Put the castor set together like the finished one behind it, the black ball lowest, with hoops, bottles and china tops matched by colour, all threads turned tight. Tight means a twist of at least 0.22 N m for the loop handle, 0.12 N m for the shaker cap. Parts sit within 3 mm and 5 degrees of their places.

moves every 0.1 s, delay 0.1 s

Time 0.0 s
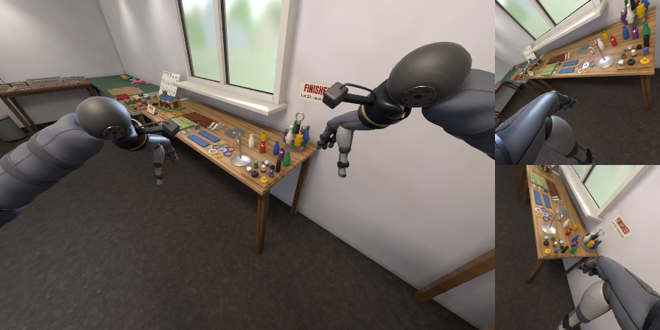C537 R550556336500600500496500600096t515488623i521606624m504606625r487607622l472604602e620541284 L439574348500600500504500400096t515512623i521394624m504394625r487393622l472396602e378561285 E498537

hold
R500498500 L500498500
R500495500e500495500 L500494500e500495500
R500489500e500489500 L500489500e500489500
R500484499e500483500 L500484500e500483499
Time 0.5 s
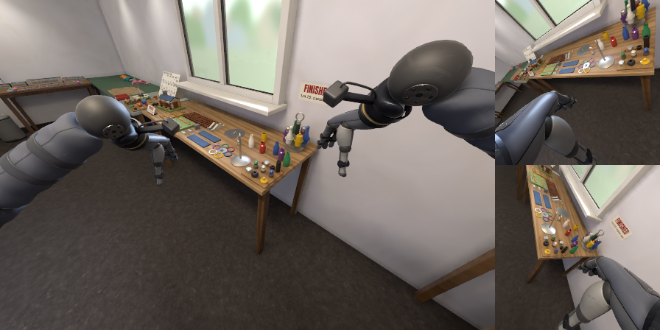C537 R550556337500600500496500600096t515488623i521606624m504606625r487607622l472604602e620541284 L439574348500600500504500400096t515512623i521394624m504394625r487393622l472396602e378561285 E498537

R500480499e500479500 L500480499e500479500
R500475500e500477500 L500475499e500477500
R500473500e499476501 L500473500e501476501
R500474500e499477501 L500474500e501476501
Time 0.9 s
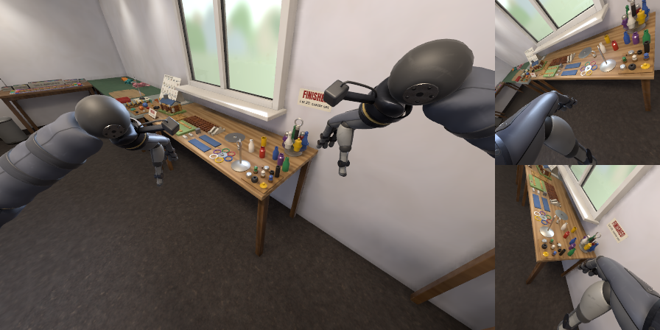C537 R550555337500600500496500600096t515488623i521606624m504606625r487607622l472604602e620542284 L439573348500600500504500400096t515512623i521394624m504394625r487393622l472396602e378562285 E498537

R500477500e500478500 L500477500e500478500
R500479500e500479500 L500479500e500479500
R500479500e500479500 L500479500e500479500
R500480500e500479500 L500480500e500480500
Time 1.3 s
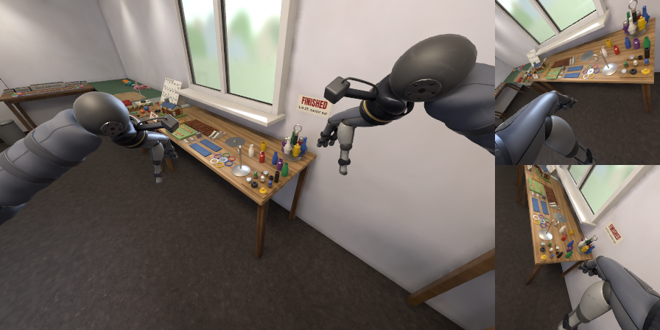C537 R550554336500600500496500600096t515488623i521606624m504606625r487607622l472604602e620541285 L439572348500600500504500400096t515512623i521394624m504394625r487393622l472396602e378561285 E498537

R500480500e500479500 L500480500e500479500
R500479500e500479500 L500479500e500479500
R500478500e500479500 L500478500e500479500
R500478499e500479500 L500479500e500479500
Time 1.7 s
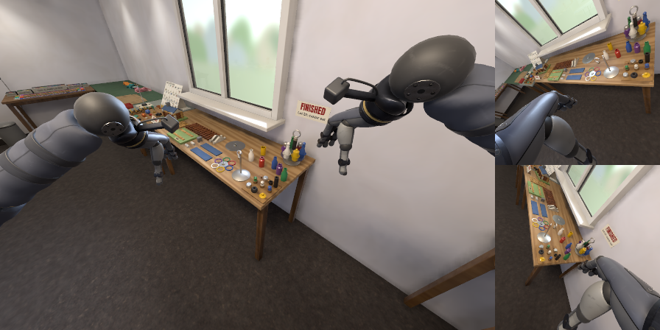C537 R550554337500600500496500600096t515488623i521606624m504606625r487607622l472604602e620541285 L439572348500600500504500400096t515512623i521394624m504394625r487393622l472396602e378561285 E498537

R500479499e500479500 L500479500e500479500
R500478500e500478500 L500478499e500478500
R500479500e500479499 L500480499e500480499
R500483500e500482500 L500483500e500482499
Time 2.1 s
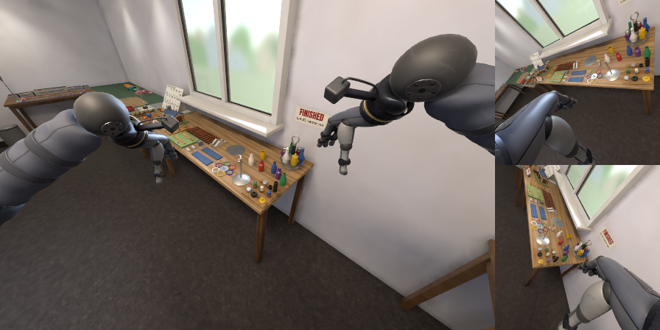C537 R550554336500600500496500600096t515488623i521606624m504606625r487607622l472604602e620541285 L439572348500600500504500400096t515512623i521394624m504394625r487393622l472396602e378561285 E498537

R500481500e500481500 L500481500e500481500
R500480500e500480500 L500480500e500480500
R500481500e500481500 L500481500e500481500
R500484500e501482499 L500484500e499482499
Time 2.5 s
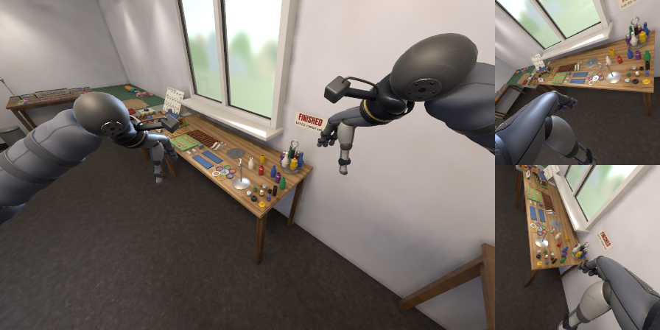C537 R550554336500600500496500600096t515488623i521606624m504606625r487607622l472604602e620541284 L439572348500600500504500400096t515512623i521394624m504394625r487393622l472396602e378561285 E498537

R500488500e502485499 L500488500e499485498
R500494500e501492499 L500494500e500492498
hold
hold
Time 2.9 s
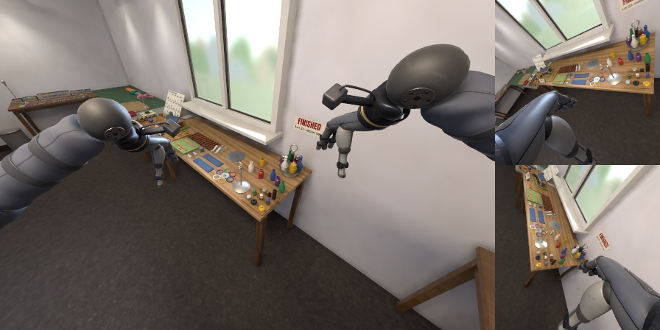C537 R550557337500600500496500600096t515488623i521606624m504606625r487607622l472604602e620541284 L439575348500600500504500400096t515512623i521394624m504394625r487393622l472396602e378561285 E498537

hold
hold
hold
B503500503
B511500512
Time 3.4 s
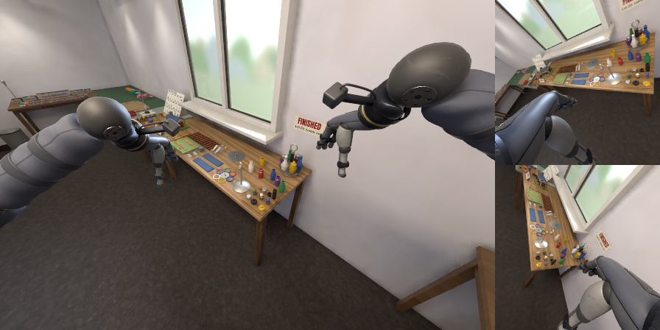C537 R550556337500600500496500600096t515488623i521606624m504606625r487607622l472604602e620541284 L439574348500600500504500400096t515512623i521394624m504394625r487393622l472396602e378561285 E498537

B522500525
L498502503 B532501538
R497502506 B542502549
L496502503 B551503558
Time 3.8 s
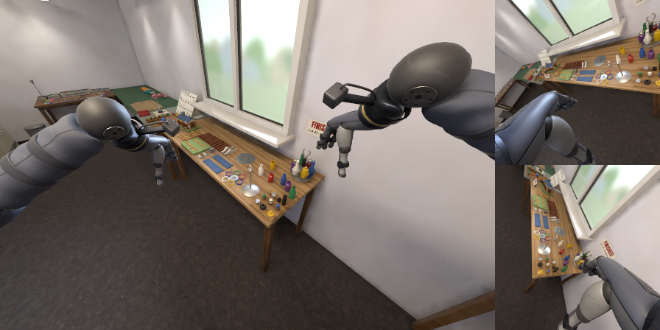C536 R550556337500600500496500600096t515488623i521606624m504606625r487607622l472604602e621541280 L438574348500600500504500400096t515512623i521394624m504394625r487393622l472396602e378561285 E498537

R497500502 B557503564
B562504570
B566505574
B568505576
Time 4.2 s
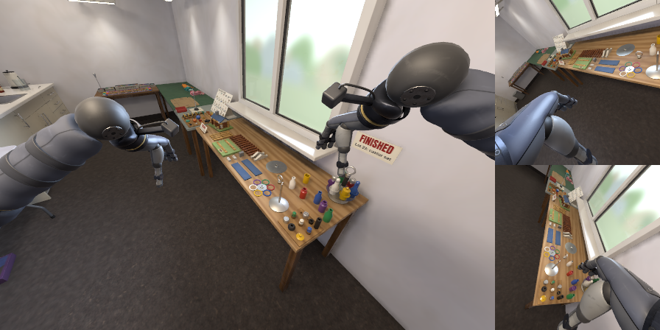C537 R550556337500600500496500600096t515488623i521606624m504606625r487607622l472604602e621541278 L438574348500600500504500400096t515512623i521394624m504394625r487393622l472396602e379561284 E498537

B567505574
B564505572
B560504568
B555504561
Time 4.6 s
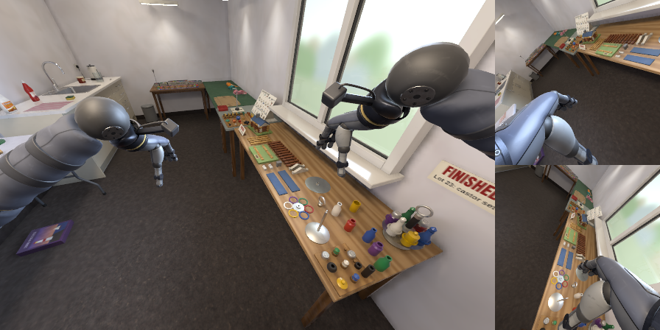C537 R550556336500600500496500600096t515488623i521606624m504606625r487607622l472604602e621541277 L438574347500600500504500400096t515512623i521394624m504394625r487393622l472396602e379561283 E498537

B548503553
B540502543
L501499498 B530502531
L502498497 B519501521
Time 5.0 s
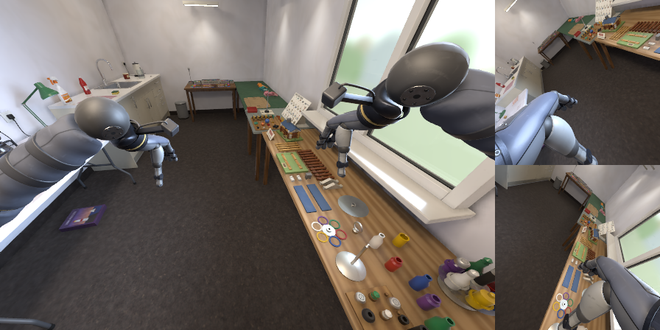C537 R550556336500600499496501600096t515488623i521606624m504606625r487607622l472604602e621541280 L438574347500600500504500400096t515512623i521394624m504394625r487393622l472396602e379561283 E498537

R502498495 B508501509
L502497496 B506501498
B513501489
B525500477
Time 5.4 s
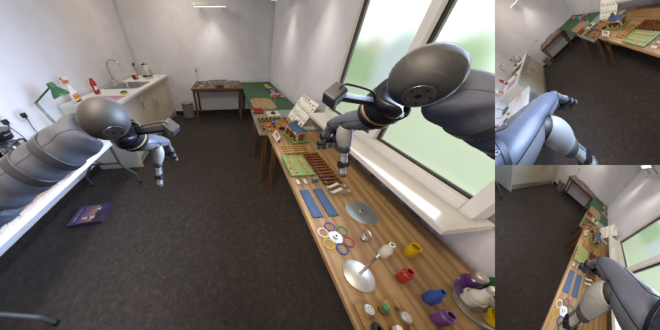C536 R550556337500600500496500600096t515488623i521606624m504606625r487607622l472604602e620541285 L439574348500600500504500400096t515512623i521394624m504394625r487393622l472396602e377561285 E498537

R501503507 L501503507 B537500464
B546499455
B554498447
B560497440
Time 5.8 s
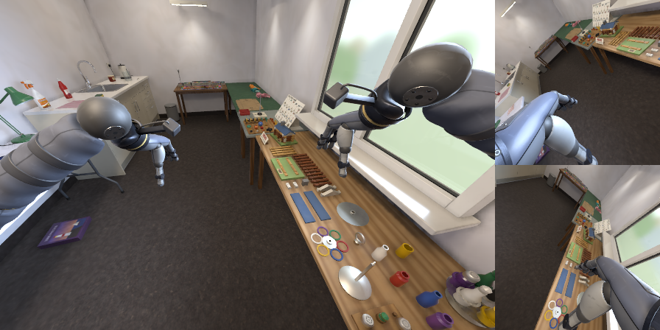C537 R551556336500600500496500600096t515488623i521606624m504606625r487607622l472604602e620541283 L439574348500600500504500400096t515512623i521394624m504394625r487393622l472396602e377561279 E498537

B564496436
R502500500 L502500501 B566496435
R501501501 B567495436
B566495438
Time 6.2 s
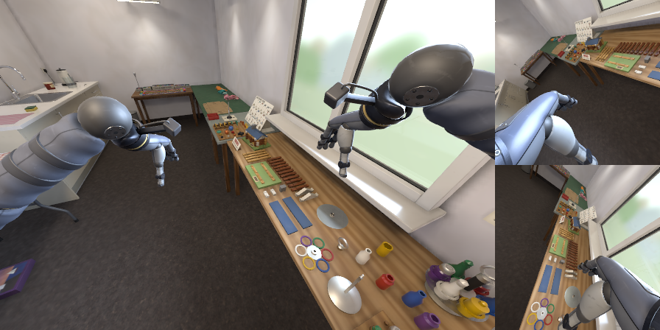C537 R551556336500600500496500600096t515488623i521606624m504606625r487607622l472604602e619541283 L439574348500600500504500400096t515512623i521394624m504394625r487393622l472396602e377561279 E498537

B563495441
B558496448
B550497456
L499499497 B541497465
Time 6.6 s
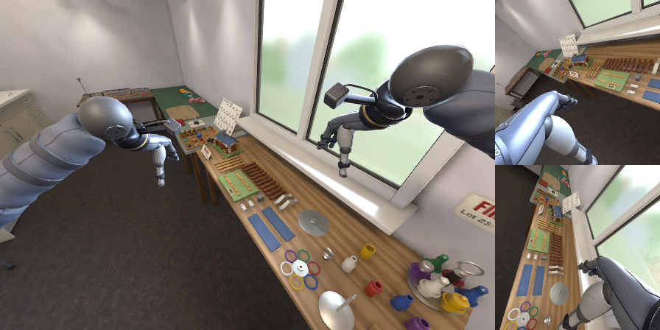C537 R551556336500600500496500600096t515488623i521606624m504606625r487607622l472604602e619541282 L439574348500600500504500400096t515512623i521394624m504394625r487393622l472396602e377561280 E498537

B532498473
R499498497 L499498496 B521498483
R498498497 L498498496 B510499494
B502499496
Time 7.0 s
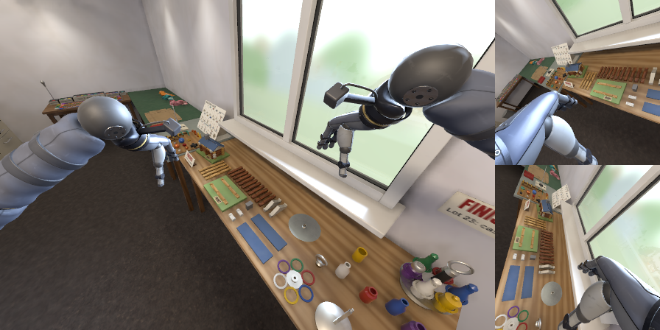C537 R551556336500600499496500600096t515488623i521606624m504606625r487607622l472604602e620541283 L439574348500600499504499400096t515512623i521394624m504394625r487393622l472396602e378561283 E498537

B499499489
B498499477
L503500501 B499499466
R504502502 B499499457
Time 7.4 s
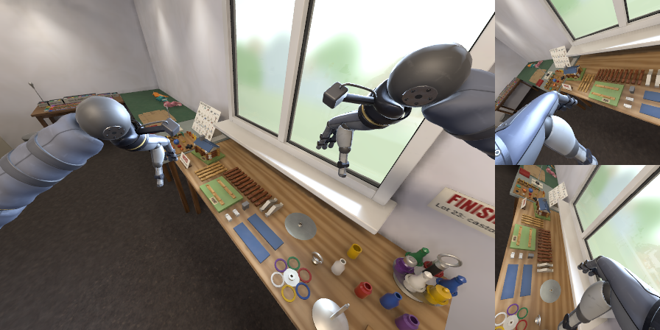C536 R550556336500600500496500600096t515488623i521606624m504606625r487607622l472604602e620541286 L439574348500600500504500400096t515512623i521394624m504394625r487393622l472396602e378561284 E498537

B499499449
R501500499 B498499443
L500499498 B498499436
B497499430
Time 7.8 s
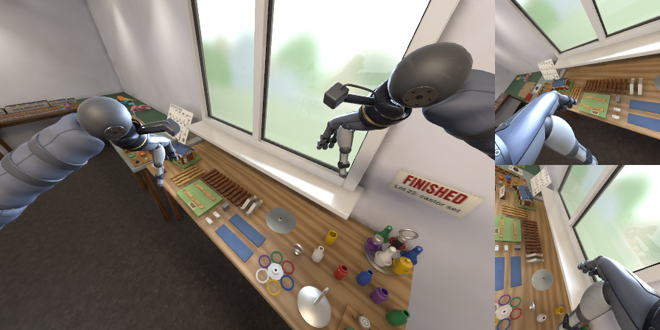C537 R551556336500600500496500600096t515488623i521606624m504606625r487607622l472604602e620541284 L439574348500600500504500400096t515512623i521394624m504394625r487393622l472396602e378561284 E498537

B497499425
R502500500 L502500501 B497499422
B497499419
B497499418
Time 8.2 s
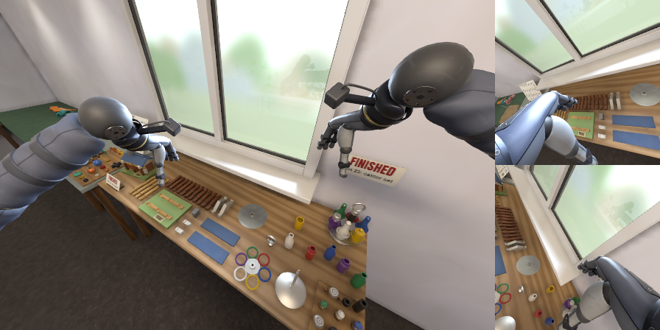C537 R551556336500600500496500600096t515488623i521606624m504606625r487607622l472604602e618541287 L439574348500600500504500400096t515512623i521394624m504394625r487393622l472396602e376561281 E498537

B497499418
B497499419
B497499421
B497499425
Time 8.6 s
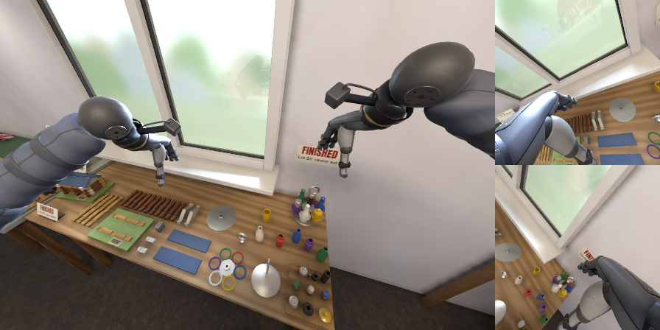C537 R551556336500600500496500600096t515488623i521606624m504606625r487607622l472604602e618541287 L439574348500600500504500400096t515512623i521394624m504394625r487393622l472396602e376561282 E498537

B497499431
B497499437
B497498444
R499500500 L499500499 B498498452
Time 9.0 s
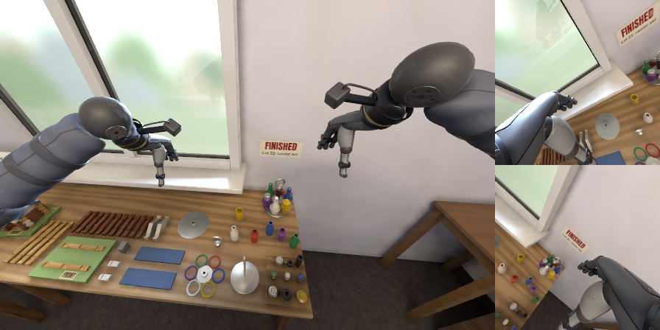C537 R551556336500600500496500600096t515488623i521606624m504606625r487607622l472604602e620541284 L439574348500600500504500400096t515512623i521394624m504394625r487393622l472396602e378561285 E498537

B498498461
R498500501 L498500500 B498498470
B499498480
B499498490
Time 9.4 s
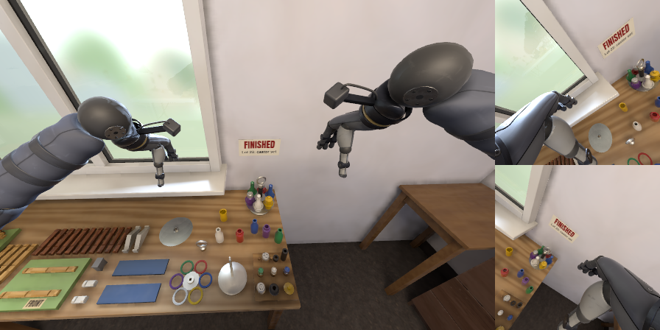C537 R551556336500600500496500600096t515488623i521606624m504606625r487607622l472604602e619541285 L439574348500600500504500400096t515512623i521394624m504394625r487393622l472396602e377561284 E498537

L498500499
hold
hold
hold
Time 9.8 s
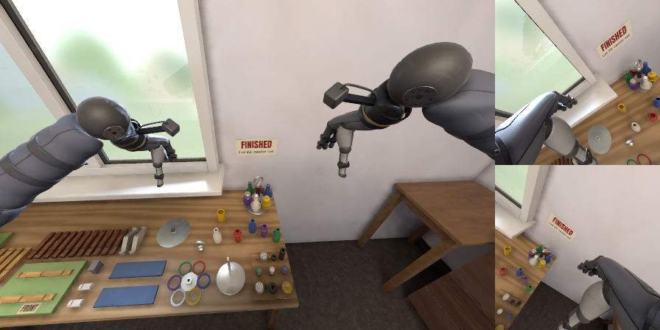C537 R551556336500600500496500600096t515488623i521606624m504606625r487607622l472604602e620541284 L439574348500600500504500400096t515512623i521394624m504394625r487393622l472396602e378561285 E498537

R500500500
hold
L500500500
hold
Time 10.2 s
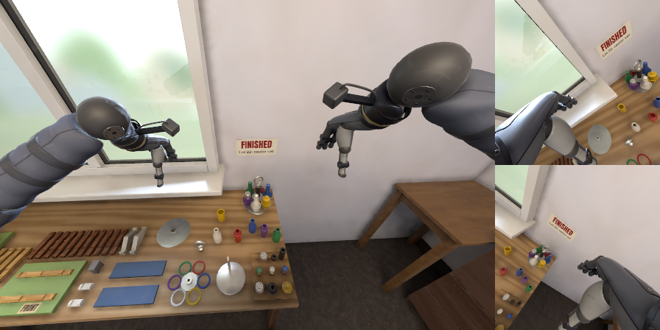C537 R550556336500600500496500600096t515488623i521606624m504606625r487607622l472604602e620541284 L439574348500600500504500400096t515512623i521394624m504394625r487393622l472396602e378561284 E498537

hold
B500500500
E503510
E509534
E516560
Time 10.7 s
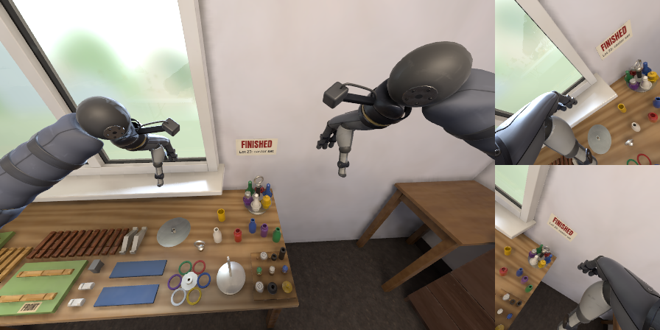C537 R551556336500600500497500600096t515488623i521606624m504606625r487607622l472604602e620541284 L439574348500600500504500400096t515512623i521394624m504394625r487393622l472396602e378561285 E498537

E519573
E517563
hold
hold
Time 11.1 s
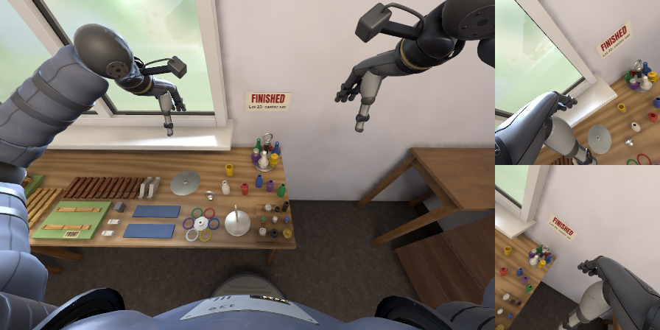C550 R557552336500600500503500600096t515488623i521606624m504606625r487607622l472604602e623536279 L446570354500600500498500400096t515512623i521394624m504394625r487393622l472396602e381556295 E501550

hold
hold
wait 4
R498501499500500501500
R496502499499501504500
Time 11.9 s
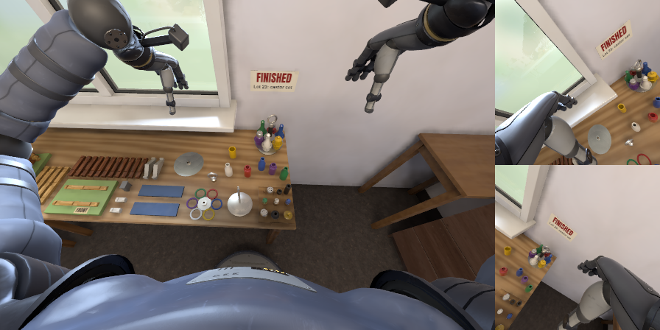C556 R560550336500600500505500600096t515488623i521606624m504606625r487607622l472604602e624535277 L450568357500600500495500400096t515512623i521394624m504394625r487393622l472396602e383555300 E503556

R493503498498502507500
R490504497498503509500
R487505496497503511500
R484505494495504515500
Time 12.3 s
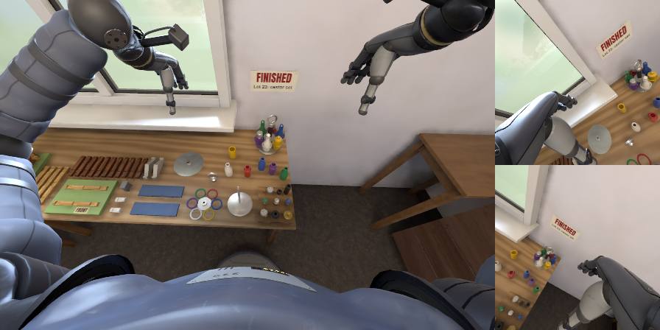C556 R557551335491600498508503600096t515488623i521606624m504606625r487607622l472604602e625536277 L450568357500600500495500400096t515512623i521394624m504394625r487393622l472396602e383555300 E503556

R482505493494506518500
R479505492492507520500
R477504490490508522500
R476503488488510524500
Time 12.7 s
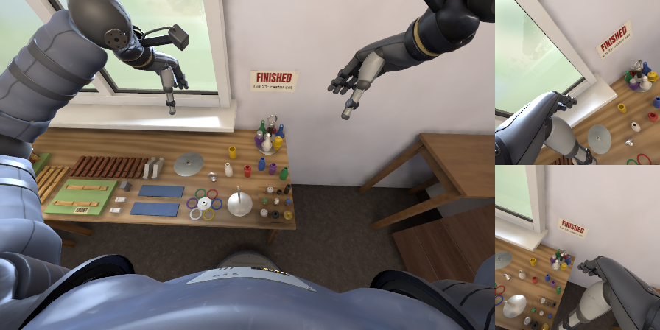C556 R549553332470595492513512598096t515488623i521606624m504606625r487607622l472604602e626539277 L450568357500600500495500400096t515512623i521394624m504394625r487393622l472396602e383555300 E503556

R475501487486511526500
R474498486483512527500
R475495486480513528500
R476492486477515530500e503515495
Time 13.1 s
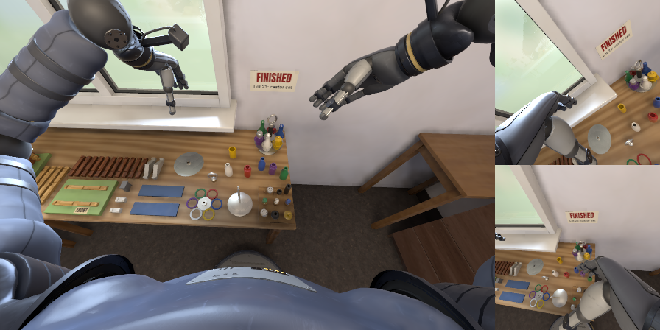C556 R535553326432571482519541589096t515488623i521606624m504606625r487607622l472604602e627544275 L450568357500600500495500400096t515512623i521394624m504394625r487393622l472396602e383555300 E503556

R478489486473516531500e505515493
R480486486470517531500e504513491
R483483488467517530500e504514492
R486482490463517530500e504513491
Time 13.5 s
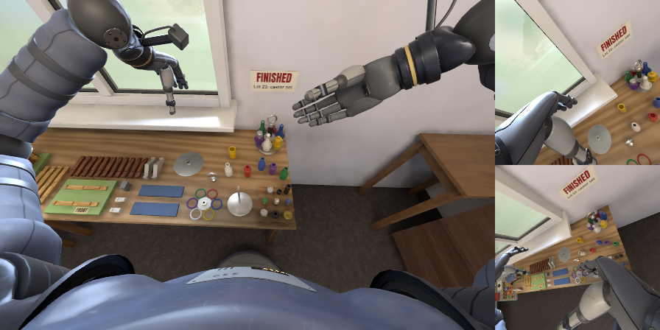C556 R524547320405525483510578562096t515488623i521606624m504606625r487607622l472604602e629549272 L450568357500600500495500400096t515512623i521394624m504394625r487393622l472396602e383555300 E503556

R490480493459516531500e503512490
R493477496455515532500e504512489
R496474499451514534500e503514490
R499468506448513538500e504515490
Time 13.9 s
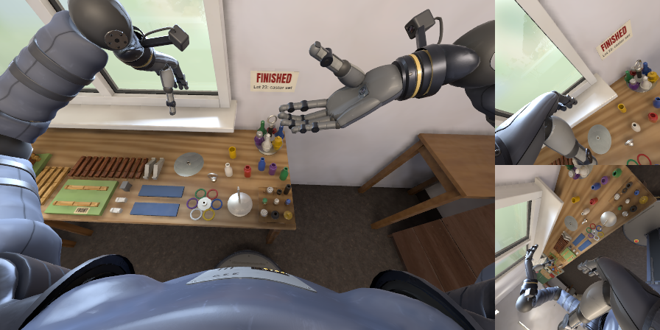C556 R519536318403476508477597508096t515488623i521606624m504606625r487607622l472604602e630555268 L450568357500600500495500400096t515512623i521394624m504394625r487393622l472396602e383555300 E503556

R505465515450512541500
R511468524455512541500
R518474531459512539500
R524483537461513537500
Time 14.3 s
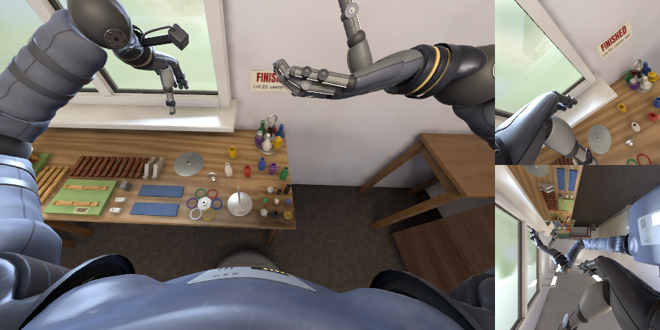C556 R522522324429450549431561461096t515488623i521606624m504606625r487607622l472604602e631560264 L450568357500600500495500400096t515512623i521394624m504394625r487393622l472396602e383555300 E503556

R528494541461514535500
R531507541461515533500
R533520540461515531500
R533531536461515528500e499510496
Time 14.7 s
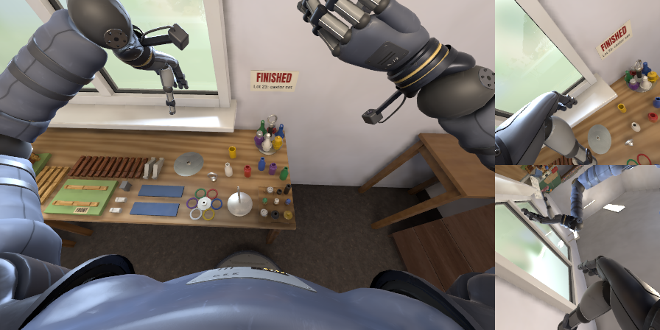C556 R536518344473468591408482466096t515488623i521606624m504606625r487607622l472604602e631564263 L450568357500600500495500400096t515512623i521394624m504394625r487393622l472396602e383555300 E503556

R532541530460515526500e499511496
R529550523460515524500
R526556516462515522500
R523558508463515519500e498509497
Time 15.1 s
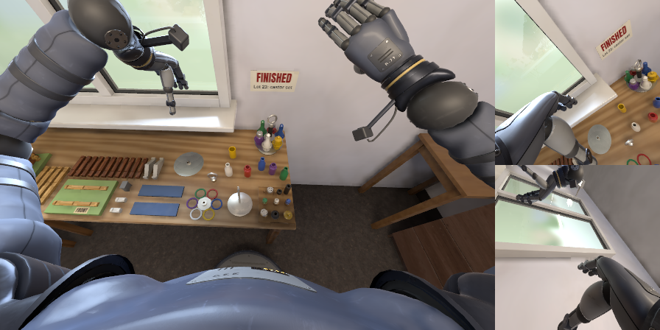C556 R551537357497521598422438511096t515488623i521606624m504606625r487607622l472604602e631568261 L450568357500600500495500400096t515512623i521394624m504394625r487393622l472396602e383555300 E503556

R520559499464515516500e498509497
R516558492465514514500e499508497
R513555486467513512500e499505498
R511551481469512510500e500505497
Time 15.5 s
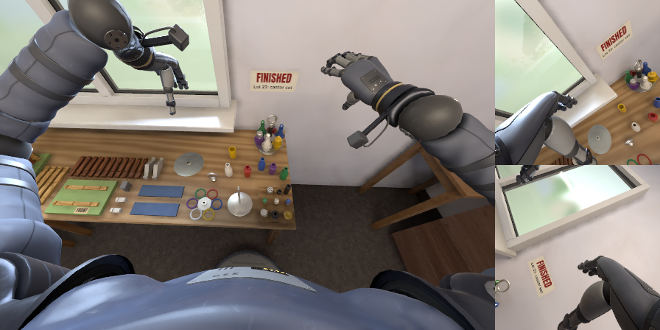C556 R559562358504564577444438554096t515488623i521606624m504606625r487607622l472604602e630571259 L450568357500600500495500400096t515512623i521394624m504394625r487393622l472396602e383555300 E503556

R509545478472511508500e500506496
R507540476474510506500e499505498
R505534475477509504500e499503499
R504529475479508503500e500503499
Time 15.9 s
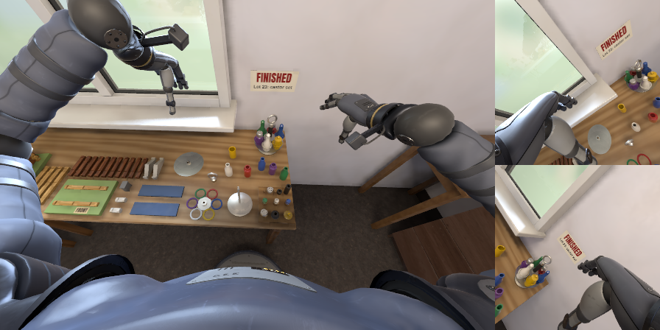C556 R563584348503591541464462585096t515488623i521606624m504606625r487607622l472604602e630573258 L450568357500600500495500400096t515512623i521394624m504394625r487393622l472396602e383555300 E503556

R504524477482506503500e499503498
R503519480485505502500e499503498
R502514483488504501500e499502500
R502510487491503500500e499501501
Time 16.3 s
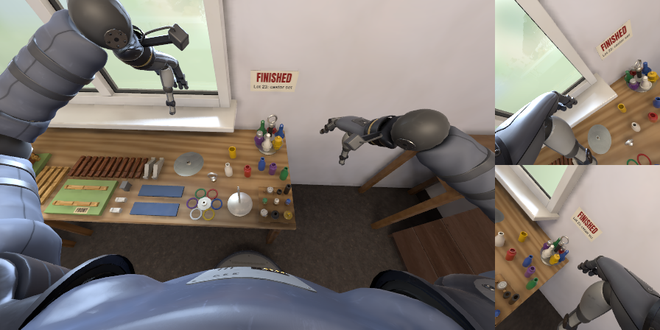C556 R565597335500599510476490597096t515488623i521606624m504606625r487607622l472604602e630575256 L450568357500600500495500400096t515512623i521394624m504394625r487393622l472396602e383555300 E503556

R501507491493502500500e500500501
R500503496e499502501
R500501499
hold
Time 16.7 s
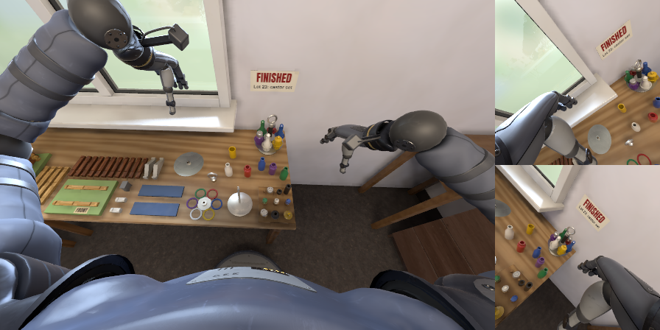C556 R565601331500600500479500598096t515488623i521606624m504606625r487607622l472604602e630575257 L450568357500600500495500400096t515512623i521394624m504394625r487393622l472396602e383555300 E503556

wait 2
Ri499500500m500490500r500497501
Ri497500500m500466493r500476499l501488505
Ri495500500m501445471r501442481l505457504
Ri495500500m502450457r502439455l507437481
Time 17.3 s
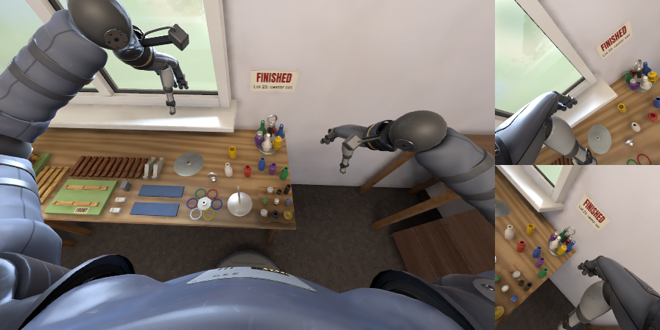C556 R566601331500600500479500598096t515488623i521606624m504601625r487605622l472604602e630575257 L450568357500600500495500400096t515512623i521394624m504394625r487393622l472396602e383555300 E503556

Rm502472461r502461450l506449455
Rm501491479l502477458
Rm501498492r501499488l501498474
Rm500500494l500500494
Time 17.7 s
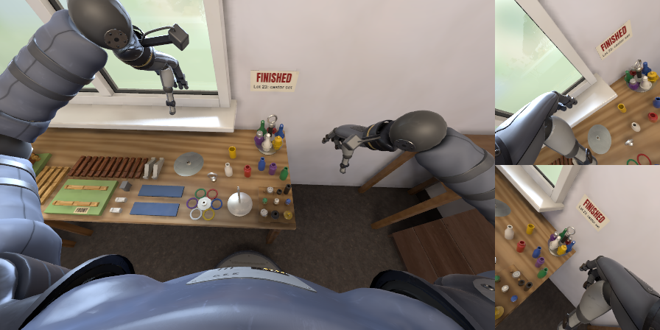C556 R566601331500600500479500598072t515488623i515605624m506544580r489540573l479538569e630575257 L450568357500600500495500400096t515512623i521394624m504394625r487393622l472396602e383555300 E503556

Rr501500498l501500498
Rm500500497r500500498l500500498
Rr500500498
Rr500500498
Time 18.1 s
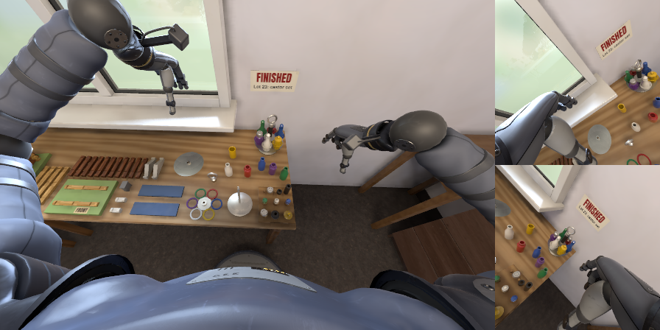C556 R566601331500600500479500598072t515488623i515605624m506544574r490540569l479539560e630575257 L450568357500600500495500400096t515512623i521394624m504394625r487393622l472396602e383555300 E503556

Rr500500498 Li499500500m500510500r500504501
Li497500500m500534493r500524499l501512505
Li495500500m501555471r501558481l504543504
Li495500500m502550457r502560455l507563481
Lm502528461r503539449l506551456
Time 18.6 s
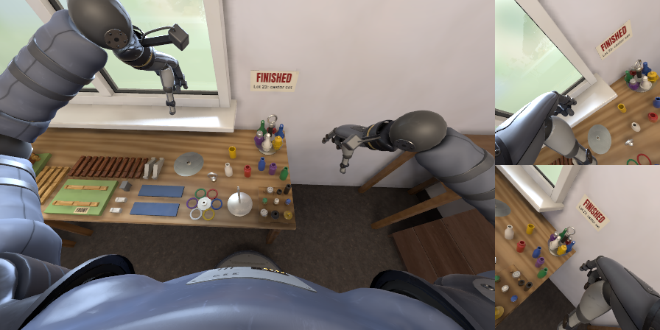C556 R566601331500600500479500598072t515488623i515605624m506544574r490540567l478539560e630575257 L450568357500600500495500400086t515512623i518395624m504429617r487421620l473411608e383555300 E503556

Ll503524456
Lm501503492l500502475
Lm500500494r500500498l500499494
Lm500500496r500500496l500499497
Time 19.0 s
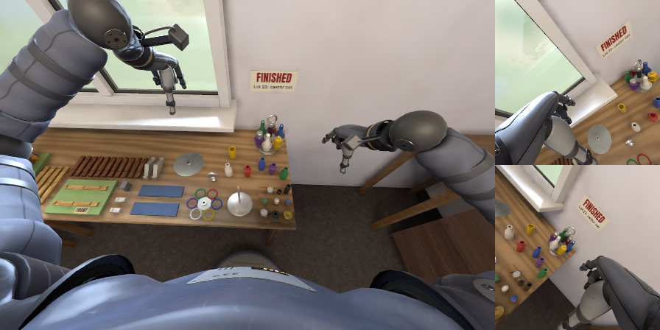C556 R566601331500600500479500598072t515488623i515605624m506544574r490540567l478539560e630575257 L450568357500600500495500400072t515512623i515395624m506456579r490460570l479462565e383555300 E503556

Lr500500497
Ll501500498
hold
hold
hold
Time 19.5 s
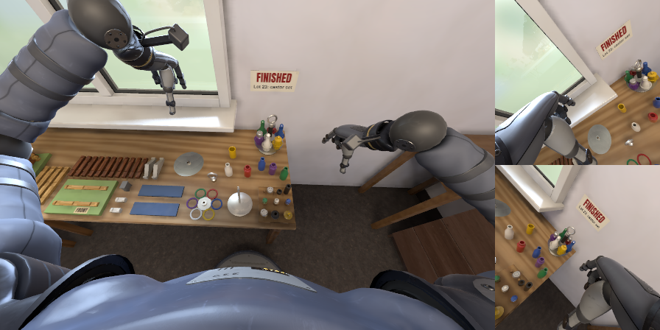C556 R566601331500600500479500598072t515488623i515605624m506544574r490540567l478539560e630575257 L450568357500600500495500400072t515512623i515395624m506457575r490460566l479461560e383555300 E503556

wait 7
R496507497500503501500t500503501i500492502 L496510502500500499500t500497501i500508502
R491515493499508503500t500511502i500483502 L492522505500499498500t500489502i500517502
R485523490499512504500t500511501i500484501 L488534508500498497500t500489501i500516501
R481528488500515504500t500512500i500489500 L485542510500498496500t500488500i500511500
R479533486500517505500t500510500i500497500 L483548511500498495500t500490500i500510500
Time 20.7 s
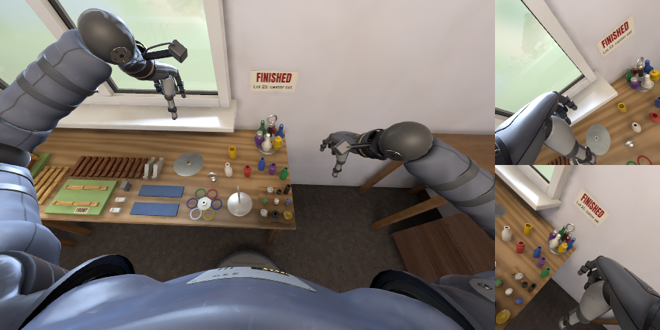C556 R562606328496600500490500599055t515497625i515590626m506544574r490540567l478539560e628579256 L447576359502600500496500400055t515503625i515410626m506457575r490460566l479461560e380559296 E503556

R478534485500517505500t500511500i500495500 L482550511500497495500t500489500i500512500
R478535485500517505500t500506500 L482550511500497495500t500487500i500511500
R478535485501518505500t500504500i500496500 L483550512501497495500t500489500i500505500e491512482
R479535485502518505500t500499500i500499500 L483550512501498495500t500501500
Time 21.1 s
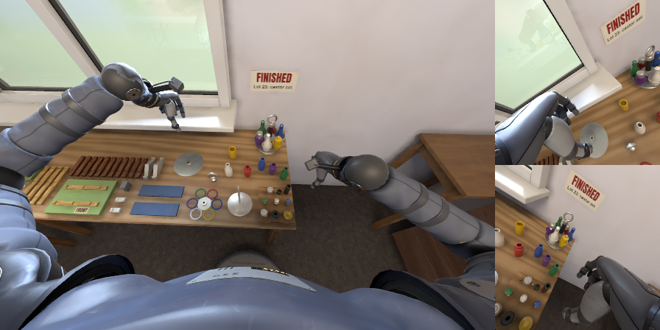C556 R552621322489599501515500599040t515508625i515584625m506544574r490540567l478539560e621593256 L440598364510600499500499400036t515490625i515423626m506457575r490460566l479461560e375567287 E503556

R479534485502518505500t500508500i500491500m500500499r500501498l500501499 L482550512500498495500t500492499i501513498m500500498r500499498l500499499
R478534485502518505500t500502500i500499500m500500501r500500499 L482550511500497495500t500499500i500501500m500500499r500499500
R478535485502518505500t500507499i500492499m500500499r500500499 L483550511501497495500t500496500m500499500
R479535486503518505500t500498500i500504500m500500501l501500501e471527482 L483550512501497495500t500498500m500500501r500500501
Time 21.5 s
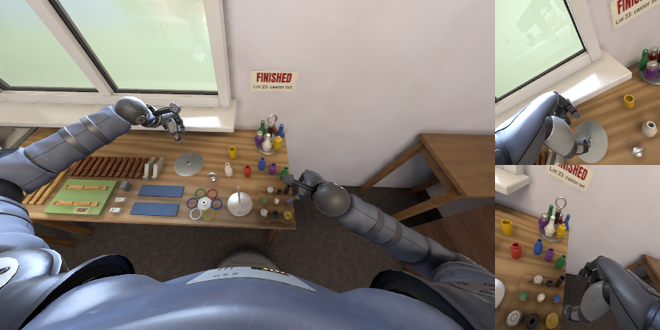C556 R543636316482598508541500591033t515513625i515578626m506544574r490540566l478539559e610608250 L432619369517599500503499400024t515483624i516431625m506457573r490459565l479461559e374572282 E503556

R480536486503518504500e472523482 L483550512501497495500t500498500
R481537487503517504500t500497500 L483550511501498495500
R483538487504517504500 L484550511501498495500
R486537489504517504500 L484551511501497495500
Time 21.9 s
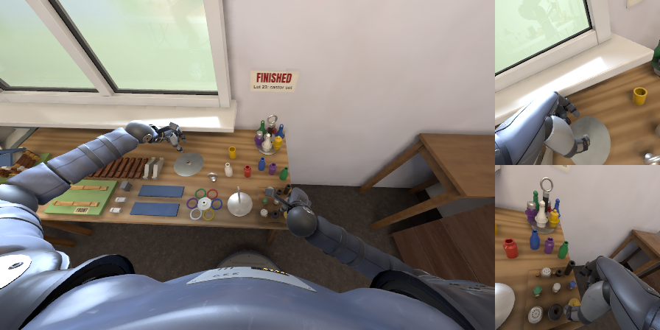C556 R534652310479596517564500577036t515512625i515582626m506544575r490540566l479539560e597619242 L425641374525597501507500400026t515482624i515425626m506457574r490459566l479460559e376579280 E503556

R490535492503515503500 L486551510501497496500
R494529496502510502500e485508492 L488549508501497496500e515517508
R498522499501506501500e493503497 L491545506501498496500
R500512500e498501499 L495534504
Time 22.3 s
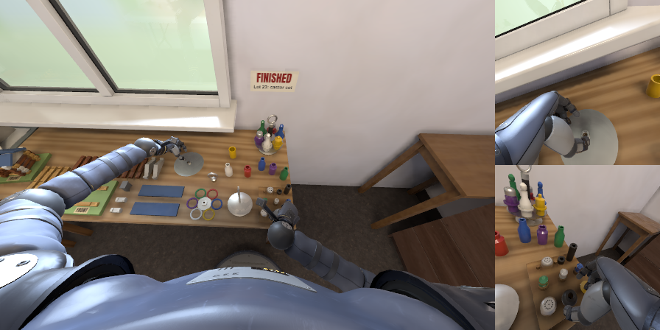C556 R529666307479594526579500562036t515511624i515582626m506544575r490540566l479539560e587624235 L420663379531595503511500401026t515482624i515425626m506457574r490459566l479460559e382588283 E503556

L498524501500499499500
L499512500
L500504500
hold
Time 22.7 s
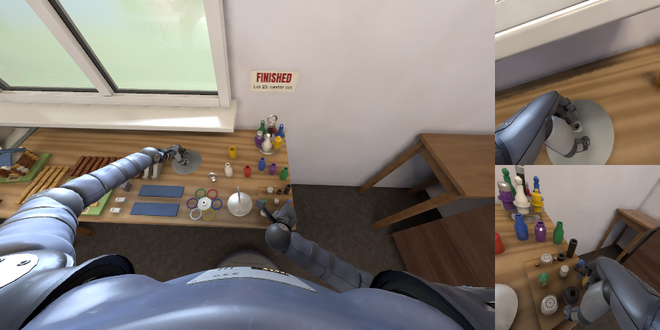C556 R529669307479594527580500560036t515511624i515582626m506544575r490540566l479539560e586625235 L418674380534594504512500401026t515482624i515425626m506457574r490459566l479460559e387592285 E503556

hold
R501506500t500505500i500496500 L498493501500496500500
R501513500t500506500i500495500 L495486504500492500500
R501515500t500506500i500495500 L487484510500487500500
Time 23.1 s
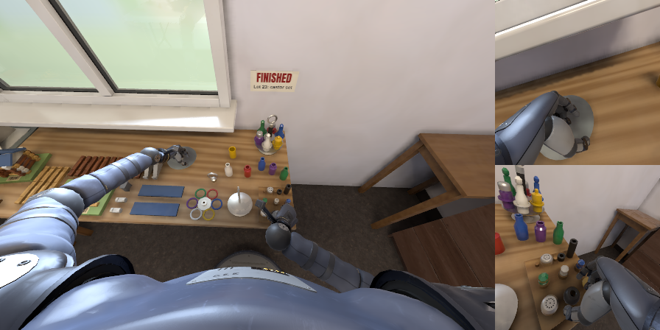C556 R529670307480594527580500560036t515512624i515581626m506544575r490540566l479539560e586625235 L418674380534594505514500401026t515482624i515425626m506457574r490459566l479460559e386592285 E503556

R500513500t500504500i500495500 L480488516500484500500
R500508500t500503500i500495500 L478497518500483500500
Rt500503500i500494500 L481506517500485500500
Rt500504500i500494500 L489513510500489500500
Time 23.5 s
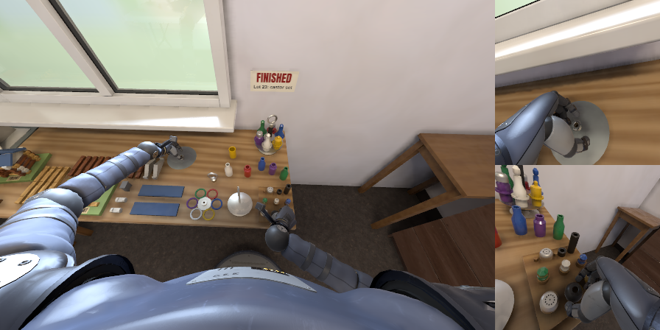C556 R529676307480594527580500560026t515518624i515575626m506544575r490540566l479539560e586625234 L410669386532594512535500406026t515482624i515425626m506457574r490459566l479460559e387592285 E503556

R500500500i500494500 L496515503500494501500
Rt500504500i500494500 L499510500
Ri500495499m500500499l500500499 L500504500501499500500
Rt500509498i501491497m500500497r500501498l500500498
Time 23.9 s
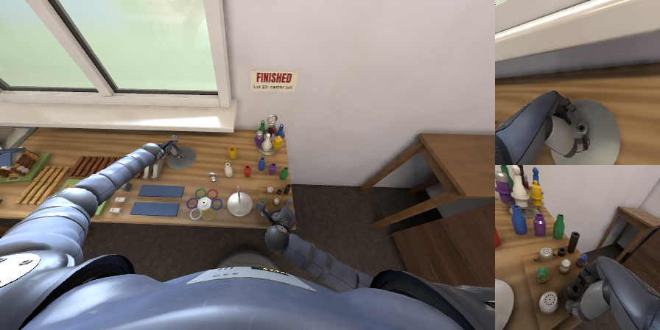C556 R529676307480594527580500560022t515520624i515570626m506544575r490540566l479539560e586625234 L408674389530594515545500411026t515481624i515425626m506457574r490459566l479460559e392596287 E503556

R500499500t501513497i502488496r500500497l500500497 L500500500500500500500
R500491500m500500497r500500497
R499481501500499500500t501514497i501487497m500500497r500500497l501500497
R498475501500494500500m500500497r500500497e508497506
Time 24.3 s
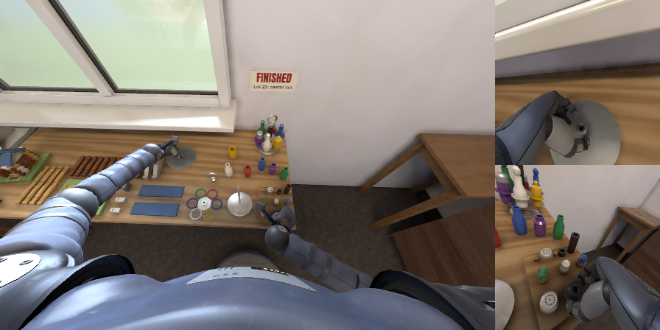C556 R529674307479594527580500560020t515521624i516569625m506544572r490540563l479539557e586625234 L408674389531594516545500411026t515481624i515425626m506457574r490459566l479460559e392596287 E503556

R495472503501489500500m500500497r500500497l501501498e513494510
R490470505500485500500m500500497r500500497l500500498e512494514
R484467507500483500500e508496518
R479467508500481500500m500500497r500501497l500500498
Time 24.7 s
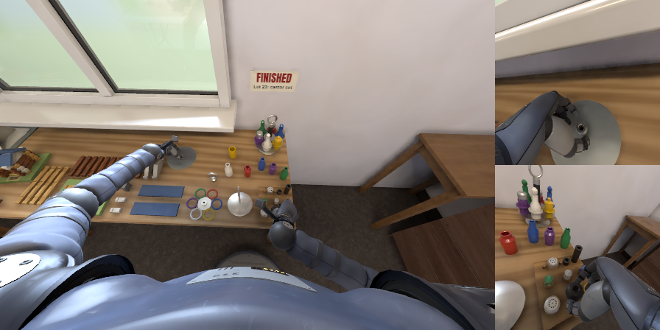C556 R527662309476594524571500571020t515522624i515569625m507544568r491540560l479540554e590623238 L407674389531594516545500411026t515481624i515425626m506457574r490459566l479460559e392596287 E503556

R477468509500481500500
R475470510500481500500m500500497l500501498
R474471511500482501500
R474471511500482501500m500501498r499501499l500501499e494496531
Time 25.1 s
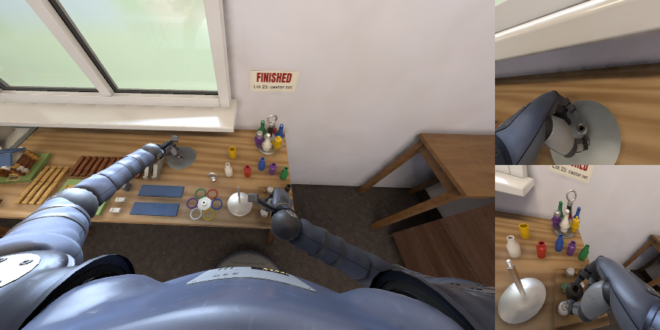C556 R517649312471594516548500588020t515522624i514569625m507544565r491541557l479540552e590622247 L407674389531594516545500411026t515481624i515425626m506457574r490459566l479460559e392596287 E503556

R474471511500481500500
R473472511500481500500
R473473512500482500500r500502499l500501499
R472475512500482500500
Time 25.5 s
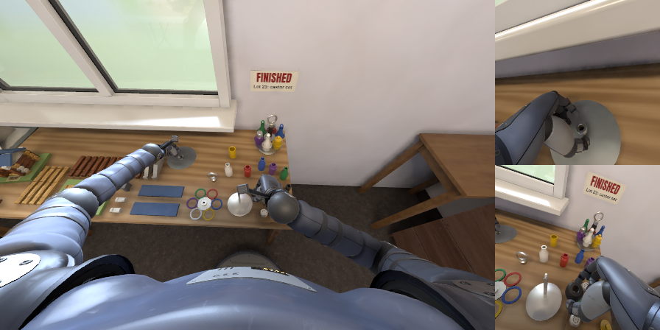C556 R505636317467594508522500598020t515522624i514569625m507545563r490542556l478541551e586620261 L407674389531594516545500411026t515481624i515425626m506457574r490459566l479460559e392596287 E503556

R472479511500483501500
R476488510500485501500e490491524
R481498508500488500500
R488507505500492500500
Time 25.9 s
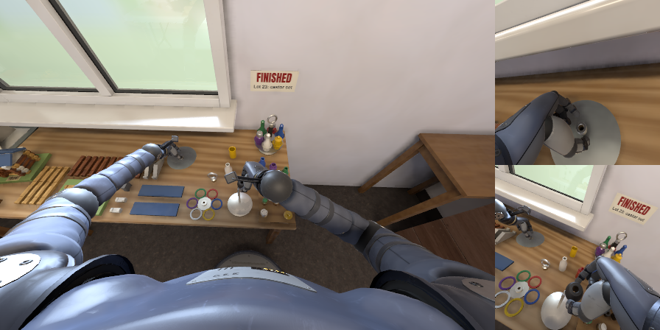C556 R493628321466594499497500600020t515522624i514569625m507545563r490543555l478542551e581617273 L408674389531594516545500411026t515481624i515425626m506457574r490459566l479460559e392596287 E503556

R495513502500495501500
R500510500500497501500
R501504499
hold
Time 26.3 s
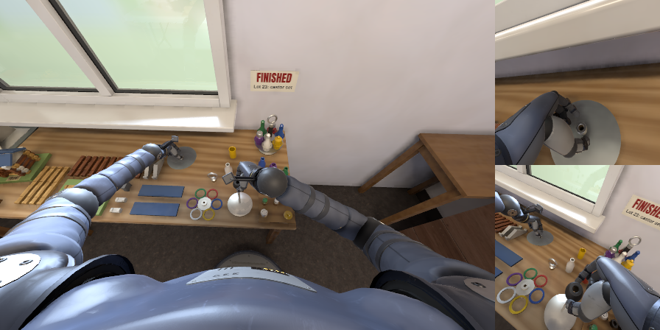C556 R490632322466594496488500599020t515522624i514569625m507545563r490543555l478542551e581617274 L408674389531594516545500411026t515481624i515425626m506457574r490459566l479460559e392596287 E503556

hold
R500503500500500501500
R500506500500500502500
R500510500
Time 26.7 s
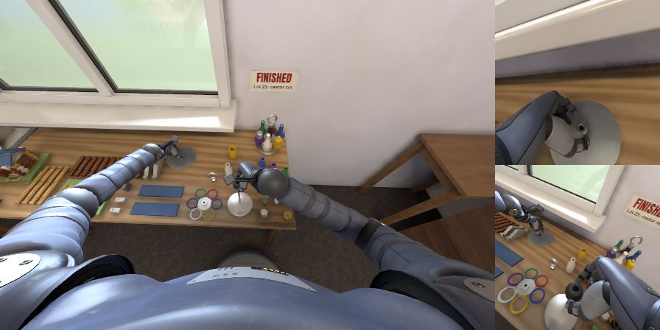C556 R490633322465594496487500599020t515522624i514569625m507545563r490543555l478542551e581617274 L408674389531594516545500411026t515481624i515425626m506457574r490459566l479460559e392596287 E503556

R501514500
R500522500500500501500
R500529500
R500535499e503504488
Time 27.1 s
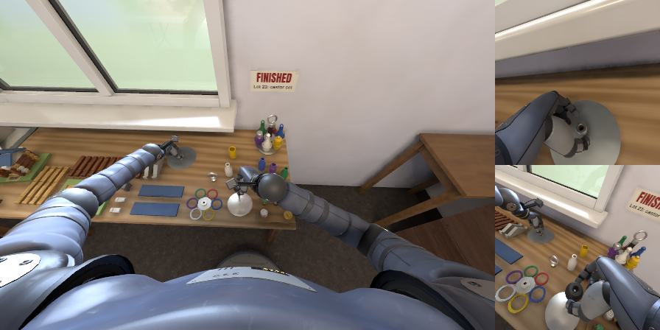C556 R490641323464593495488500599020t515522624i514569625m507545563r490543555l478542551e583618270 L408674389531594516545500411026t515481624i515425626m506457574r490459566l479460559e392596287 E503556

R500538500t500513497e502504489
R500540500e500505488
R500540500e499505488
R501539500e497505489
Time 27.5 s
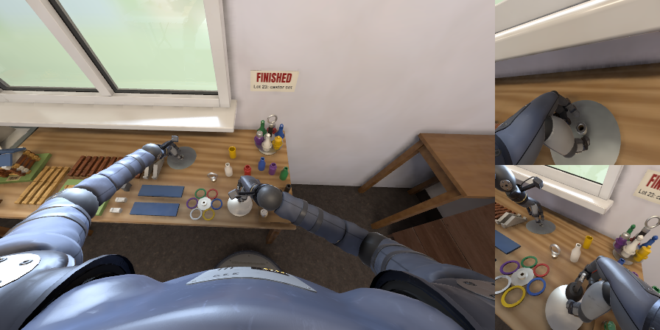C556 R490655322463593495488500599020t514522624i514569625m507545563r490543555l478542551e583620265 L407674389531594516545500411026t515481624i515425626m506457574r490459566l479460559e392596287 E503556

R500537499e496505491
R500531499
R500522500
R500511500
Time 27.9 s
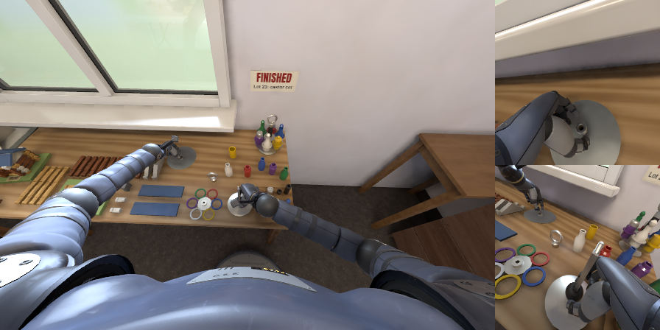C556 R490672322463593495488500599020t514522624i514569625m507545563r490543555l478542551e582622261 L407674389531594516545500411026t515481624i515425626m506457574r490459566l479460559e392596287 E503556

R500503500
hold
hold
R500500500t500506499i501493499 L499505500t500495500i500506500
R500498500t500501500i500500501 L498510501
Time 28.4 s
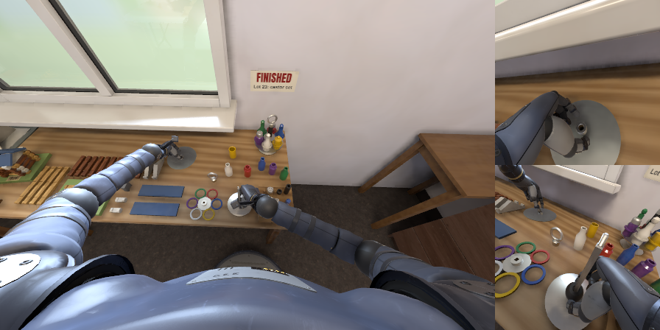C556 R490673322463593496488500599020t514522624i514569625m507545563r490543555l478542551e581623260 L407674389531594516545500411026t515481624i515425626m506457574r490459566l479460559e392596287 E503556

R501490500t500498500i500501500 L498512501t500495500i500506500
R502480500t500497500i500502500 L498510501t500496500i500506500
R511473500t500496500i500503499 L498506500t500496500i500506500
R522472499t500494500i500508500m500499503r500499502l500499501 Lt500496500i500506500
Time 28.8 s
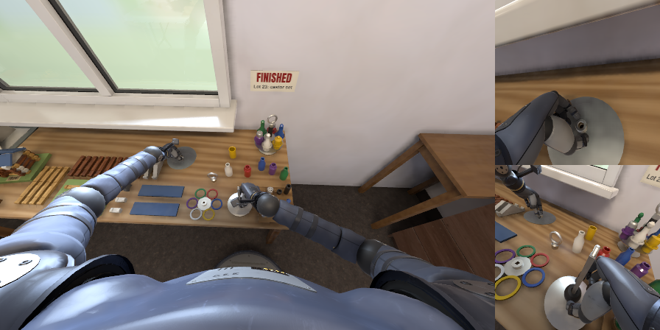C556 R490669322463593496488500599023t514520624i514571626m507545563r490543555l478542551e582622261 L406679389531594515545500411017t515476624i515432626m506457574r490459566l479460559e394597288 E503556

R536476498t501496500m500499506r500496504l501498505e535483499 Lt499495500i500506500
R546481498r500499505l500498504 Lt499495500
R552486498m500500506r500499503l501498506 L501501500t499495500i500501499
R553491497m500500506r500500506 Lt500495499i501507498r500500499
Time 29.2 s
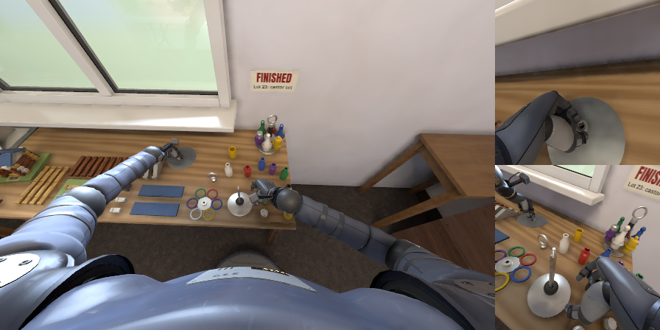C556 R507658321463593496488500599031t515515624i514578626m507544568r490541560l478540555e596616260 L406679389531594516545500411011t515472625i515436626m506457574r490459566l479460559e395598289 E503556

R553493497l501500504 Lt501489497i502514496m500500497r500500497l500500498
R553494497r500499505l500500502 Lt501483494i503521493
R554494497r500500502e539459486 Lt501482494i503521493m500500497r500500497l500500497
R554493497i501500500l500500501 L501499500t502481494i504521493m500500497r500500497
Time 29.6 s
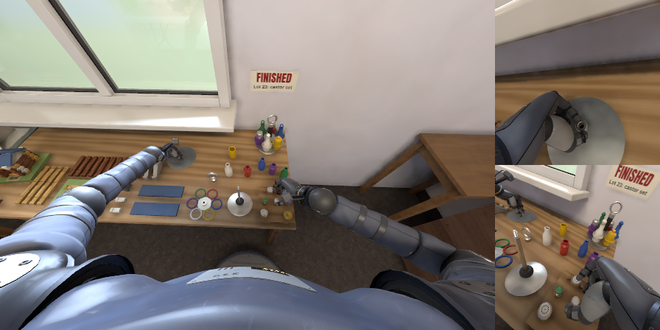C556 R531655320463593496488500599031t515515624i514578626m507544574r490540566l479539559e615602252 L406679389531594516545500411009t515471624i515438626m506456572r490460564l479460557e395597289 E503556

R554493498 L501491499m500500497l501499498
R553494498 L501481499500502500500t501483495i503518494m500500497r500500497l501499498
R550494497 L507470494500505500500t501485496i501516495m500500497l500499498
R546495497 L515464488500507500500t502483495i501518494m500500497r500500497l500500498
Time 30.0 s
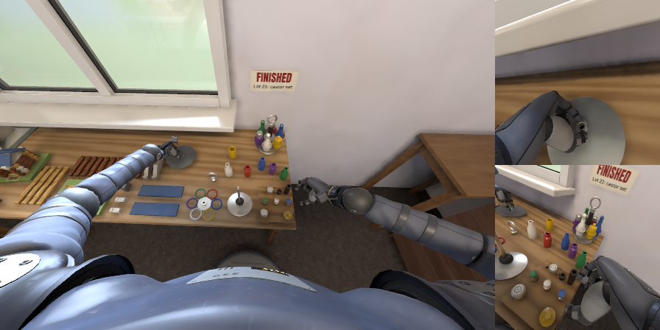C556 R554652319463593496488500599031t515515624i515578626m507544574r490540566l479539560e629583245 L407674389531594515543500410009t515471624i516438626m506456568r491460561l479459555e392596287 E503556

R536496498 L524465480500509500500t503481494i503519493m500500497l500500498
R525497499 L531469475500511500500t503480494i503520492m500500497r499499497l500499498e478485484
R513498499 L536474472500511500500m500500497e482486486
L537476471500511499500m500499498l500499498
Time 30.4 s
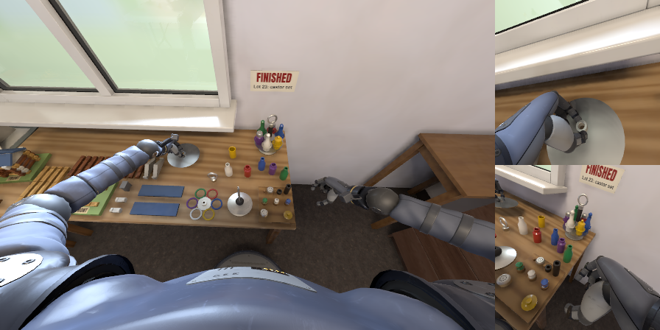C556 R567650318463593496488500599031t515515624i515578626m507544574r490540566l479539560e634570242 L418660380532594511531500405009t515471624i515439626m507456565r490459557l479459552e382591281 E503556

L538478470500511499500
L538479470500511499500m500499499r500498499
L538479470500511500500
L538479470499511500500
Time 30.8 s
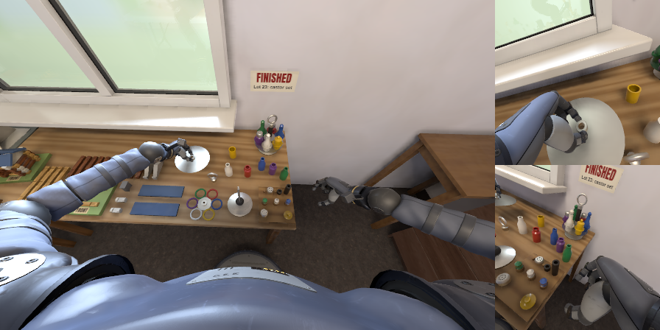C556 R568650318463593496488500599031t515515624i515578626m507544574r490540566l479539560e634569241 L435651367533594506515501401009t515471624i515439626m507455563r490458556l478458551e377587276 E503556

L538479470499511499500
L538479471500512499500
L538479470500512500500
L538479470500511500500e501497505
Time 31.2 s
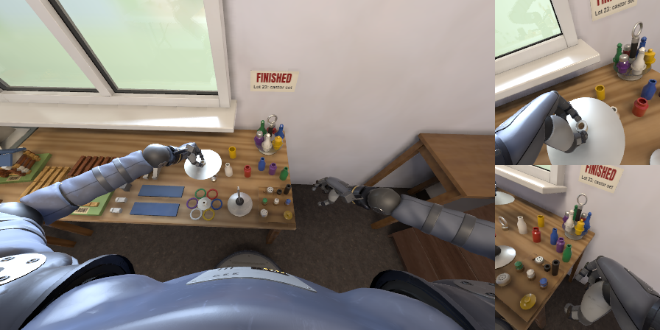C556 R568650318463593496488500599031t515515624i515578626m507544574r490540566l479539560e634569241 L451642353534594500498501400010t515471624i515439626m507455563r490457556l478458551e375586274 E503556

L538479470499511500500
L538479471499511500500
L538479470500511499500
L538480470500511499500
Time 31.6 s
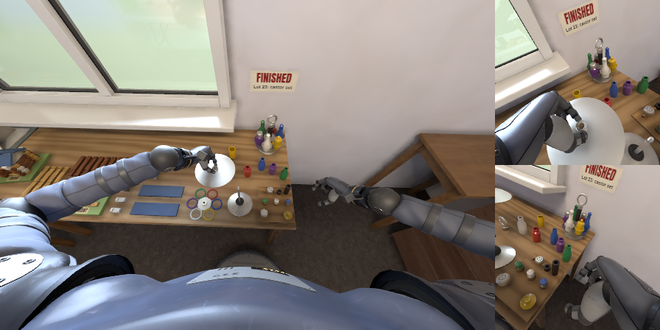C556 R568650318463593496488500599031t515515624i515578626m507544574r490540566l479539560e634569241 L467633340533594494482500402010t515471624i515439626m507455563r490457556l478458551e377586277 E503556

L538482470500511500500
L538486471500510500500
L532496475499509500500
L525505481499507500500
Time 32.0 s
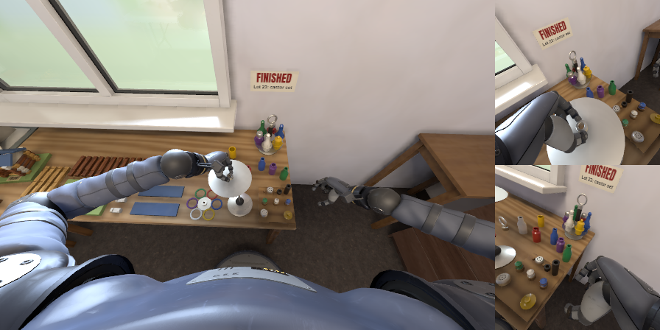C556 R568650318463593496488500599031t515515624i515578626m507544574r490540566l479539560e634569241 L483627327532594489467500405010t515471625i515439626m507455563r490457556l478458551e382590282 E503556

L514512488500505500500
L506516494500503499500e502504498
L501511499500502499500
hold
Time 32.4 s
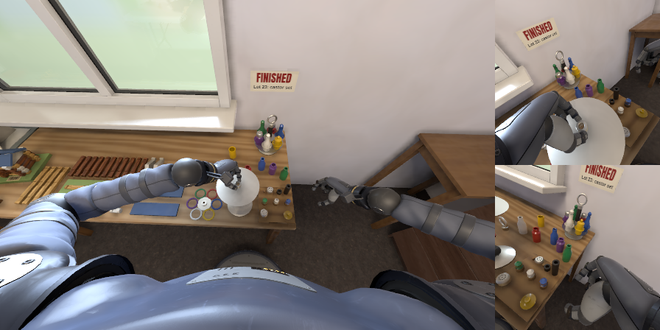C556 R568650318463593496488500599031t515515624i515578626m507544574r490540566l479539560e634569241 L489633323531594487461500408010t515471625i515439626m507455563r490457556l478458551e386594283 E503556

hold
hold
L500503499500500499500
L499507499500500498500
L499511499
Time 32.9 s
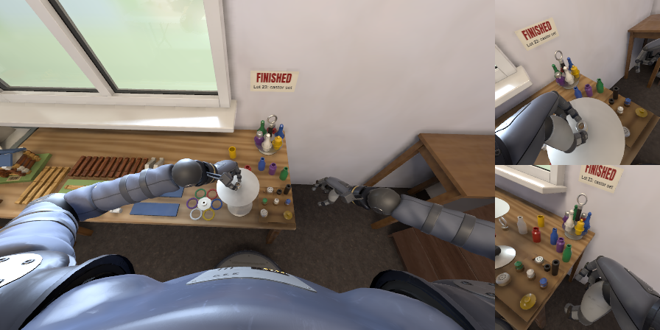C556 R568650318463593496488500599031t515515624i515578626m507544574r490540566l479539560e634569241 L489633323532594487461500408010t515471625i515439626m507455563r490457556l478458551e386594282 E503556

L500514499
L500523499
L500531500
L500537500
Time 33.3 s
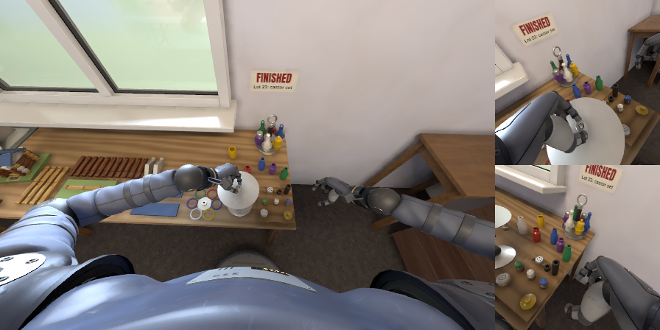C556 R568650318463593496488500599031t515515624i515578626m507544574r490540566l479539560e634569241 L489639322533593487460501408010t515471625i515439626m507455563r490457556l478458551e386596280 E503556

L500539500
L500539500
L500537500
L500531500e506509495
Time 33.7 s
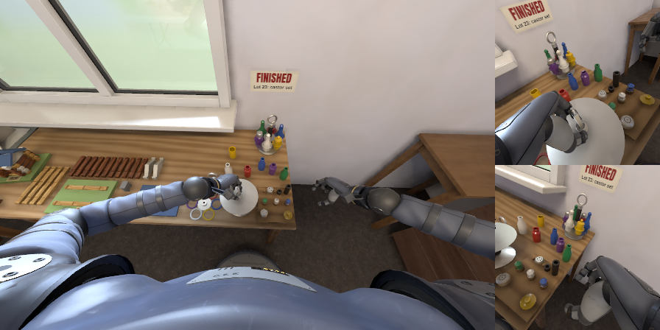C556 R568650318463593496488500599031t515515624i515578626m507544574r490540566l479539560e634569241 L489655323533593486460501408010t515471625i515439626m507455563r490457556l478458551e389602276 E503556

L499522499e504506497
L500511499e502504498
Le501501499
hold
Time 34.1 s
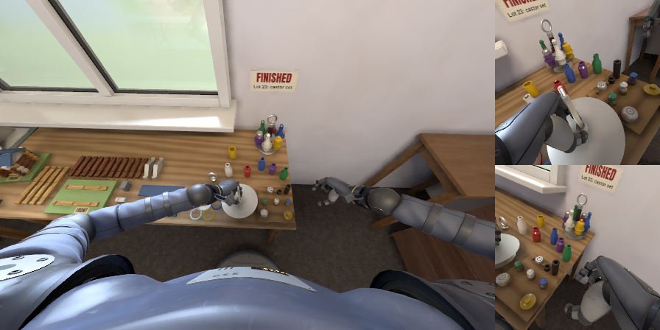C556 R568650318463593496488500599031t515515624i515578626m507544574r490540566l479539560e634569241 L489667323533593487460501408010t515471625i515439626m507455563r490457556l478458551e391605274 E503556

hold
Lt502485496i502515496
L500499500t501495499i501505499
L500491500t500501500i500499500
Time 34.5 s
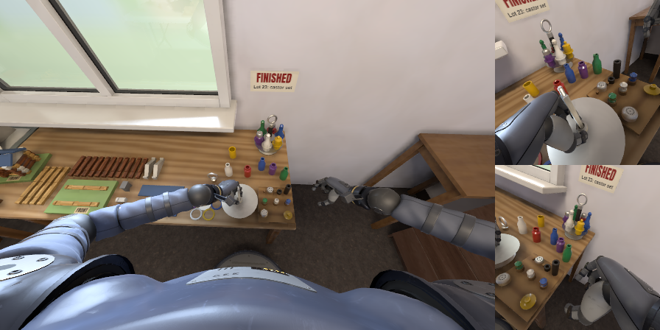C556 R568650318463593496488500599031t515515624i515578626m507544574r490540566l479539560e634569241 L489667323533593487460501408010t515471625i515438626m507455562r490457556l478458551e391605274 E503556

L500482500t500502500i500498499
L500470500t500503500i500497499
L499464500t500508500i500490500m500501503r500501502l500501502
L499460500500499500500t500510500i500488500m500501504r500501504l500501503
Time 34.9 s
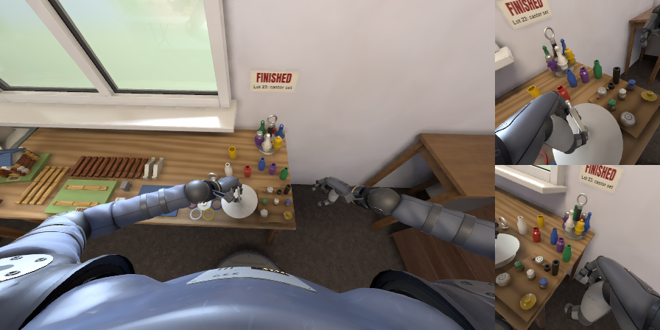C556 R568650318463593496488500599031t515515624i515578626m507544574r490540566l479539560e634569241 L489660322533593487461501408012t515473625i515436625m507455562r490457556l478458551e389603275 E503556

L501460500500498500500t500507500m500502508r500502507l501502506e495488510
L507468501500496500500m500501507l500501503
L514480504500493501500m500500506r500500504
L526494507500489502500m500499504r500500502l500500502
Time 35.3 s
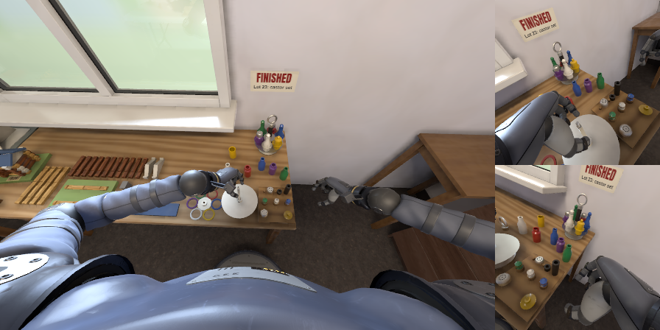C556 R568650318463593496488500599031t515515624i515578626m507544574r490540566l479539560e634569241 L491643323534593489465501406026t515482625i515425625m507457571r490459563l478460556e388599279 E503556

L536506509500487502500r500500502
L542515511500485503500
L543521511500483503500r500500502l500500502e559530507
L543524511501482503500r500501501e561525504
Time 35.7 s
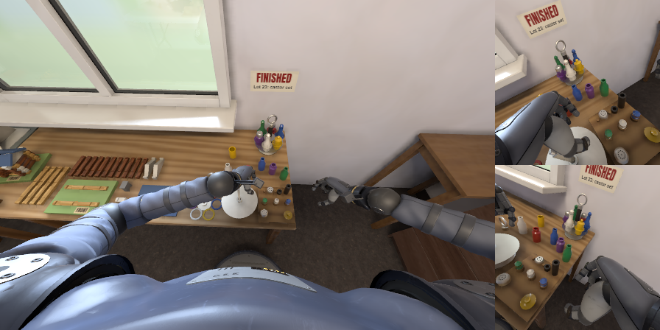C556 R568650318463593496488500599031t515515624i515578626m507544574r490540566l479539560e634569241 L504645327532594494482500402027t515482625i515424625m507456574r490459565l478460557e406610283 E503556

L543526511501482503500e561520500
L542528510500483503500e561515497
L539530510500483503500l501501501e559511495
L534532509500484502500e554506494
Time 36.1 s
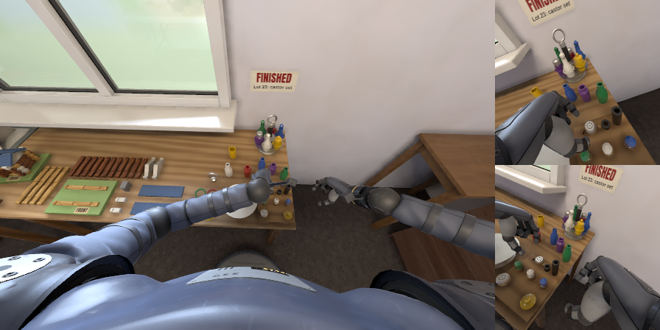C556 R568650318463593496488500599031t515515624i515578626m507544574r490540566l479539560e634569241 L524658332528596503511500401027t515482625i515424625m507456574r490460566l478460559e432619283 E503556

L528531507500486502500e547502495
L519526505500490501500e532497501
L512519503500495501500e517494507
L505510502e507495506
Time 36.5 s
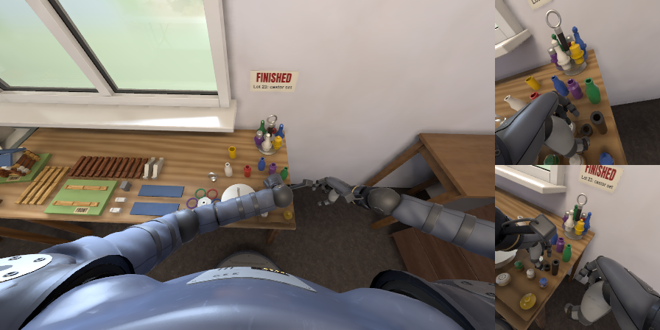C556 R568650318463593496488500599031t515515624i515578626m507544574r490540566l479539560e634569241 L534670335525597507529500404027t515482625i515424625m507456574r490460566l479461560e451620282 E503556

hold
hold
hold
L499505499t500495500i500504500
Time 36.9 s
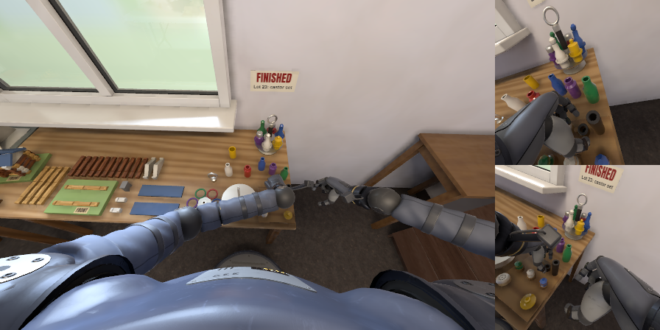C556 R568650318463593496488500599031t515515624i515578626m507544574r490540566l479539560e634569241 L535672336524597508529500404027t515482625i515424625m507456574r490460566l479461560e454619284 E503556

L499510499t500494500i500505500e499498503
L499512499e499497506
L499510500t500495500i500505500e499497505
L499506499t500495500i500505500e499499502
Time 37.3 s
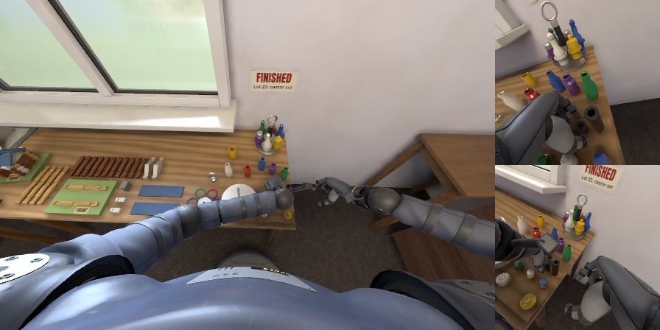C556 R568650318463593496488500599031t515515624i515578626m507544574r490540566l479539560e634569241 L535676335524597508529500404019t515477625i515429625m507456574r490460566l479461560e454618285 E503556

L500502500t500495500i500505500
Lt500495500i500505500
Lt500495500i500505500
Lt500495500i500505500
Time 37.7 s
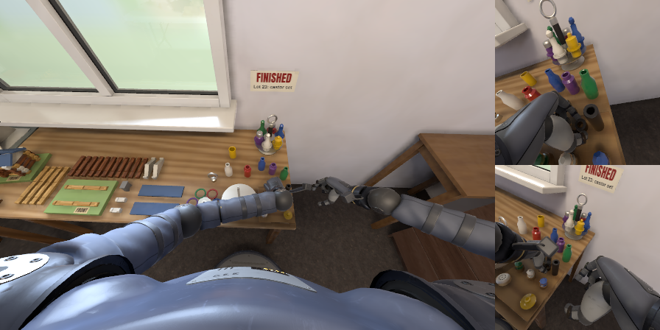C556 R568650318463593496488500599031t515515624i515578626m507544574r490540566l479539560e634569241 L535677335524597508529500404012t515472625i515434625m507456574r490460566l479461560e454618285 E503556

Lt500496499i500504499
Lt500492497i501508497m500500498r500499498l500499498
Lt501487496i502513496m500500497r500500497l501500497
Lt501487496i502512496
L500498499t501487496i502512496m500500497r500500497l501500497
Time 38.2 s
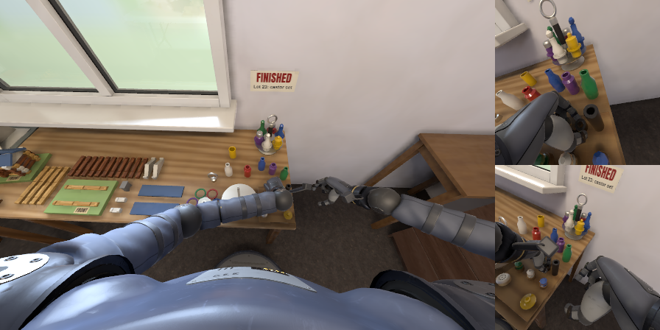C556 R568650318463593496488500599031t515515624i515578626m507544574r490540566l479539560e634569241 L535677335524597508529500404009t515470625i515436625m507456573r490460565l479461559e454618285 E503556

L500491499m500500497r500500497e497496507
L499482500m500500497l500500498e493491515
L495474500500504500500m500500497r500500497l500500498e485491516
L490468498500508500500e477493514
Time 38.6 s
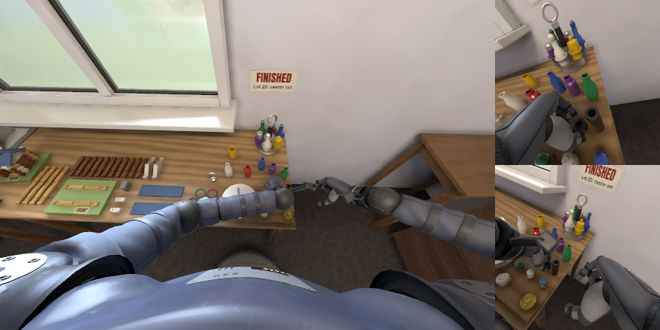C556 R568650318463593496488500599031t515515624i515578626m507544574r490540566l479539560e634569241 L535673335525597508529500404009t515470624i515436625m507456569r490460561l479461555e452616288 E503556

L482463495500512500500m500500497r500499497l500499498e466492513
L474460493500514500500e457490513
L467461492500515500500m500500497l500499498e453491506
L464463491499515500500r499499498
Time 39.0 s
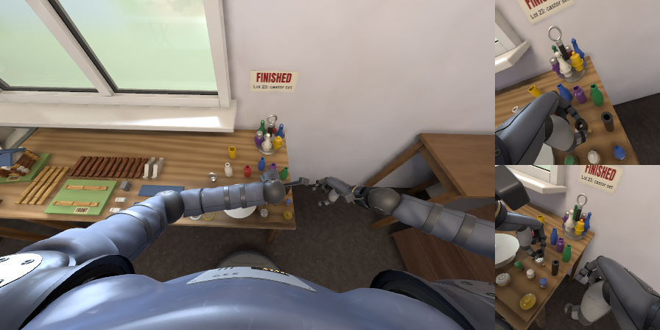C556 R568650318463593496488500599031t515515624i515578626m507544574r490540566l479539560e634569241 L528657333525597504513501401009t515470624i515436625m507456565r490460558l479460553e438612294 E503556

L463465490499515500500
L462466490500515500500m499499499r500499499l500499499
L462467490500515500500
L462468490500515500500r500498499e450472500
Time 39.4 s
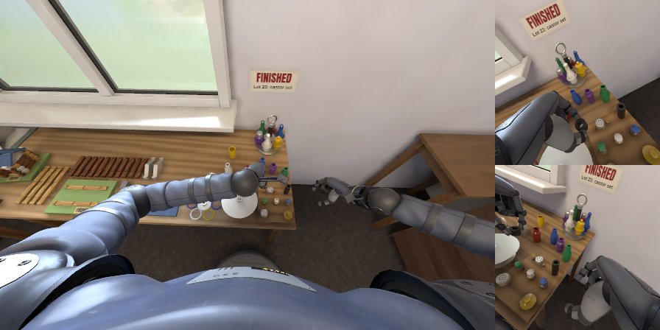C556 R568650318463593496488500599031t515515624i515578626m507544574r490540566l479539560e634569241 L512642329525597498491500400009t515470624i515436625m507456563r490459556l478459551e417607295 E503556

L462471490499514500500e451469497
L463476490499513500500e454470491
L469487491500511500500e462476487
L477498494500508500500
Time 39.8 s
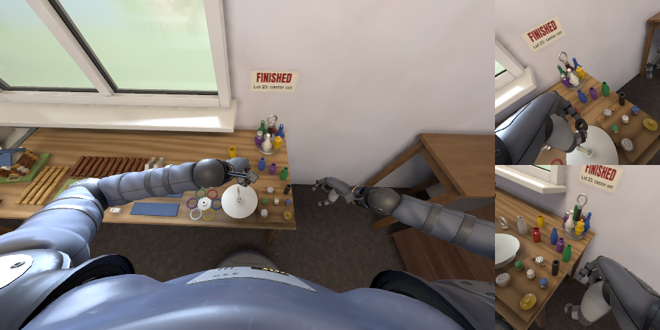C556 R568650318463593496488500599031t515515624i515578626m507544574r490540566l479539560e634569241 L496630324525597493470500404009t515470624i515436625m506455563r490457556l478458551e396595293 E503556

L487508497499506500500
L494514499499504500500
L498512500
hold
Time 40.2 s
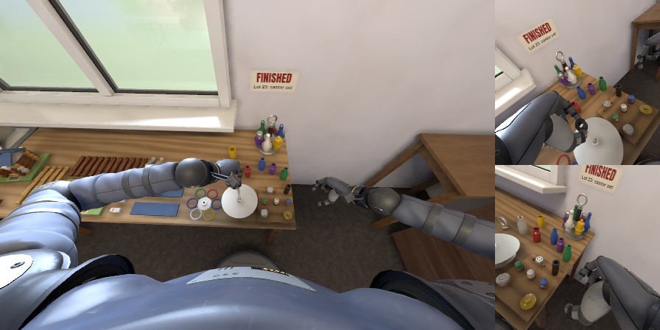C556 R568650318463593496488500599031t515515624i515578626m507544574r490540566l479539560e634569241 L489632322524597490461500408009t515470624i515436625m506455563r490457556l478458551e388590289 E503556

hold
hold
L500504499
L500508499501500499500
L500511499
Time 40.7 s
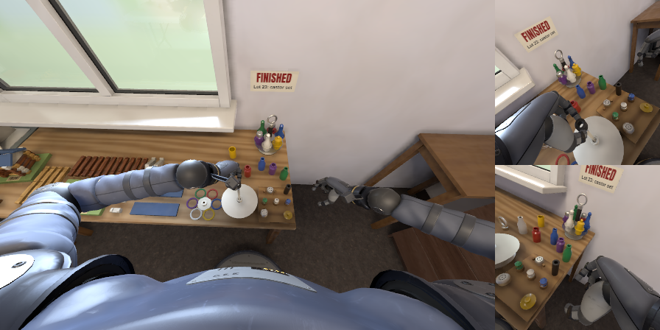C556 R568650318463593496488500599031t515515624i515578626m507544574r490540566l479539560e634569241 L489633322524597490461500408009t515470624i515436625m506455563r490457556l478458551e388591288 E503556

L500514499
L500521500
L500528500
L500532500
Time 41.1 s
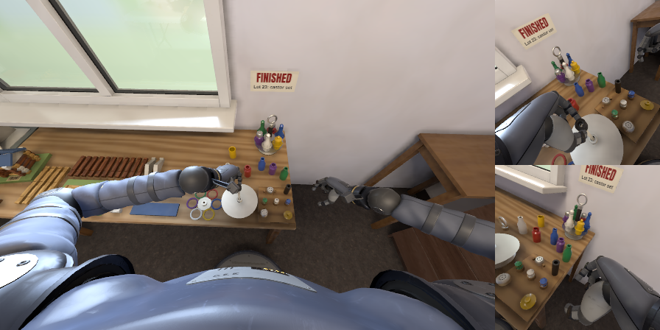C556 R568650318463593496488500599031t515515624i515578626m507544574r490540566l479539560e634569241 L489638322524596491461501408009t515470624i515436625m506455563r490457556l478458551e388594285 E503556

L500535500
L500536500e504510494
L500534500
L500527500500500500500
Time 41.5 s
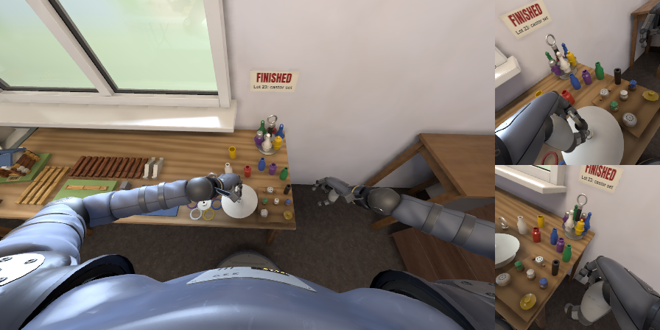C556 R568650318463593496488500599031t515515624i515578626m507544574r490540566l479539560e634569241 L489653322524596490461501408009t515470624i515436625m506455563r490457556l478458551e390599282 E503556

R500500500 L500520500
L500510500
hold
hold
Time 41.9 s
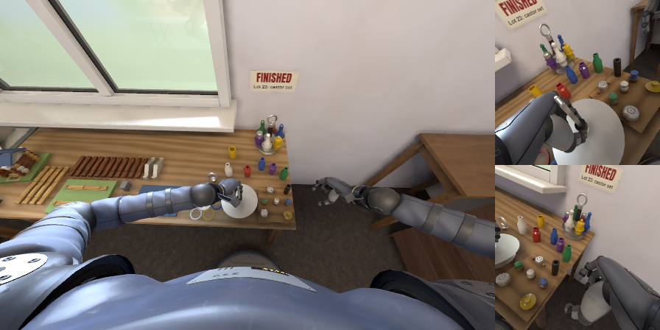C556 R568650318463593496488500599031t515515624i515578626m507544574r490540566l479539560e634569241 L489664322524596490461501408009t515470624i515436625m506455563r490457556l478458551e391601280 E503556

R494503498500498497500t500505501i500495500 Lt501494499i501506499
R487505495500496495500 L499498500t500501500i500501500
R480508493501493493500t500505500i500495500 L496492501t500502500i500499500
R476510491502491491500t500505500i500495500 L492484504t500503500i500498500
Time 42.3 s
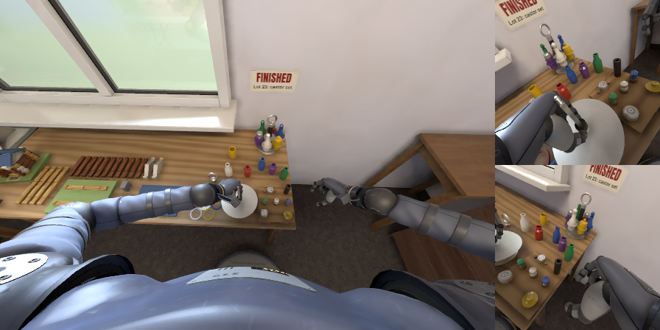C556 R565651317467594495485500599026t515518625i515575626m507544574r490540566l479539560e633571242 L488663322524596490461500408010t515470624i515435625m506455563r490457556l478458551e391601280 E503556

R473513490503490489500t500502499i500497499 L485479505t500503500i500496500
R471514489503489489500t501508499i501491499m500500499r500500498l500500499 L478478505499500499500t500508500i500492500m500500502r500501502l500501501
R470516489504489489500t500501500i500498500m500500501r499500500l501500500 L468486503499500498500t500510500i500491500m500501507r500503503l501503503
R471517489504489489500t500507499i500493499m500500499r500500499l500500499 L458495502499500498500m500502507r500502506l501502505
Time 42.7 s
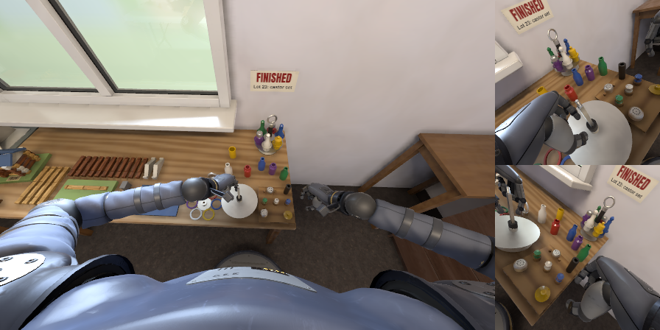C556 R555657313482598494471500596019t515523624i516570625m507544574r490540566l479539560e629582245 L482655324525596490461500408017t515475624i515431625m506455563r490457556l478459551e385595280 E503556

R476518490504490490500t499498501i499503501m500500501r500500501l500500501e485525508 L453505500499500498500i500496500m500501508r500501504
R481518491504492491500i499503500 L452512498499500497500r500500503
R487517494503495494500 L454519497499500497500m500500504r500500502l500499503
R491515495501497498500t500499500 L457524498499500498500r500500502
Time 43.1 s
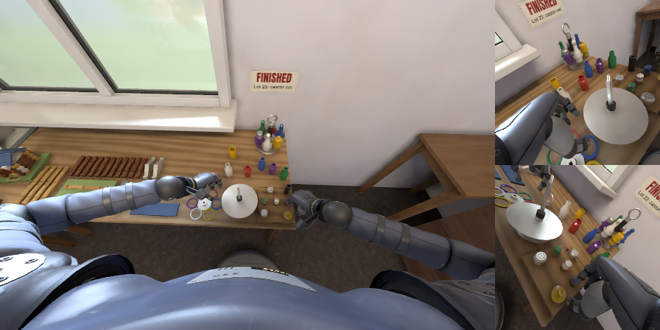C556 R545665309498600499457500590016t515524624i515568625m507544574r490540566l478539560e623593248 L464656324528595489461501408027t515482624i515424625m506457572r490459561l479461556e373584272 E503556

R496509498 L466529498499500498500r500500502
R499503500500500500500 L476532499r500500502l500500502
L487528499499500499500r500500502
L496521500r500500502l500501501
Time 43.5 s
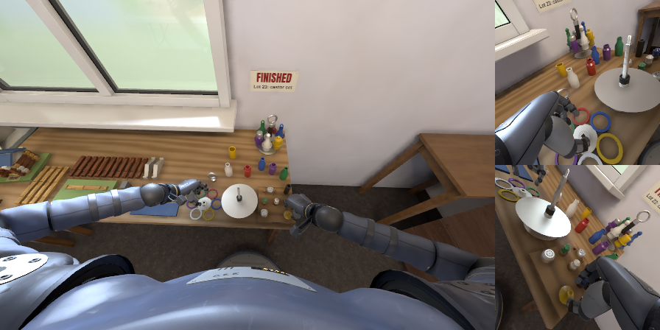C556 R543669308500600500454500589018t515523624i515570625m507544574r490540566l478539560e621596248 L450666323531594488461501408027t515483624i515424625m506457574r490459564l478460558e370580267 E503556

L500511500
hold
hold
L500505499t500496500i500504500
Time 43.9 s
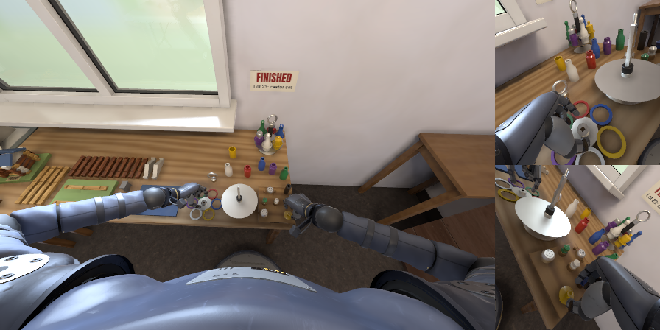C556 R542669308500600500455500589018t515523624i515570625m507544574r490540566l478539560e621596248 L448674323532594487461500408027t515483624i515424625m506457574r490459566l478461559e371583267 E503556

L499510499t500495500
L499512500i500504500
L500510500t500496500i500504500
L500506500t500496500i500504500
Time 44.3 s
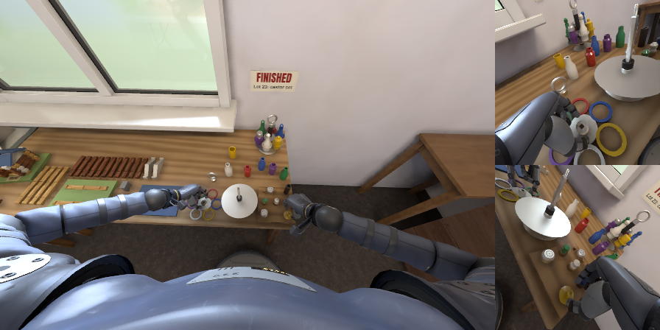C556 R542669308500600500455500589018t515523624i515570625m507544574r490540566l478539560e621596248 L447677323532594487461500408022t515479624i516427625m506457574r490459566l478461559e372585267 E503556

Li500504500
L500501500t500496500i500504500
Lt499496500i499504500
Lt499496500i499505500
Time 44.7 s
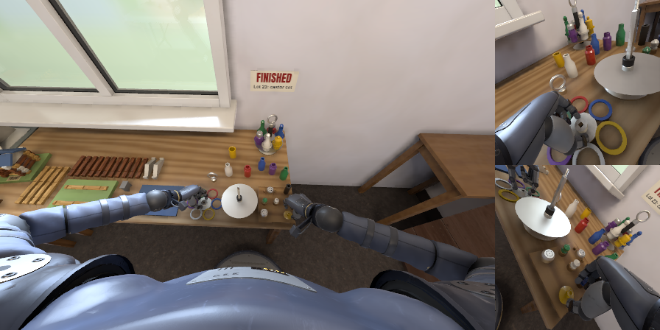C556 R542669308500600500455500589018t515523624i515570625m507544574r490540566l478539560e621596248 L447679323531594487461500408017t516476624i516432625m506457574r490459566l478461559e373585268 E503556

Lt499495500i499500500
Lt499495500
Lt499495500
Lt499495500
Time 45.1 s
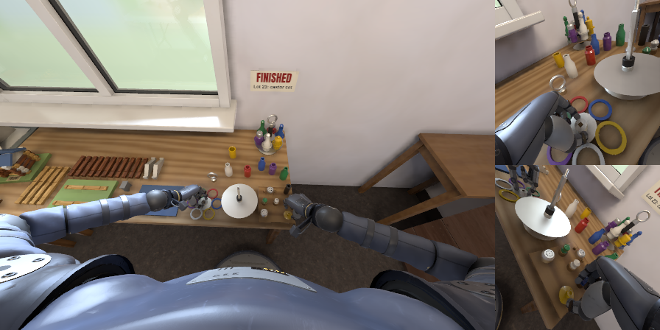C556 R542669308500600500455500589018t515523624i515570625m507544574r490540566l478539560e620596248 L447679323532594487461500408012t516472625i515432626m506457574r490459566l478461559e373586268 E503556

L499499500t499494500
R500500500 L499491500t499494500
L500480500t500496499i501506499
L501466500t502492497i502511497m500500498r500500498l501500498e490477501
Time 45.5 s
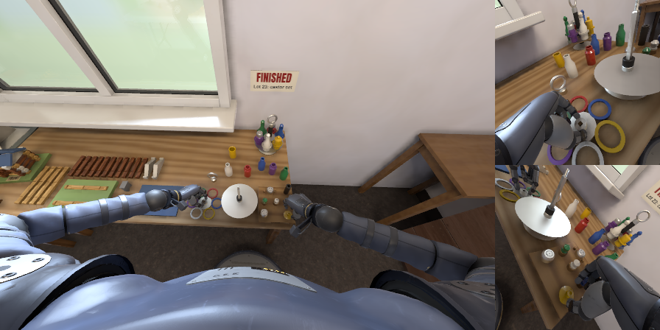C556 R542669308500600500455500589018t515523624i515570625m507544574r490540566l478539560e621596247 L447677323531594487461500408009t514468625i514430626m506457574r490459566l478461559e372584267 E503556

L501456500t501492497i501511498m500500497r500500497
L502450500t500499501i500501501m500500501r500500501l500500501
L505447499t499501502i499499502m500500502
L514448500t499501501i500500501
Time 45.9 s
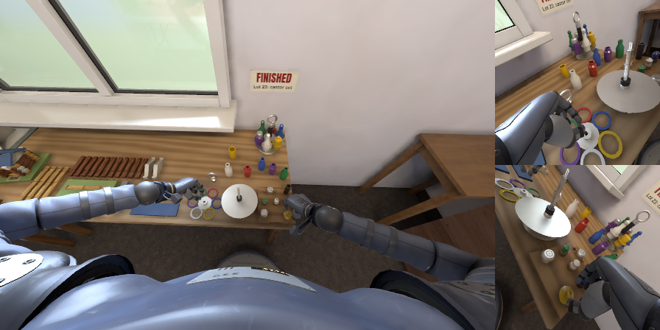C556 R542669308500600500455500589018t515523624i515570625m507544574r490540566l478539560e621596248 L447663323531594487461500408000t516460623i516441624m506457572r490460564l479461558e367574267 E503556

L523451500t500496500i501505500
L531455499t500495500i501505500
L536458500i500505500
L541462500i500505500
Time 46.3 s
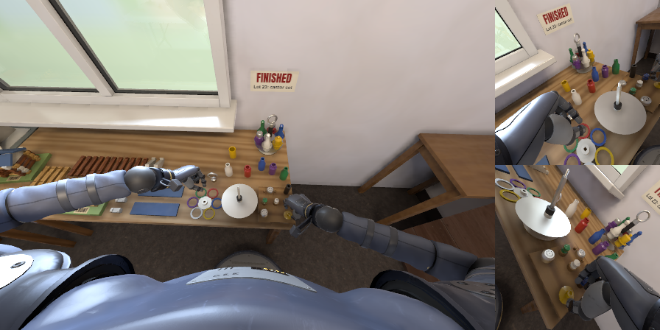C556 R542669308500600500455500589018t515523624i515570625m507544574r490540566l478539560e621596248 L457638323531594487461500408000t515459624i516442626m506457574r490460566l478461560e366568268 E503556

L544468500i500505500e518513533
L547477500t500498499e525517539
L548488500t501491497i502509497m500500498r500500498l501500498
L541503499m500500497r500500497
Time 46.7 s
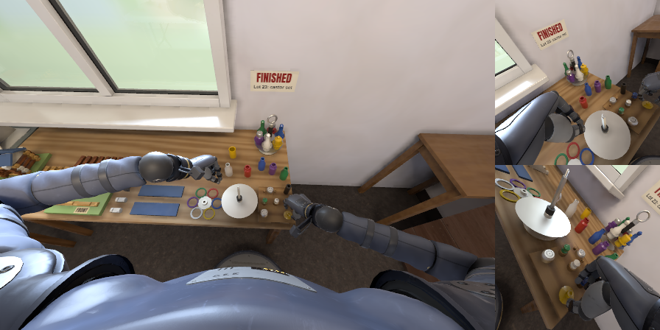C556 R542669308500600500455500589018t515523624i515570625m507544574r490540566l478539560e621597248 L473625323531594487461500408000t515458625i516446626m506457574r490460566l478461560e374574281 E503556

L529515500t501494498i501505498m500500497l501500497
L515521499t500495498m500500497r500500497l500500497
L506521499i500504498m500500497r500500497
L501513500m500500497l500499498
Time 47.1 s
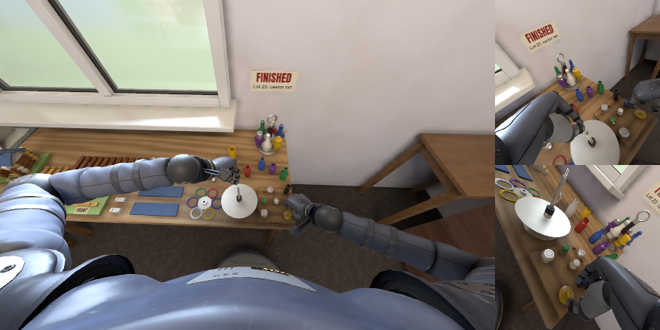C556 R542669308500600500455500589018t515523624i515570625m507544574r490540566l478539560e620596247 L488628322531594487461500408000t515457624i517446626m506457572r490460564l479461557e384583289 E503556

Lr500499498
L499501500t501496499i501504499
hold
L499499500t501497499i501504499
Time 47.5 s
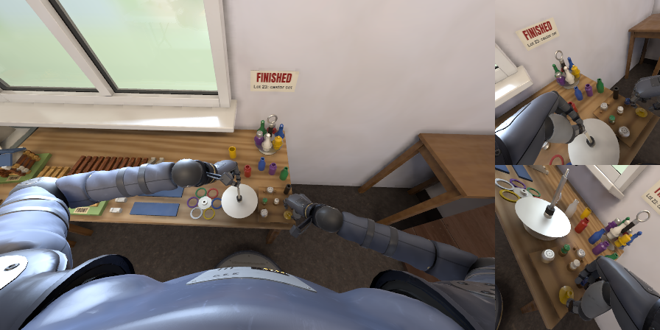C556 R542669308500600500455500589018t515523624i515570625m507544574r490540566l478539560e621596248 L489632322531594487461500408000t515457624i516446626m506457568r490459560l479460555e384585289 E503556

L495492502t500504500i500498500m500500501r500500501l500500501
L489487503t500517501i499486501m500500504r500501503l500500502
L480493504t500525500i499478500m500500506r500502504
L472503503t500522500i499480500l500500502
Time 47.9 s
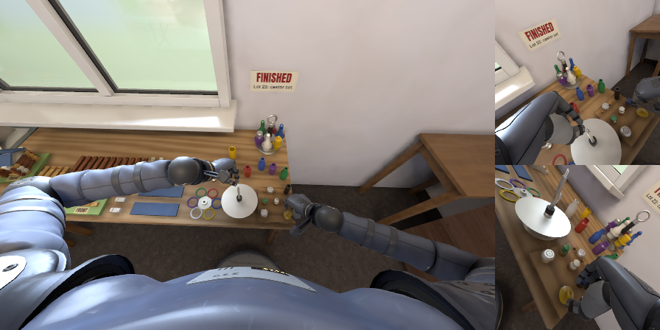C556 R542669308500600500455500589018t515523624i515570625m507544574r490540566l478539560e620596247 L486630323532594487461500408000t515462624i517443626m506457570r490459561l479460556e382583288 E503556

L466515502i499488499r500500502l500500502
L464526501r500500502
L464533500
L465536500r500500501l501501501e487490481
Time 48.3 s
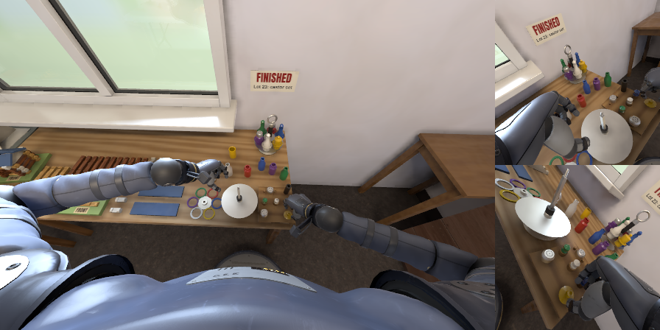C556 R542669308500600500455500589018t515523624i515570625m507544574r490540566l478539560e621596248 L473635324532594487461500408028t515483624i515423626m506457574r491460565l478460558e374577279 E503556

L467537500
L468538500t500499500i500501500l500501501
L470540499
L472540499
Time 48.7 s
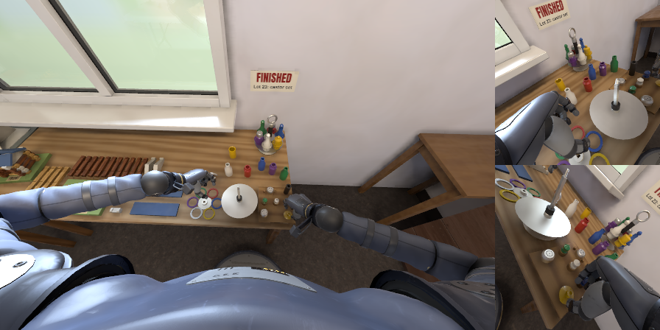C556 R542669308500600500455500589018t515523624i515570625m507544574r490540566l478539560e621596248 L460649324532594487461500408029t515484624i515423625m506457574r491460566l479461559e369575271 E503556

L478539500
L485537500
L492530500
L497521500
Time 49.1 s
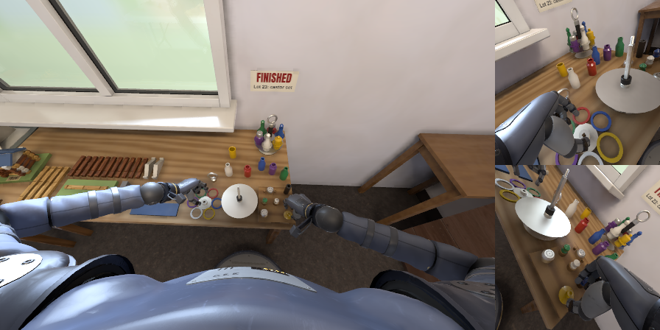C556 R542669308500600500455500589018t515523624i515570625m507544574r490540566l478539560e621596248 L449668324532594487461500408028t515483624i515423626m506457574r491460566l478461560e370579269 E503556

L500511500
hold
hold
hold
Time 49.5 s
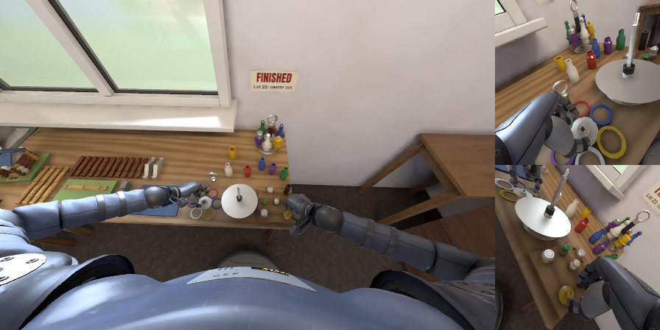C556 R542669308500600500455500589018t515523624i515570625m507544574r490540566l478539560e621596248 L448674324532594487461500408028t515483624i515423626m506457574r491460566l478461560e372582269 E503556

L500505500t500495500i500505500
L499510500
L500512499t500495500i500505500
L500511500t500496500i500505500
L500506500t500496500i500505500
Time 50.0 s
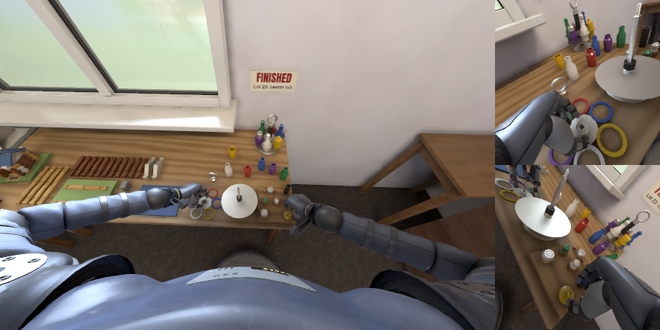C556 R542669308500600500455500589018t515523624i515570625m507544574r490540566l478539560e621596248 L448678324531594487461500408021t515478624i515428626m506457574r491460566l478461560e373584269 E503556

Lt500496500i500506500
L500502500t500495500i500506500
Lt499494500i500506500
Lt499494500i500501500
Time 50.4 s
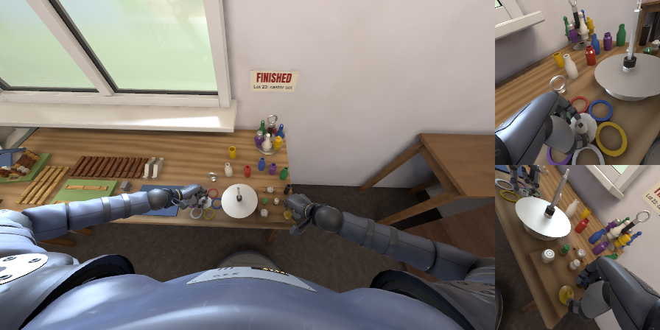C556 R542669308500600500455500589018t515523624i515570625m507544574r490540566l478539560e620596248 L448679324531594487461500408016t516476625i515434626m506457574r491460566l478461560e373585270 E503556

Lt499494499
Lt499497499i500504499
Lt499491497i501512497m500500499r499499499l501500499
Lt500485496i502519495m500500497r500500497l501500497
Lt501480494i504521493
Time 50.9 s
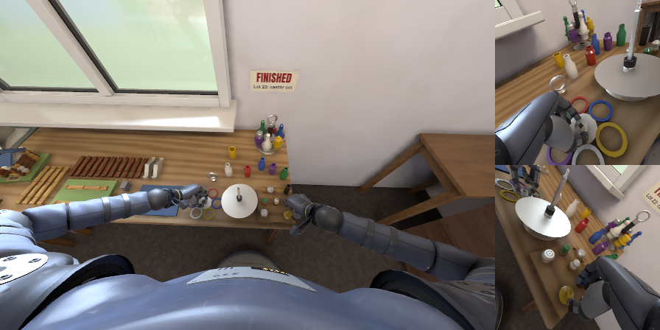C556 R542669308500600500455500589018t515523624i515570625m507544574r490540566l478539560e620596248 L448679324532594487461500408011t516473624i515436626m506457574r490460565l479461559e373585270 E503556

Lm500500497r500500497
Li503519493m500500497r500500497l501500497
Lm500500497r500500497
L500500500m500500497r500500497
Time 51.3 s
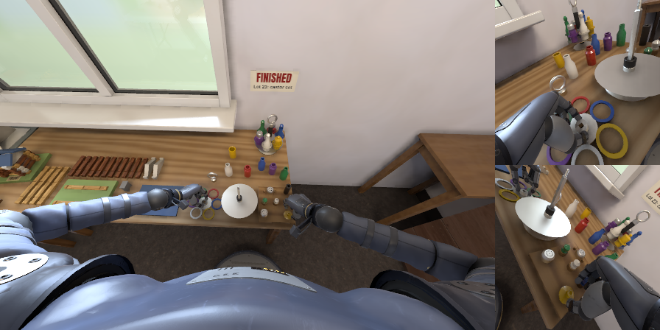C556 R542669308500600500455500589018t515523624i515570625m507544574r490540566l478539560e621596248 L448679324532594487461500408010t516472624i516437626m506456570r490460562l479461556e373585270 E503556

L499497500m500500497r500500497l500500498
L499494500t501483495i503516494m500500497l500500498
L500491500t501489498i502511497m500500497r500499498l500499498
L500489500t501490498i501509498m500500497
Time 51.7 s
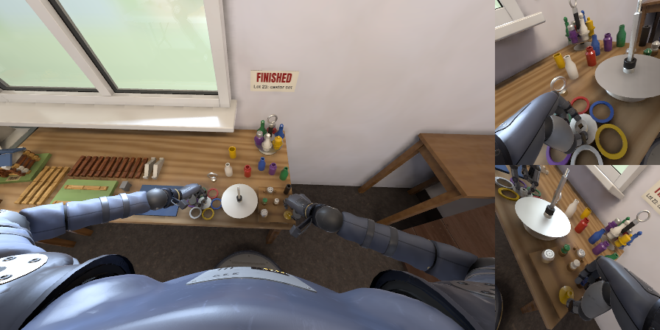C556 R542669308500600500455500589018t515523624i515570625m507544574r490540566l478539560e621596247 L448677324531594487461500408011t515473624i515437625m507456566r491461558l479461553e373584269 E503556

L500488500r499499499l500499499
L500492500t501488497i501511497m500499498r499499499l500499499
Lt501487496i502514495
Lt502485496i503516495r500499499l500499499
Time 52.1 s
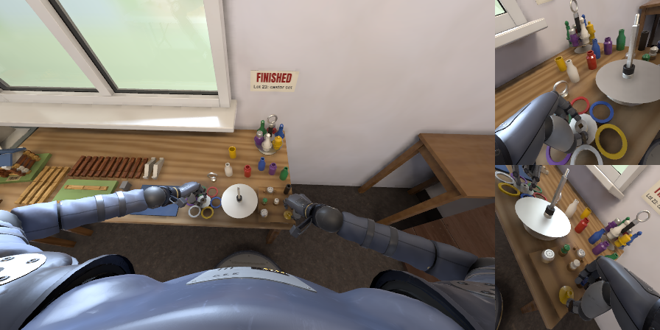C556 R542669308500600500455500589018t515523624i515570625m507544574r490540566l478539560e621596248 L448674324531594487461500408011t515473625i515437626m507456563r490459557l479459552e371582269 E503556

Lt502483495i503517494r500498499
L500498500t502480494i503519493
L500489500
L500478500
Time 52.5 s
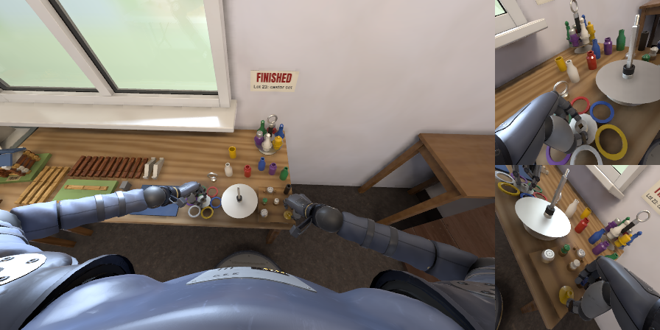C556 R542669308500600500455500589018t515523624i515570625m507544574r490540566l478539560e621596248 L448673324531594487461500408011t515472624i515437626m507455563r490458556l478459551e371582269 E503556

L500466499
L501457499
L505451500
L509450500
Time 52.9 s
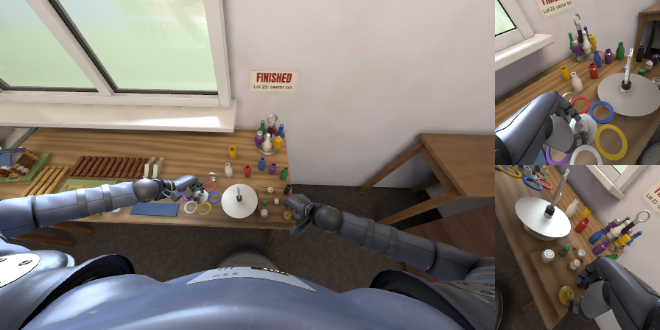C556 R542669308500600500455500589018t515523624i515570625m507544574r490540566l478539560e621596248 L448657324531594487461500408011t515472624i515438626m507455563r490457556l478459551e368574268 E503556

L517452499500499500500e496483501
L526455499
L532458499500498499500
L536462499
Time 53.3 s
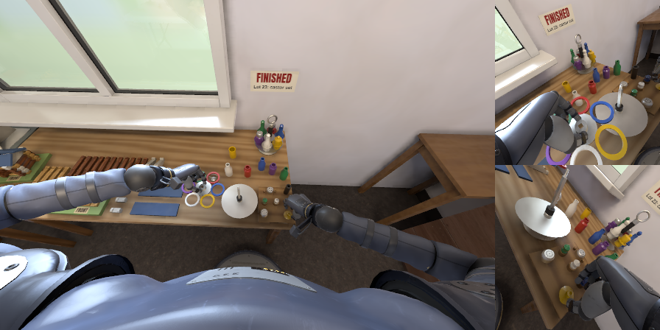C556 R542669308500600500455500589018t515523624i515570625m507544574r490540566l478539560e621596248 L455640324531594488462500407011t515472624i515438626m507455563r490457556l478459551e366567268 E503556

L541467499500499500500
L544473499499499500500
L546482499500498500500e527520538
L546493498e531522538
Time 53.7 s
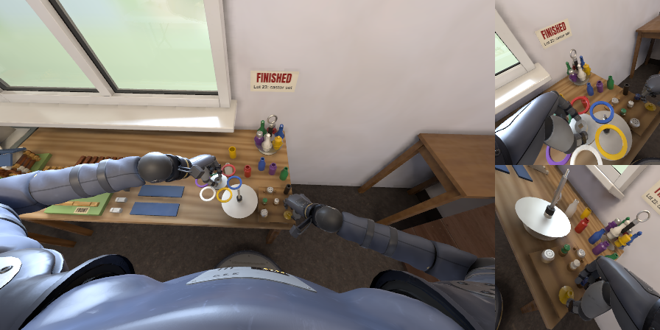C556 R542669308500600500455500589018t515523624i515570625m507544574r490540566l478539560e621597248 L474624323532594488465500406011t515472624i515438626m507455563r490457556l478459551e372572279 E503556

L537507499t503480494
L525518499500499499500
L513521499
L504519499
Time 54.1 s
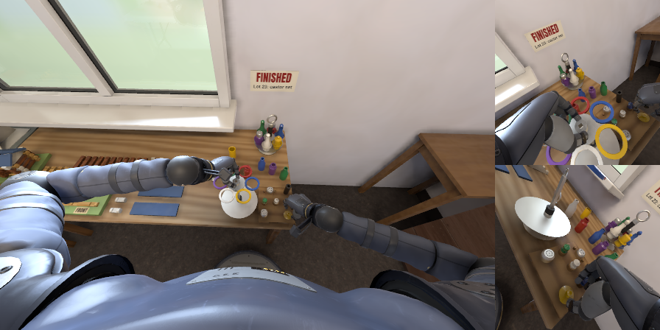C556 R542669308500600500455500589018t515523624i515570625m507544574r490540566l478539560e620596247 L488628322533594489466500406011t516472624i515438626m507455563r490457556l478459551e383581290 E503556

L501512499500500500500
hold
L500500500
hold
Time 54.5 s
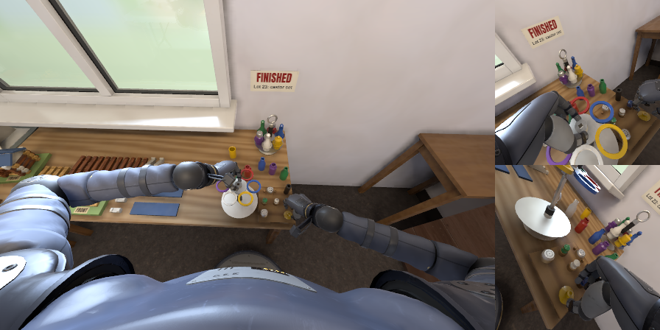C556 R542669308500600500455500589018t515523624i515570625m507544574r490540566l478539560e621596248 L489632322533594489467500406011t516472624i515438626m507455563r490457556l478459551e385585290 E503556

hold
L499503500500500501500
L500507500
L500509500
L500510500
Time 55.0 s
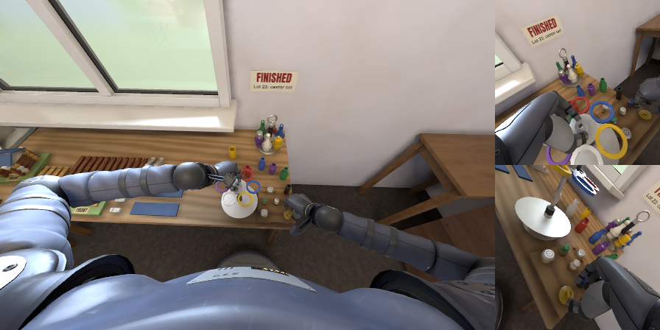C556 R542669308500600500455500589018t515523624i515570625m507544574r490540566l478539560e621596248 L489634323532594489467500406011t516472624i515438626m507455563r490457556l478459551e385585290 E503556

L500512500501500500500
L500512500
L500507500
hold
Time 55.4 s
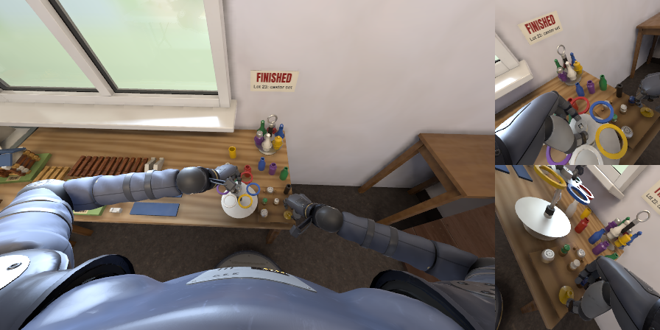C556 R542669308500600500455500589018t515523624i515570625m507544574r490540566l478539560e621596248 L489639323532594489466501406011t516472624i515438626m507455563r490457556l478459551e386588288 E503556

hold
hold
L500507500500499500500
L500516500500498500500
L500523499500498500500e504509496
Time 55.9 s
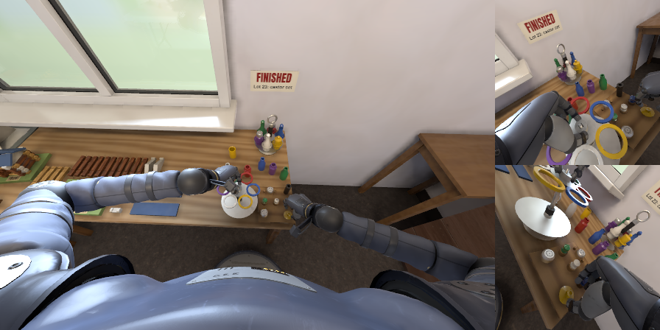C556 R542669308500600500455500589018t515523624i515570625m507544574r490540566l478539560e621596248 L489641323532594490467501406011t516472624i515438626m507455563r490457556l478459551e386589288 E503556

L499526499500497500500e504510495
L500526500500497500500
L500526500500497500500
L500521500500497500500
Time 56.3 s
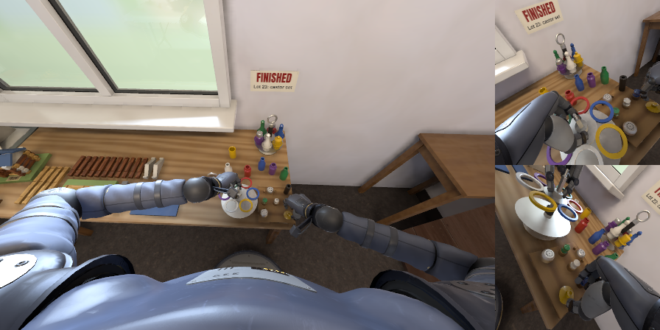C556 R542669308500600500455500589018t515523624i515570625m507544574r490540566l478539560e621596247 L489652323532594491471501404011t516472624i515438626m507455563r490457556l478459551e388593285 E503556

L500516500
L500508500
hold
hold
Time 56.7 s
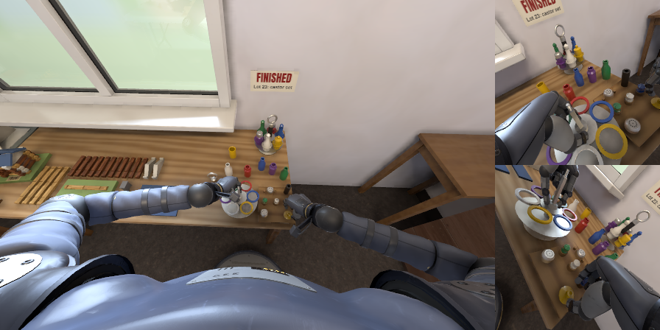C556 R542669308500600500455500589018t515523624i515570625m507544574r490540566l478539560e621596248 L489658323533594491473501404011t516473624i515438625m507455563r490457556l478459551e389597284 E503556

Lt502485496i502514496
Lt501495499i501505499
Lt500501500i500499500
L499499500t500502500i500498500
L496493501t500503500i500497500
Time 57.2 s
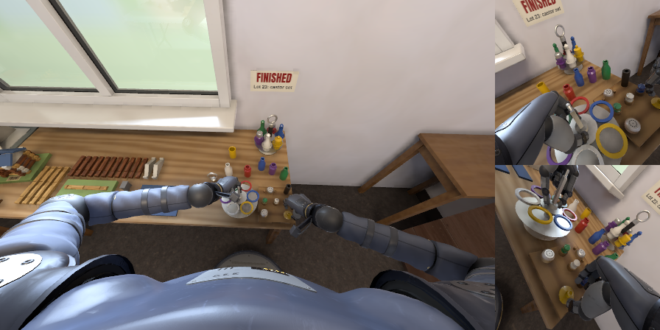C556 R542669308500600500455500589018t515523624i515570625m507544574r490540566l478539560e621596248 L489658323533594492473501404013t517474625i515437626m507455563r490457556l478459551e389597284 E503556

L492485502500498500500t500504500i500496500
L489480504500494499500t499511500i500487500m500501505r500500503l500500503
L488480508500489499500t499514500i500484500m500500506r500501504l500501503
L488484516499485498500t499510500m500500506r500502507l501502506e497495501
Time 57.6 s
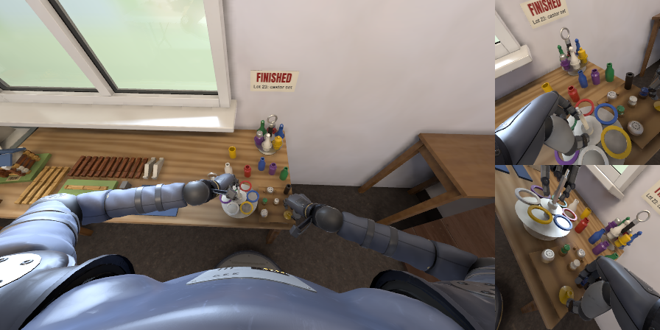C556 R542669308500600500455500589018t515523624i515570625m507544574r490540566l478539560e621596247 L486653324533594493477501403020t516479625i515431626m507456564r490457557l478459551e387594283 E503556

L489488524499483498500m500500506l500501504
L490492529500483498500m500501505r500499503l500500503
L492496530500482498500m500501504r500500502l500500502
L494499531500482498500r500500502
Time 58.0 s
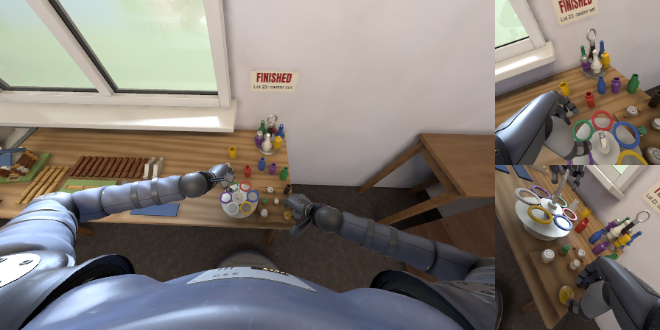C556 R542669308500600500455500589018t515523624i515570625m507544574r490540566l478539560e621596248 L481647333537593501501500400036t515489625i515418626m507456572r490459563l478460557e387594283 E503556

L495500531501482498500
L496502531501482498500l500500501e516508509
L496503531501482498500r500501501
L496503532501483498500
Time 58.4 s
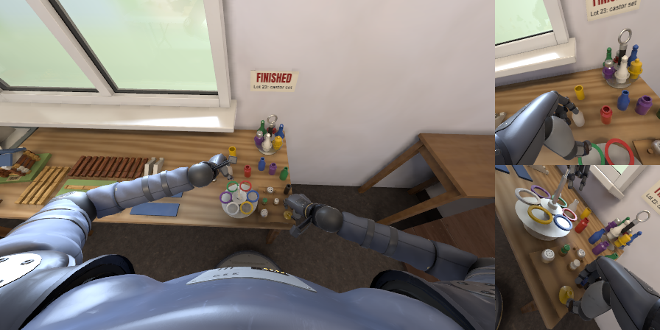C556 R542669308500600500455500589018t515523624i515570625m507544574r490540566l478539560e621596248 L479648347539592511528500404036t515489625i515418626m507457574r490459565l478460558e393598286 E503556

L496503531501483498500l501501501
L496503531501482498500
L497504531501482499500e524508512
L497505531502482499500e525506513
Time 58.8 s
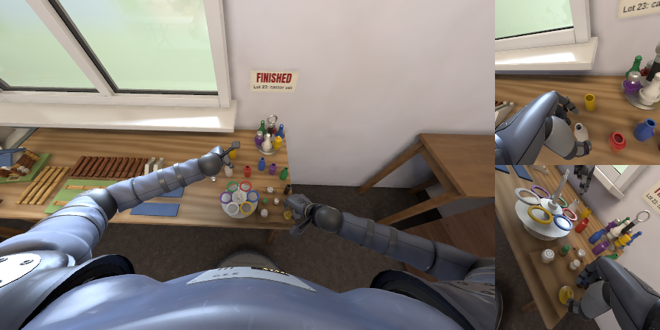C556 R542669308500600500455500589018t515523624i515570625m507544574r490540566l478539560e621597248 L477649361537590522552500414036t515489625i515418626m507457574r490460566l479461560e401602290 E503556

L498505531502482499500
L498507530501482498500
L498508530502482498500
L499510530502482499500
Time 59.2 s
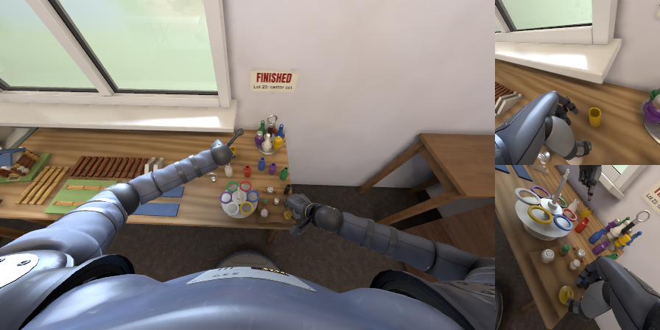C556 R542669308500600500455500589018t515523624i515570625m507544574r490540566l478539560e620596247 L476651375532589533573500431036t515489625i515418626m507457574r490460566l479461560e413605295 E503556

L501513528502483499500
L503516524502484499500e537499512
L504519518502485500500e536498510
L503518513502490500500
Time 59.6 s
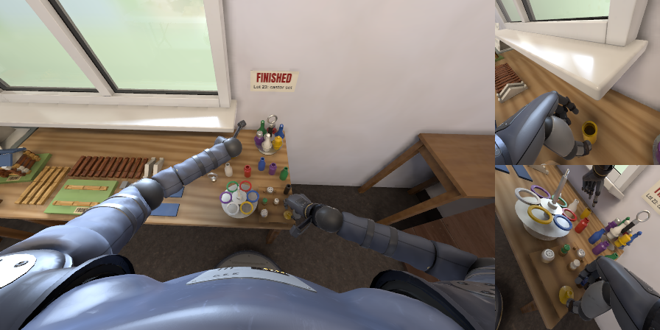C556 R542669308500600500455500589018t515523624i515570625m507544574r490540566l478539560e620596247 L476657388524587542588499452036t515489625i515418626m507457574r490460566l479461560e429606300 E503556

L503516508501495500500
L501508504
L501502501
hold
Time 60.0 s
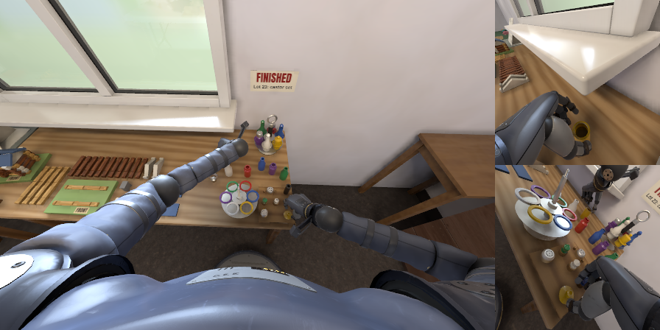C556 R542669308500600500455500589018t515523624i515570625m507544574r490540566l478539560e620596248 L477663392520587546592500461036t515489625i515418626m507457574r490460566l479461560e438605302 E503556

hold
L500505499t500495500i500504500
L500511499
L501513498i500505500
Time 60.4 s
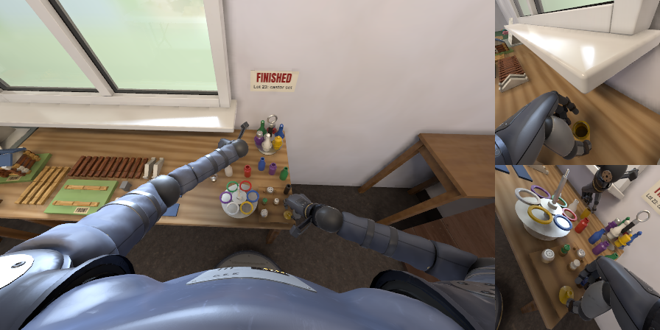C556 R542669308500600500455500589018t515523624i515570625m507544574r490540566l478539560e620596248 L477665392520587546592500461033t515487625i515420626m507457574r490460566l479461560e438606302 E503556

L501511499t500496500i500505500
L501507499t500496500i500506500
Li500506500
Lt500496500i500506500
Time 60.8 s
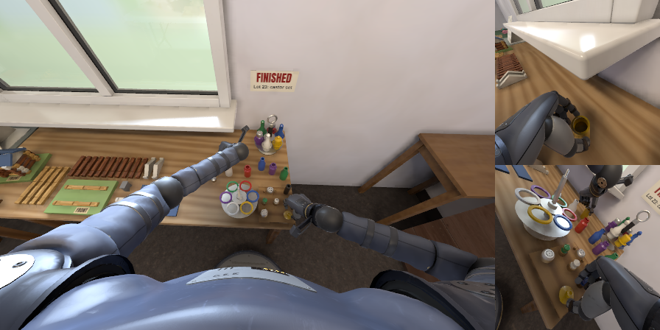C556 R542669308500600500455500589018t515523624i515570625m507544574r490540566l478539560e620596248 L478669391520587546592500461025t515482625i515426626m507457574r490460566l479461560e440606301 E503556

Lt500496500i500506500
Lt500495500i500504500
Lt500497499i500505499
Lt500492498i501509497m500500499r500499498l500499498
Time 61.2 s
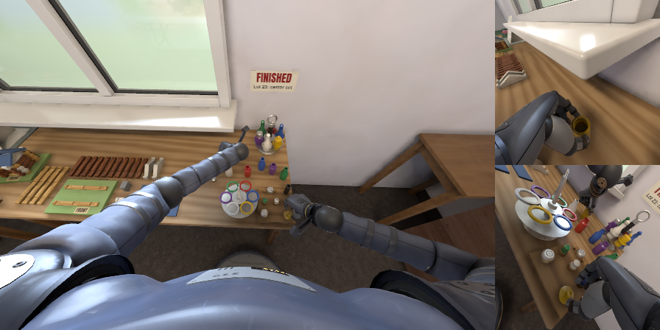C556 R542669308500600500455500589018t515523624i515570625m507544574r490540566l478539560e621596248 L478669391520587546592500461021t515479625i515430626m507457574r490460566l479461560e441606301 E503556

Lt500488497i501514496m500500497r500500497l500500497
Lt501486497l501500497
L500498500i502513497m500500497r500500497l501500497
L500489500m500500497r500500497
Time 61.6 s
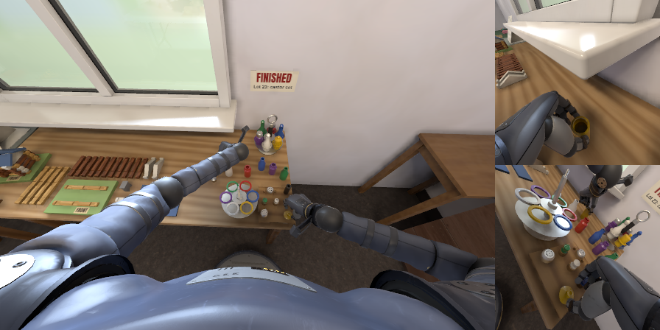C556 R542669308500600500455500589018t515523624i515570625m507544574r490540566l478539560e621596248 L478669391519587546592500461020t515479624i515431625m507457571r490460563l479461557e441606301 E503556

L501479498500501500500m500500497r500500497l500500498
L506471489500504500500m500500497r500500497l500500498
L513467478500506500500e478500497
L520469468500507500500m500500497r500499497l500499498e481502495
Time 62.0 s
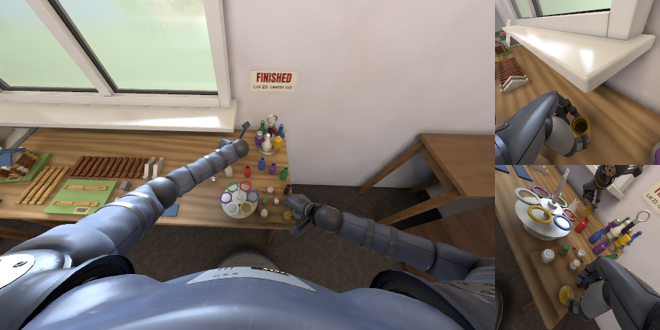C556 R542669308500600500455500589018t515523624i515570625m507544574r490540566l478539560e620596247 L479661389521587545591500458020t515479624i516431625m507457568r491460560l479461554e436606300 E503556

L525474462500508500500e486505493
L527480457500509500500m500500497l500499498e491507491
L527482455500509500500m500499498r499499499e494507490
L524484454500508500500e495508490
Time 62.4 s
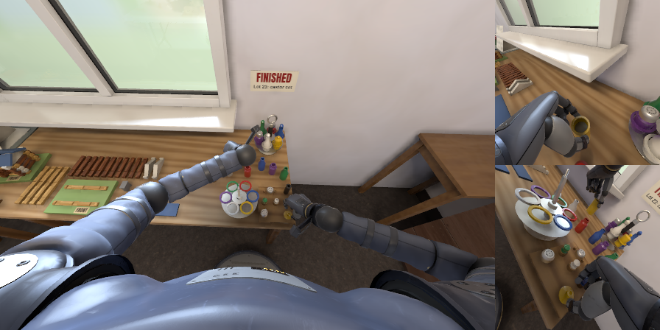C556 R542669308500600500455500589018t515523624i515570625m507544574r490540566l478539560e620597247 L490649371527587543584500447020t515479624i516431625m507457564r491459557l479460552e429608298 E503556

L520484452500508500500e495508491
L516484450499508500500i501513497m500499499r500499499l500499499e493507490
L512484449499509500500e492506489
L506484448500509500500e490506488
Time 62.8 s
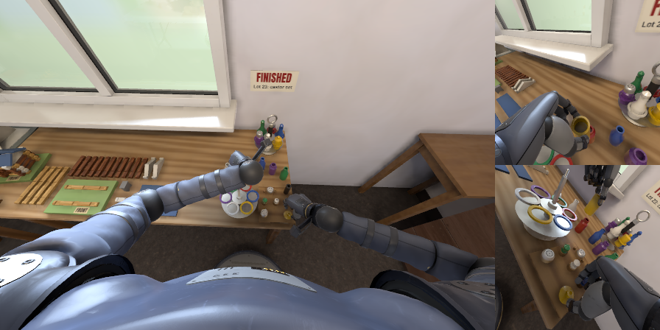C556 R542669308500600500455500589018t515523624i515570625m507544574r490540566l478539560e621596247 L498641350532587539577500437021t515479624i515431625m507455563r490458557l478459551e427611293 E503556

L501484448500508500500e489506488
L498485448500508500500e488505488
L496488448500508500500e487505488
L494494450500508500500e488505487
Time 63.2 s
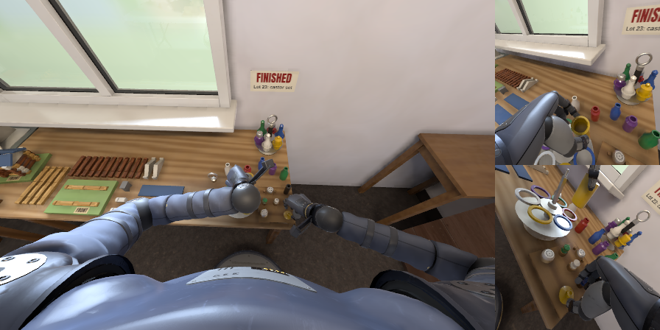C556 R542669308500600500455500589018t515523624i515570625m507544574r490540566l478539560e621596248 L498635327536586535569500428021t515479624i515431625m507455563r490458556l478459551e422614288 E503556

L495501454500508500500e488506485
L496512467500506500500e488505485
L498522481499504500500e488503487
L499526492e490502490
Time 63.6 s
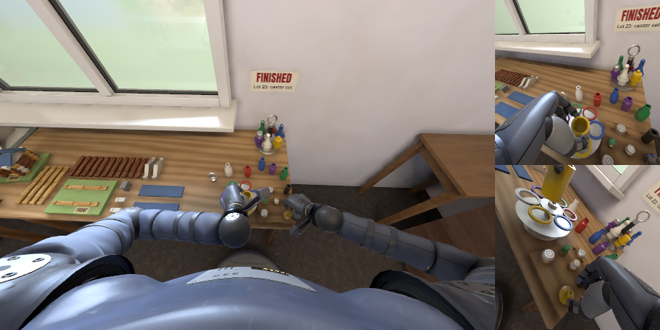C556 R542669308500600500455500589018t515523624i515570625m507544574r490540566l478539560e621596248 L496637311539586531561500421021t515479624i515431625m507455563r490458556l478459551e417616282 E503556

L500523498500501500500
L500513500
hold
hold
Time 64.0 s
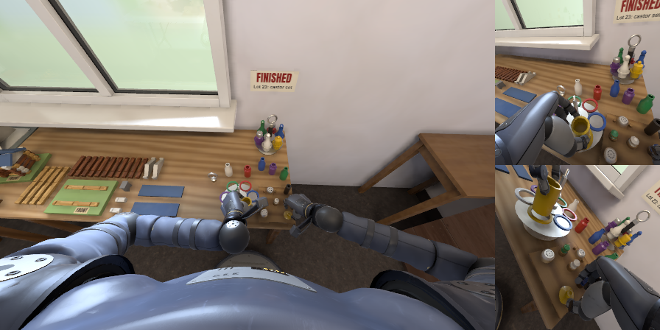C556 R542669308500600500455500589018t515523624i515570625m507544574r490540566l478539560e621596247 L496645309540586530560500420021t515479624i515431625m507455563r490458556l478459551e414617279 E503556

L500503501499500500500
L500507502498500499500
L500509502
L500509501
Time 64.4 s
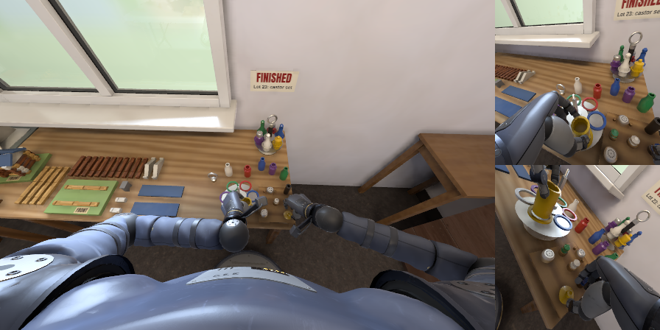C556 R542669308500600500455500589018t515523624i515570625m507544574r490540566l478539560e620596248 L496647310541587529560498420021t515479624i515431625m507455563r490458556l478459551e413617278 E503556

hold
hold
L500500499
hold
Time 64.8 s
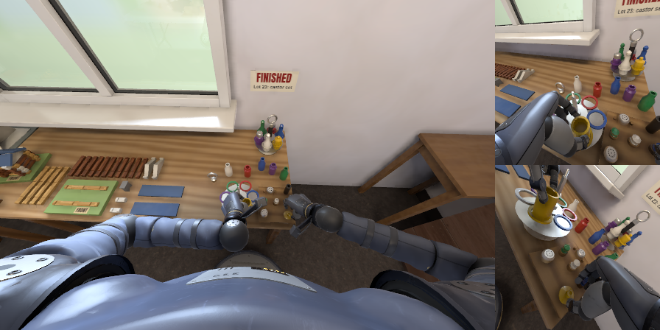C556 R542669308500600500455500589018t515523624i515570625m507544574r490540566l478539560e621596248 L496649310541587529560498420021t515479624i515431625m507455563r490458556l478459551e413617278 E503556

L500501500
L500507500
L499514500
L499517499e497500498
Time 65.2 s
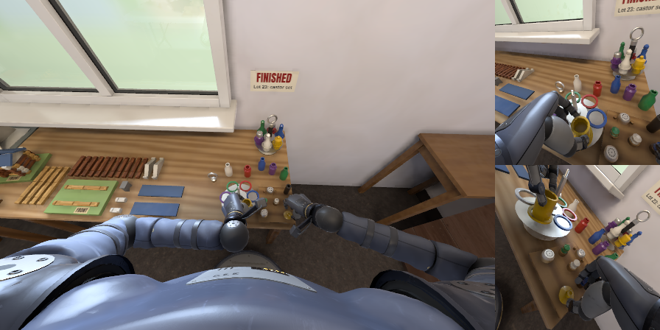C556 R542669308500600500455500589018t515523624i515570625m507544574r490540566l478539560e621596248 L496650310541587529560498420021t515479624i515431625m507455563r490458556l478459551e413617277 E503556

L499515499
L499508500
L500503500
hold
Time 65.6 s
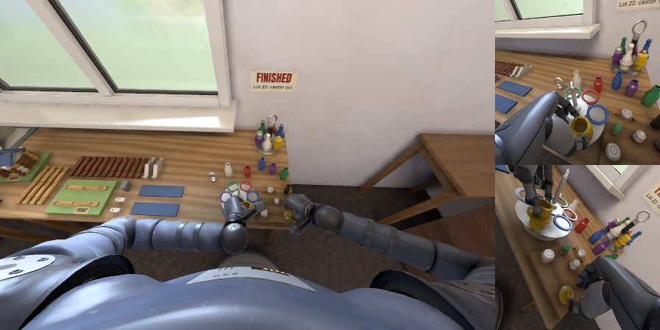C556 R542669308500600500455500589018t515523624i515570625m507544574r490540566l478539560e621596248 L496656310541587529560498420021t515479624i515431625m507455563r490458556l478459551e412617276 E503556

hold
hold
Le500507486
Le501513471
Le503515464
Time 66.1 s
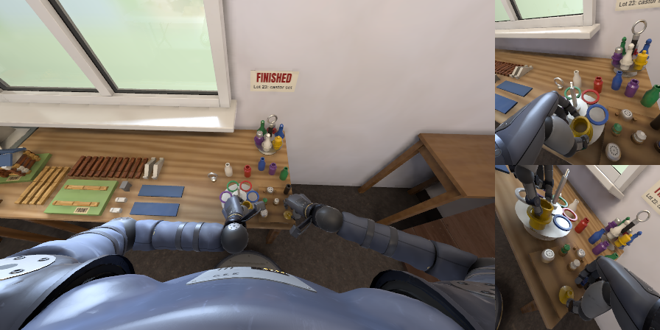C556 R542669308500600500455500589018t515523624i515570625m507544574r490540566l478539560e620596247 L496656310541587529560498420021t515479624i515431625m507455563r490458556l478459551e412618274 E503556

Le505514463
Le507513462
Le509511462
Le511509461
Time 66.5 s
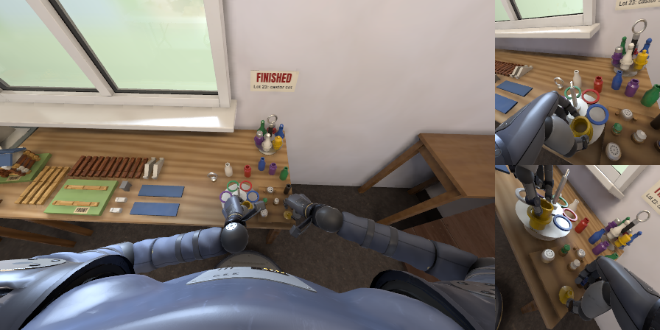C556 R542669308500600500455500589018t515523624i515570625m507544574r490540566l478539560e621596248 L496656310541587529560498420021t515479624i515431625m507455563r490458556l478459551e414624259 E503556

Le514508461
Lt500493499i501507499e512505469
L499500500t501500500i500501500
L500499500t500502500i500499500
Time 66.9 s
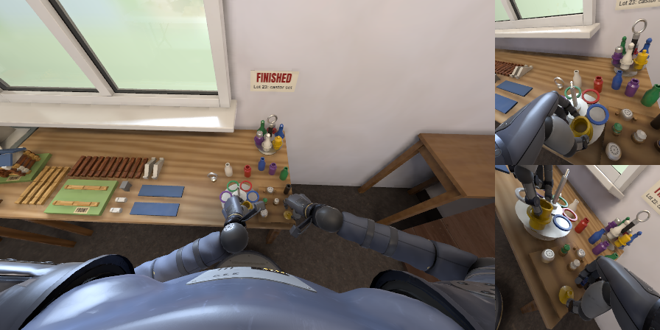C556 R542669308500600500455500589018t515523624i515570625m507544574r490540566l478539560e620596248 L496656310541587529560498420021t515479624i515431625m507455563r490458556l478459551e419628243 E503556

Lt500503500i500497500
L500494501t500503500i500496500
L500485500t500506500i500492500m500501503r500501502l500501501
L500474501m500501507l500502505
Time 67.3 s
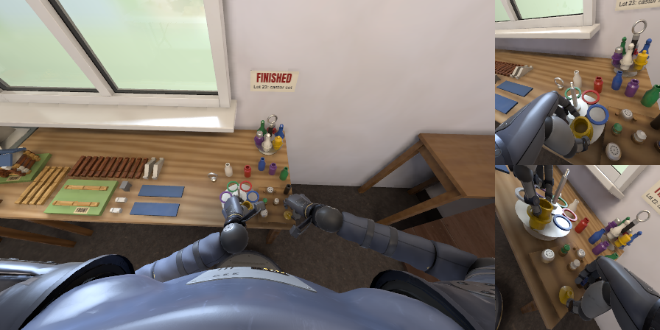C556 R542669308500600500455500589018t515523624i515570625m507544574r490540566l478539560e621596247 L496655310541587529560498420026t515482624i515428626m507455563r490458556l478459551e419628242 E503556

L499465502t500502500m500502507r500501506l500501504
L498457505501501499500m500501507l500501503e508502513
L497451508m500500505l501501504e514503515
L495449513501501499500r500500502l501501504e520503518
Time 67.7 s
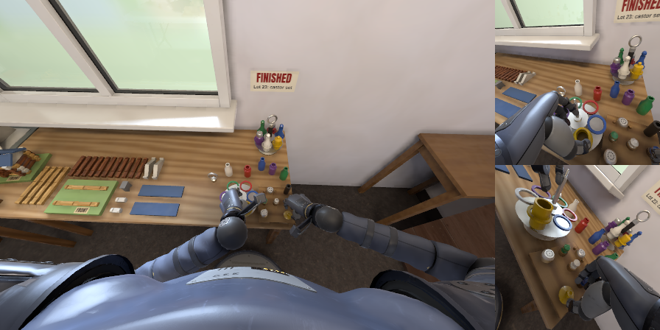C556 R542669308500600500455500589018t515523624i515570625m507544574r490540566l478539560e620596248 L496641311541586529560498420032t515486624i515422626m507457570r490459561l478460555e422629245 E503556

L494449515500501499500r500500502l501500504e522502525
L494450519501502499500r500500502e520498536
L493452523501502499500r500500502e517494545
L492461526501501499500r500500502e513492542
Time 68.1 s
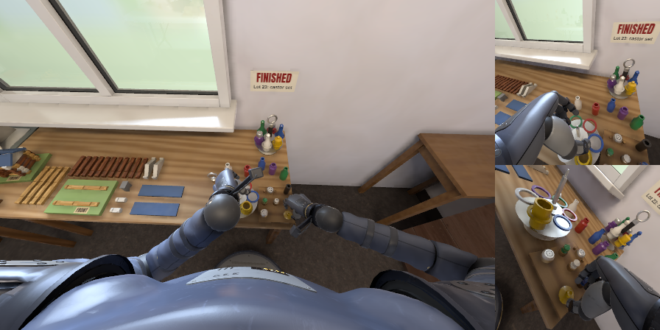C556 R542669308500600500455500589018t515523624i515570625m507544574r490540566l478539560e620596248 L493619317543585529558498419032t515486624i515421626m507456574r490459564l479461559e431629256 E503556

L493474529501501499500m499500501e507492531
L494493531501502499500
L495513532501502498500
L495530530502502498500
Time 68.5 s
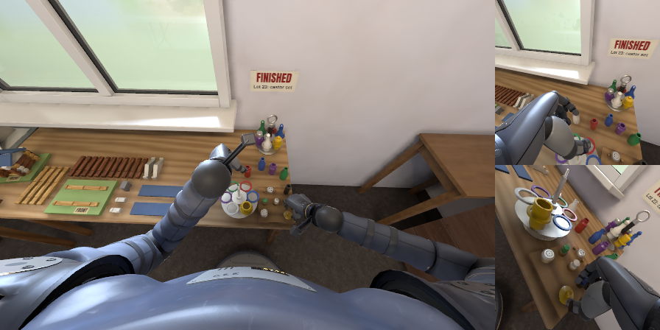C556 R542669308500600500455500589018t515523624i515570625m507544574r490540566l478539560e620596247 L491607330545584529556498417032t515486624i515421626m506456574r490459566l479461560e434626270 E503556

L495541528502502497500
L493544525502503497500
L489539522503503497500
L482526517503503497500
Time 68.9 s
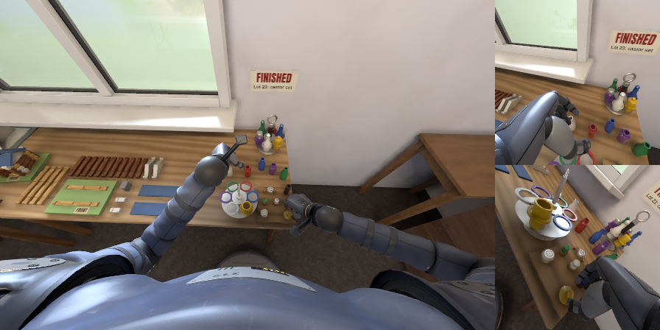C556 R542669308500600500455500589018t515523624i515570625m507544574r490540566l478539560e621596248 L489622342550582528553498415032t515486624i515421626m506456574r490459566l479461560e425626264 E503556

L475510511502503496500
L469493505503504495500
L464477499504506494500
L464468495505509492500
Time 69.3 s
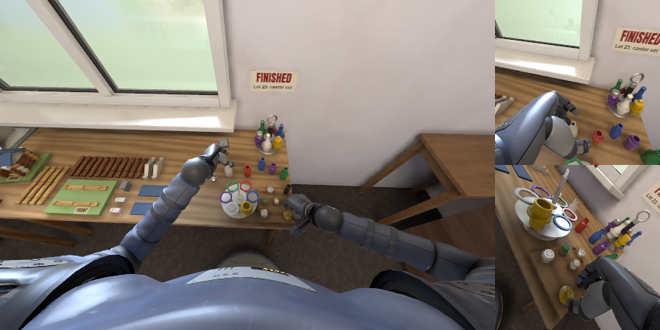C556 R542669308500600500455500589018t515523624i515570625m507544574r490540566l478539560e620596247 L481628347555579529549498413032t515486624i515421626m506456574r490459566l479461560e413624259 E503556

L467467493505511489500
L473470493505512488500
L479475494505513487500
L485481495504513487500
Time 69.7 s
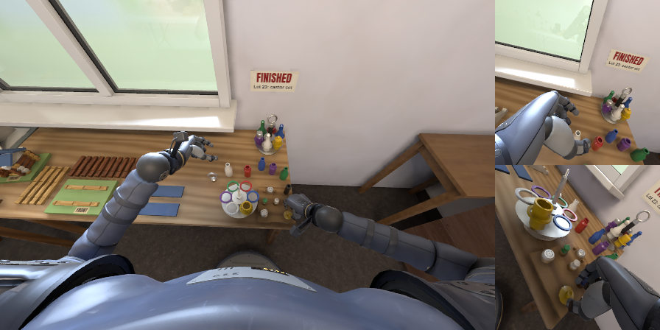C556 R542669308500600500455500589018t515523624i515570625m507544574r490540566l478539560e621596248 L467615346568569525536499407032t515486624i515421626m506456574r490459566l479461560e393614253 E503556

L488486496503512487500
L490489497502512486500
L491490498502513486500
L491492500502513486500e480474502
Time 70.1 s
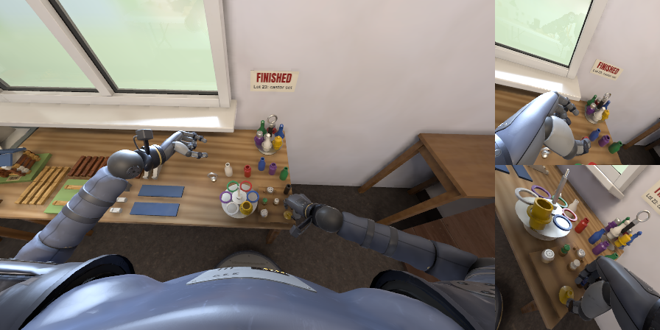C556 R542669308500600500455500589018t515523624i515570625m507544574r490540566l478539560e621596248 L461606343585551513515499401032t515486624i515421626m506456574r490459566l479461560e379601248 E503556

L492494501501512486500e497496501
L494494501500512486500e512517500
L496494500500512486500e520525502
L497496499499513486500e521524506
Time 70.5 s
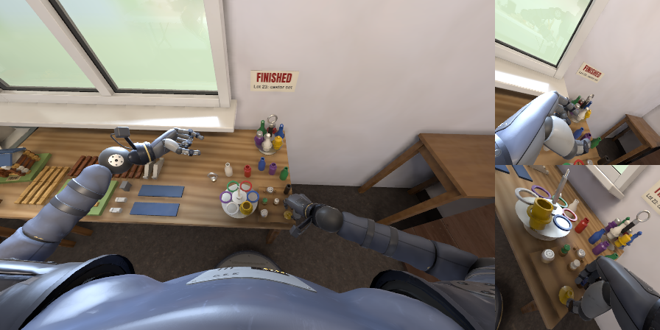C556 R542669308500600500455500589018t515523624i515570625m507544574r490540566l478539560e621596248 L457602343595533497497499400032t515486624i515421626m506456574r490459566l479461560e376598248 E503556

L498497499498513486500
L498497500498512487500
L498497501499511489500
L499498501498509490500
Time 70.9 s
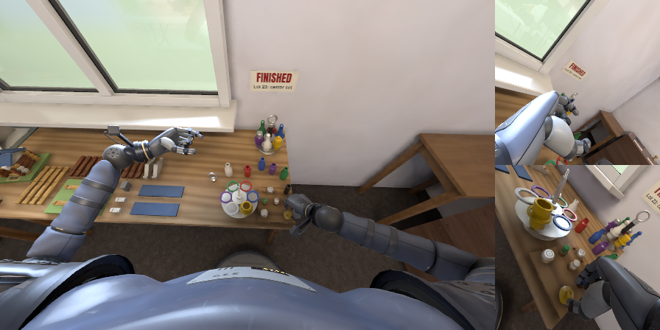C556 R542669308500600500455500589018t515523624i515570625m507544574r490540566l478539560e621596248 L456600342597513479479499402032t515486624i515421626m506456574r490459566l479461560e385607252 E503556

L500499500498507492500
L500500500498505495500
hold
hold
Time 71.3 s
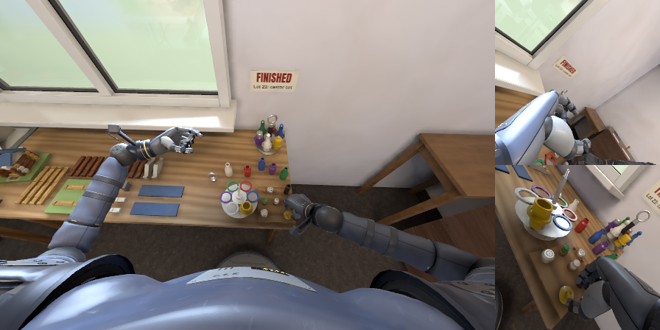C556 R542669308500600500455500589018t515523624i515570625m507544574r490540566l478539560e621596248 L456599342595500468468500405032t515486624i515421626m506456574r490459566l479461560e389610256 E503556

R500505500t500505500i500497500
R500511500t500506500i500496500
R501513500
R501511500t500505500i500496500
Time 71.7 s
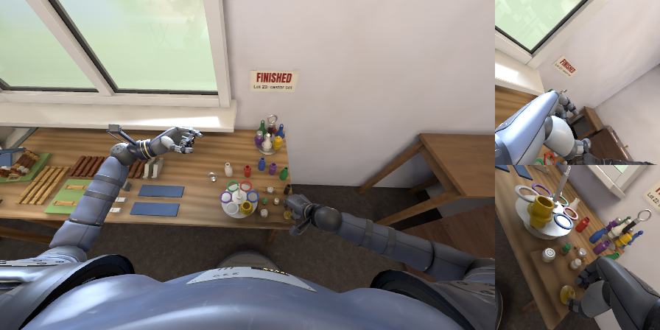C556 R542671308500600500455500589014t515527624i515568625m507544574r490540566l478539560e620597247 L456599342595500468468500405032t515486624i515421626m506456574r490459566l479461560e389610256 E503556

R500507500t500504500i500496500
Rt500504500i500496500
R500500500t500504500i500496500
Rt500505500i500496500
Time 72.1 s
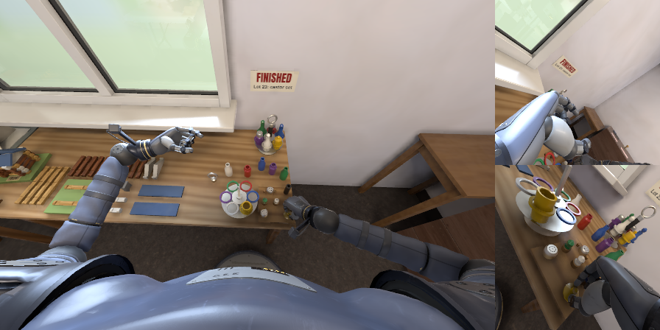C556 R543674308500600500455500589007t515532624i515564625m507544574r490540566l478539560e619599247 L456599342595500468468500405032t515486624i515421626m506456574r490459566l479461560e389610256 E503556

Rt500505500i500496500
Rt500500499
Rt501504498i501495498m500500499l501500499
Rt501509497i502491497m500500497r500500497l501500497
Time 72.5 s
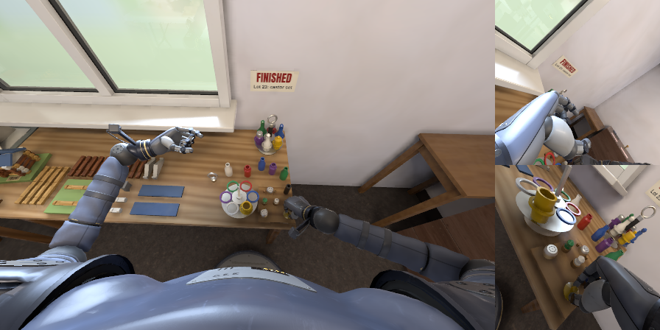C556 R543674308500600500455500589003t515535625i515561626m507544574r490540566l478539560e619599247 L456599342595500468468500405032t515486624i515421626m506456574r490459566l479461560e389610256 E503556

Rt501514496i502489496
R500498500m500500497r500500497
R500491500m500500497r500500497l501500497
R499482500m500500497
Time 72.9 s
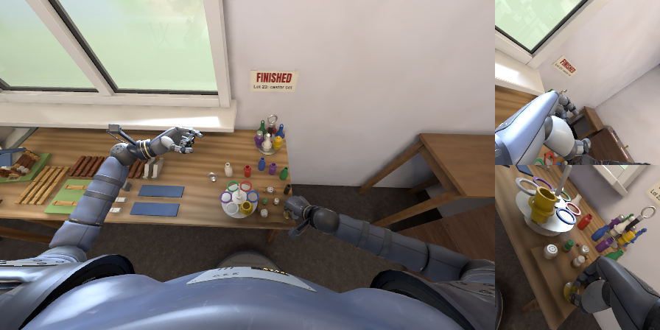C556 R543674308500600500455500589001t515536624i516560625m507544572r490540563l479539557e619599247 L456599342595500468468500405032t515486624i515421626m506456574r490459566l479461560e389610256 E503556

R496475500500503500500t502512496i502489496m500500497r500500497
R490470500500507500500m500500497r500500497l500500498
R478467501500510500500e488513509
R467466502500512500500m500500497r500501497l500500498e477524515
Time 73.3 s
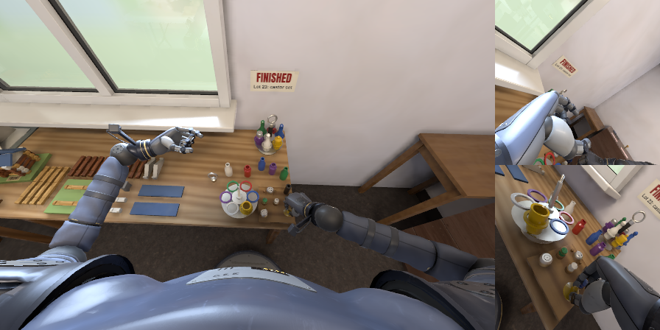C556 R541666308500600500458500591001t515536624i516560625m507544568r490540560l479539555e620597247 L456599342595500468468500405032t515486624i515421626m506456574r490459566l479461560e389610256 E503556

R460468502500513500500e464533519 L499500500
R458471502500513499500m500500497l500501498e454537521
R456474502500513499500e446536523
R455476502500513500500m500501498r499501499e440532524
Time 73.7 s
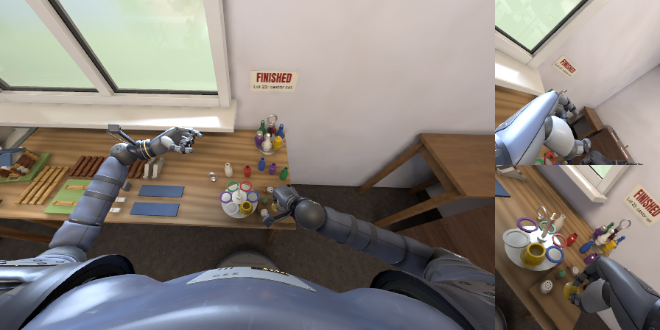C556 R527652309499600500474500597001t515536624i517560625m507544565r491541557l479539553e606610255 L455599342595500468468500405032t515486624i515421626m506456574r490459566l479461560e389610256 E503556

R455480502500513500500e437527522
R456485502500512499500t502512496r499501499l500501499e438520519
R463494501500510499500e448513512
R472503501500508500500e463508505
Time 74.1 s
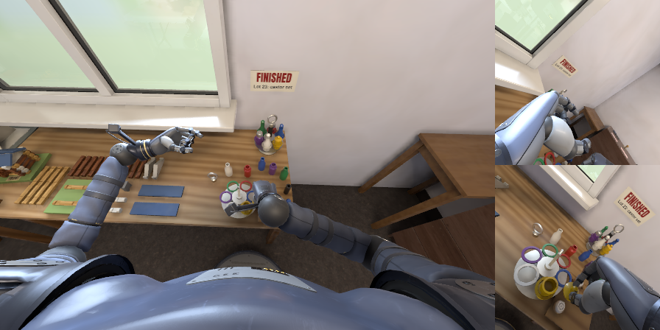C556 R506642310500600500496500600001t515536624i517560625m507545563r490542556l478541551e580622264 L455599342595500468468500405032t515486624i515421626m506456574r490459566l479461560e389610256 E503556

R484512501500505500500r500502500l500501500
R494515500500503500500
R499511499
R500504500500501501500
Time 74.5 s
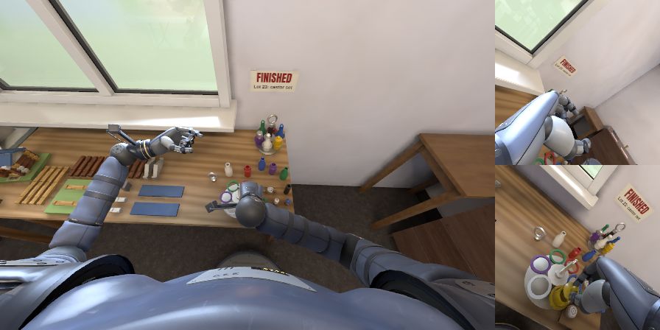C556 R498645310501600500504500600001t515536624i517560625m507545563r490543556l478542551e570624265 L455599342595500468468500405032t515486624i515421626m506456574r490459566l479461560e389610256 E503556

hold
hold
R501502498
R502505496500500501500
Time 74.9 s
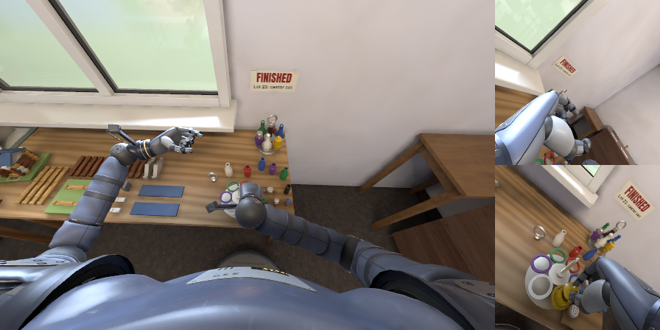C556 R497647310500600500505500600001t515536624i517560625m507545563r490544556l478542551e570625264 L455599342595500468468500405032t515486624i515421626m506456574r490459566l479461560e389610256 E503556

R502509497
R501510499
R500507499
hold
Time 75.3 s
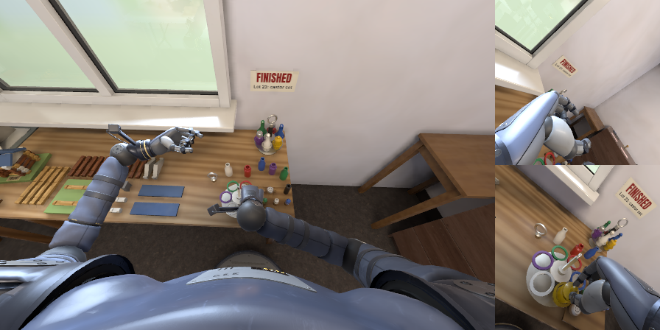C556 R498649310499600500505500600001t515536624i517560625m507545563r490544556l478542551e571625262 L455599342595500468468500405032t515486624i515421626m506456574r490459566l479461560e389610256 E503556

R500500500
Rt503512496i501489496
hold
hold
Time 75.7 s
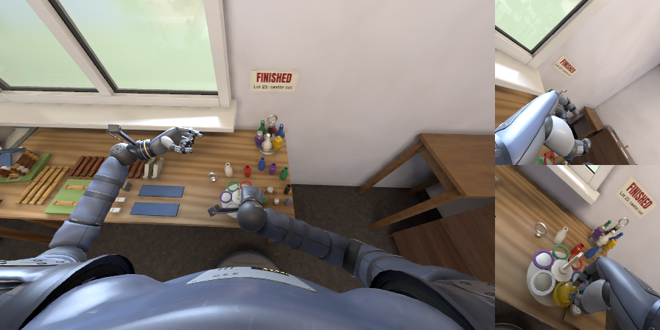C556 R498650309499600500505500600001t515536624i516560625m507545563r490544556l478542551e571625262 L455599342595500468468500405032t515486624i515421626m506456574r490459566l479461560e389610256 E503556

Lt500503501i501496501m500500504
Lt500511501i501487501m499498520
Lt500520500i504482500m499477542
Lt500522498i507479498m500445545
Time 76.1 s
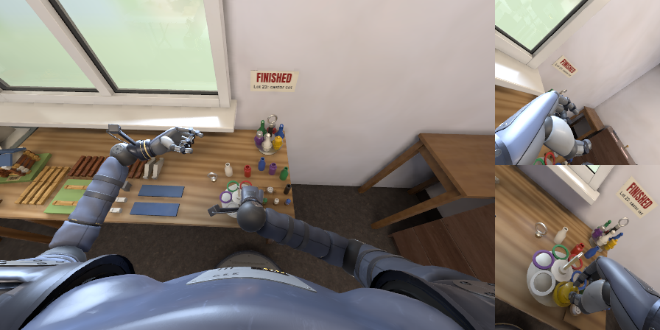C556 R498650309499600500505500600001t516536624i516560625m507545563r490544556l478542551e571625262 L455599342595500468468500405038t515489625i516416627m505457581r490459566l479461560e389610256 E503556

Lt500517498m501446530
Li505491498m501460509
Lm501482500
hold
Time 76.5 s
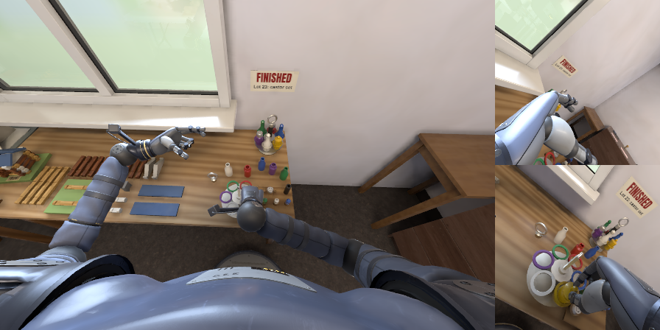C556 R498650309499600500505500600001t516536624i516560625m507545563r490544556l478542551e571625262 L455599342595500468468500405096t515512623i522396625m506402626r490459566l479461560e389610256 E503556

hold
hold
Lm500499500
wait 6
Rt501506498i501494498
R500499500t500501500i500499500
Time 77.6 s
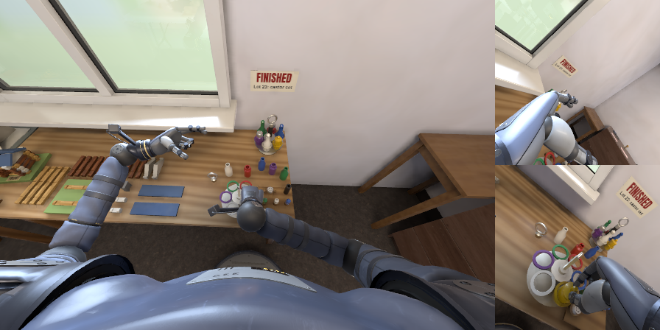C556 R498650309499600500505500600001t516536624i516560625m507545563r490544556l478542551e571625262 L455599342595500468468500405096t515512623i524394624m506394625r490459566l479461560e389610256 E503556

Rt500499500i500501500
R500499500t500497500i500503500
Rt500496500i500504500
R500498500t500493500i500505500m500500502r500499502l500499501
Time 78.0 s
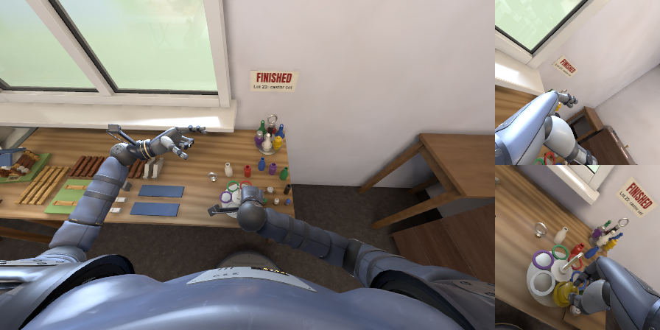C556 R498650309499600500505500600005t516534624i516562625m507545563r490544556l478542551e571625262 L455599342595500468468500405096t515512623i524394624m506394625r490459566l479461560e389610256 E503556

R500492500m500499505r500498503l500498504
R501485500t499496500i499502500m500499506r500498507l501498506
R504480500m499500506r500499504l501499504
R507478500m499500503r500500504e502496509
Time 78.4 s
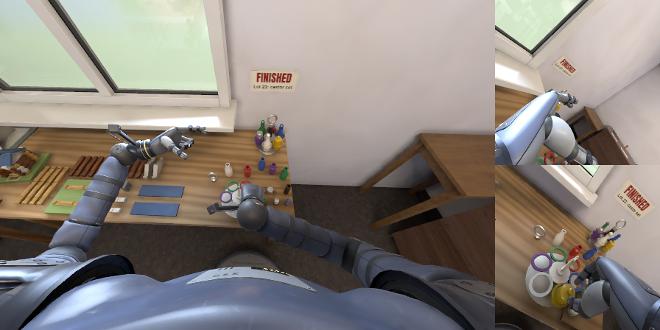C556 R498646309499600500505500600013t516527624i515567625m507544568r490541561l478540555e571625263 L455599342595500468468500405096t515512623i524394624m506394625r490459566l479461560e389610256 E503556

R509480500m500500502r500500502l500500502
R509485501m500500502r500500502
R505492500m500500502r500500502
Rm500500502l501500501
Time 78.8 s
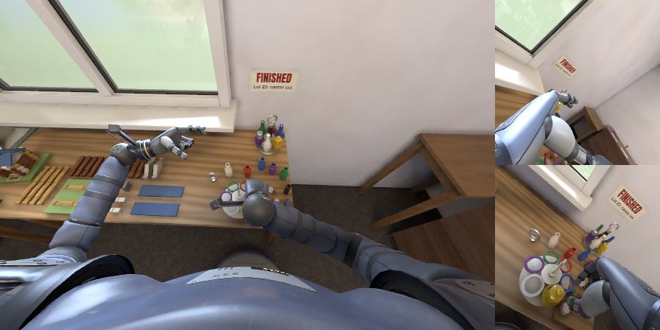C556 R501638310499600500505500600013t515527624i515567625m506544571r490541564l478540558e572624265 L455599342595500468468500405096t515512623i524394624m506394625r490459566l479461560e389610256 E503556

Rm500500502r500499501l501500501
Rm500500502r500499501
Rm500500502l500499501
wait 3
Rt500495501i500507502m499500506
Rt500482502i501518502m498506525
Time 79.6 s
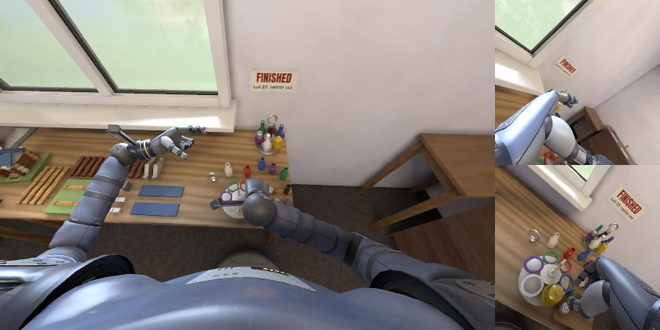C556 R501638309499600500505500600013t515527624i515567625m507543574r490540566l478539559e572624266 L455599342595500468468500405096t515512623i524394624m506394625r490459566l479461560e389610256 E503556

Rt500470501i504528501m498530545
Rt500467498i507530498m498553544
Rt500476496i508521497m499549526
Rt500488497i505511497m503537506
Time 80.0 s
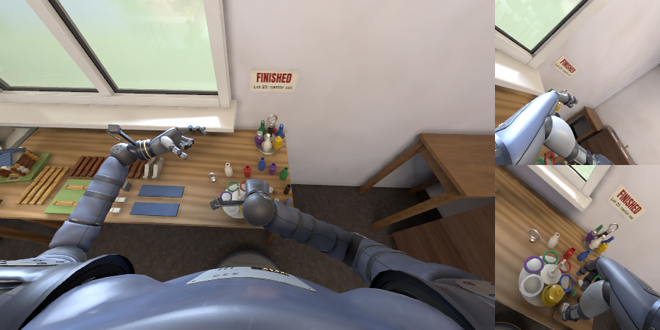C556 R501638309499600500505500600053t515505627i517590627m503557610r490540566l478539559e572624266 L455599342595500468468500405096t515512623i524394624m506394625r490459566l479461560e389610256 E503556

Rm503518500
hold
Rm501503500
hold
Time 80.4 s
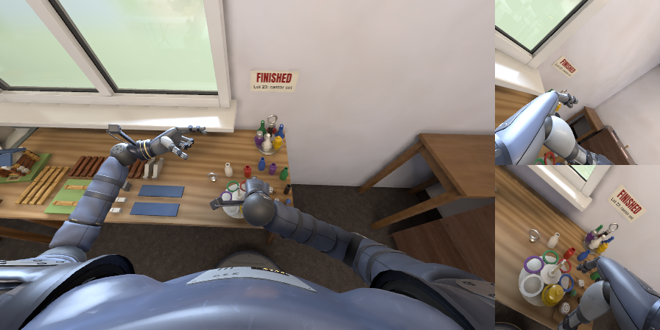C556 R501638309499600500505500600096t515488623i523602625m506606626r490540566l478539559e572624266 L455599342595500468468500405096t515512623i524394624m506394625r490459566l479461560e389610256 E503556

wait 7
R503504500500503500500t500506502i501496500m500493500
R506509500500508500500t500512502i501491500m500488500
R509514500500512500500t500511501m500488500
R510517500500515500500t500511500m500488500
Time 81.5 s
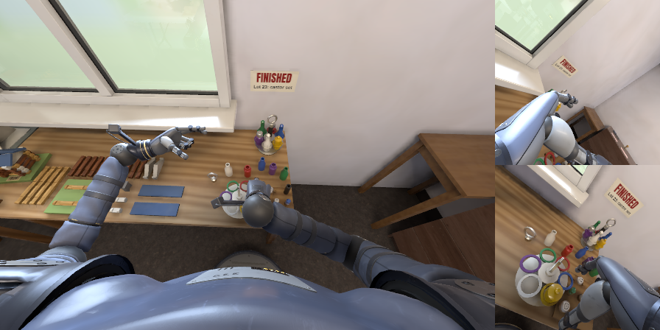C556 R503641310499600500513500599085t515496625i524594627m506598625r490540566l478539559e572624264 L455599342595500468468500405096t515512623i524394624m506394625r490459566l479461560e389610256 E503556

R511520500500517500500t500509499i500494499m500488500
R512521500500518500500t500510500i500490500m500488500
R512522500500518499500t500510500i500489500m500495500e496504489
R512522500500518499500t500505500i500497500m500496500
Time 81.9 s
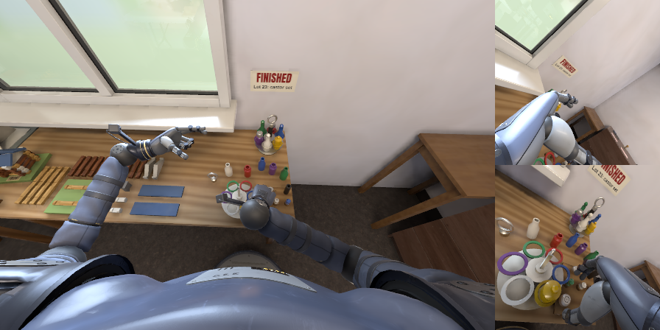C556 R508649310499600500538500593062t515508624i524585626m506583625r490540566l478539559e570626258 L455599342595500468468500405096t515512623i524394624m506394625r490459566l479461560e389610256 E503556

R512521501500518500500t500503500i500497500
R512521501500518500500
R511522500500518499500t500505499i500496499m500496499r500500499l501501499
R510522500500518499500t500501500i500499500m500499500r500500501l501500500
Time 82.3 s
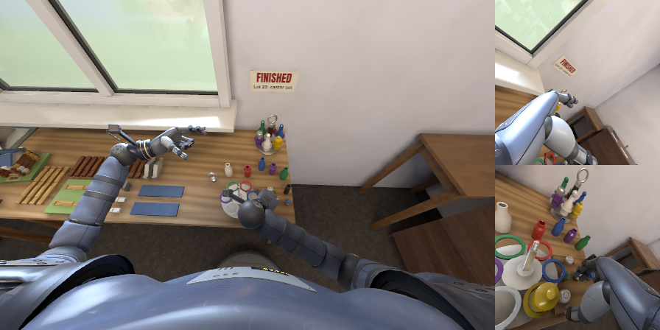C556 R513659310499600500561500579054t515512625i524581626m506581625r490540566l478539559e568628253 L455599342595500468468500405096t515512623i524394624m506394625r490459566l479461560e389610256 E503556

R509521501500517500500t500506500i500497500m500497500r500500499l500500499
R507520500500515500500t500499500i500501500m500501500r500500501l500500501
R504518500500510500500t500499500m500501500e494501497
R501515500500505500500e497501500
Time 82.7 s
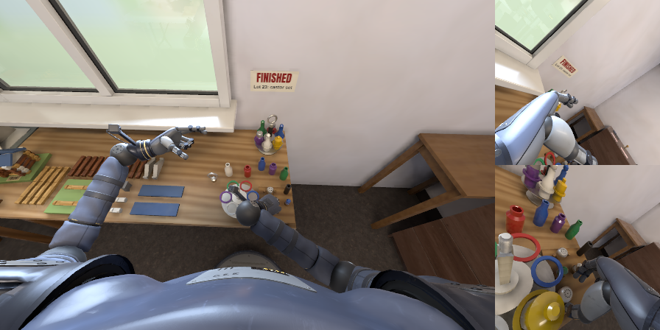C556 R517668310500600500578500562048t515516624i524579625m506579625r490540566l479539559e563630249 L455599342595500468468500405096t515512623i524394624m506394625r490459566l479461560e389610256 E503556

R500508500
R500503500
hold
hold
hold
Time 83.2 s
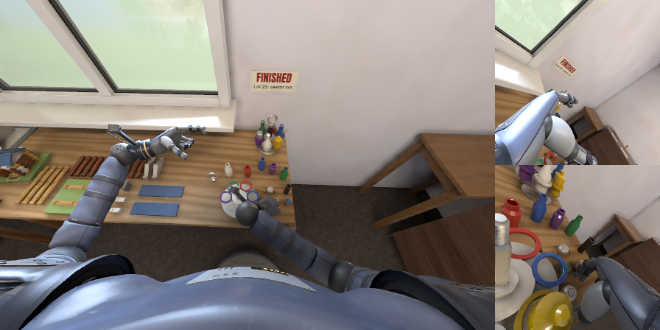C556 R517671310500600500580500560051t515514624i524580625m506580625r490540566l479539560e562630248 L455599342595500468468500405096t515512623i524394624m506394625r490459566l479461560e389610256 E503556

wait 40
Rt500501500i500499500m500499500
R501506500t500505500i500495500m500495500
R501513500
R501515500t500505500i500495500m500495500
R501513500t500504500i500495500m500495500
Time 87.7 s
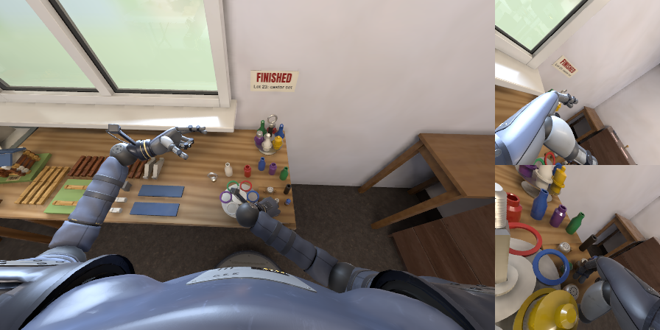C556 R517674310500600500580500560043t515518624i524576625m506576625r490540566l479539560e563630248 L455599342595500468468500405096t515512623i524394624m506394625r490459566l479461560e389610256 E503556

R500508500t500504500i500495500m500495500
Rt500504500i500495500m500495500
Rt500504500i500495500m500495500
Rt500504500i500495500m500495500
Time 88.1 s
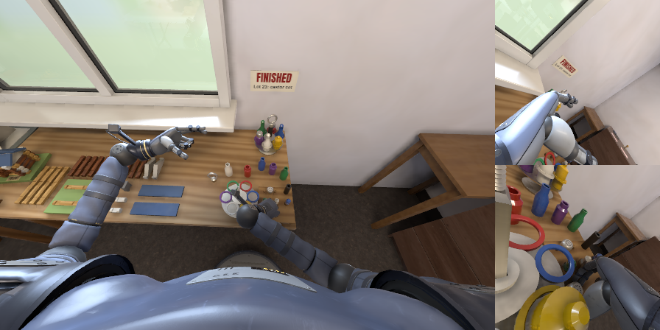C556 R517677310500600500580500560033t515522624i524570625m506570625r490540566l479539560e562630247 L455599342595500468468500405096t515512623i524394624m506394625r490459566l479461560e389610256 E503556

Rt500504500i500495500m500495500
Rt500501500i500499500m500499500
Rt501512497i499496499m500496498r500500498l500500499
Rt502523493i498491497m500491496r500500497l501500497
Rt503529490i498487495m499487494
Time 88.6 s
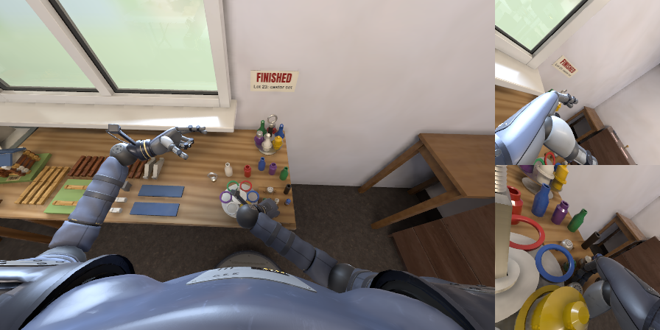C556 R517677310500600500580500560029t515523625i524567626m506567626r490540566l479539560e562630247 L455599342595500468468500405096t515512623i524394624m506394625r490459566l479461560e389610256 E503556

R501499500t502527491i498486496r500500497
R501491500t502527491i498485495m499486494r500500497l501500497
R500481500i498485496m500486495
R500471500r500500497
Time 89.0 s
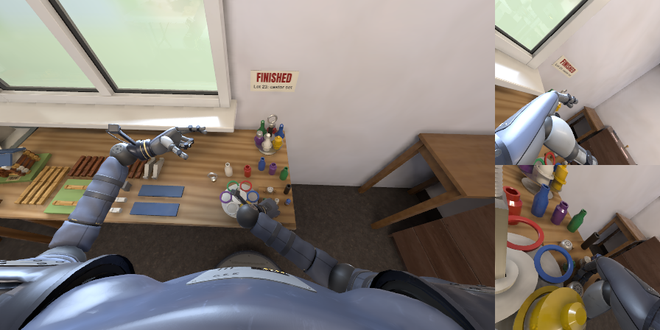C556 R517676310500600500580500560026t516526624i523567625m505567625r490540562l479539556e563630247 L455599342595500468468500405096t515512623i524394624m506394625r490459566l479461560e389610256 E503556

R499464500r500500497l500500498e501498510
R498463505500494500500
R496467512500488500500r500501497l500500498
R492474522500484500500
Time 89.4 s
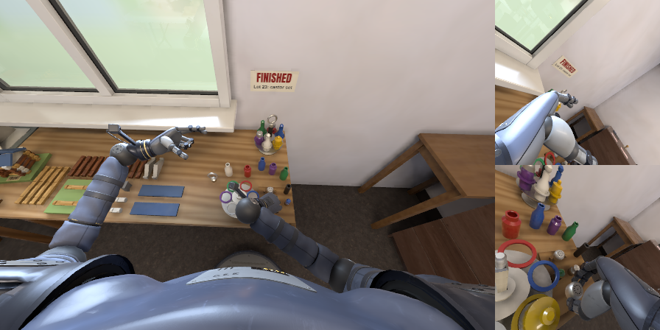C556 R517662311500600500578500563026t516525624i523567625m506566625r490540559l479539553e563629251 L455599342595500468468500405096t515512623i524394624m506394625r490459566l479461560e389610256 E503556

R489481530500483500500
R487488535500482500500t501528491r499501499l500501499
R487493536500481500500
R487496536500481500500
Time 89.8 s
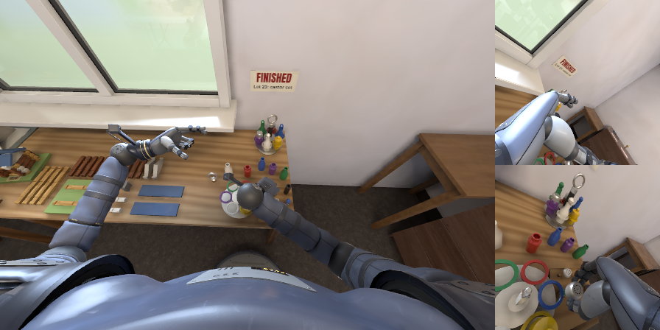C556 R513653323500600500560500580026t515525624i523566625m506566625r490541557l479540552e564626262 L455599342595500468468500405096t515512623i524394624m506394625r490459566l479461560e389610256 E503556

R487497536500482500500r500501499l500501499e503488527
R486498537500482500500
R487498537500482501500
R487498536500481501500
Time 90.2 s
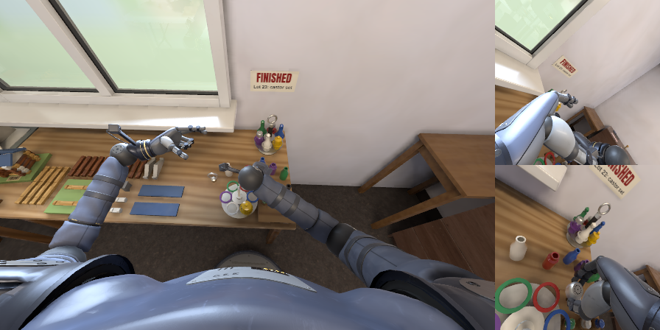C556 R507652339501600500535500594026t514525624i523566625m506567625r490542556l478541551e565622273 L455599342595500468468500405096t515512623i524394624m506394625r490459566l479461560e389610256 E503556

R487498536501482501500
R487499535501483501500
R489499532501484501500
R492499524500488500500
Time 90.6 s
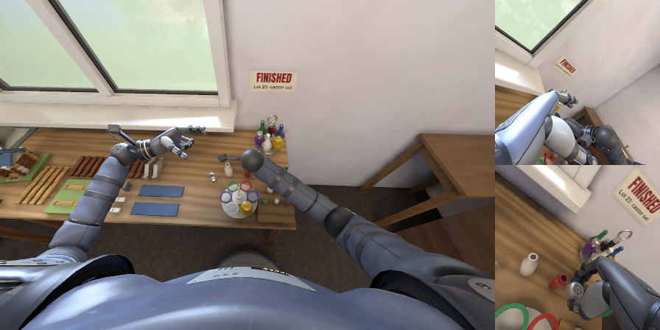C556 R501651354500600500509500600026t514525624i523566625m506567625r490542556l478541551e564616283 L455599342595500468468500405096t515512623i524394624m506394625r490459566l479461560e389610256 E503556

R494499516500489500500
R496500508501482501500e512491509
R499501502500473501500
R502500500500461500500
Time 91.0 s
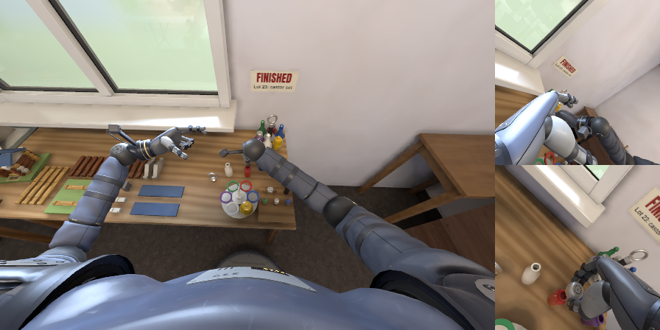C556 R498651362500600500487500599026t514525624i523566625m506567625r490542556l478541551e565612288 L456599342595500468468500405096t515512623i524394624m506394625r490459566l479461560e389610256 E503556

R501500499500452500500
R501500500500451501500
R501500500500453501500
R501500500500454501500t504528491r500501500l500501500
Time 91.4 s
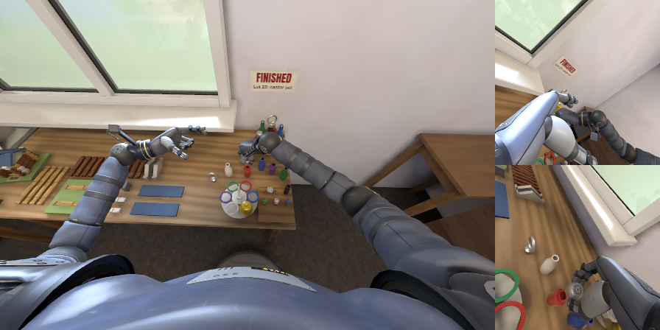C556 R498651362501600500436501577026t514525624i523566625m506567625r490542556l478541551e575604293 L455599342595500468468500405096t515512623i524394624m506394625r490459566l479461560e389610256 E503556

R500500500499454501500
R500499500499457500500e482479521
R500499500500462500500
R500503500500472501500
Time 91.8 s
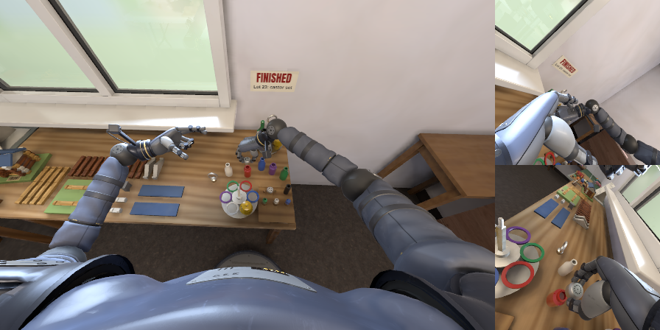C556 R498651362501600500401501513026t515525624i523566625m506566625r490543556l478542551e572595302 L455599342595500468468500405096t515512623i524394624m506394625r490459566l479461560e389610256 E503556

R499513498500486501500
R500520499
R501521499
R501515500
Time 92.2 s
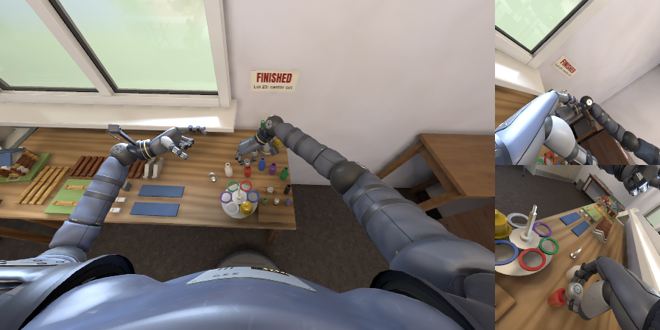C556 R498656362500600500401500487026t515525624i523566625m506566625r490543556l478542551e565594304 L455599342595500468468500405096t515512623i524394624m506394625r490459566l479461560e389610256 E503556

R500508500
hold
hold
Rt502527491
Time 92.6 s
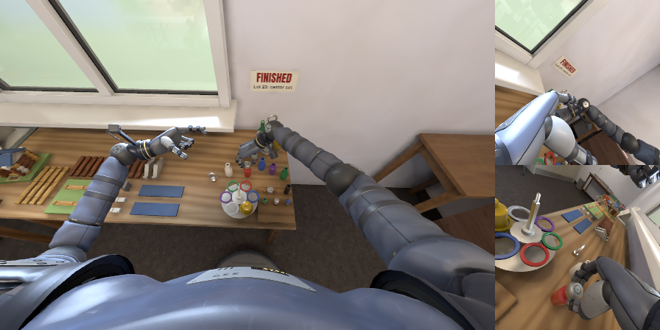C556 R498660362500600500401500488026t515525624i523566625m506566625r490543556l478542551e563595304 L455599342595500468468500405096t515512623i524394624m506394625r490459566l479461560e389610256 E503556

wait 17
Rt501527491
hold
hold
hold
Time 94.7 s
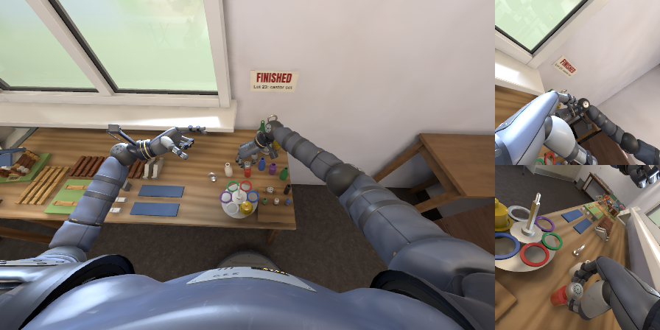C556 R498660362500600500401500488026t514525624i523566625m506567625r490543556l478542551e563595304 L455599342595500468468500405096t515512623i524394624m506394625r490459566l479461560e389610256 E503556

hold
hold
hold
hold
hold
hold
hold
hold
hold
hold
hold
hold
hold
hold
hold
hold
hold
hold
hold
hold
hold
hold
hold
Rt503527491
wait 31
R501503500500500501500
R501506500500500502500
R501509500
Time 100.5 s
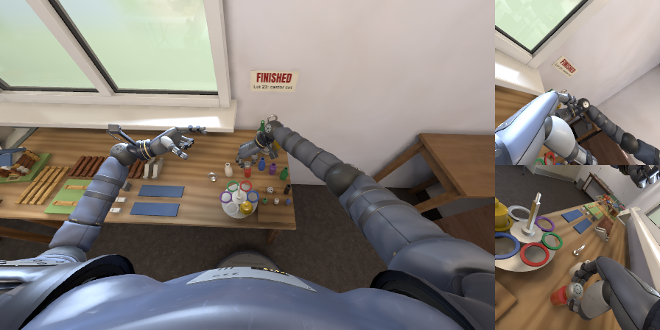C556 R498660362500600500401500488026t514525624i523566625m506567625r490543556l478542551e563595304 L455599342595500468468500405096t515512623i524394624m506394625r490459566l479461560e389610256 E503556

R501510500500500501500
hold
R500502500
hold
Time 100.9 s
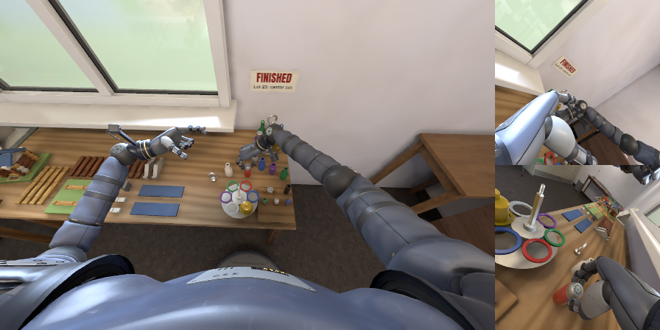C556 R499664362497600500401497488026t514525624i523566625m506567625r490543556l478542551e562596303 L455599342595500468468500405096t515512623i524394624m506394625r490459566l479461560e389610256 E503556

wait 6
Rt504527491
hold
hold
hold
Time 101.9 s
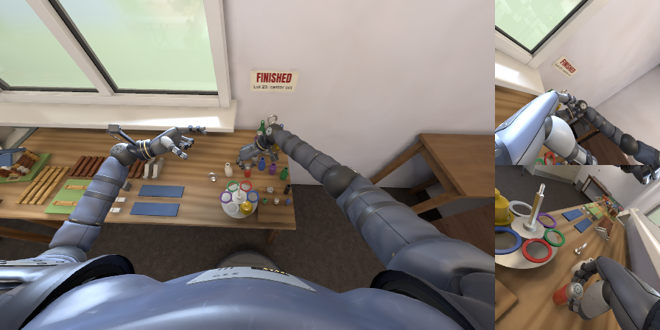C556 R499664362498600500401498488026t515525624i523566625m506567625r490543556l478542551e562596303 L455599342595500468468500405096t515512623i524394624m506394625r490459566l479461560e389610256 E503556

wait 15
R500503500
R500504500500502500500
R500504500499513500500e513505495
R500505500499525500500e526509489
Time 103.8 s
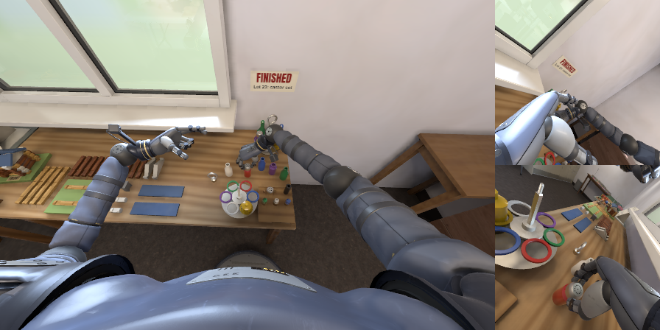C556 R499664362498600500400498491026t516525624i524566625m506566625r490543556l478542551e562596303 L455599342595500468468500405096t515512623i524394624m506394625r490459566l479461560e389610257 E503556

R501505500499534500500e529515483
R502505500499539500500e525516481
R502505500499540500500e520514482
R502505500499540500500t502527491i498485495m500487495e512514483
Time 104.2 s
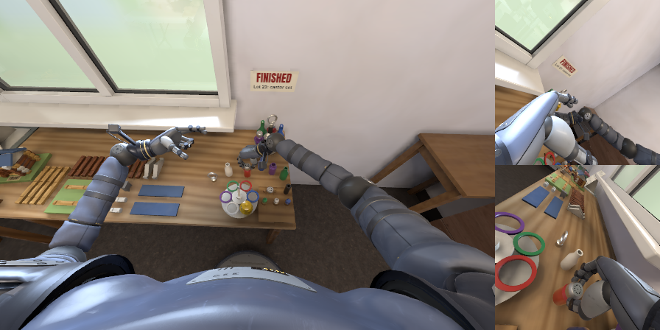C556 R498664362498600500409498540026t516525624i524566625m506566625r490543556l478542551e572601298 L455599342595500468468500405096t515512623i524394624m506394625r490459566l479461560e389610257 E503556

R501505500499540500500e502518482
R501505500499542500500
R502505500499547500500
R502504500499551499500
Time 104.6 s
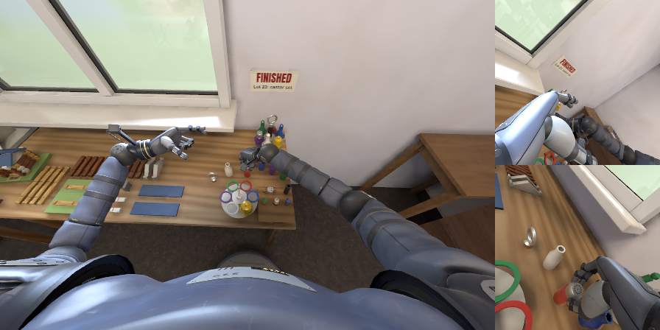C556 R498664362497600500441499580026t515525624i524566625m506566625r490543556l478542551e574608290 L455599342595500468468500405096t515512623i524394624m506394625r490459566l479461560e389610257 E503556

R502504500499553499500
R502505500499553499500e453512490
R502505500498553499500e454501501
R502505499498553499500e459487516
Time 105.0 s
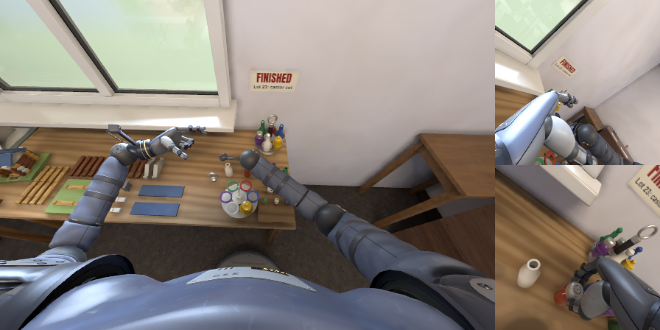C556 R499664363497600500512500599026t515525624i524566625m506566625r490543556l478542551e558616284 L455599342595500468468500405096t515512623i524394624m506394625r490459566l479461560e389610257 E503556

R502505499498553499500e462475527
R502504499498548499500e465470528
R502504499498540499500e468471523
R502504499499526499500e477479514
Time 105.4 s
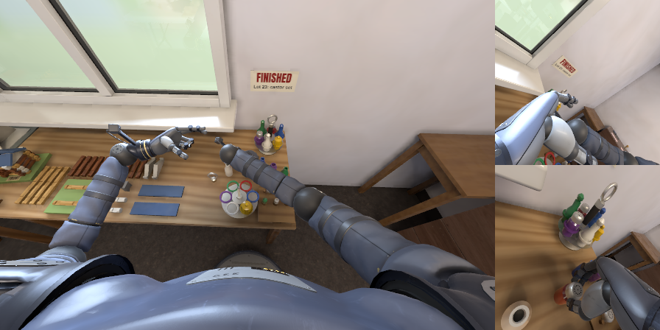C556 R499664362497600500580502560026t515525624i524566625m506566625r490543556l478542551e542607293 L455599342595500468468500405096t515512623i524394624m506394625r490459566l479461560e389610257 E503556

R502503499499512499500e489489506
R502496499499503500500
R502484500e509495507
R501472501e514488513
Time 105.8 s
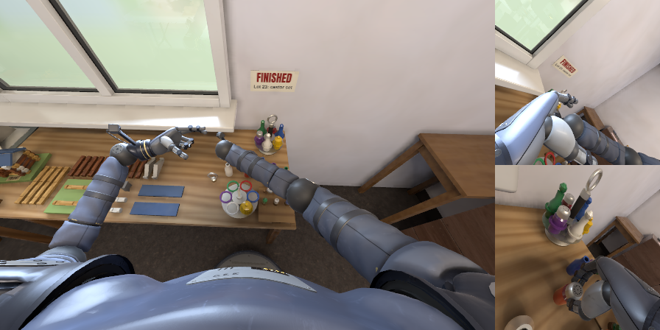C556 R499663362498600500589502546026t515525624i524566625m506566625r490543556l478542551e537602296 L455599342595500468468500405096t515512623i524394624m506394625r490459566l479461560e389610256 E503556

R500464500e515482517
R500457499e516477520
R500450500e516471523
R500450500500498500500e515467523
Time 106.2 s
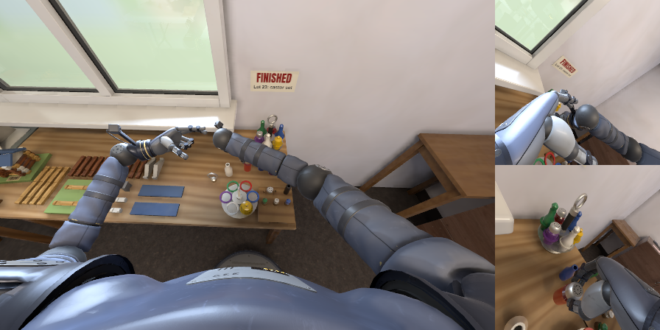C556 R499647362498600500589502546026t515525624i524566625m506566625r490543556l478542551e543595303 L455599342595500468468500405096t515512623i524394624m506394625r490459566l479461560e389610256 E503556

R500454500500495500500e515466520
R499463498499490500500e516470516
R499472495499485499500e518475512
R498478491500483499500e518477510
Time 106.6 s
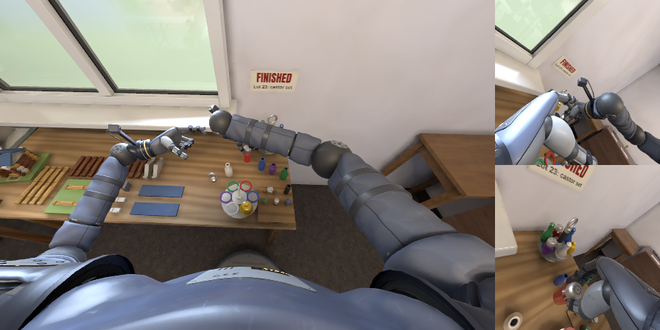C556 R499629361498600500583502555026t515525624i524566625m506566625r490543556l478542551e550582312 L455599342595500468468500405096t515512623i524394624m506394625r490459566l479461560e389610256 E503556

R497480488500482500500e519478508
R496484485500482500500e519480506
R495489482500482499500e516484504
R494497480500482499500e514493501
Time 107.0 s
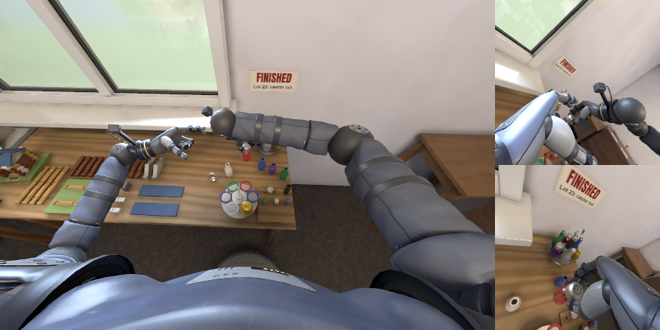C556 R498622357499600500568501573026t515525624i524566625m506566625r490543556l478542551e558572315 L455599342595500468468500405096t515512623i524394624m506394625r490459566l479461560e389610256 E503556

R494504479499481500500e513499499
R495509481499482500500e512502498
R496511484500484500500e510503498
R496511488500487500500
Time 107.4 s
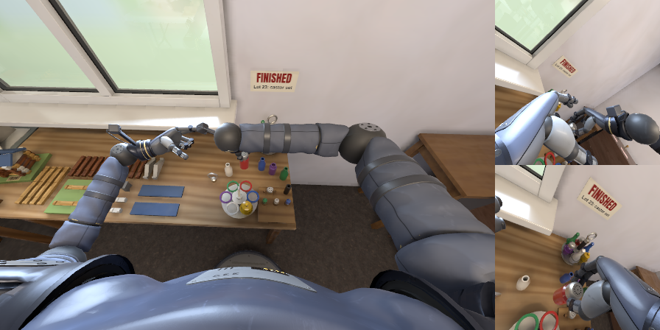C556 R495623348500600499546501589026t515525624i524566625m506566625r490543556l478542551e564571315 L455599342595500468468500405096t515512623i524394624m506394625r490459566l479461560e389610256 E503556

R497508491500490500500
R498504495500486500500
R500502498500476500500
R501500500500465500500
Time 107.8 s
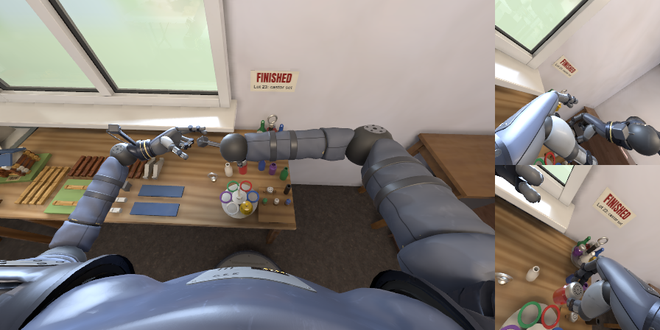C556 R494627344500600500523500597026t515525624i524566625m506566625r490543556l478542551e568572314 L456599342595500468468500405096t515512623i524394624m506394625r490459566l479461560e389610256 E503556

R501499500500455500500
R501499500500448501500
R500499500500446501500
R500499500500451501500e526479494
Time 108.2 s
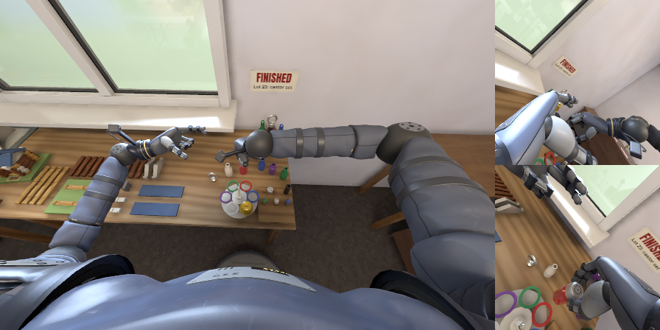C556 R494627344501600499456501590026t515525624i524566625m506566625r490543556l478542551e582567311 L455599342595500468468500405096t515512623i524394624m506394625r490459566l479461560e389610256 E503556

R500499500500459501500
R500499501500463501500
R500499501500465500500
R501498502500467500500
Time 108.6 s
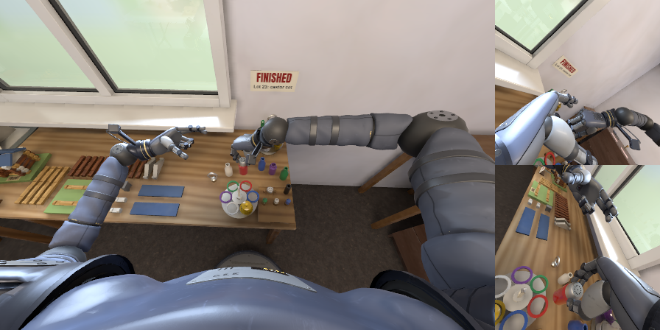C556 R494627344500600500412500548026t515525624i524566625m506566625r490543556l478542551e590559310 L455599342595500468468500405096t515512623i524394624m506394625r490459566l479461560e389610256 E503556

R500499501500468500500
R499499500500466501500e491526500
R499500499500461501500e485538499
R501500499499456500500
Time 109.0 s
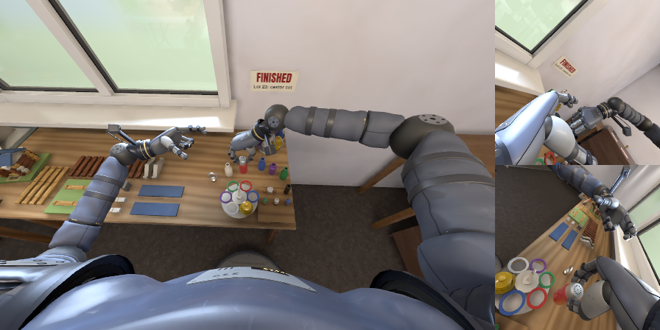C556 R494626344500600500400500500026t515525624i524566625m506566625r490543556l478542551e587562311 L455599342595500468468500405096t515512623i524394624m506394625r490459566l479461560e389610256 E503556

R500500500500452500500
R499500500500448500500
R499500500500446500500
R499499500501446500500
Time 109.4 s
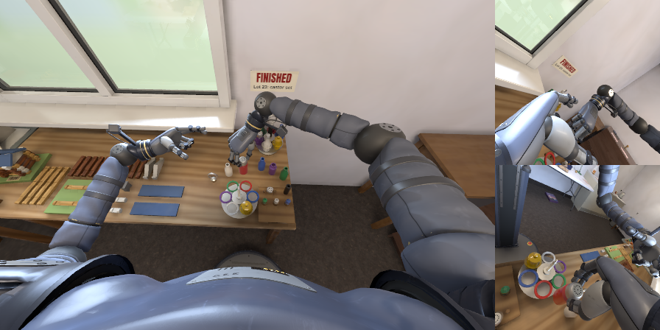C556 R494627344500600499425499433026t515525624i524566625m506566625r490543556l478542551e573570314 L455599342595500468468500405096t515512623i524394624m506394625r490459566l479461560e389610256 E503556

R500499500501446500500e442488507
R501499500501446499500
R501499500501447499500
R500499500501447499500
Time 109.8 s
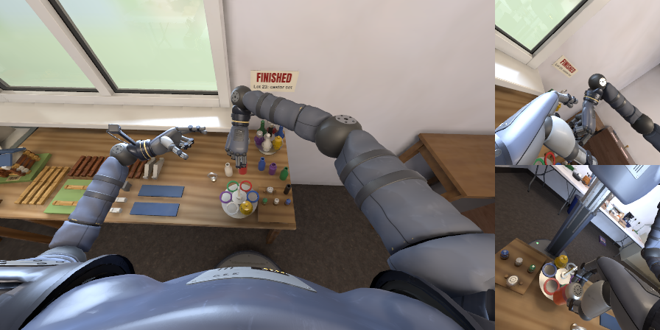C556 R494627344498600499495499400026t515525624i524566625m506566625r490543556l478542551e549567316 L455599342595500468468500405096t515512623i524394624m506394625r490459566l479461560e389610256 E503556

R501499501501454498500e468489496
R501499502502464498500
R501499502501479499500
hold
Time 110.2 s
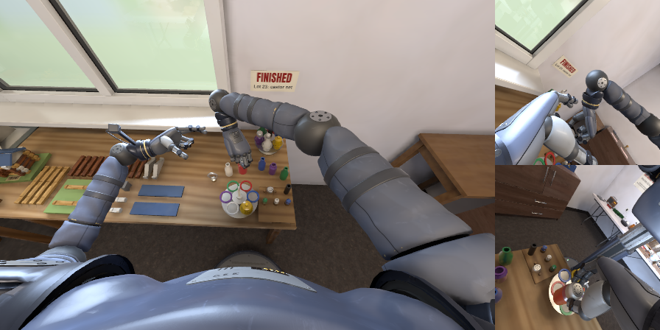C556 R494626344500600499550500413026t515525624i524566625m506566625r490543556l478542551e536563315 L456598342595500468468500405096t515512623i524394624m506394625r490459566l479461560e389610256 E503556

R501500501501499500500
R501500500
hold
hold
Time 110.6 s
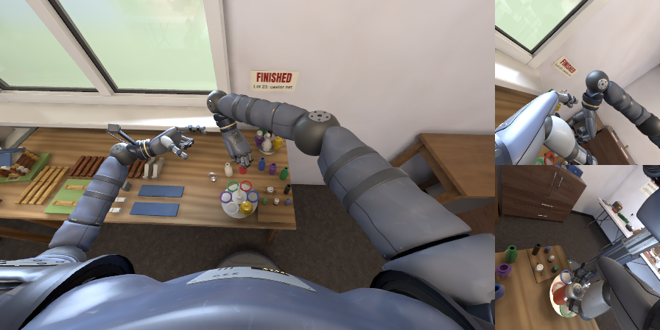C556 R494626344500600500556500417026t515525624i524566625m506566625r490543556l478542551e535562315 L455598342595500468468500405096t515512623i524394624m506394625r490459566l479461560e389610256 E503556

R500499500
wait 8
L501501500t500498501i500502501m500501500
L505507501t500486502i500513502m500509500
L510516503t500483501i500516501m500512500
L515525505m500512500
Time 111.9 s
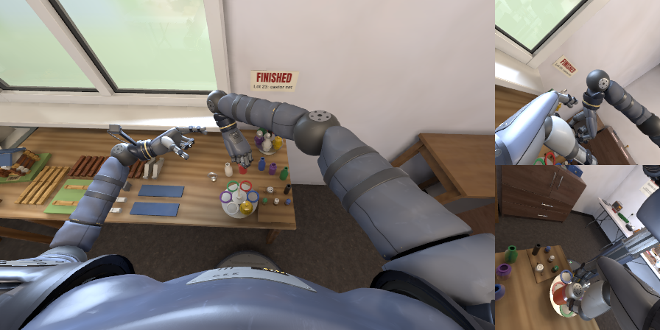C556 R494626344500600500556500417026t515525624i524566625m506566625r490543556l478542551e535562315 L456600342595500468468500405096t515509624i524397625m506396625r490459566l479461560e390611256 E503556

L519533507t500491500i500509500m500512500
L522537508t500495500i500505500m500510500
L524540509i500504500m500505500
L525541509t500498500i500499500m500500499
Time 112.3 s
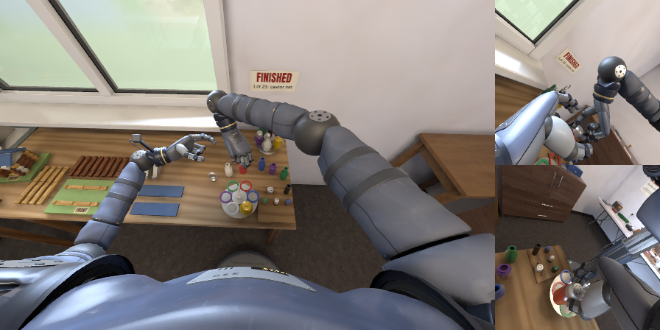C556 R494626344500600500556500417026t515525624i524566625m506566625r490543556l478542551e535562315 L464613345595500468468500405066t515493625i524413626m506412625r490459566l479461560e398616259 E503556

L524540508t500493500i500501500m500501500r500500499l500500499
L522537507t499500500r500501500l500501500
L519532507t500501500i500501500e520505512
L515525505r500500501e515502510
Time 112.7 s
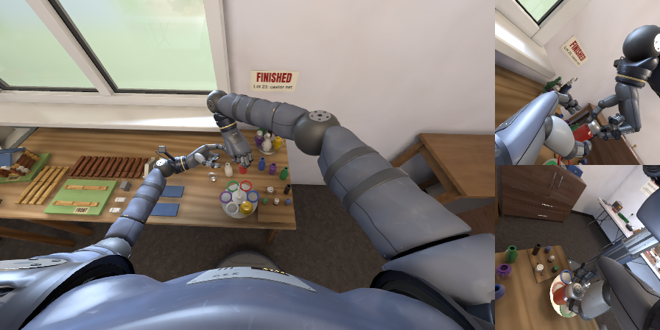C556 R494626344500600500556500417026t515525624i524566625m506566625r490543556l478542551e535562315 L474630348595500467467500405059t515488625i524415626m506414625r490460565l479461559e409621263 E503556

L510517504e511502507
L505509502l500499500e506501504
L502503500e501500501
Le499500500
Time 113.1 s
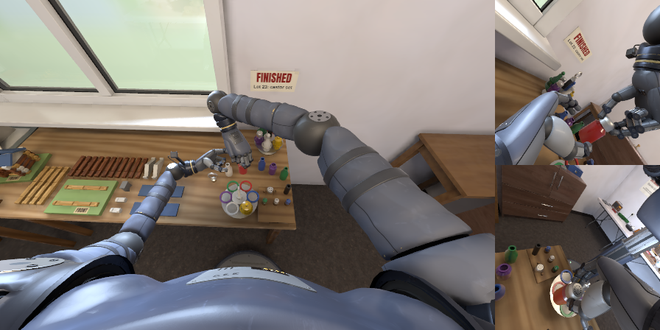C556 R494627344500600500556500417026t515525624i524566625m506566625r490543556l478542551e535563315 L479639350595500468468500405062t515491625i524415626m506414625r490460566l479461560e415622267 E503556

hold
L501499499t500496500i500503500m500504500
L509499496i500504500m500505500
L519499493t500496500i500504500m500505500
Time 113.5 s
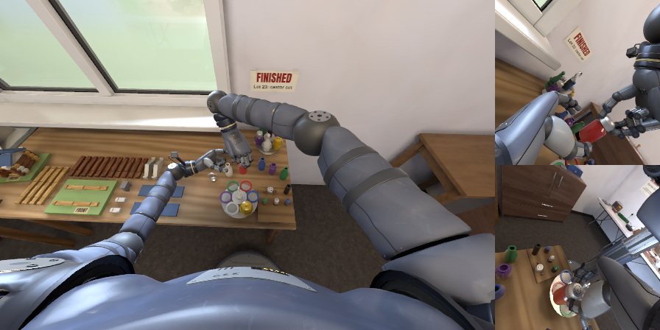C556 R494627344500600500556500417026t515525624i524566625m506566625r490543556l478542551e535563315 L479639350595500468468500405062t515491625i524415626m506414625r490460566l478461560e414622266 E503556

Rt503529490i498487496 L524499491t500496500i500505500m500505500
L524499491t500496500i500505500m500505500
L521499492t500496500i500505500m500505500
L517500494t500496500i500505500m500505500
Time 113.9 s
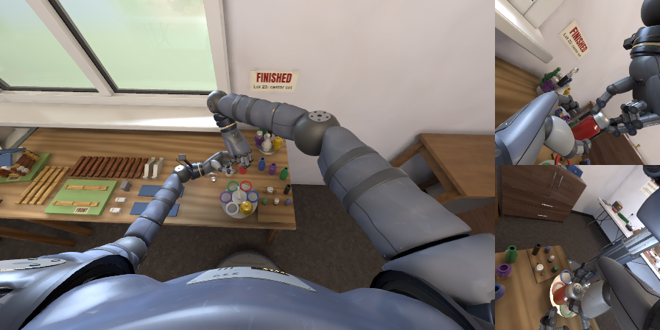C556 R494626344500600500556500417026t515525624i524566625m506566625r490543556l478542551e535563315 L488638347595500468468500405049t515486625i524421626m506422625r490460566l478461560e417624264 E503556

L510500497t500496500i500506500m500505500
L504500498t500496500i500506500m500505500
Lt500496500i500506500m500505500
Lt500496500i500506500m500505500
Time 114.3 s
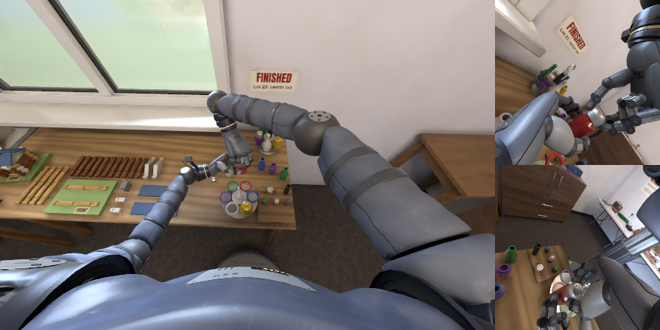C556 R494626344500600500556500417026t515525624i524566625m506566625r490543556l478542551e535563315 L493638345595500468468500405038t515481625i524428626m506428625r490460566l478461560e419625262 E503556

Lt500495500i500504500m500505500
Lt500487497i499507498m500506498r500500499l500500499
Lt502473492i498513496m500511495r500500497l501500497
Lt503463486i498518494m499517492
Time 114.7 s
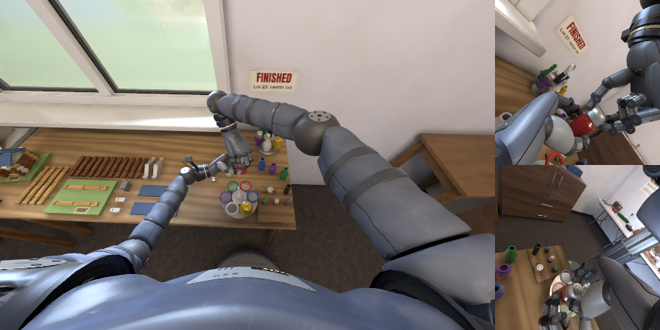C556 R494626344500600500556500417026t515525624i524566625m506566625r490543556l478542551e535563315 L493638345595500468468500405034t515480625i524431626m506431626r490460566l478461560e419625262 E503556

Li498518494r500500497
Lt504464487i498520494m499518493r500500497l501500498
R500499500500502500500 Lr500500497l500500498
R500500499500513500500 Lr500500497l500500498
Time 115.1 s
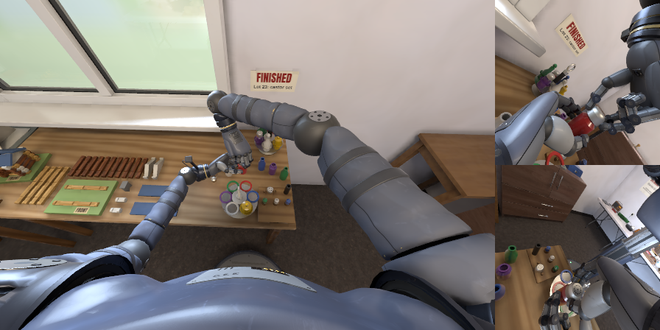C556 R494627344500600500556500417026t515525624i524566625m506566625r490543556l478542551e535563315 L493638345595500468468500405031t515477624i524431625m505431625r490460563l479461557e419625262 E503556

R500500499500527500500 Lt504464486r500500497l500500498
R500500500500540500500e521506503
R501500500500550500500 Lr500499497l500499498
R500500500500554500500e547509503
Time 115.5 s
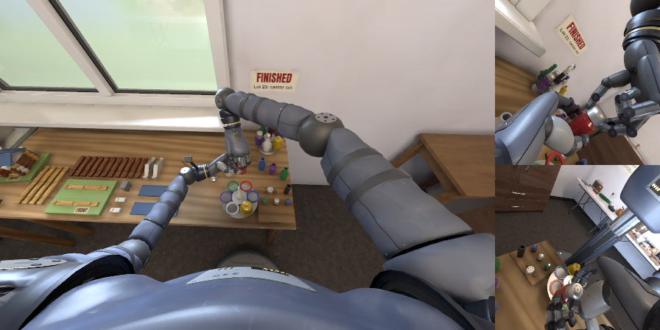C556 R494627344500600500531500405026t515525624i524566625m506566625r490543556l478542551e540564316 L493638345595500468468500405031t515477624i524432626m505432625r490460560l479461554e419625262 E503556

R500500500500554500500
R500500499500554500500e558509496 Lr499499499l500499499
R500500499500555501500
R500500500501555501500e558505489
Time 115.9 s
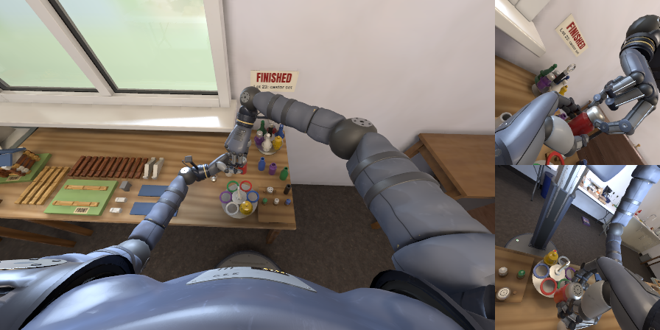C556 R494627344501600500454500411026t515525624i524566625m506566625r490543556l478542551e561568316 L493638345595500468468500405031t515477624i524431626m505431625r490459557l479460552e419625262 E503556

R500500500501554501500 Lr500499499l500499499
R500499500500549501500e542493489
R500500500500544501500
R500500500501540500500
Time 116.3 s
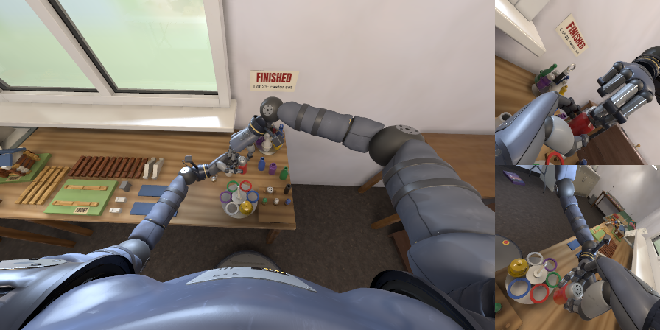C556 R493627344500600499402500479026t515525624i524566625m506566625r490543556l478542551e582569311 L493638345595500468468500405031t515477624i524431626m505431625r490458556l478458551e419625262 E503556

R500500499501538500500e516492495
R500500499500537500500
R500500499499537500500
R500500500500539500500
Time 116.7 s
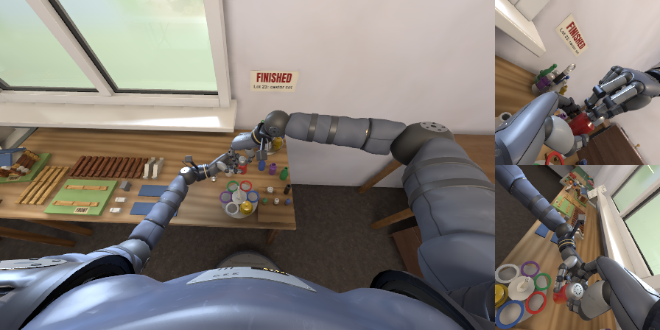C556 R494627344500600500406500535026t515525624i524566625m506566625r490543556l478542551e590565309 L493638345595500468468500405031t515477624i524431626m505431625r490458556l478458551e419625262 E503556

R499500501500541500500
R499500501500545500500
R500500501500550500500
R500500500500554500500
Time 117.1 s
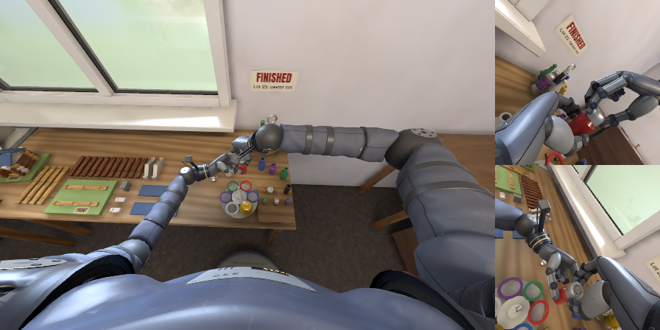C556 R493627344500600499443500582026t515525624i524566625m506566625r490543556l478542551e587570309 L493638345595500468468500405031t515477624i524431626m505431625r490458556l478458551e419625262 E503556

R500500500500555499500
R500500500500555499500e450517506
R500500500500556499500e448513504 L500500500
R501500500500556498500e449498507
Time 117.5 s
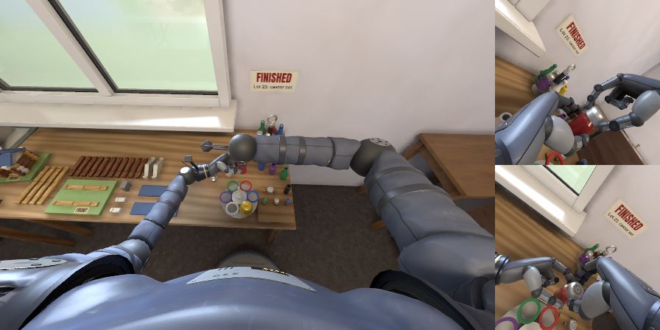C556 R494627345499600500509500600026t514525624i524566625m506566625r490543556l478542551e570579311 L493638345595500468468500405031t515477624i524431626m505431625r490458556l478458551e419625262 E503556

R501500499499555498500e452479511
R500500499499555499500t505528490e455462513
R501500499499555499500e460460509
R501499499499550499500e465470504
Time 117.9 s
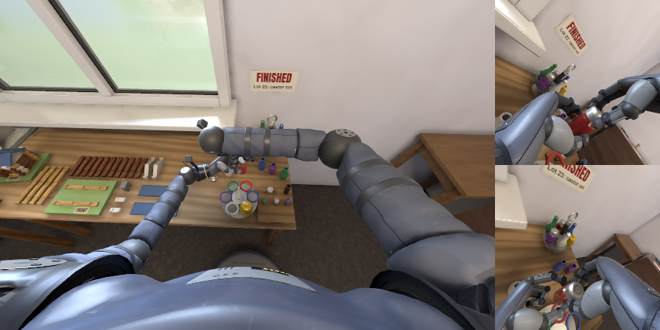C556 R494627345499600500584501554026t514525624i524566625m506566625r490543556l478542551e551572315 L493638345595500468468500405031t515477624i524431626m505431625r490458556l478458551e419625262 E503556

R501499499499541499500e475482500
R501499499499527499500e484491499
R501499499499512500500
hold
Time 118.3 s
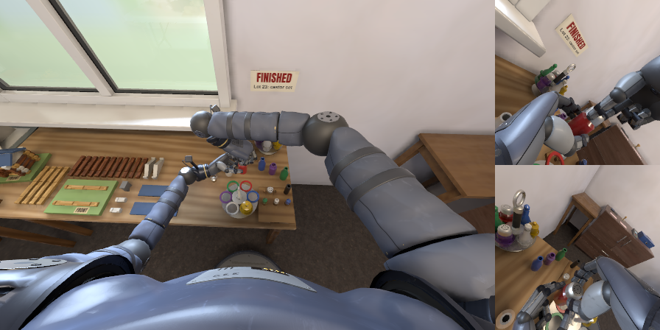C556 R494627345500600501600500500026t515525624i524566625m506566625r490543556l478542551e540564316 L493638345595500468468500405031t515477624i524431626m505431625r490458556l478458551e419625262 E503556

hold
Lt503466488r500499500
Lt501483496i499510498m500509497
L500499500t500501500i500499500m500500501r500501500
Lt500501500i500498500m500498500r500501500
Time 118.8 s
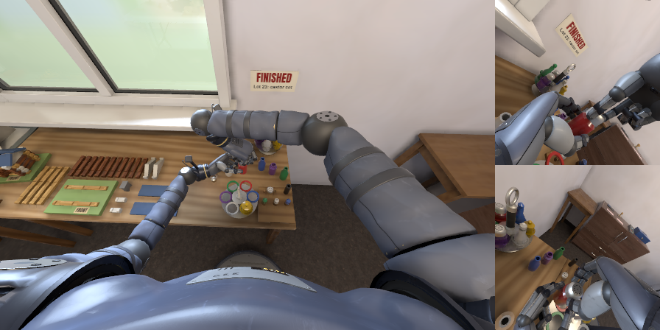C556 R494627344500600500600500495026t516525624i524566625m506566625r490543556l478542551e540563316 L493638345595500468468500405031t515477624i524431626m505431625r490457556l478458551e419625262 E503556

R500499500500498500500 Lt500502500i500497500m500497500
R500500500500487500500 Lt500503500i500497500m500496499
R500500500500473500500t502528491 Lt500507499i500493499m500493499r500501502l500501502
R500500500500459500500e522501503 Lt500505500i500495500m500495500r500501504
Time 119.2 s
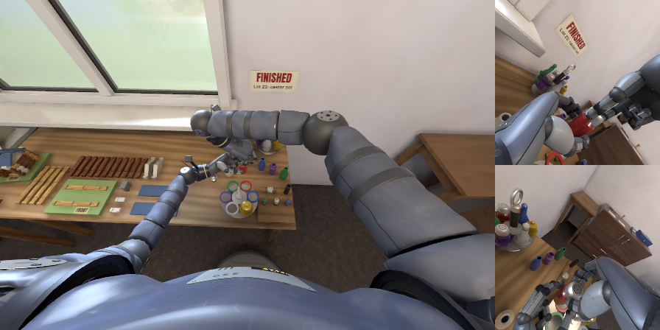C556 R494627344500600500600500503026t517526624i524567625m506566625r490543556l478542551e541563316 L493638345595500468468500405037t515480624i524428626m506428626r490458556l478458551e419625262 E503556

R500499500500450500500e532507502 Lt500502500i500497500l501502506
R500499500500446500500 Lm501500500r500501506l500501503
R500499500501445500500
R499499499500445500500 Lt500499500r500500504l501501503
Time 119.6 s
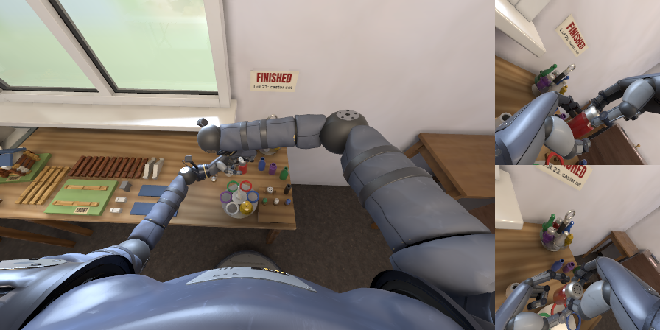C556 R494627345500600500575500566026t516525624i524566625m506566625r490543556l478542551e553563317 L493638345595500468468500405047t515484624i524423626m506423626r490459561l478460556e419625262 E503556

R499500499500446500500t501528491 Lr500500502
R500500500500446500500 Lr500500502l501501503
R500499500500447500500 Ll500500502
R500499499500454500500e536487492
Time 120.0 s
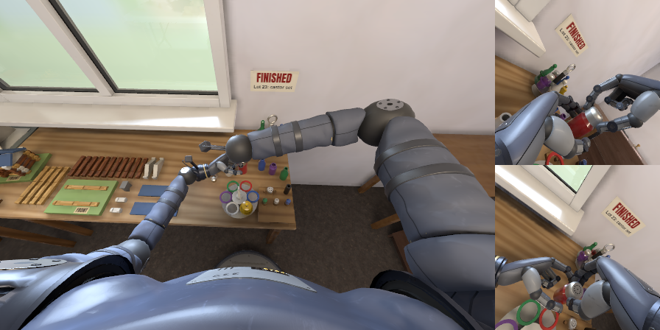C556 R494627345500600500513500599026t516525624i524566625m506566625r490543556l478542551e571557317 L493638345595500468468500405046t515484624i524423626m507423625r490460565l479461558e419625262 E503556

R500499500500465501500
R500500500499480501500
R500499501
hold
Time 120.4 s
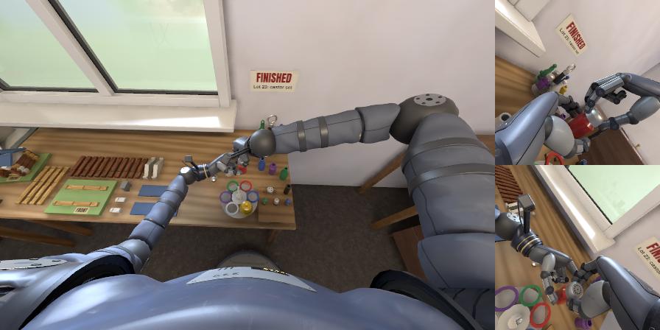C556 R493627344500600500452500588026t515525624i524566625m506566625r490543556l478542551e582552314 L493638345595500468468500405045t515484624i524423626m507423625r490460566l479461560e419625262 E503556

hold
hold
Lt500495500i500506500m500505500
L500501500
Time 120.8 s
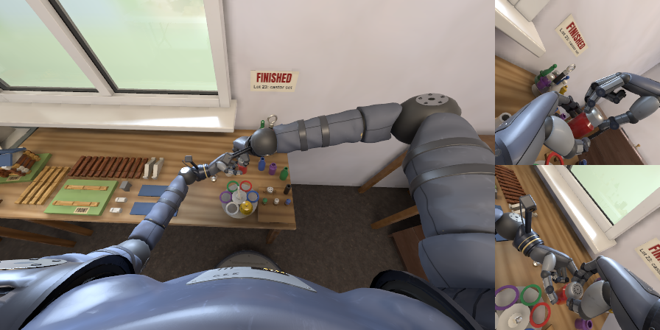C556 R494627344500600500451500587026t515525624i524566625m506566625r490543556l478542551e582552314 L493638345595500468468500405045t515483624i524423626m507423625r490460566l479461560e419625262 E503556

Lt500495500i500507499m500505500
Lt500496500i500507499m500505500
Lt500501500i500504500m500505500
Li499500500m500502500
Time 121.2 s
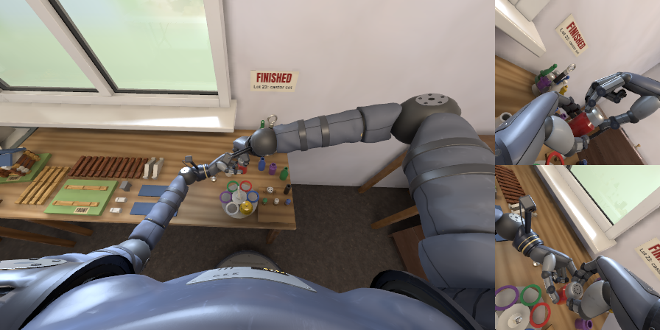C556 R493627344500600500452500587026t515525624i524566625m506566625r490543556l478542551e582552314 L493638345595500468468500405035t515479625i524430625m507430625r490460566l479461560e419625262 E503556

Lt501486497i499506498m500505498r500500499l500500499
R500500500500502500500 Lt502471492i498512496m499510495r500500497l500500497
R500500500500512500500e491500503 Lt503462486i498518494m499516493l501500497
R500500500500523500500 Lt503464487r500500497
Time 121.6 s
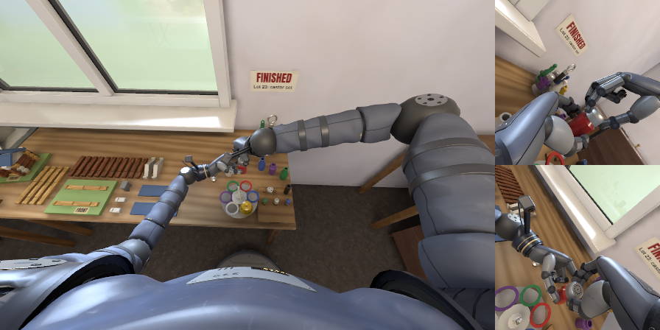C556 R494627345500600500455500589026t515525624i524566625m506566625r490543556l478542551e582552314 L493638345595500468468500405032t515477624i523431625m506431625r490460564l479461558e419625262 E503556

R500500500500534500500 Li498519494m499517493r500500497l501499497
R501500500500543499500 Lm499517494
R501500500500547499500e463515506 Lr500500497
R501500499500547499500 Lr500500497l500500498
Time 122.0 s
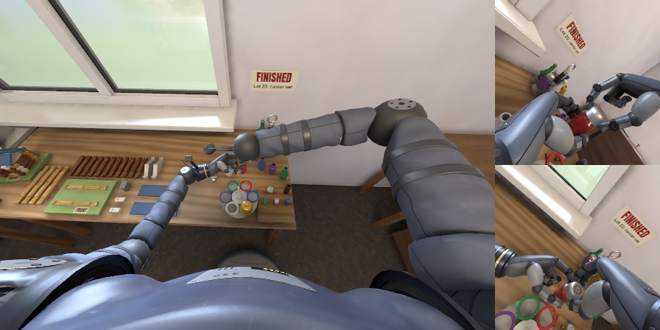C556 R494627345500600500507500600026t515525624i524566625m506566625r490543556l478542551e573557316 L493638345595500468468500405031t515477624i523431625m505431625r490460561l479460555e419625262 E503556

R501500499500547499500e463515502
R501500499500545499500
R501499499501539499500e470510499 Lr500499498l500499498
R502500499500530499500e478503499
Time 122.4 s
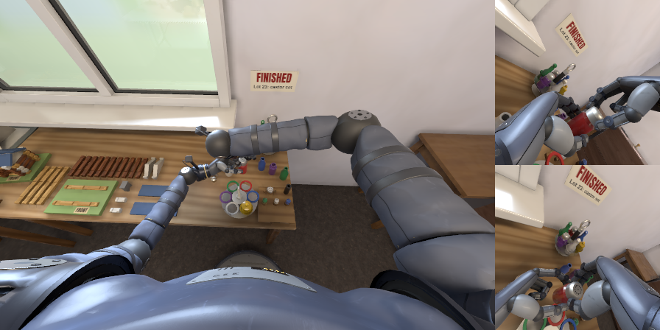C556 R494627344500600500562501578026t513526624i524566625m506567625r490543556l478542551e557564317 L493638345595500468468500405031t515477624i523431625m505431625r491460558l479460553e419625262 E503556

R502500499500517500500
R501499500500506500500 Lr499499499l500499499
Rt509528491m499485494
hold
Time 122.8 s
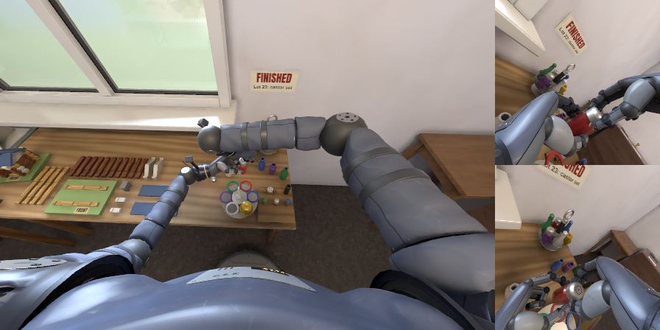C556 R494627344500600500582500557026t510526624i524565625m506567626r490543556l478542551e551565317 L493638345594500467467500406031t514477624i523431625m505431625r490459556l478459551e419625263 E503556

Lt503473491i499514496m500513495r500499500
Rt510528490 L498499501t501491498i500505499m500505499
Lt500501500i500499500m500499500r500501500
Lt500502500i500498500m500498500r500501500
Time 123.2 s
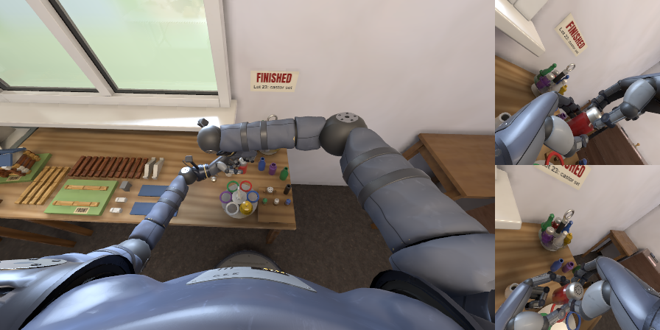C556 R494627344500600500582500557026t511526624i524565625m506567626r490543556l478542551e551565317 L493638345594500467467500406032t514477624i523431625m506431625r490458556l478458551e419625263 E503556

R501500500 L498499500t500503500i500497500m500497499
L491500502t500504500i500496500m500497500
L483501505t501510500i500489500m500490500r500502503l500500503
L477501508t501508500i500491500r500501506l500501503
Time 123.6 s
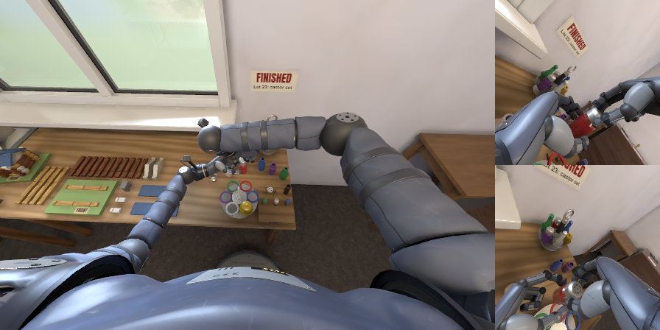C556 R494627344500600500582500557026t519526624i524567625m506566625r490543556l478542551e551565317 L490638346595500468468500405040t514481624i524426625m506426625r490459556l478458551e419625263 E503556

R500500499t500527490i498484495m500487494 L475499511t501505500i500495500m500494500r500500505l501502506
R501502497500497500500 L473494517r500500503l500501504
R501504495500493500500 L473490523r500499504l500500503
R502507492500489500500 L478490523l500500502
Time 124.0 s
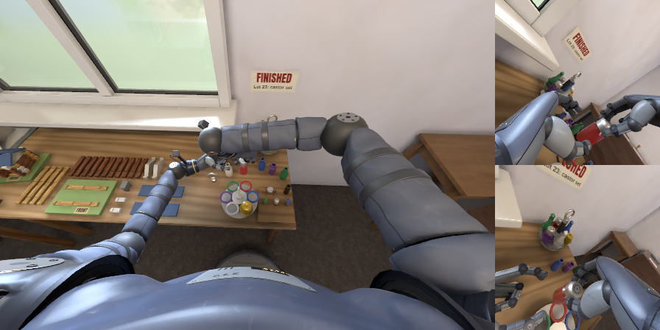C556 R495628344500600500581500559026t518526624i524567625m506566625r490543556l478542551e552565317 L481637350595500468468500405055t515488624i524419625m506419625r490460562l479460556e416623267 E503556

R503509491500486500500 L486491518m501500500r500499503
R503510489500485500500 L494495509r500500502
R503511488500484500500t500527491 Ll500501501
R503512488500483500500e513498500
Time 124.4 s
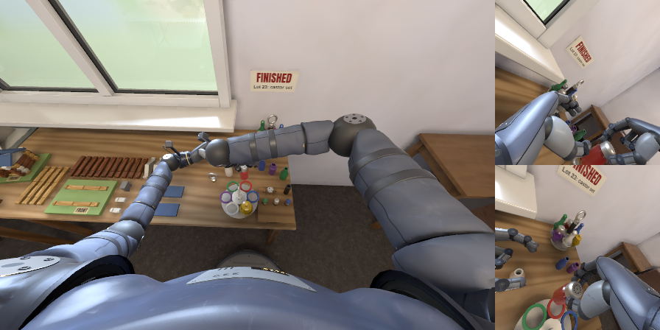C556 R495632340500600500568500573026t518526624i524567625m506566625r490543556l478542551e556566317 L474634358595500468468500405054t515488624i524419626m506419625r490459565l478460558e414619274 E503556

R503512490500483500500e512497500
R502512492500485500500e511498500 L501500500l501500501
R502512493500486500500t500528491i498485496m500487495
R501511496500490500500
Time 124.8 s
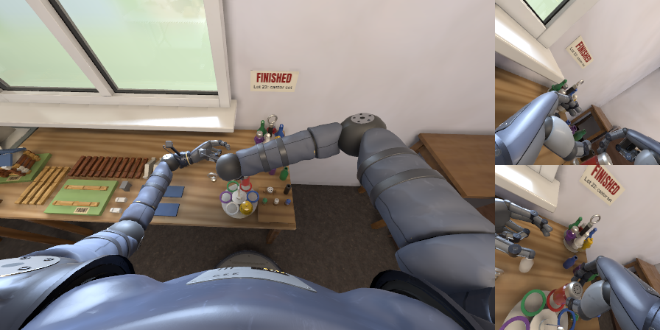C556 R496638335500600500546500589026t517525624i524566625m506566625r490543556l478542551e561565317 L474634358595500468468500405054t515488624i524419626m507419625r490460566l479461559e414619274 E503556

R500509498500494501500
R500506499
R500502500
hold
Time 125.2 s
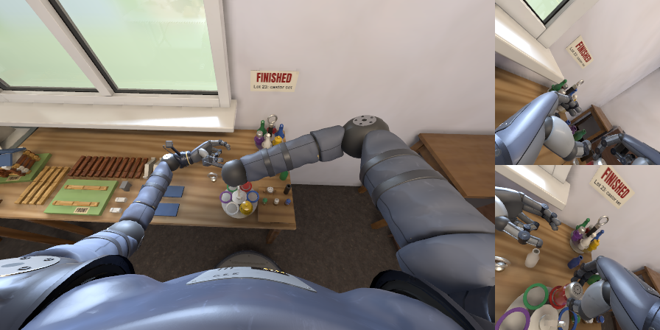C556 R497641334500600500539500592026t515525624i524566625m506566625r490543556l478542551e563566316 L474634358595500468468500405054t515488624i524419626m507419625r490460566l479461560e414619274 E503556

hold
R501502500
R501505500
R501507500501500500500
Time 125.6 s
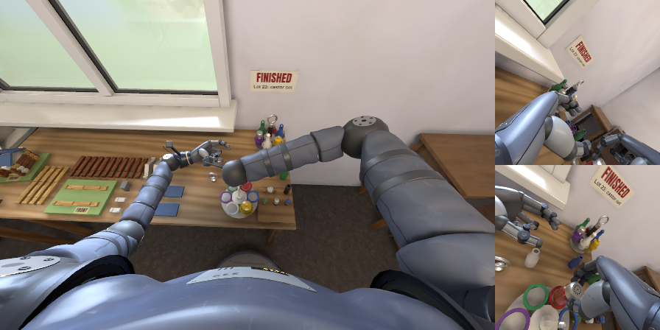C556 R497642335500600500539500592026t515525624i524566625m506566625r490543556l478542551e563567316 L474634358595500468468500405054t515488624i524419626m507419625r490460566l479461560e414619274 E503556

R500507500
R500505500
hold
hold
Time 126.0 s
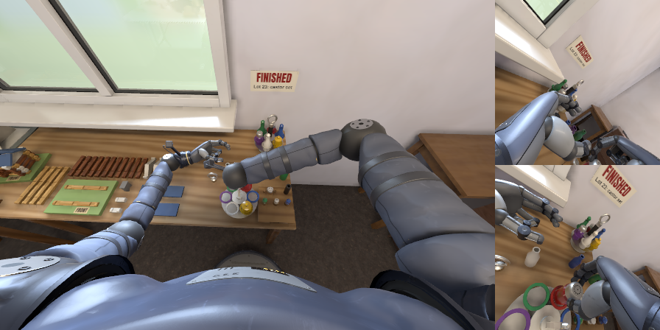C556 R497644335500600501539499592026t515525624i524566625m506566625r490543556l478542551e563569316 L474634358595500468468500405054t515488624i524419626m507419625r490460566l479461560e414619274 E503556

R500499499
R500500499
R499507500
R499515500
R499517499
R499514499e496505499
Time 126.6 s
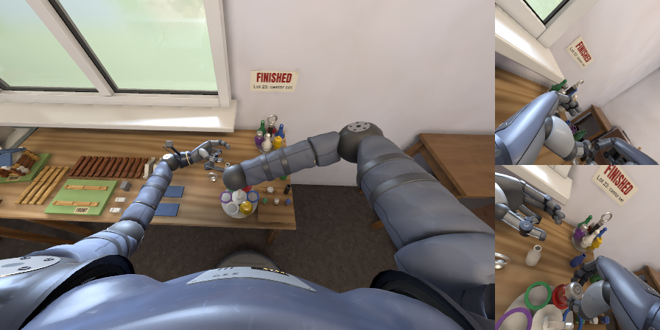C556 R497648335500600501539499592026t515525624i524566625m506566625r490543556l478542551e562571315 L474634358595500468468500405054t515488624i524419626m507419625r490460566l479461560e414619274 E503556

R499508500
hold
hold
Rt504528490i497486495
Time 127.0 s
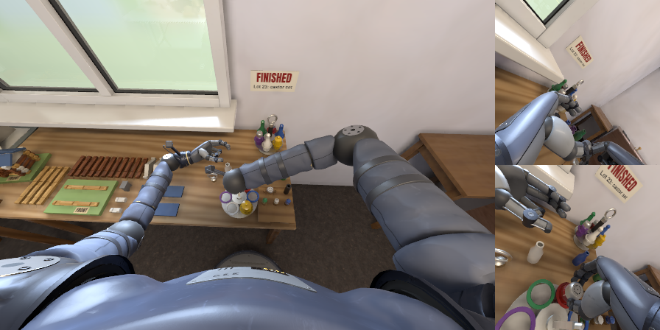C556 R496652335500600501539499592026t515525624i524566625m506566625r490543556l478542551e561572315 L474634358595500468468500405054t515488624i524419626m507419625r490460566l479461560e414619274 E503556

Rt503522493i498490496m500490496
Rt501508499i499496499m500497499
Rt499499500i501501500m500501500
R500499500t499498500i500502500m500502500
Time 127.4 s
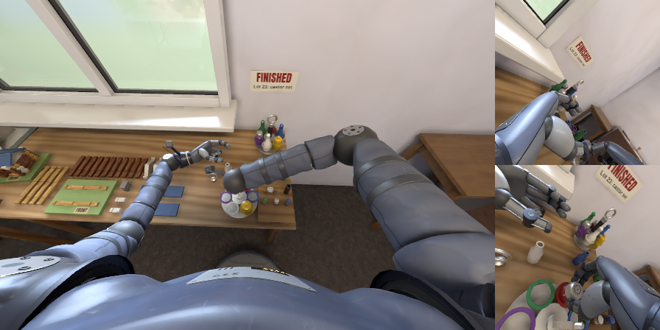C556 R496652335500600501539499592026t515525624i524566625m506566625r490543556l478542551e561572315 L474634358595500468468500405054t515488624i524419626m507419625r490460566l479461560e414619274 E503556

R501498499t499497500i500503500m500503500
R505490498t500496500i500504500m500504500
R509483497500499500500t500490500i500511500m500511500r500498503l501498502
R516483497500495500500i500511500m500511500r500497504l500499503
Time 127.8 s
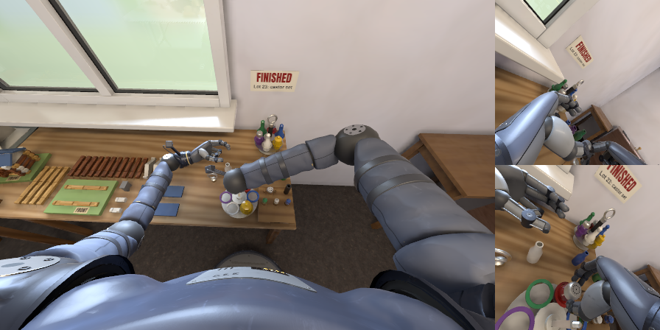C556 R497651334500600501539499592032t515522625i524569625m506569626r490543556l478542551e562571315 L474634358595500468468500405054t515488624i524419626m507419625r490460566l479461560e414619274 E503556

R523489498500490500500t500494500i499508500r500499505l500499504
R531503501499486500500m500503500r500499503l500499503e538485496
R537518505499484500500l501498504e540490492
R539529507500482500500r500500502e540497488
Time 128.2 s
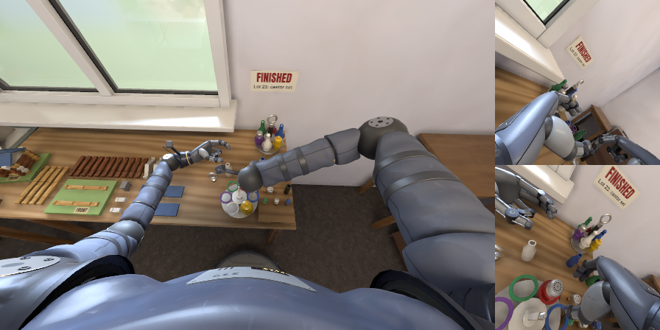C556 R506646334499600501526500596052t515513625i524580625m506581626r490541561l478540555e574566315 L474634358595500468468500405055t515488624i524419626m507419625r490460566l479461560e414619274 E503556

R536534507500481500500r500500502l501499503
R530538507500482500500r500500502e530513484
R523538505500484500500r500500502l500500502e525520483
R514532503500488500500r500500502e514520487
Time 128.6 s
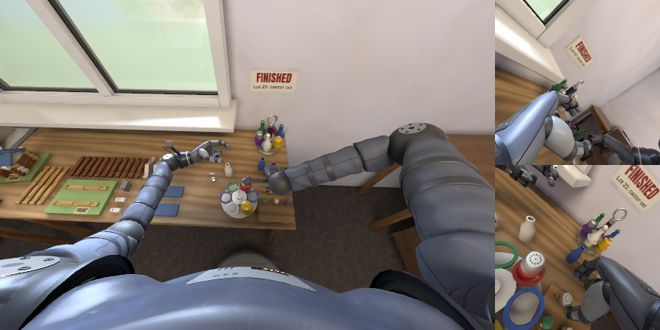C556 R521660337500600500500500600053t515513625i524580625m506581626r490540563l479539558e589567309 L474634358595500468468500405054t515488624i524419626m507419625r490460566l479461560e414619274 E503556

R506524501500494500500r500500502e506518491
R501513500500498500500e501512495
Re500505498 L499500500
hold
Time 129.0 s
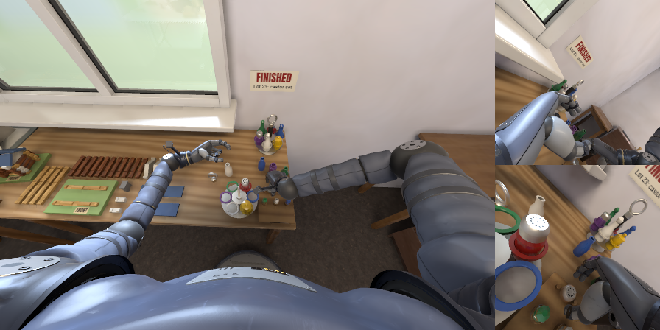C556 R525671337500600500488500599053t515513625i524580625m506581626r490540566l478539560e593574304 L474634358595500468468500405054t515488624i524419626m507419625r490460566l479461560e414619274 E503556

hold
R500506500t500504500i500496500m500495500
R500513500t500505500i500495500
R500516500i500495500m500494500
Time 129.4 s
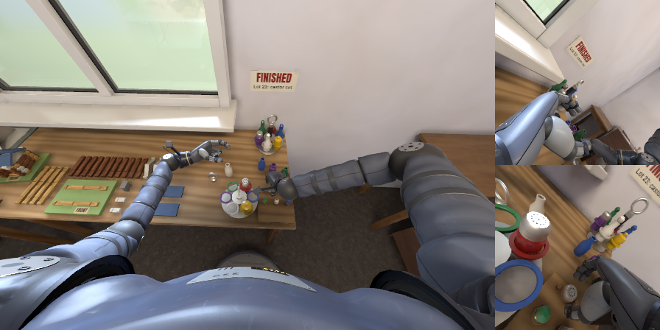C556 R525673337500600500488500599049t515514625i524578626m506578626r490540566l478539560e593575304 L474634358595500468468500405054t515488624i524419626m507419625r490460566l479461560e414619274 E503556

R500514500t500505500i500495500m500494500
R500508500t500505500i500495500m500494500
Ri500495500m500494500
Rt500505500i500495500m500494500
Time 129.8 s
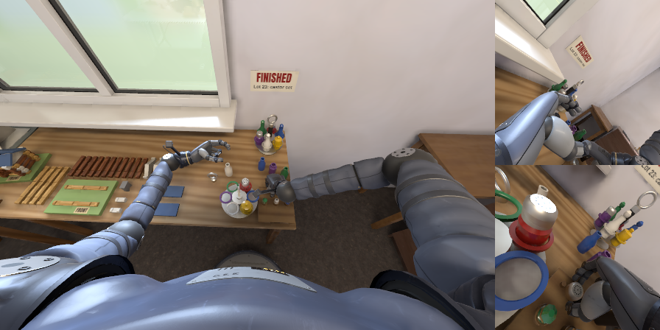C556 R525677337500600500488500599037t515519625i524572626m506571626r490540566l478539560e591579303 L474634358595500468468500405054t515488624i524419626m507419625r490460566l479461560e414619274 E503556

Rt500505500i500495500m500494500
Rt500506500i500495500m500494500
Rt500501500i500494500m500499500
Rt500503499i500499500m500498499
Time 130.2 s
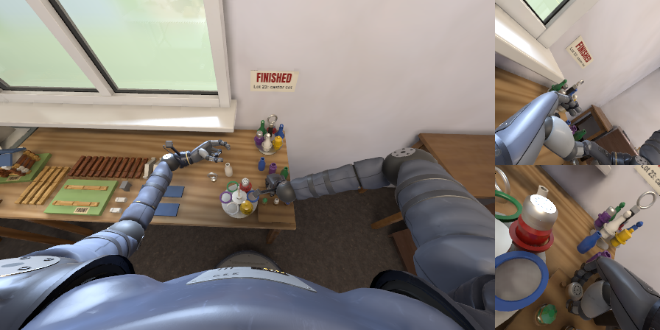C556 R525677338500600500488500599029t515522625i524567626m506566626r490540566l478539560e591579303 L474634358595500468468500405054t515488624i524419626m507419625r490460566l479461560e414619274 E503556

Rt501514497i499495498m500493497r500500499l501500499
Rt502525493i499491497m499489495r500500497l501500497
R500499500t503532490i498486496m499485494
R500491501i498486496r500500497
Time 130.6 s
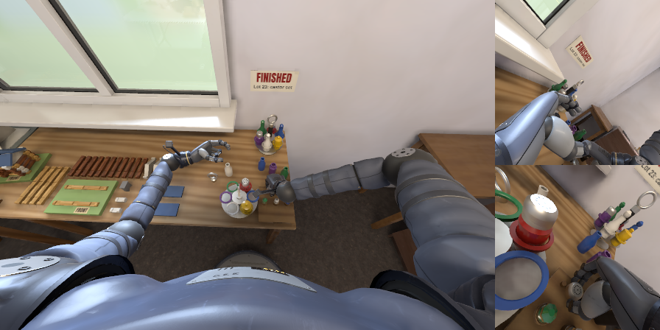C556 R525677337500600500488500599027t515523625i524566625m506565625r490540565l479539559e591579303 L474634358595500468468500405054t515488624i524419626m507419625r490460566l479461560e414619274 E503556

R500482502500499500500r500500497l501501497e504486504
R501474506500496500500t503529490e507478505
R503469513500493500500r500500497e509471505
R504468525500489500500r500500497l500500498e511472502
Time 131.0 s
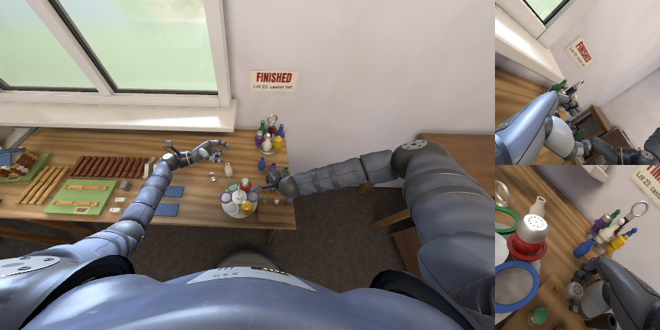C556 R526669339500600500484500599026t515525624i524566626m506565625r490540561l479540555e593574304 L474633358595500468468500405054t515488624i524419626m507419625r490460566l479461560e414619274 E503556

R506470536500487500500e510474501
R508475543500487500500
R508480543500487500500t502529490i498485495r499501498l500501498e498475506
R506489537500489500500e495487505
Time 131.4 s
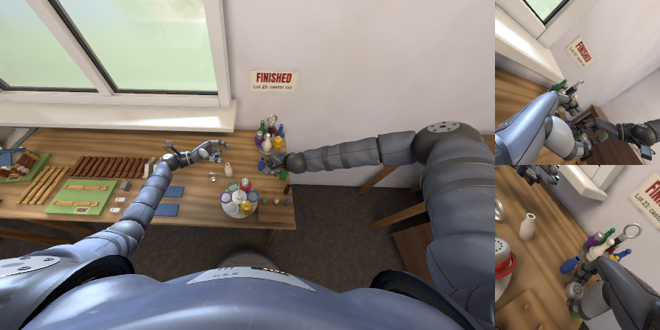C556 R529657355500600500466500594026t515525624i524566626m506565626r491540558l479540553e596562306 L474634358595500468468500405054t515488624i524419626m507419625r490460566l479461560e414619274 E503556

R504499529500492500500
R503509517500494500500r500502499l500501499
R502514507501496500500
R501511501
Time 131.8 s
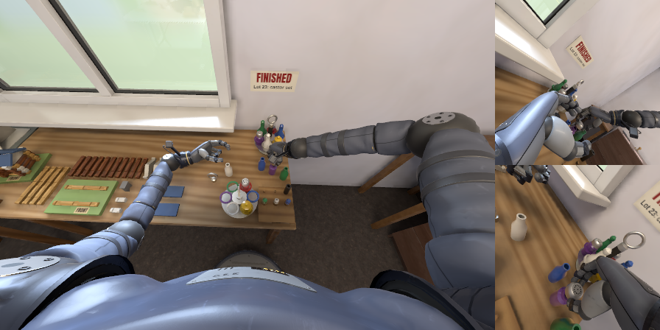C556 R530657365500600499456500590026t515525624i524566625m506566626r490541557l479541551e593558308 L474634358595500468468500405054t515488624i524419626m507419625r490460566l479461560e414619274 E503556

hold
R500500500500500500500
hold
hold
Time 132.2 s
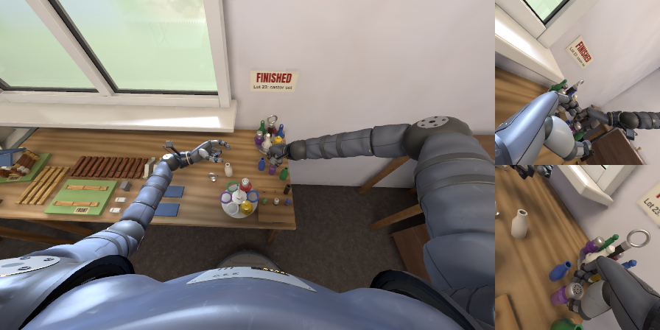C556 R530660366500600500455500589026t515525624i524566625m506566626r490543556l478541551e592561308 L474634358595500468468500405054t515488624i524419626m507419625r490460566l479461560e414619274 E503556

R499503499501500500500
R500507499
R501510499501500500500
R500509500
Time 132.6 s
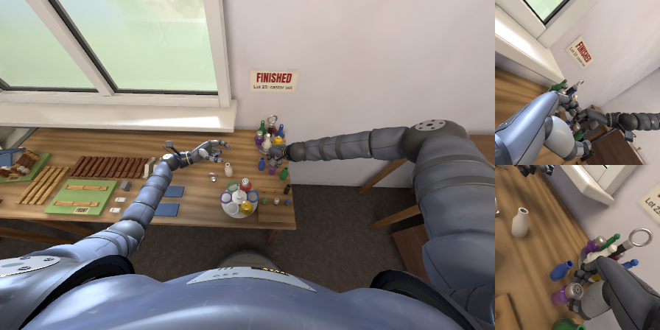C556 R530662366500600501455499589026t515525624i524566625m506566626r490543556l478541551e592562308 L474634358595500468468500405054t515488624i524419626m507419625r490460566l479461560e414619274 E503556

R500506499
hold
hold
R500501500
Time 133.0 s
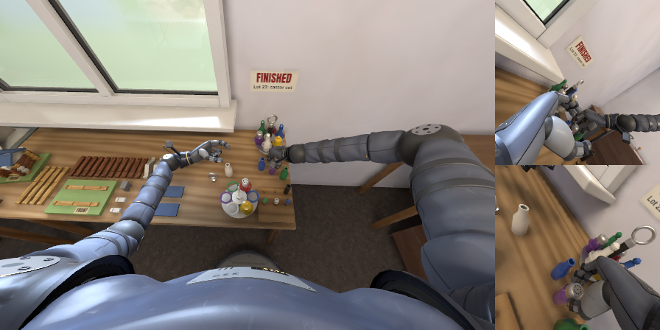C556 R530664365500600502455499589026t514525624i524566625m506566626r490543556l478541551e592565308 L474634358595500468468500405054t515488624i524419626m507419625r490460566l479461560e414619274 E503556

R500502500
R500503500
R499505500500502500500
R499505500500512500500
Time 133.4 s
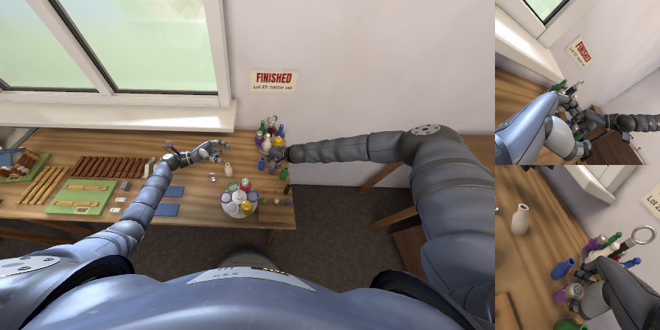C556 R530664366500600502455498589026t514525624i524565625m506565626r490543556l478541551e592565308 L474634358595500468468500405054t515488624i524419626m507419625r490460566l479461560e414619274 E503556

R500505499500525500500e499518496
R501505499500537501500e492522498
R501505500500546501500e484524500
R500505499499550501500e475525503
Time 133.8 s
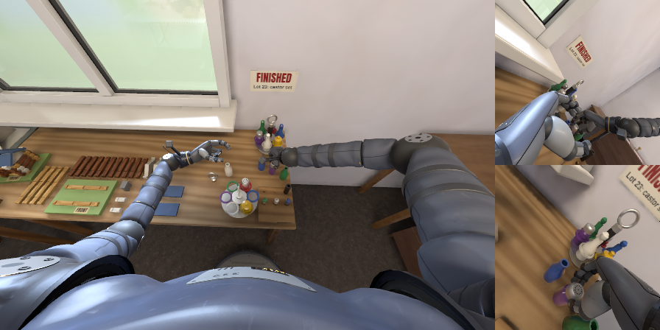C556 R530664366500600502495498600026t513525624i524565625m506565625r490543556l478541551e592571307 L474634358595500468468500405054t515488624i524419626m507419625r490460566l479461560e414620274 E503556

R500505499499550500500t506529490e468523505
R500505499500550500500e463521505
R500505498500550500500e460520504
R500505498500551501500e458519503
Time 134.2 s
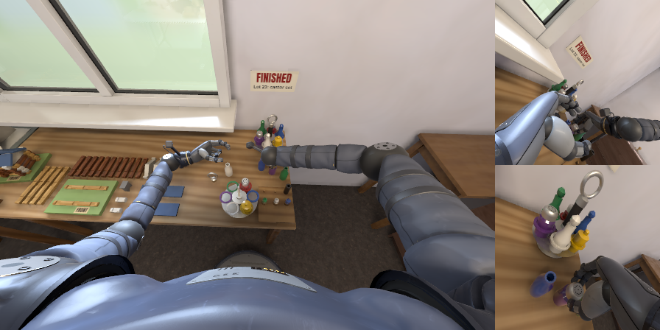C556 R531664366500600502556499583026t513524624i524565625m506565625r490543556l478541551e580580309 L474634358595500468468500405054t515488624i524419626m507419625r490460566l479461560e414619274 E503556

R499504498499549501500e456517502
R499504498499542500500e460513500
R499505498499533500500e467508499
R499504498500519500500
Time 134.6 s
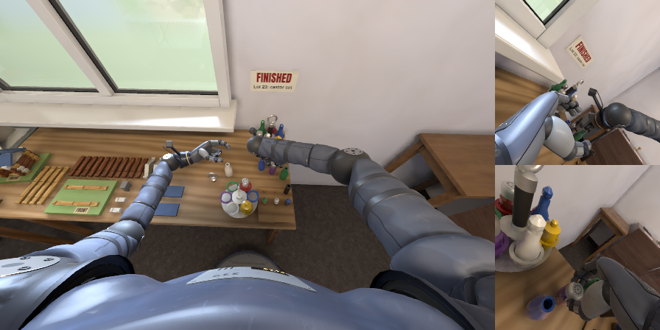C556 R531664365500600502596499529026t514525624i524565625m506565625r490543556l478541551e563586309 L474634358595500468468500405054t515488624i524419626m507419625r490460566l479461560e414619274 E503556

R499502498
R499493499
R500482499
R500475499500496500500
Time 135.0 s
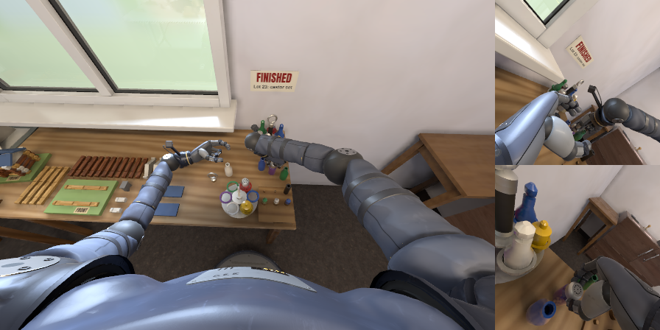C556 R530662365500600502599499513026t515525624i524566625m506565625r490543556l478541551e559586309 L474634358595500468468500405054t515488624i524419626m507419625r490460566l479461560e414619274 E503556

R499474497499491500500
R497472495499486500500
R497470493500484500500
R497470493500483500500e523480503
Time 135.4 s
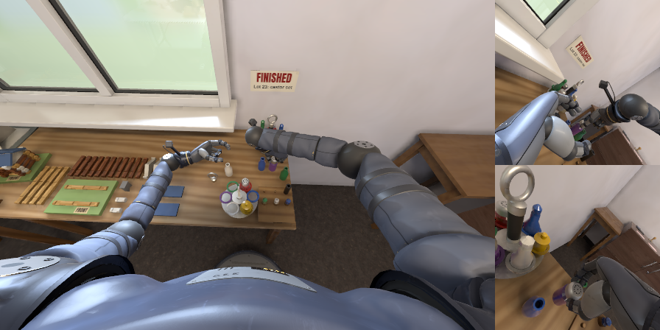C556 R530651363500600501596499528026t516525624i524566625m506565625r490543556l478541551e567581311 L474634358595500468468500405054t515488624i524419626m507419625r490460566l479461560e414619274 E503556

R496470492499482500500
R495469491499482500500
R496470491499483500500
R496469491500483500500
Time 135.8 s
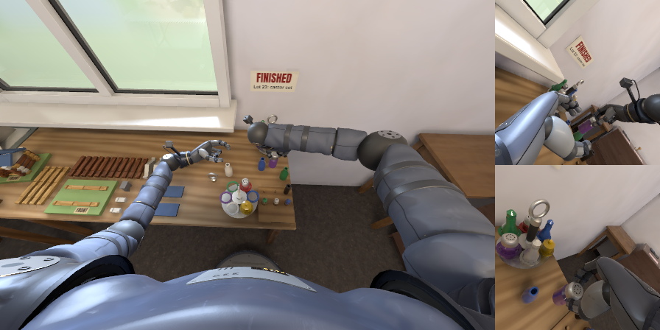C556 R528638360500600501585500552026t516525624i524566625m506565625r490543556l478541551e576573312 L474634358595500468468500405054t515488624i524419626m507419625r490460566l479461560e414619274 E503556

R496470491500483500500e517479500
R495470491499482500500
R495470491499483500500t502529491i497484495
R496472492500484500500
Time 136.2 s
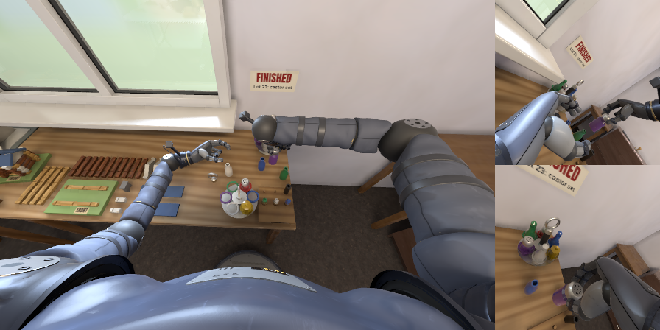C556 R526626356500600501571500570026t516525624i524566625m506565625r490543556l478541551e583565312 L474634358595500468468500405054t515488624i524419626m507419625r490460566l479461560e414619274 E503556

R497475492500485500500
R497480494499489500500
R498486496499490500500
R498493498500483500500e513491495
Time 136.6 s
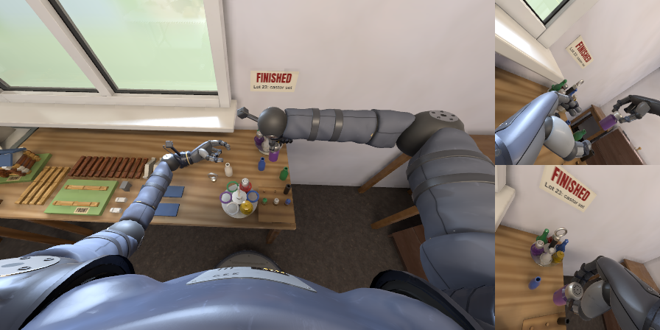C556 R525615353500600500553500584026t515524625i523565625m506565625r490543556l478541551e588559311 L474634358595500468468500405054t515488624i524419626m507419625r490460566l479461560e414619274 E503556

R499498499500472500500e522489490
R501500500500460500500
R502499500500451500500
R501500499500448501500t501530490i498485495m500487495e535491476
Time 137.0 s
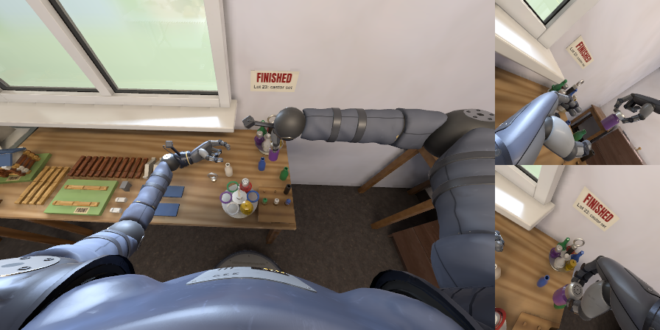C556 R524614352501600500508500600026t515524625i523565625m506565625r490543556l478541551e598555306 L474634358595500468468500405054t515488624i524419626m507419625r490460566l479461560e414619274 E503556

R500500500500449501500
R500499500500455501500e517482487
R500499500500463501500e506471494
R500499501500467501500e500470499
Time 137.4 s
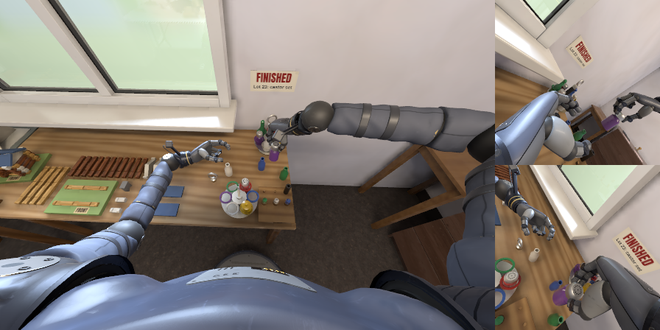C556 R524614352500600500442501581026t514524624i523565625m506565626r490543556l478541551e609550298 L474634358595500468468500405054t515488624i524419626m507419625r490460566l479461560e414620274 E503556

R500499501500469500500
R500499501500469500500
R500500501500469500500e497508503
R501501500500468500500
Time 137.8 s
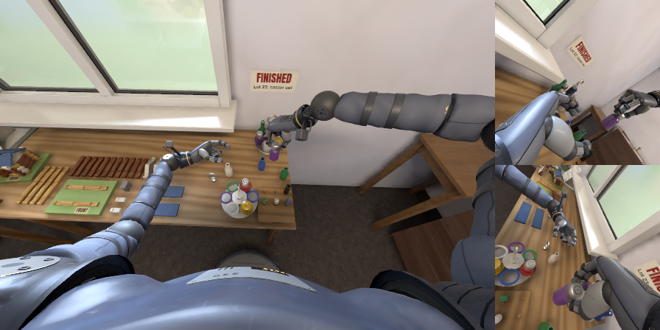C556 R525614353500600500412501547026t513524624i523565625m506565626r490543556l478541551e609543298 L474634358595500468468500405054t515488624i524419626m507419625r490460566l479461560e414619274 E503556

R500499500500463500500
R499499499500458501500
R499500499500453501500e473517519
R500500500500448500500
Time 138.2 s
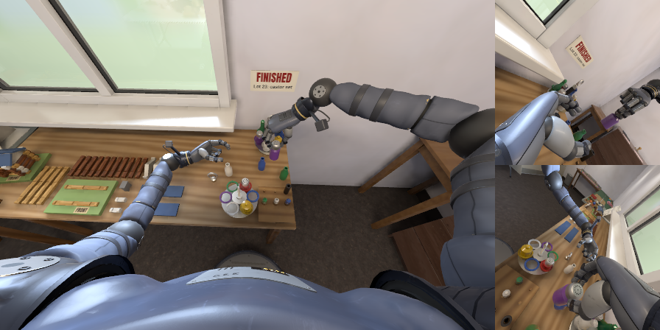C556 R525613353500600500400500500026t513524624i523565625m506565626r490543556l478541551e604551302 L474633358595500468468500405054t515488624i524419626m507419625r490460566l479461560e414619274 E503556

R499499500500446500500e455506525
R499500499500446499500 Le497501501
R499500500501446499500
R500500500500445499500e448497517
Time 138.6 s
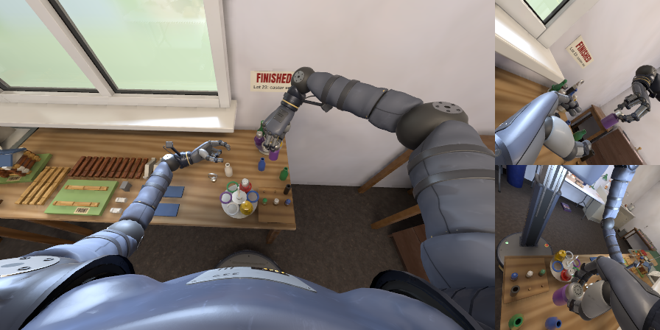C556 R524614352499600500436500423026t513524624i523565625m506565626r490543556l478541551e587555312 L474634358595500468468500405054t515488624i524419626m507419625r490460566l479461560e414619274 E503556

R501499500500445499500t504529490m500486494
R501499500501446499500e458492510
R501500500501451499500
R501499501501460498500
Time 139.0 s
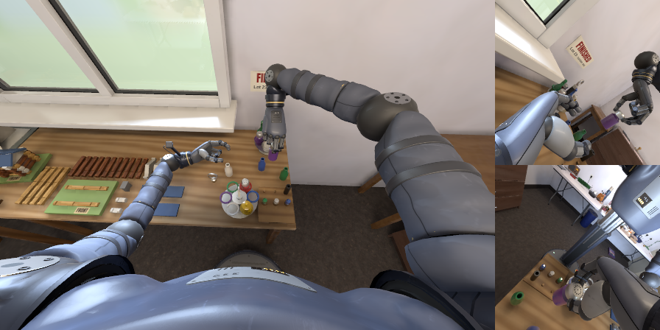C556 R524615352499600499510499401026t514524624i523565625m506565626r490543556l478541551e567554317 L474634358595500468468500405054t515488624i524419626m507419625r490460566l479461560e414619274 E503556

R501499501501474498500
R501499500501489499500
R501500500500497500500
hold
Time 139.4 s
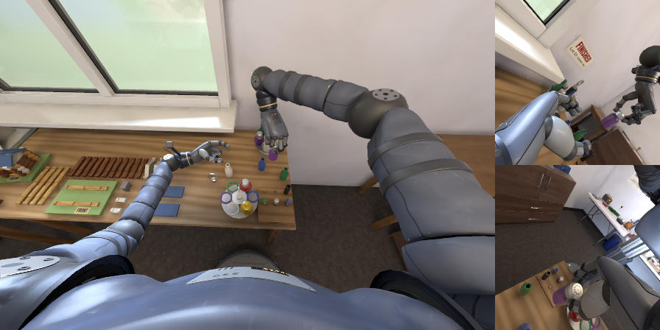C556 R524615352500600500541500409026t514524624i523565625m506565626r490543556l478541551e562553318 L474634358595500468468500405054t515488624i524419626m507419625r490460566l479461560e414619274 E503556

hold
L501499500500501500500i500499500m500499500
L510498501500502500500t500504501i500496500m500496500
L520496503500504500500
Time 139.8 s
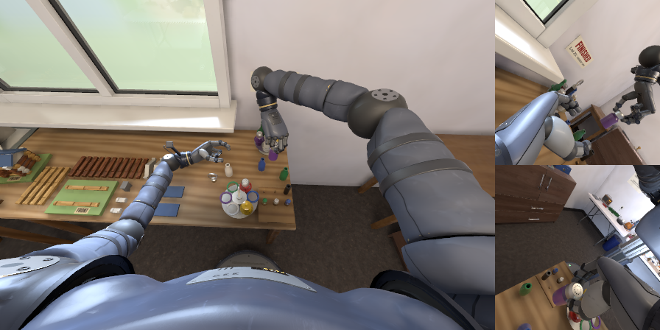C556 R525615352500600500541500409026t514524624i523565625m506565626r490543556l478541551e562553318 L474634358594500467467500406055t515488624i524419626m507418625r490460566l479461560e414619274 E503556

L532494504500507500500t500503500
L541492506500509500500
L547490506500510500500e523496526
Re500497500 L548489506500510500500e525493527
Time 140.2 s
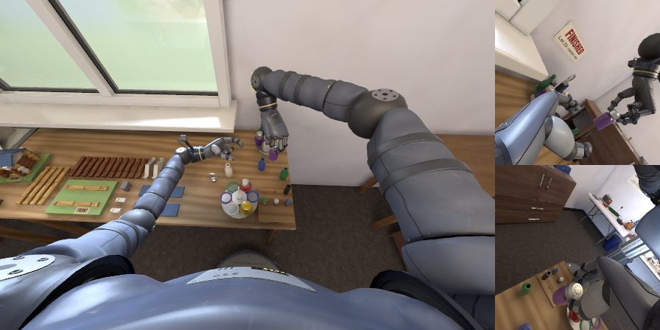C556 R525615352500600500541500409026t514524624i523565625m506565626r490543556l478541551e562553318 L489631360590500457457500410062t515492624i524415626m507415625r490460566l479461560e421618281 E503556

L545490506500509500500
L540491506501508500500
L532494504501506501500
L522495503500504501500
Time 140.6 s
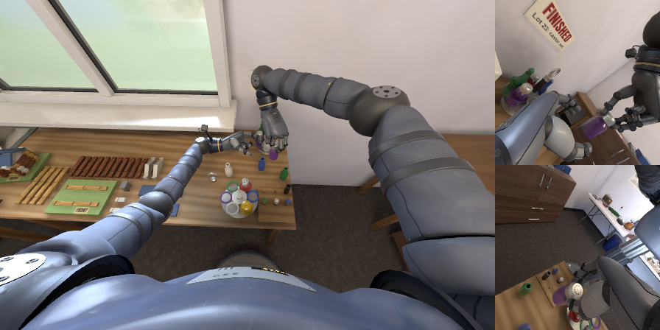C556 R525614352500600500541500409026t514524624i523565625m506565626r490543556l478541551e562551318 L507627362584500445445501416062t515492624i524415626m507415625r490460566l479461560e432613293 E503556

L511497501
L503499500500501500500
hold
hold
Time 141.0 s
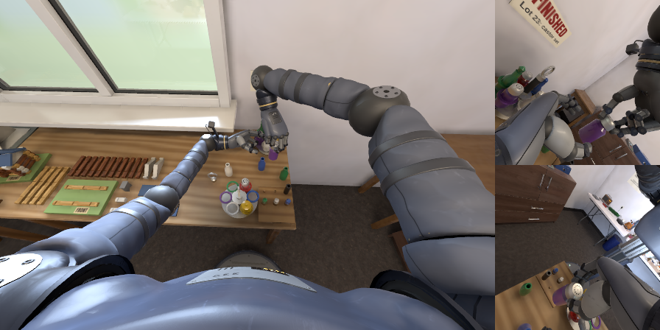C556 R525614352500600500541500409026t514524624i523565625m506565626r490543556l478541551e562551318 L512626362582500442442500418062t515492624i524415626m507415625r490460566l479461560e437611296 E503556

L508500494t500495500i500504500m500504500
L516500488t500494500i500505500m500505500
L521499485t500494500m500505500
L520499485t500495500i500505500m500505500
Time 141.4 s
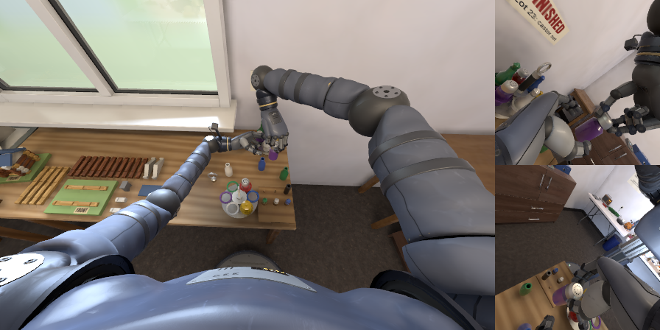C556 R525614352500600500541500409026t514524624i523565625m506565626r490543556l478541551e562551318 L516626359582500443443500418054t515488624i524419626m507418625r490460566l479461560e438612294 E503556

L518500487t500496500i500505500m500505500
L515501489t500496500i500505500m500505500
L509500494t500496500i500505500m500505500
Lt500496500i500505500m500505500
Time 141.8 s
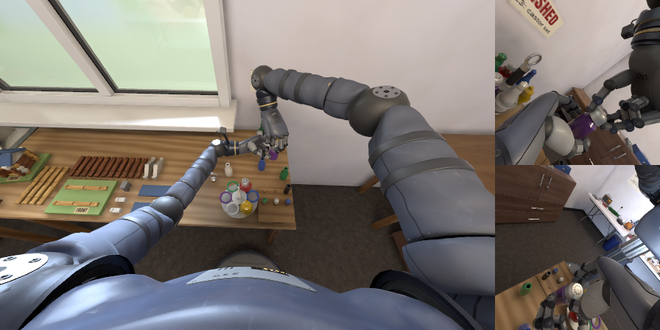C556 R525614352500600500541500409026t514524624i523565625m506565626r490543556l478541551e562551318 L523626354582500443443500418045t515483624i524424626m507424625r490460566l479461560e439616290 E503556

Lt500496500i500505500m500505500
Lt500496500i500505500m500505500
Lt500496500i500506500m500505500
Lt500499500i500501500m500501500
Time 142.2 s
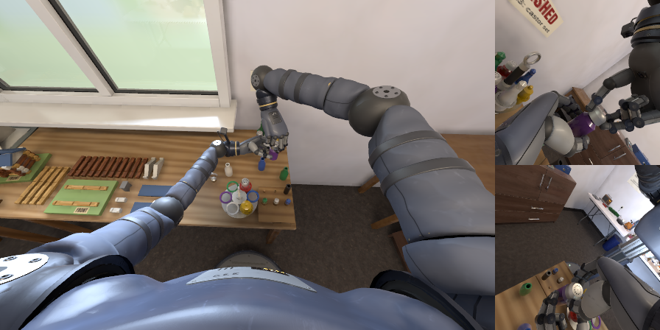C556 R525614352500600500541500409026t514524624i523565625m506565626r490543556l478541551e562551318 L523626354582500443443500418035t515480624i524430626m507430626r490460566l479461560e440616290 E503556

Lt501486497i499507498m499506497r500500498l500500499
Lt502472492i498513496m499512495r500500497l500500497
R500499500500502500500 Lt503463487i498518494m499517493
R500499500500514500500 Lr500500497l501500497
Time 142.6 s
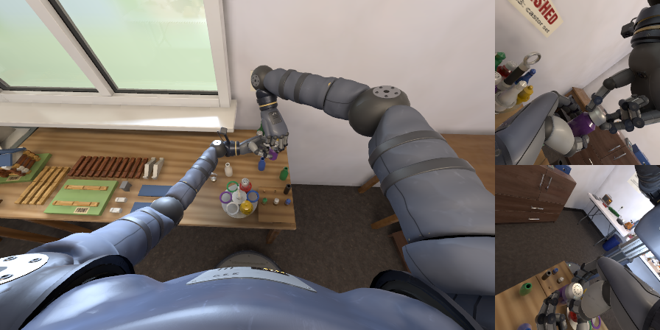C556 R524614353500600500541500409026t514524624i523565625m506565626r490543556l478541551e562551318 L523626354582500443443500418032t515478624i523431625m506431625r490460564l479461558e440616290 E503556

R499500499500527500500 Lt504464487i498519494m499518493r500500497l501499498
R500500499500541500500e521506497 Ll501499498
R500500500500550500500 Lr500500497l500500498
R500499500500554500500e541504491
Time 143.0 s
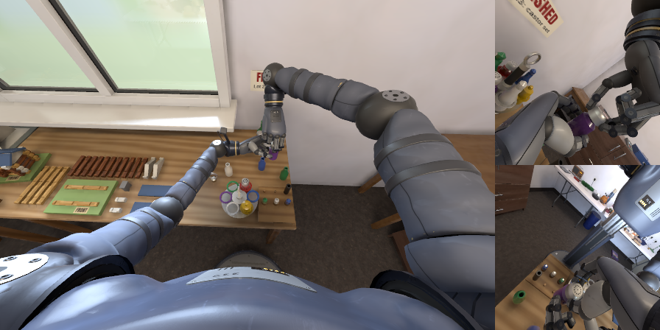C556 R524614352500600500495500400026t514524624i523565625m506565626r490543556l478541551e566553318 L523625354582500443443500418031t515478624i523431625m505432625r490460561l479460555e440616290 E503556

R500499500500554500500 Lr500500497l500500498e498497501
R500499500501554501500 L500499499
R499500500501555501500e552500479
R500500500500555500500 Lr499499498l500499498
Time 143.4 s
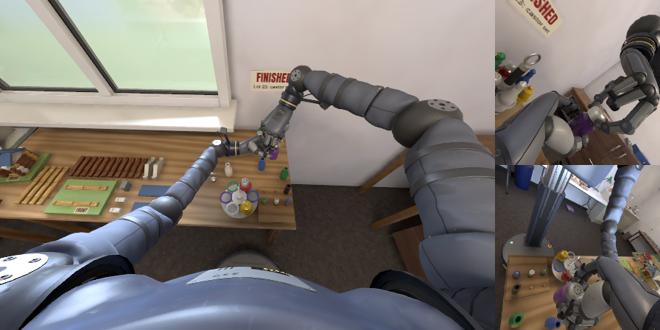C556 R524614353501600500425500434026t514524624i523565625m506565626r490543556l478541551e585555313 L523626354582500443443500418031t515477624i523431625m505431625r491460558l479460553e439616290 E503556

R500499500500554500500e543492476
R500500500501550501500
R500500500502545501500e526477482 Lr500498499l500499499e500500500
R501500500501540500500
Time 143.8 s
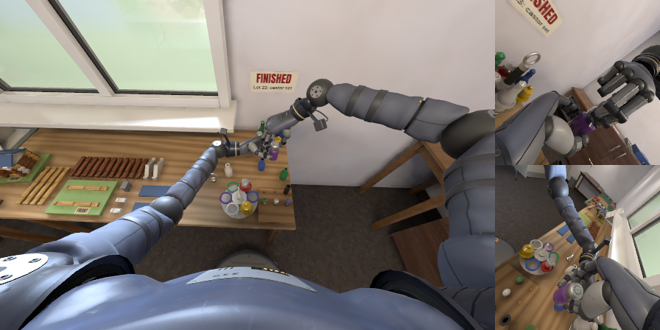C556 R524615353500600499400500505026t514524624i523565625m506565626r490543556l478541551e602553303 L523627354582500442442500418031t515477624i523431625m505431625r490459557l478459551e439616290 E503556

R500499500500534500500e507470493
R500500500500530500500
R500500500500529500500
R500500499500529500500e499490499
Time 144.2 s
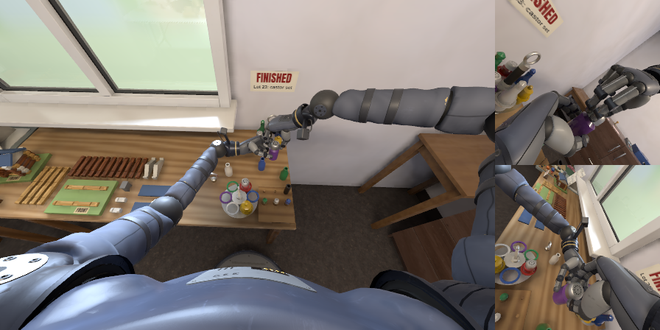C556 R524614353500600500412500547026t514524624i523565625m506565626r490543556l478541551e607540299 L523626354582500442442500418031t515477624i523431625m505432625r490458556l478458551e439616290 E503556

R500500499500530500500e503511499
R501500500500532500500e504527500
R501500501500534500500 Lt503464486
R501500501500542500500
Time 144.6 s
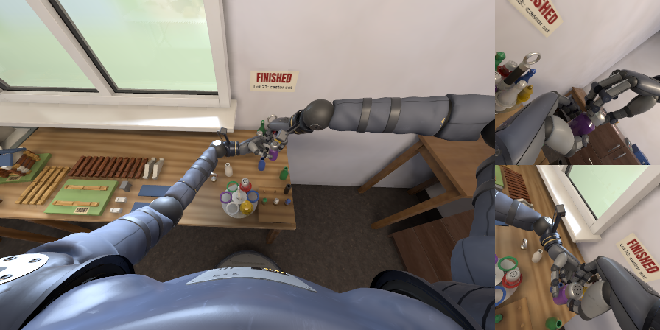C556 R524615353500600500446500584026t514524624i523565625m506565626r490543556l478541551e607542299 L523626354582500442442500418031t515478624i523431625m505432625r490457556l478458551e439616290 E503556

R500500501500549500500
R500500500500553500500
R500500500500555499500e459507526
R501500500499555499500
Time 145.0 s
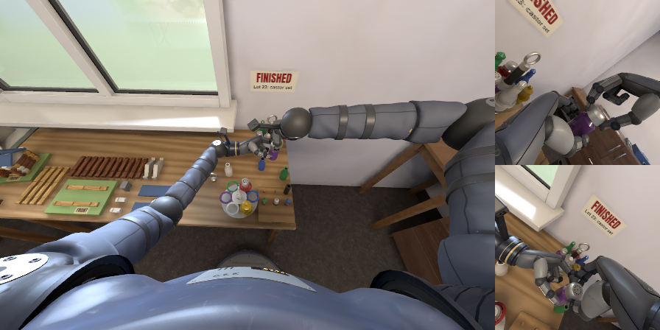C556 R524615353499600500515500599026t514524624i523565625m506565626r490543556l478541551e600548305 L523626354582500443443500418031t515477624i523431625m505432625r490457556l478458551e439616290 E503556

R500499500499555499500e455510521
R500500499499555499500e453498519
R500500498499555499500e452480515
R500499498500555499500e456478511
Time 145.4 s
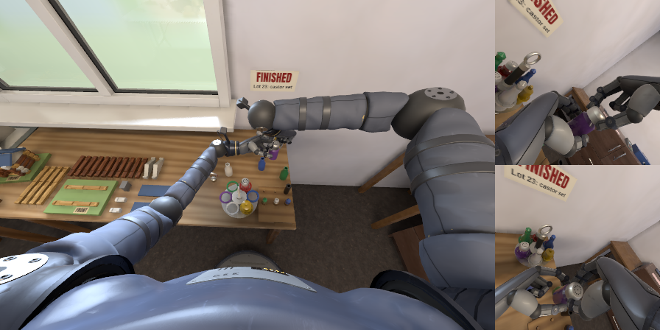C556 R525614353499600500582500558026t514524624i523565625m506565626r490543556l478541551e581550314 L523626354582500443443500418031t515477624i523431625m505431625r490457556l478458551e439616290 E503556

R500499499500554500500e461487508
R500500499499546500500e472492504
R501500499499535500500e479490502
R501500499500520500500
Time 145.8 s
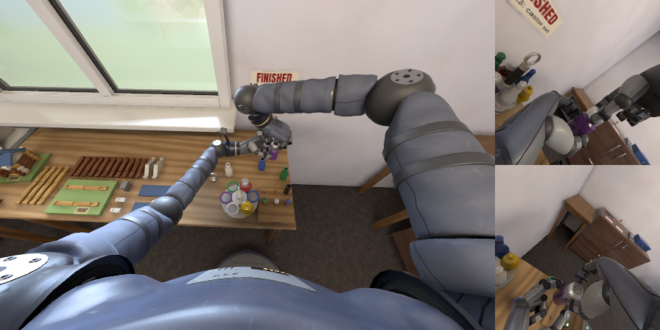C556 R525615353500600500599500489026t514524624i523565625m506565626r490543556l478541551e565544318 L523626354582500442442500418031t515477624i523431625m505431625r490457556l478458551e439616290 E503556

hold
Lt502464487
hold
Lt501472491i499515496m500513495
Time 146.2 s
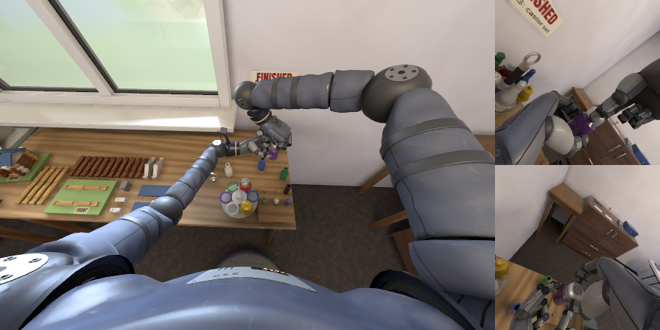C556 R525615353500600500597500478026t514524624i523565625m506565626r490543556l478541551e563542318 L523626354582500442442500418031t515477624i523431625m505431625r490457556l478458551e439616290 E503556

Lt501490498i500505499m500505499
R500499500 L500499500t500501500i500499500m500499500
Lt500502500i500498500m500498500
R500499500500498500500 Lt500503500i500497500m500497500
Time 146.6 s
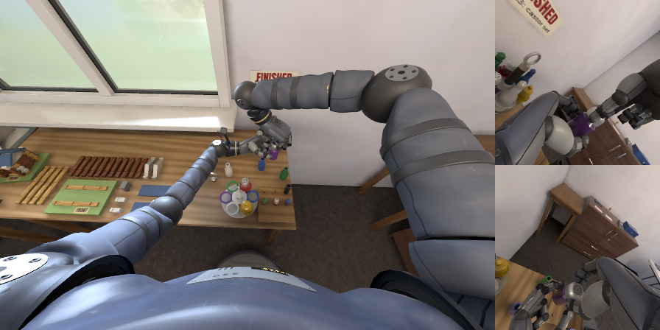C556 R525614353500600500598500478026t514524624i523565625m506565626r490543556l478541551e563542318 L523626354582500443443500418034t514479624i523430626m505430626r490457556l478458551e439616290 E503556

R500500500500488500500e502492499 Lt500503500i500496500m500496500
R500500500500476500500 Lt501505500i500494500m500494500r500500503l500502504
R500499500500463500500 Lt501503500i500496500r500501504l500501503
R500499501500455500500 Lm501497500r500502507l501502506
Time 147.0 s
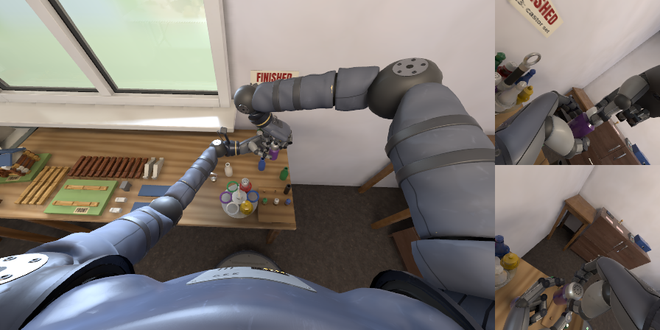C556 R525615353500600500600500496026t514524624i523565625m506565626r490543556l478541551e564539317 L523626354582500443443500418042t514482624i523426626m505426625r490458556l478459551e439616290 E503556

R500499501500451500500e524482493 Lr500501504l501501503
R500499500500451500500 Lt500499500r500500504l500500502
R500499500500451500500e532485489 Lr500500502l500500502
R499500500500451500500 Lr500500502l500501502
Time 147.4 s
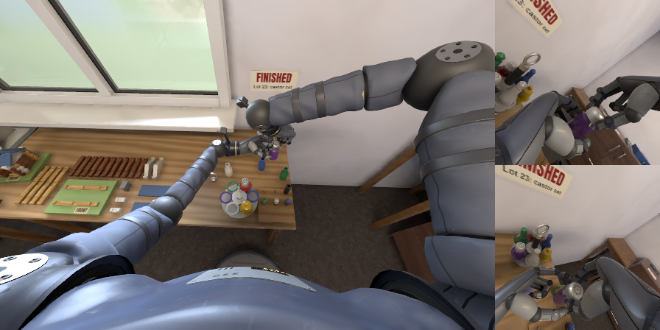C556 R525614353500600500573500568026t514524624i523565625m506565626r490543556l478541551e574533315 L523626354582500443443500418046t515484624i523423626m506423625r490459563l478460556e439616290 E503556

R499499500500451500500e536492485 Lr500500502l501501503
R500499500500451500500e538493482 Lr500500502
R500499500500450501500e537493480 Lr500501501
R499500500500451501500
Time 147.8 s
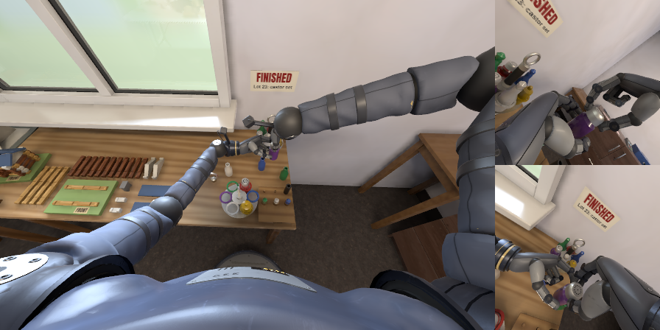C556 R524614353501600500508500600026t514524624i523565625m506565626r490543556l478541551e589529308 L523625354582500443443500418045t515483624i523423626m506423625r490459566l479461559e439616290 E503556

R499499500500453500500
R500500500499456500500e510486489
R500499501500465501500
R499499502500475501500e492481498
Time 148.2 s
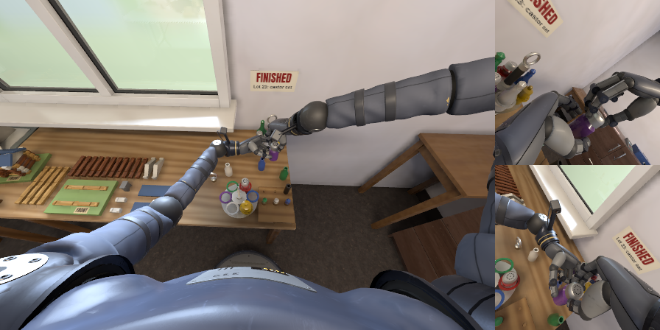C556 R524615353501600499443501582026t514524624i523565625m506565626r490543556l478541551e598525302 L523626354582500443443500418045t515483624i523423626m506423625r490460566l479461559e439616290 E503556

R500499501500481501500
R500498501500483500500
R500499501500483500500e513519499
R499500500500481500500e525541498
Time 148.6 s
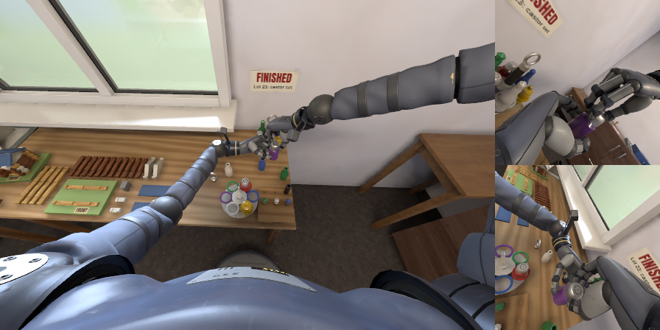C556 R524614353500600500424501565026t514524624i523565625m506565626r490543556l478541551e596519301 L523626354582500443443500418045t515483624i523423626m506423625r490460566l479461559e439616290 E503556

R501501499500476500500
R501500499500475501500
R500499499500484501500
R499499499501494500500
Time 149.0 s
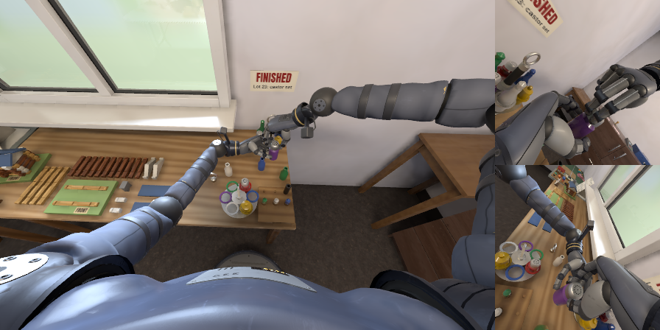C556 R523615353499600499406500535026t514524624i523565625m506565626r490543556l478541551e604537301 L523626354582500443443500418045t515483624i523423626m506423625r490460566l479461559e439616290 E503556

hold
hold
hold
Lt500495500i500505500m500505500
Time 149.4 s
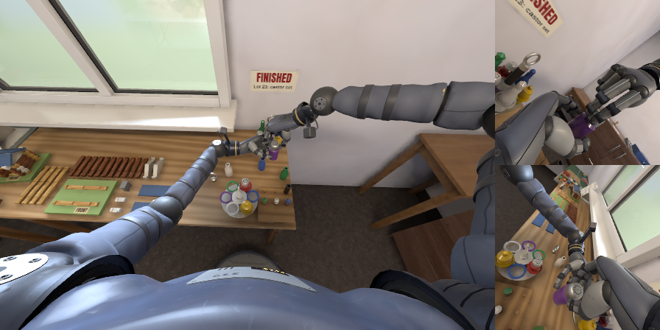C556 R524614353500600500405500533026t514524624i523565625m506565626r490543556l478541551e605538301 L523625354582500443443500418045t515483624i523423626m506423625r490460566l479461559e439616290 E503556

L500501500
Li500505500m500505500
Lt500496500i500506500m500505500
Lt500501500i500506500m500505500
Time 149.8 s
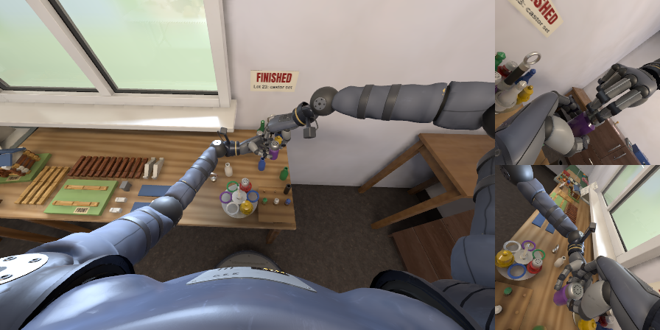C556 R524614353500600500405500533026t514524624i523565625m506565626r490543556l478541551e605538301 L523626354582500443443500418037t515479624i523428626m506428625r490460566l479461559e439616290 E503556

Lt499500500i500501500m500501500
Lt501486497i500506498m500505498r500500499l500500499
R500500500500502500500 Lt502471491i499512496m500511495r500500497l500500498
R500500501500512500500 Lt503462486i498518494m499516493l501500497
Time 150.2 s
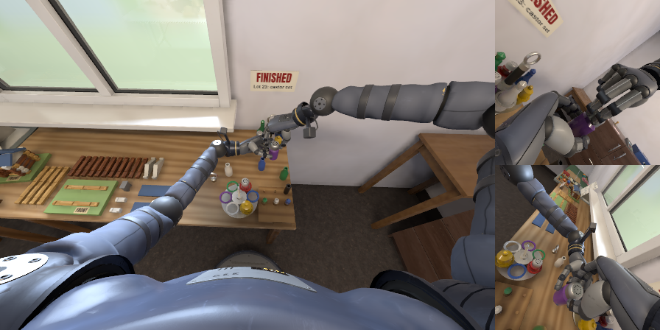C556 R524614353500600500406500533026t514524624i523565625m506565626r490543556l478541551e605538301 L523626354582500443443500418033t515479624i524431625m506430625r490460565l479461559e439616290 E503556

R500500500500522500500 Lt503464487m499516493r500500497
R501499500500525500500 Li498519494m499518493r500500497l501499497
R501499499500524500500e486469501 Lr500500497
R500500499499523500500e494489501 Lr500500497l500500498
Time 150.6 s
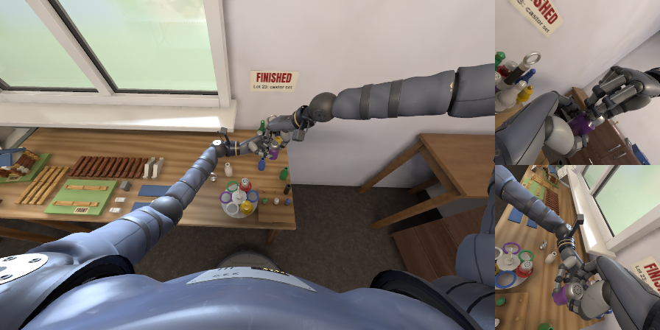C556 R524615353500600500417500556026t514524624i523565625m506565626r490543556l478541551e602528301 L523626354582500442442500418031t515477624i523431625m506430625r490460562l479461556e439616290 E503556

R500500500499522500500e505510500 Lr500500497l500500498
R501501500500526500500e509522500
R502500500500534500500
R501499500500540500500 L499499500r500499498l500499498
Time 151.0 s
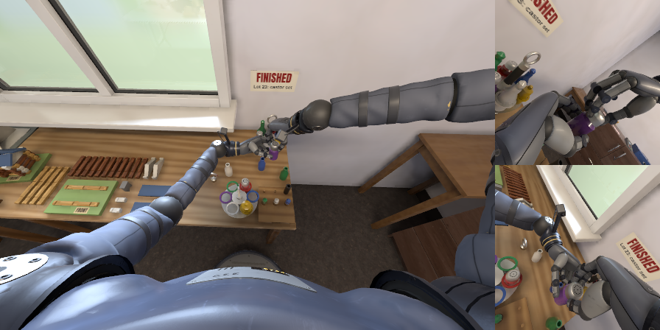C556 R524615353500600500446500584026t514524624i523565625m506565626r490543556l478541551e602530301 L523626354582500442442500418031t515477624i524431625m507430625r491460558l479460553e439616290 E503556

R499499500500545500500e481509515
R499500500500549500500
R500500500500551499500e462505522 Lr499499499l500499499
R501500500500551499500
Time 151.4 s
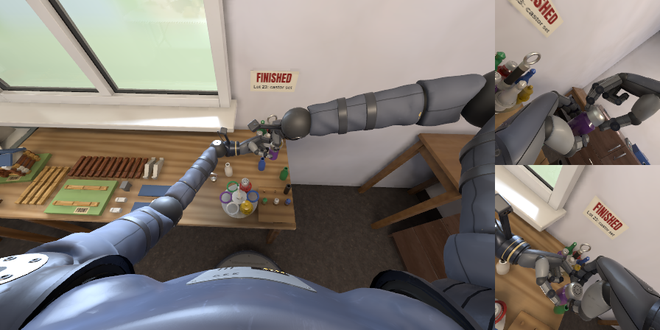C556 R524615353499600500502500600026t514524624i523565625m506565626r490543556l478541551e596535306 L523626354582500443443500418031t516477624i524431625m507431625r491459557l479460551e439616290 E503556

R501500500500551500500e461507518
R501500499499550500500 Lr500498499l500499500
R500500499499544499500t505529490i498484494
R500500499500534499500e475509508
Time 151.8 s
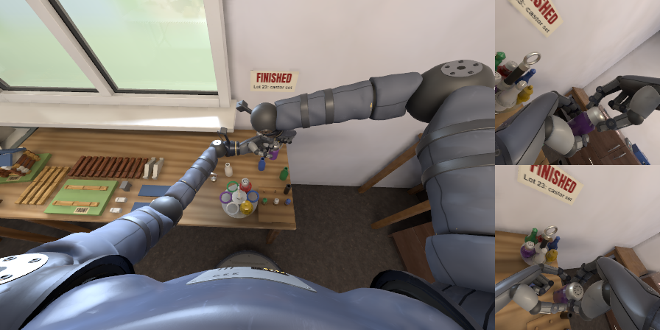C556 R524615353500600500575500566026t512524624i523565625m506566626r490543556l478541551e580539314 L523626354582500442442500418031t516477624i524431625m507431625r490458556l478458551e439616290 E503556

R501500499500520500500
Rt510529491i498486495m499485494
hold
hold
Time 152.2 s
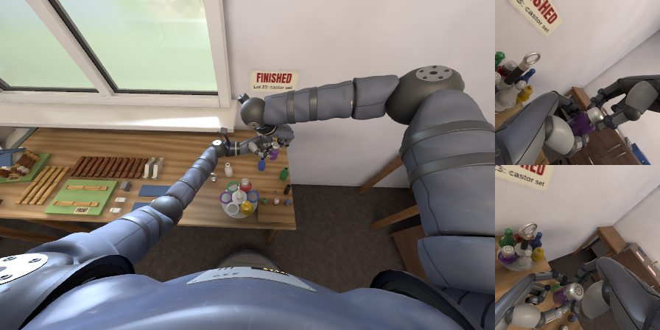C556 R525615353500600500589500546026t510524624i524564625m506566626r490543556l478541551e573542316 L523626354581500442442500419031t515477624i524431625m507431625r490457556l478458551e439616290 E503556

Rt511530490 Lt503471491i498515496m499514495
L499499500t501488498i499506499m500505499
Lt500501500i500499500m500499500
R500500499500501500500 L499499501t500502500i500498500m500498500
L493500505t500503500i500497500m500497500
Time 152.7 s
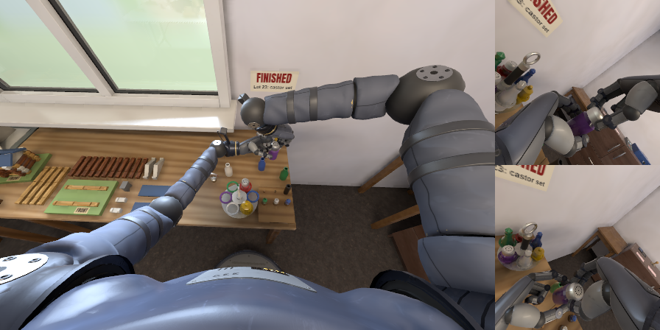C556 R525615353500600500589500546026t513524624i524564625m506565626r490543556l478541551e573541316 L523626354582500442442500418033t515478624i524430626m507429626r490457556l478458551e439616290 E503556

L485500510t500504500i500497500m500497500
Rt501530490i497484495m500489495 L479501513501500501500t500511500i500490500m500490500r500501502l500500502
L477500512503501502500t500508500m500492499r500502506l501502505
L473499506506502506500r500501505l501503505
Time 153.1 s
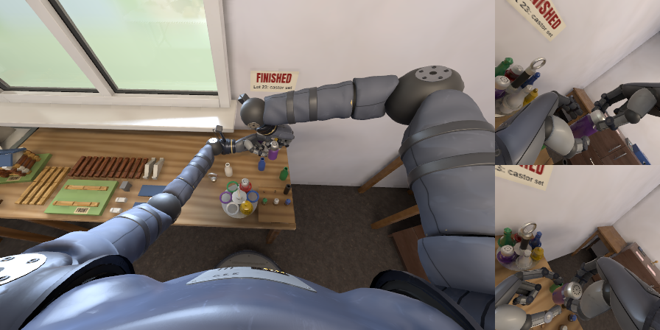C556 R525615353500600500589500545026t520524625i524565625m506563625r490543556l478541551e573542316 L518626357582501442442500418043t515483624i524425626m507424626r490457556l478458551e438614292 E503556

L468499497510502510500t500501500i500498500m500499500r500501503l501502505
Rt499530490 L467498485512503513500r500502504l500500503
L468499476513503513500l500500502
L471500470514504512500l500500502
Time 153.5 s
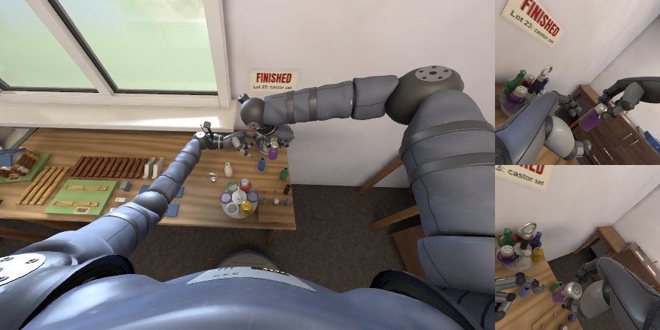C556 R524615353500600500589500545026t519524625i523565625m506563625r490543556l478541551e573542316 L505626357579519441440503420055t515488624i524418626m507419625r490459562l479460557e426613291 E503556

R499499500 L474500467514504512500r500500502e458501477
R491501499500497500500t499530490i498484495 L477500466514503512500e459498476
R480504497500492500500 L477502466514503511500r500499501
R468507495500488500500 L477504466514504511500r500499501
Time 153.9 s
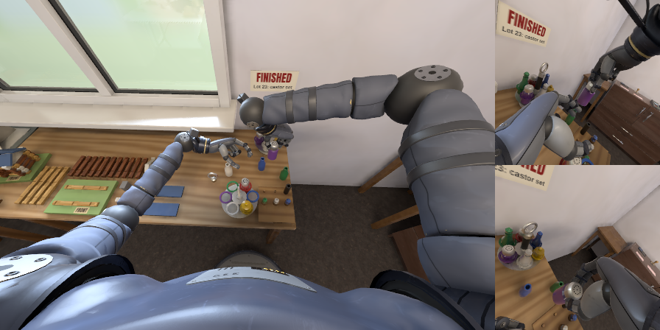C556 R524615353500600500589500546026t518524625i523565625m506564625r490543556l478541551e572542316 L494627345571542444436507424055t515488624i524418626m507419626r490461565l478461559e408613281 E503556

R460510493500485500500e473503504 L477506466514504511500
R455511490500483500500e468505504 L477508466514504510500
R454511487500483500500e468506503 L478509466515504510500
R455512483500482501500e470505501 L478510467516504510500
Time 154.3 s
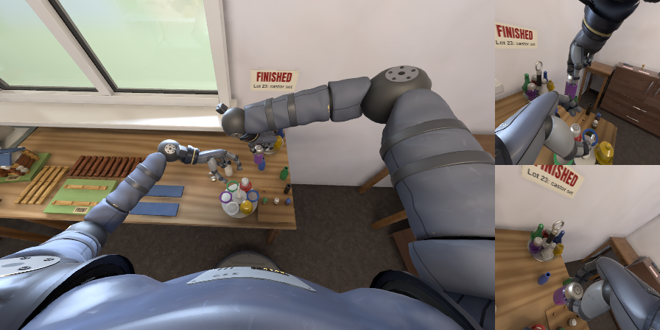C556 R507619350501600500576500564026t515524624i523565625m506565625r490543556l478541551e561543318 L482630329558567454430512430055t515488624i524418626m507419626r490460566l478460559e394610269 E503556

R458513478500482501500e475515501 L479512466515503510500
R462512472500482500500e482530499 L479513467515503509500
R466512467500482500500e488537498 L478513468516504509500e474477466
R472515462500482501500e492541496 L479515466516504509500
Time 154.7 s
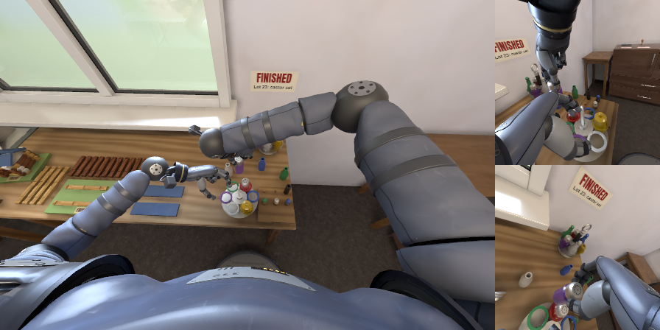C556 R489625341501600500557500582026t515524624i523565625m506565625r490543556l478541551e550552318 L472637315545584470425518437055t515488624i524418626m507419626r490460566l478460559e382604255 E503556

R476517462501482501500e494545493 L479515467516503508500
R480522467501484501500e495542491 L479515467516503508500
R486528474500486500500e498540489 L480517467516504508500
R493526486500489500500e502535489 L481516469516504507500
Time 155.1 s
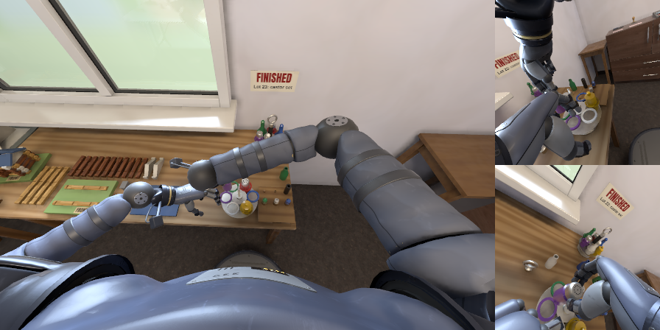C556 R478631327500600500536500593026t515524624i523565625m506565625r490543556l478541551e547569316 L464642304534593487420522444055t515488624i524418626m507419626r490460566l478460559e371591240 E503556

R498521495500493500500e505526491 L482515472514503506500
R500511499e504514495 L486512478511502504500
R500503500 L491508484508502503500
L495504492
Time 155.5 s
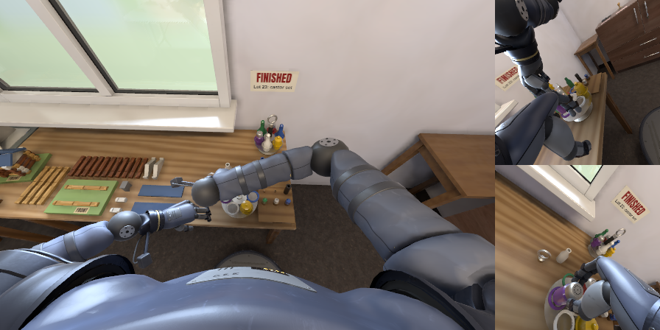C556 R475641322500600500522500597026t515524624i523565625m506565625r490543556l478541551e548580312 L454649291525597509415526455055t515488624i524418626m507419626r490460566l478460559e365577232 E503556

hold
L500501500
hold
hold
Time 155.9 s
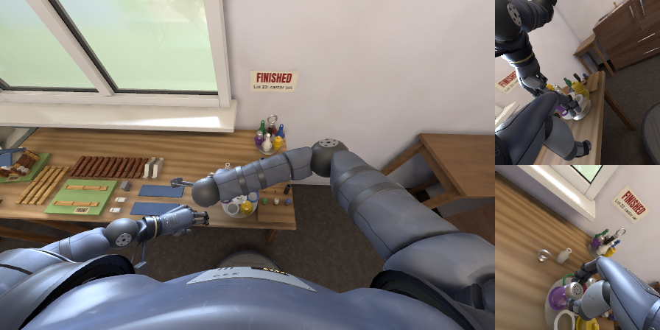C556 R475641322500600500523500597026t515524624i523565625m506565625r490543556l478541551e548580312 L453651289523597512414526457055t515488624i524418626m507419626r490460566l478460559e365575231 E503556

hold
R501503500
R501506499499500500500e503510496
R501508499e502514494
R501508499e502512495
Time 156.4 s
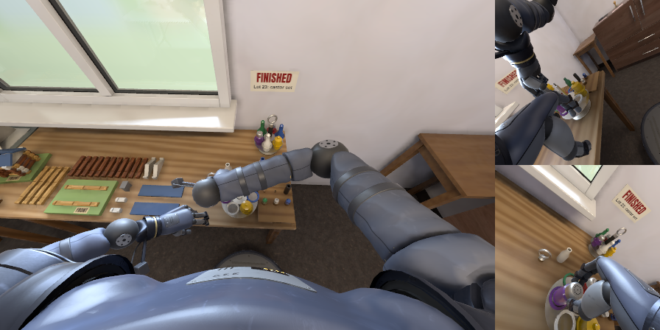C556 R476643322500600500523500597026t515524624i523565625m506565625r490543556l478541551e548582311 L453651289523597511414526456055t515488624i524418626m507419626r490460566l478460559e365575231 E503556

Re501506497
R500501500
hold
hold
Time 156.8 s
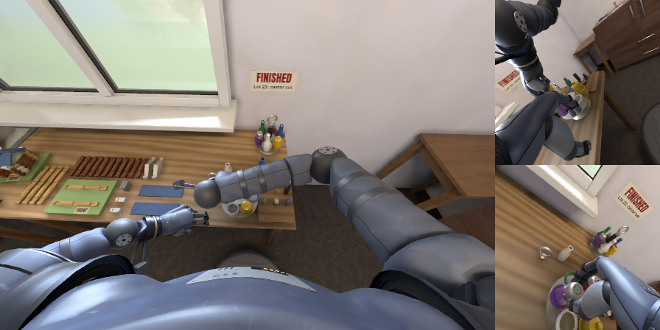C556 R476645322500600499523501597026t515524624i523565625m506565625r490543556l478541551e549585310 L453651289523597511414526456055t515488624i524418626m507419626r490460566l478460559e365575231 E503556

R501508500e502510495
R501515500e503519490
R501517500e503522488
R500514500e503520488
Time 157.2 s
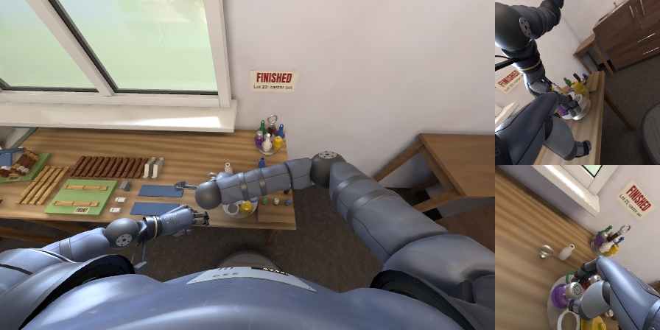C556 R476648322500600499523501597026t515524624i523565625m506565625r490543556l478541551e550589308 L453651289523597511414526456055t515488624i524418626m507419626r490460566l478460559e365575231 E503556

R500509500e502512492
hold
hold
hold
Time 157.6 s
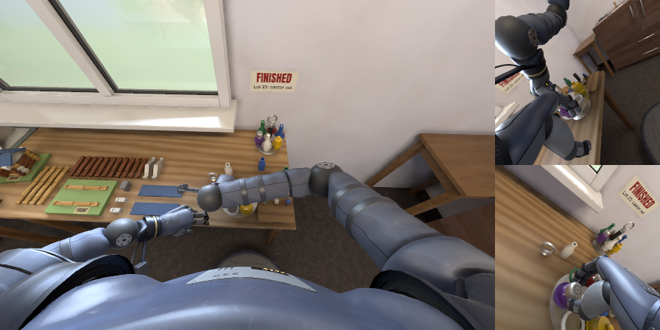C556 R476652322500600499523501597026t515524624i523565625m506565625r490543556l478541551e550595305 L453651289523597511414526456055t515488624i524418626m507419626r490460566l478460559e365575231 E503556

Lt505497501i500497500m500499500
Lt529484499i501481498m500489501r500501505l500500501
Lt550460487i502458488m499465500r498491535l500500517
Lt550439469i502452480m498444489r494449554l493479541
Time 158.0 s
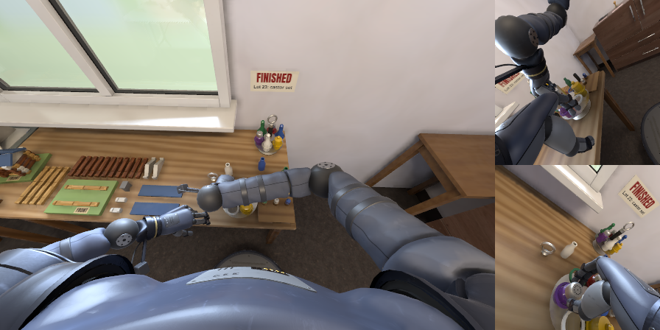C556 R476652322500600499523501597026t515524624i523565625m506565625r490543556l478541551e550595305 L453651289523597511414526456055t523485625i524413626m507417626r490460567l478460559e365575231 E503556

Lt522430456i502459475m498443477r493405532l481436537
Lt492442460m499462477r494405497l479423513
Lt484467476i500490490r498441477l487439487
Lt491488490i500496495m500494494l497476486
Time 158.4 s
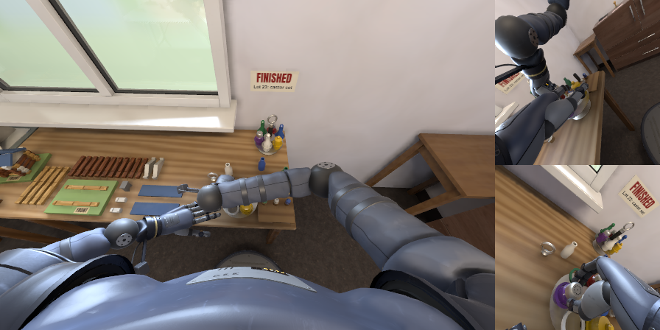C556 R476652322500600499523501597026t515524624i523565625m506565625r490543556l478541551e550595305 L453651289523597511414526456035t566404579i527359600m505350605r483366608l460395599e365575231 E503556

Lt493496499r500494494l502491492
Rt500515497i499492498m500493498 L498505501t496498500l501495496
Rt500501500i500499500m500499500e501505497 L493514504
Rt500499500i500502500m500501500 L487525507l500498498
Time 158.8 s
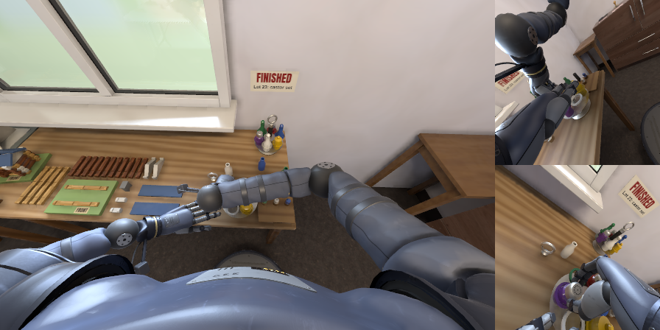C556 R476652322500600499523501597027t514523625i523565625m506565626r490543556l478541551e550594305 L453652289524597512414526456030t557397575i527357597m505346602r483355597l460378586e365575232 E503556

R501499500t500498500i500503500m500503500 L482534510l500499498e504513504
R501496500t500497500i500504500m500504500 L479541511l499499498e514530485
R500489500t500494499i500508500m500509499r500499502l500499502 L480545510l499499499
R502482500t500494499i500508500m500510499r500497503l500498506 L482543508
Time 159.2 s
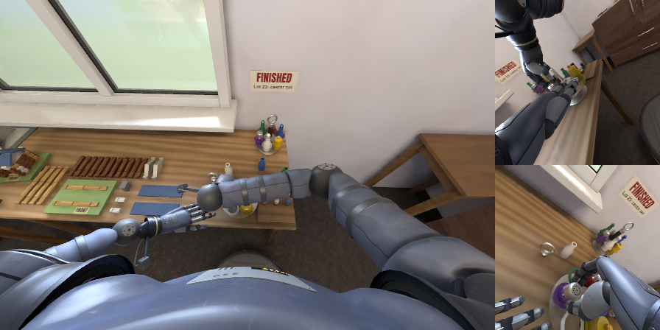C556 R476651322500600499523501597034t514520625i523569625m506569626r490543556l478541551e551595304 L445668293524597511414526456030t556396574i527357597m505346602r483355597l460378587e367581232 E503556

R505478501t501497500m500507500r500498506l500498505 L487538505l500498498
R508478502r500499504l500499503 L493531501l500498498
R509482502l501500502 L500523496
R507488501t500501500r500500502 L503514494
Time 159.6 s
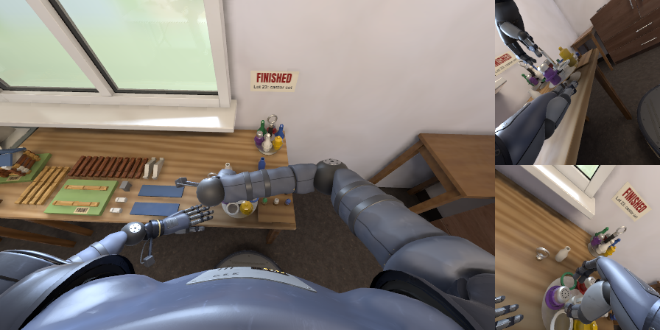C556 R478643322500600499523501597046t515516624i523576625m506577625r490540561l478539556e553593306 L440682295524596511414526456030t556396574i527357597m505346602r483355597l460376585e376596226 E503556

Rr500500502l501500502 L502506496
R501499500r500500502l500500502
Rr500500502
Rr500500502l500500502
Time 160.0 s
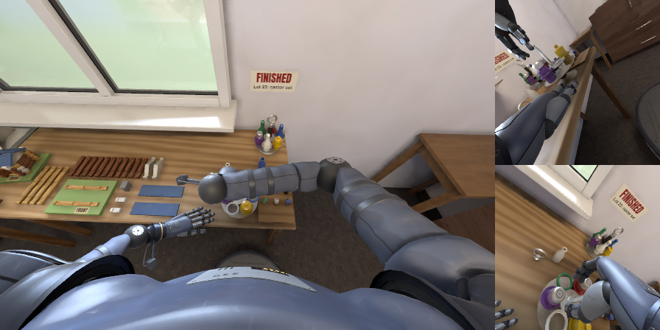C556 R479640323500600499523501597045t515516624i523576625m506577626r490540564l479539558e554592307 L441686294523597512414526456030t556396574i527357597m505346602r483355597l460376584e379599225 E503556

Ri500502500
Rt500494501i499508502m499492497
Rt500484501i496518501m499478482
Rt500476499i495522499m499469463
Rt500477498i494521497m500476458
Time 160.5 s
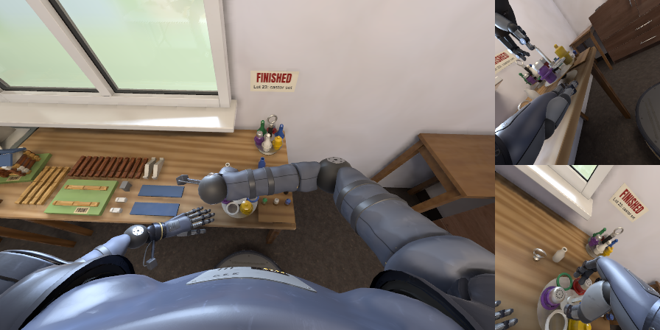C556 R480640323500600499523501597049t515513625i523582627m506572624r490540565l478539560e554592307 L441686294523597511414526456030t556396574i527357597m505346602r483355597l460376584e378598225 E503556

Ri495513497m501489468r500500501
hold
Rm501500494
Rm500500498
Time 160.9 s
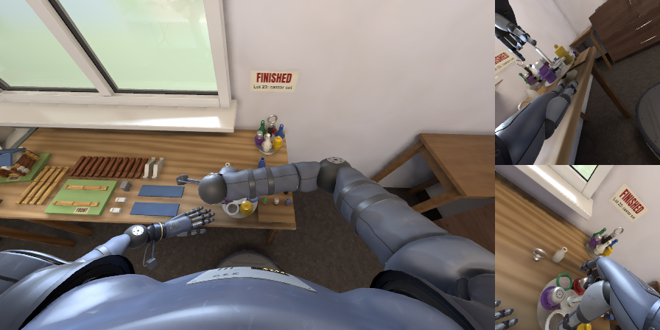C556 R480640323500600499523501597072t515488623i516606624m506544577r490540566l478539560e554592306 L441686294523597511414526456030t556396574i527357597m505346602r483355597l460376584e378598225 E503556

R505500501500499500500t500512501i500493502
R514501503500498500500t500516502i500488502
R526503505500496500500t500515501
R537504507500495500500t500511500i500488500e542493500
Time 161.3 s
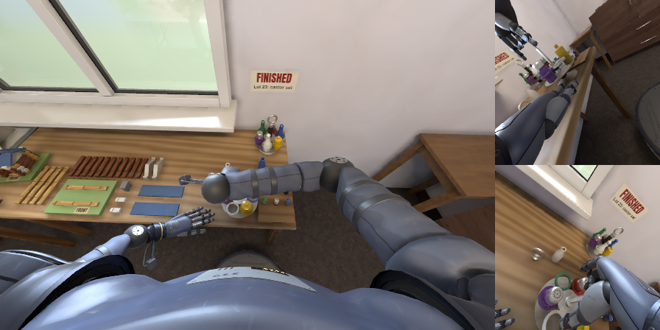C556 R482640323500600499521501598059t515497624i515599625m506544575r490540566l478539560e558591307 L441686294523597511414526456030t556396574i527357597m505346602r483355597l460376584e379598225 E503556

R545505509500494500500t500511500i500489500e551489498
R549506510500493500500t500513500i500489500e556488493
R551505510500492500500i500489500e557487487 L500500500
R551505510500492500500t500503500i500490500e556484483
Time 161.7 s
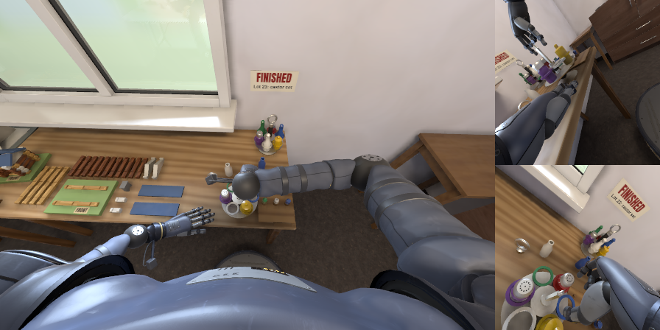C556 R500642327500600500513500599037t515512625i515585626m506544575r490540566l478539560e578587305 L441686294523597511414526456030t556396574i527357597m505346602r483355597l460376584e378598225 E503556

R551506510500493500500t500502500i500496500e553483480
R551507510500493500500i500497500e550482476
R550509510500493500500t500500499i500497500e547482473
R549511511500493500500t501508498i501489498m500500498r500500498l500500498e542483471
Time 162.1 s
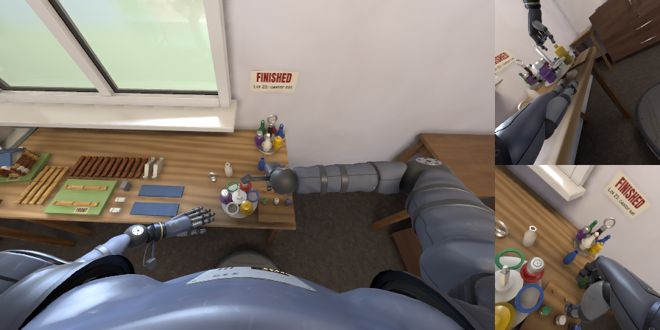C556 R522645331500600500501500600029t515517625i515577626m506544575r490540566l478539560e601580296 L441686294523597511414526456030t556396574i527357597m505346602r483355597l460376584e378598225 E503556

R545516510500493500500t500501500i500499500m500500499r500500499l501500500e535487472
R537522507500494500500r499500500e524493477
R525525505500495500500m500500501r500500501l500500501e513500485
R512524503500497500500e504505493
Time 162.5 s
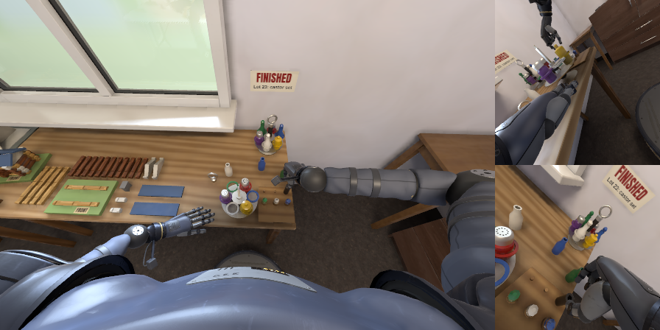C556 R541652335500600500491500600024t515519624i516573625m506544573r490540565l479539559e615575285 L441686294523597511414526456030t556396574i527357597m505346602r483355597l460376584e378598225 E503556

R503518501
R500508500
hold
hold
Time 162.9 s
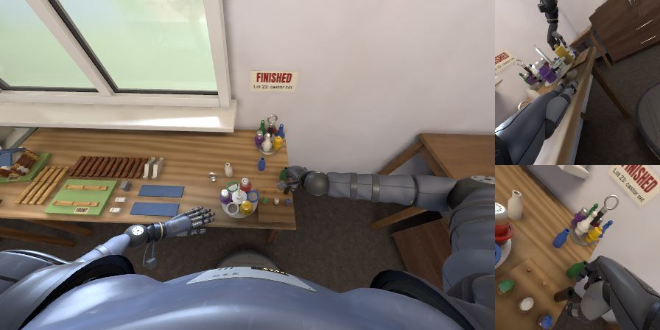C556 R545659336500600499488501599026t515518625i515575626m506544574r490540566l478539560e616577283 L441686294523597511414526456030t556396574i527357597m505346602r483355597l460376584e378598225 E503556

R500507500t500507500i500494500
R500513500
R500515500i500494500
R500513500t500505500i500494500
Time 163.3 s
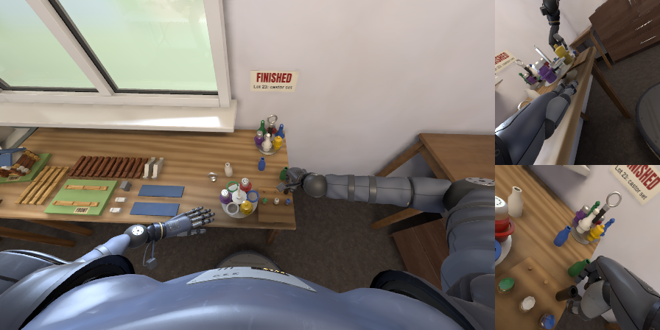C556 R545663336500600500488500599018t515524625i516570626m506544574r490540566l478539560e615579283 L441686294523597511414526456030t556396574i527357597m505346602r483355597l460376584e378598225 E503556

R500508499t500505500i500494500
Ri500494500
Rt500505500i500494500
Rt500501499i500497499
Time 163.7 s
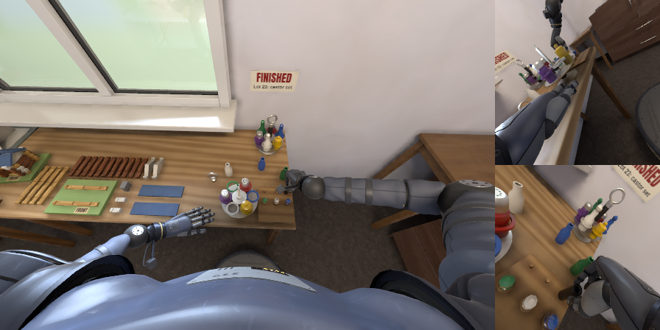C556 R545666336500600500488500599011t515528625i516565626m506544574r490540566l478539560e614581283 L441686294523597511414526456030t556396574i527357597m505346602r483355597l460376584e378598225 E503556

Rt500506498i500493498m500500499r500500499l501500499
R500500500t501511496i502489496m500500497r500500497l501500497
Rt501514496i502487496
R500498500m500500497r500500497l501500497
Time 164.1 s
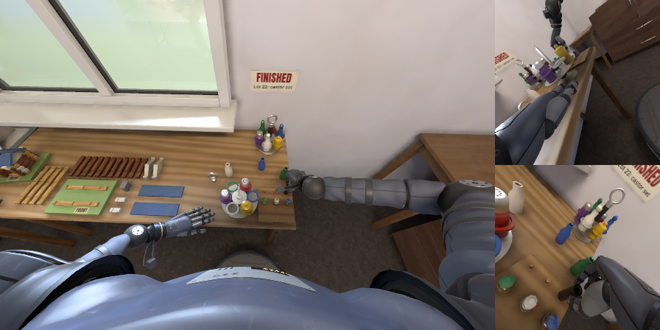C556 R545665336500600500488500599009t515529624i516563625m506544573r490540564l479539558e614581283 L441686294523597511414526456030t556396574i527357597m505346602r483355597l460376584e378598225 E503556

R500490500m500500497r500500497l501500497
R499481500t501513497m500500497r500500497
R494471499m500500497r500500497l500500498e504485504
R488465497m500500497r500500497l500500498e502484507
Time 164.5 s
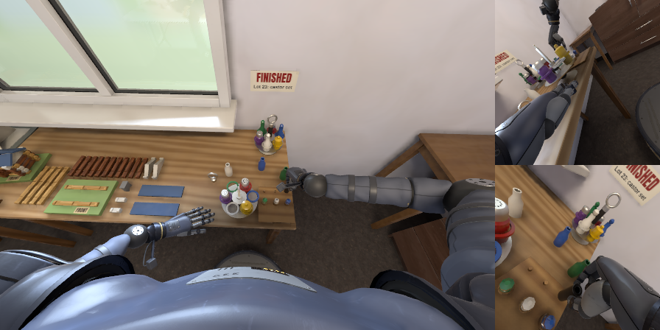C556 R544661336500600500488500599009t515529624i516562625m506544569r490540561l479539555e615579283 L441686294523597511414526456030t556396574i527357597m505346602r483355597l460376584e378598225 E503556

R477461495e496488512
R467461492500499500500m500500497r500501498l500501498e488493518
R461462490e480495524
R459465490500500500500m500500497e475497527
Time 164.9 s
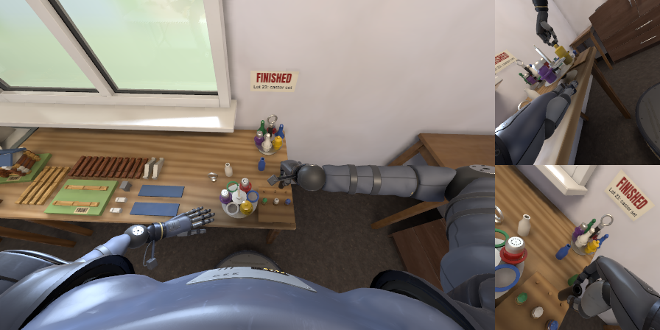C556 R533644333500600500488500599009t515529624i516562625m506544566r491540558l479540553e613574288 L441686294523597511414526456030t556396574i527357597m505346602r483355597l460376584e378598225 E503556

R457467489m500501498r499501499l500501499e469498529
R456468489e465498529
R456468490e461498528
R456468489m500500499r500501499l500501499e457496527
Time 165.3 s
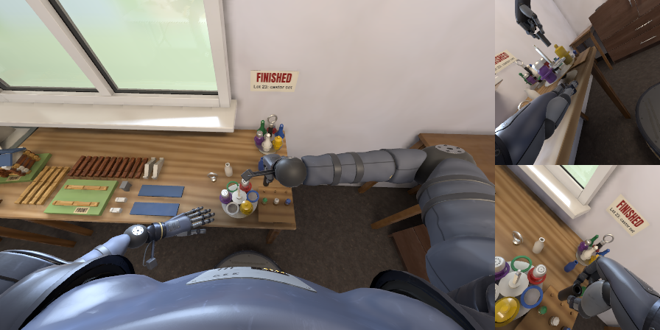C556 R515629328500600500488500599010t515529624i516562625m506545563r490541557l478541552e601573300 L441686294523597511414526456030t556396574i527357597m505346602r483355597l460376584e378598225 E503556

R456471489e454495525
R457475489e454494522
R463486491
R471497493
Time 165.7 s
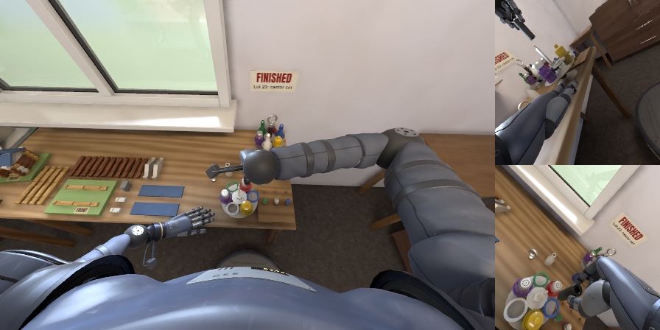C556 R496617324500600500488500599009t515529624i516562625m506545562r490542556l478542551e582571311 L441686294523597511414526456030t556396574i527357597m505346602r483355597l460376584e379598225 E503556

R483508495
R493515498
R499511500
R500504500
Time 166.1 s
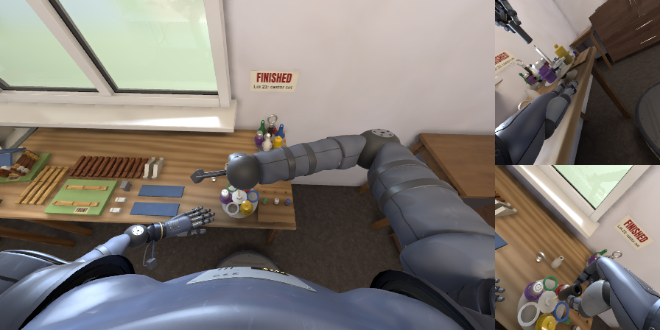C556 R489621322500600500488500599009t515529624i516562625m506545562r490542556l478542551e572573313 L441686294523597511414526456030t556396574i527357597m505346602r483355597l460376584e378598225 E503556

hold
hold
R501504500500500501500
R502508500499500501500
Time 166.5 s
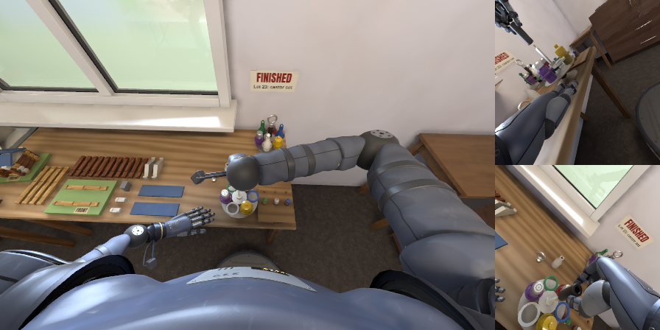C556 R489622322500600500488500599009t515529624i516562625m506545562r490542556l478542551e572574313 L441686294523597511414526456030t556396574i527357597m505346602r483355597l460376584e379598225 E503556

R502511500
R501513501
R500519500e501507497
R500526500e500510496
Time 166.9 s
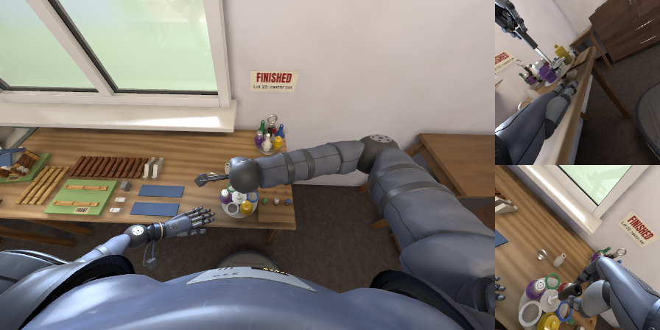C556 R490627322499600499488501599009t515529624i516562625m506545562r490542556l478542551e573576311 L441686294523597511414526456030t556396574i527357597m505346602r483355597l460376584e378598225 E503556

R500531500e500513495
R500533500e500515494
R500528500e500513494
R500521499e500510495
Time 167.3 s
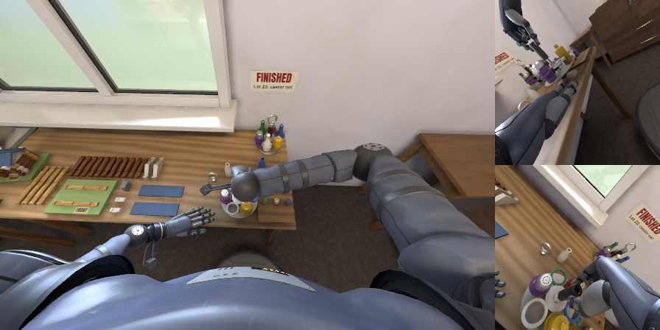C556 R490640322499600499488501599009t515529624i516562625m506545562r490542556l478542551e573582309 L441686294523597511414526456030t556396574i527357597m505346602r483355597l460376584e378598225 E503556

R500511500
hold
hold
hold
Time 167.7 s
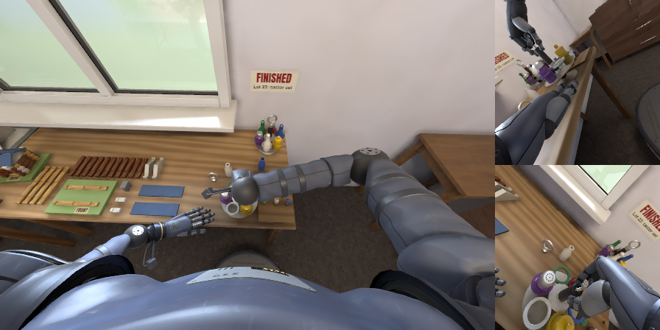C556 R490644323499600499488501599009t515529624i516562625m506545562r490542556l478542551e573584308 L441686294523597511414526456030t556396574i527357597m505346602r483355597l460376584e379598225 E503556

R501501500t500506498i501494498
R501499500t500501500i500500501
R505492500t500499500i500502500
R510484501t500497500i500503500
R517480502t500496500i500503499
R525481502t500492500i500508500m500500502r500499502l500499501
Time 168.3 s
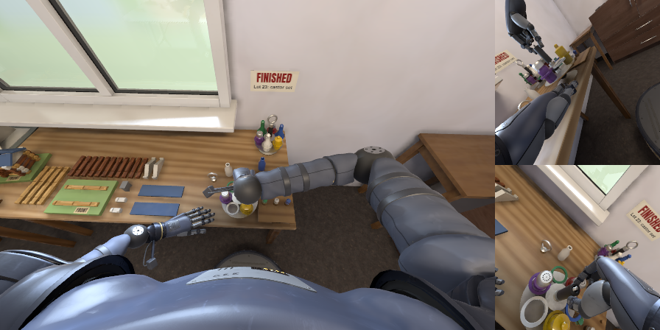C556 R492641322499600499488501599012t515527624i516565626m506545562r490542556l478542551e576583308 L441686294523597511414526456030t556396574i527357597m505346602r483355597l460376584e379598225 E503556

R536490501t500494500i500508500m500499507r500497503l501497503e536485493
R545502500m500498508r500499506l500499504e544488485
R549512499m500499507l500499503e547493478
R549518498m500500505r500500504l500501504e546496473
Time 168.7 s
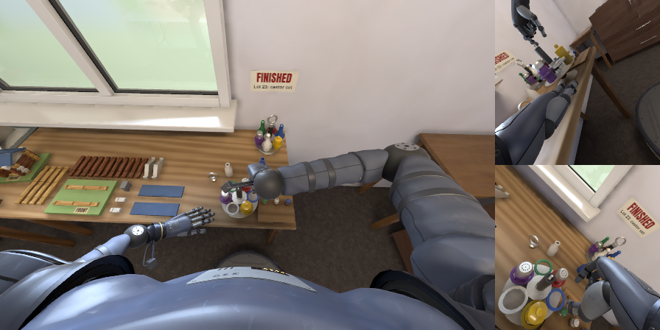C556 R506637323499600499488501599023t515521624i515573626m506543568r490540559l478540553e590577305 L441686294523597511414526456030t556396574i527357597m505346602r483355597l460376584e379598225 E503556

R548522498m500501504r500500502l501499504e543497470
R547524499r500500502l501499504e539495469
R545527499501500499500r500500502
R543530499r500500502
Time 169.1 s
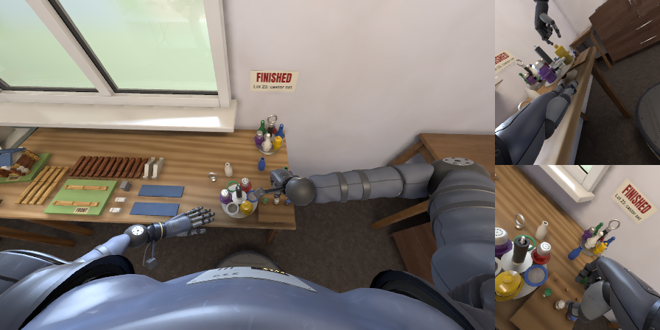C556 R524644322499600499488501599023t515520624i515574626m506544573r490540563l479540558e609575292 L441686294523597511414526456030t556396574i527357597m505346602r483355597l460376584e378598225 E503556

R536533498r500500502
R527534499
R515530499e503507492
R505522500
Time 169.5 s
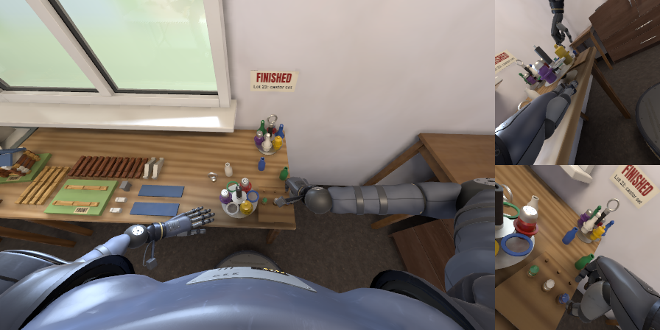C556 R541657322500600500488500599024t515520624i516574626m506544574r490540566l479539559e617577281 L441686294523597511414526456030t556396574i527357597m505346602r483355597l460376584e378598225 E503556

R500511501
R499504500
hold
hold
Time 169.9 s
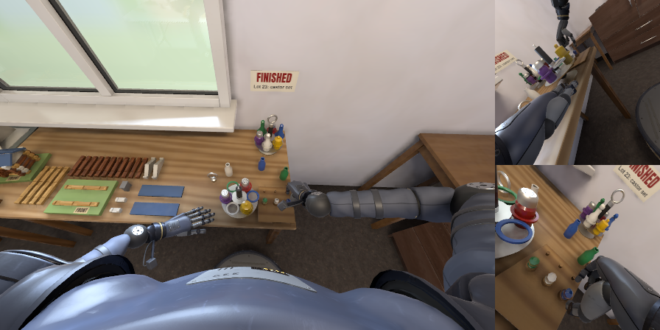C556 R544665322500600500488500599024t515520624i516574626m506544574r490540566l479539559e617579280 L441686294523597511414526456030t556396574i527357597m505346602r483355597l460376584e378598225 E503556

R500508500t500504500i500496500
R500516500t500505500i500495500
R500519500i500495500
R500517500t500504500i500495500
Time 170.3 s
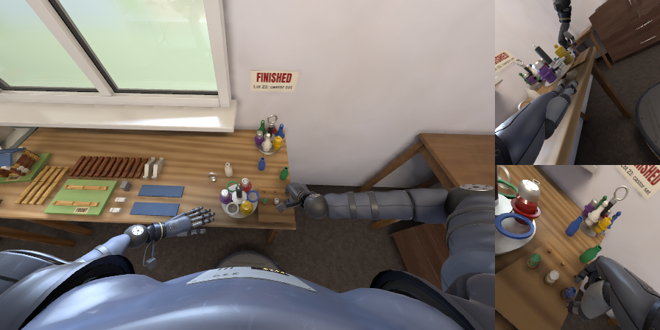C556 R544670322500600500488500599018t515524624i516570626m506544574r490540566l479539559e616581281 L441686294523597511414526456030t556396574i527357597m505346602r483355597l460376584e378598225 E503556

R500510500t500503500i500495500
Rt500503500i500495500
Rt500504500i500495500
Rt500504500i500495500
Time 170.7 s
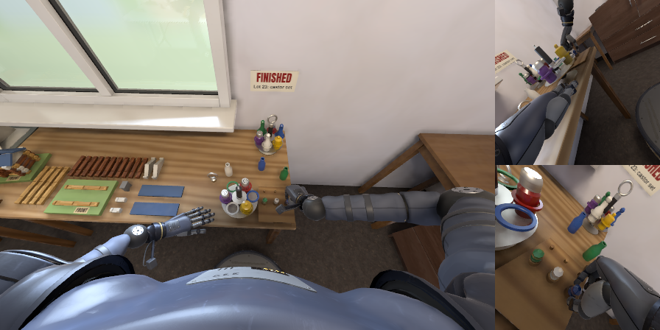C556 R544674322500600500488500599013t515527624i516565626m506544574r490540566l479539559e615584280 L441686294523597511414526456030t556396574i527357597m505346602r483355597l460376584e378598225 E503556

Rt500504500i500494500
Rt499504500i500494500
Rt500505499i501493498
Rt502517494i503483493m500500497r500500498l500501498
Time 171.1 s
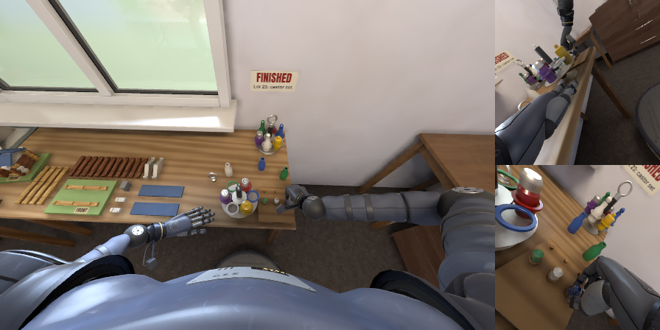C556 R544673322500600500488500599008t515530625i515561626m506544574r490540566l479539559e615584280 L441686294523597511414526456030t556396574i527357597m505346602r483355597l460376584e378598225 E503556

Rt503528489i505473487r500500497
R501498500t504530487i506472486m500500497l501500497
R500490500t503530488i505471486m500500497r500500497l501500498
R499481501m500500497r500500497l501500498e504488503
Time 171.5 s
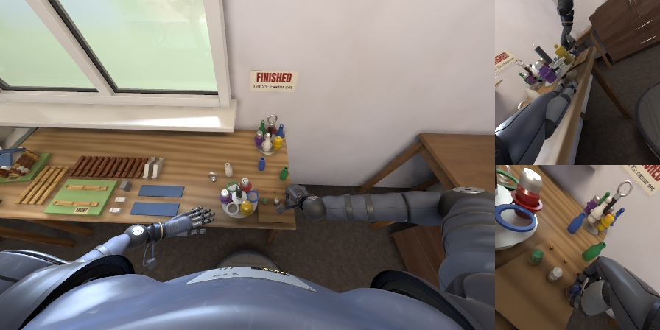C556 R544673322500600500488500599004t515532624i516559625m507544571r490540563l479540557e615583280 L441686294523597511414526456030t556396574i527357597m505346602r483355597l460376584e378598225 E503556

R496473506m500500497l500500498e503484507
R492468515t504529488m500500497r500500497l500500498e500484511
R486469527e493486518
R480472537m500500497r500501497l500501498e484487526
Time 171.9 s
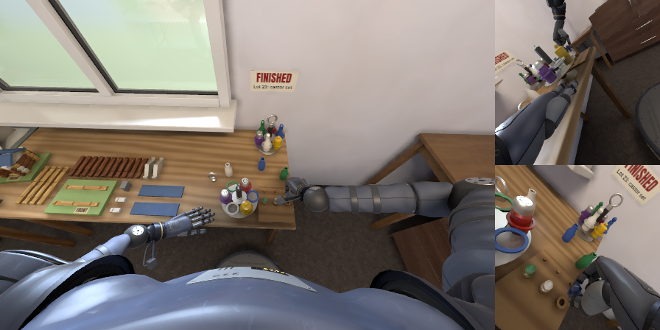C556 R542661326500600500488500599004t515532624i517559625m507544567r490540560l479540554e616578283 L441686294523597512414526456030t556396574i527357597m505346602r483355597l460376584e378598225 E503556

R476476544e478489529
R475480546m500500497l500501498e475490529
R475482546t505529488r499501498l500501498e472491528
R475484546e471492526
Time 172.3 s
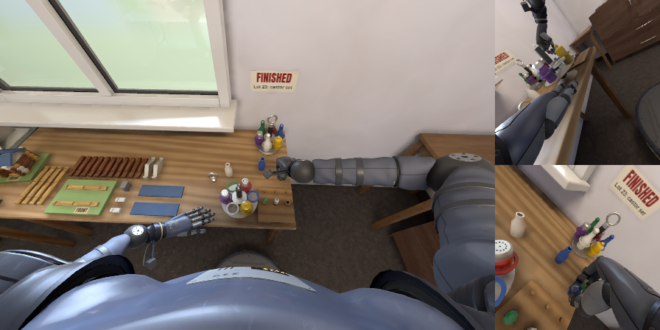C556 R532651345500600500488500599004t515532624i517559625m507544564r490541558l479541552e608573294 L441686294523597511414526456030t556396574i527357597m505346602r483355597l460376584e378598225 E503556

R475487546e468493525
R475491546m500501499r500502499
R478498541
R482507532
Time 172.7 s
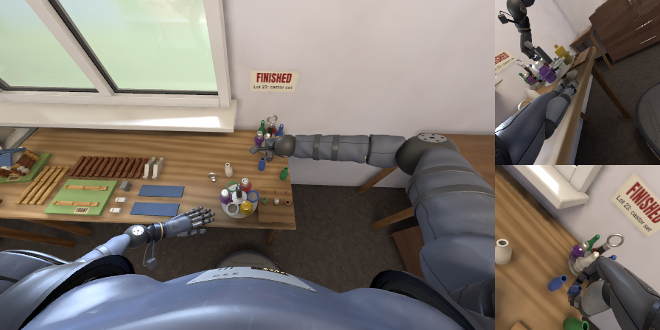C556 R521647365500600500488500599004t515532624i517559625m507545563r490542556l478541551e594570305 L441686294523597511414526456030t556396574i527357597m505346602r483355597l460376584e379598225 E503556

R490515519
R496518507
R500513501
hold
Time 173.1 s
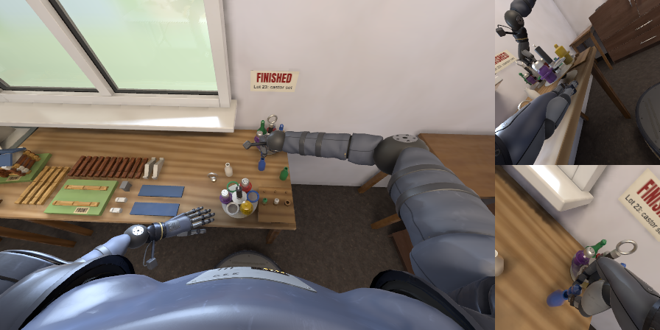C556 R517653372500600500488500599005t515532624i517559625m507545563r490543556l478541551e585573309 L441686294523597511414526456030t556396574i527357597m505346602r483355597l460376584e379598225 E503556

hold
hold
R501504499
R501508499e499502500
R501511499e498503500
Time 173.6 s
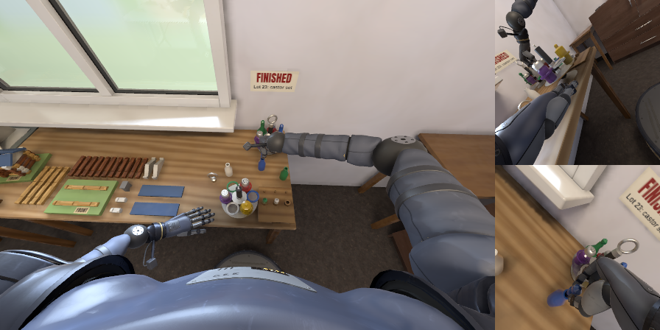C556 R517654372500600500488500599005t515532624i517559625m507545563r490543556l478541551e585575308 L441686294523597511414526456030t556396574i527357597m505346602r483355597l460376584e379598225 E503556

R500510500e497505499
R500511500e496506499
R500513499500500500500
R500515499
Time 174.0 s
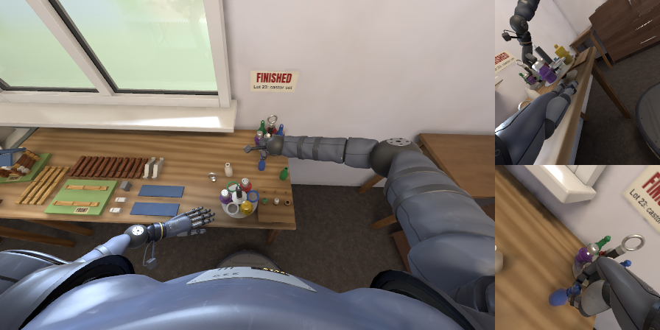C556 R517657372500600500488500599005t515532624i517559625m507545563r490543556l478541551e583576309 L441686294523597512414526456030t556396574i527357597m505346602r483355597l460376584e379598225 E503556

R500515499
R501513498t506529488
Rt504529488
hold
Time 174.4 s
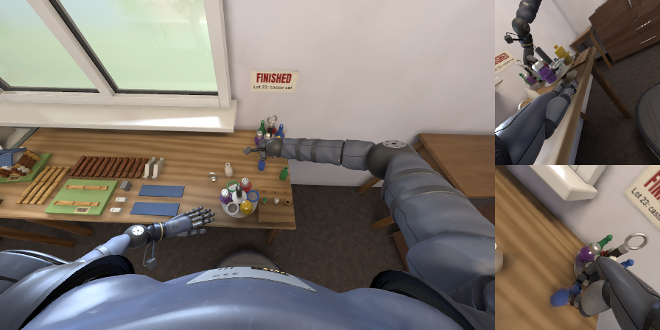C555 R517659373499600501488499599004t515532624i517558625m507545563r490543556l478541551e582578309 L441686294523597512414526456030t556396574i527357597m505346602r483355597l460376584e379599226 E503556

hold
R501506499
R501500498
R501491499
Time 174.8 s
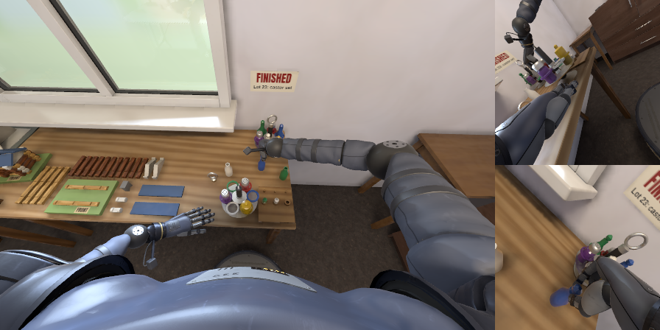C555 R517659373499600501488499599004t515532624i517559625m507545563r490543556l478541551e583578309 L441686294523597512414526456030t556396574i527357597m505346602r483355597l460376584e379599226 E503556

R501480498
R499467494e510480503
R496461486e511477503
R494459478e514478500
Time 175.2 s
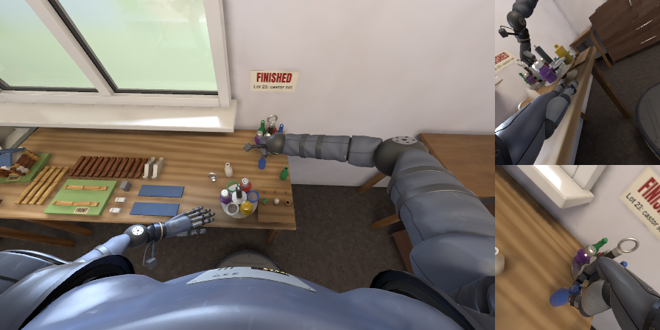C556 R517651371500600500488500599005t515532624i517559625m507545563r490543556l478541551e586573308 L441686294523597511414526456030t556396574i527357597m505346602r483355597l460376584e378598225 E503556

R492459471e513481499
R491462466e511483499
R490465462e507484500
R489469458e505487500
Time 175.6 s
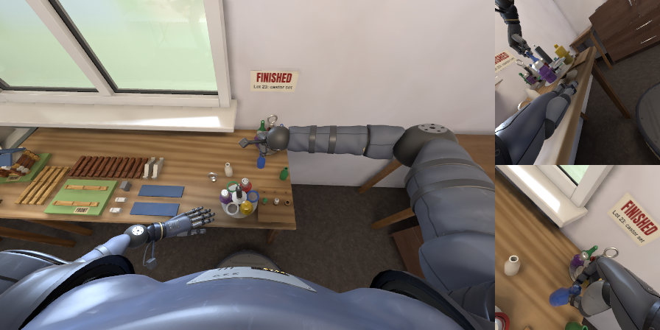C556 R514634359500600501488499599005t515532624i517559625m507545563r490543556l478541551e591565308 L441686294523597511414526456030t556396574i527357597m505346602r483355597l460376584e378598225 E503556

R488473456e501491501
R488480453e495494503
R487488452
R488498454
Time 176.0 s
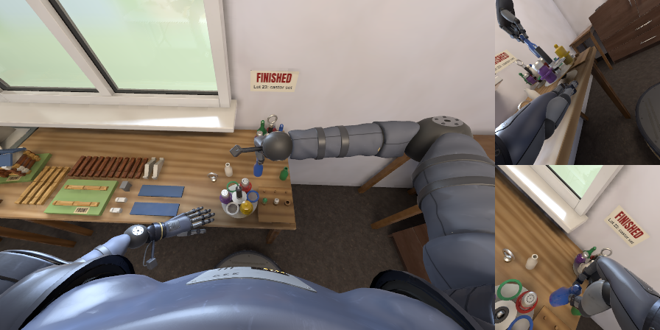C556 R510624343500600501488499599005t515532624i517559625m507545563r490543556l478541551e592561309 L441686294523597511414526456030t556396574i527357597m505346602r483355597l460376584e378598225 E503556

R489508460
R493520473e488515502
R496529486e491516500
R498528495
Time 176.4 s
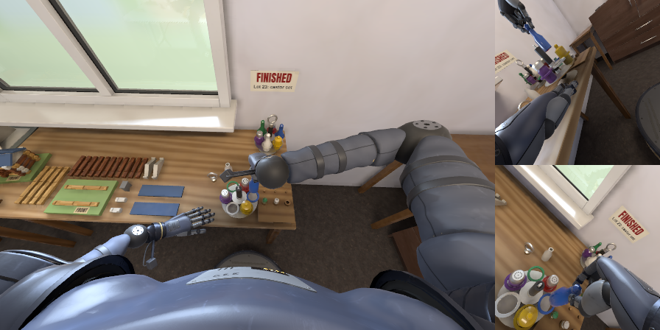C556 R505626324500600501488499599005t515532624i517559625m507545563r490543556l478541551e587565310 L441686294523597511414526456030t556396574i527357597m505346602r483355597l460376584e378598225 E503556

R499522498
R500512500
hold
hold
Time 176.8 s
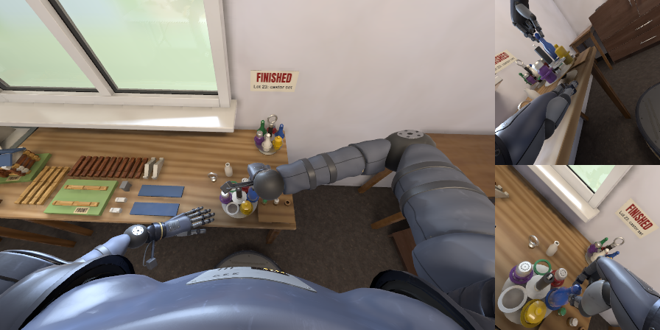C556 R504635323500600500488500599005t515532624i517559625m507545563r490543556l478541551e586571309 L441686294523597511414526456030t556396574i527357597m505346602r483355597l460376584e378598225 E503556

hold
R500503500
R500506500501500500500
R500508500
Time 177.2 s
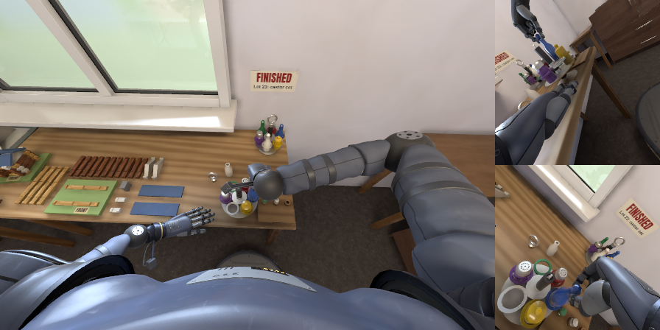C556 R504636323500600500488500599005t515532624i517559625m507545563r490543556l478541551e586571309 L441686294523597511414526456030t556396574i527357597m505346602r483355597l460376584e378598225 E503556

R500507500
R501504500
hold
R500500500
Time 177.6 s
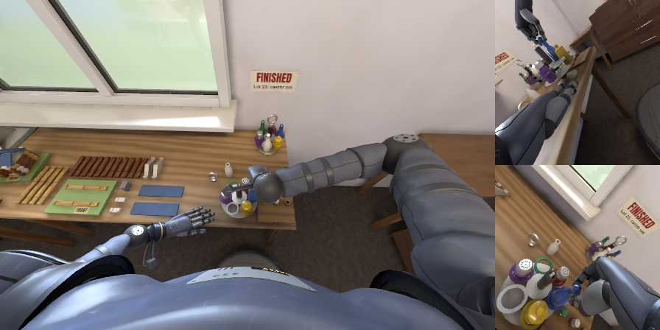C556 R504639323500600501488499599005t515532624i517559625m507545563r490543556l478541551e586573308 L441686294523597511414526456030t556396574i527357597m505346602r483355597l460376584e378598225 E503556

hold
R500501500
R500507500
R500514500
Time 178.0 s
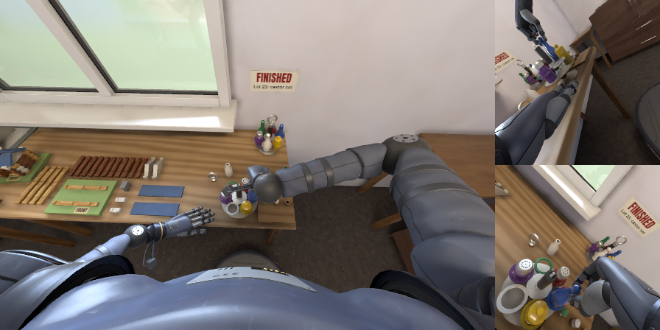C556 R504639323500600501488499599005t515532624i517559625m507545563r490543556l478541551e586573308 L441686294523597511414526456030t556396574i527357597m505346602r483355597l460376584e378598225 E503556

R500517500e496506499
R500515500
R500508501501500500500
hold
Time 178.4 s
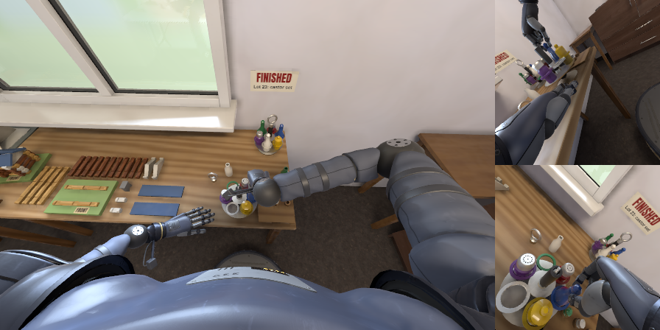C556 R504646323500600501488499599005t515532624i517559625m507545563r490543556l478541551e585576308 L441686294523597511414526456030t556396574i527357597m505346602r483355597l460376584e378598225 E503556

hold
Rt503522492i503477490
Rt501508498i501492498
R500499500t500499500i499501500
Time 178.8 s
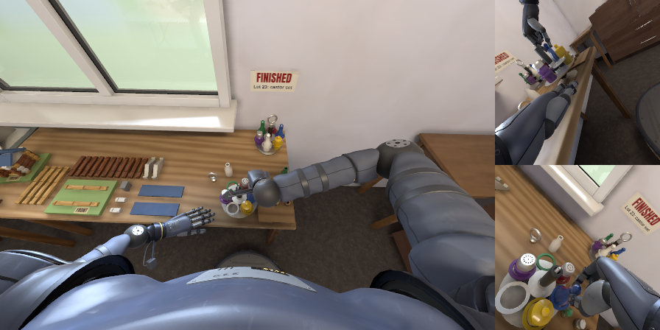C556 R504646323500600502488498599005t515532624i518559625m507545563r490543556l478541551e585576308 L441686294523597511414526456030t556396574i527357597m505346602r483355597l460376584e378598225 E503556

R500498499t500498500i498502500
R500491500t500497500i499503500
R501485500t500496500i500503500
R507491500t500488500i499513499m500498503r500498504l500500503
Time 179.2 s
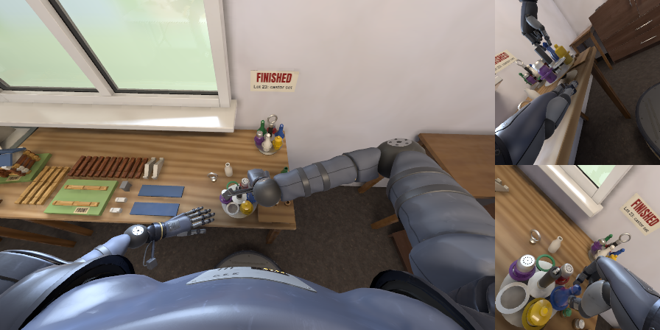C556 R504643323500600502488498599010t515529624i516562626m507545563r490543556l478541551e585576308 L441686294523597511414526456030t556396574i527357597m505346602r483355597l460376584e378598225 E503556

R513504500i499512499m500499503r500499504l500499503
R520520500499500500500t500494500i499509500m500499508r500498507l501498506
R525533499i499502500m500499507l500499504e518509487
R525540499499500500500m500500507r500500504l500500503e516511487
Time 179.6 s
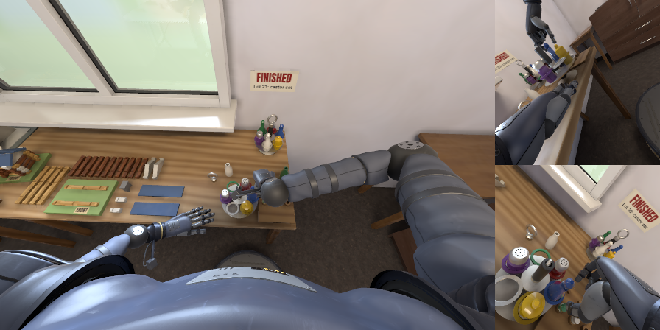C556 R510648323500600501488499599025t515519624i515574625m507544568r490541561l479540556e590576305 L441686294523597511414526456030t556396574i527357597m505346602r483355597l460376584e379598225 E503556

R521541499r500500502l500500502e512514487
R513535499m499500502r500500502e505514490
R505525500
R501512500m500500501r500500502l500500501
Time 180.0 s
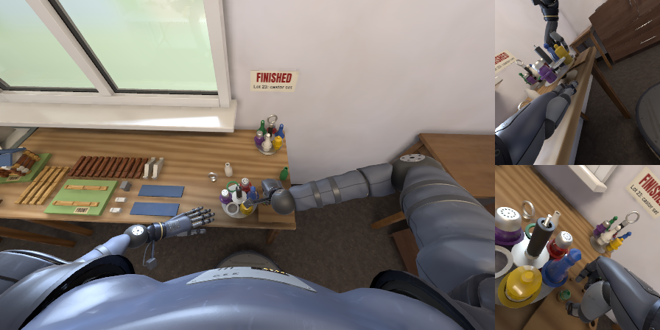C556 R518662323500600500488500599024t515519624i515574625m507544573r490541564l478540558e595581300 L441686294523597511414526456030t556396574i527357597m505346602r483355597l460376584e378598225 E503556

R500504500
hold
Rl501499501
R500501500t500504500i500496500
R500508500t500505500i500495500
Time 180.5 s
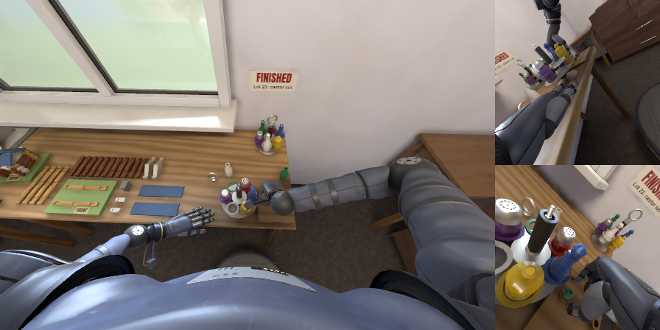C556 R518666323500600500488500599024t515519624i515574625m507543574r490541566l479539560e594583300 L441686294523597511414526456030t556396574i527357597m505346602r483355597l460376584e378598225 E503556

R500515499
R500518499t500504500i500495500
R500517499t500504500i500495500
R499510500t500504500i500495500
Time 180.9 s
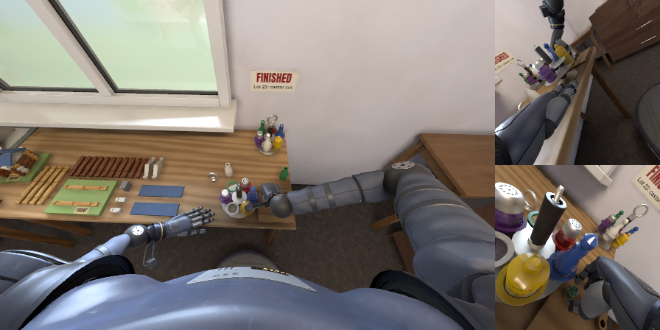C556 R518671323500600500488500599017t515524624i515569625m507543574r490541566l479539560e593586298 L441686294523597511414526456030t556396574i527357597m505346602r483355597l460376584e378598225 E503556

R500503500t500504500i500495500
Rt500504500i500495500
Rt500504500i501495500
Rt500504500i501495500
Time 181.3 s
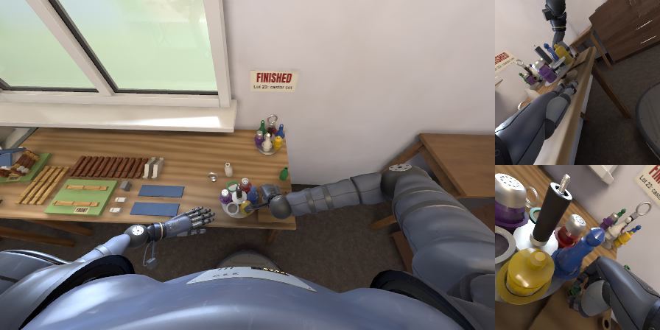C556 R518674323500600500488500599009t515529624i515563626m507543574r490541566l479539560e593588298 L441686294523597511414526456030t556396574i527357597m505346602r483355597l460376584e378598225 E503556

Rt501505498i501494498r500500499
Rt502517494i503483493m500500497r500500497l500500498
Rt503527489i505473487l501500497
Rt503529488i505472487m500500497r500500497
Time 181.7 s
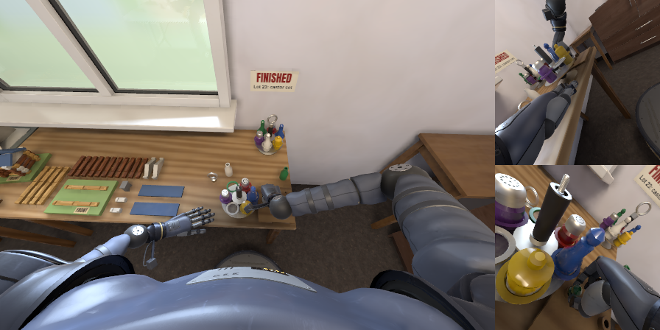C556 R518674323500600500488500599005t515532624i516560625m507544573r490541565l479539559e593588298 L441686294523597511414526456030t556396574i527357597m505346602r483355597l460376584e378598225 E503556

R500498500m500500497r500500497l501501497
R500491500m500500497r500500497e501493504
R501481501i505472487m500500497r500500497l500500498e504487505
R504472505m500500497r500500497l500500498e509481505
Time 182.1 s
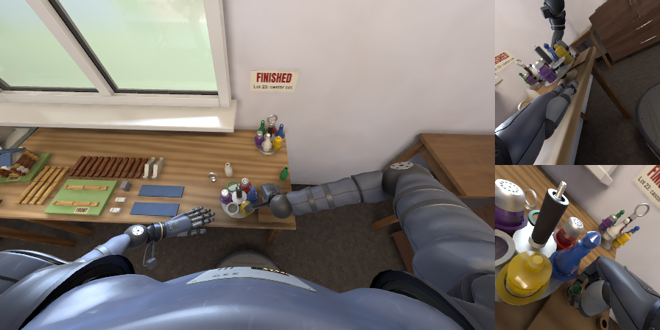C556 R518671323500600500488500599004t515533623i516559625m507544569r490541561l479540555e593586298 L441686294523597511414526456030t556396574i527357597m505346602r483355597l460376584e378598225 E503556

R509467512e514476504
R517466523i505472486m500500497r500501497l500501498
R524468532
R528473538t504527489m500500497l500501498
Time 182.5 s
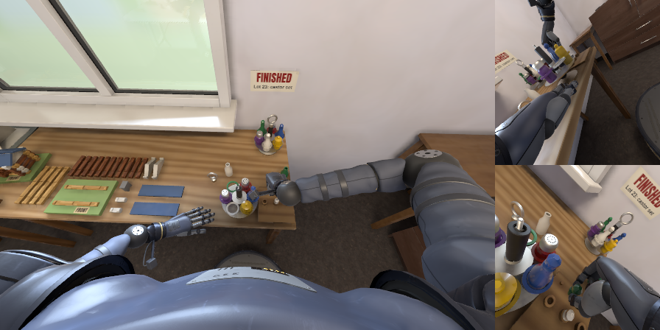C556 R523657330500600500488500599004t515533623i516559625m507544566r490541558l479540553e599577300 L441686294523597511414526456030t556396574i527357597m505346602r483355597l460376584e378598225 E503556

R530477540m500501498r499501498e518470496
R531481542e514471497
R530486541
R526496535m500500499r500501499l500501499
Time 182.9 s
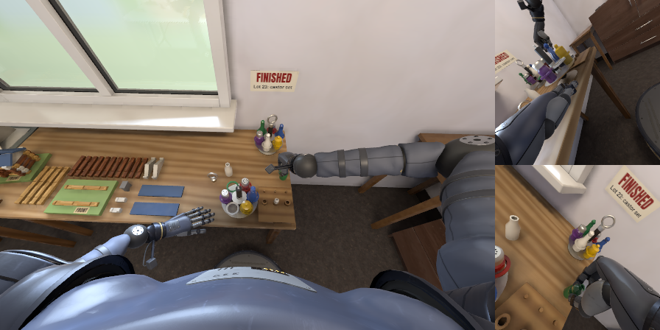C556 R535648345500600500488500599004t515533623i516559625m507545564r490542556l479541551e607564298 L441686294523597511414526456030t556396574i527357597m505346602r483355597l460376584e378598225 E503556

R521505528
R513513517
R505517507
R501512501
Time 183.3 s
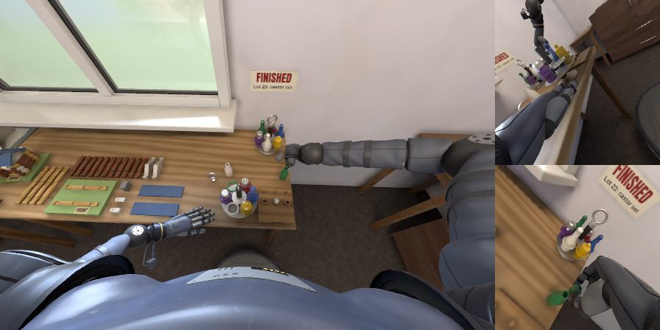C556 R544651357500600500488500599004t515533623i516559625m507545563r490543556l478542551e608562297 L441686294523597511414526456030t556396574i527357597m505346602r483355597l460376584e378598225 E503556

R500504500
hold
hold
R500504499500500501500
R501509499500500502500
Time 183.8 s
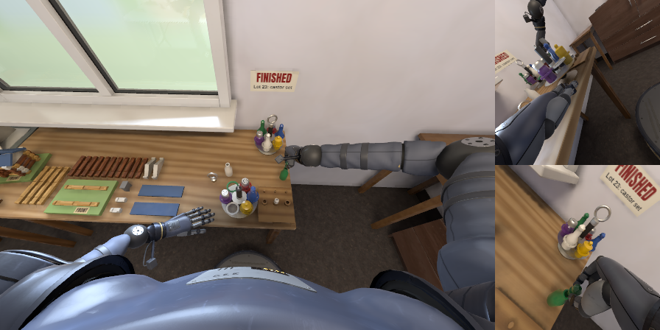C556 R544653358500600500488500599004t515533623i516559625m507545563r490543556l478542551e607564297 L441686294523597511414526456030t556396574i527357597m505346602r483355597l460376584e378598225 E503556

R501511499500500502500
R500511500
R500511500e496504502
R500515499499500500500
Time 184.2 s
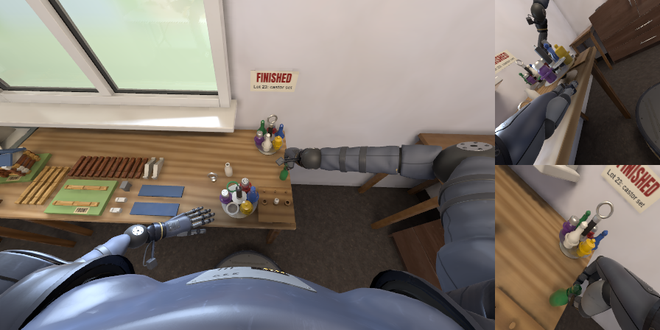C556 R544656358498600500488499599004t515533623i516559625m507545563r490543556l478542551e607567297 L441686294523597511414526456030t556396574i527357597m505346602r483355597l460376584e378598225 E503556

R500518499
R501520499
hold
R501514498
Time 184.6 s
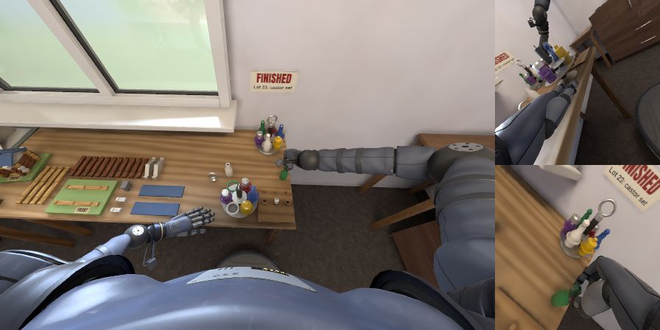C555 R544659359497600501488499599004t515532623i516558624m507545563r490543556l478542551e606568298 L441686294523597512414526456030t556396574i527357597m505346602r483355597l460376584e379599226 E503556

hold
hold
R502507498
R502500498
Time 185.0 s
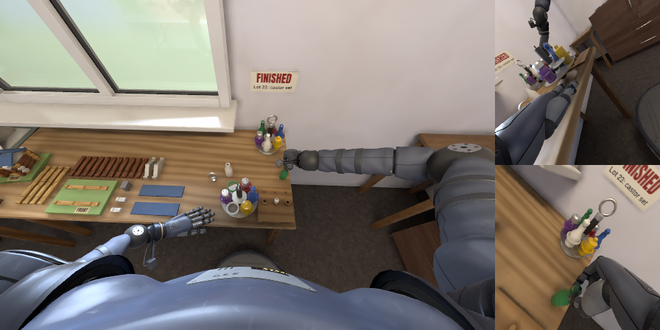C555 R544660359497600501488499599004t515532623i516558624m507545563r490543556l478542551e606569298 L441686294523596512414526456030t556396574i527357597m505346602r483355597l460376584e379599226 E503556

R501491498
R499481498
R492468497e503480503
R484462494
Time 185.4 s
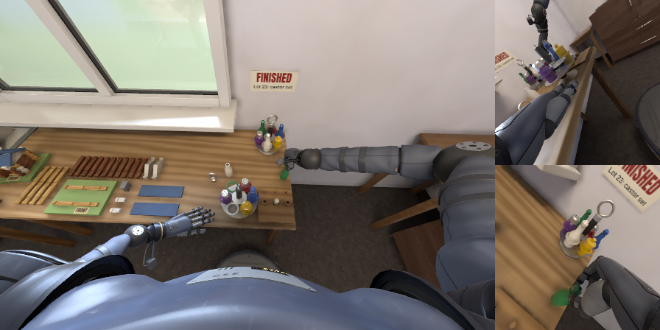C556 R544656357498600500488500599004t515532624i516558624m507545563r490543556l478542551e608566296 L441686294523597511414526456030t556396574i527357597m505346602r483355597l460376584e378598224 E503556

R474461491
R467463488500500499500
R462465486e483487515
R460469484e479487517
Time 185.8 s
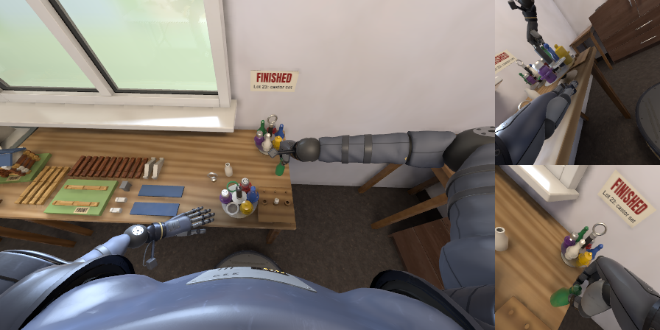C556 R536641354498600500488500599004t516532624i516558624m507545563r490543556l478542551e606558300 L441686294523597511414526456030t556396574i527357597m505346602r483355597l460376584e378598225 E503556

R458472484e473489519
R456475483e471491519
R454479483e464493520
R453483482500500499500
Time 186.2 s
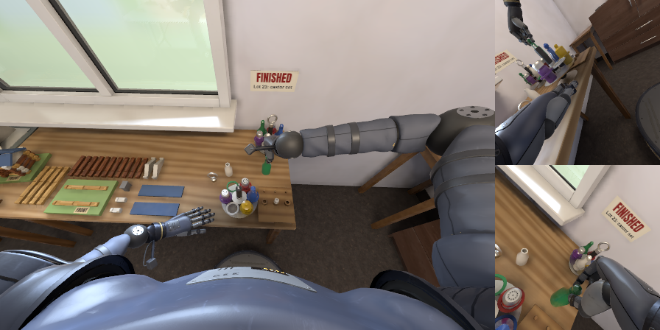C556 R518628348498600500488500599004t516532624i516558624m507545563r490543556l478542551e596553307 L441686294523597511414526456030t556396574i527357597m505346602r483355597l460376584e378598225 E503556

R452488482
R452493481
R454502482e454507512
R460510485e458507509
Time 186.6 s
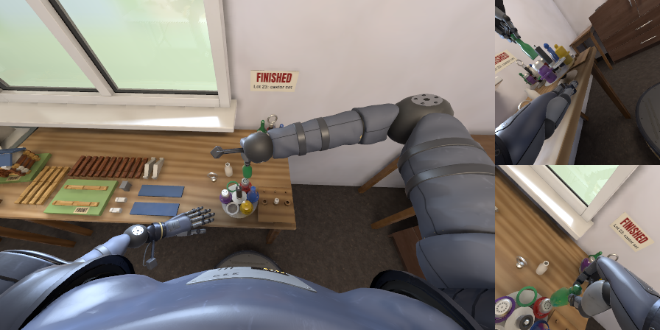C556 R495622339499600500488500599004t516532624i516558624m507545563r490543556l478542551e578554315 L441686294523597511414526456030t556396574i527357597m505346602r483355597l460376584e378598225 E503556

R472520490e469514504
R485527494t502528488e480520500
R495527497500500500500e490516499
R500522499e495514498
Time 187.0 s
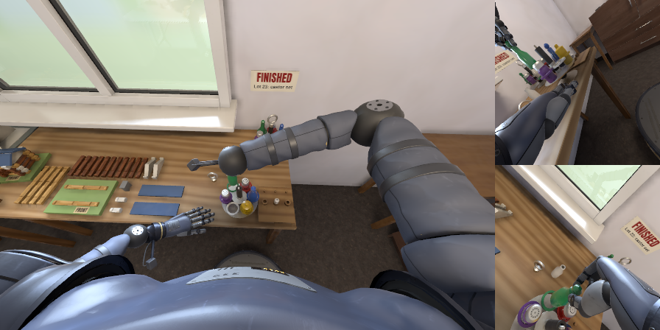C556 R483629334500600500488500599004t515532624i516558624m507545563r490543556l478542551e564559317 L441686294523597511414526456030t556396574i527357597m505346602r483355597l460376584e379598225 E503556

R501512500
hold
hold
R500499500
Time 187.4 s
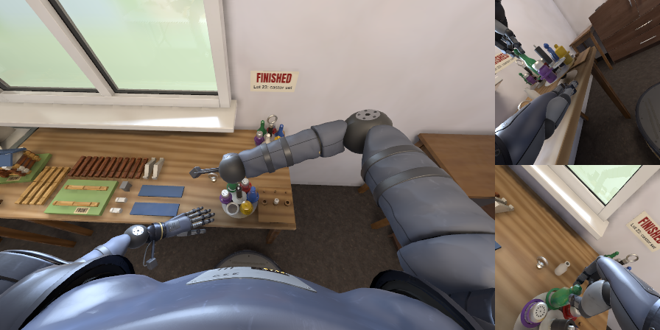C556 R482636334500600500488500599004t515532623i516558624m507545563r490543556l478542551e562563317 L441686294523597511414526456030t556396574i527357597m505346602r483355597l460376584e379599225 E503556

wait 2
R500501500500500501500
R499504501501500502500
R500507501501500502500
R501509500
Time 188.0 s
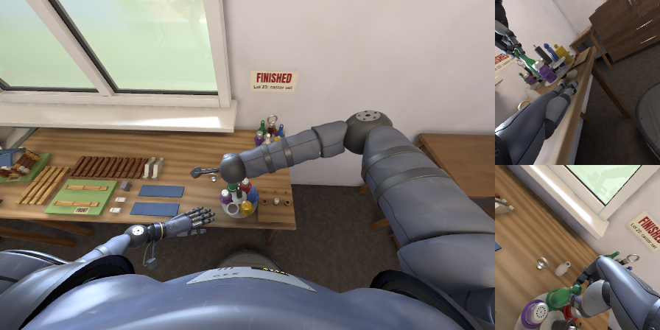C556 R482637334498600501488499599004t515532623i516558624m507545563r490543556l478542551e563564317 L441686294523597511414526456030t556396574i527357597m505346602r483355597l460376584e379598225 E503556

hold
R500502499
hold
hold
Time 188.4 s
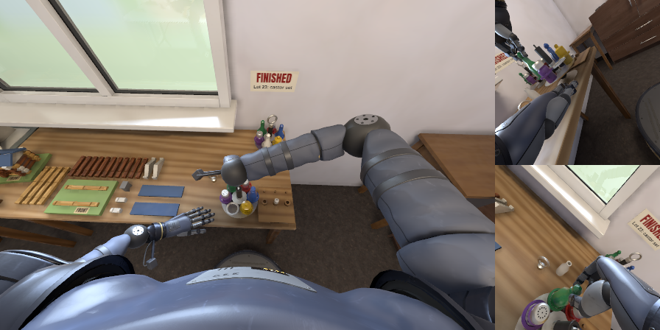C556 R482639334497600501488499599004t515532623i516558624m507545563r490543556l478542551e563566316 L441686294523597511414526456030t556396574i527357597m505346602r483355597l460376584e379598225 E503556

hold
R500507500
R500515500
R500517500
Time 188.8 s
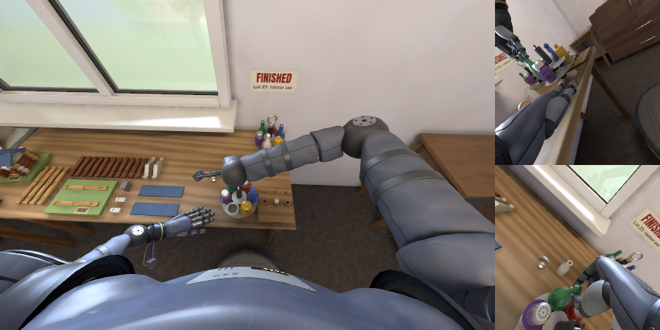C556 R482640334497600501488499599004t515532623i516558624m507545563r490543556l478542551e563567316 L441686294523597511414526456030t556396574i527357597m505346602r483355597l460376584e379598225 E503556

R500515500e497506499
R500509500
hold
hold
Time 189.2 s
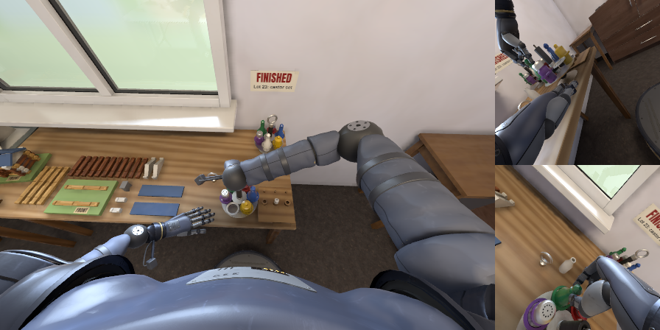C556 R482646335497600501488499599004t515532623i516558624m507545563r490543556l478542551e562570316 L441686294523597511414526456030t556396574i527357597m505346602r483355597l460376584e378598225 E503556

Rt503521492i504479491
R500499500t501507498i501493498
Rt500499500i500501500
R501498500t500498500i500502500
R505491500t500497500i500503500
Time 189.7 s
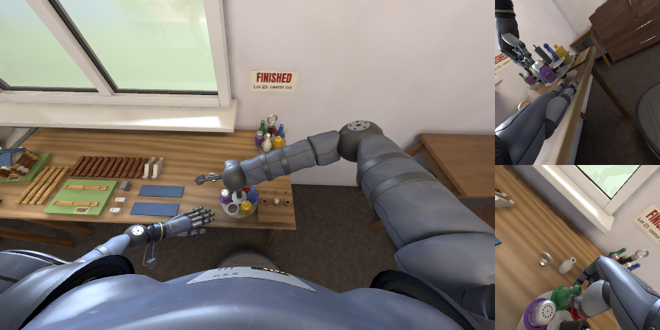C556 R482646334497600501488499599006t515531624i516559625m507545563r490543556l478542551e562569316 L441686294523597511414526456030t556396574i527357597m505346602r483355597l460376584e378598225 E503556

R510483501t500497500i500503500
R518475501t500490500i499512500m500499505r500499504l500498504
R525473499t500490500i499512500m500499504l500499503e526479500
R536478494t500493500i499509500m500498508r500498507l501498506e535480496
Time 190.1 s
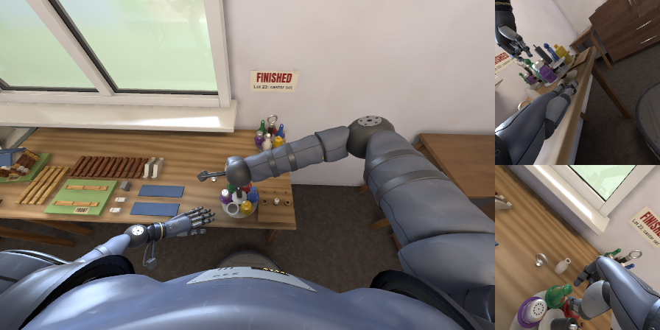C556 R486640335497600501488499599013t514526624i516565625m507544563r490542556l478541551e567566316 L441686294523597511414526456030t556396574i527357597m505346602r483355597l460376584e379598225 E503556

R545487489499500499500t500498500i500503500m499500506r500499504l501499503e543485491
R549500486m499500506l500500502e546494486
R549512485r500500502l500500502e542500483
R546522486500500499500m500500502r500500502l501499502
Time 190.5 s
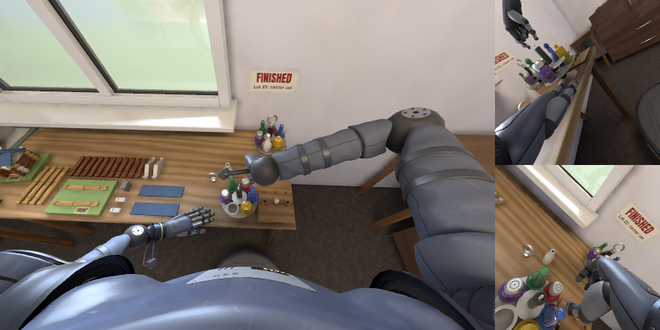C556 R504634331498600501488499599024t514519624i515574625m506543572r490541562l479539556e584559312 L441686294523597511414526456030t556396574i527357597m505346602r483355597l460376584e379598225 E503556

R542529487r500500502l501499503
R538536488r500500502
R534540489499500499500e522517481
R526541492e513517486
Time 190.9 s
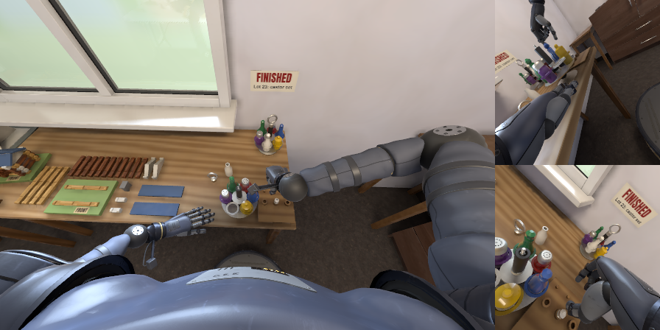C556 R520643326499600501488499599024t514520624i515574625m506543574r490541564l479539559e600564303 L441686294523597511414526456030t556396574i527357597m505346602r483355597l460376584e378598225 E503556

R518540495e505519490
R509534497e500518494
R503524499
R500512500
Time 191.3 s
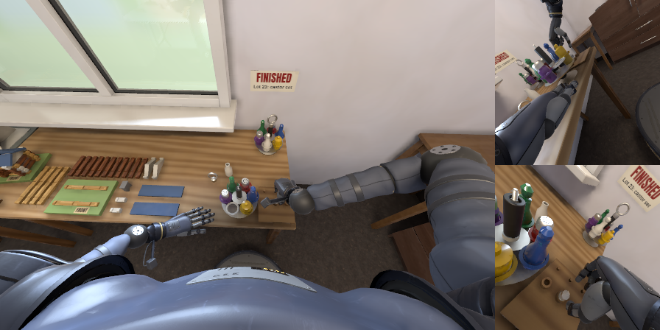C556 R531661322500600500488500599024t514520624i515574625m506543574r490541566l479539560e603572298 L441686294523597511414526456030t556396574i527357597m505346602r483355597l460376584e378598225 E503556

hold
hold
hold
R500508500t501504500i500496500
R500516500e498513496
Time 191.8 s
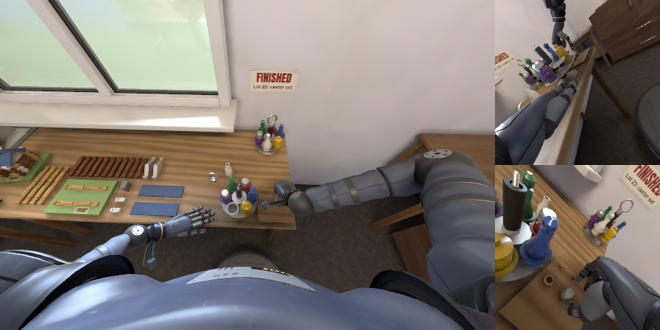C556 R531666322499600500488500599024t514520624i515574625m506543574r490541566l479539560e603574298 L441686294523597511414526456030t556396574i527357597m505346602r483355597l460376584e378598225 E503556

R500519500i500496500e499518492
R500516501t500503500i500496500e499516493
R501510500i500496500
Rt500503500i500496500
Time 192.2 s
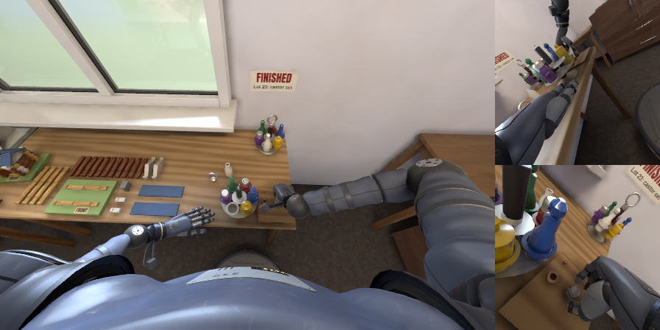C556 R531673322500600500488500599018t515524624i515570625m506543574r490541566l479539560e602580296 L441686294523597511414526456030t556396574i527357597m505346602r483355597l460376584e378598225 E503556

Ri500496500
R500500500t500503500i500496500
Ri500496500
Rt500503500i500496500
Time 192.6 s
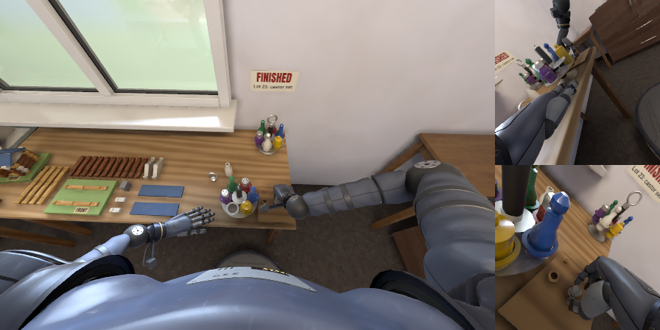C556 R531673322500600500488500599013t515526624i515565625m506543574r490541566l479539560e602581295 L441685294523597511414526456030t556396574i527357597m505346602r483355597l460376584e378598225 E503556

Rt500503500i500496500
Ri500495500
Rt499503500i500495500
R500499500t500505499i501494498
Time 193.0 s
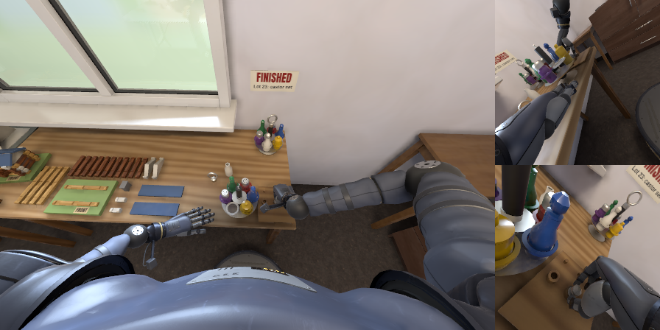C556 R531673322500600500488500599009t515529624i515562626m506543574r490541566l479539560e602581295 L441685294523597511414526456030t556396574i527357597m505346602r483355597l460376584e378598225 E503556

R500491500t502517495i503484493m500500498r500500498l500501498
R500482500t503528489i505474487m500500497r500500497l501500497
R497474502t504530488i505474487
R492469506i505474487m500500497r500500497l501500497e500482508
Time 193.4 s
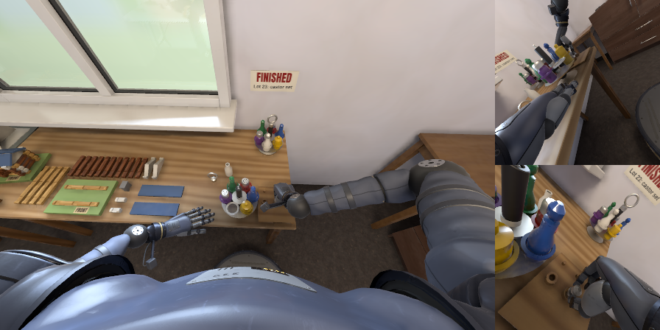C556 R531669322499600500488500599005t515531624i516558624m506543572r490541564l479539558e603579295 L441685294523597511414526456030t556396574i527357597m505346602r483355597l460376584e378598225 E503556

R483466513m500500497r500500497e491481515
R473465519m500500497l500500498e482482520
R467469523m500500497r500500497l500500498e475485522
R464472526
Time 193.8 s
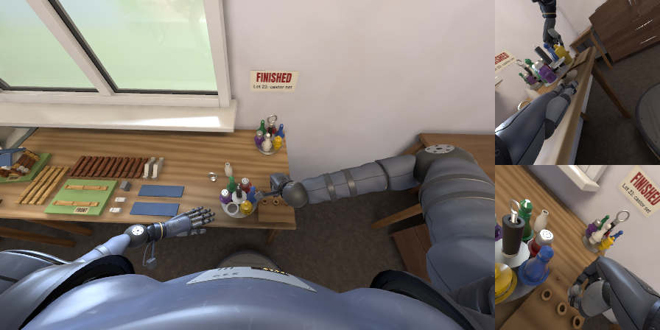C556 R524655327499600500488500599004t515532623i516558624m506543569r490540561l479539555e600571301 L441686294523597511414526456030t556396574i527357597m505346602r483355597l460376584e378598225 E503556

R463476527m500500497r500501497l500501498
R462480528
R461484529m500500497l500501498e462491518
R460487529m500501498r499501499l500501499
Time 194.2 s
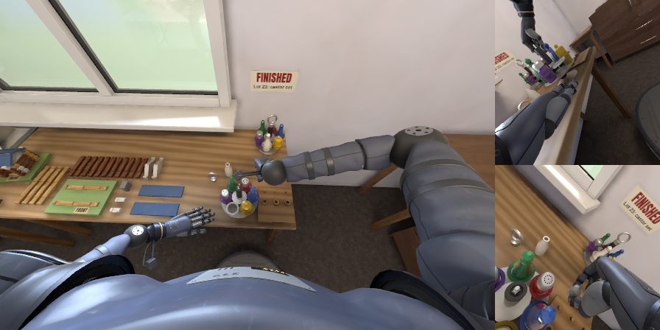C556 R510646338500600500488500599004t515532623i516558624m506544566r490541558l479540553e587567310 L441686294523597511414526456030t556396574i527357597m505346602r483355597l460376584e378598225 E503556

R459491529
R458496530
R459502530m500501499r500501499l500501499e455504507
R461507529e454506504
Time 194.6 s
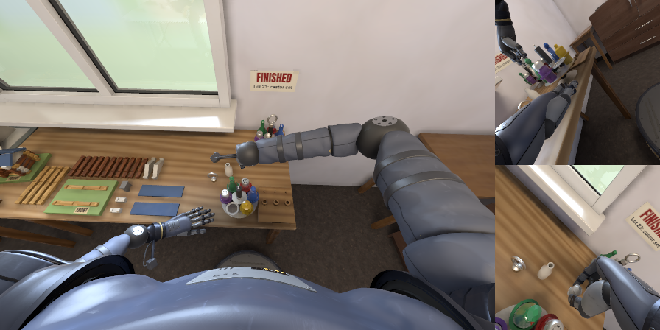C556 R490641352500600499488501599005t515532623i516558624m506545564r490542557l478541552e570566315 L441686294523597511414526456030t556396574i527357597m505346602r483355597l460376584e378598225 E503556

R467515524
R474522518501500500500e467520495
R486523510e481526492
R496520504e493526491
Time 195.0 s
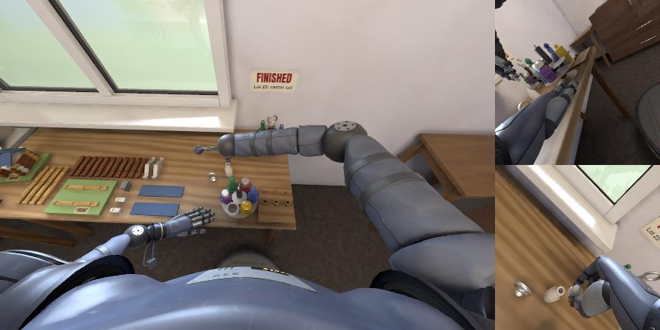C556 R476647363500600499488501599005t515532623i516558624m506545563r490543556l478542551e552571315 L441686294523597511414526456030t556396574i527357597m505346602r483355597l460376584e379598225 E503556

R501513501e500517494
R501505500
hold
hold
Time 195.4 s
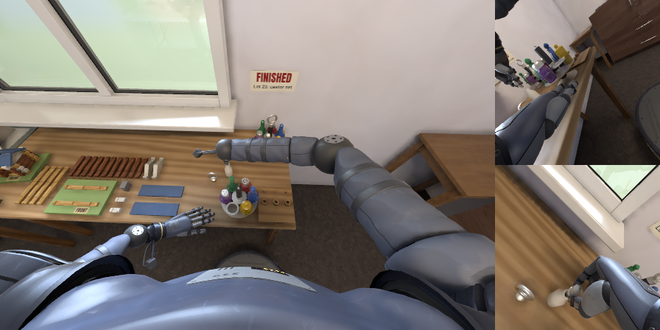C556 R474653364500600500488500599005t515532623i516558624m506545563r490543556l478542551e550578313 L441685294523597511414526456030t556396574i527357597m505346602r483355597l460376584e378598225 E503556

R501504500500500501500
R502509499500500502500e503511496
R502511499e502514494
R500511499e499513494
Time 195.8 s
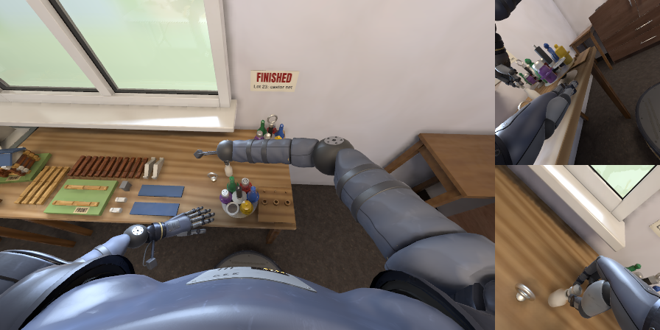C556 R475654364499600500488500599005t515532623i516558624m506545563r490543556l478542551e551580312 L441686294523597511414526456030t556396574i527357597m505346602r483355597l460376584e378598225 E503556

R499511500e498512494
R500513499e498513494
R500515499e498513493
R500516499e497513493
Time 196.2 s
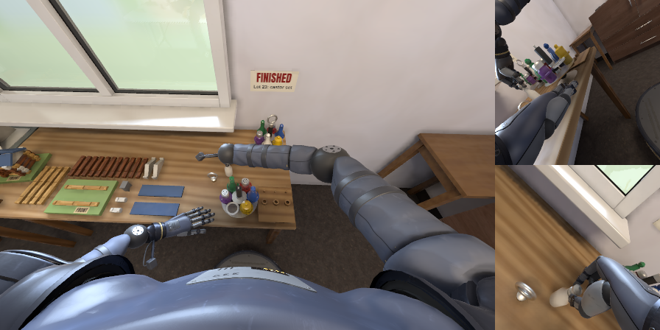C556 R475658364498600500488499599005t515532623i516558624m506545563r490543556l478542551e550585310 L441686294523597512414526456030t556396574i527357597m505346602r483355597l460376584e378598225 E503556

R501513499
hold
R501513499
hold
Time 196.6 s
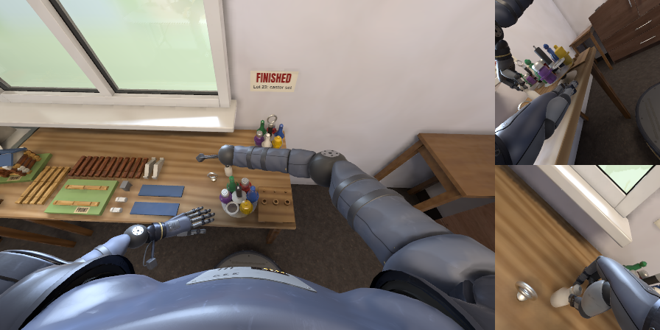C555 R474659365498600501488498599005t515532623i516558624m506545563r490543556l478542551e550587310 L441686294523597512414526456030t556396574i527357597m505346602r483355597l460376584e378598226 E503556

hold
R501507499e501506496
R501500499e503509495
R501491499
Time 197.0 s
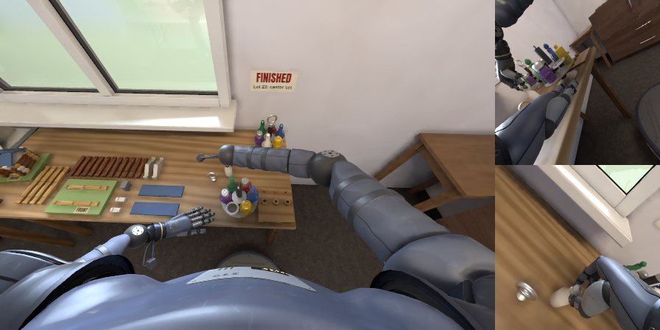C555 R474659365498600501488499599005t515532623i516558624m506545563r490543556l478542551e550588309 L441686294523597512414526456030t556396574i527357597m505346602r483355597l460376584e378598226 E503556

R500481498500499500500
R498469493
R496463487500498500500
R492460479499497499500
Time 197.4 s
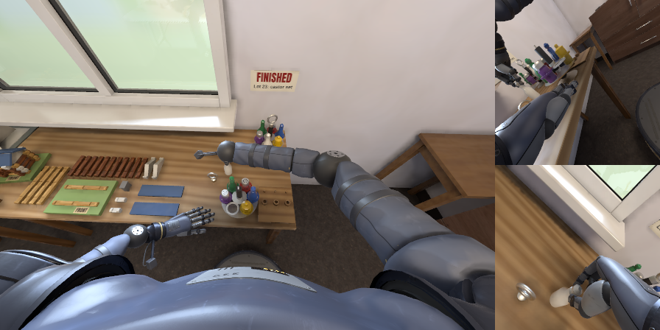C556 R474652363498600501487499599005t515532623i516558624m506545563r490543556l478542551e553587309 L441685294523597511414526456030t556396574i527357597m505346602r483355597l460376584e378598225 E503556

R490460473499497499500e505484507
R489462468500497500500e502484507
R489464465500497500500
R491466461500496499500
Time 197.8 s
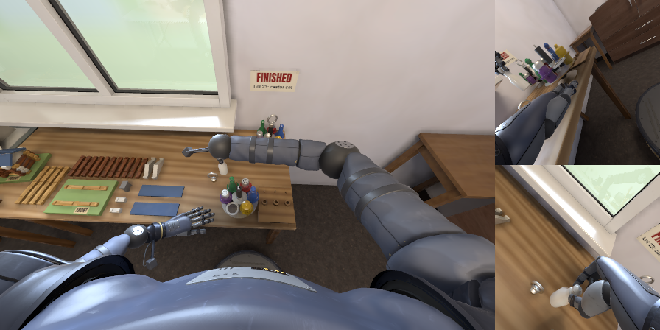C556 R471635352498600500483499599005t515532623i516558624m506545563r490543556l478542551e556581312 L441686294523597511414526456030t556396574i527357597m505346602r483355597l460376584e379598225 E503556

R495469458499496499500
R502475457499497499500e503490504
R510481456499497500500e508489504
R519490455500497500500e515495501
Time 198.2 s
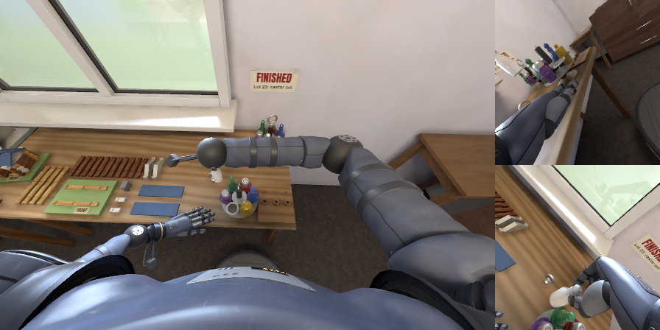C556 R469622334499600500478499598005t515532623i516558624m506545563r490543556l478542551e556577313 L441686294523597511414526456030t556396574i527357597m505346602r483355597l460376584e379598225 E503556

R526499457500497499500e519503498
R528509461499497499500e521509495
R526517467499497499500e520512493
R518526478e516518490
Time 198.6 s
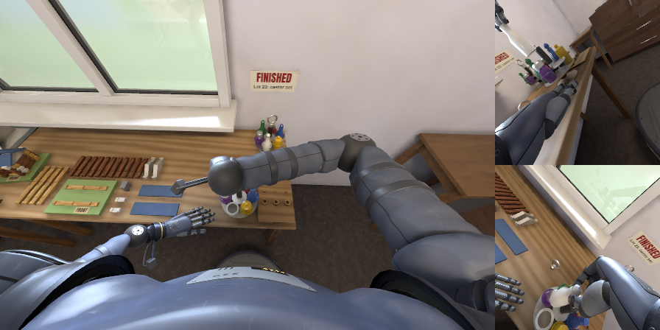C556 R478621316499600501473499596005t515532623i516558624m506545563r490543556l478542551e563578313 L441686294523597511414526456030t556396574i527357597m505346602r483355597l460376584e378598225 E503556

R510532487499498499500e511522488
R504529494
R501522499
R500511501
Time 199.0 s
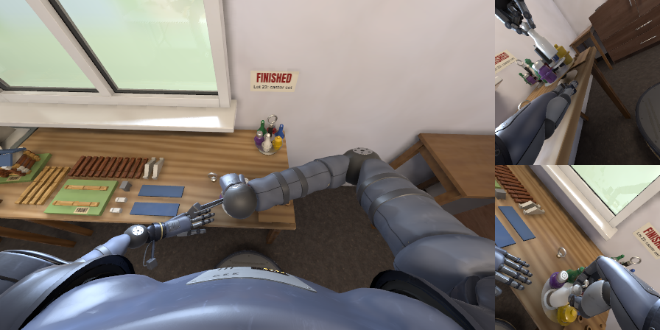C556 R483631309500600500471500596005t515532623i516558624m506545563r490543556l478542551e569586308 L441686294523597511414526456030t556396574i527357597m505346602r483355597l460376584e378598225 E503556

R500504500
Rt502528489i505473487
hold
hold
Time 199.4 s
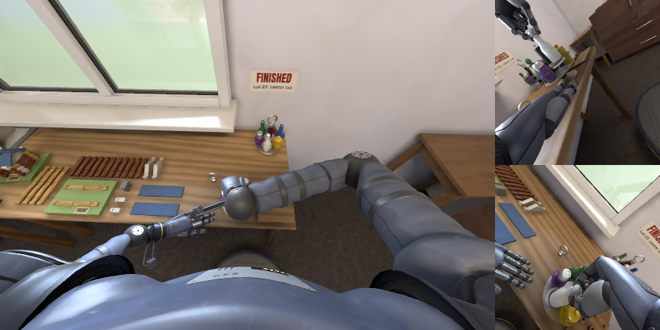C556 R483636309500600500471500596005t515532623i516558624m506545563r490543556l478542551e569587308 L441686294523597511414526456030t556396574i527357597m505346602r483355597l460376584e379598225 E503556

R499501501501500501500
R499504501502500502500
R500507500
R500508500t505527489
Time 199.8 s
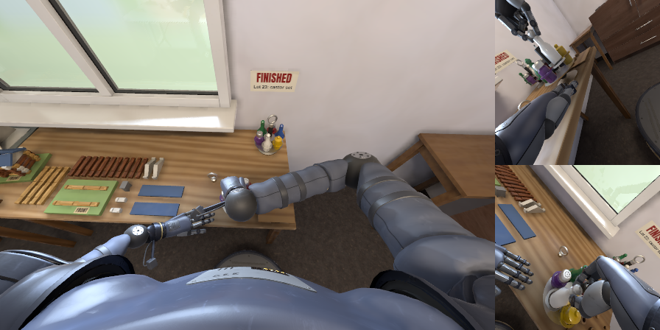C556 R483637310499600501471499596005t513532623i517558625m506545563r490543556l478542551e569588307 L441686294523597511414526456030t556396574i527357597m505346602r483355597l460376584e379598225 E503556

R500506500
hold
hold
hold
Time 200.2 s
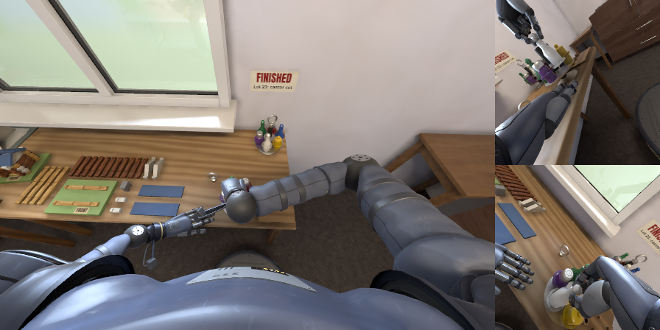C556 R483639310499600501471498596005t514532623i517558625m506545563r490543556l478542551e570589306 L441686294523597511414526456030t556396574i527357597m505346602r483355597l460376584e379598225 E503556

R501507500
R501515500
R501517500e500505497
R501514500e500503498
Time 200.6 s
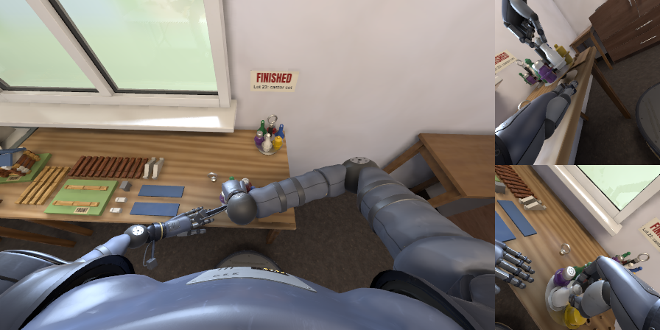C556 R483643310499600501471498596005t514532623i517558625m506545563r490543556l478542551e570590305 L441686294523597511414526456030t556396574i527357597m505346602r483355597l460376584e378598225 E503556

R500509500
hold
hold
hold
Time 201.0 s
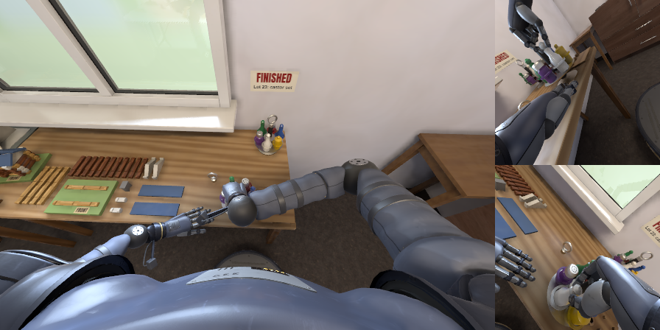C556 R483646310498600502471498596005t514532623i517558625m506545563r490543556l478542551e570591305 L441686294523597511414526456030t556396574i527357597m505346602r483355597l460376584e378598225 E503556

Rt504521493i503479491
R500500500t501507498i501493498
Rt500499500i500501500
R501498500t500498500i500502500
R501490500t500497500i500503500
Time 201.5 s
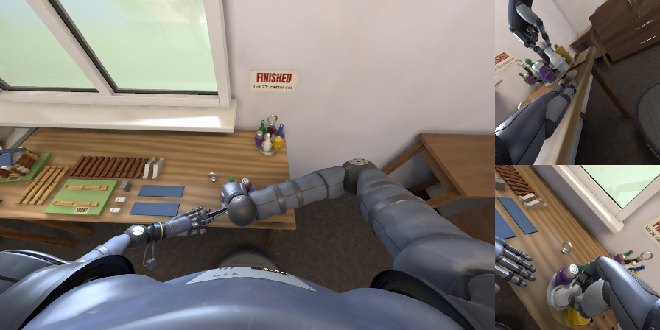C556 R483646310499600502471498596008t514530624i517559625m506545563r490543556l478542551e570591305 L441686294523597511414526456030t556396574i527357597m505346602r483355597l460376584e379598225 E503556

R499480502500501500500t500497500i500504500
R495472507500503500500t500494500i499509500m500498503r500500503l500499504
R490470515500505500500t501495500i499509500m500499506r500499504l500499503e487486511
R482477528500506499500t501497500i499506500r500498507l501498506e480485512
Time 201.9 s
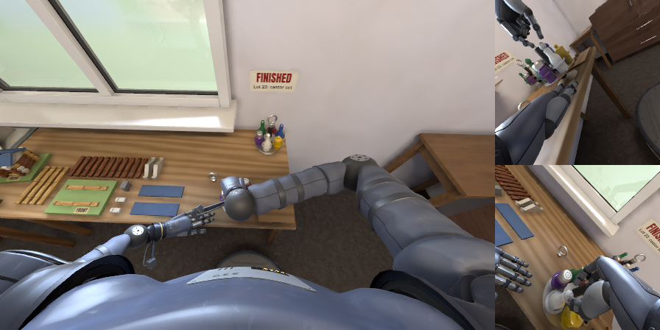C556 R482637312499600502473498596015t514525624i516566625m506544564r490542558l478541552e569589307 L441686294523597511414526456030t556396574i527357597m505346602r483355597l460376584e378598225 E503556

R475486539499506499500m500500506r500499504l500499503e475488509
R472497545499507500500m500500506r500501504l500500503e472494505
R472507546500507500500r500500502l500500502e470497503
R473516544500507500500t500500501r500500502e468501500
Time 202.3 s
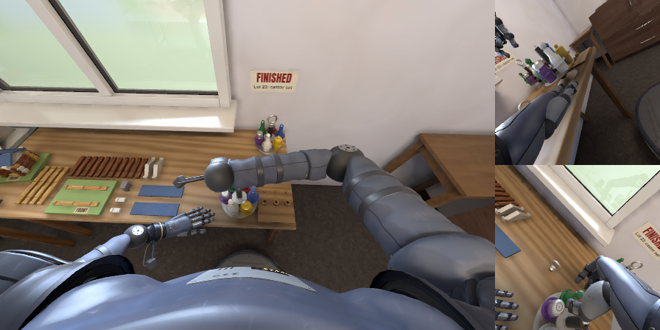C556 R472633329500600500483500599019t515523624i516570625m507544572r490542563l478540557e559584310 L441686294523597511414526456030t556396574i527357597m505346602r483355597l460376584e379598225 E503556

R474523542500507500500m500500501e466504496
R475530539501507500500r500499501l501500501e465507493
R478535536501507500500r500499501e463508490
R482539528501507501500e465513486
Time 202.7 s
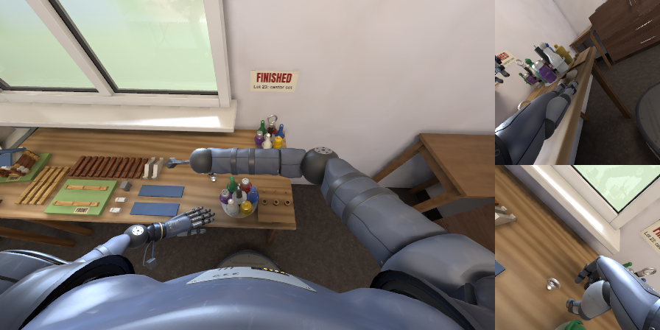C556 R461643347500600500494500600019t515523625i516570625m507544574r490541565l478540558e544585309 L441686294523597511414526456030t556396574i527357597m505346602r483355597l460376584e378598225 E503556

R487540520501506501500r500500501l500499501e469520480
R494536511501504500500e478519482
R499527503501502500500
R500514500
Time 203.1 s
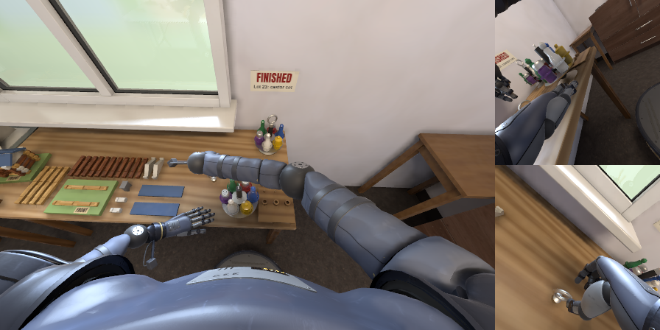C556 R456658354500600500501500600019t515523625i516570625m507544574r490540566l478539560e531591303 L441686294523597511414526456030t556396574i527357597m505346602r483355597l460376584e379598225 E503556

R500505500
hold
hold
hold
Le508506491
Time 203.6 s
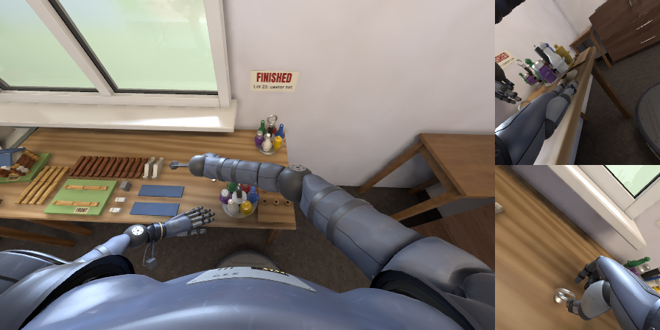C556 R456661354500600500501500600019t515523625i516570625m507544574r490540566l478539560e529593301 L441686294523597511414526456030t556396574i527357597m505346602r483355597l460376584e378598225 E503556

Le517513482
Le524517478
Le528519478
Le531519479
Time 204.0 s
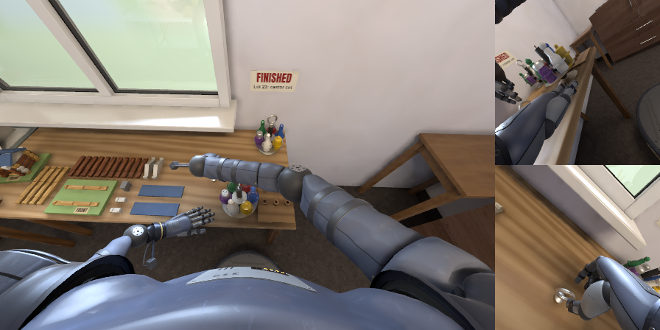C556 R456661354500600500501500600019t515523625i516570625m507544574r490540566l478539560e529593301 L441686294524596512414526457030t556396574i527357597m505346602r483355597l460376584e385603219 E503556

Le533520482
Le536520484
Le539519487
Le540518491
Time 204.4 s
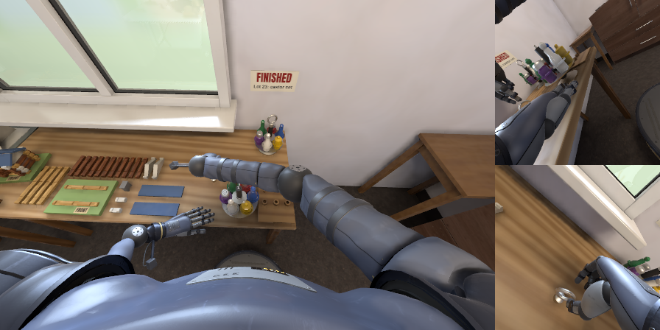C556 R456661354500600500501500600019t515523625i516570625m507544574r490540566l478539560e529593301 L441686294524596512414526456030t556396574i527357597m505346602r483355597l460376584e399612211 E503556

Le538516495
hold
hold
hold
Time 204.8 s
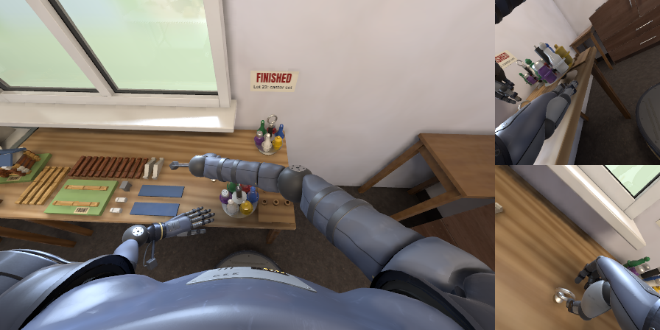C556 R456661354500600500501500600019t515523625i516570625m507544574r490540566l478539560e529593301 L441686294524596512414526456030t556396574i527357597m505346602r483355597l460376584e413618208 E503556

hold
R500499499 L500499500e502503498
Re502505502 Le502506497
Re503508504 Le499509496
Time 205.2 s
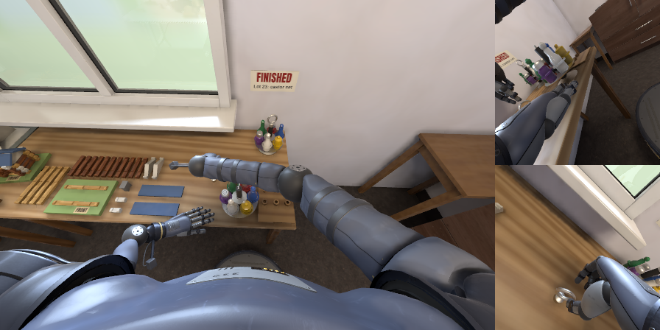C556 R456660354500600500501500600019t515523625i516570625m507544574r490540566l478539560e530592301 L441685294523597512414526457030t556396574i527357597m505346602r483355597l460376584e413617208 E503556

Re504509505 Le497511495
R500500500e504510505 Le496511495
Re502508503 L500500500e497508496
R501500501 Le498505498
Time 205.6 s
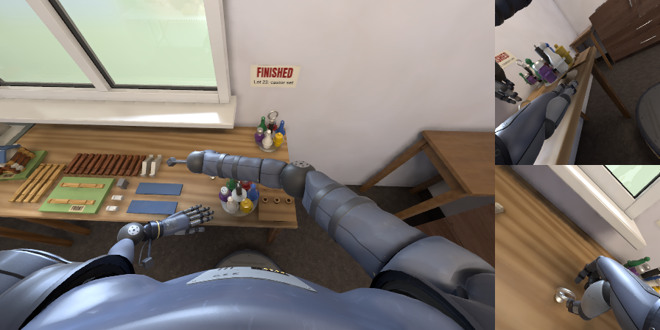C556 R456654354500600500501500600019t515523625i516570625m507544574r490540566l478539560e531590303 L441679294523597512414526456030t556396574i527357597m505346602r483355597l460376584e412616206 E503556

hold
hold
hold
R500506499t500506500i499497501
R500511499
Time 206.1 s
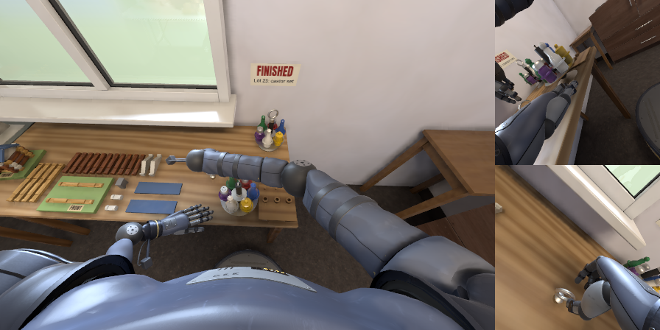C556 R456653354500600500501500600019t515523625i516570625m507544574r490540566l478539560e532590303 L441678294523597511414526456030t556396574i527357597m505346602r483355597l460376584e412616206 E503556

R500512499t500506500i499496500
R500510500500499500500t500505500i500493500
R500506500t500505500i501493500
R500502500t500505500i501493500
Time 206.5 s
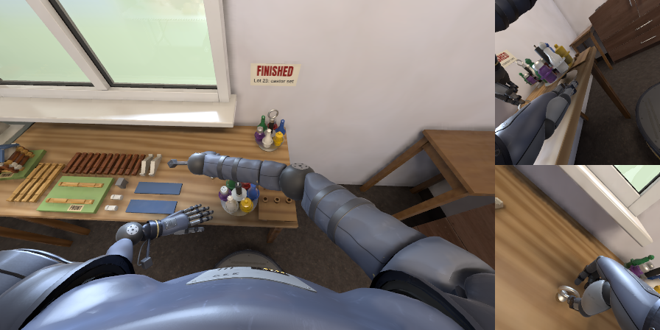C556 R456658354500600500501500600010t515530625i515566626m507544574r490540566l478539560e531592302 L441678294523597511414526456030t556396574i527357597m505346602r483355597l460376584e412616206 E503556

Rt500505500i501493500
Rt500505500i501493500
Rt500505500i501493500
Rt500501499
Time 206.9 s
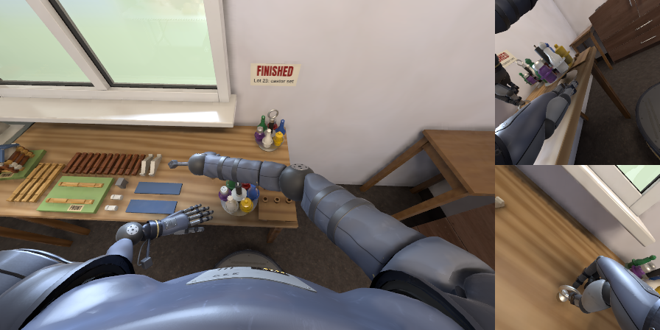C556 R456658354500600500500500600001t515535625i516559626m507544574r490540566l478539560e530592302 L441678294523597511414526456030t556396574i527357597m505346602r483355597l460376584e412616206 E503556

Rt501506497i501493497r500500499
Rt501511496i501489495m500500497r500500497l501501498
Rt502516495i502487494
Rm500500497r500500497l501501497
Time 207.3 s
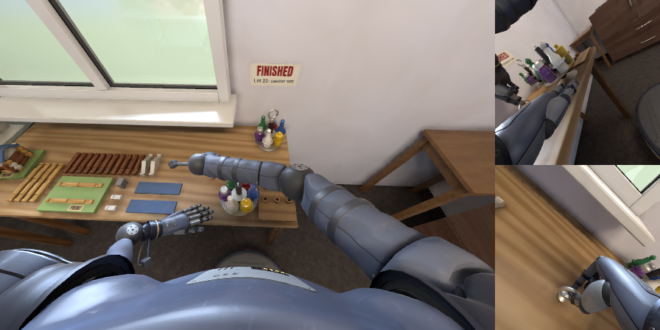C556 R456658354500600500500500600000t515535624i516555626m507544573r490540565l479539559e530592302 L441678294523597511414526456030t556396574i527357597m505346602r483355597l460376584e412616206 E503556

Rm500500497r500500497l501500497
R500498499t501513496m500500497
R500490500500499500500m500500497r500500497l500500498
R501480500500498500500
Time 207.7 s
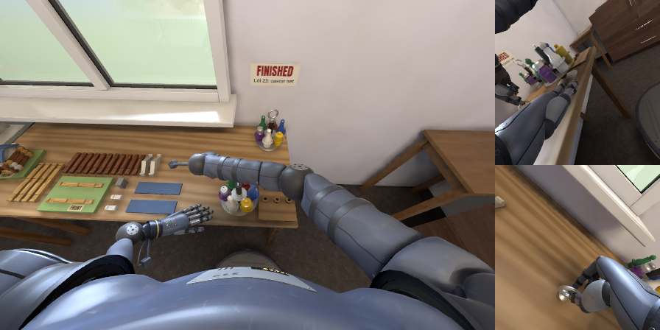C556 R456658354500600500500500600000t515537624i516555626m507544570r490540562l479540556e531592302 L441678294523597511414526456030t556396574i527357597m505346602r483355597l460376584e412616206 E503556

R504469497500493500500t502513495m500500497r500500497l500500498e519488513
R508460492500488500500e529485517
R514455487500485500500m500500497r500501497l500501498e536484517
R518454484499484500500e539483515
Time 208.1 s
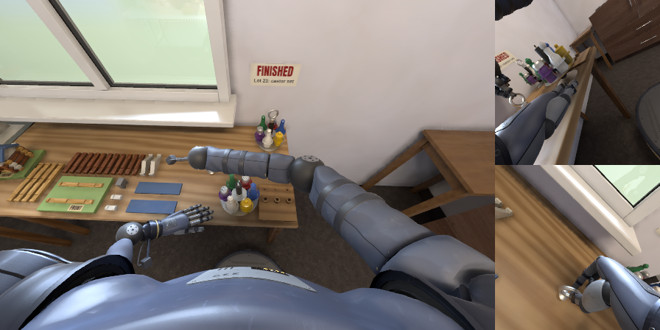C556 R458646353500600501490499600000t514537624i516555626m507544566r490540559l479540553e538588307 L441678294523597511414526456030t556396574i527357597m505346602r483355597l460376584e412616206 E503556

R521454481499484500500m500501498l500501498e540481513
R522455479499483500500
R524458477499483500500m500501498r499501499l500501499
R526460475500483500500
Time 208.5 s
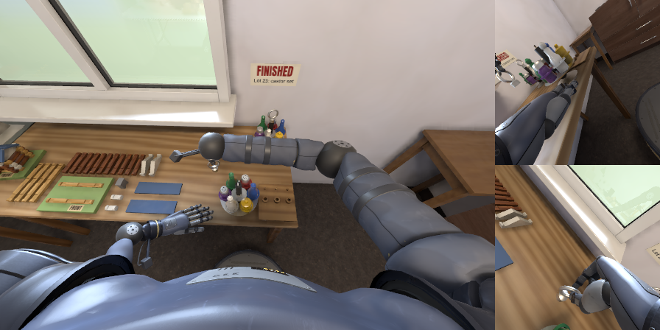C556 R465629346500600500470499595000t515537624i516555626m507545564r490541557l478541552e555581312 L441678294523597511414526456030t556396574i527357597m505346602r483355597l460376584e412616206 E503556

R528462473500483500500
R530466472499483499500e539480500
R531472472499484499500
R530480472499486500500
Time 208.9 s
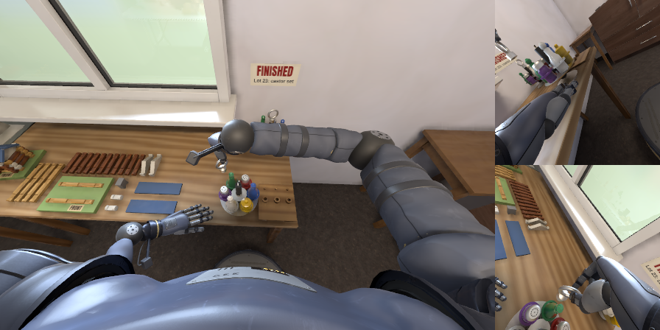C556 R476612335500600501447499585000t515537624i516555626m507545562r490542556l478542551e572573313 L441678294523597511414526456030t556396574i527357597m505346602r483355597l460376584e412616206 E503556

R525494476499488500500
R518507482499490500500
R510516490499493500500
R504518496499495500500
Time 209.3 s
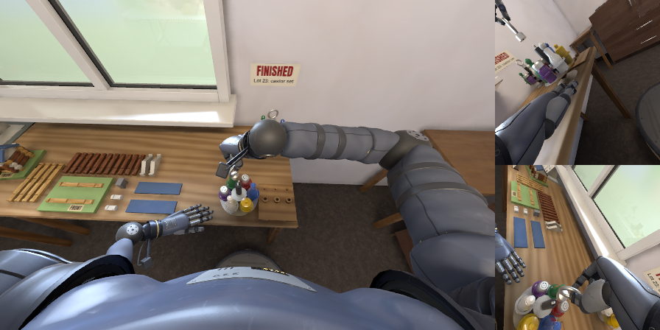C556 R487606324500600501431499573000t515537624i516555626m507545562r490542556l478542551e585572309 L441678294523597511414526456030t556396574i527357597m505346602r483355597l460376584e412616206 E503556

R501512500t503513496r500501500
R500504501500499500500
hold
hold
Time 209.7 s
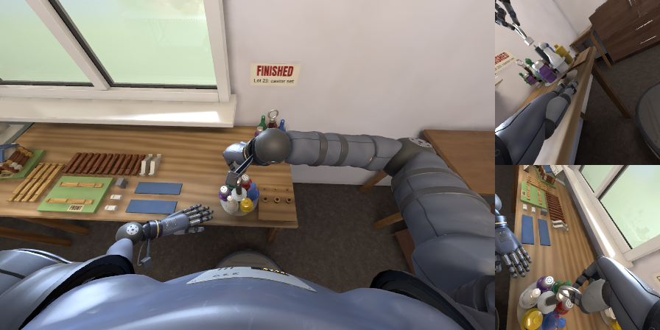C556 R489612322500600500427500568000t515537624i516555626m507545562r490542556l478542551e588574307 L441678294523597511414526456030t556396574i527357597m505346602r483355597l460376584e412616206 E503556

R500503499500500499500
R500508499501500498500
R500511500501500498500
R500511500
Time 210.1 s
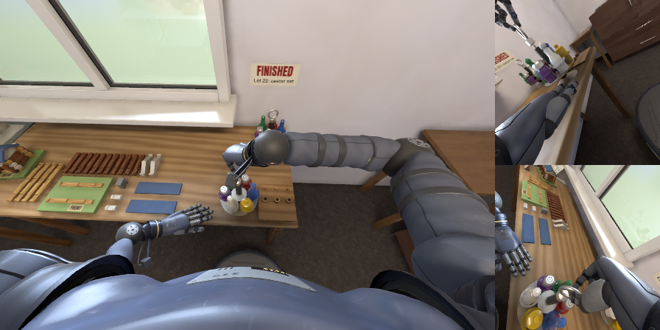C556 R489614322501600500427501568000t515537624i516555626m507545562r490543556l478542551e587575307 L441678294523597511414526456030t556396574i527357597m505346602r483355597l460376584e412616206 E503556

hold
R500502500
R500501500
hold
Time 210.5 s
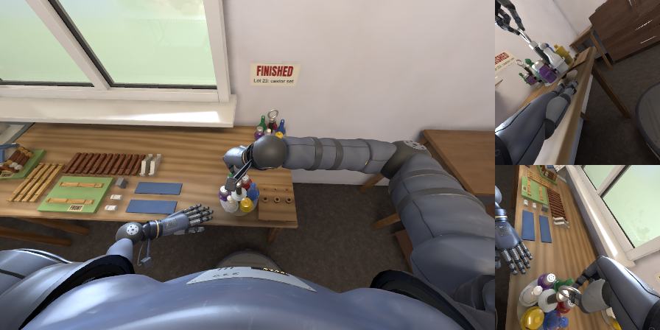C556 R489616322502600501427501568000t515536624i516555625m507545562r490543556l478542551e587576307 L441678294523597512414526456030t556396574i527357597m505346602r483355597l460376584e412616206 E503556

R500501500t502510497i502491497 L501501501
Rt501503499i501497499 L508504504
R500500500t500499500i500501500 L515507507
Rt500498500i499502500 L518509509
R500499500t500497500i499503500 L519508511
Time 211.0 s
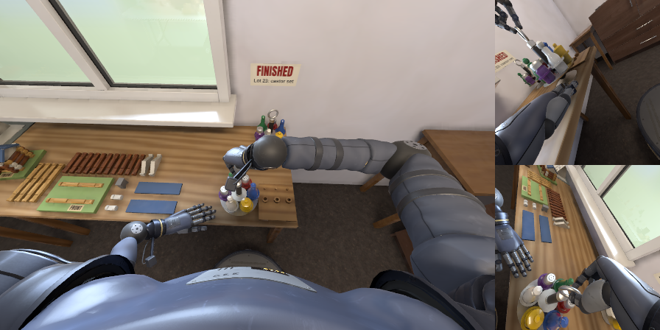C556 R489616322502600501427501568000t515536624i517556626m507545562r490543556l478542551e587576307 L443679295523597511414526457030t556396574i527357597m505346602r483355597l460376584e413618208 E503556

R502493498499500501500t500496500i499504500 L520504510
R505487495499500502500t500488500i499513500m500499505r500499502l500498504 L519501509
R510487491t500481500i499520500m500499504r500498506l500499503 L519500509
R514491488500500501500t500477500i499524500m500499507r500499504l501498506e515493495 L519500509
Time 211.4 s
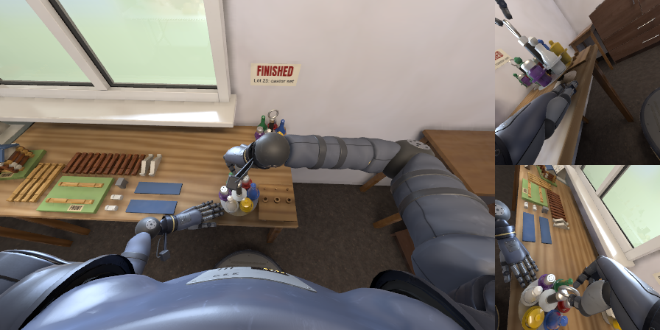C556 R490614321501600500427501568008t515530624i515561626m507545563r490542557l478541552e589575306 L452682300523597511414526456030t556396574i527357597m505346602r483355597l460376584e417621211 E503556

R517497486t500484500i500517500m500500503r500499503 L516500508
R518504484t500492500m499500506r500500502l500500503 L513501507
R513512485m499500505l500500502 L508503504
R505517487r500500502 L503505501m500501500
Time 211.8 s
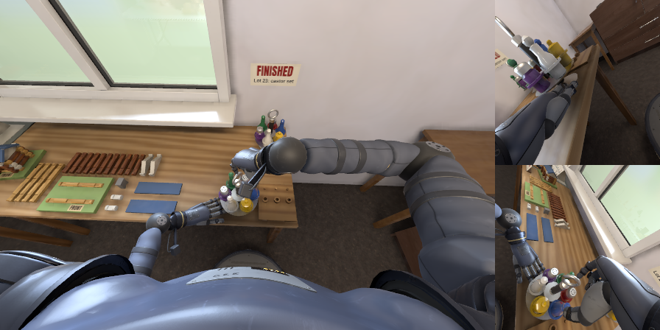C556 R496612316500600500427500568040t515509625i515584626m507544569r490541561l479539557e596574303 L458682303523597511414526456030t556396574i527357597m505346602r483355597l460376584e420623214 E503556

R498516489r500500502 L500507500m500501501
R493511492r500500502l501500501 L500507500m500502502
R491506497500498500500r500500502 L500508500
R491504502500495500500 L500508500
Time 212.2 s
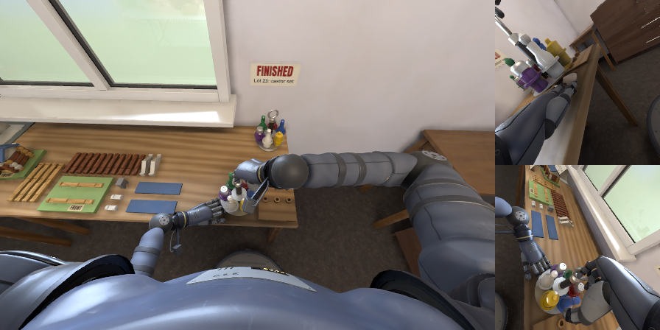C556 R497618310500600500427500568041t515508625i515585626m506544574r490541564l478539559e596579301 L460684304524596512414527457031t556396574i527357597m505343597r483355597l460376584e421624215 E503556

R490504508500492500500 L500506500499500502500m499505506
R491504515500491500500r500499501 Lm499508510r500501501
R495503520500490500500i500504499 Lm499509511
R500501522500490500500r500500501 Lm499510512
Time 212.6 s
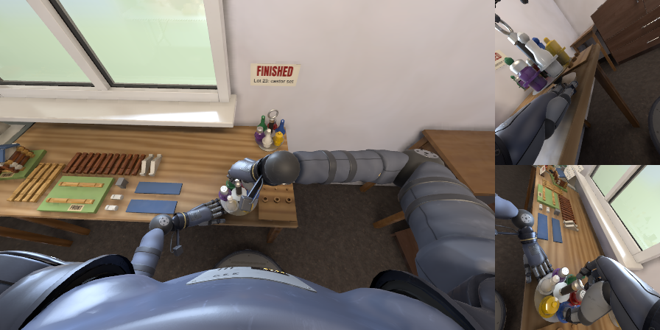C556 R493620313500600500420500560040t515508625i515582626m506544574r490541565l479539559e593578303 L460685304525596513415529457032t556396574i527357596m505341595r483355597l460376584e421624215 E503556

R507500521500490500500i499505499 Lm499510512
R513500519500490500500 Lm499511513
R518499514500490500500i499504500 L500505500m499512513
R520497508500491500500e519486492 L500505500m499511512
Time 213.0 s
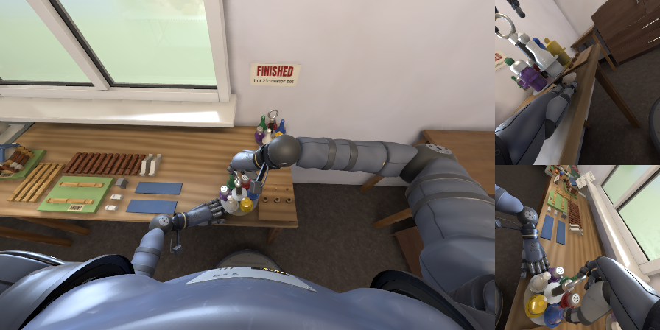C556 R495620321500600500412500547041t515508625i516585625m506544574r490540566l479539559e597574303 L460685304526596514415529457032t556396574i527357596m504342596r483355597l460376584e421624215 E503556

R520496500500491500500e519487491 Lm499511513
R517497493500490500500i499498500e517490491 Lm499511512
R511498487499490500500i499495500 Lm499512513
R504499484499490500500i500493501 Lm499514515
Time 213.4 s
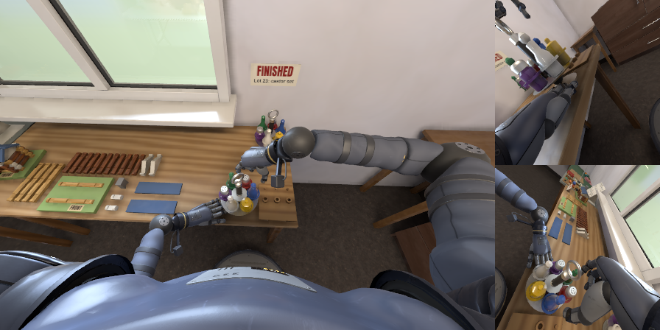C556 R502619322500600500406500535044t515508625i515592625m506544574r490540566l479539559e604569299 L460685304526595514415530457032t556396574i527357596m505342596r483355597l460376584e421624215 E503556

R495501485500490500500i501492501 Lm499513514
R488503487500489500500i502494501 Lm498513515
R483505494499489500500i502498500 Lm499514515
R481505503499489500500i502501500 Lm499515516
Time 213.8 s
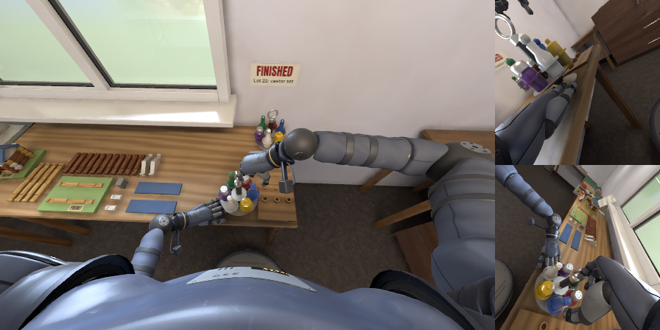C556 R502619316500600501402500520040t515508625i513582625m506544574r490540566l479539559e604569299 L460685304526595514415530457031t556396574i527357596m504343597r483355598l460376584e421624215 E503556

R483503511499490500500i502504500 Lm499517517
R488502517500490500500i501505500 Lm499518518
R494501521500490500500i500506500
R500500522500490500500 Lm499519518
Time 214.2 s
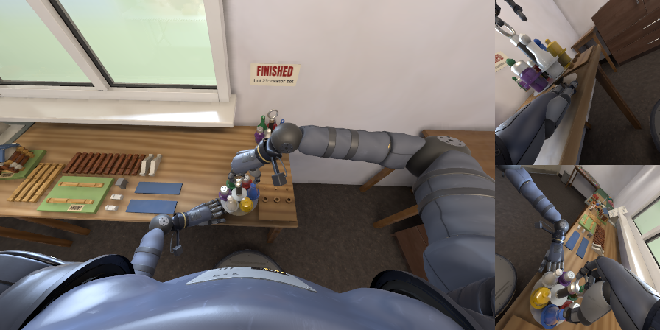C556 R495620319500600500400500506039t515509625i516581626m506544574r490540566l479539559e597569304 L460685304527595514415530457031t556396574i527357596m504344598r483355598l460376584e421624215 E503556

R507499521500490500500i499505500 Lm499519518
R512498518500491500500 Lm499520518
R516497512500491500500i497503499 Lm499520518
R519497505500491500500 Lm499520519
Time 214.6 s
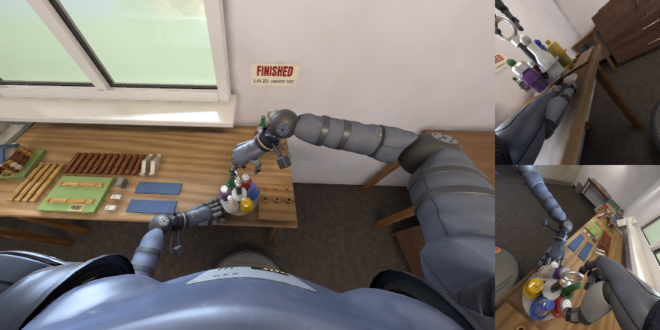C555 R497620327500600500401500489042t515509625i517588626m506544574r490540566l479539559e595569306 L460684304527595515415531457031t556396574i527357596m504345600r483355598l460376584e421624215 E503556

R518498498500490500500i498497500 Lm499520518
R514499491500490500500i499494500 Lm498521519
R506501485500490499500i501492501
R499502483500489499500i502493501e497499502
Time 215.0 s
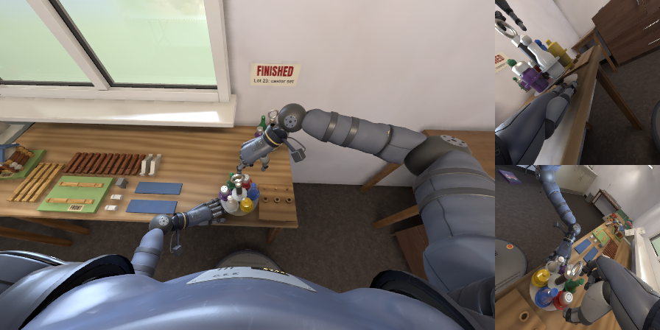C556 R503619327499600500403500476045t515508625i513592624m506544574r490540566l479539559e598569303 L461684304527595515415531457030t556396574i527357596m505345600r483355598l460376584e421624215 E503556

R490504485499489500500i503497501e490500506 Lm498522519
R484505491499489500500
R481505499500490499500
R480503506500490499500i501504500
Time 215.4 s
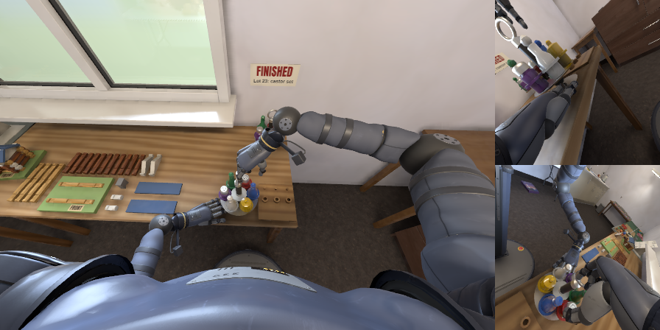C555 R500620322499600500408499460039t515508625i515580626m506544574r490540566l479539559e594569306 L460684305527595515415531457030t556396574i527357596m504346601r483355598l460376584e421624216 E503556

R483501513500490500500i500505500 Lm499522519
R487500518500490500500i500505499
R494499521500490500500i499505499
R500498522500490500500i498505499
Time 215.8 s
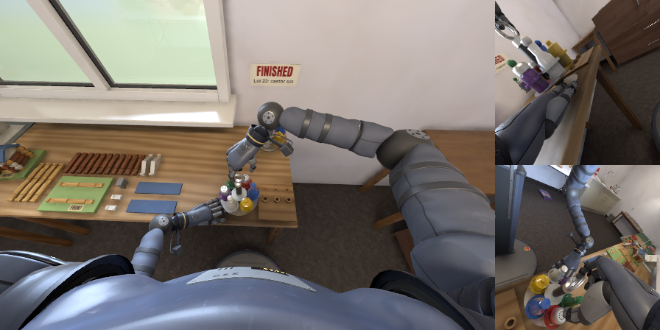C555 R493621326500600500416500446040t515509625i517583626m506544574r490540566l479539559e584571311 L460684305527595515415531457030t556396574i527357596m504346601r483355598l460376584e421624215 E503556

R507497520500491500500
R513497515500491500500i498500500
R517498508500491500500i499497500 Lm499523519
R517499500500490499500i499494501
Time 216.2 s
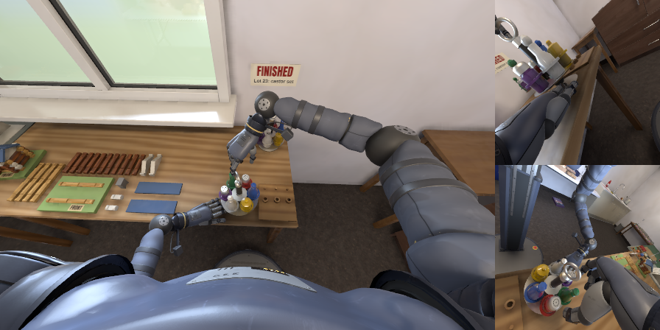C556 R496620333499600500425500434044t515509625i515591625m506544574r490540566l479539559e579570312 L461684304527595515415531457030t556396574i527357596m504346601r483355598l460376584e422624215 E503556

R514501492500490499500i501493501
R509502486500489500500i502493501
R501504483500489500500e499499501
R492505483499490499500i502500500
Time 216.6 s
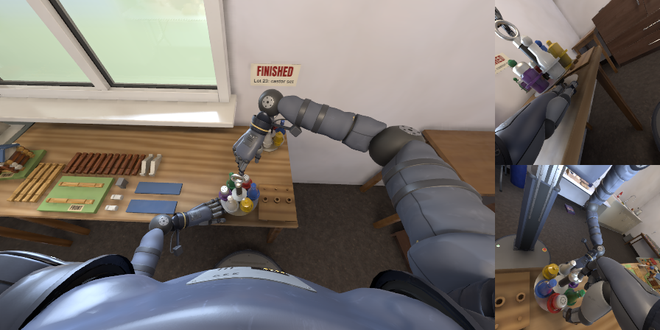C556 R501619331499600500435500424040t515508625i513583625m506544574r490540566l479539559e581570312 L461684304528595515415531458030t556396574i527357596m505347602r483355598l460376584e421624215 E503556

R484504488499490499500i502502500
R480503495500490500500i501504500
R479502502500490500500i500505500
R480501508500490500500i499506500
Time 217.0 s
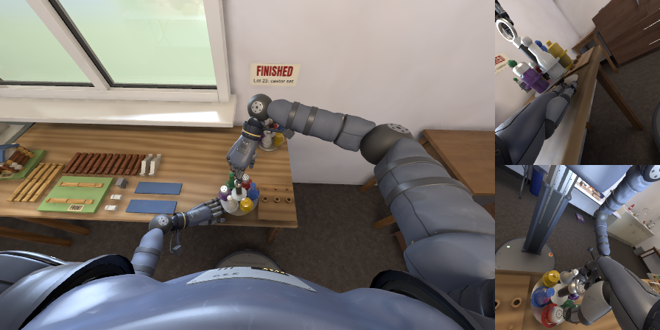C556 R496620326500600500446500416039t515509625i516580625m506544574r490540566l479539559e574570314 L460684305528595515415531457029t556396574i527357596m504347602r483355598l460376584e421624215 E503556

R483500514500490500500
R488499518500490500500i498505500
R495497520500490500500
R502496520501490500500
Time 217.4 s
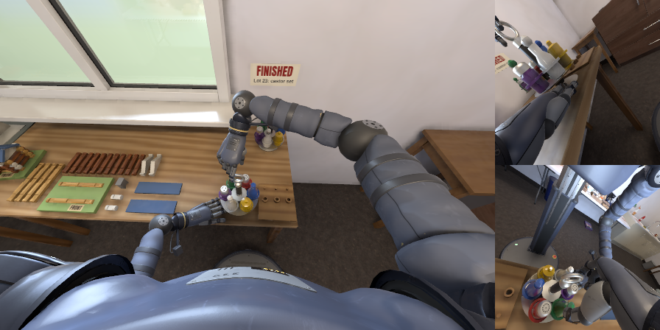C555 R489621330500600499461499408042t515509625i516588626m506544574r490540566l479539559e562569316 L460684305527595515415531457029t556396574i527357596m504347602r483355598l460376584e421624215 E503556

R509498516501491500500i499497500
R514499511500491500500i500495500
R516500503500490499500i501493500
R516501495500489499500i502493500e507495501
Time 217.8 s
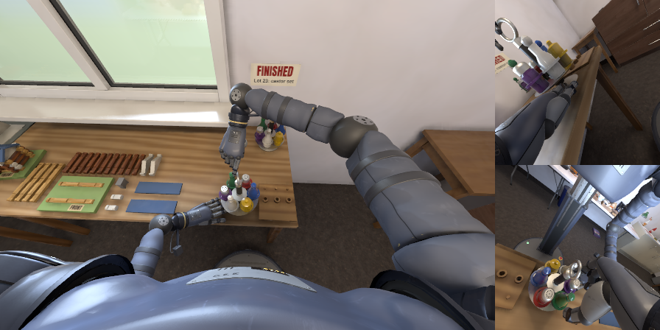C556 R492619336499600500475500403044t515508625i513590625m506544574r490540566l479539559e558567317 L461684305528595515415531457030t556396574i527357596m504347602r483355598l460376584e422624215 E503556

R511503488500489499500 Lm498522519
R504505483500490500500i502500500
R496505482500490500500
R489504484500490500500i501504500
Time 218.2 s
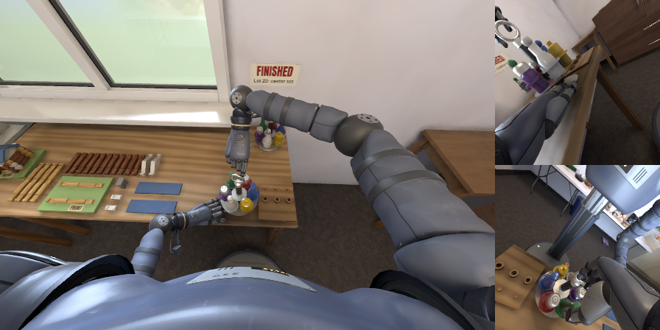C556 R495620332500600500490500401039t515508625i515580625m506544574r490540566l479539559e560566317 L460684304528595515415531457030t556396574i527357596m504347602r483355598l460376584e421624215 E503556

R484502489500491500500i500505500
R482501494499492500500i500506500
R485500499499493500500
R488500502500495500500i499505500
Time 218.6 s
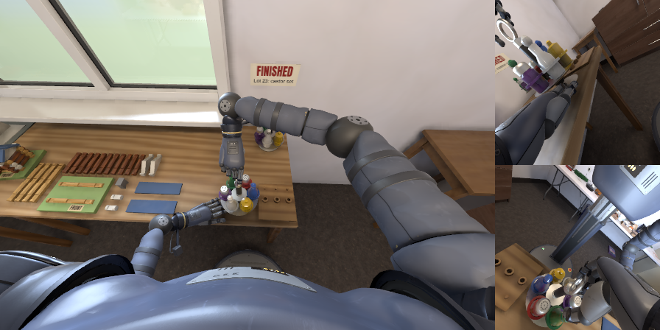C556 R490621327500600500503500400040t515509625i516583625m506544574r490540566l479539559e554567317 L460684305528595515415531457030t556396574i527357596m504347602r483355598l460376584e421624215 E503556

R493500502 Lm499522518
R497500501500499500500i498501500
Ri498499500
R500501502i498498500
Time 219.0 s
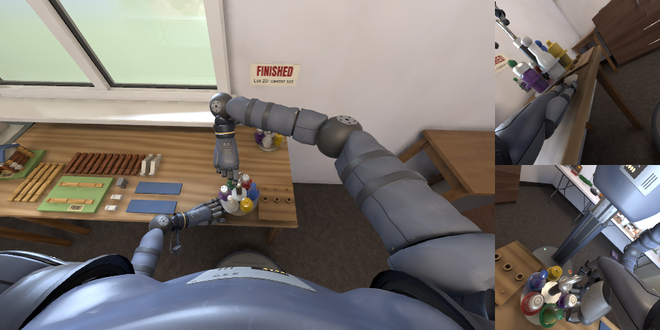C555 R487621327500600500508500400043t515509625i516589625m506544574r490540566l479539559e549567317 L460684305528595515415531457030t556396574i527357596m504347602r483355598l460376584e421624215 E503556

Rt500503500i499500500 Lm499521518
R501501499t500510500i500499500
R503501497500500500500t500510500
R505501496t500510500
R505500495t500509500
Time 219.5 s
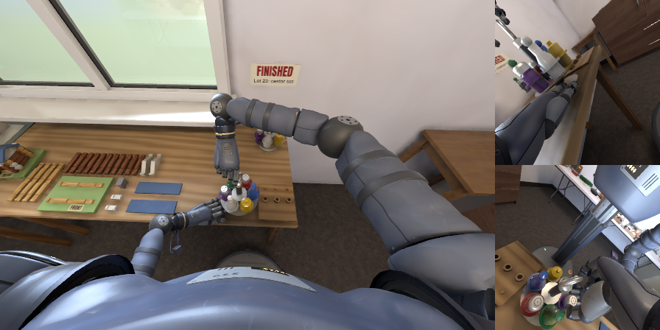C556 R487621326500600500509500400036t515516625i515588625m506544574r490540566l479539559e551567317 L461684305527595515415531457030t556396574i527357596m504347602r483355598l460376584e421624215 E503556

R504500495500499500500t500508500
R504501495t501506498i501487500r500500499
R504501495t500500499i500496500r500500499
R504501496t500501500i500490500r500499500
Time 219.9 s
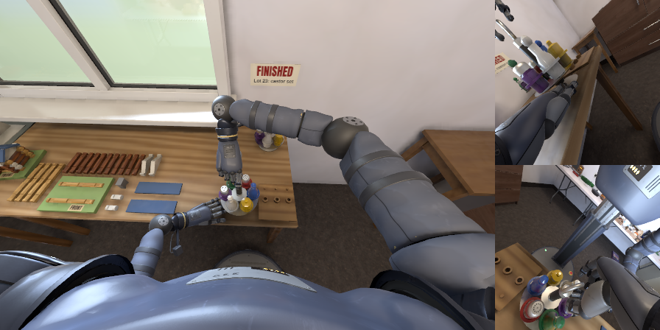C556 R489621323500600500510500400025t515525624i515586625m506544574r490540566l479539559e553568317 L460684305527595515415531457030t556396574i527357596m504347602r483355598l460376584e421624215 E503556

Rt500500501i500488500r500500501
R501501500i500488500
Rt501505499i501494499r500501500e500496501
R500500501500502500500t502524493i503479494m500500498r500500497l500500498
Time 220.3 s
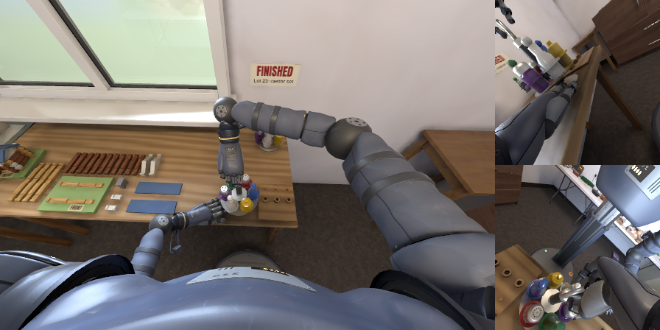C556 R490621322500600500510500400017t515526624i515572625m506544574r490540566l479539559e555568317 L460684305527595515415531457030t556396574i527357596m504347602r483355598l460376584e421624215 E503556

R500500501500513500500t500503499i500496499m500500501r500500499l500499500
R500500501500527500500t501513496i501485496m500500499r500500498l500500499
R501500500500540500500t501490502i498509503m500500502r500500501l500500501
R501500499500550500500t501490502r500500501l500500501e546507492
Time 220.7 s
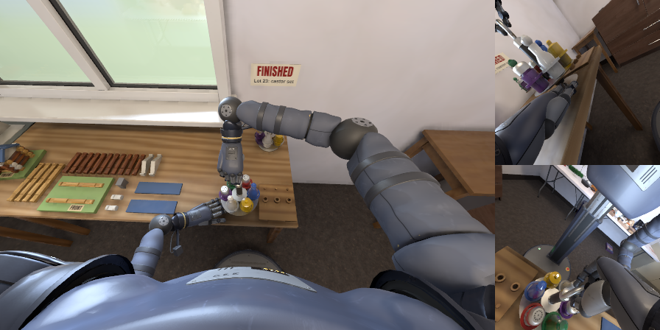C556 R490621322500600501490501400003t514534622i516561623m506544573r490540565l479539559e560569316 L461684304528595515415531457030t556396574i527357596m505346602r483355598l460376584e422624215 E503556

R501500499499554501500t502488503
R501500500500555501500t503492502
R501501500500553501500t505495501e544499486 Lm498522518
R500501500500551501500
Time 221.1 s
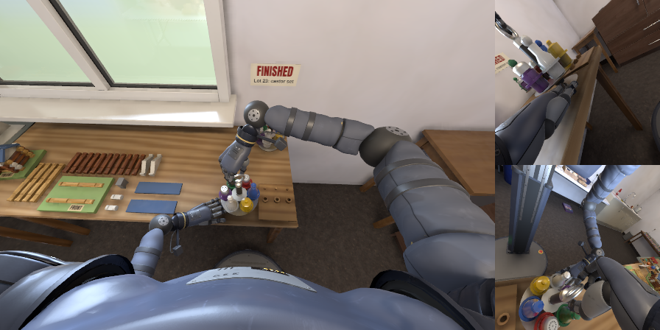C556 R490621322501600501424501435017t512524625i515567625m506544575r490540566l478539559e579571312 L461684304527595515415531457030t556396574i527357596m505346602r483355598l460376584e421624215 E503556

R499500500500548501500t505500500
R499500500499544501500t505502500e520501490
R499500500500543501500t503507499i500497499m500500499
R499501500500543500500t502513498i501492498m500500498r500500498l500501499
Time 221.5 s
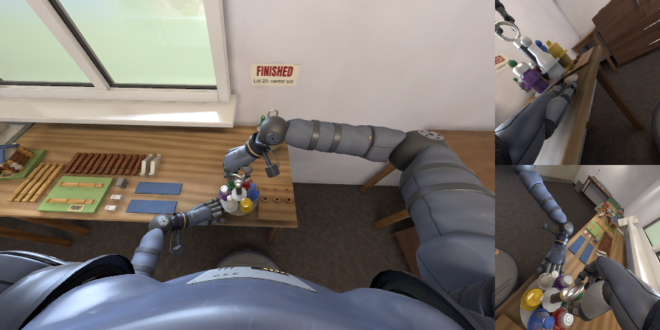C556 R490621322501600500400501499021t514520625i515568625m506544575r490540566l478539559e591570308 L460684305528595515415531457029t556396574i527357596m504347602r483355598l460376584e421624215 E503556

R498500500500544501500t502519496i501486496m500500497r500500497l501500497
R497500501500547501500t503524494i502483495m500500497l501501497
R497499502501552501500t504520495i501488497m500500497r500500497 Lm499521518
R497499504501555500500t505516496i501495499m500500497r500500497l501500498
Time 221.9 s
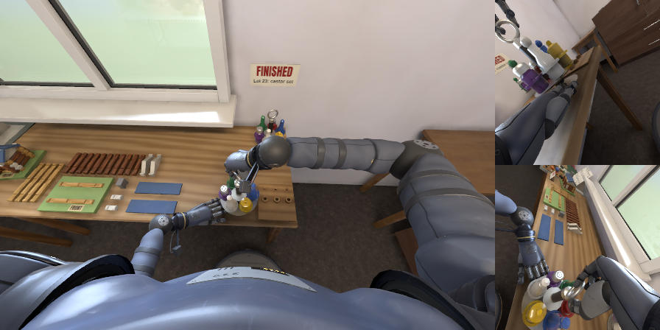C555 R490622321501600499420501560010t511526624i516558623m506544572r490540563l479539557e590576306 L460684305527595515415531457029t556396574i527357596m504347602r483355598l460376584e421624216 E503556

R497499504501556500500t506508499i500501501m500500497l500500498
R498499503501550500500t506502500i499504501m500500497r500500497l500500498 Lm499521518
R499499503501540500500t506500501i498506502m500500497l500500498e460513504
R500499503501526500500t507500500i498506501m500500497r500501498l500501498e474502505
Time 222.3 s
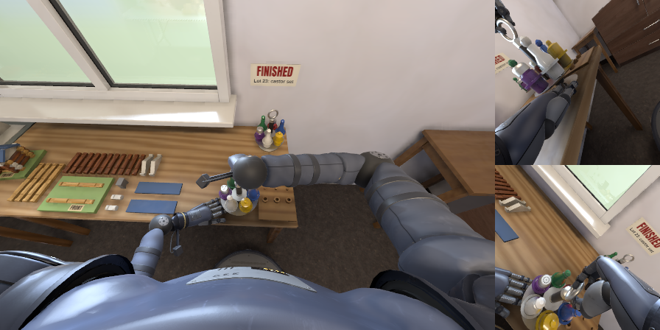C556 R490622322500600499476501597003t509532623i517556623m506544569r490540561l479540555e573587307 L460684305527595515415531457030t556396574i527357596m504346602r483355598l460376584e421624215 E503556

Rt507499501i498507502m500500499r500502500l500501500
R501499503500504500500t508499501m500500501r500501501 Lm499521519
Rt508499501i498506501m500500503r500500502l500500502
Rt508499501i499506501m500499503
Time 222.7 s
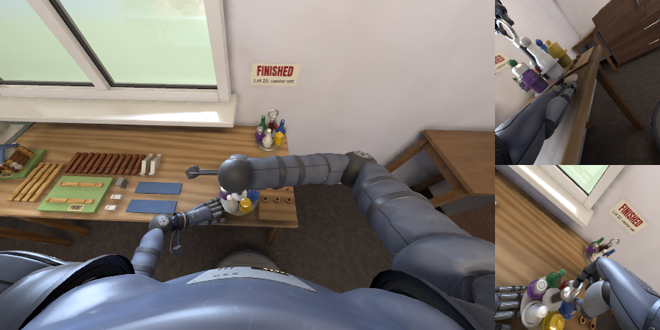C556 R489621322500600500505500600007t507530623i517559624m506544566r490541559l479541554e567587308 L461684305527595515415531457030t556396574i527357596m504346601r483355598l460376584e421624215 E503556

Rt508497501i499508501m500500502r500500502l500500502
Rt508491501i498513502m500499503r499500503l500500502e500493503 Lm499520518
Rt508486501i498518501m500499504r499500503
Rt507487501i498518501r500500503l500500502 Lm500520517
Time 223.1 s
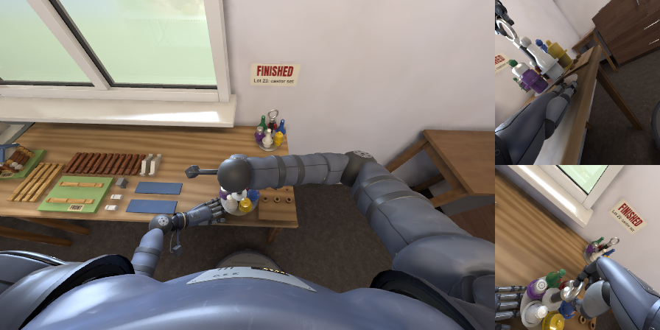C555 R489621322500600500506500600011t508527624i517562624m506543569r490541562l478541556e567586309 L460684305527595515415531457030t556396574i527357596m504346602r483355598l460376584e421624215 E503556

R501500503t505491500i498516500m500500502
Rt501496500i498511500m500501502r500500502
Rt500499500i499503500l500499501 Lm500522518
Ri500498500r500499501 Lm499522518
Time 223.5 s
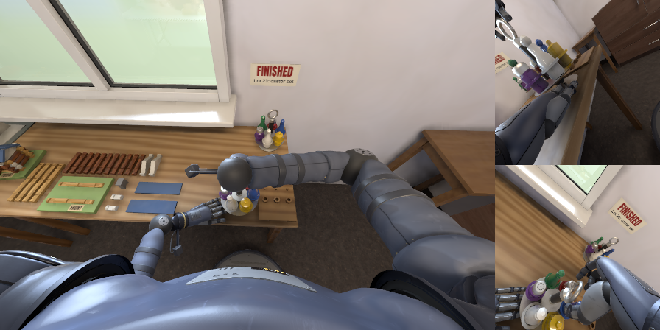C556 R489621322500600500507500600034t516514624i515582625m506543573r490541565l478540558e567586309 L460684305527595515415531457030t556396574i527357596m505346601r483355598l460376584e421624215 E503556

Ri501496500
Rl501500501
Rl501500501
R500501501 Lm499521518
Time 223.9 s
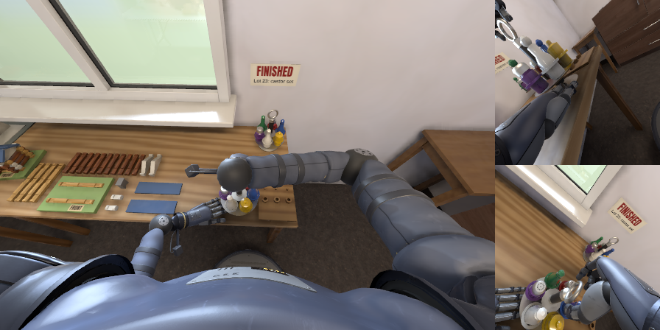C556 R489621322500600500507500600033t515514624i515580625m506543574r490540566l478540559e567586309 L460684305527595515415531457030t556396574i527357596m504347602r483355598l460376584e421624215 E503556

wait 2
R500500501t500498500i500502500 L498501498
R500498501t500490500i500510500 L497494498e500499498
R500490501e499487506 L491495495m500519516
R500483501t500493500e498477511 L484500491m500516512
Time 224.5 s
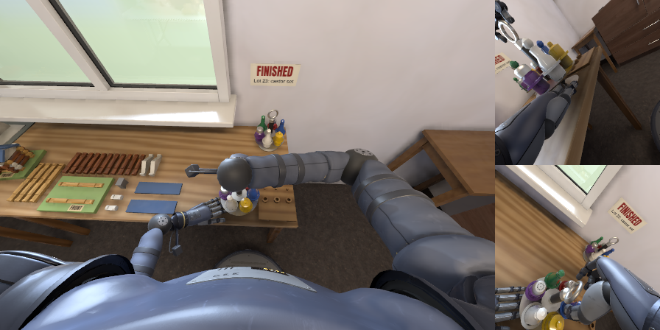C556 R490621322500600500507500600034t515513625i515580625m506543574r490540566l479540559e567586309 L460683304527595514415530457027t556396574i527357596m504351606r483355598l460376584e421623215 E503556

R499478500e497473512 L479502489
R499475500e498470512 L478501489m500505504
R500469500e498462512 L478500488m500504503
R500466500e497457511 L477497488m500500501
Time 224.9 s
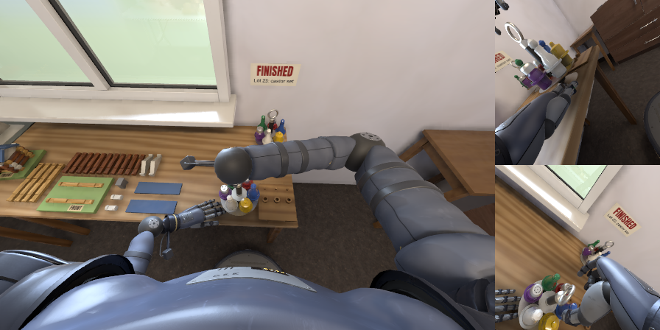C556 R489613322500600500507500600047t515504625i515589625m506543574r490540566l479540559e566574314 L454681301525596513414528457021t556396574i527357596m504363617r483355598l460376584e418621211 E503556

R500471500e498460508 L473490486m500499499
R500479500e500470505 L469482484m501495496
R500489500e499483502 L469476484m501489490
R500496500e500492501 L472474485m500488490
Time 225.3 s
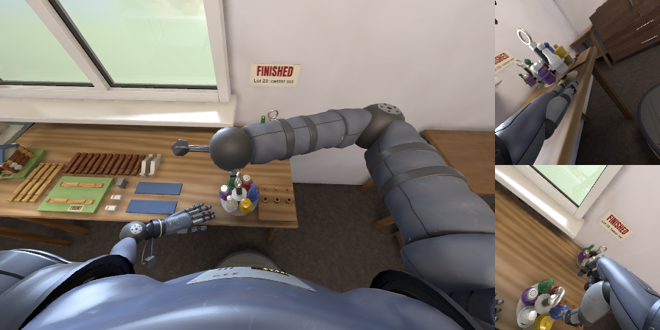C556 R489600322500600500507500600047t515504625i515589625m506543574r490540566l479540559e566558317 L441677294523596512414526456022t556396574i527357596m504362616r483355598l460376584e412616206 E503556

Re499498500 L479478489m500491492
L486484493m500494493
L492492496m500499498
Lm500500499
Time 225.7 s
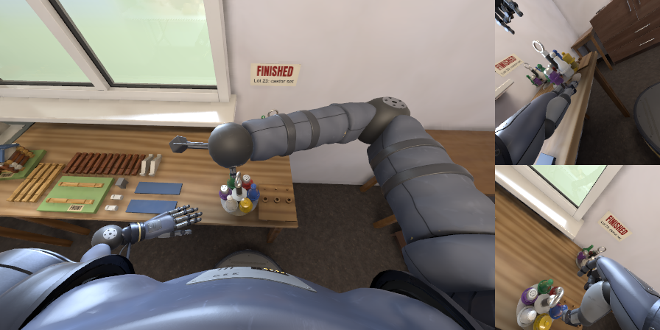C556 R489599322500600500507500600047t515504625i515589625m506543574r490540566l479540559e566557318 L432668289523597512414526456028t556396574i527357596m504350606r483355598l460376584e406610200 E503556

L500500500m500496495
Lm500495494
hold
hold
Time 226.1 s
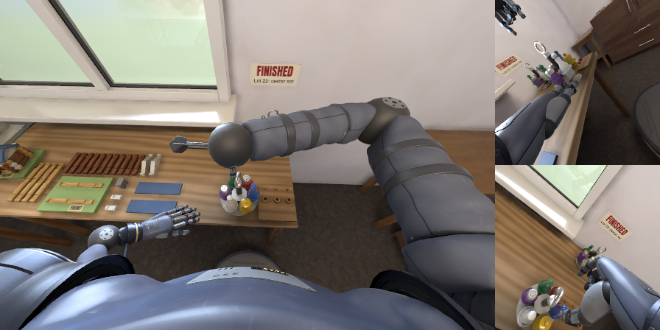C556 R489599322500600500507500600047t515504625i515589625m506543574r490540566l479540559e566557317 L431667289523597512414526456027t556396574i527357596m504351607r483355598l460376584e406610200 E503556

R500500499
Lm500501500
hold
Lm500497496
hold
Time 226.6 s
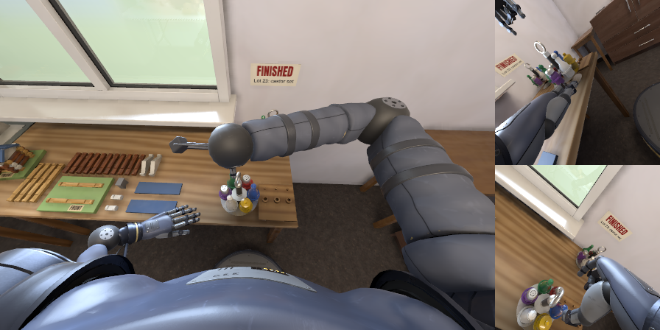C556 R489599322500600500507500600047t515504625i515589625m506543574r490540566l479540559e566557317 L431667289523597512414526456027t556396574i527357596m504352609r483355598l460376584e406610200 E503556

Lm500494493
hold
hold
hold
Lm500501500
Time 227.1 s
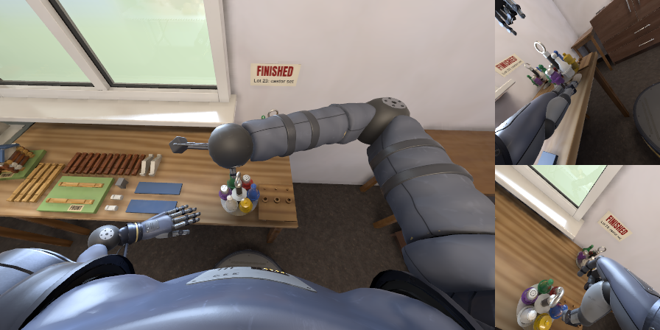C556 R489599322500600500507500600047t515504625i515589625m506543574r490540566l479540559e566557317 L431667289523597512414526456028t556396574i527357596m504350606r483355598l460376584e406610200 E503556

hold
Lm500497495
hold
hold
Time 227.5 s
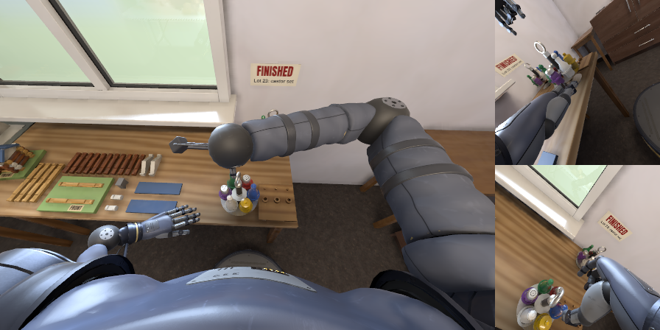C556 R489599322500600500507500600047t515504625i515589625m506543574r490540566l479540559e566557317 L431667289523597512414526456027t556396574i527357596m504352608r483355598l460376584e406610200 E503556

hold
hold
hold
Lm500501500
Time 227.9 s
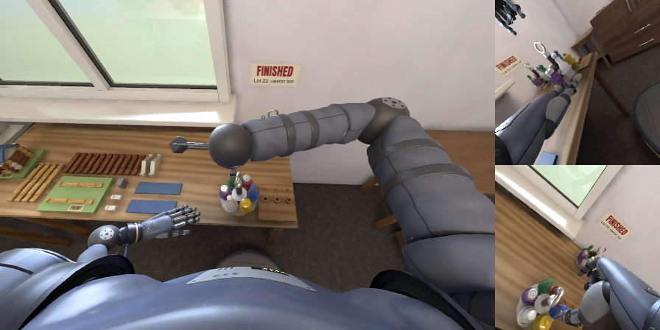C556 R489599322500600500507500600047t515504625i515589625m506543574r490540566l479540559e566557317 L431667289523597512414526456028t556396574i527357596m504350606r483355598l460376584e406610200 E503556

Lm500497496
Lm500496495
hold
hold
hold
hold
Lm500501500
Lm500497496
done
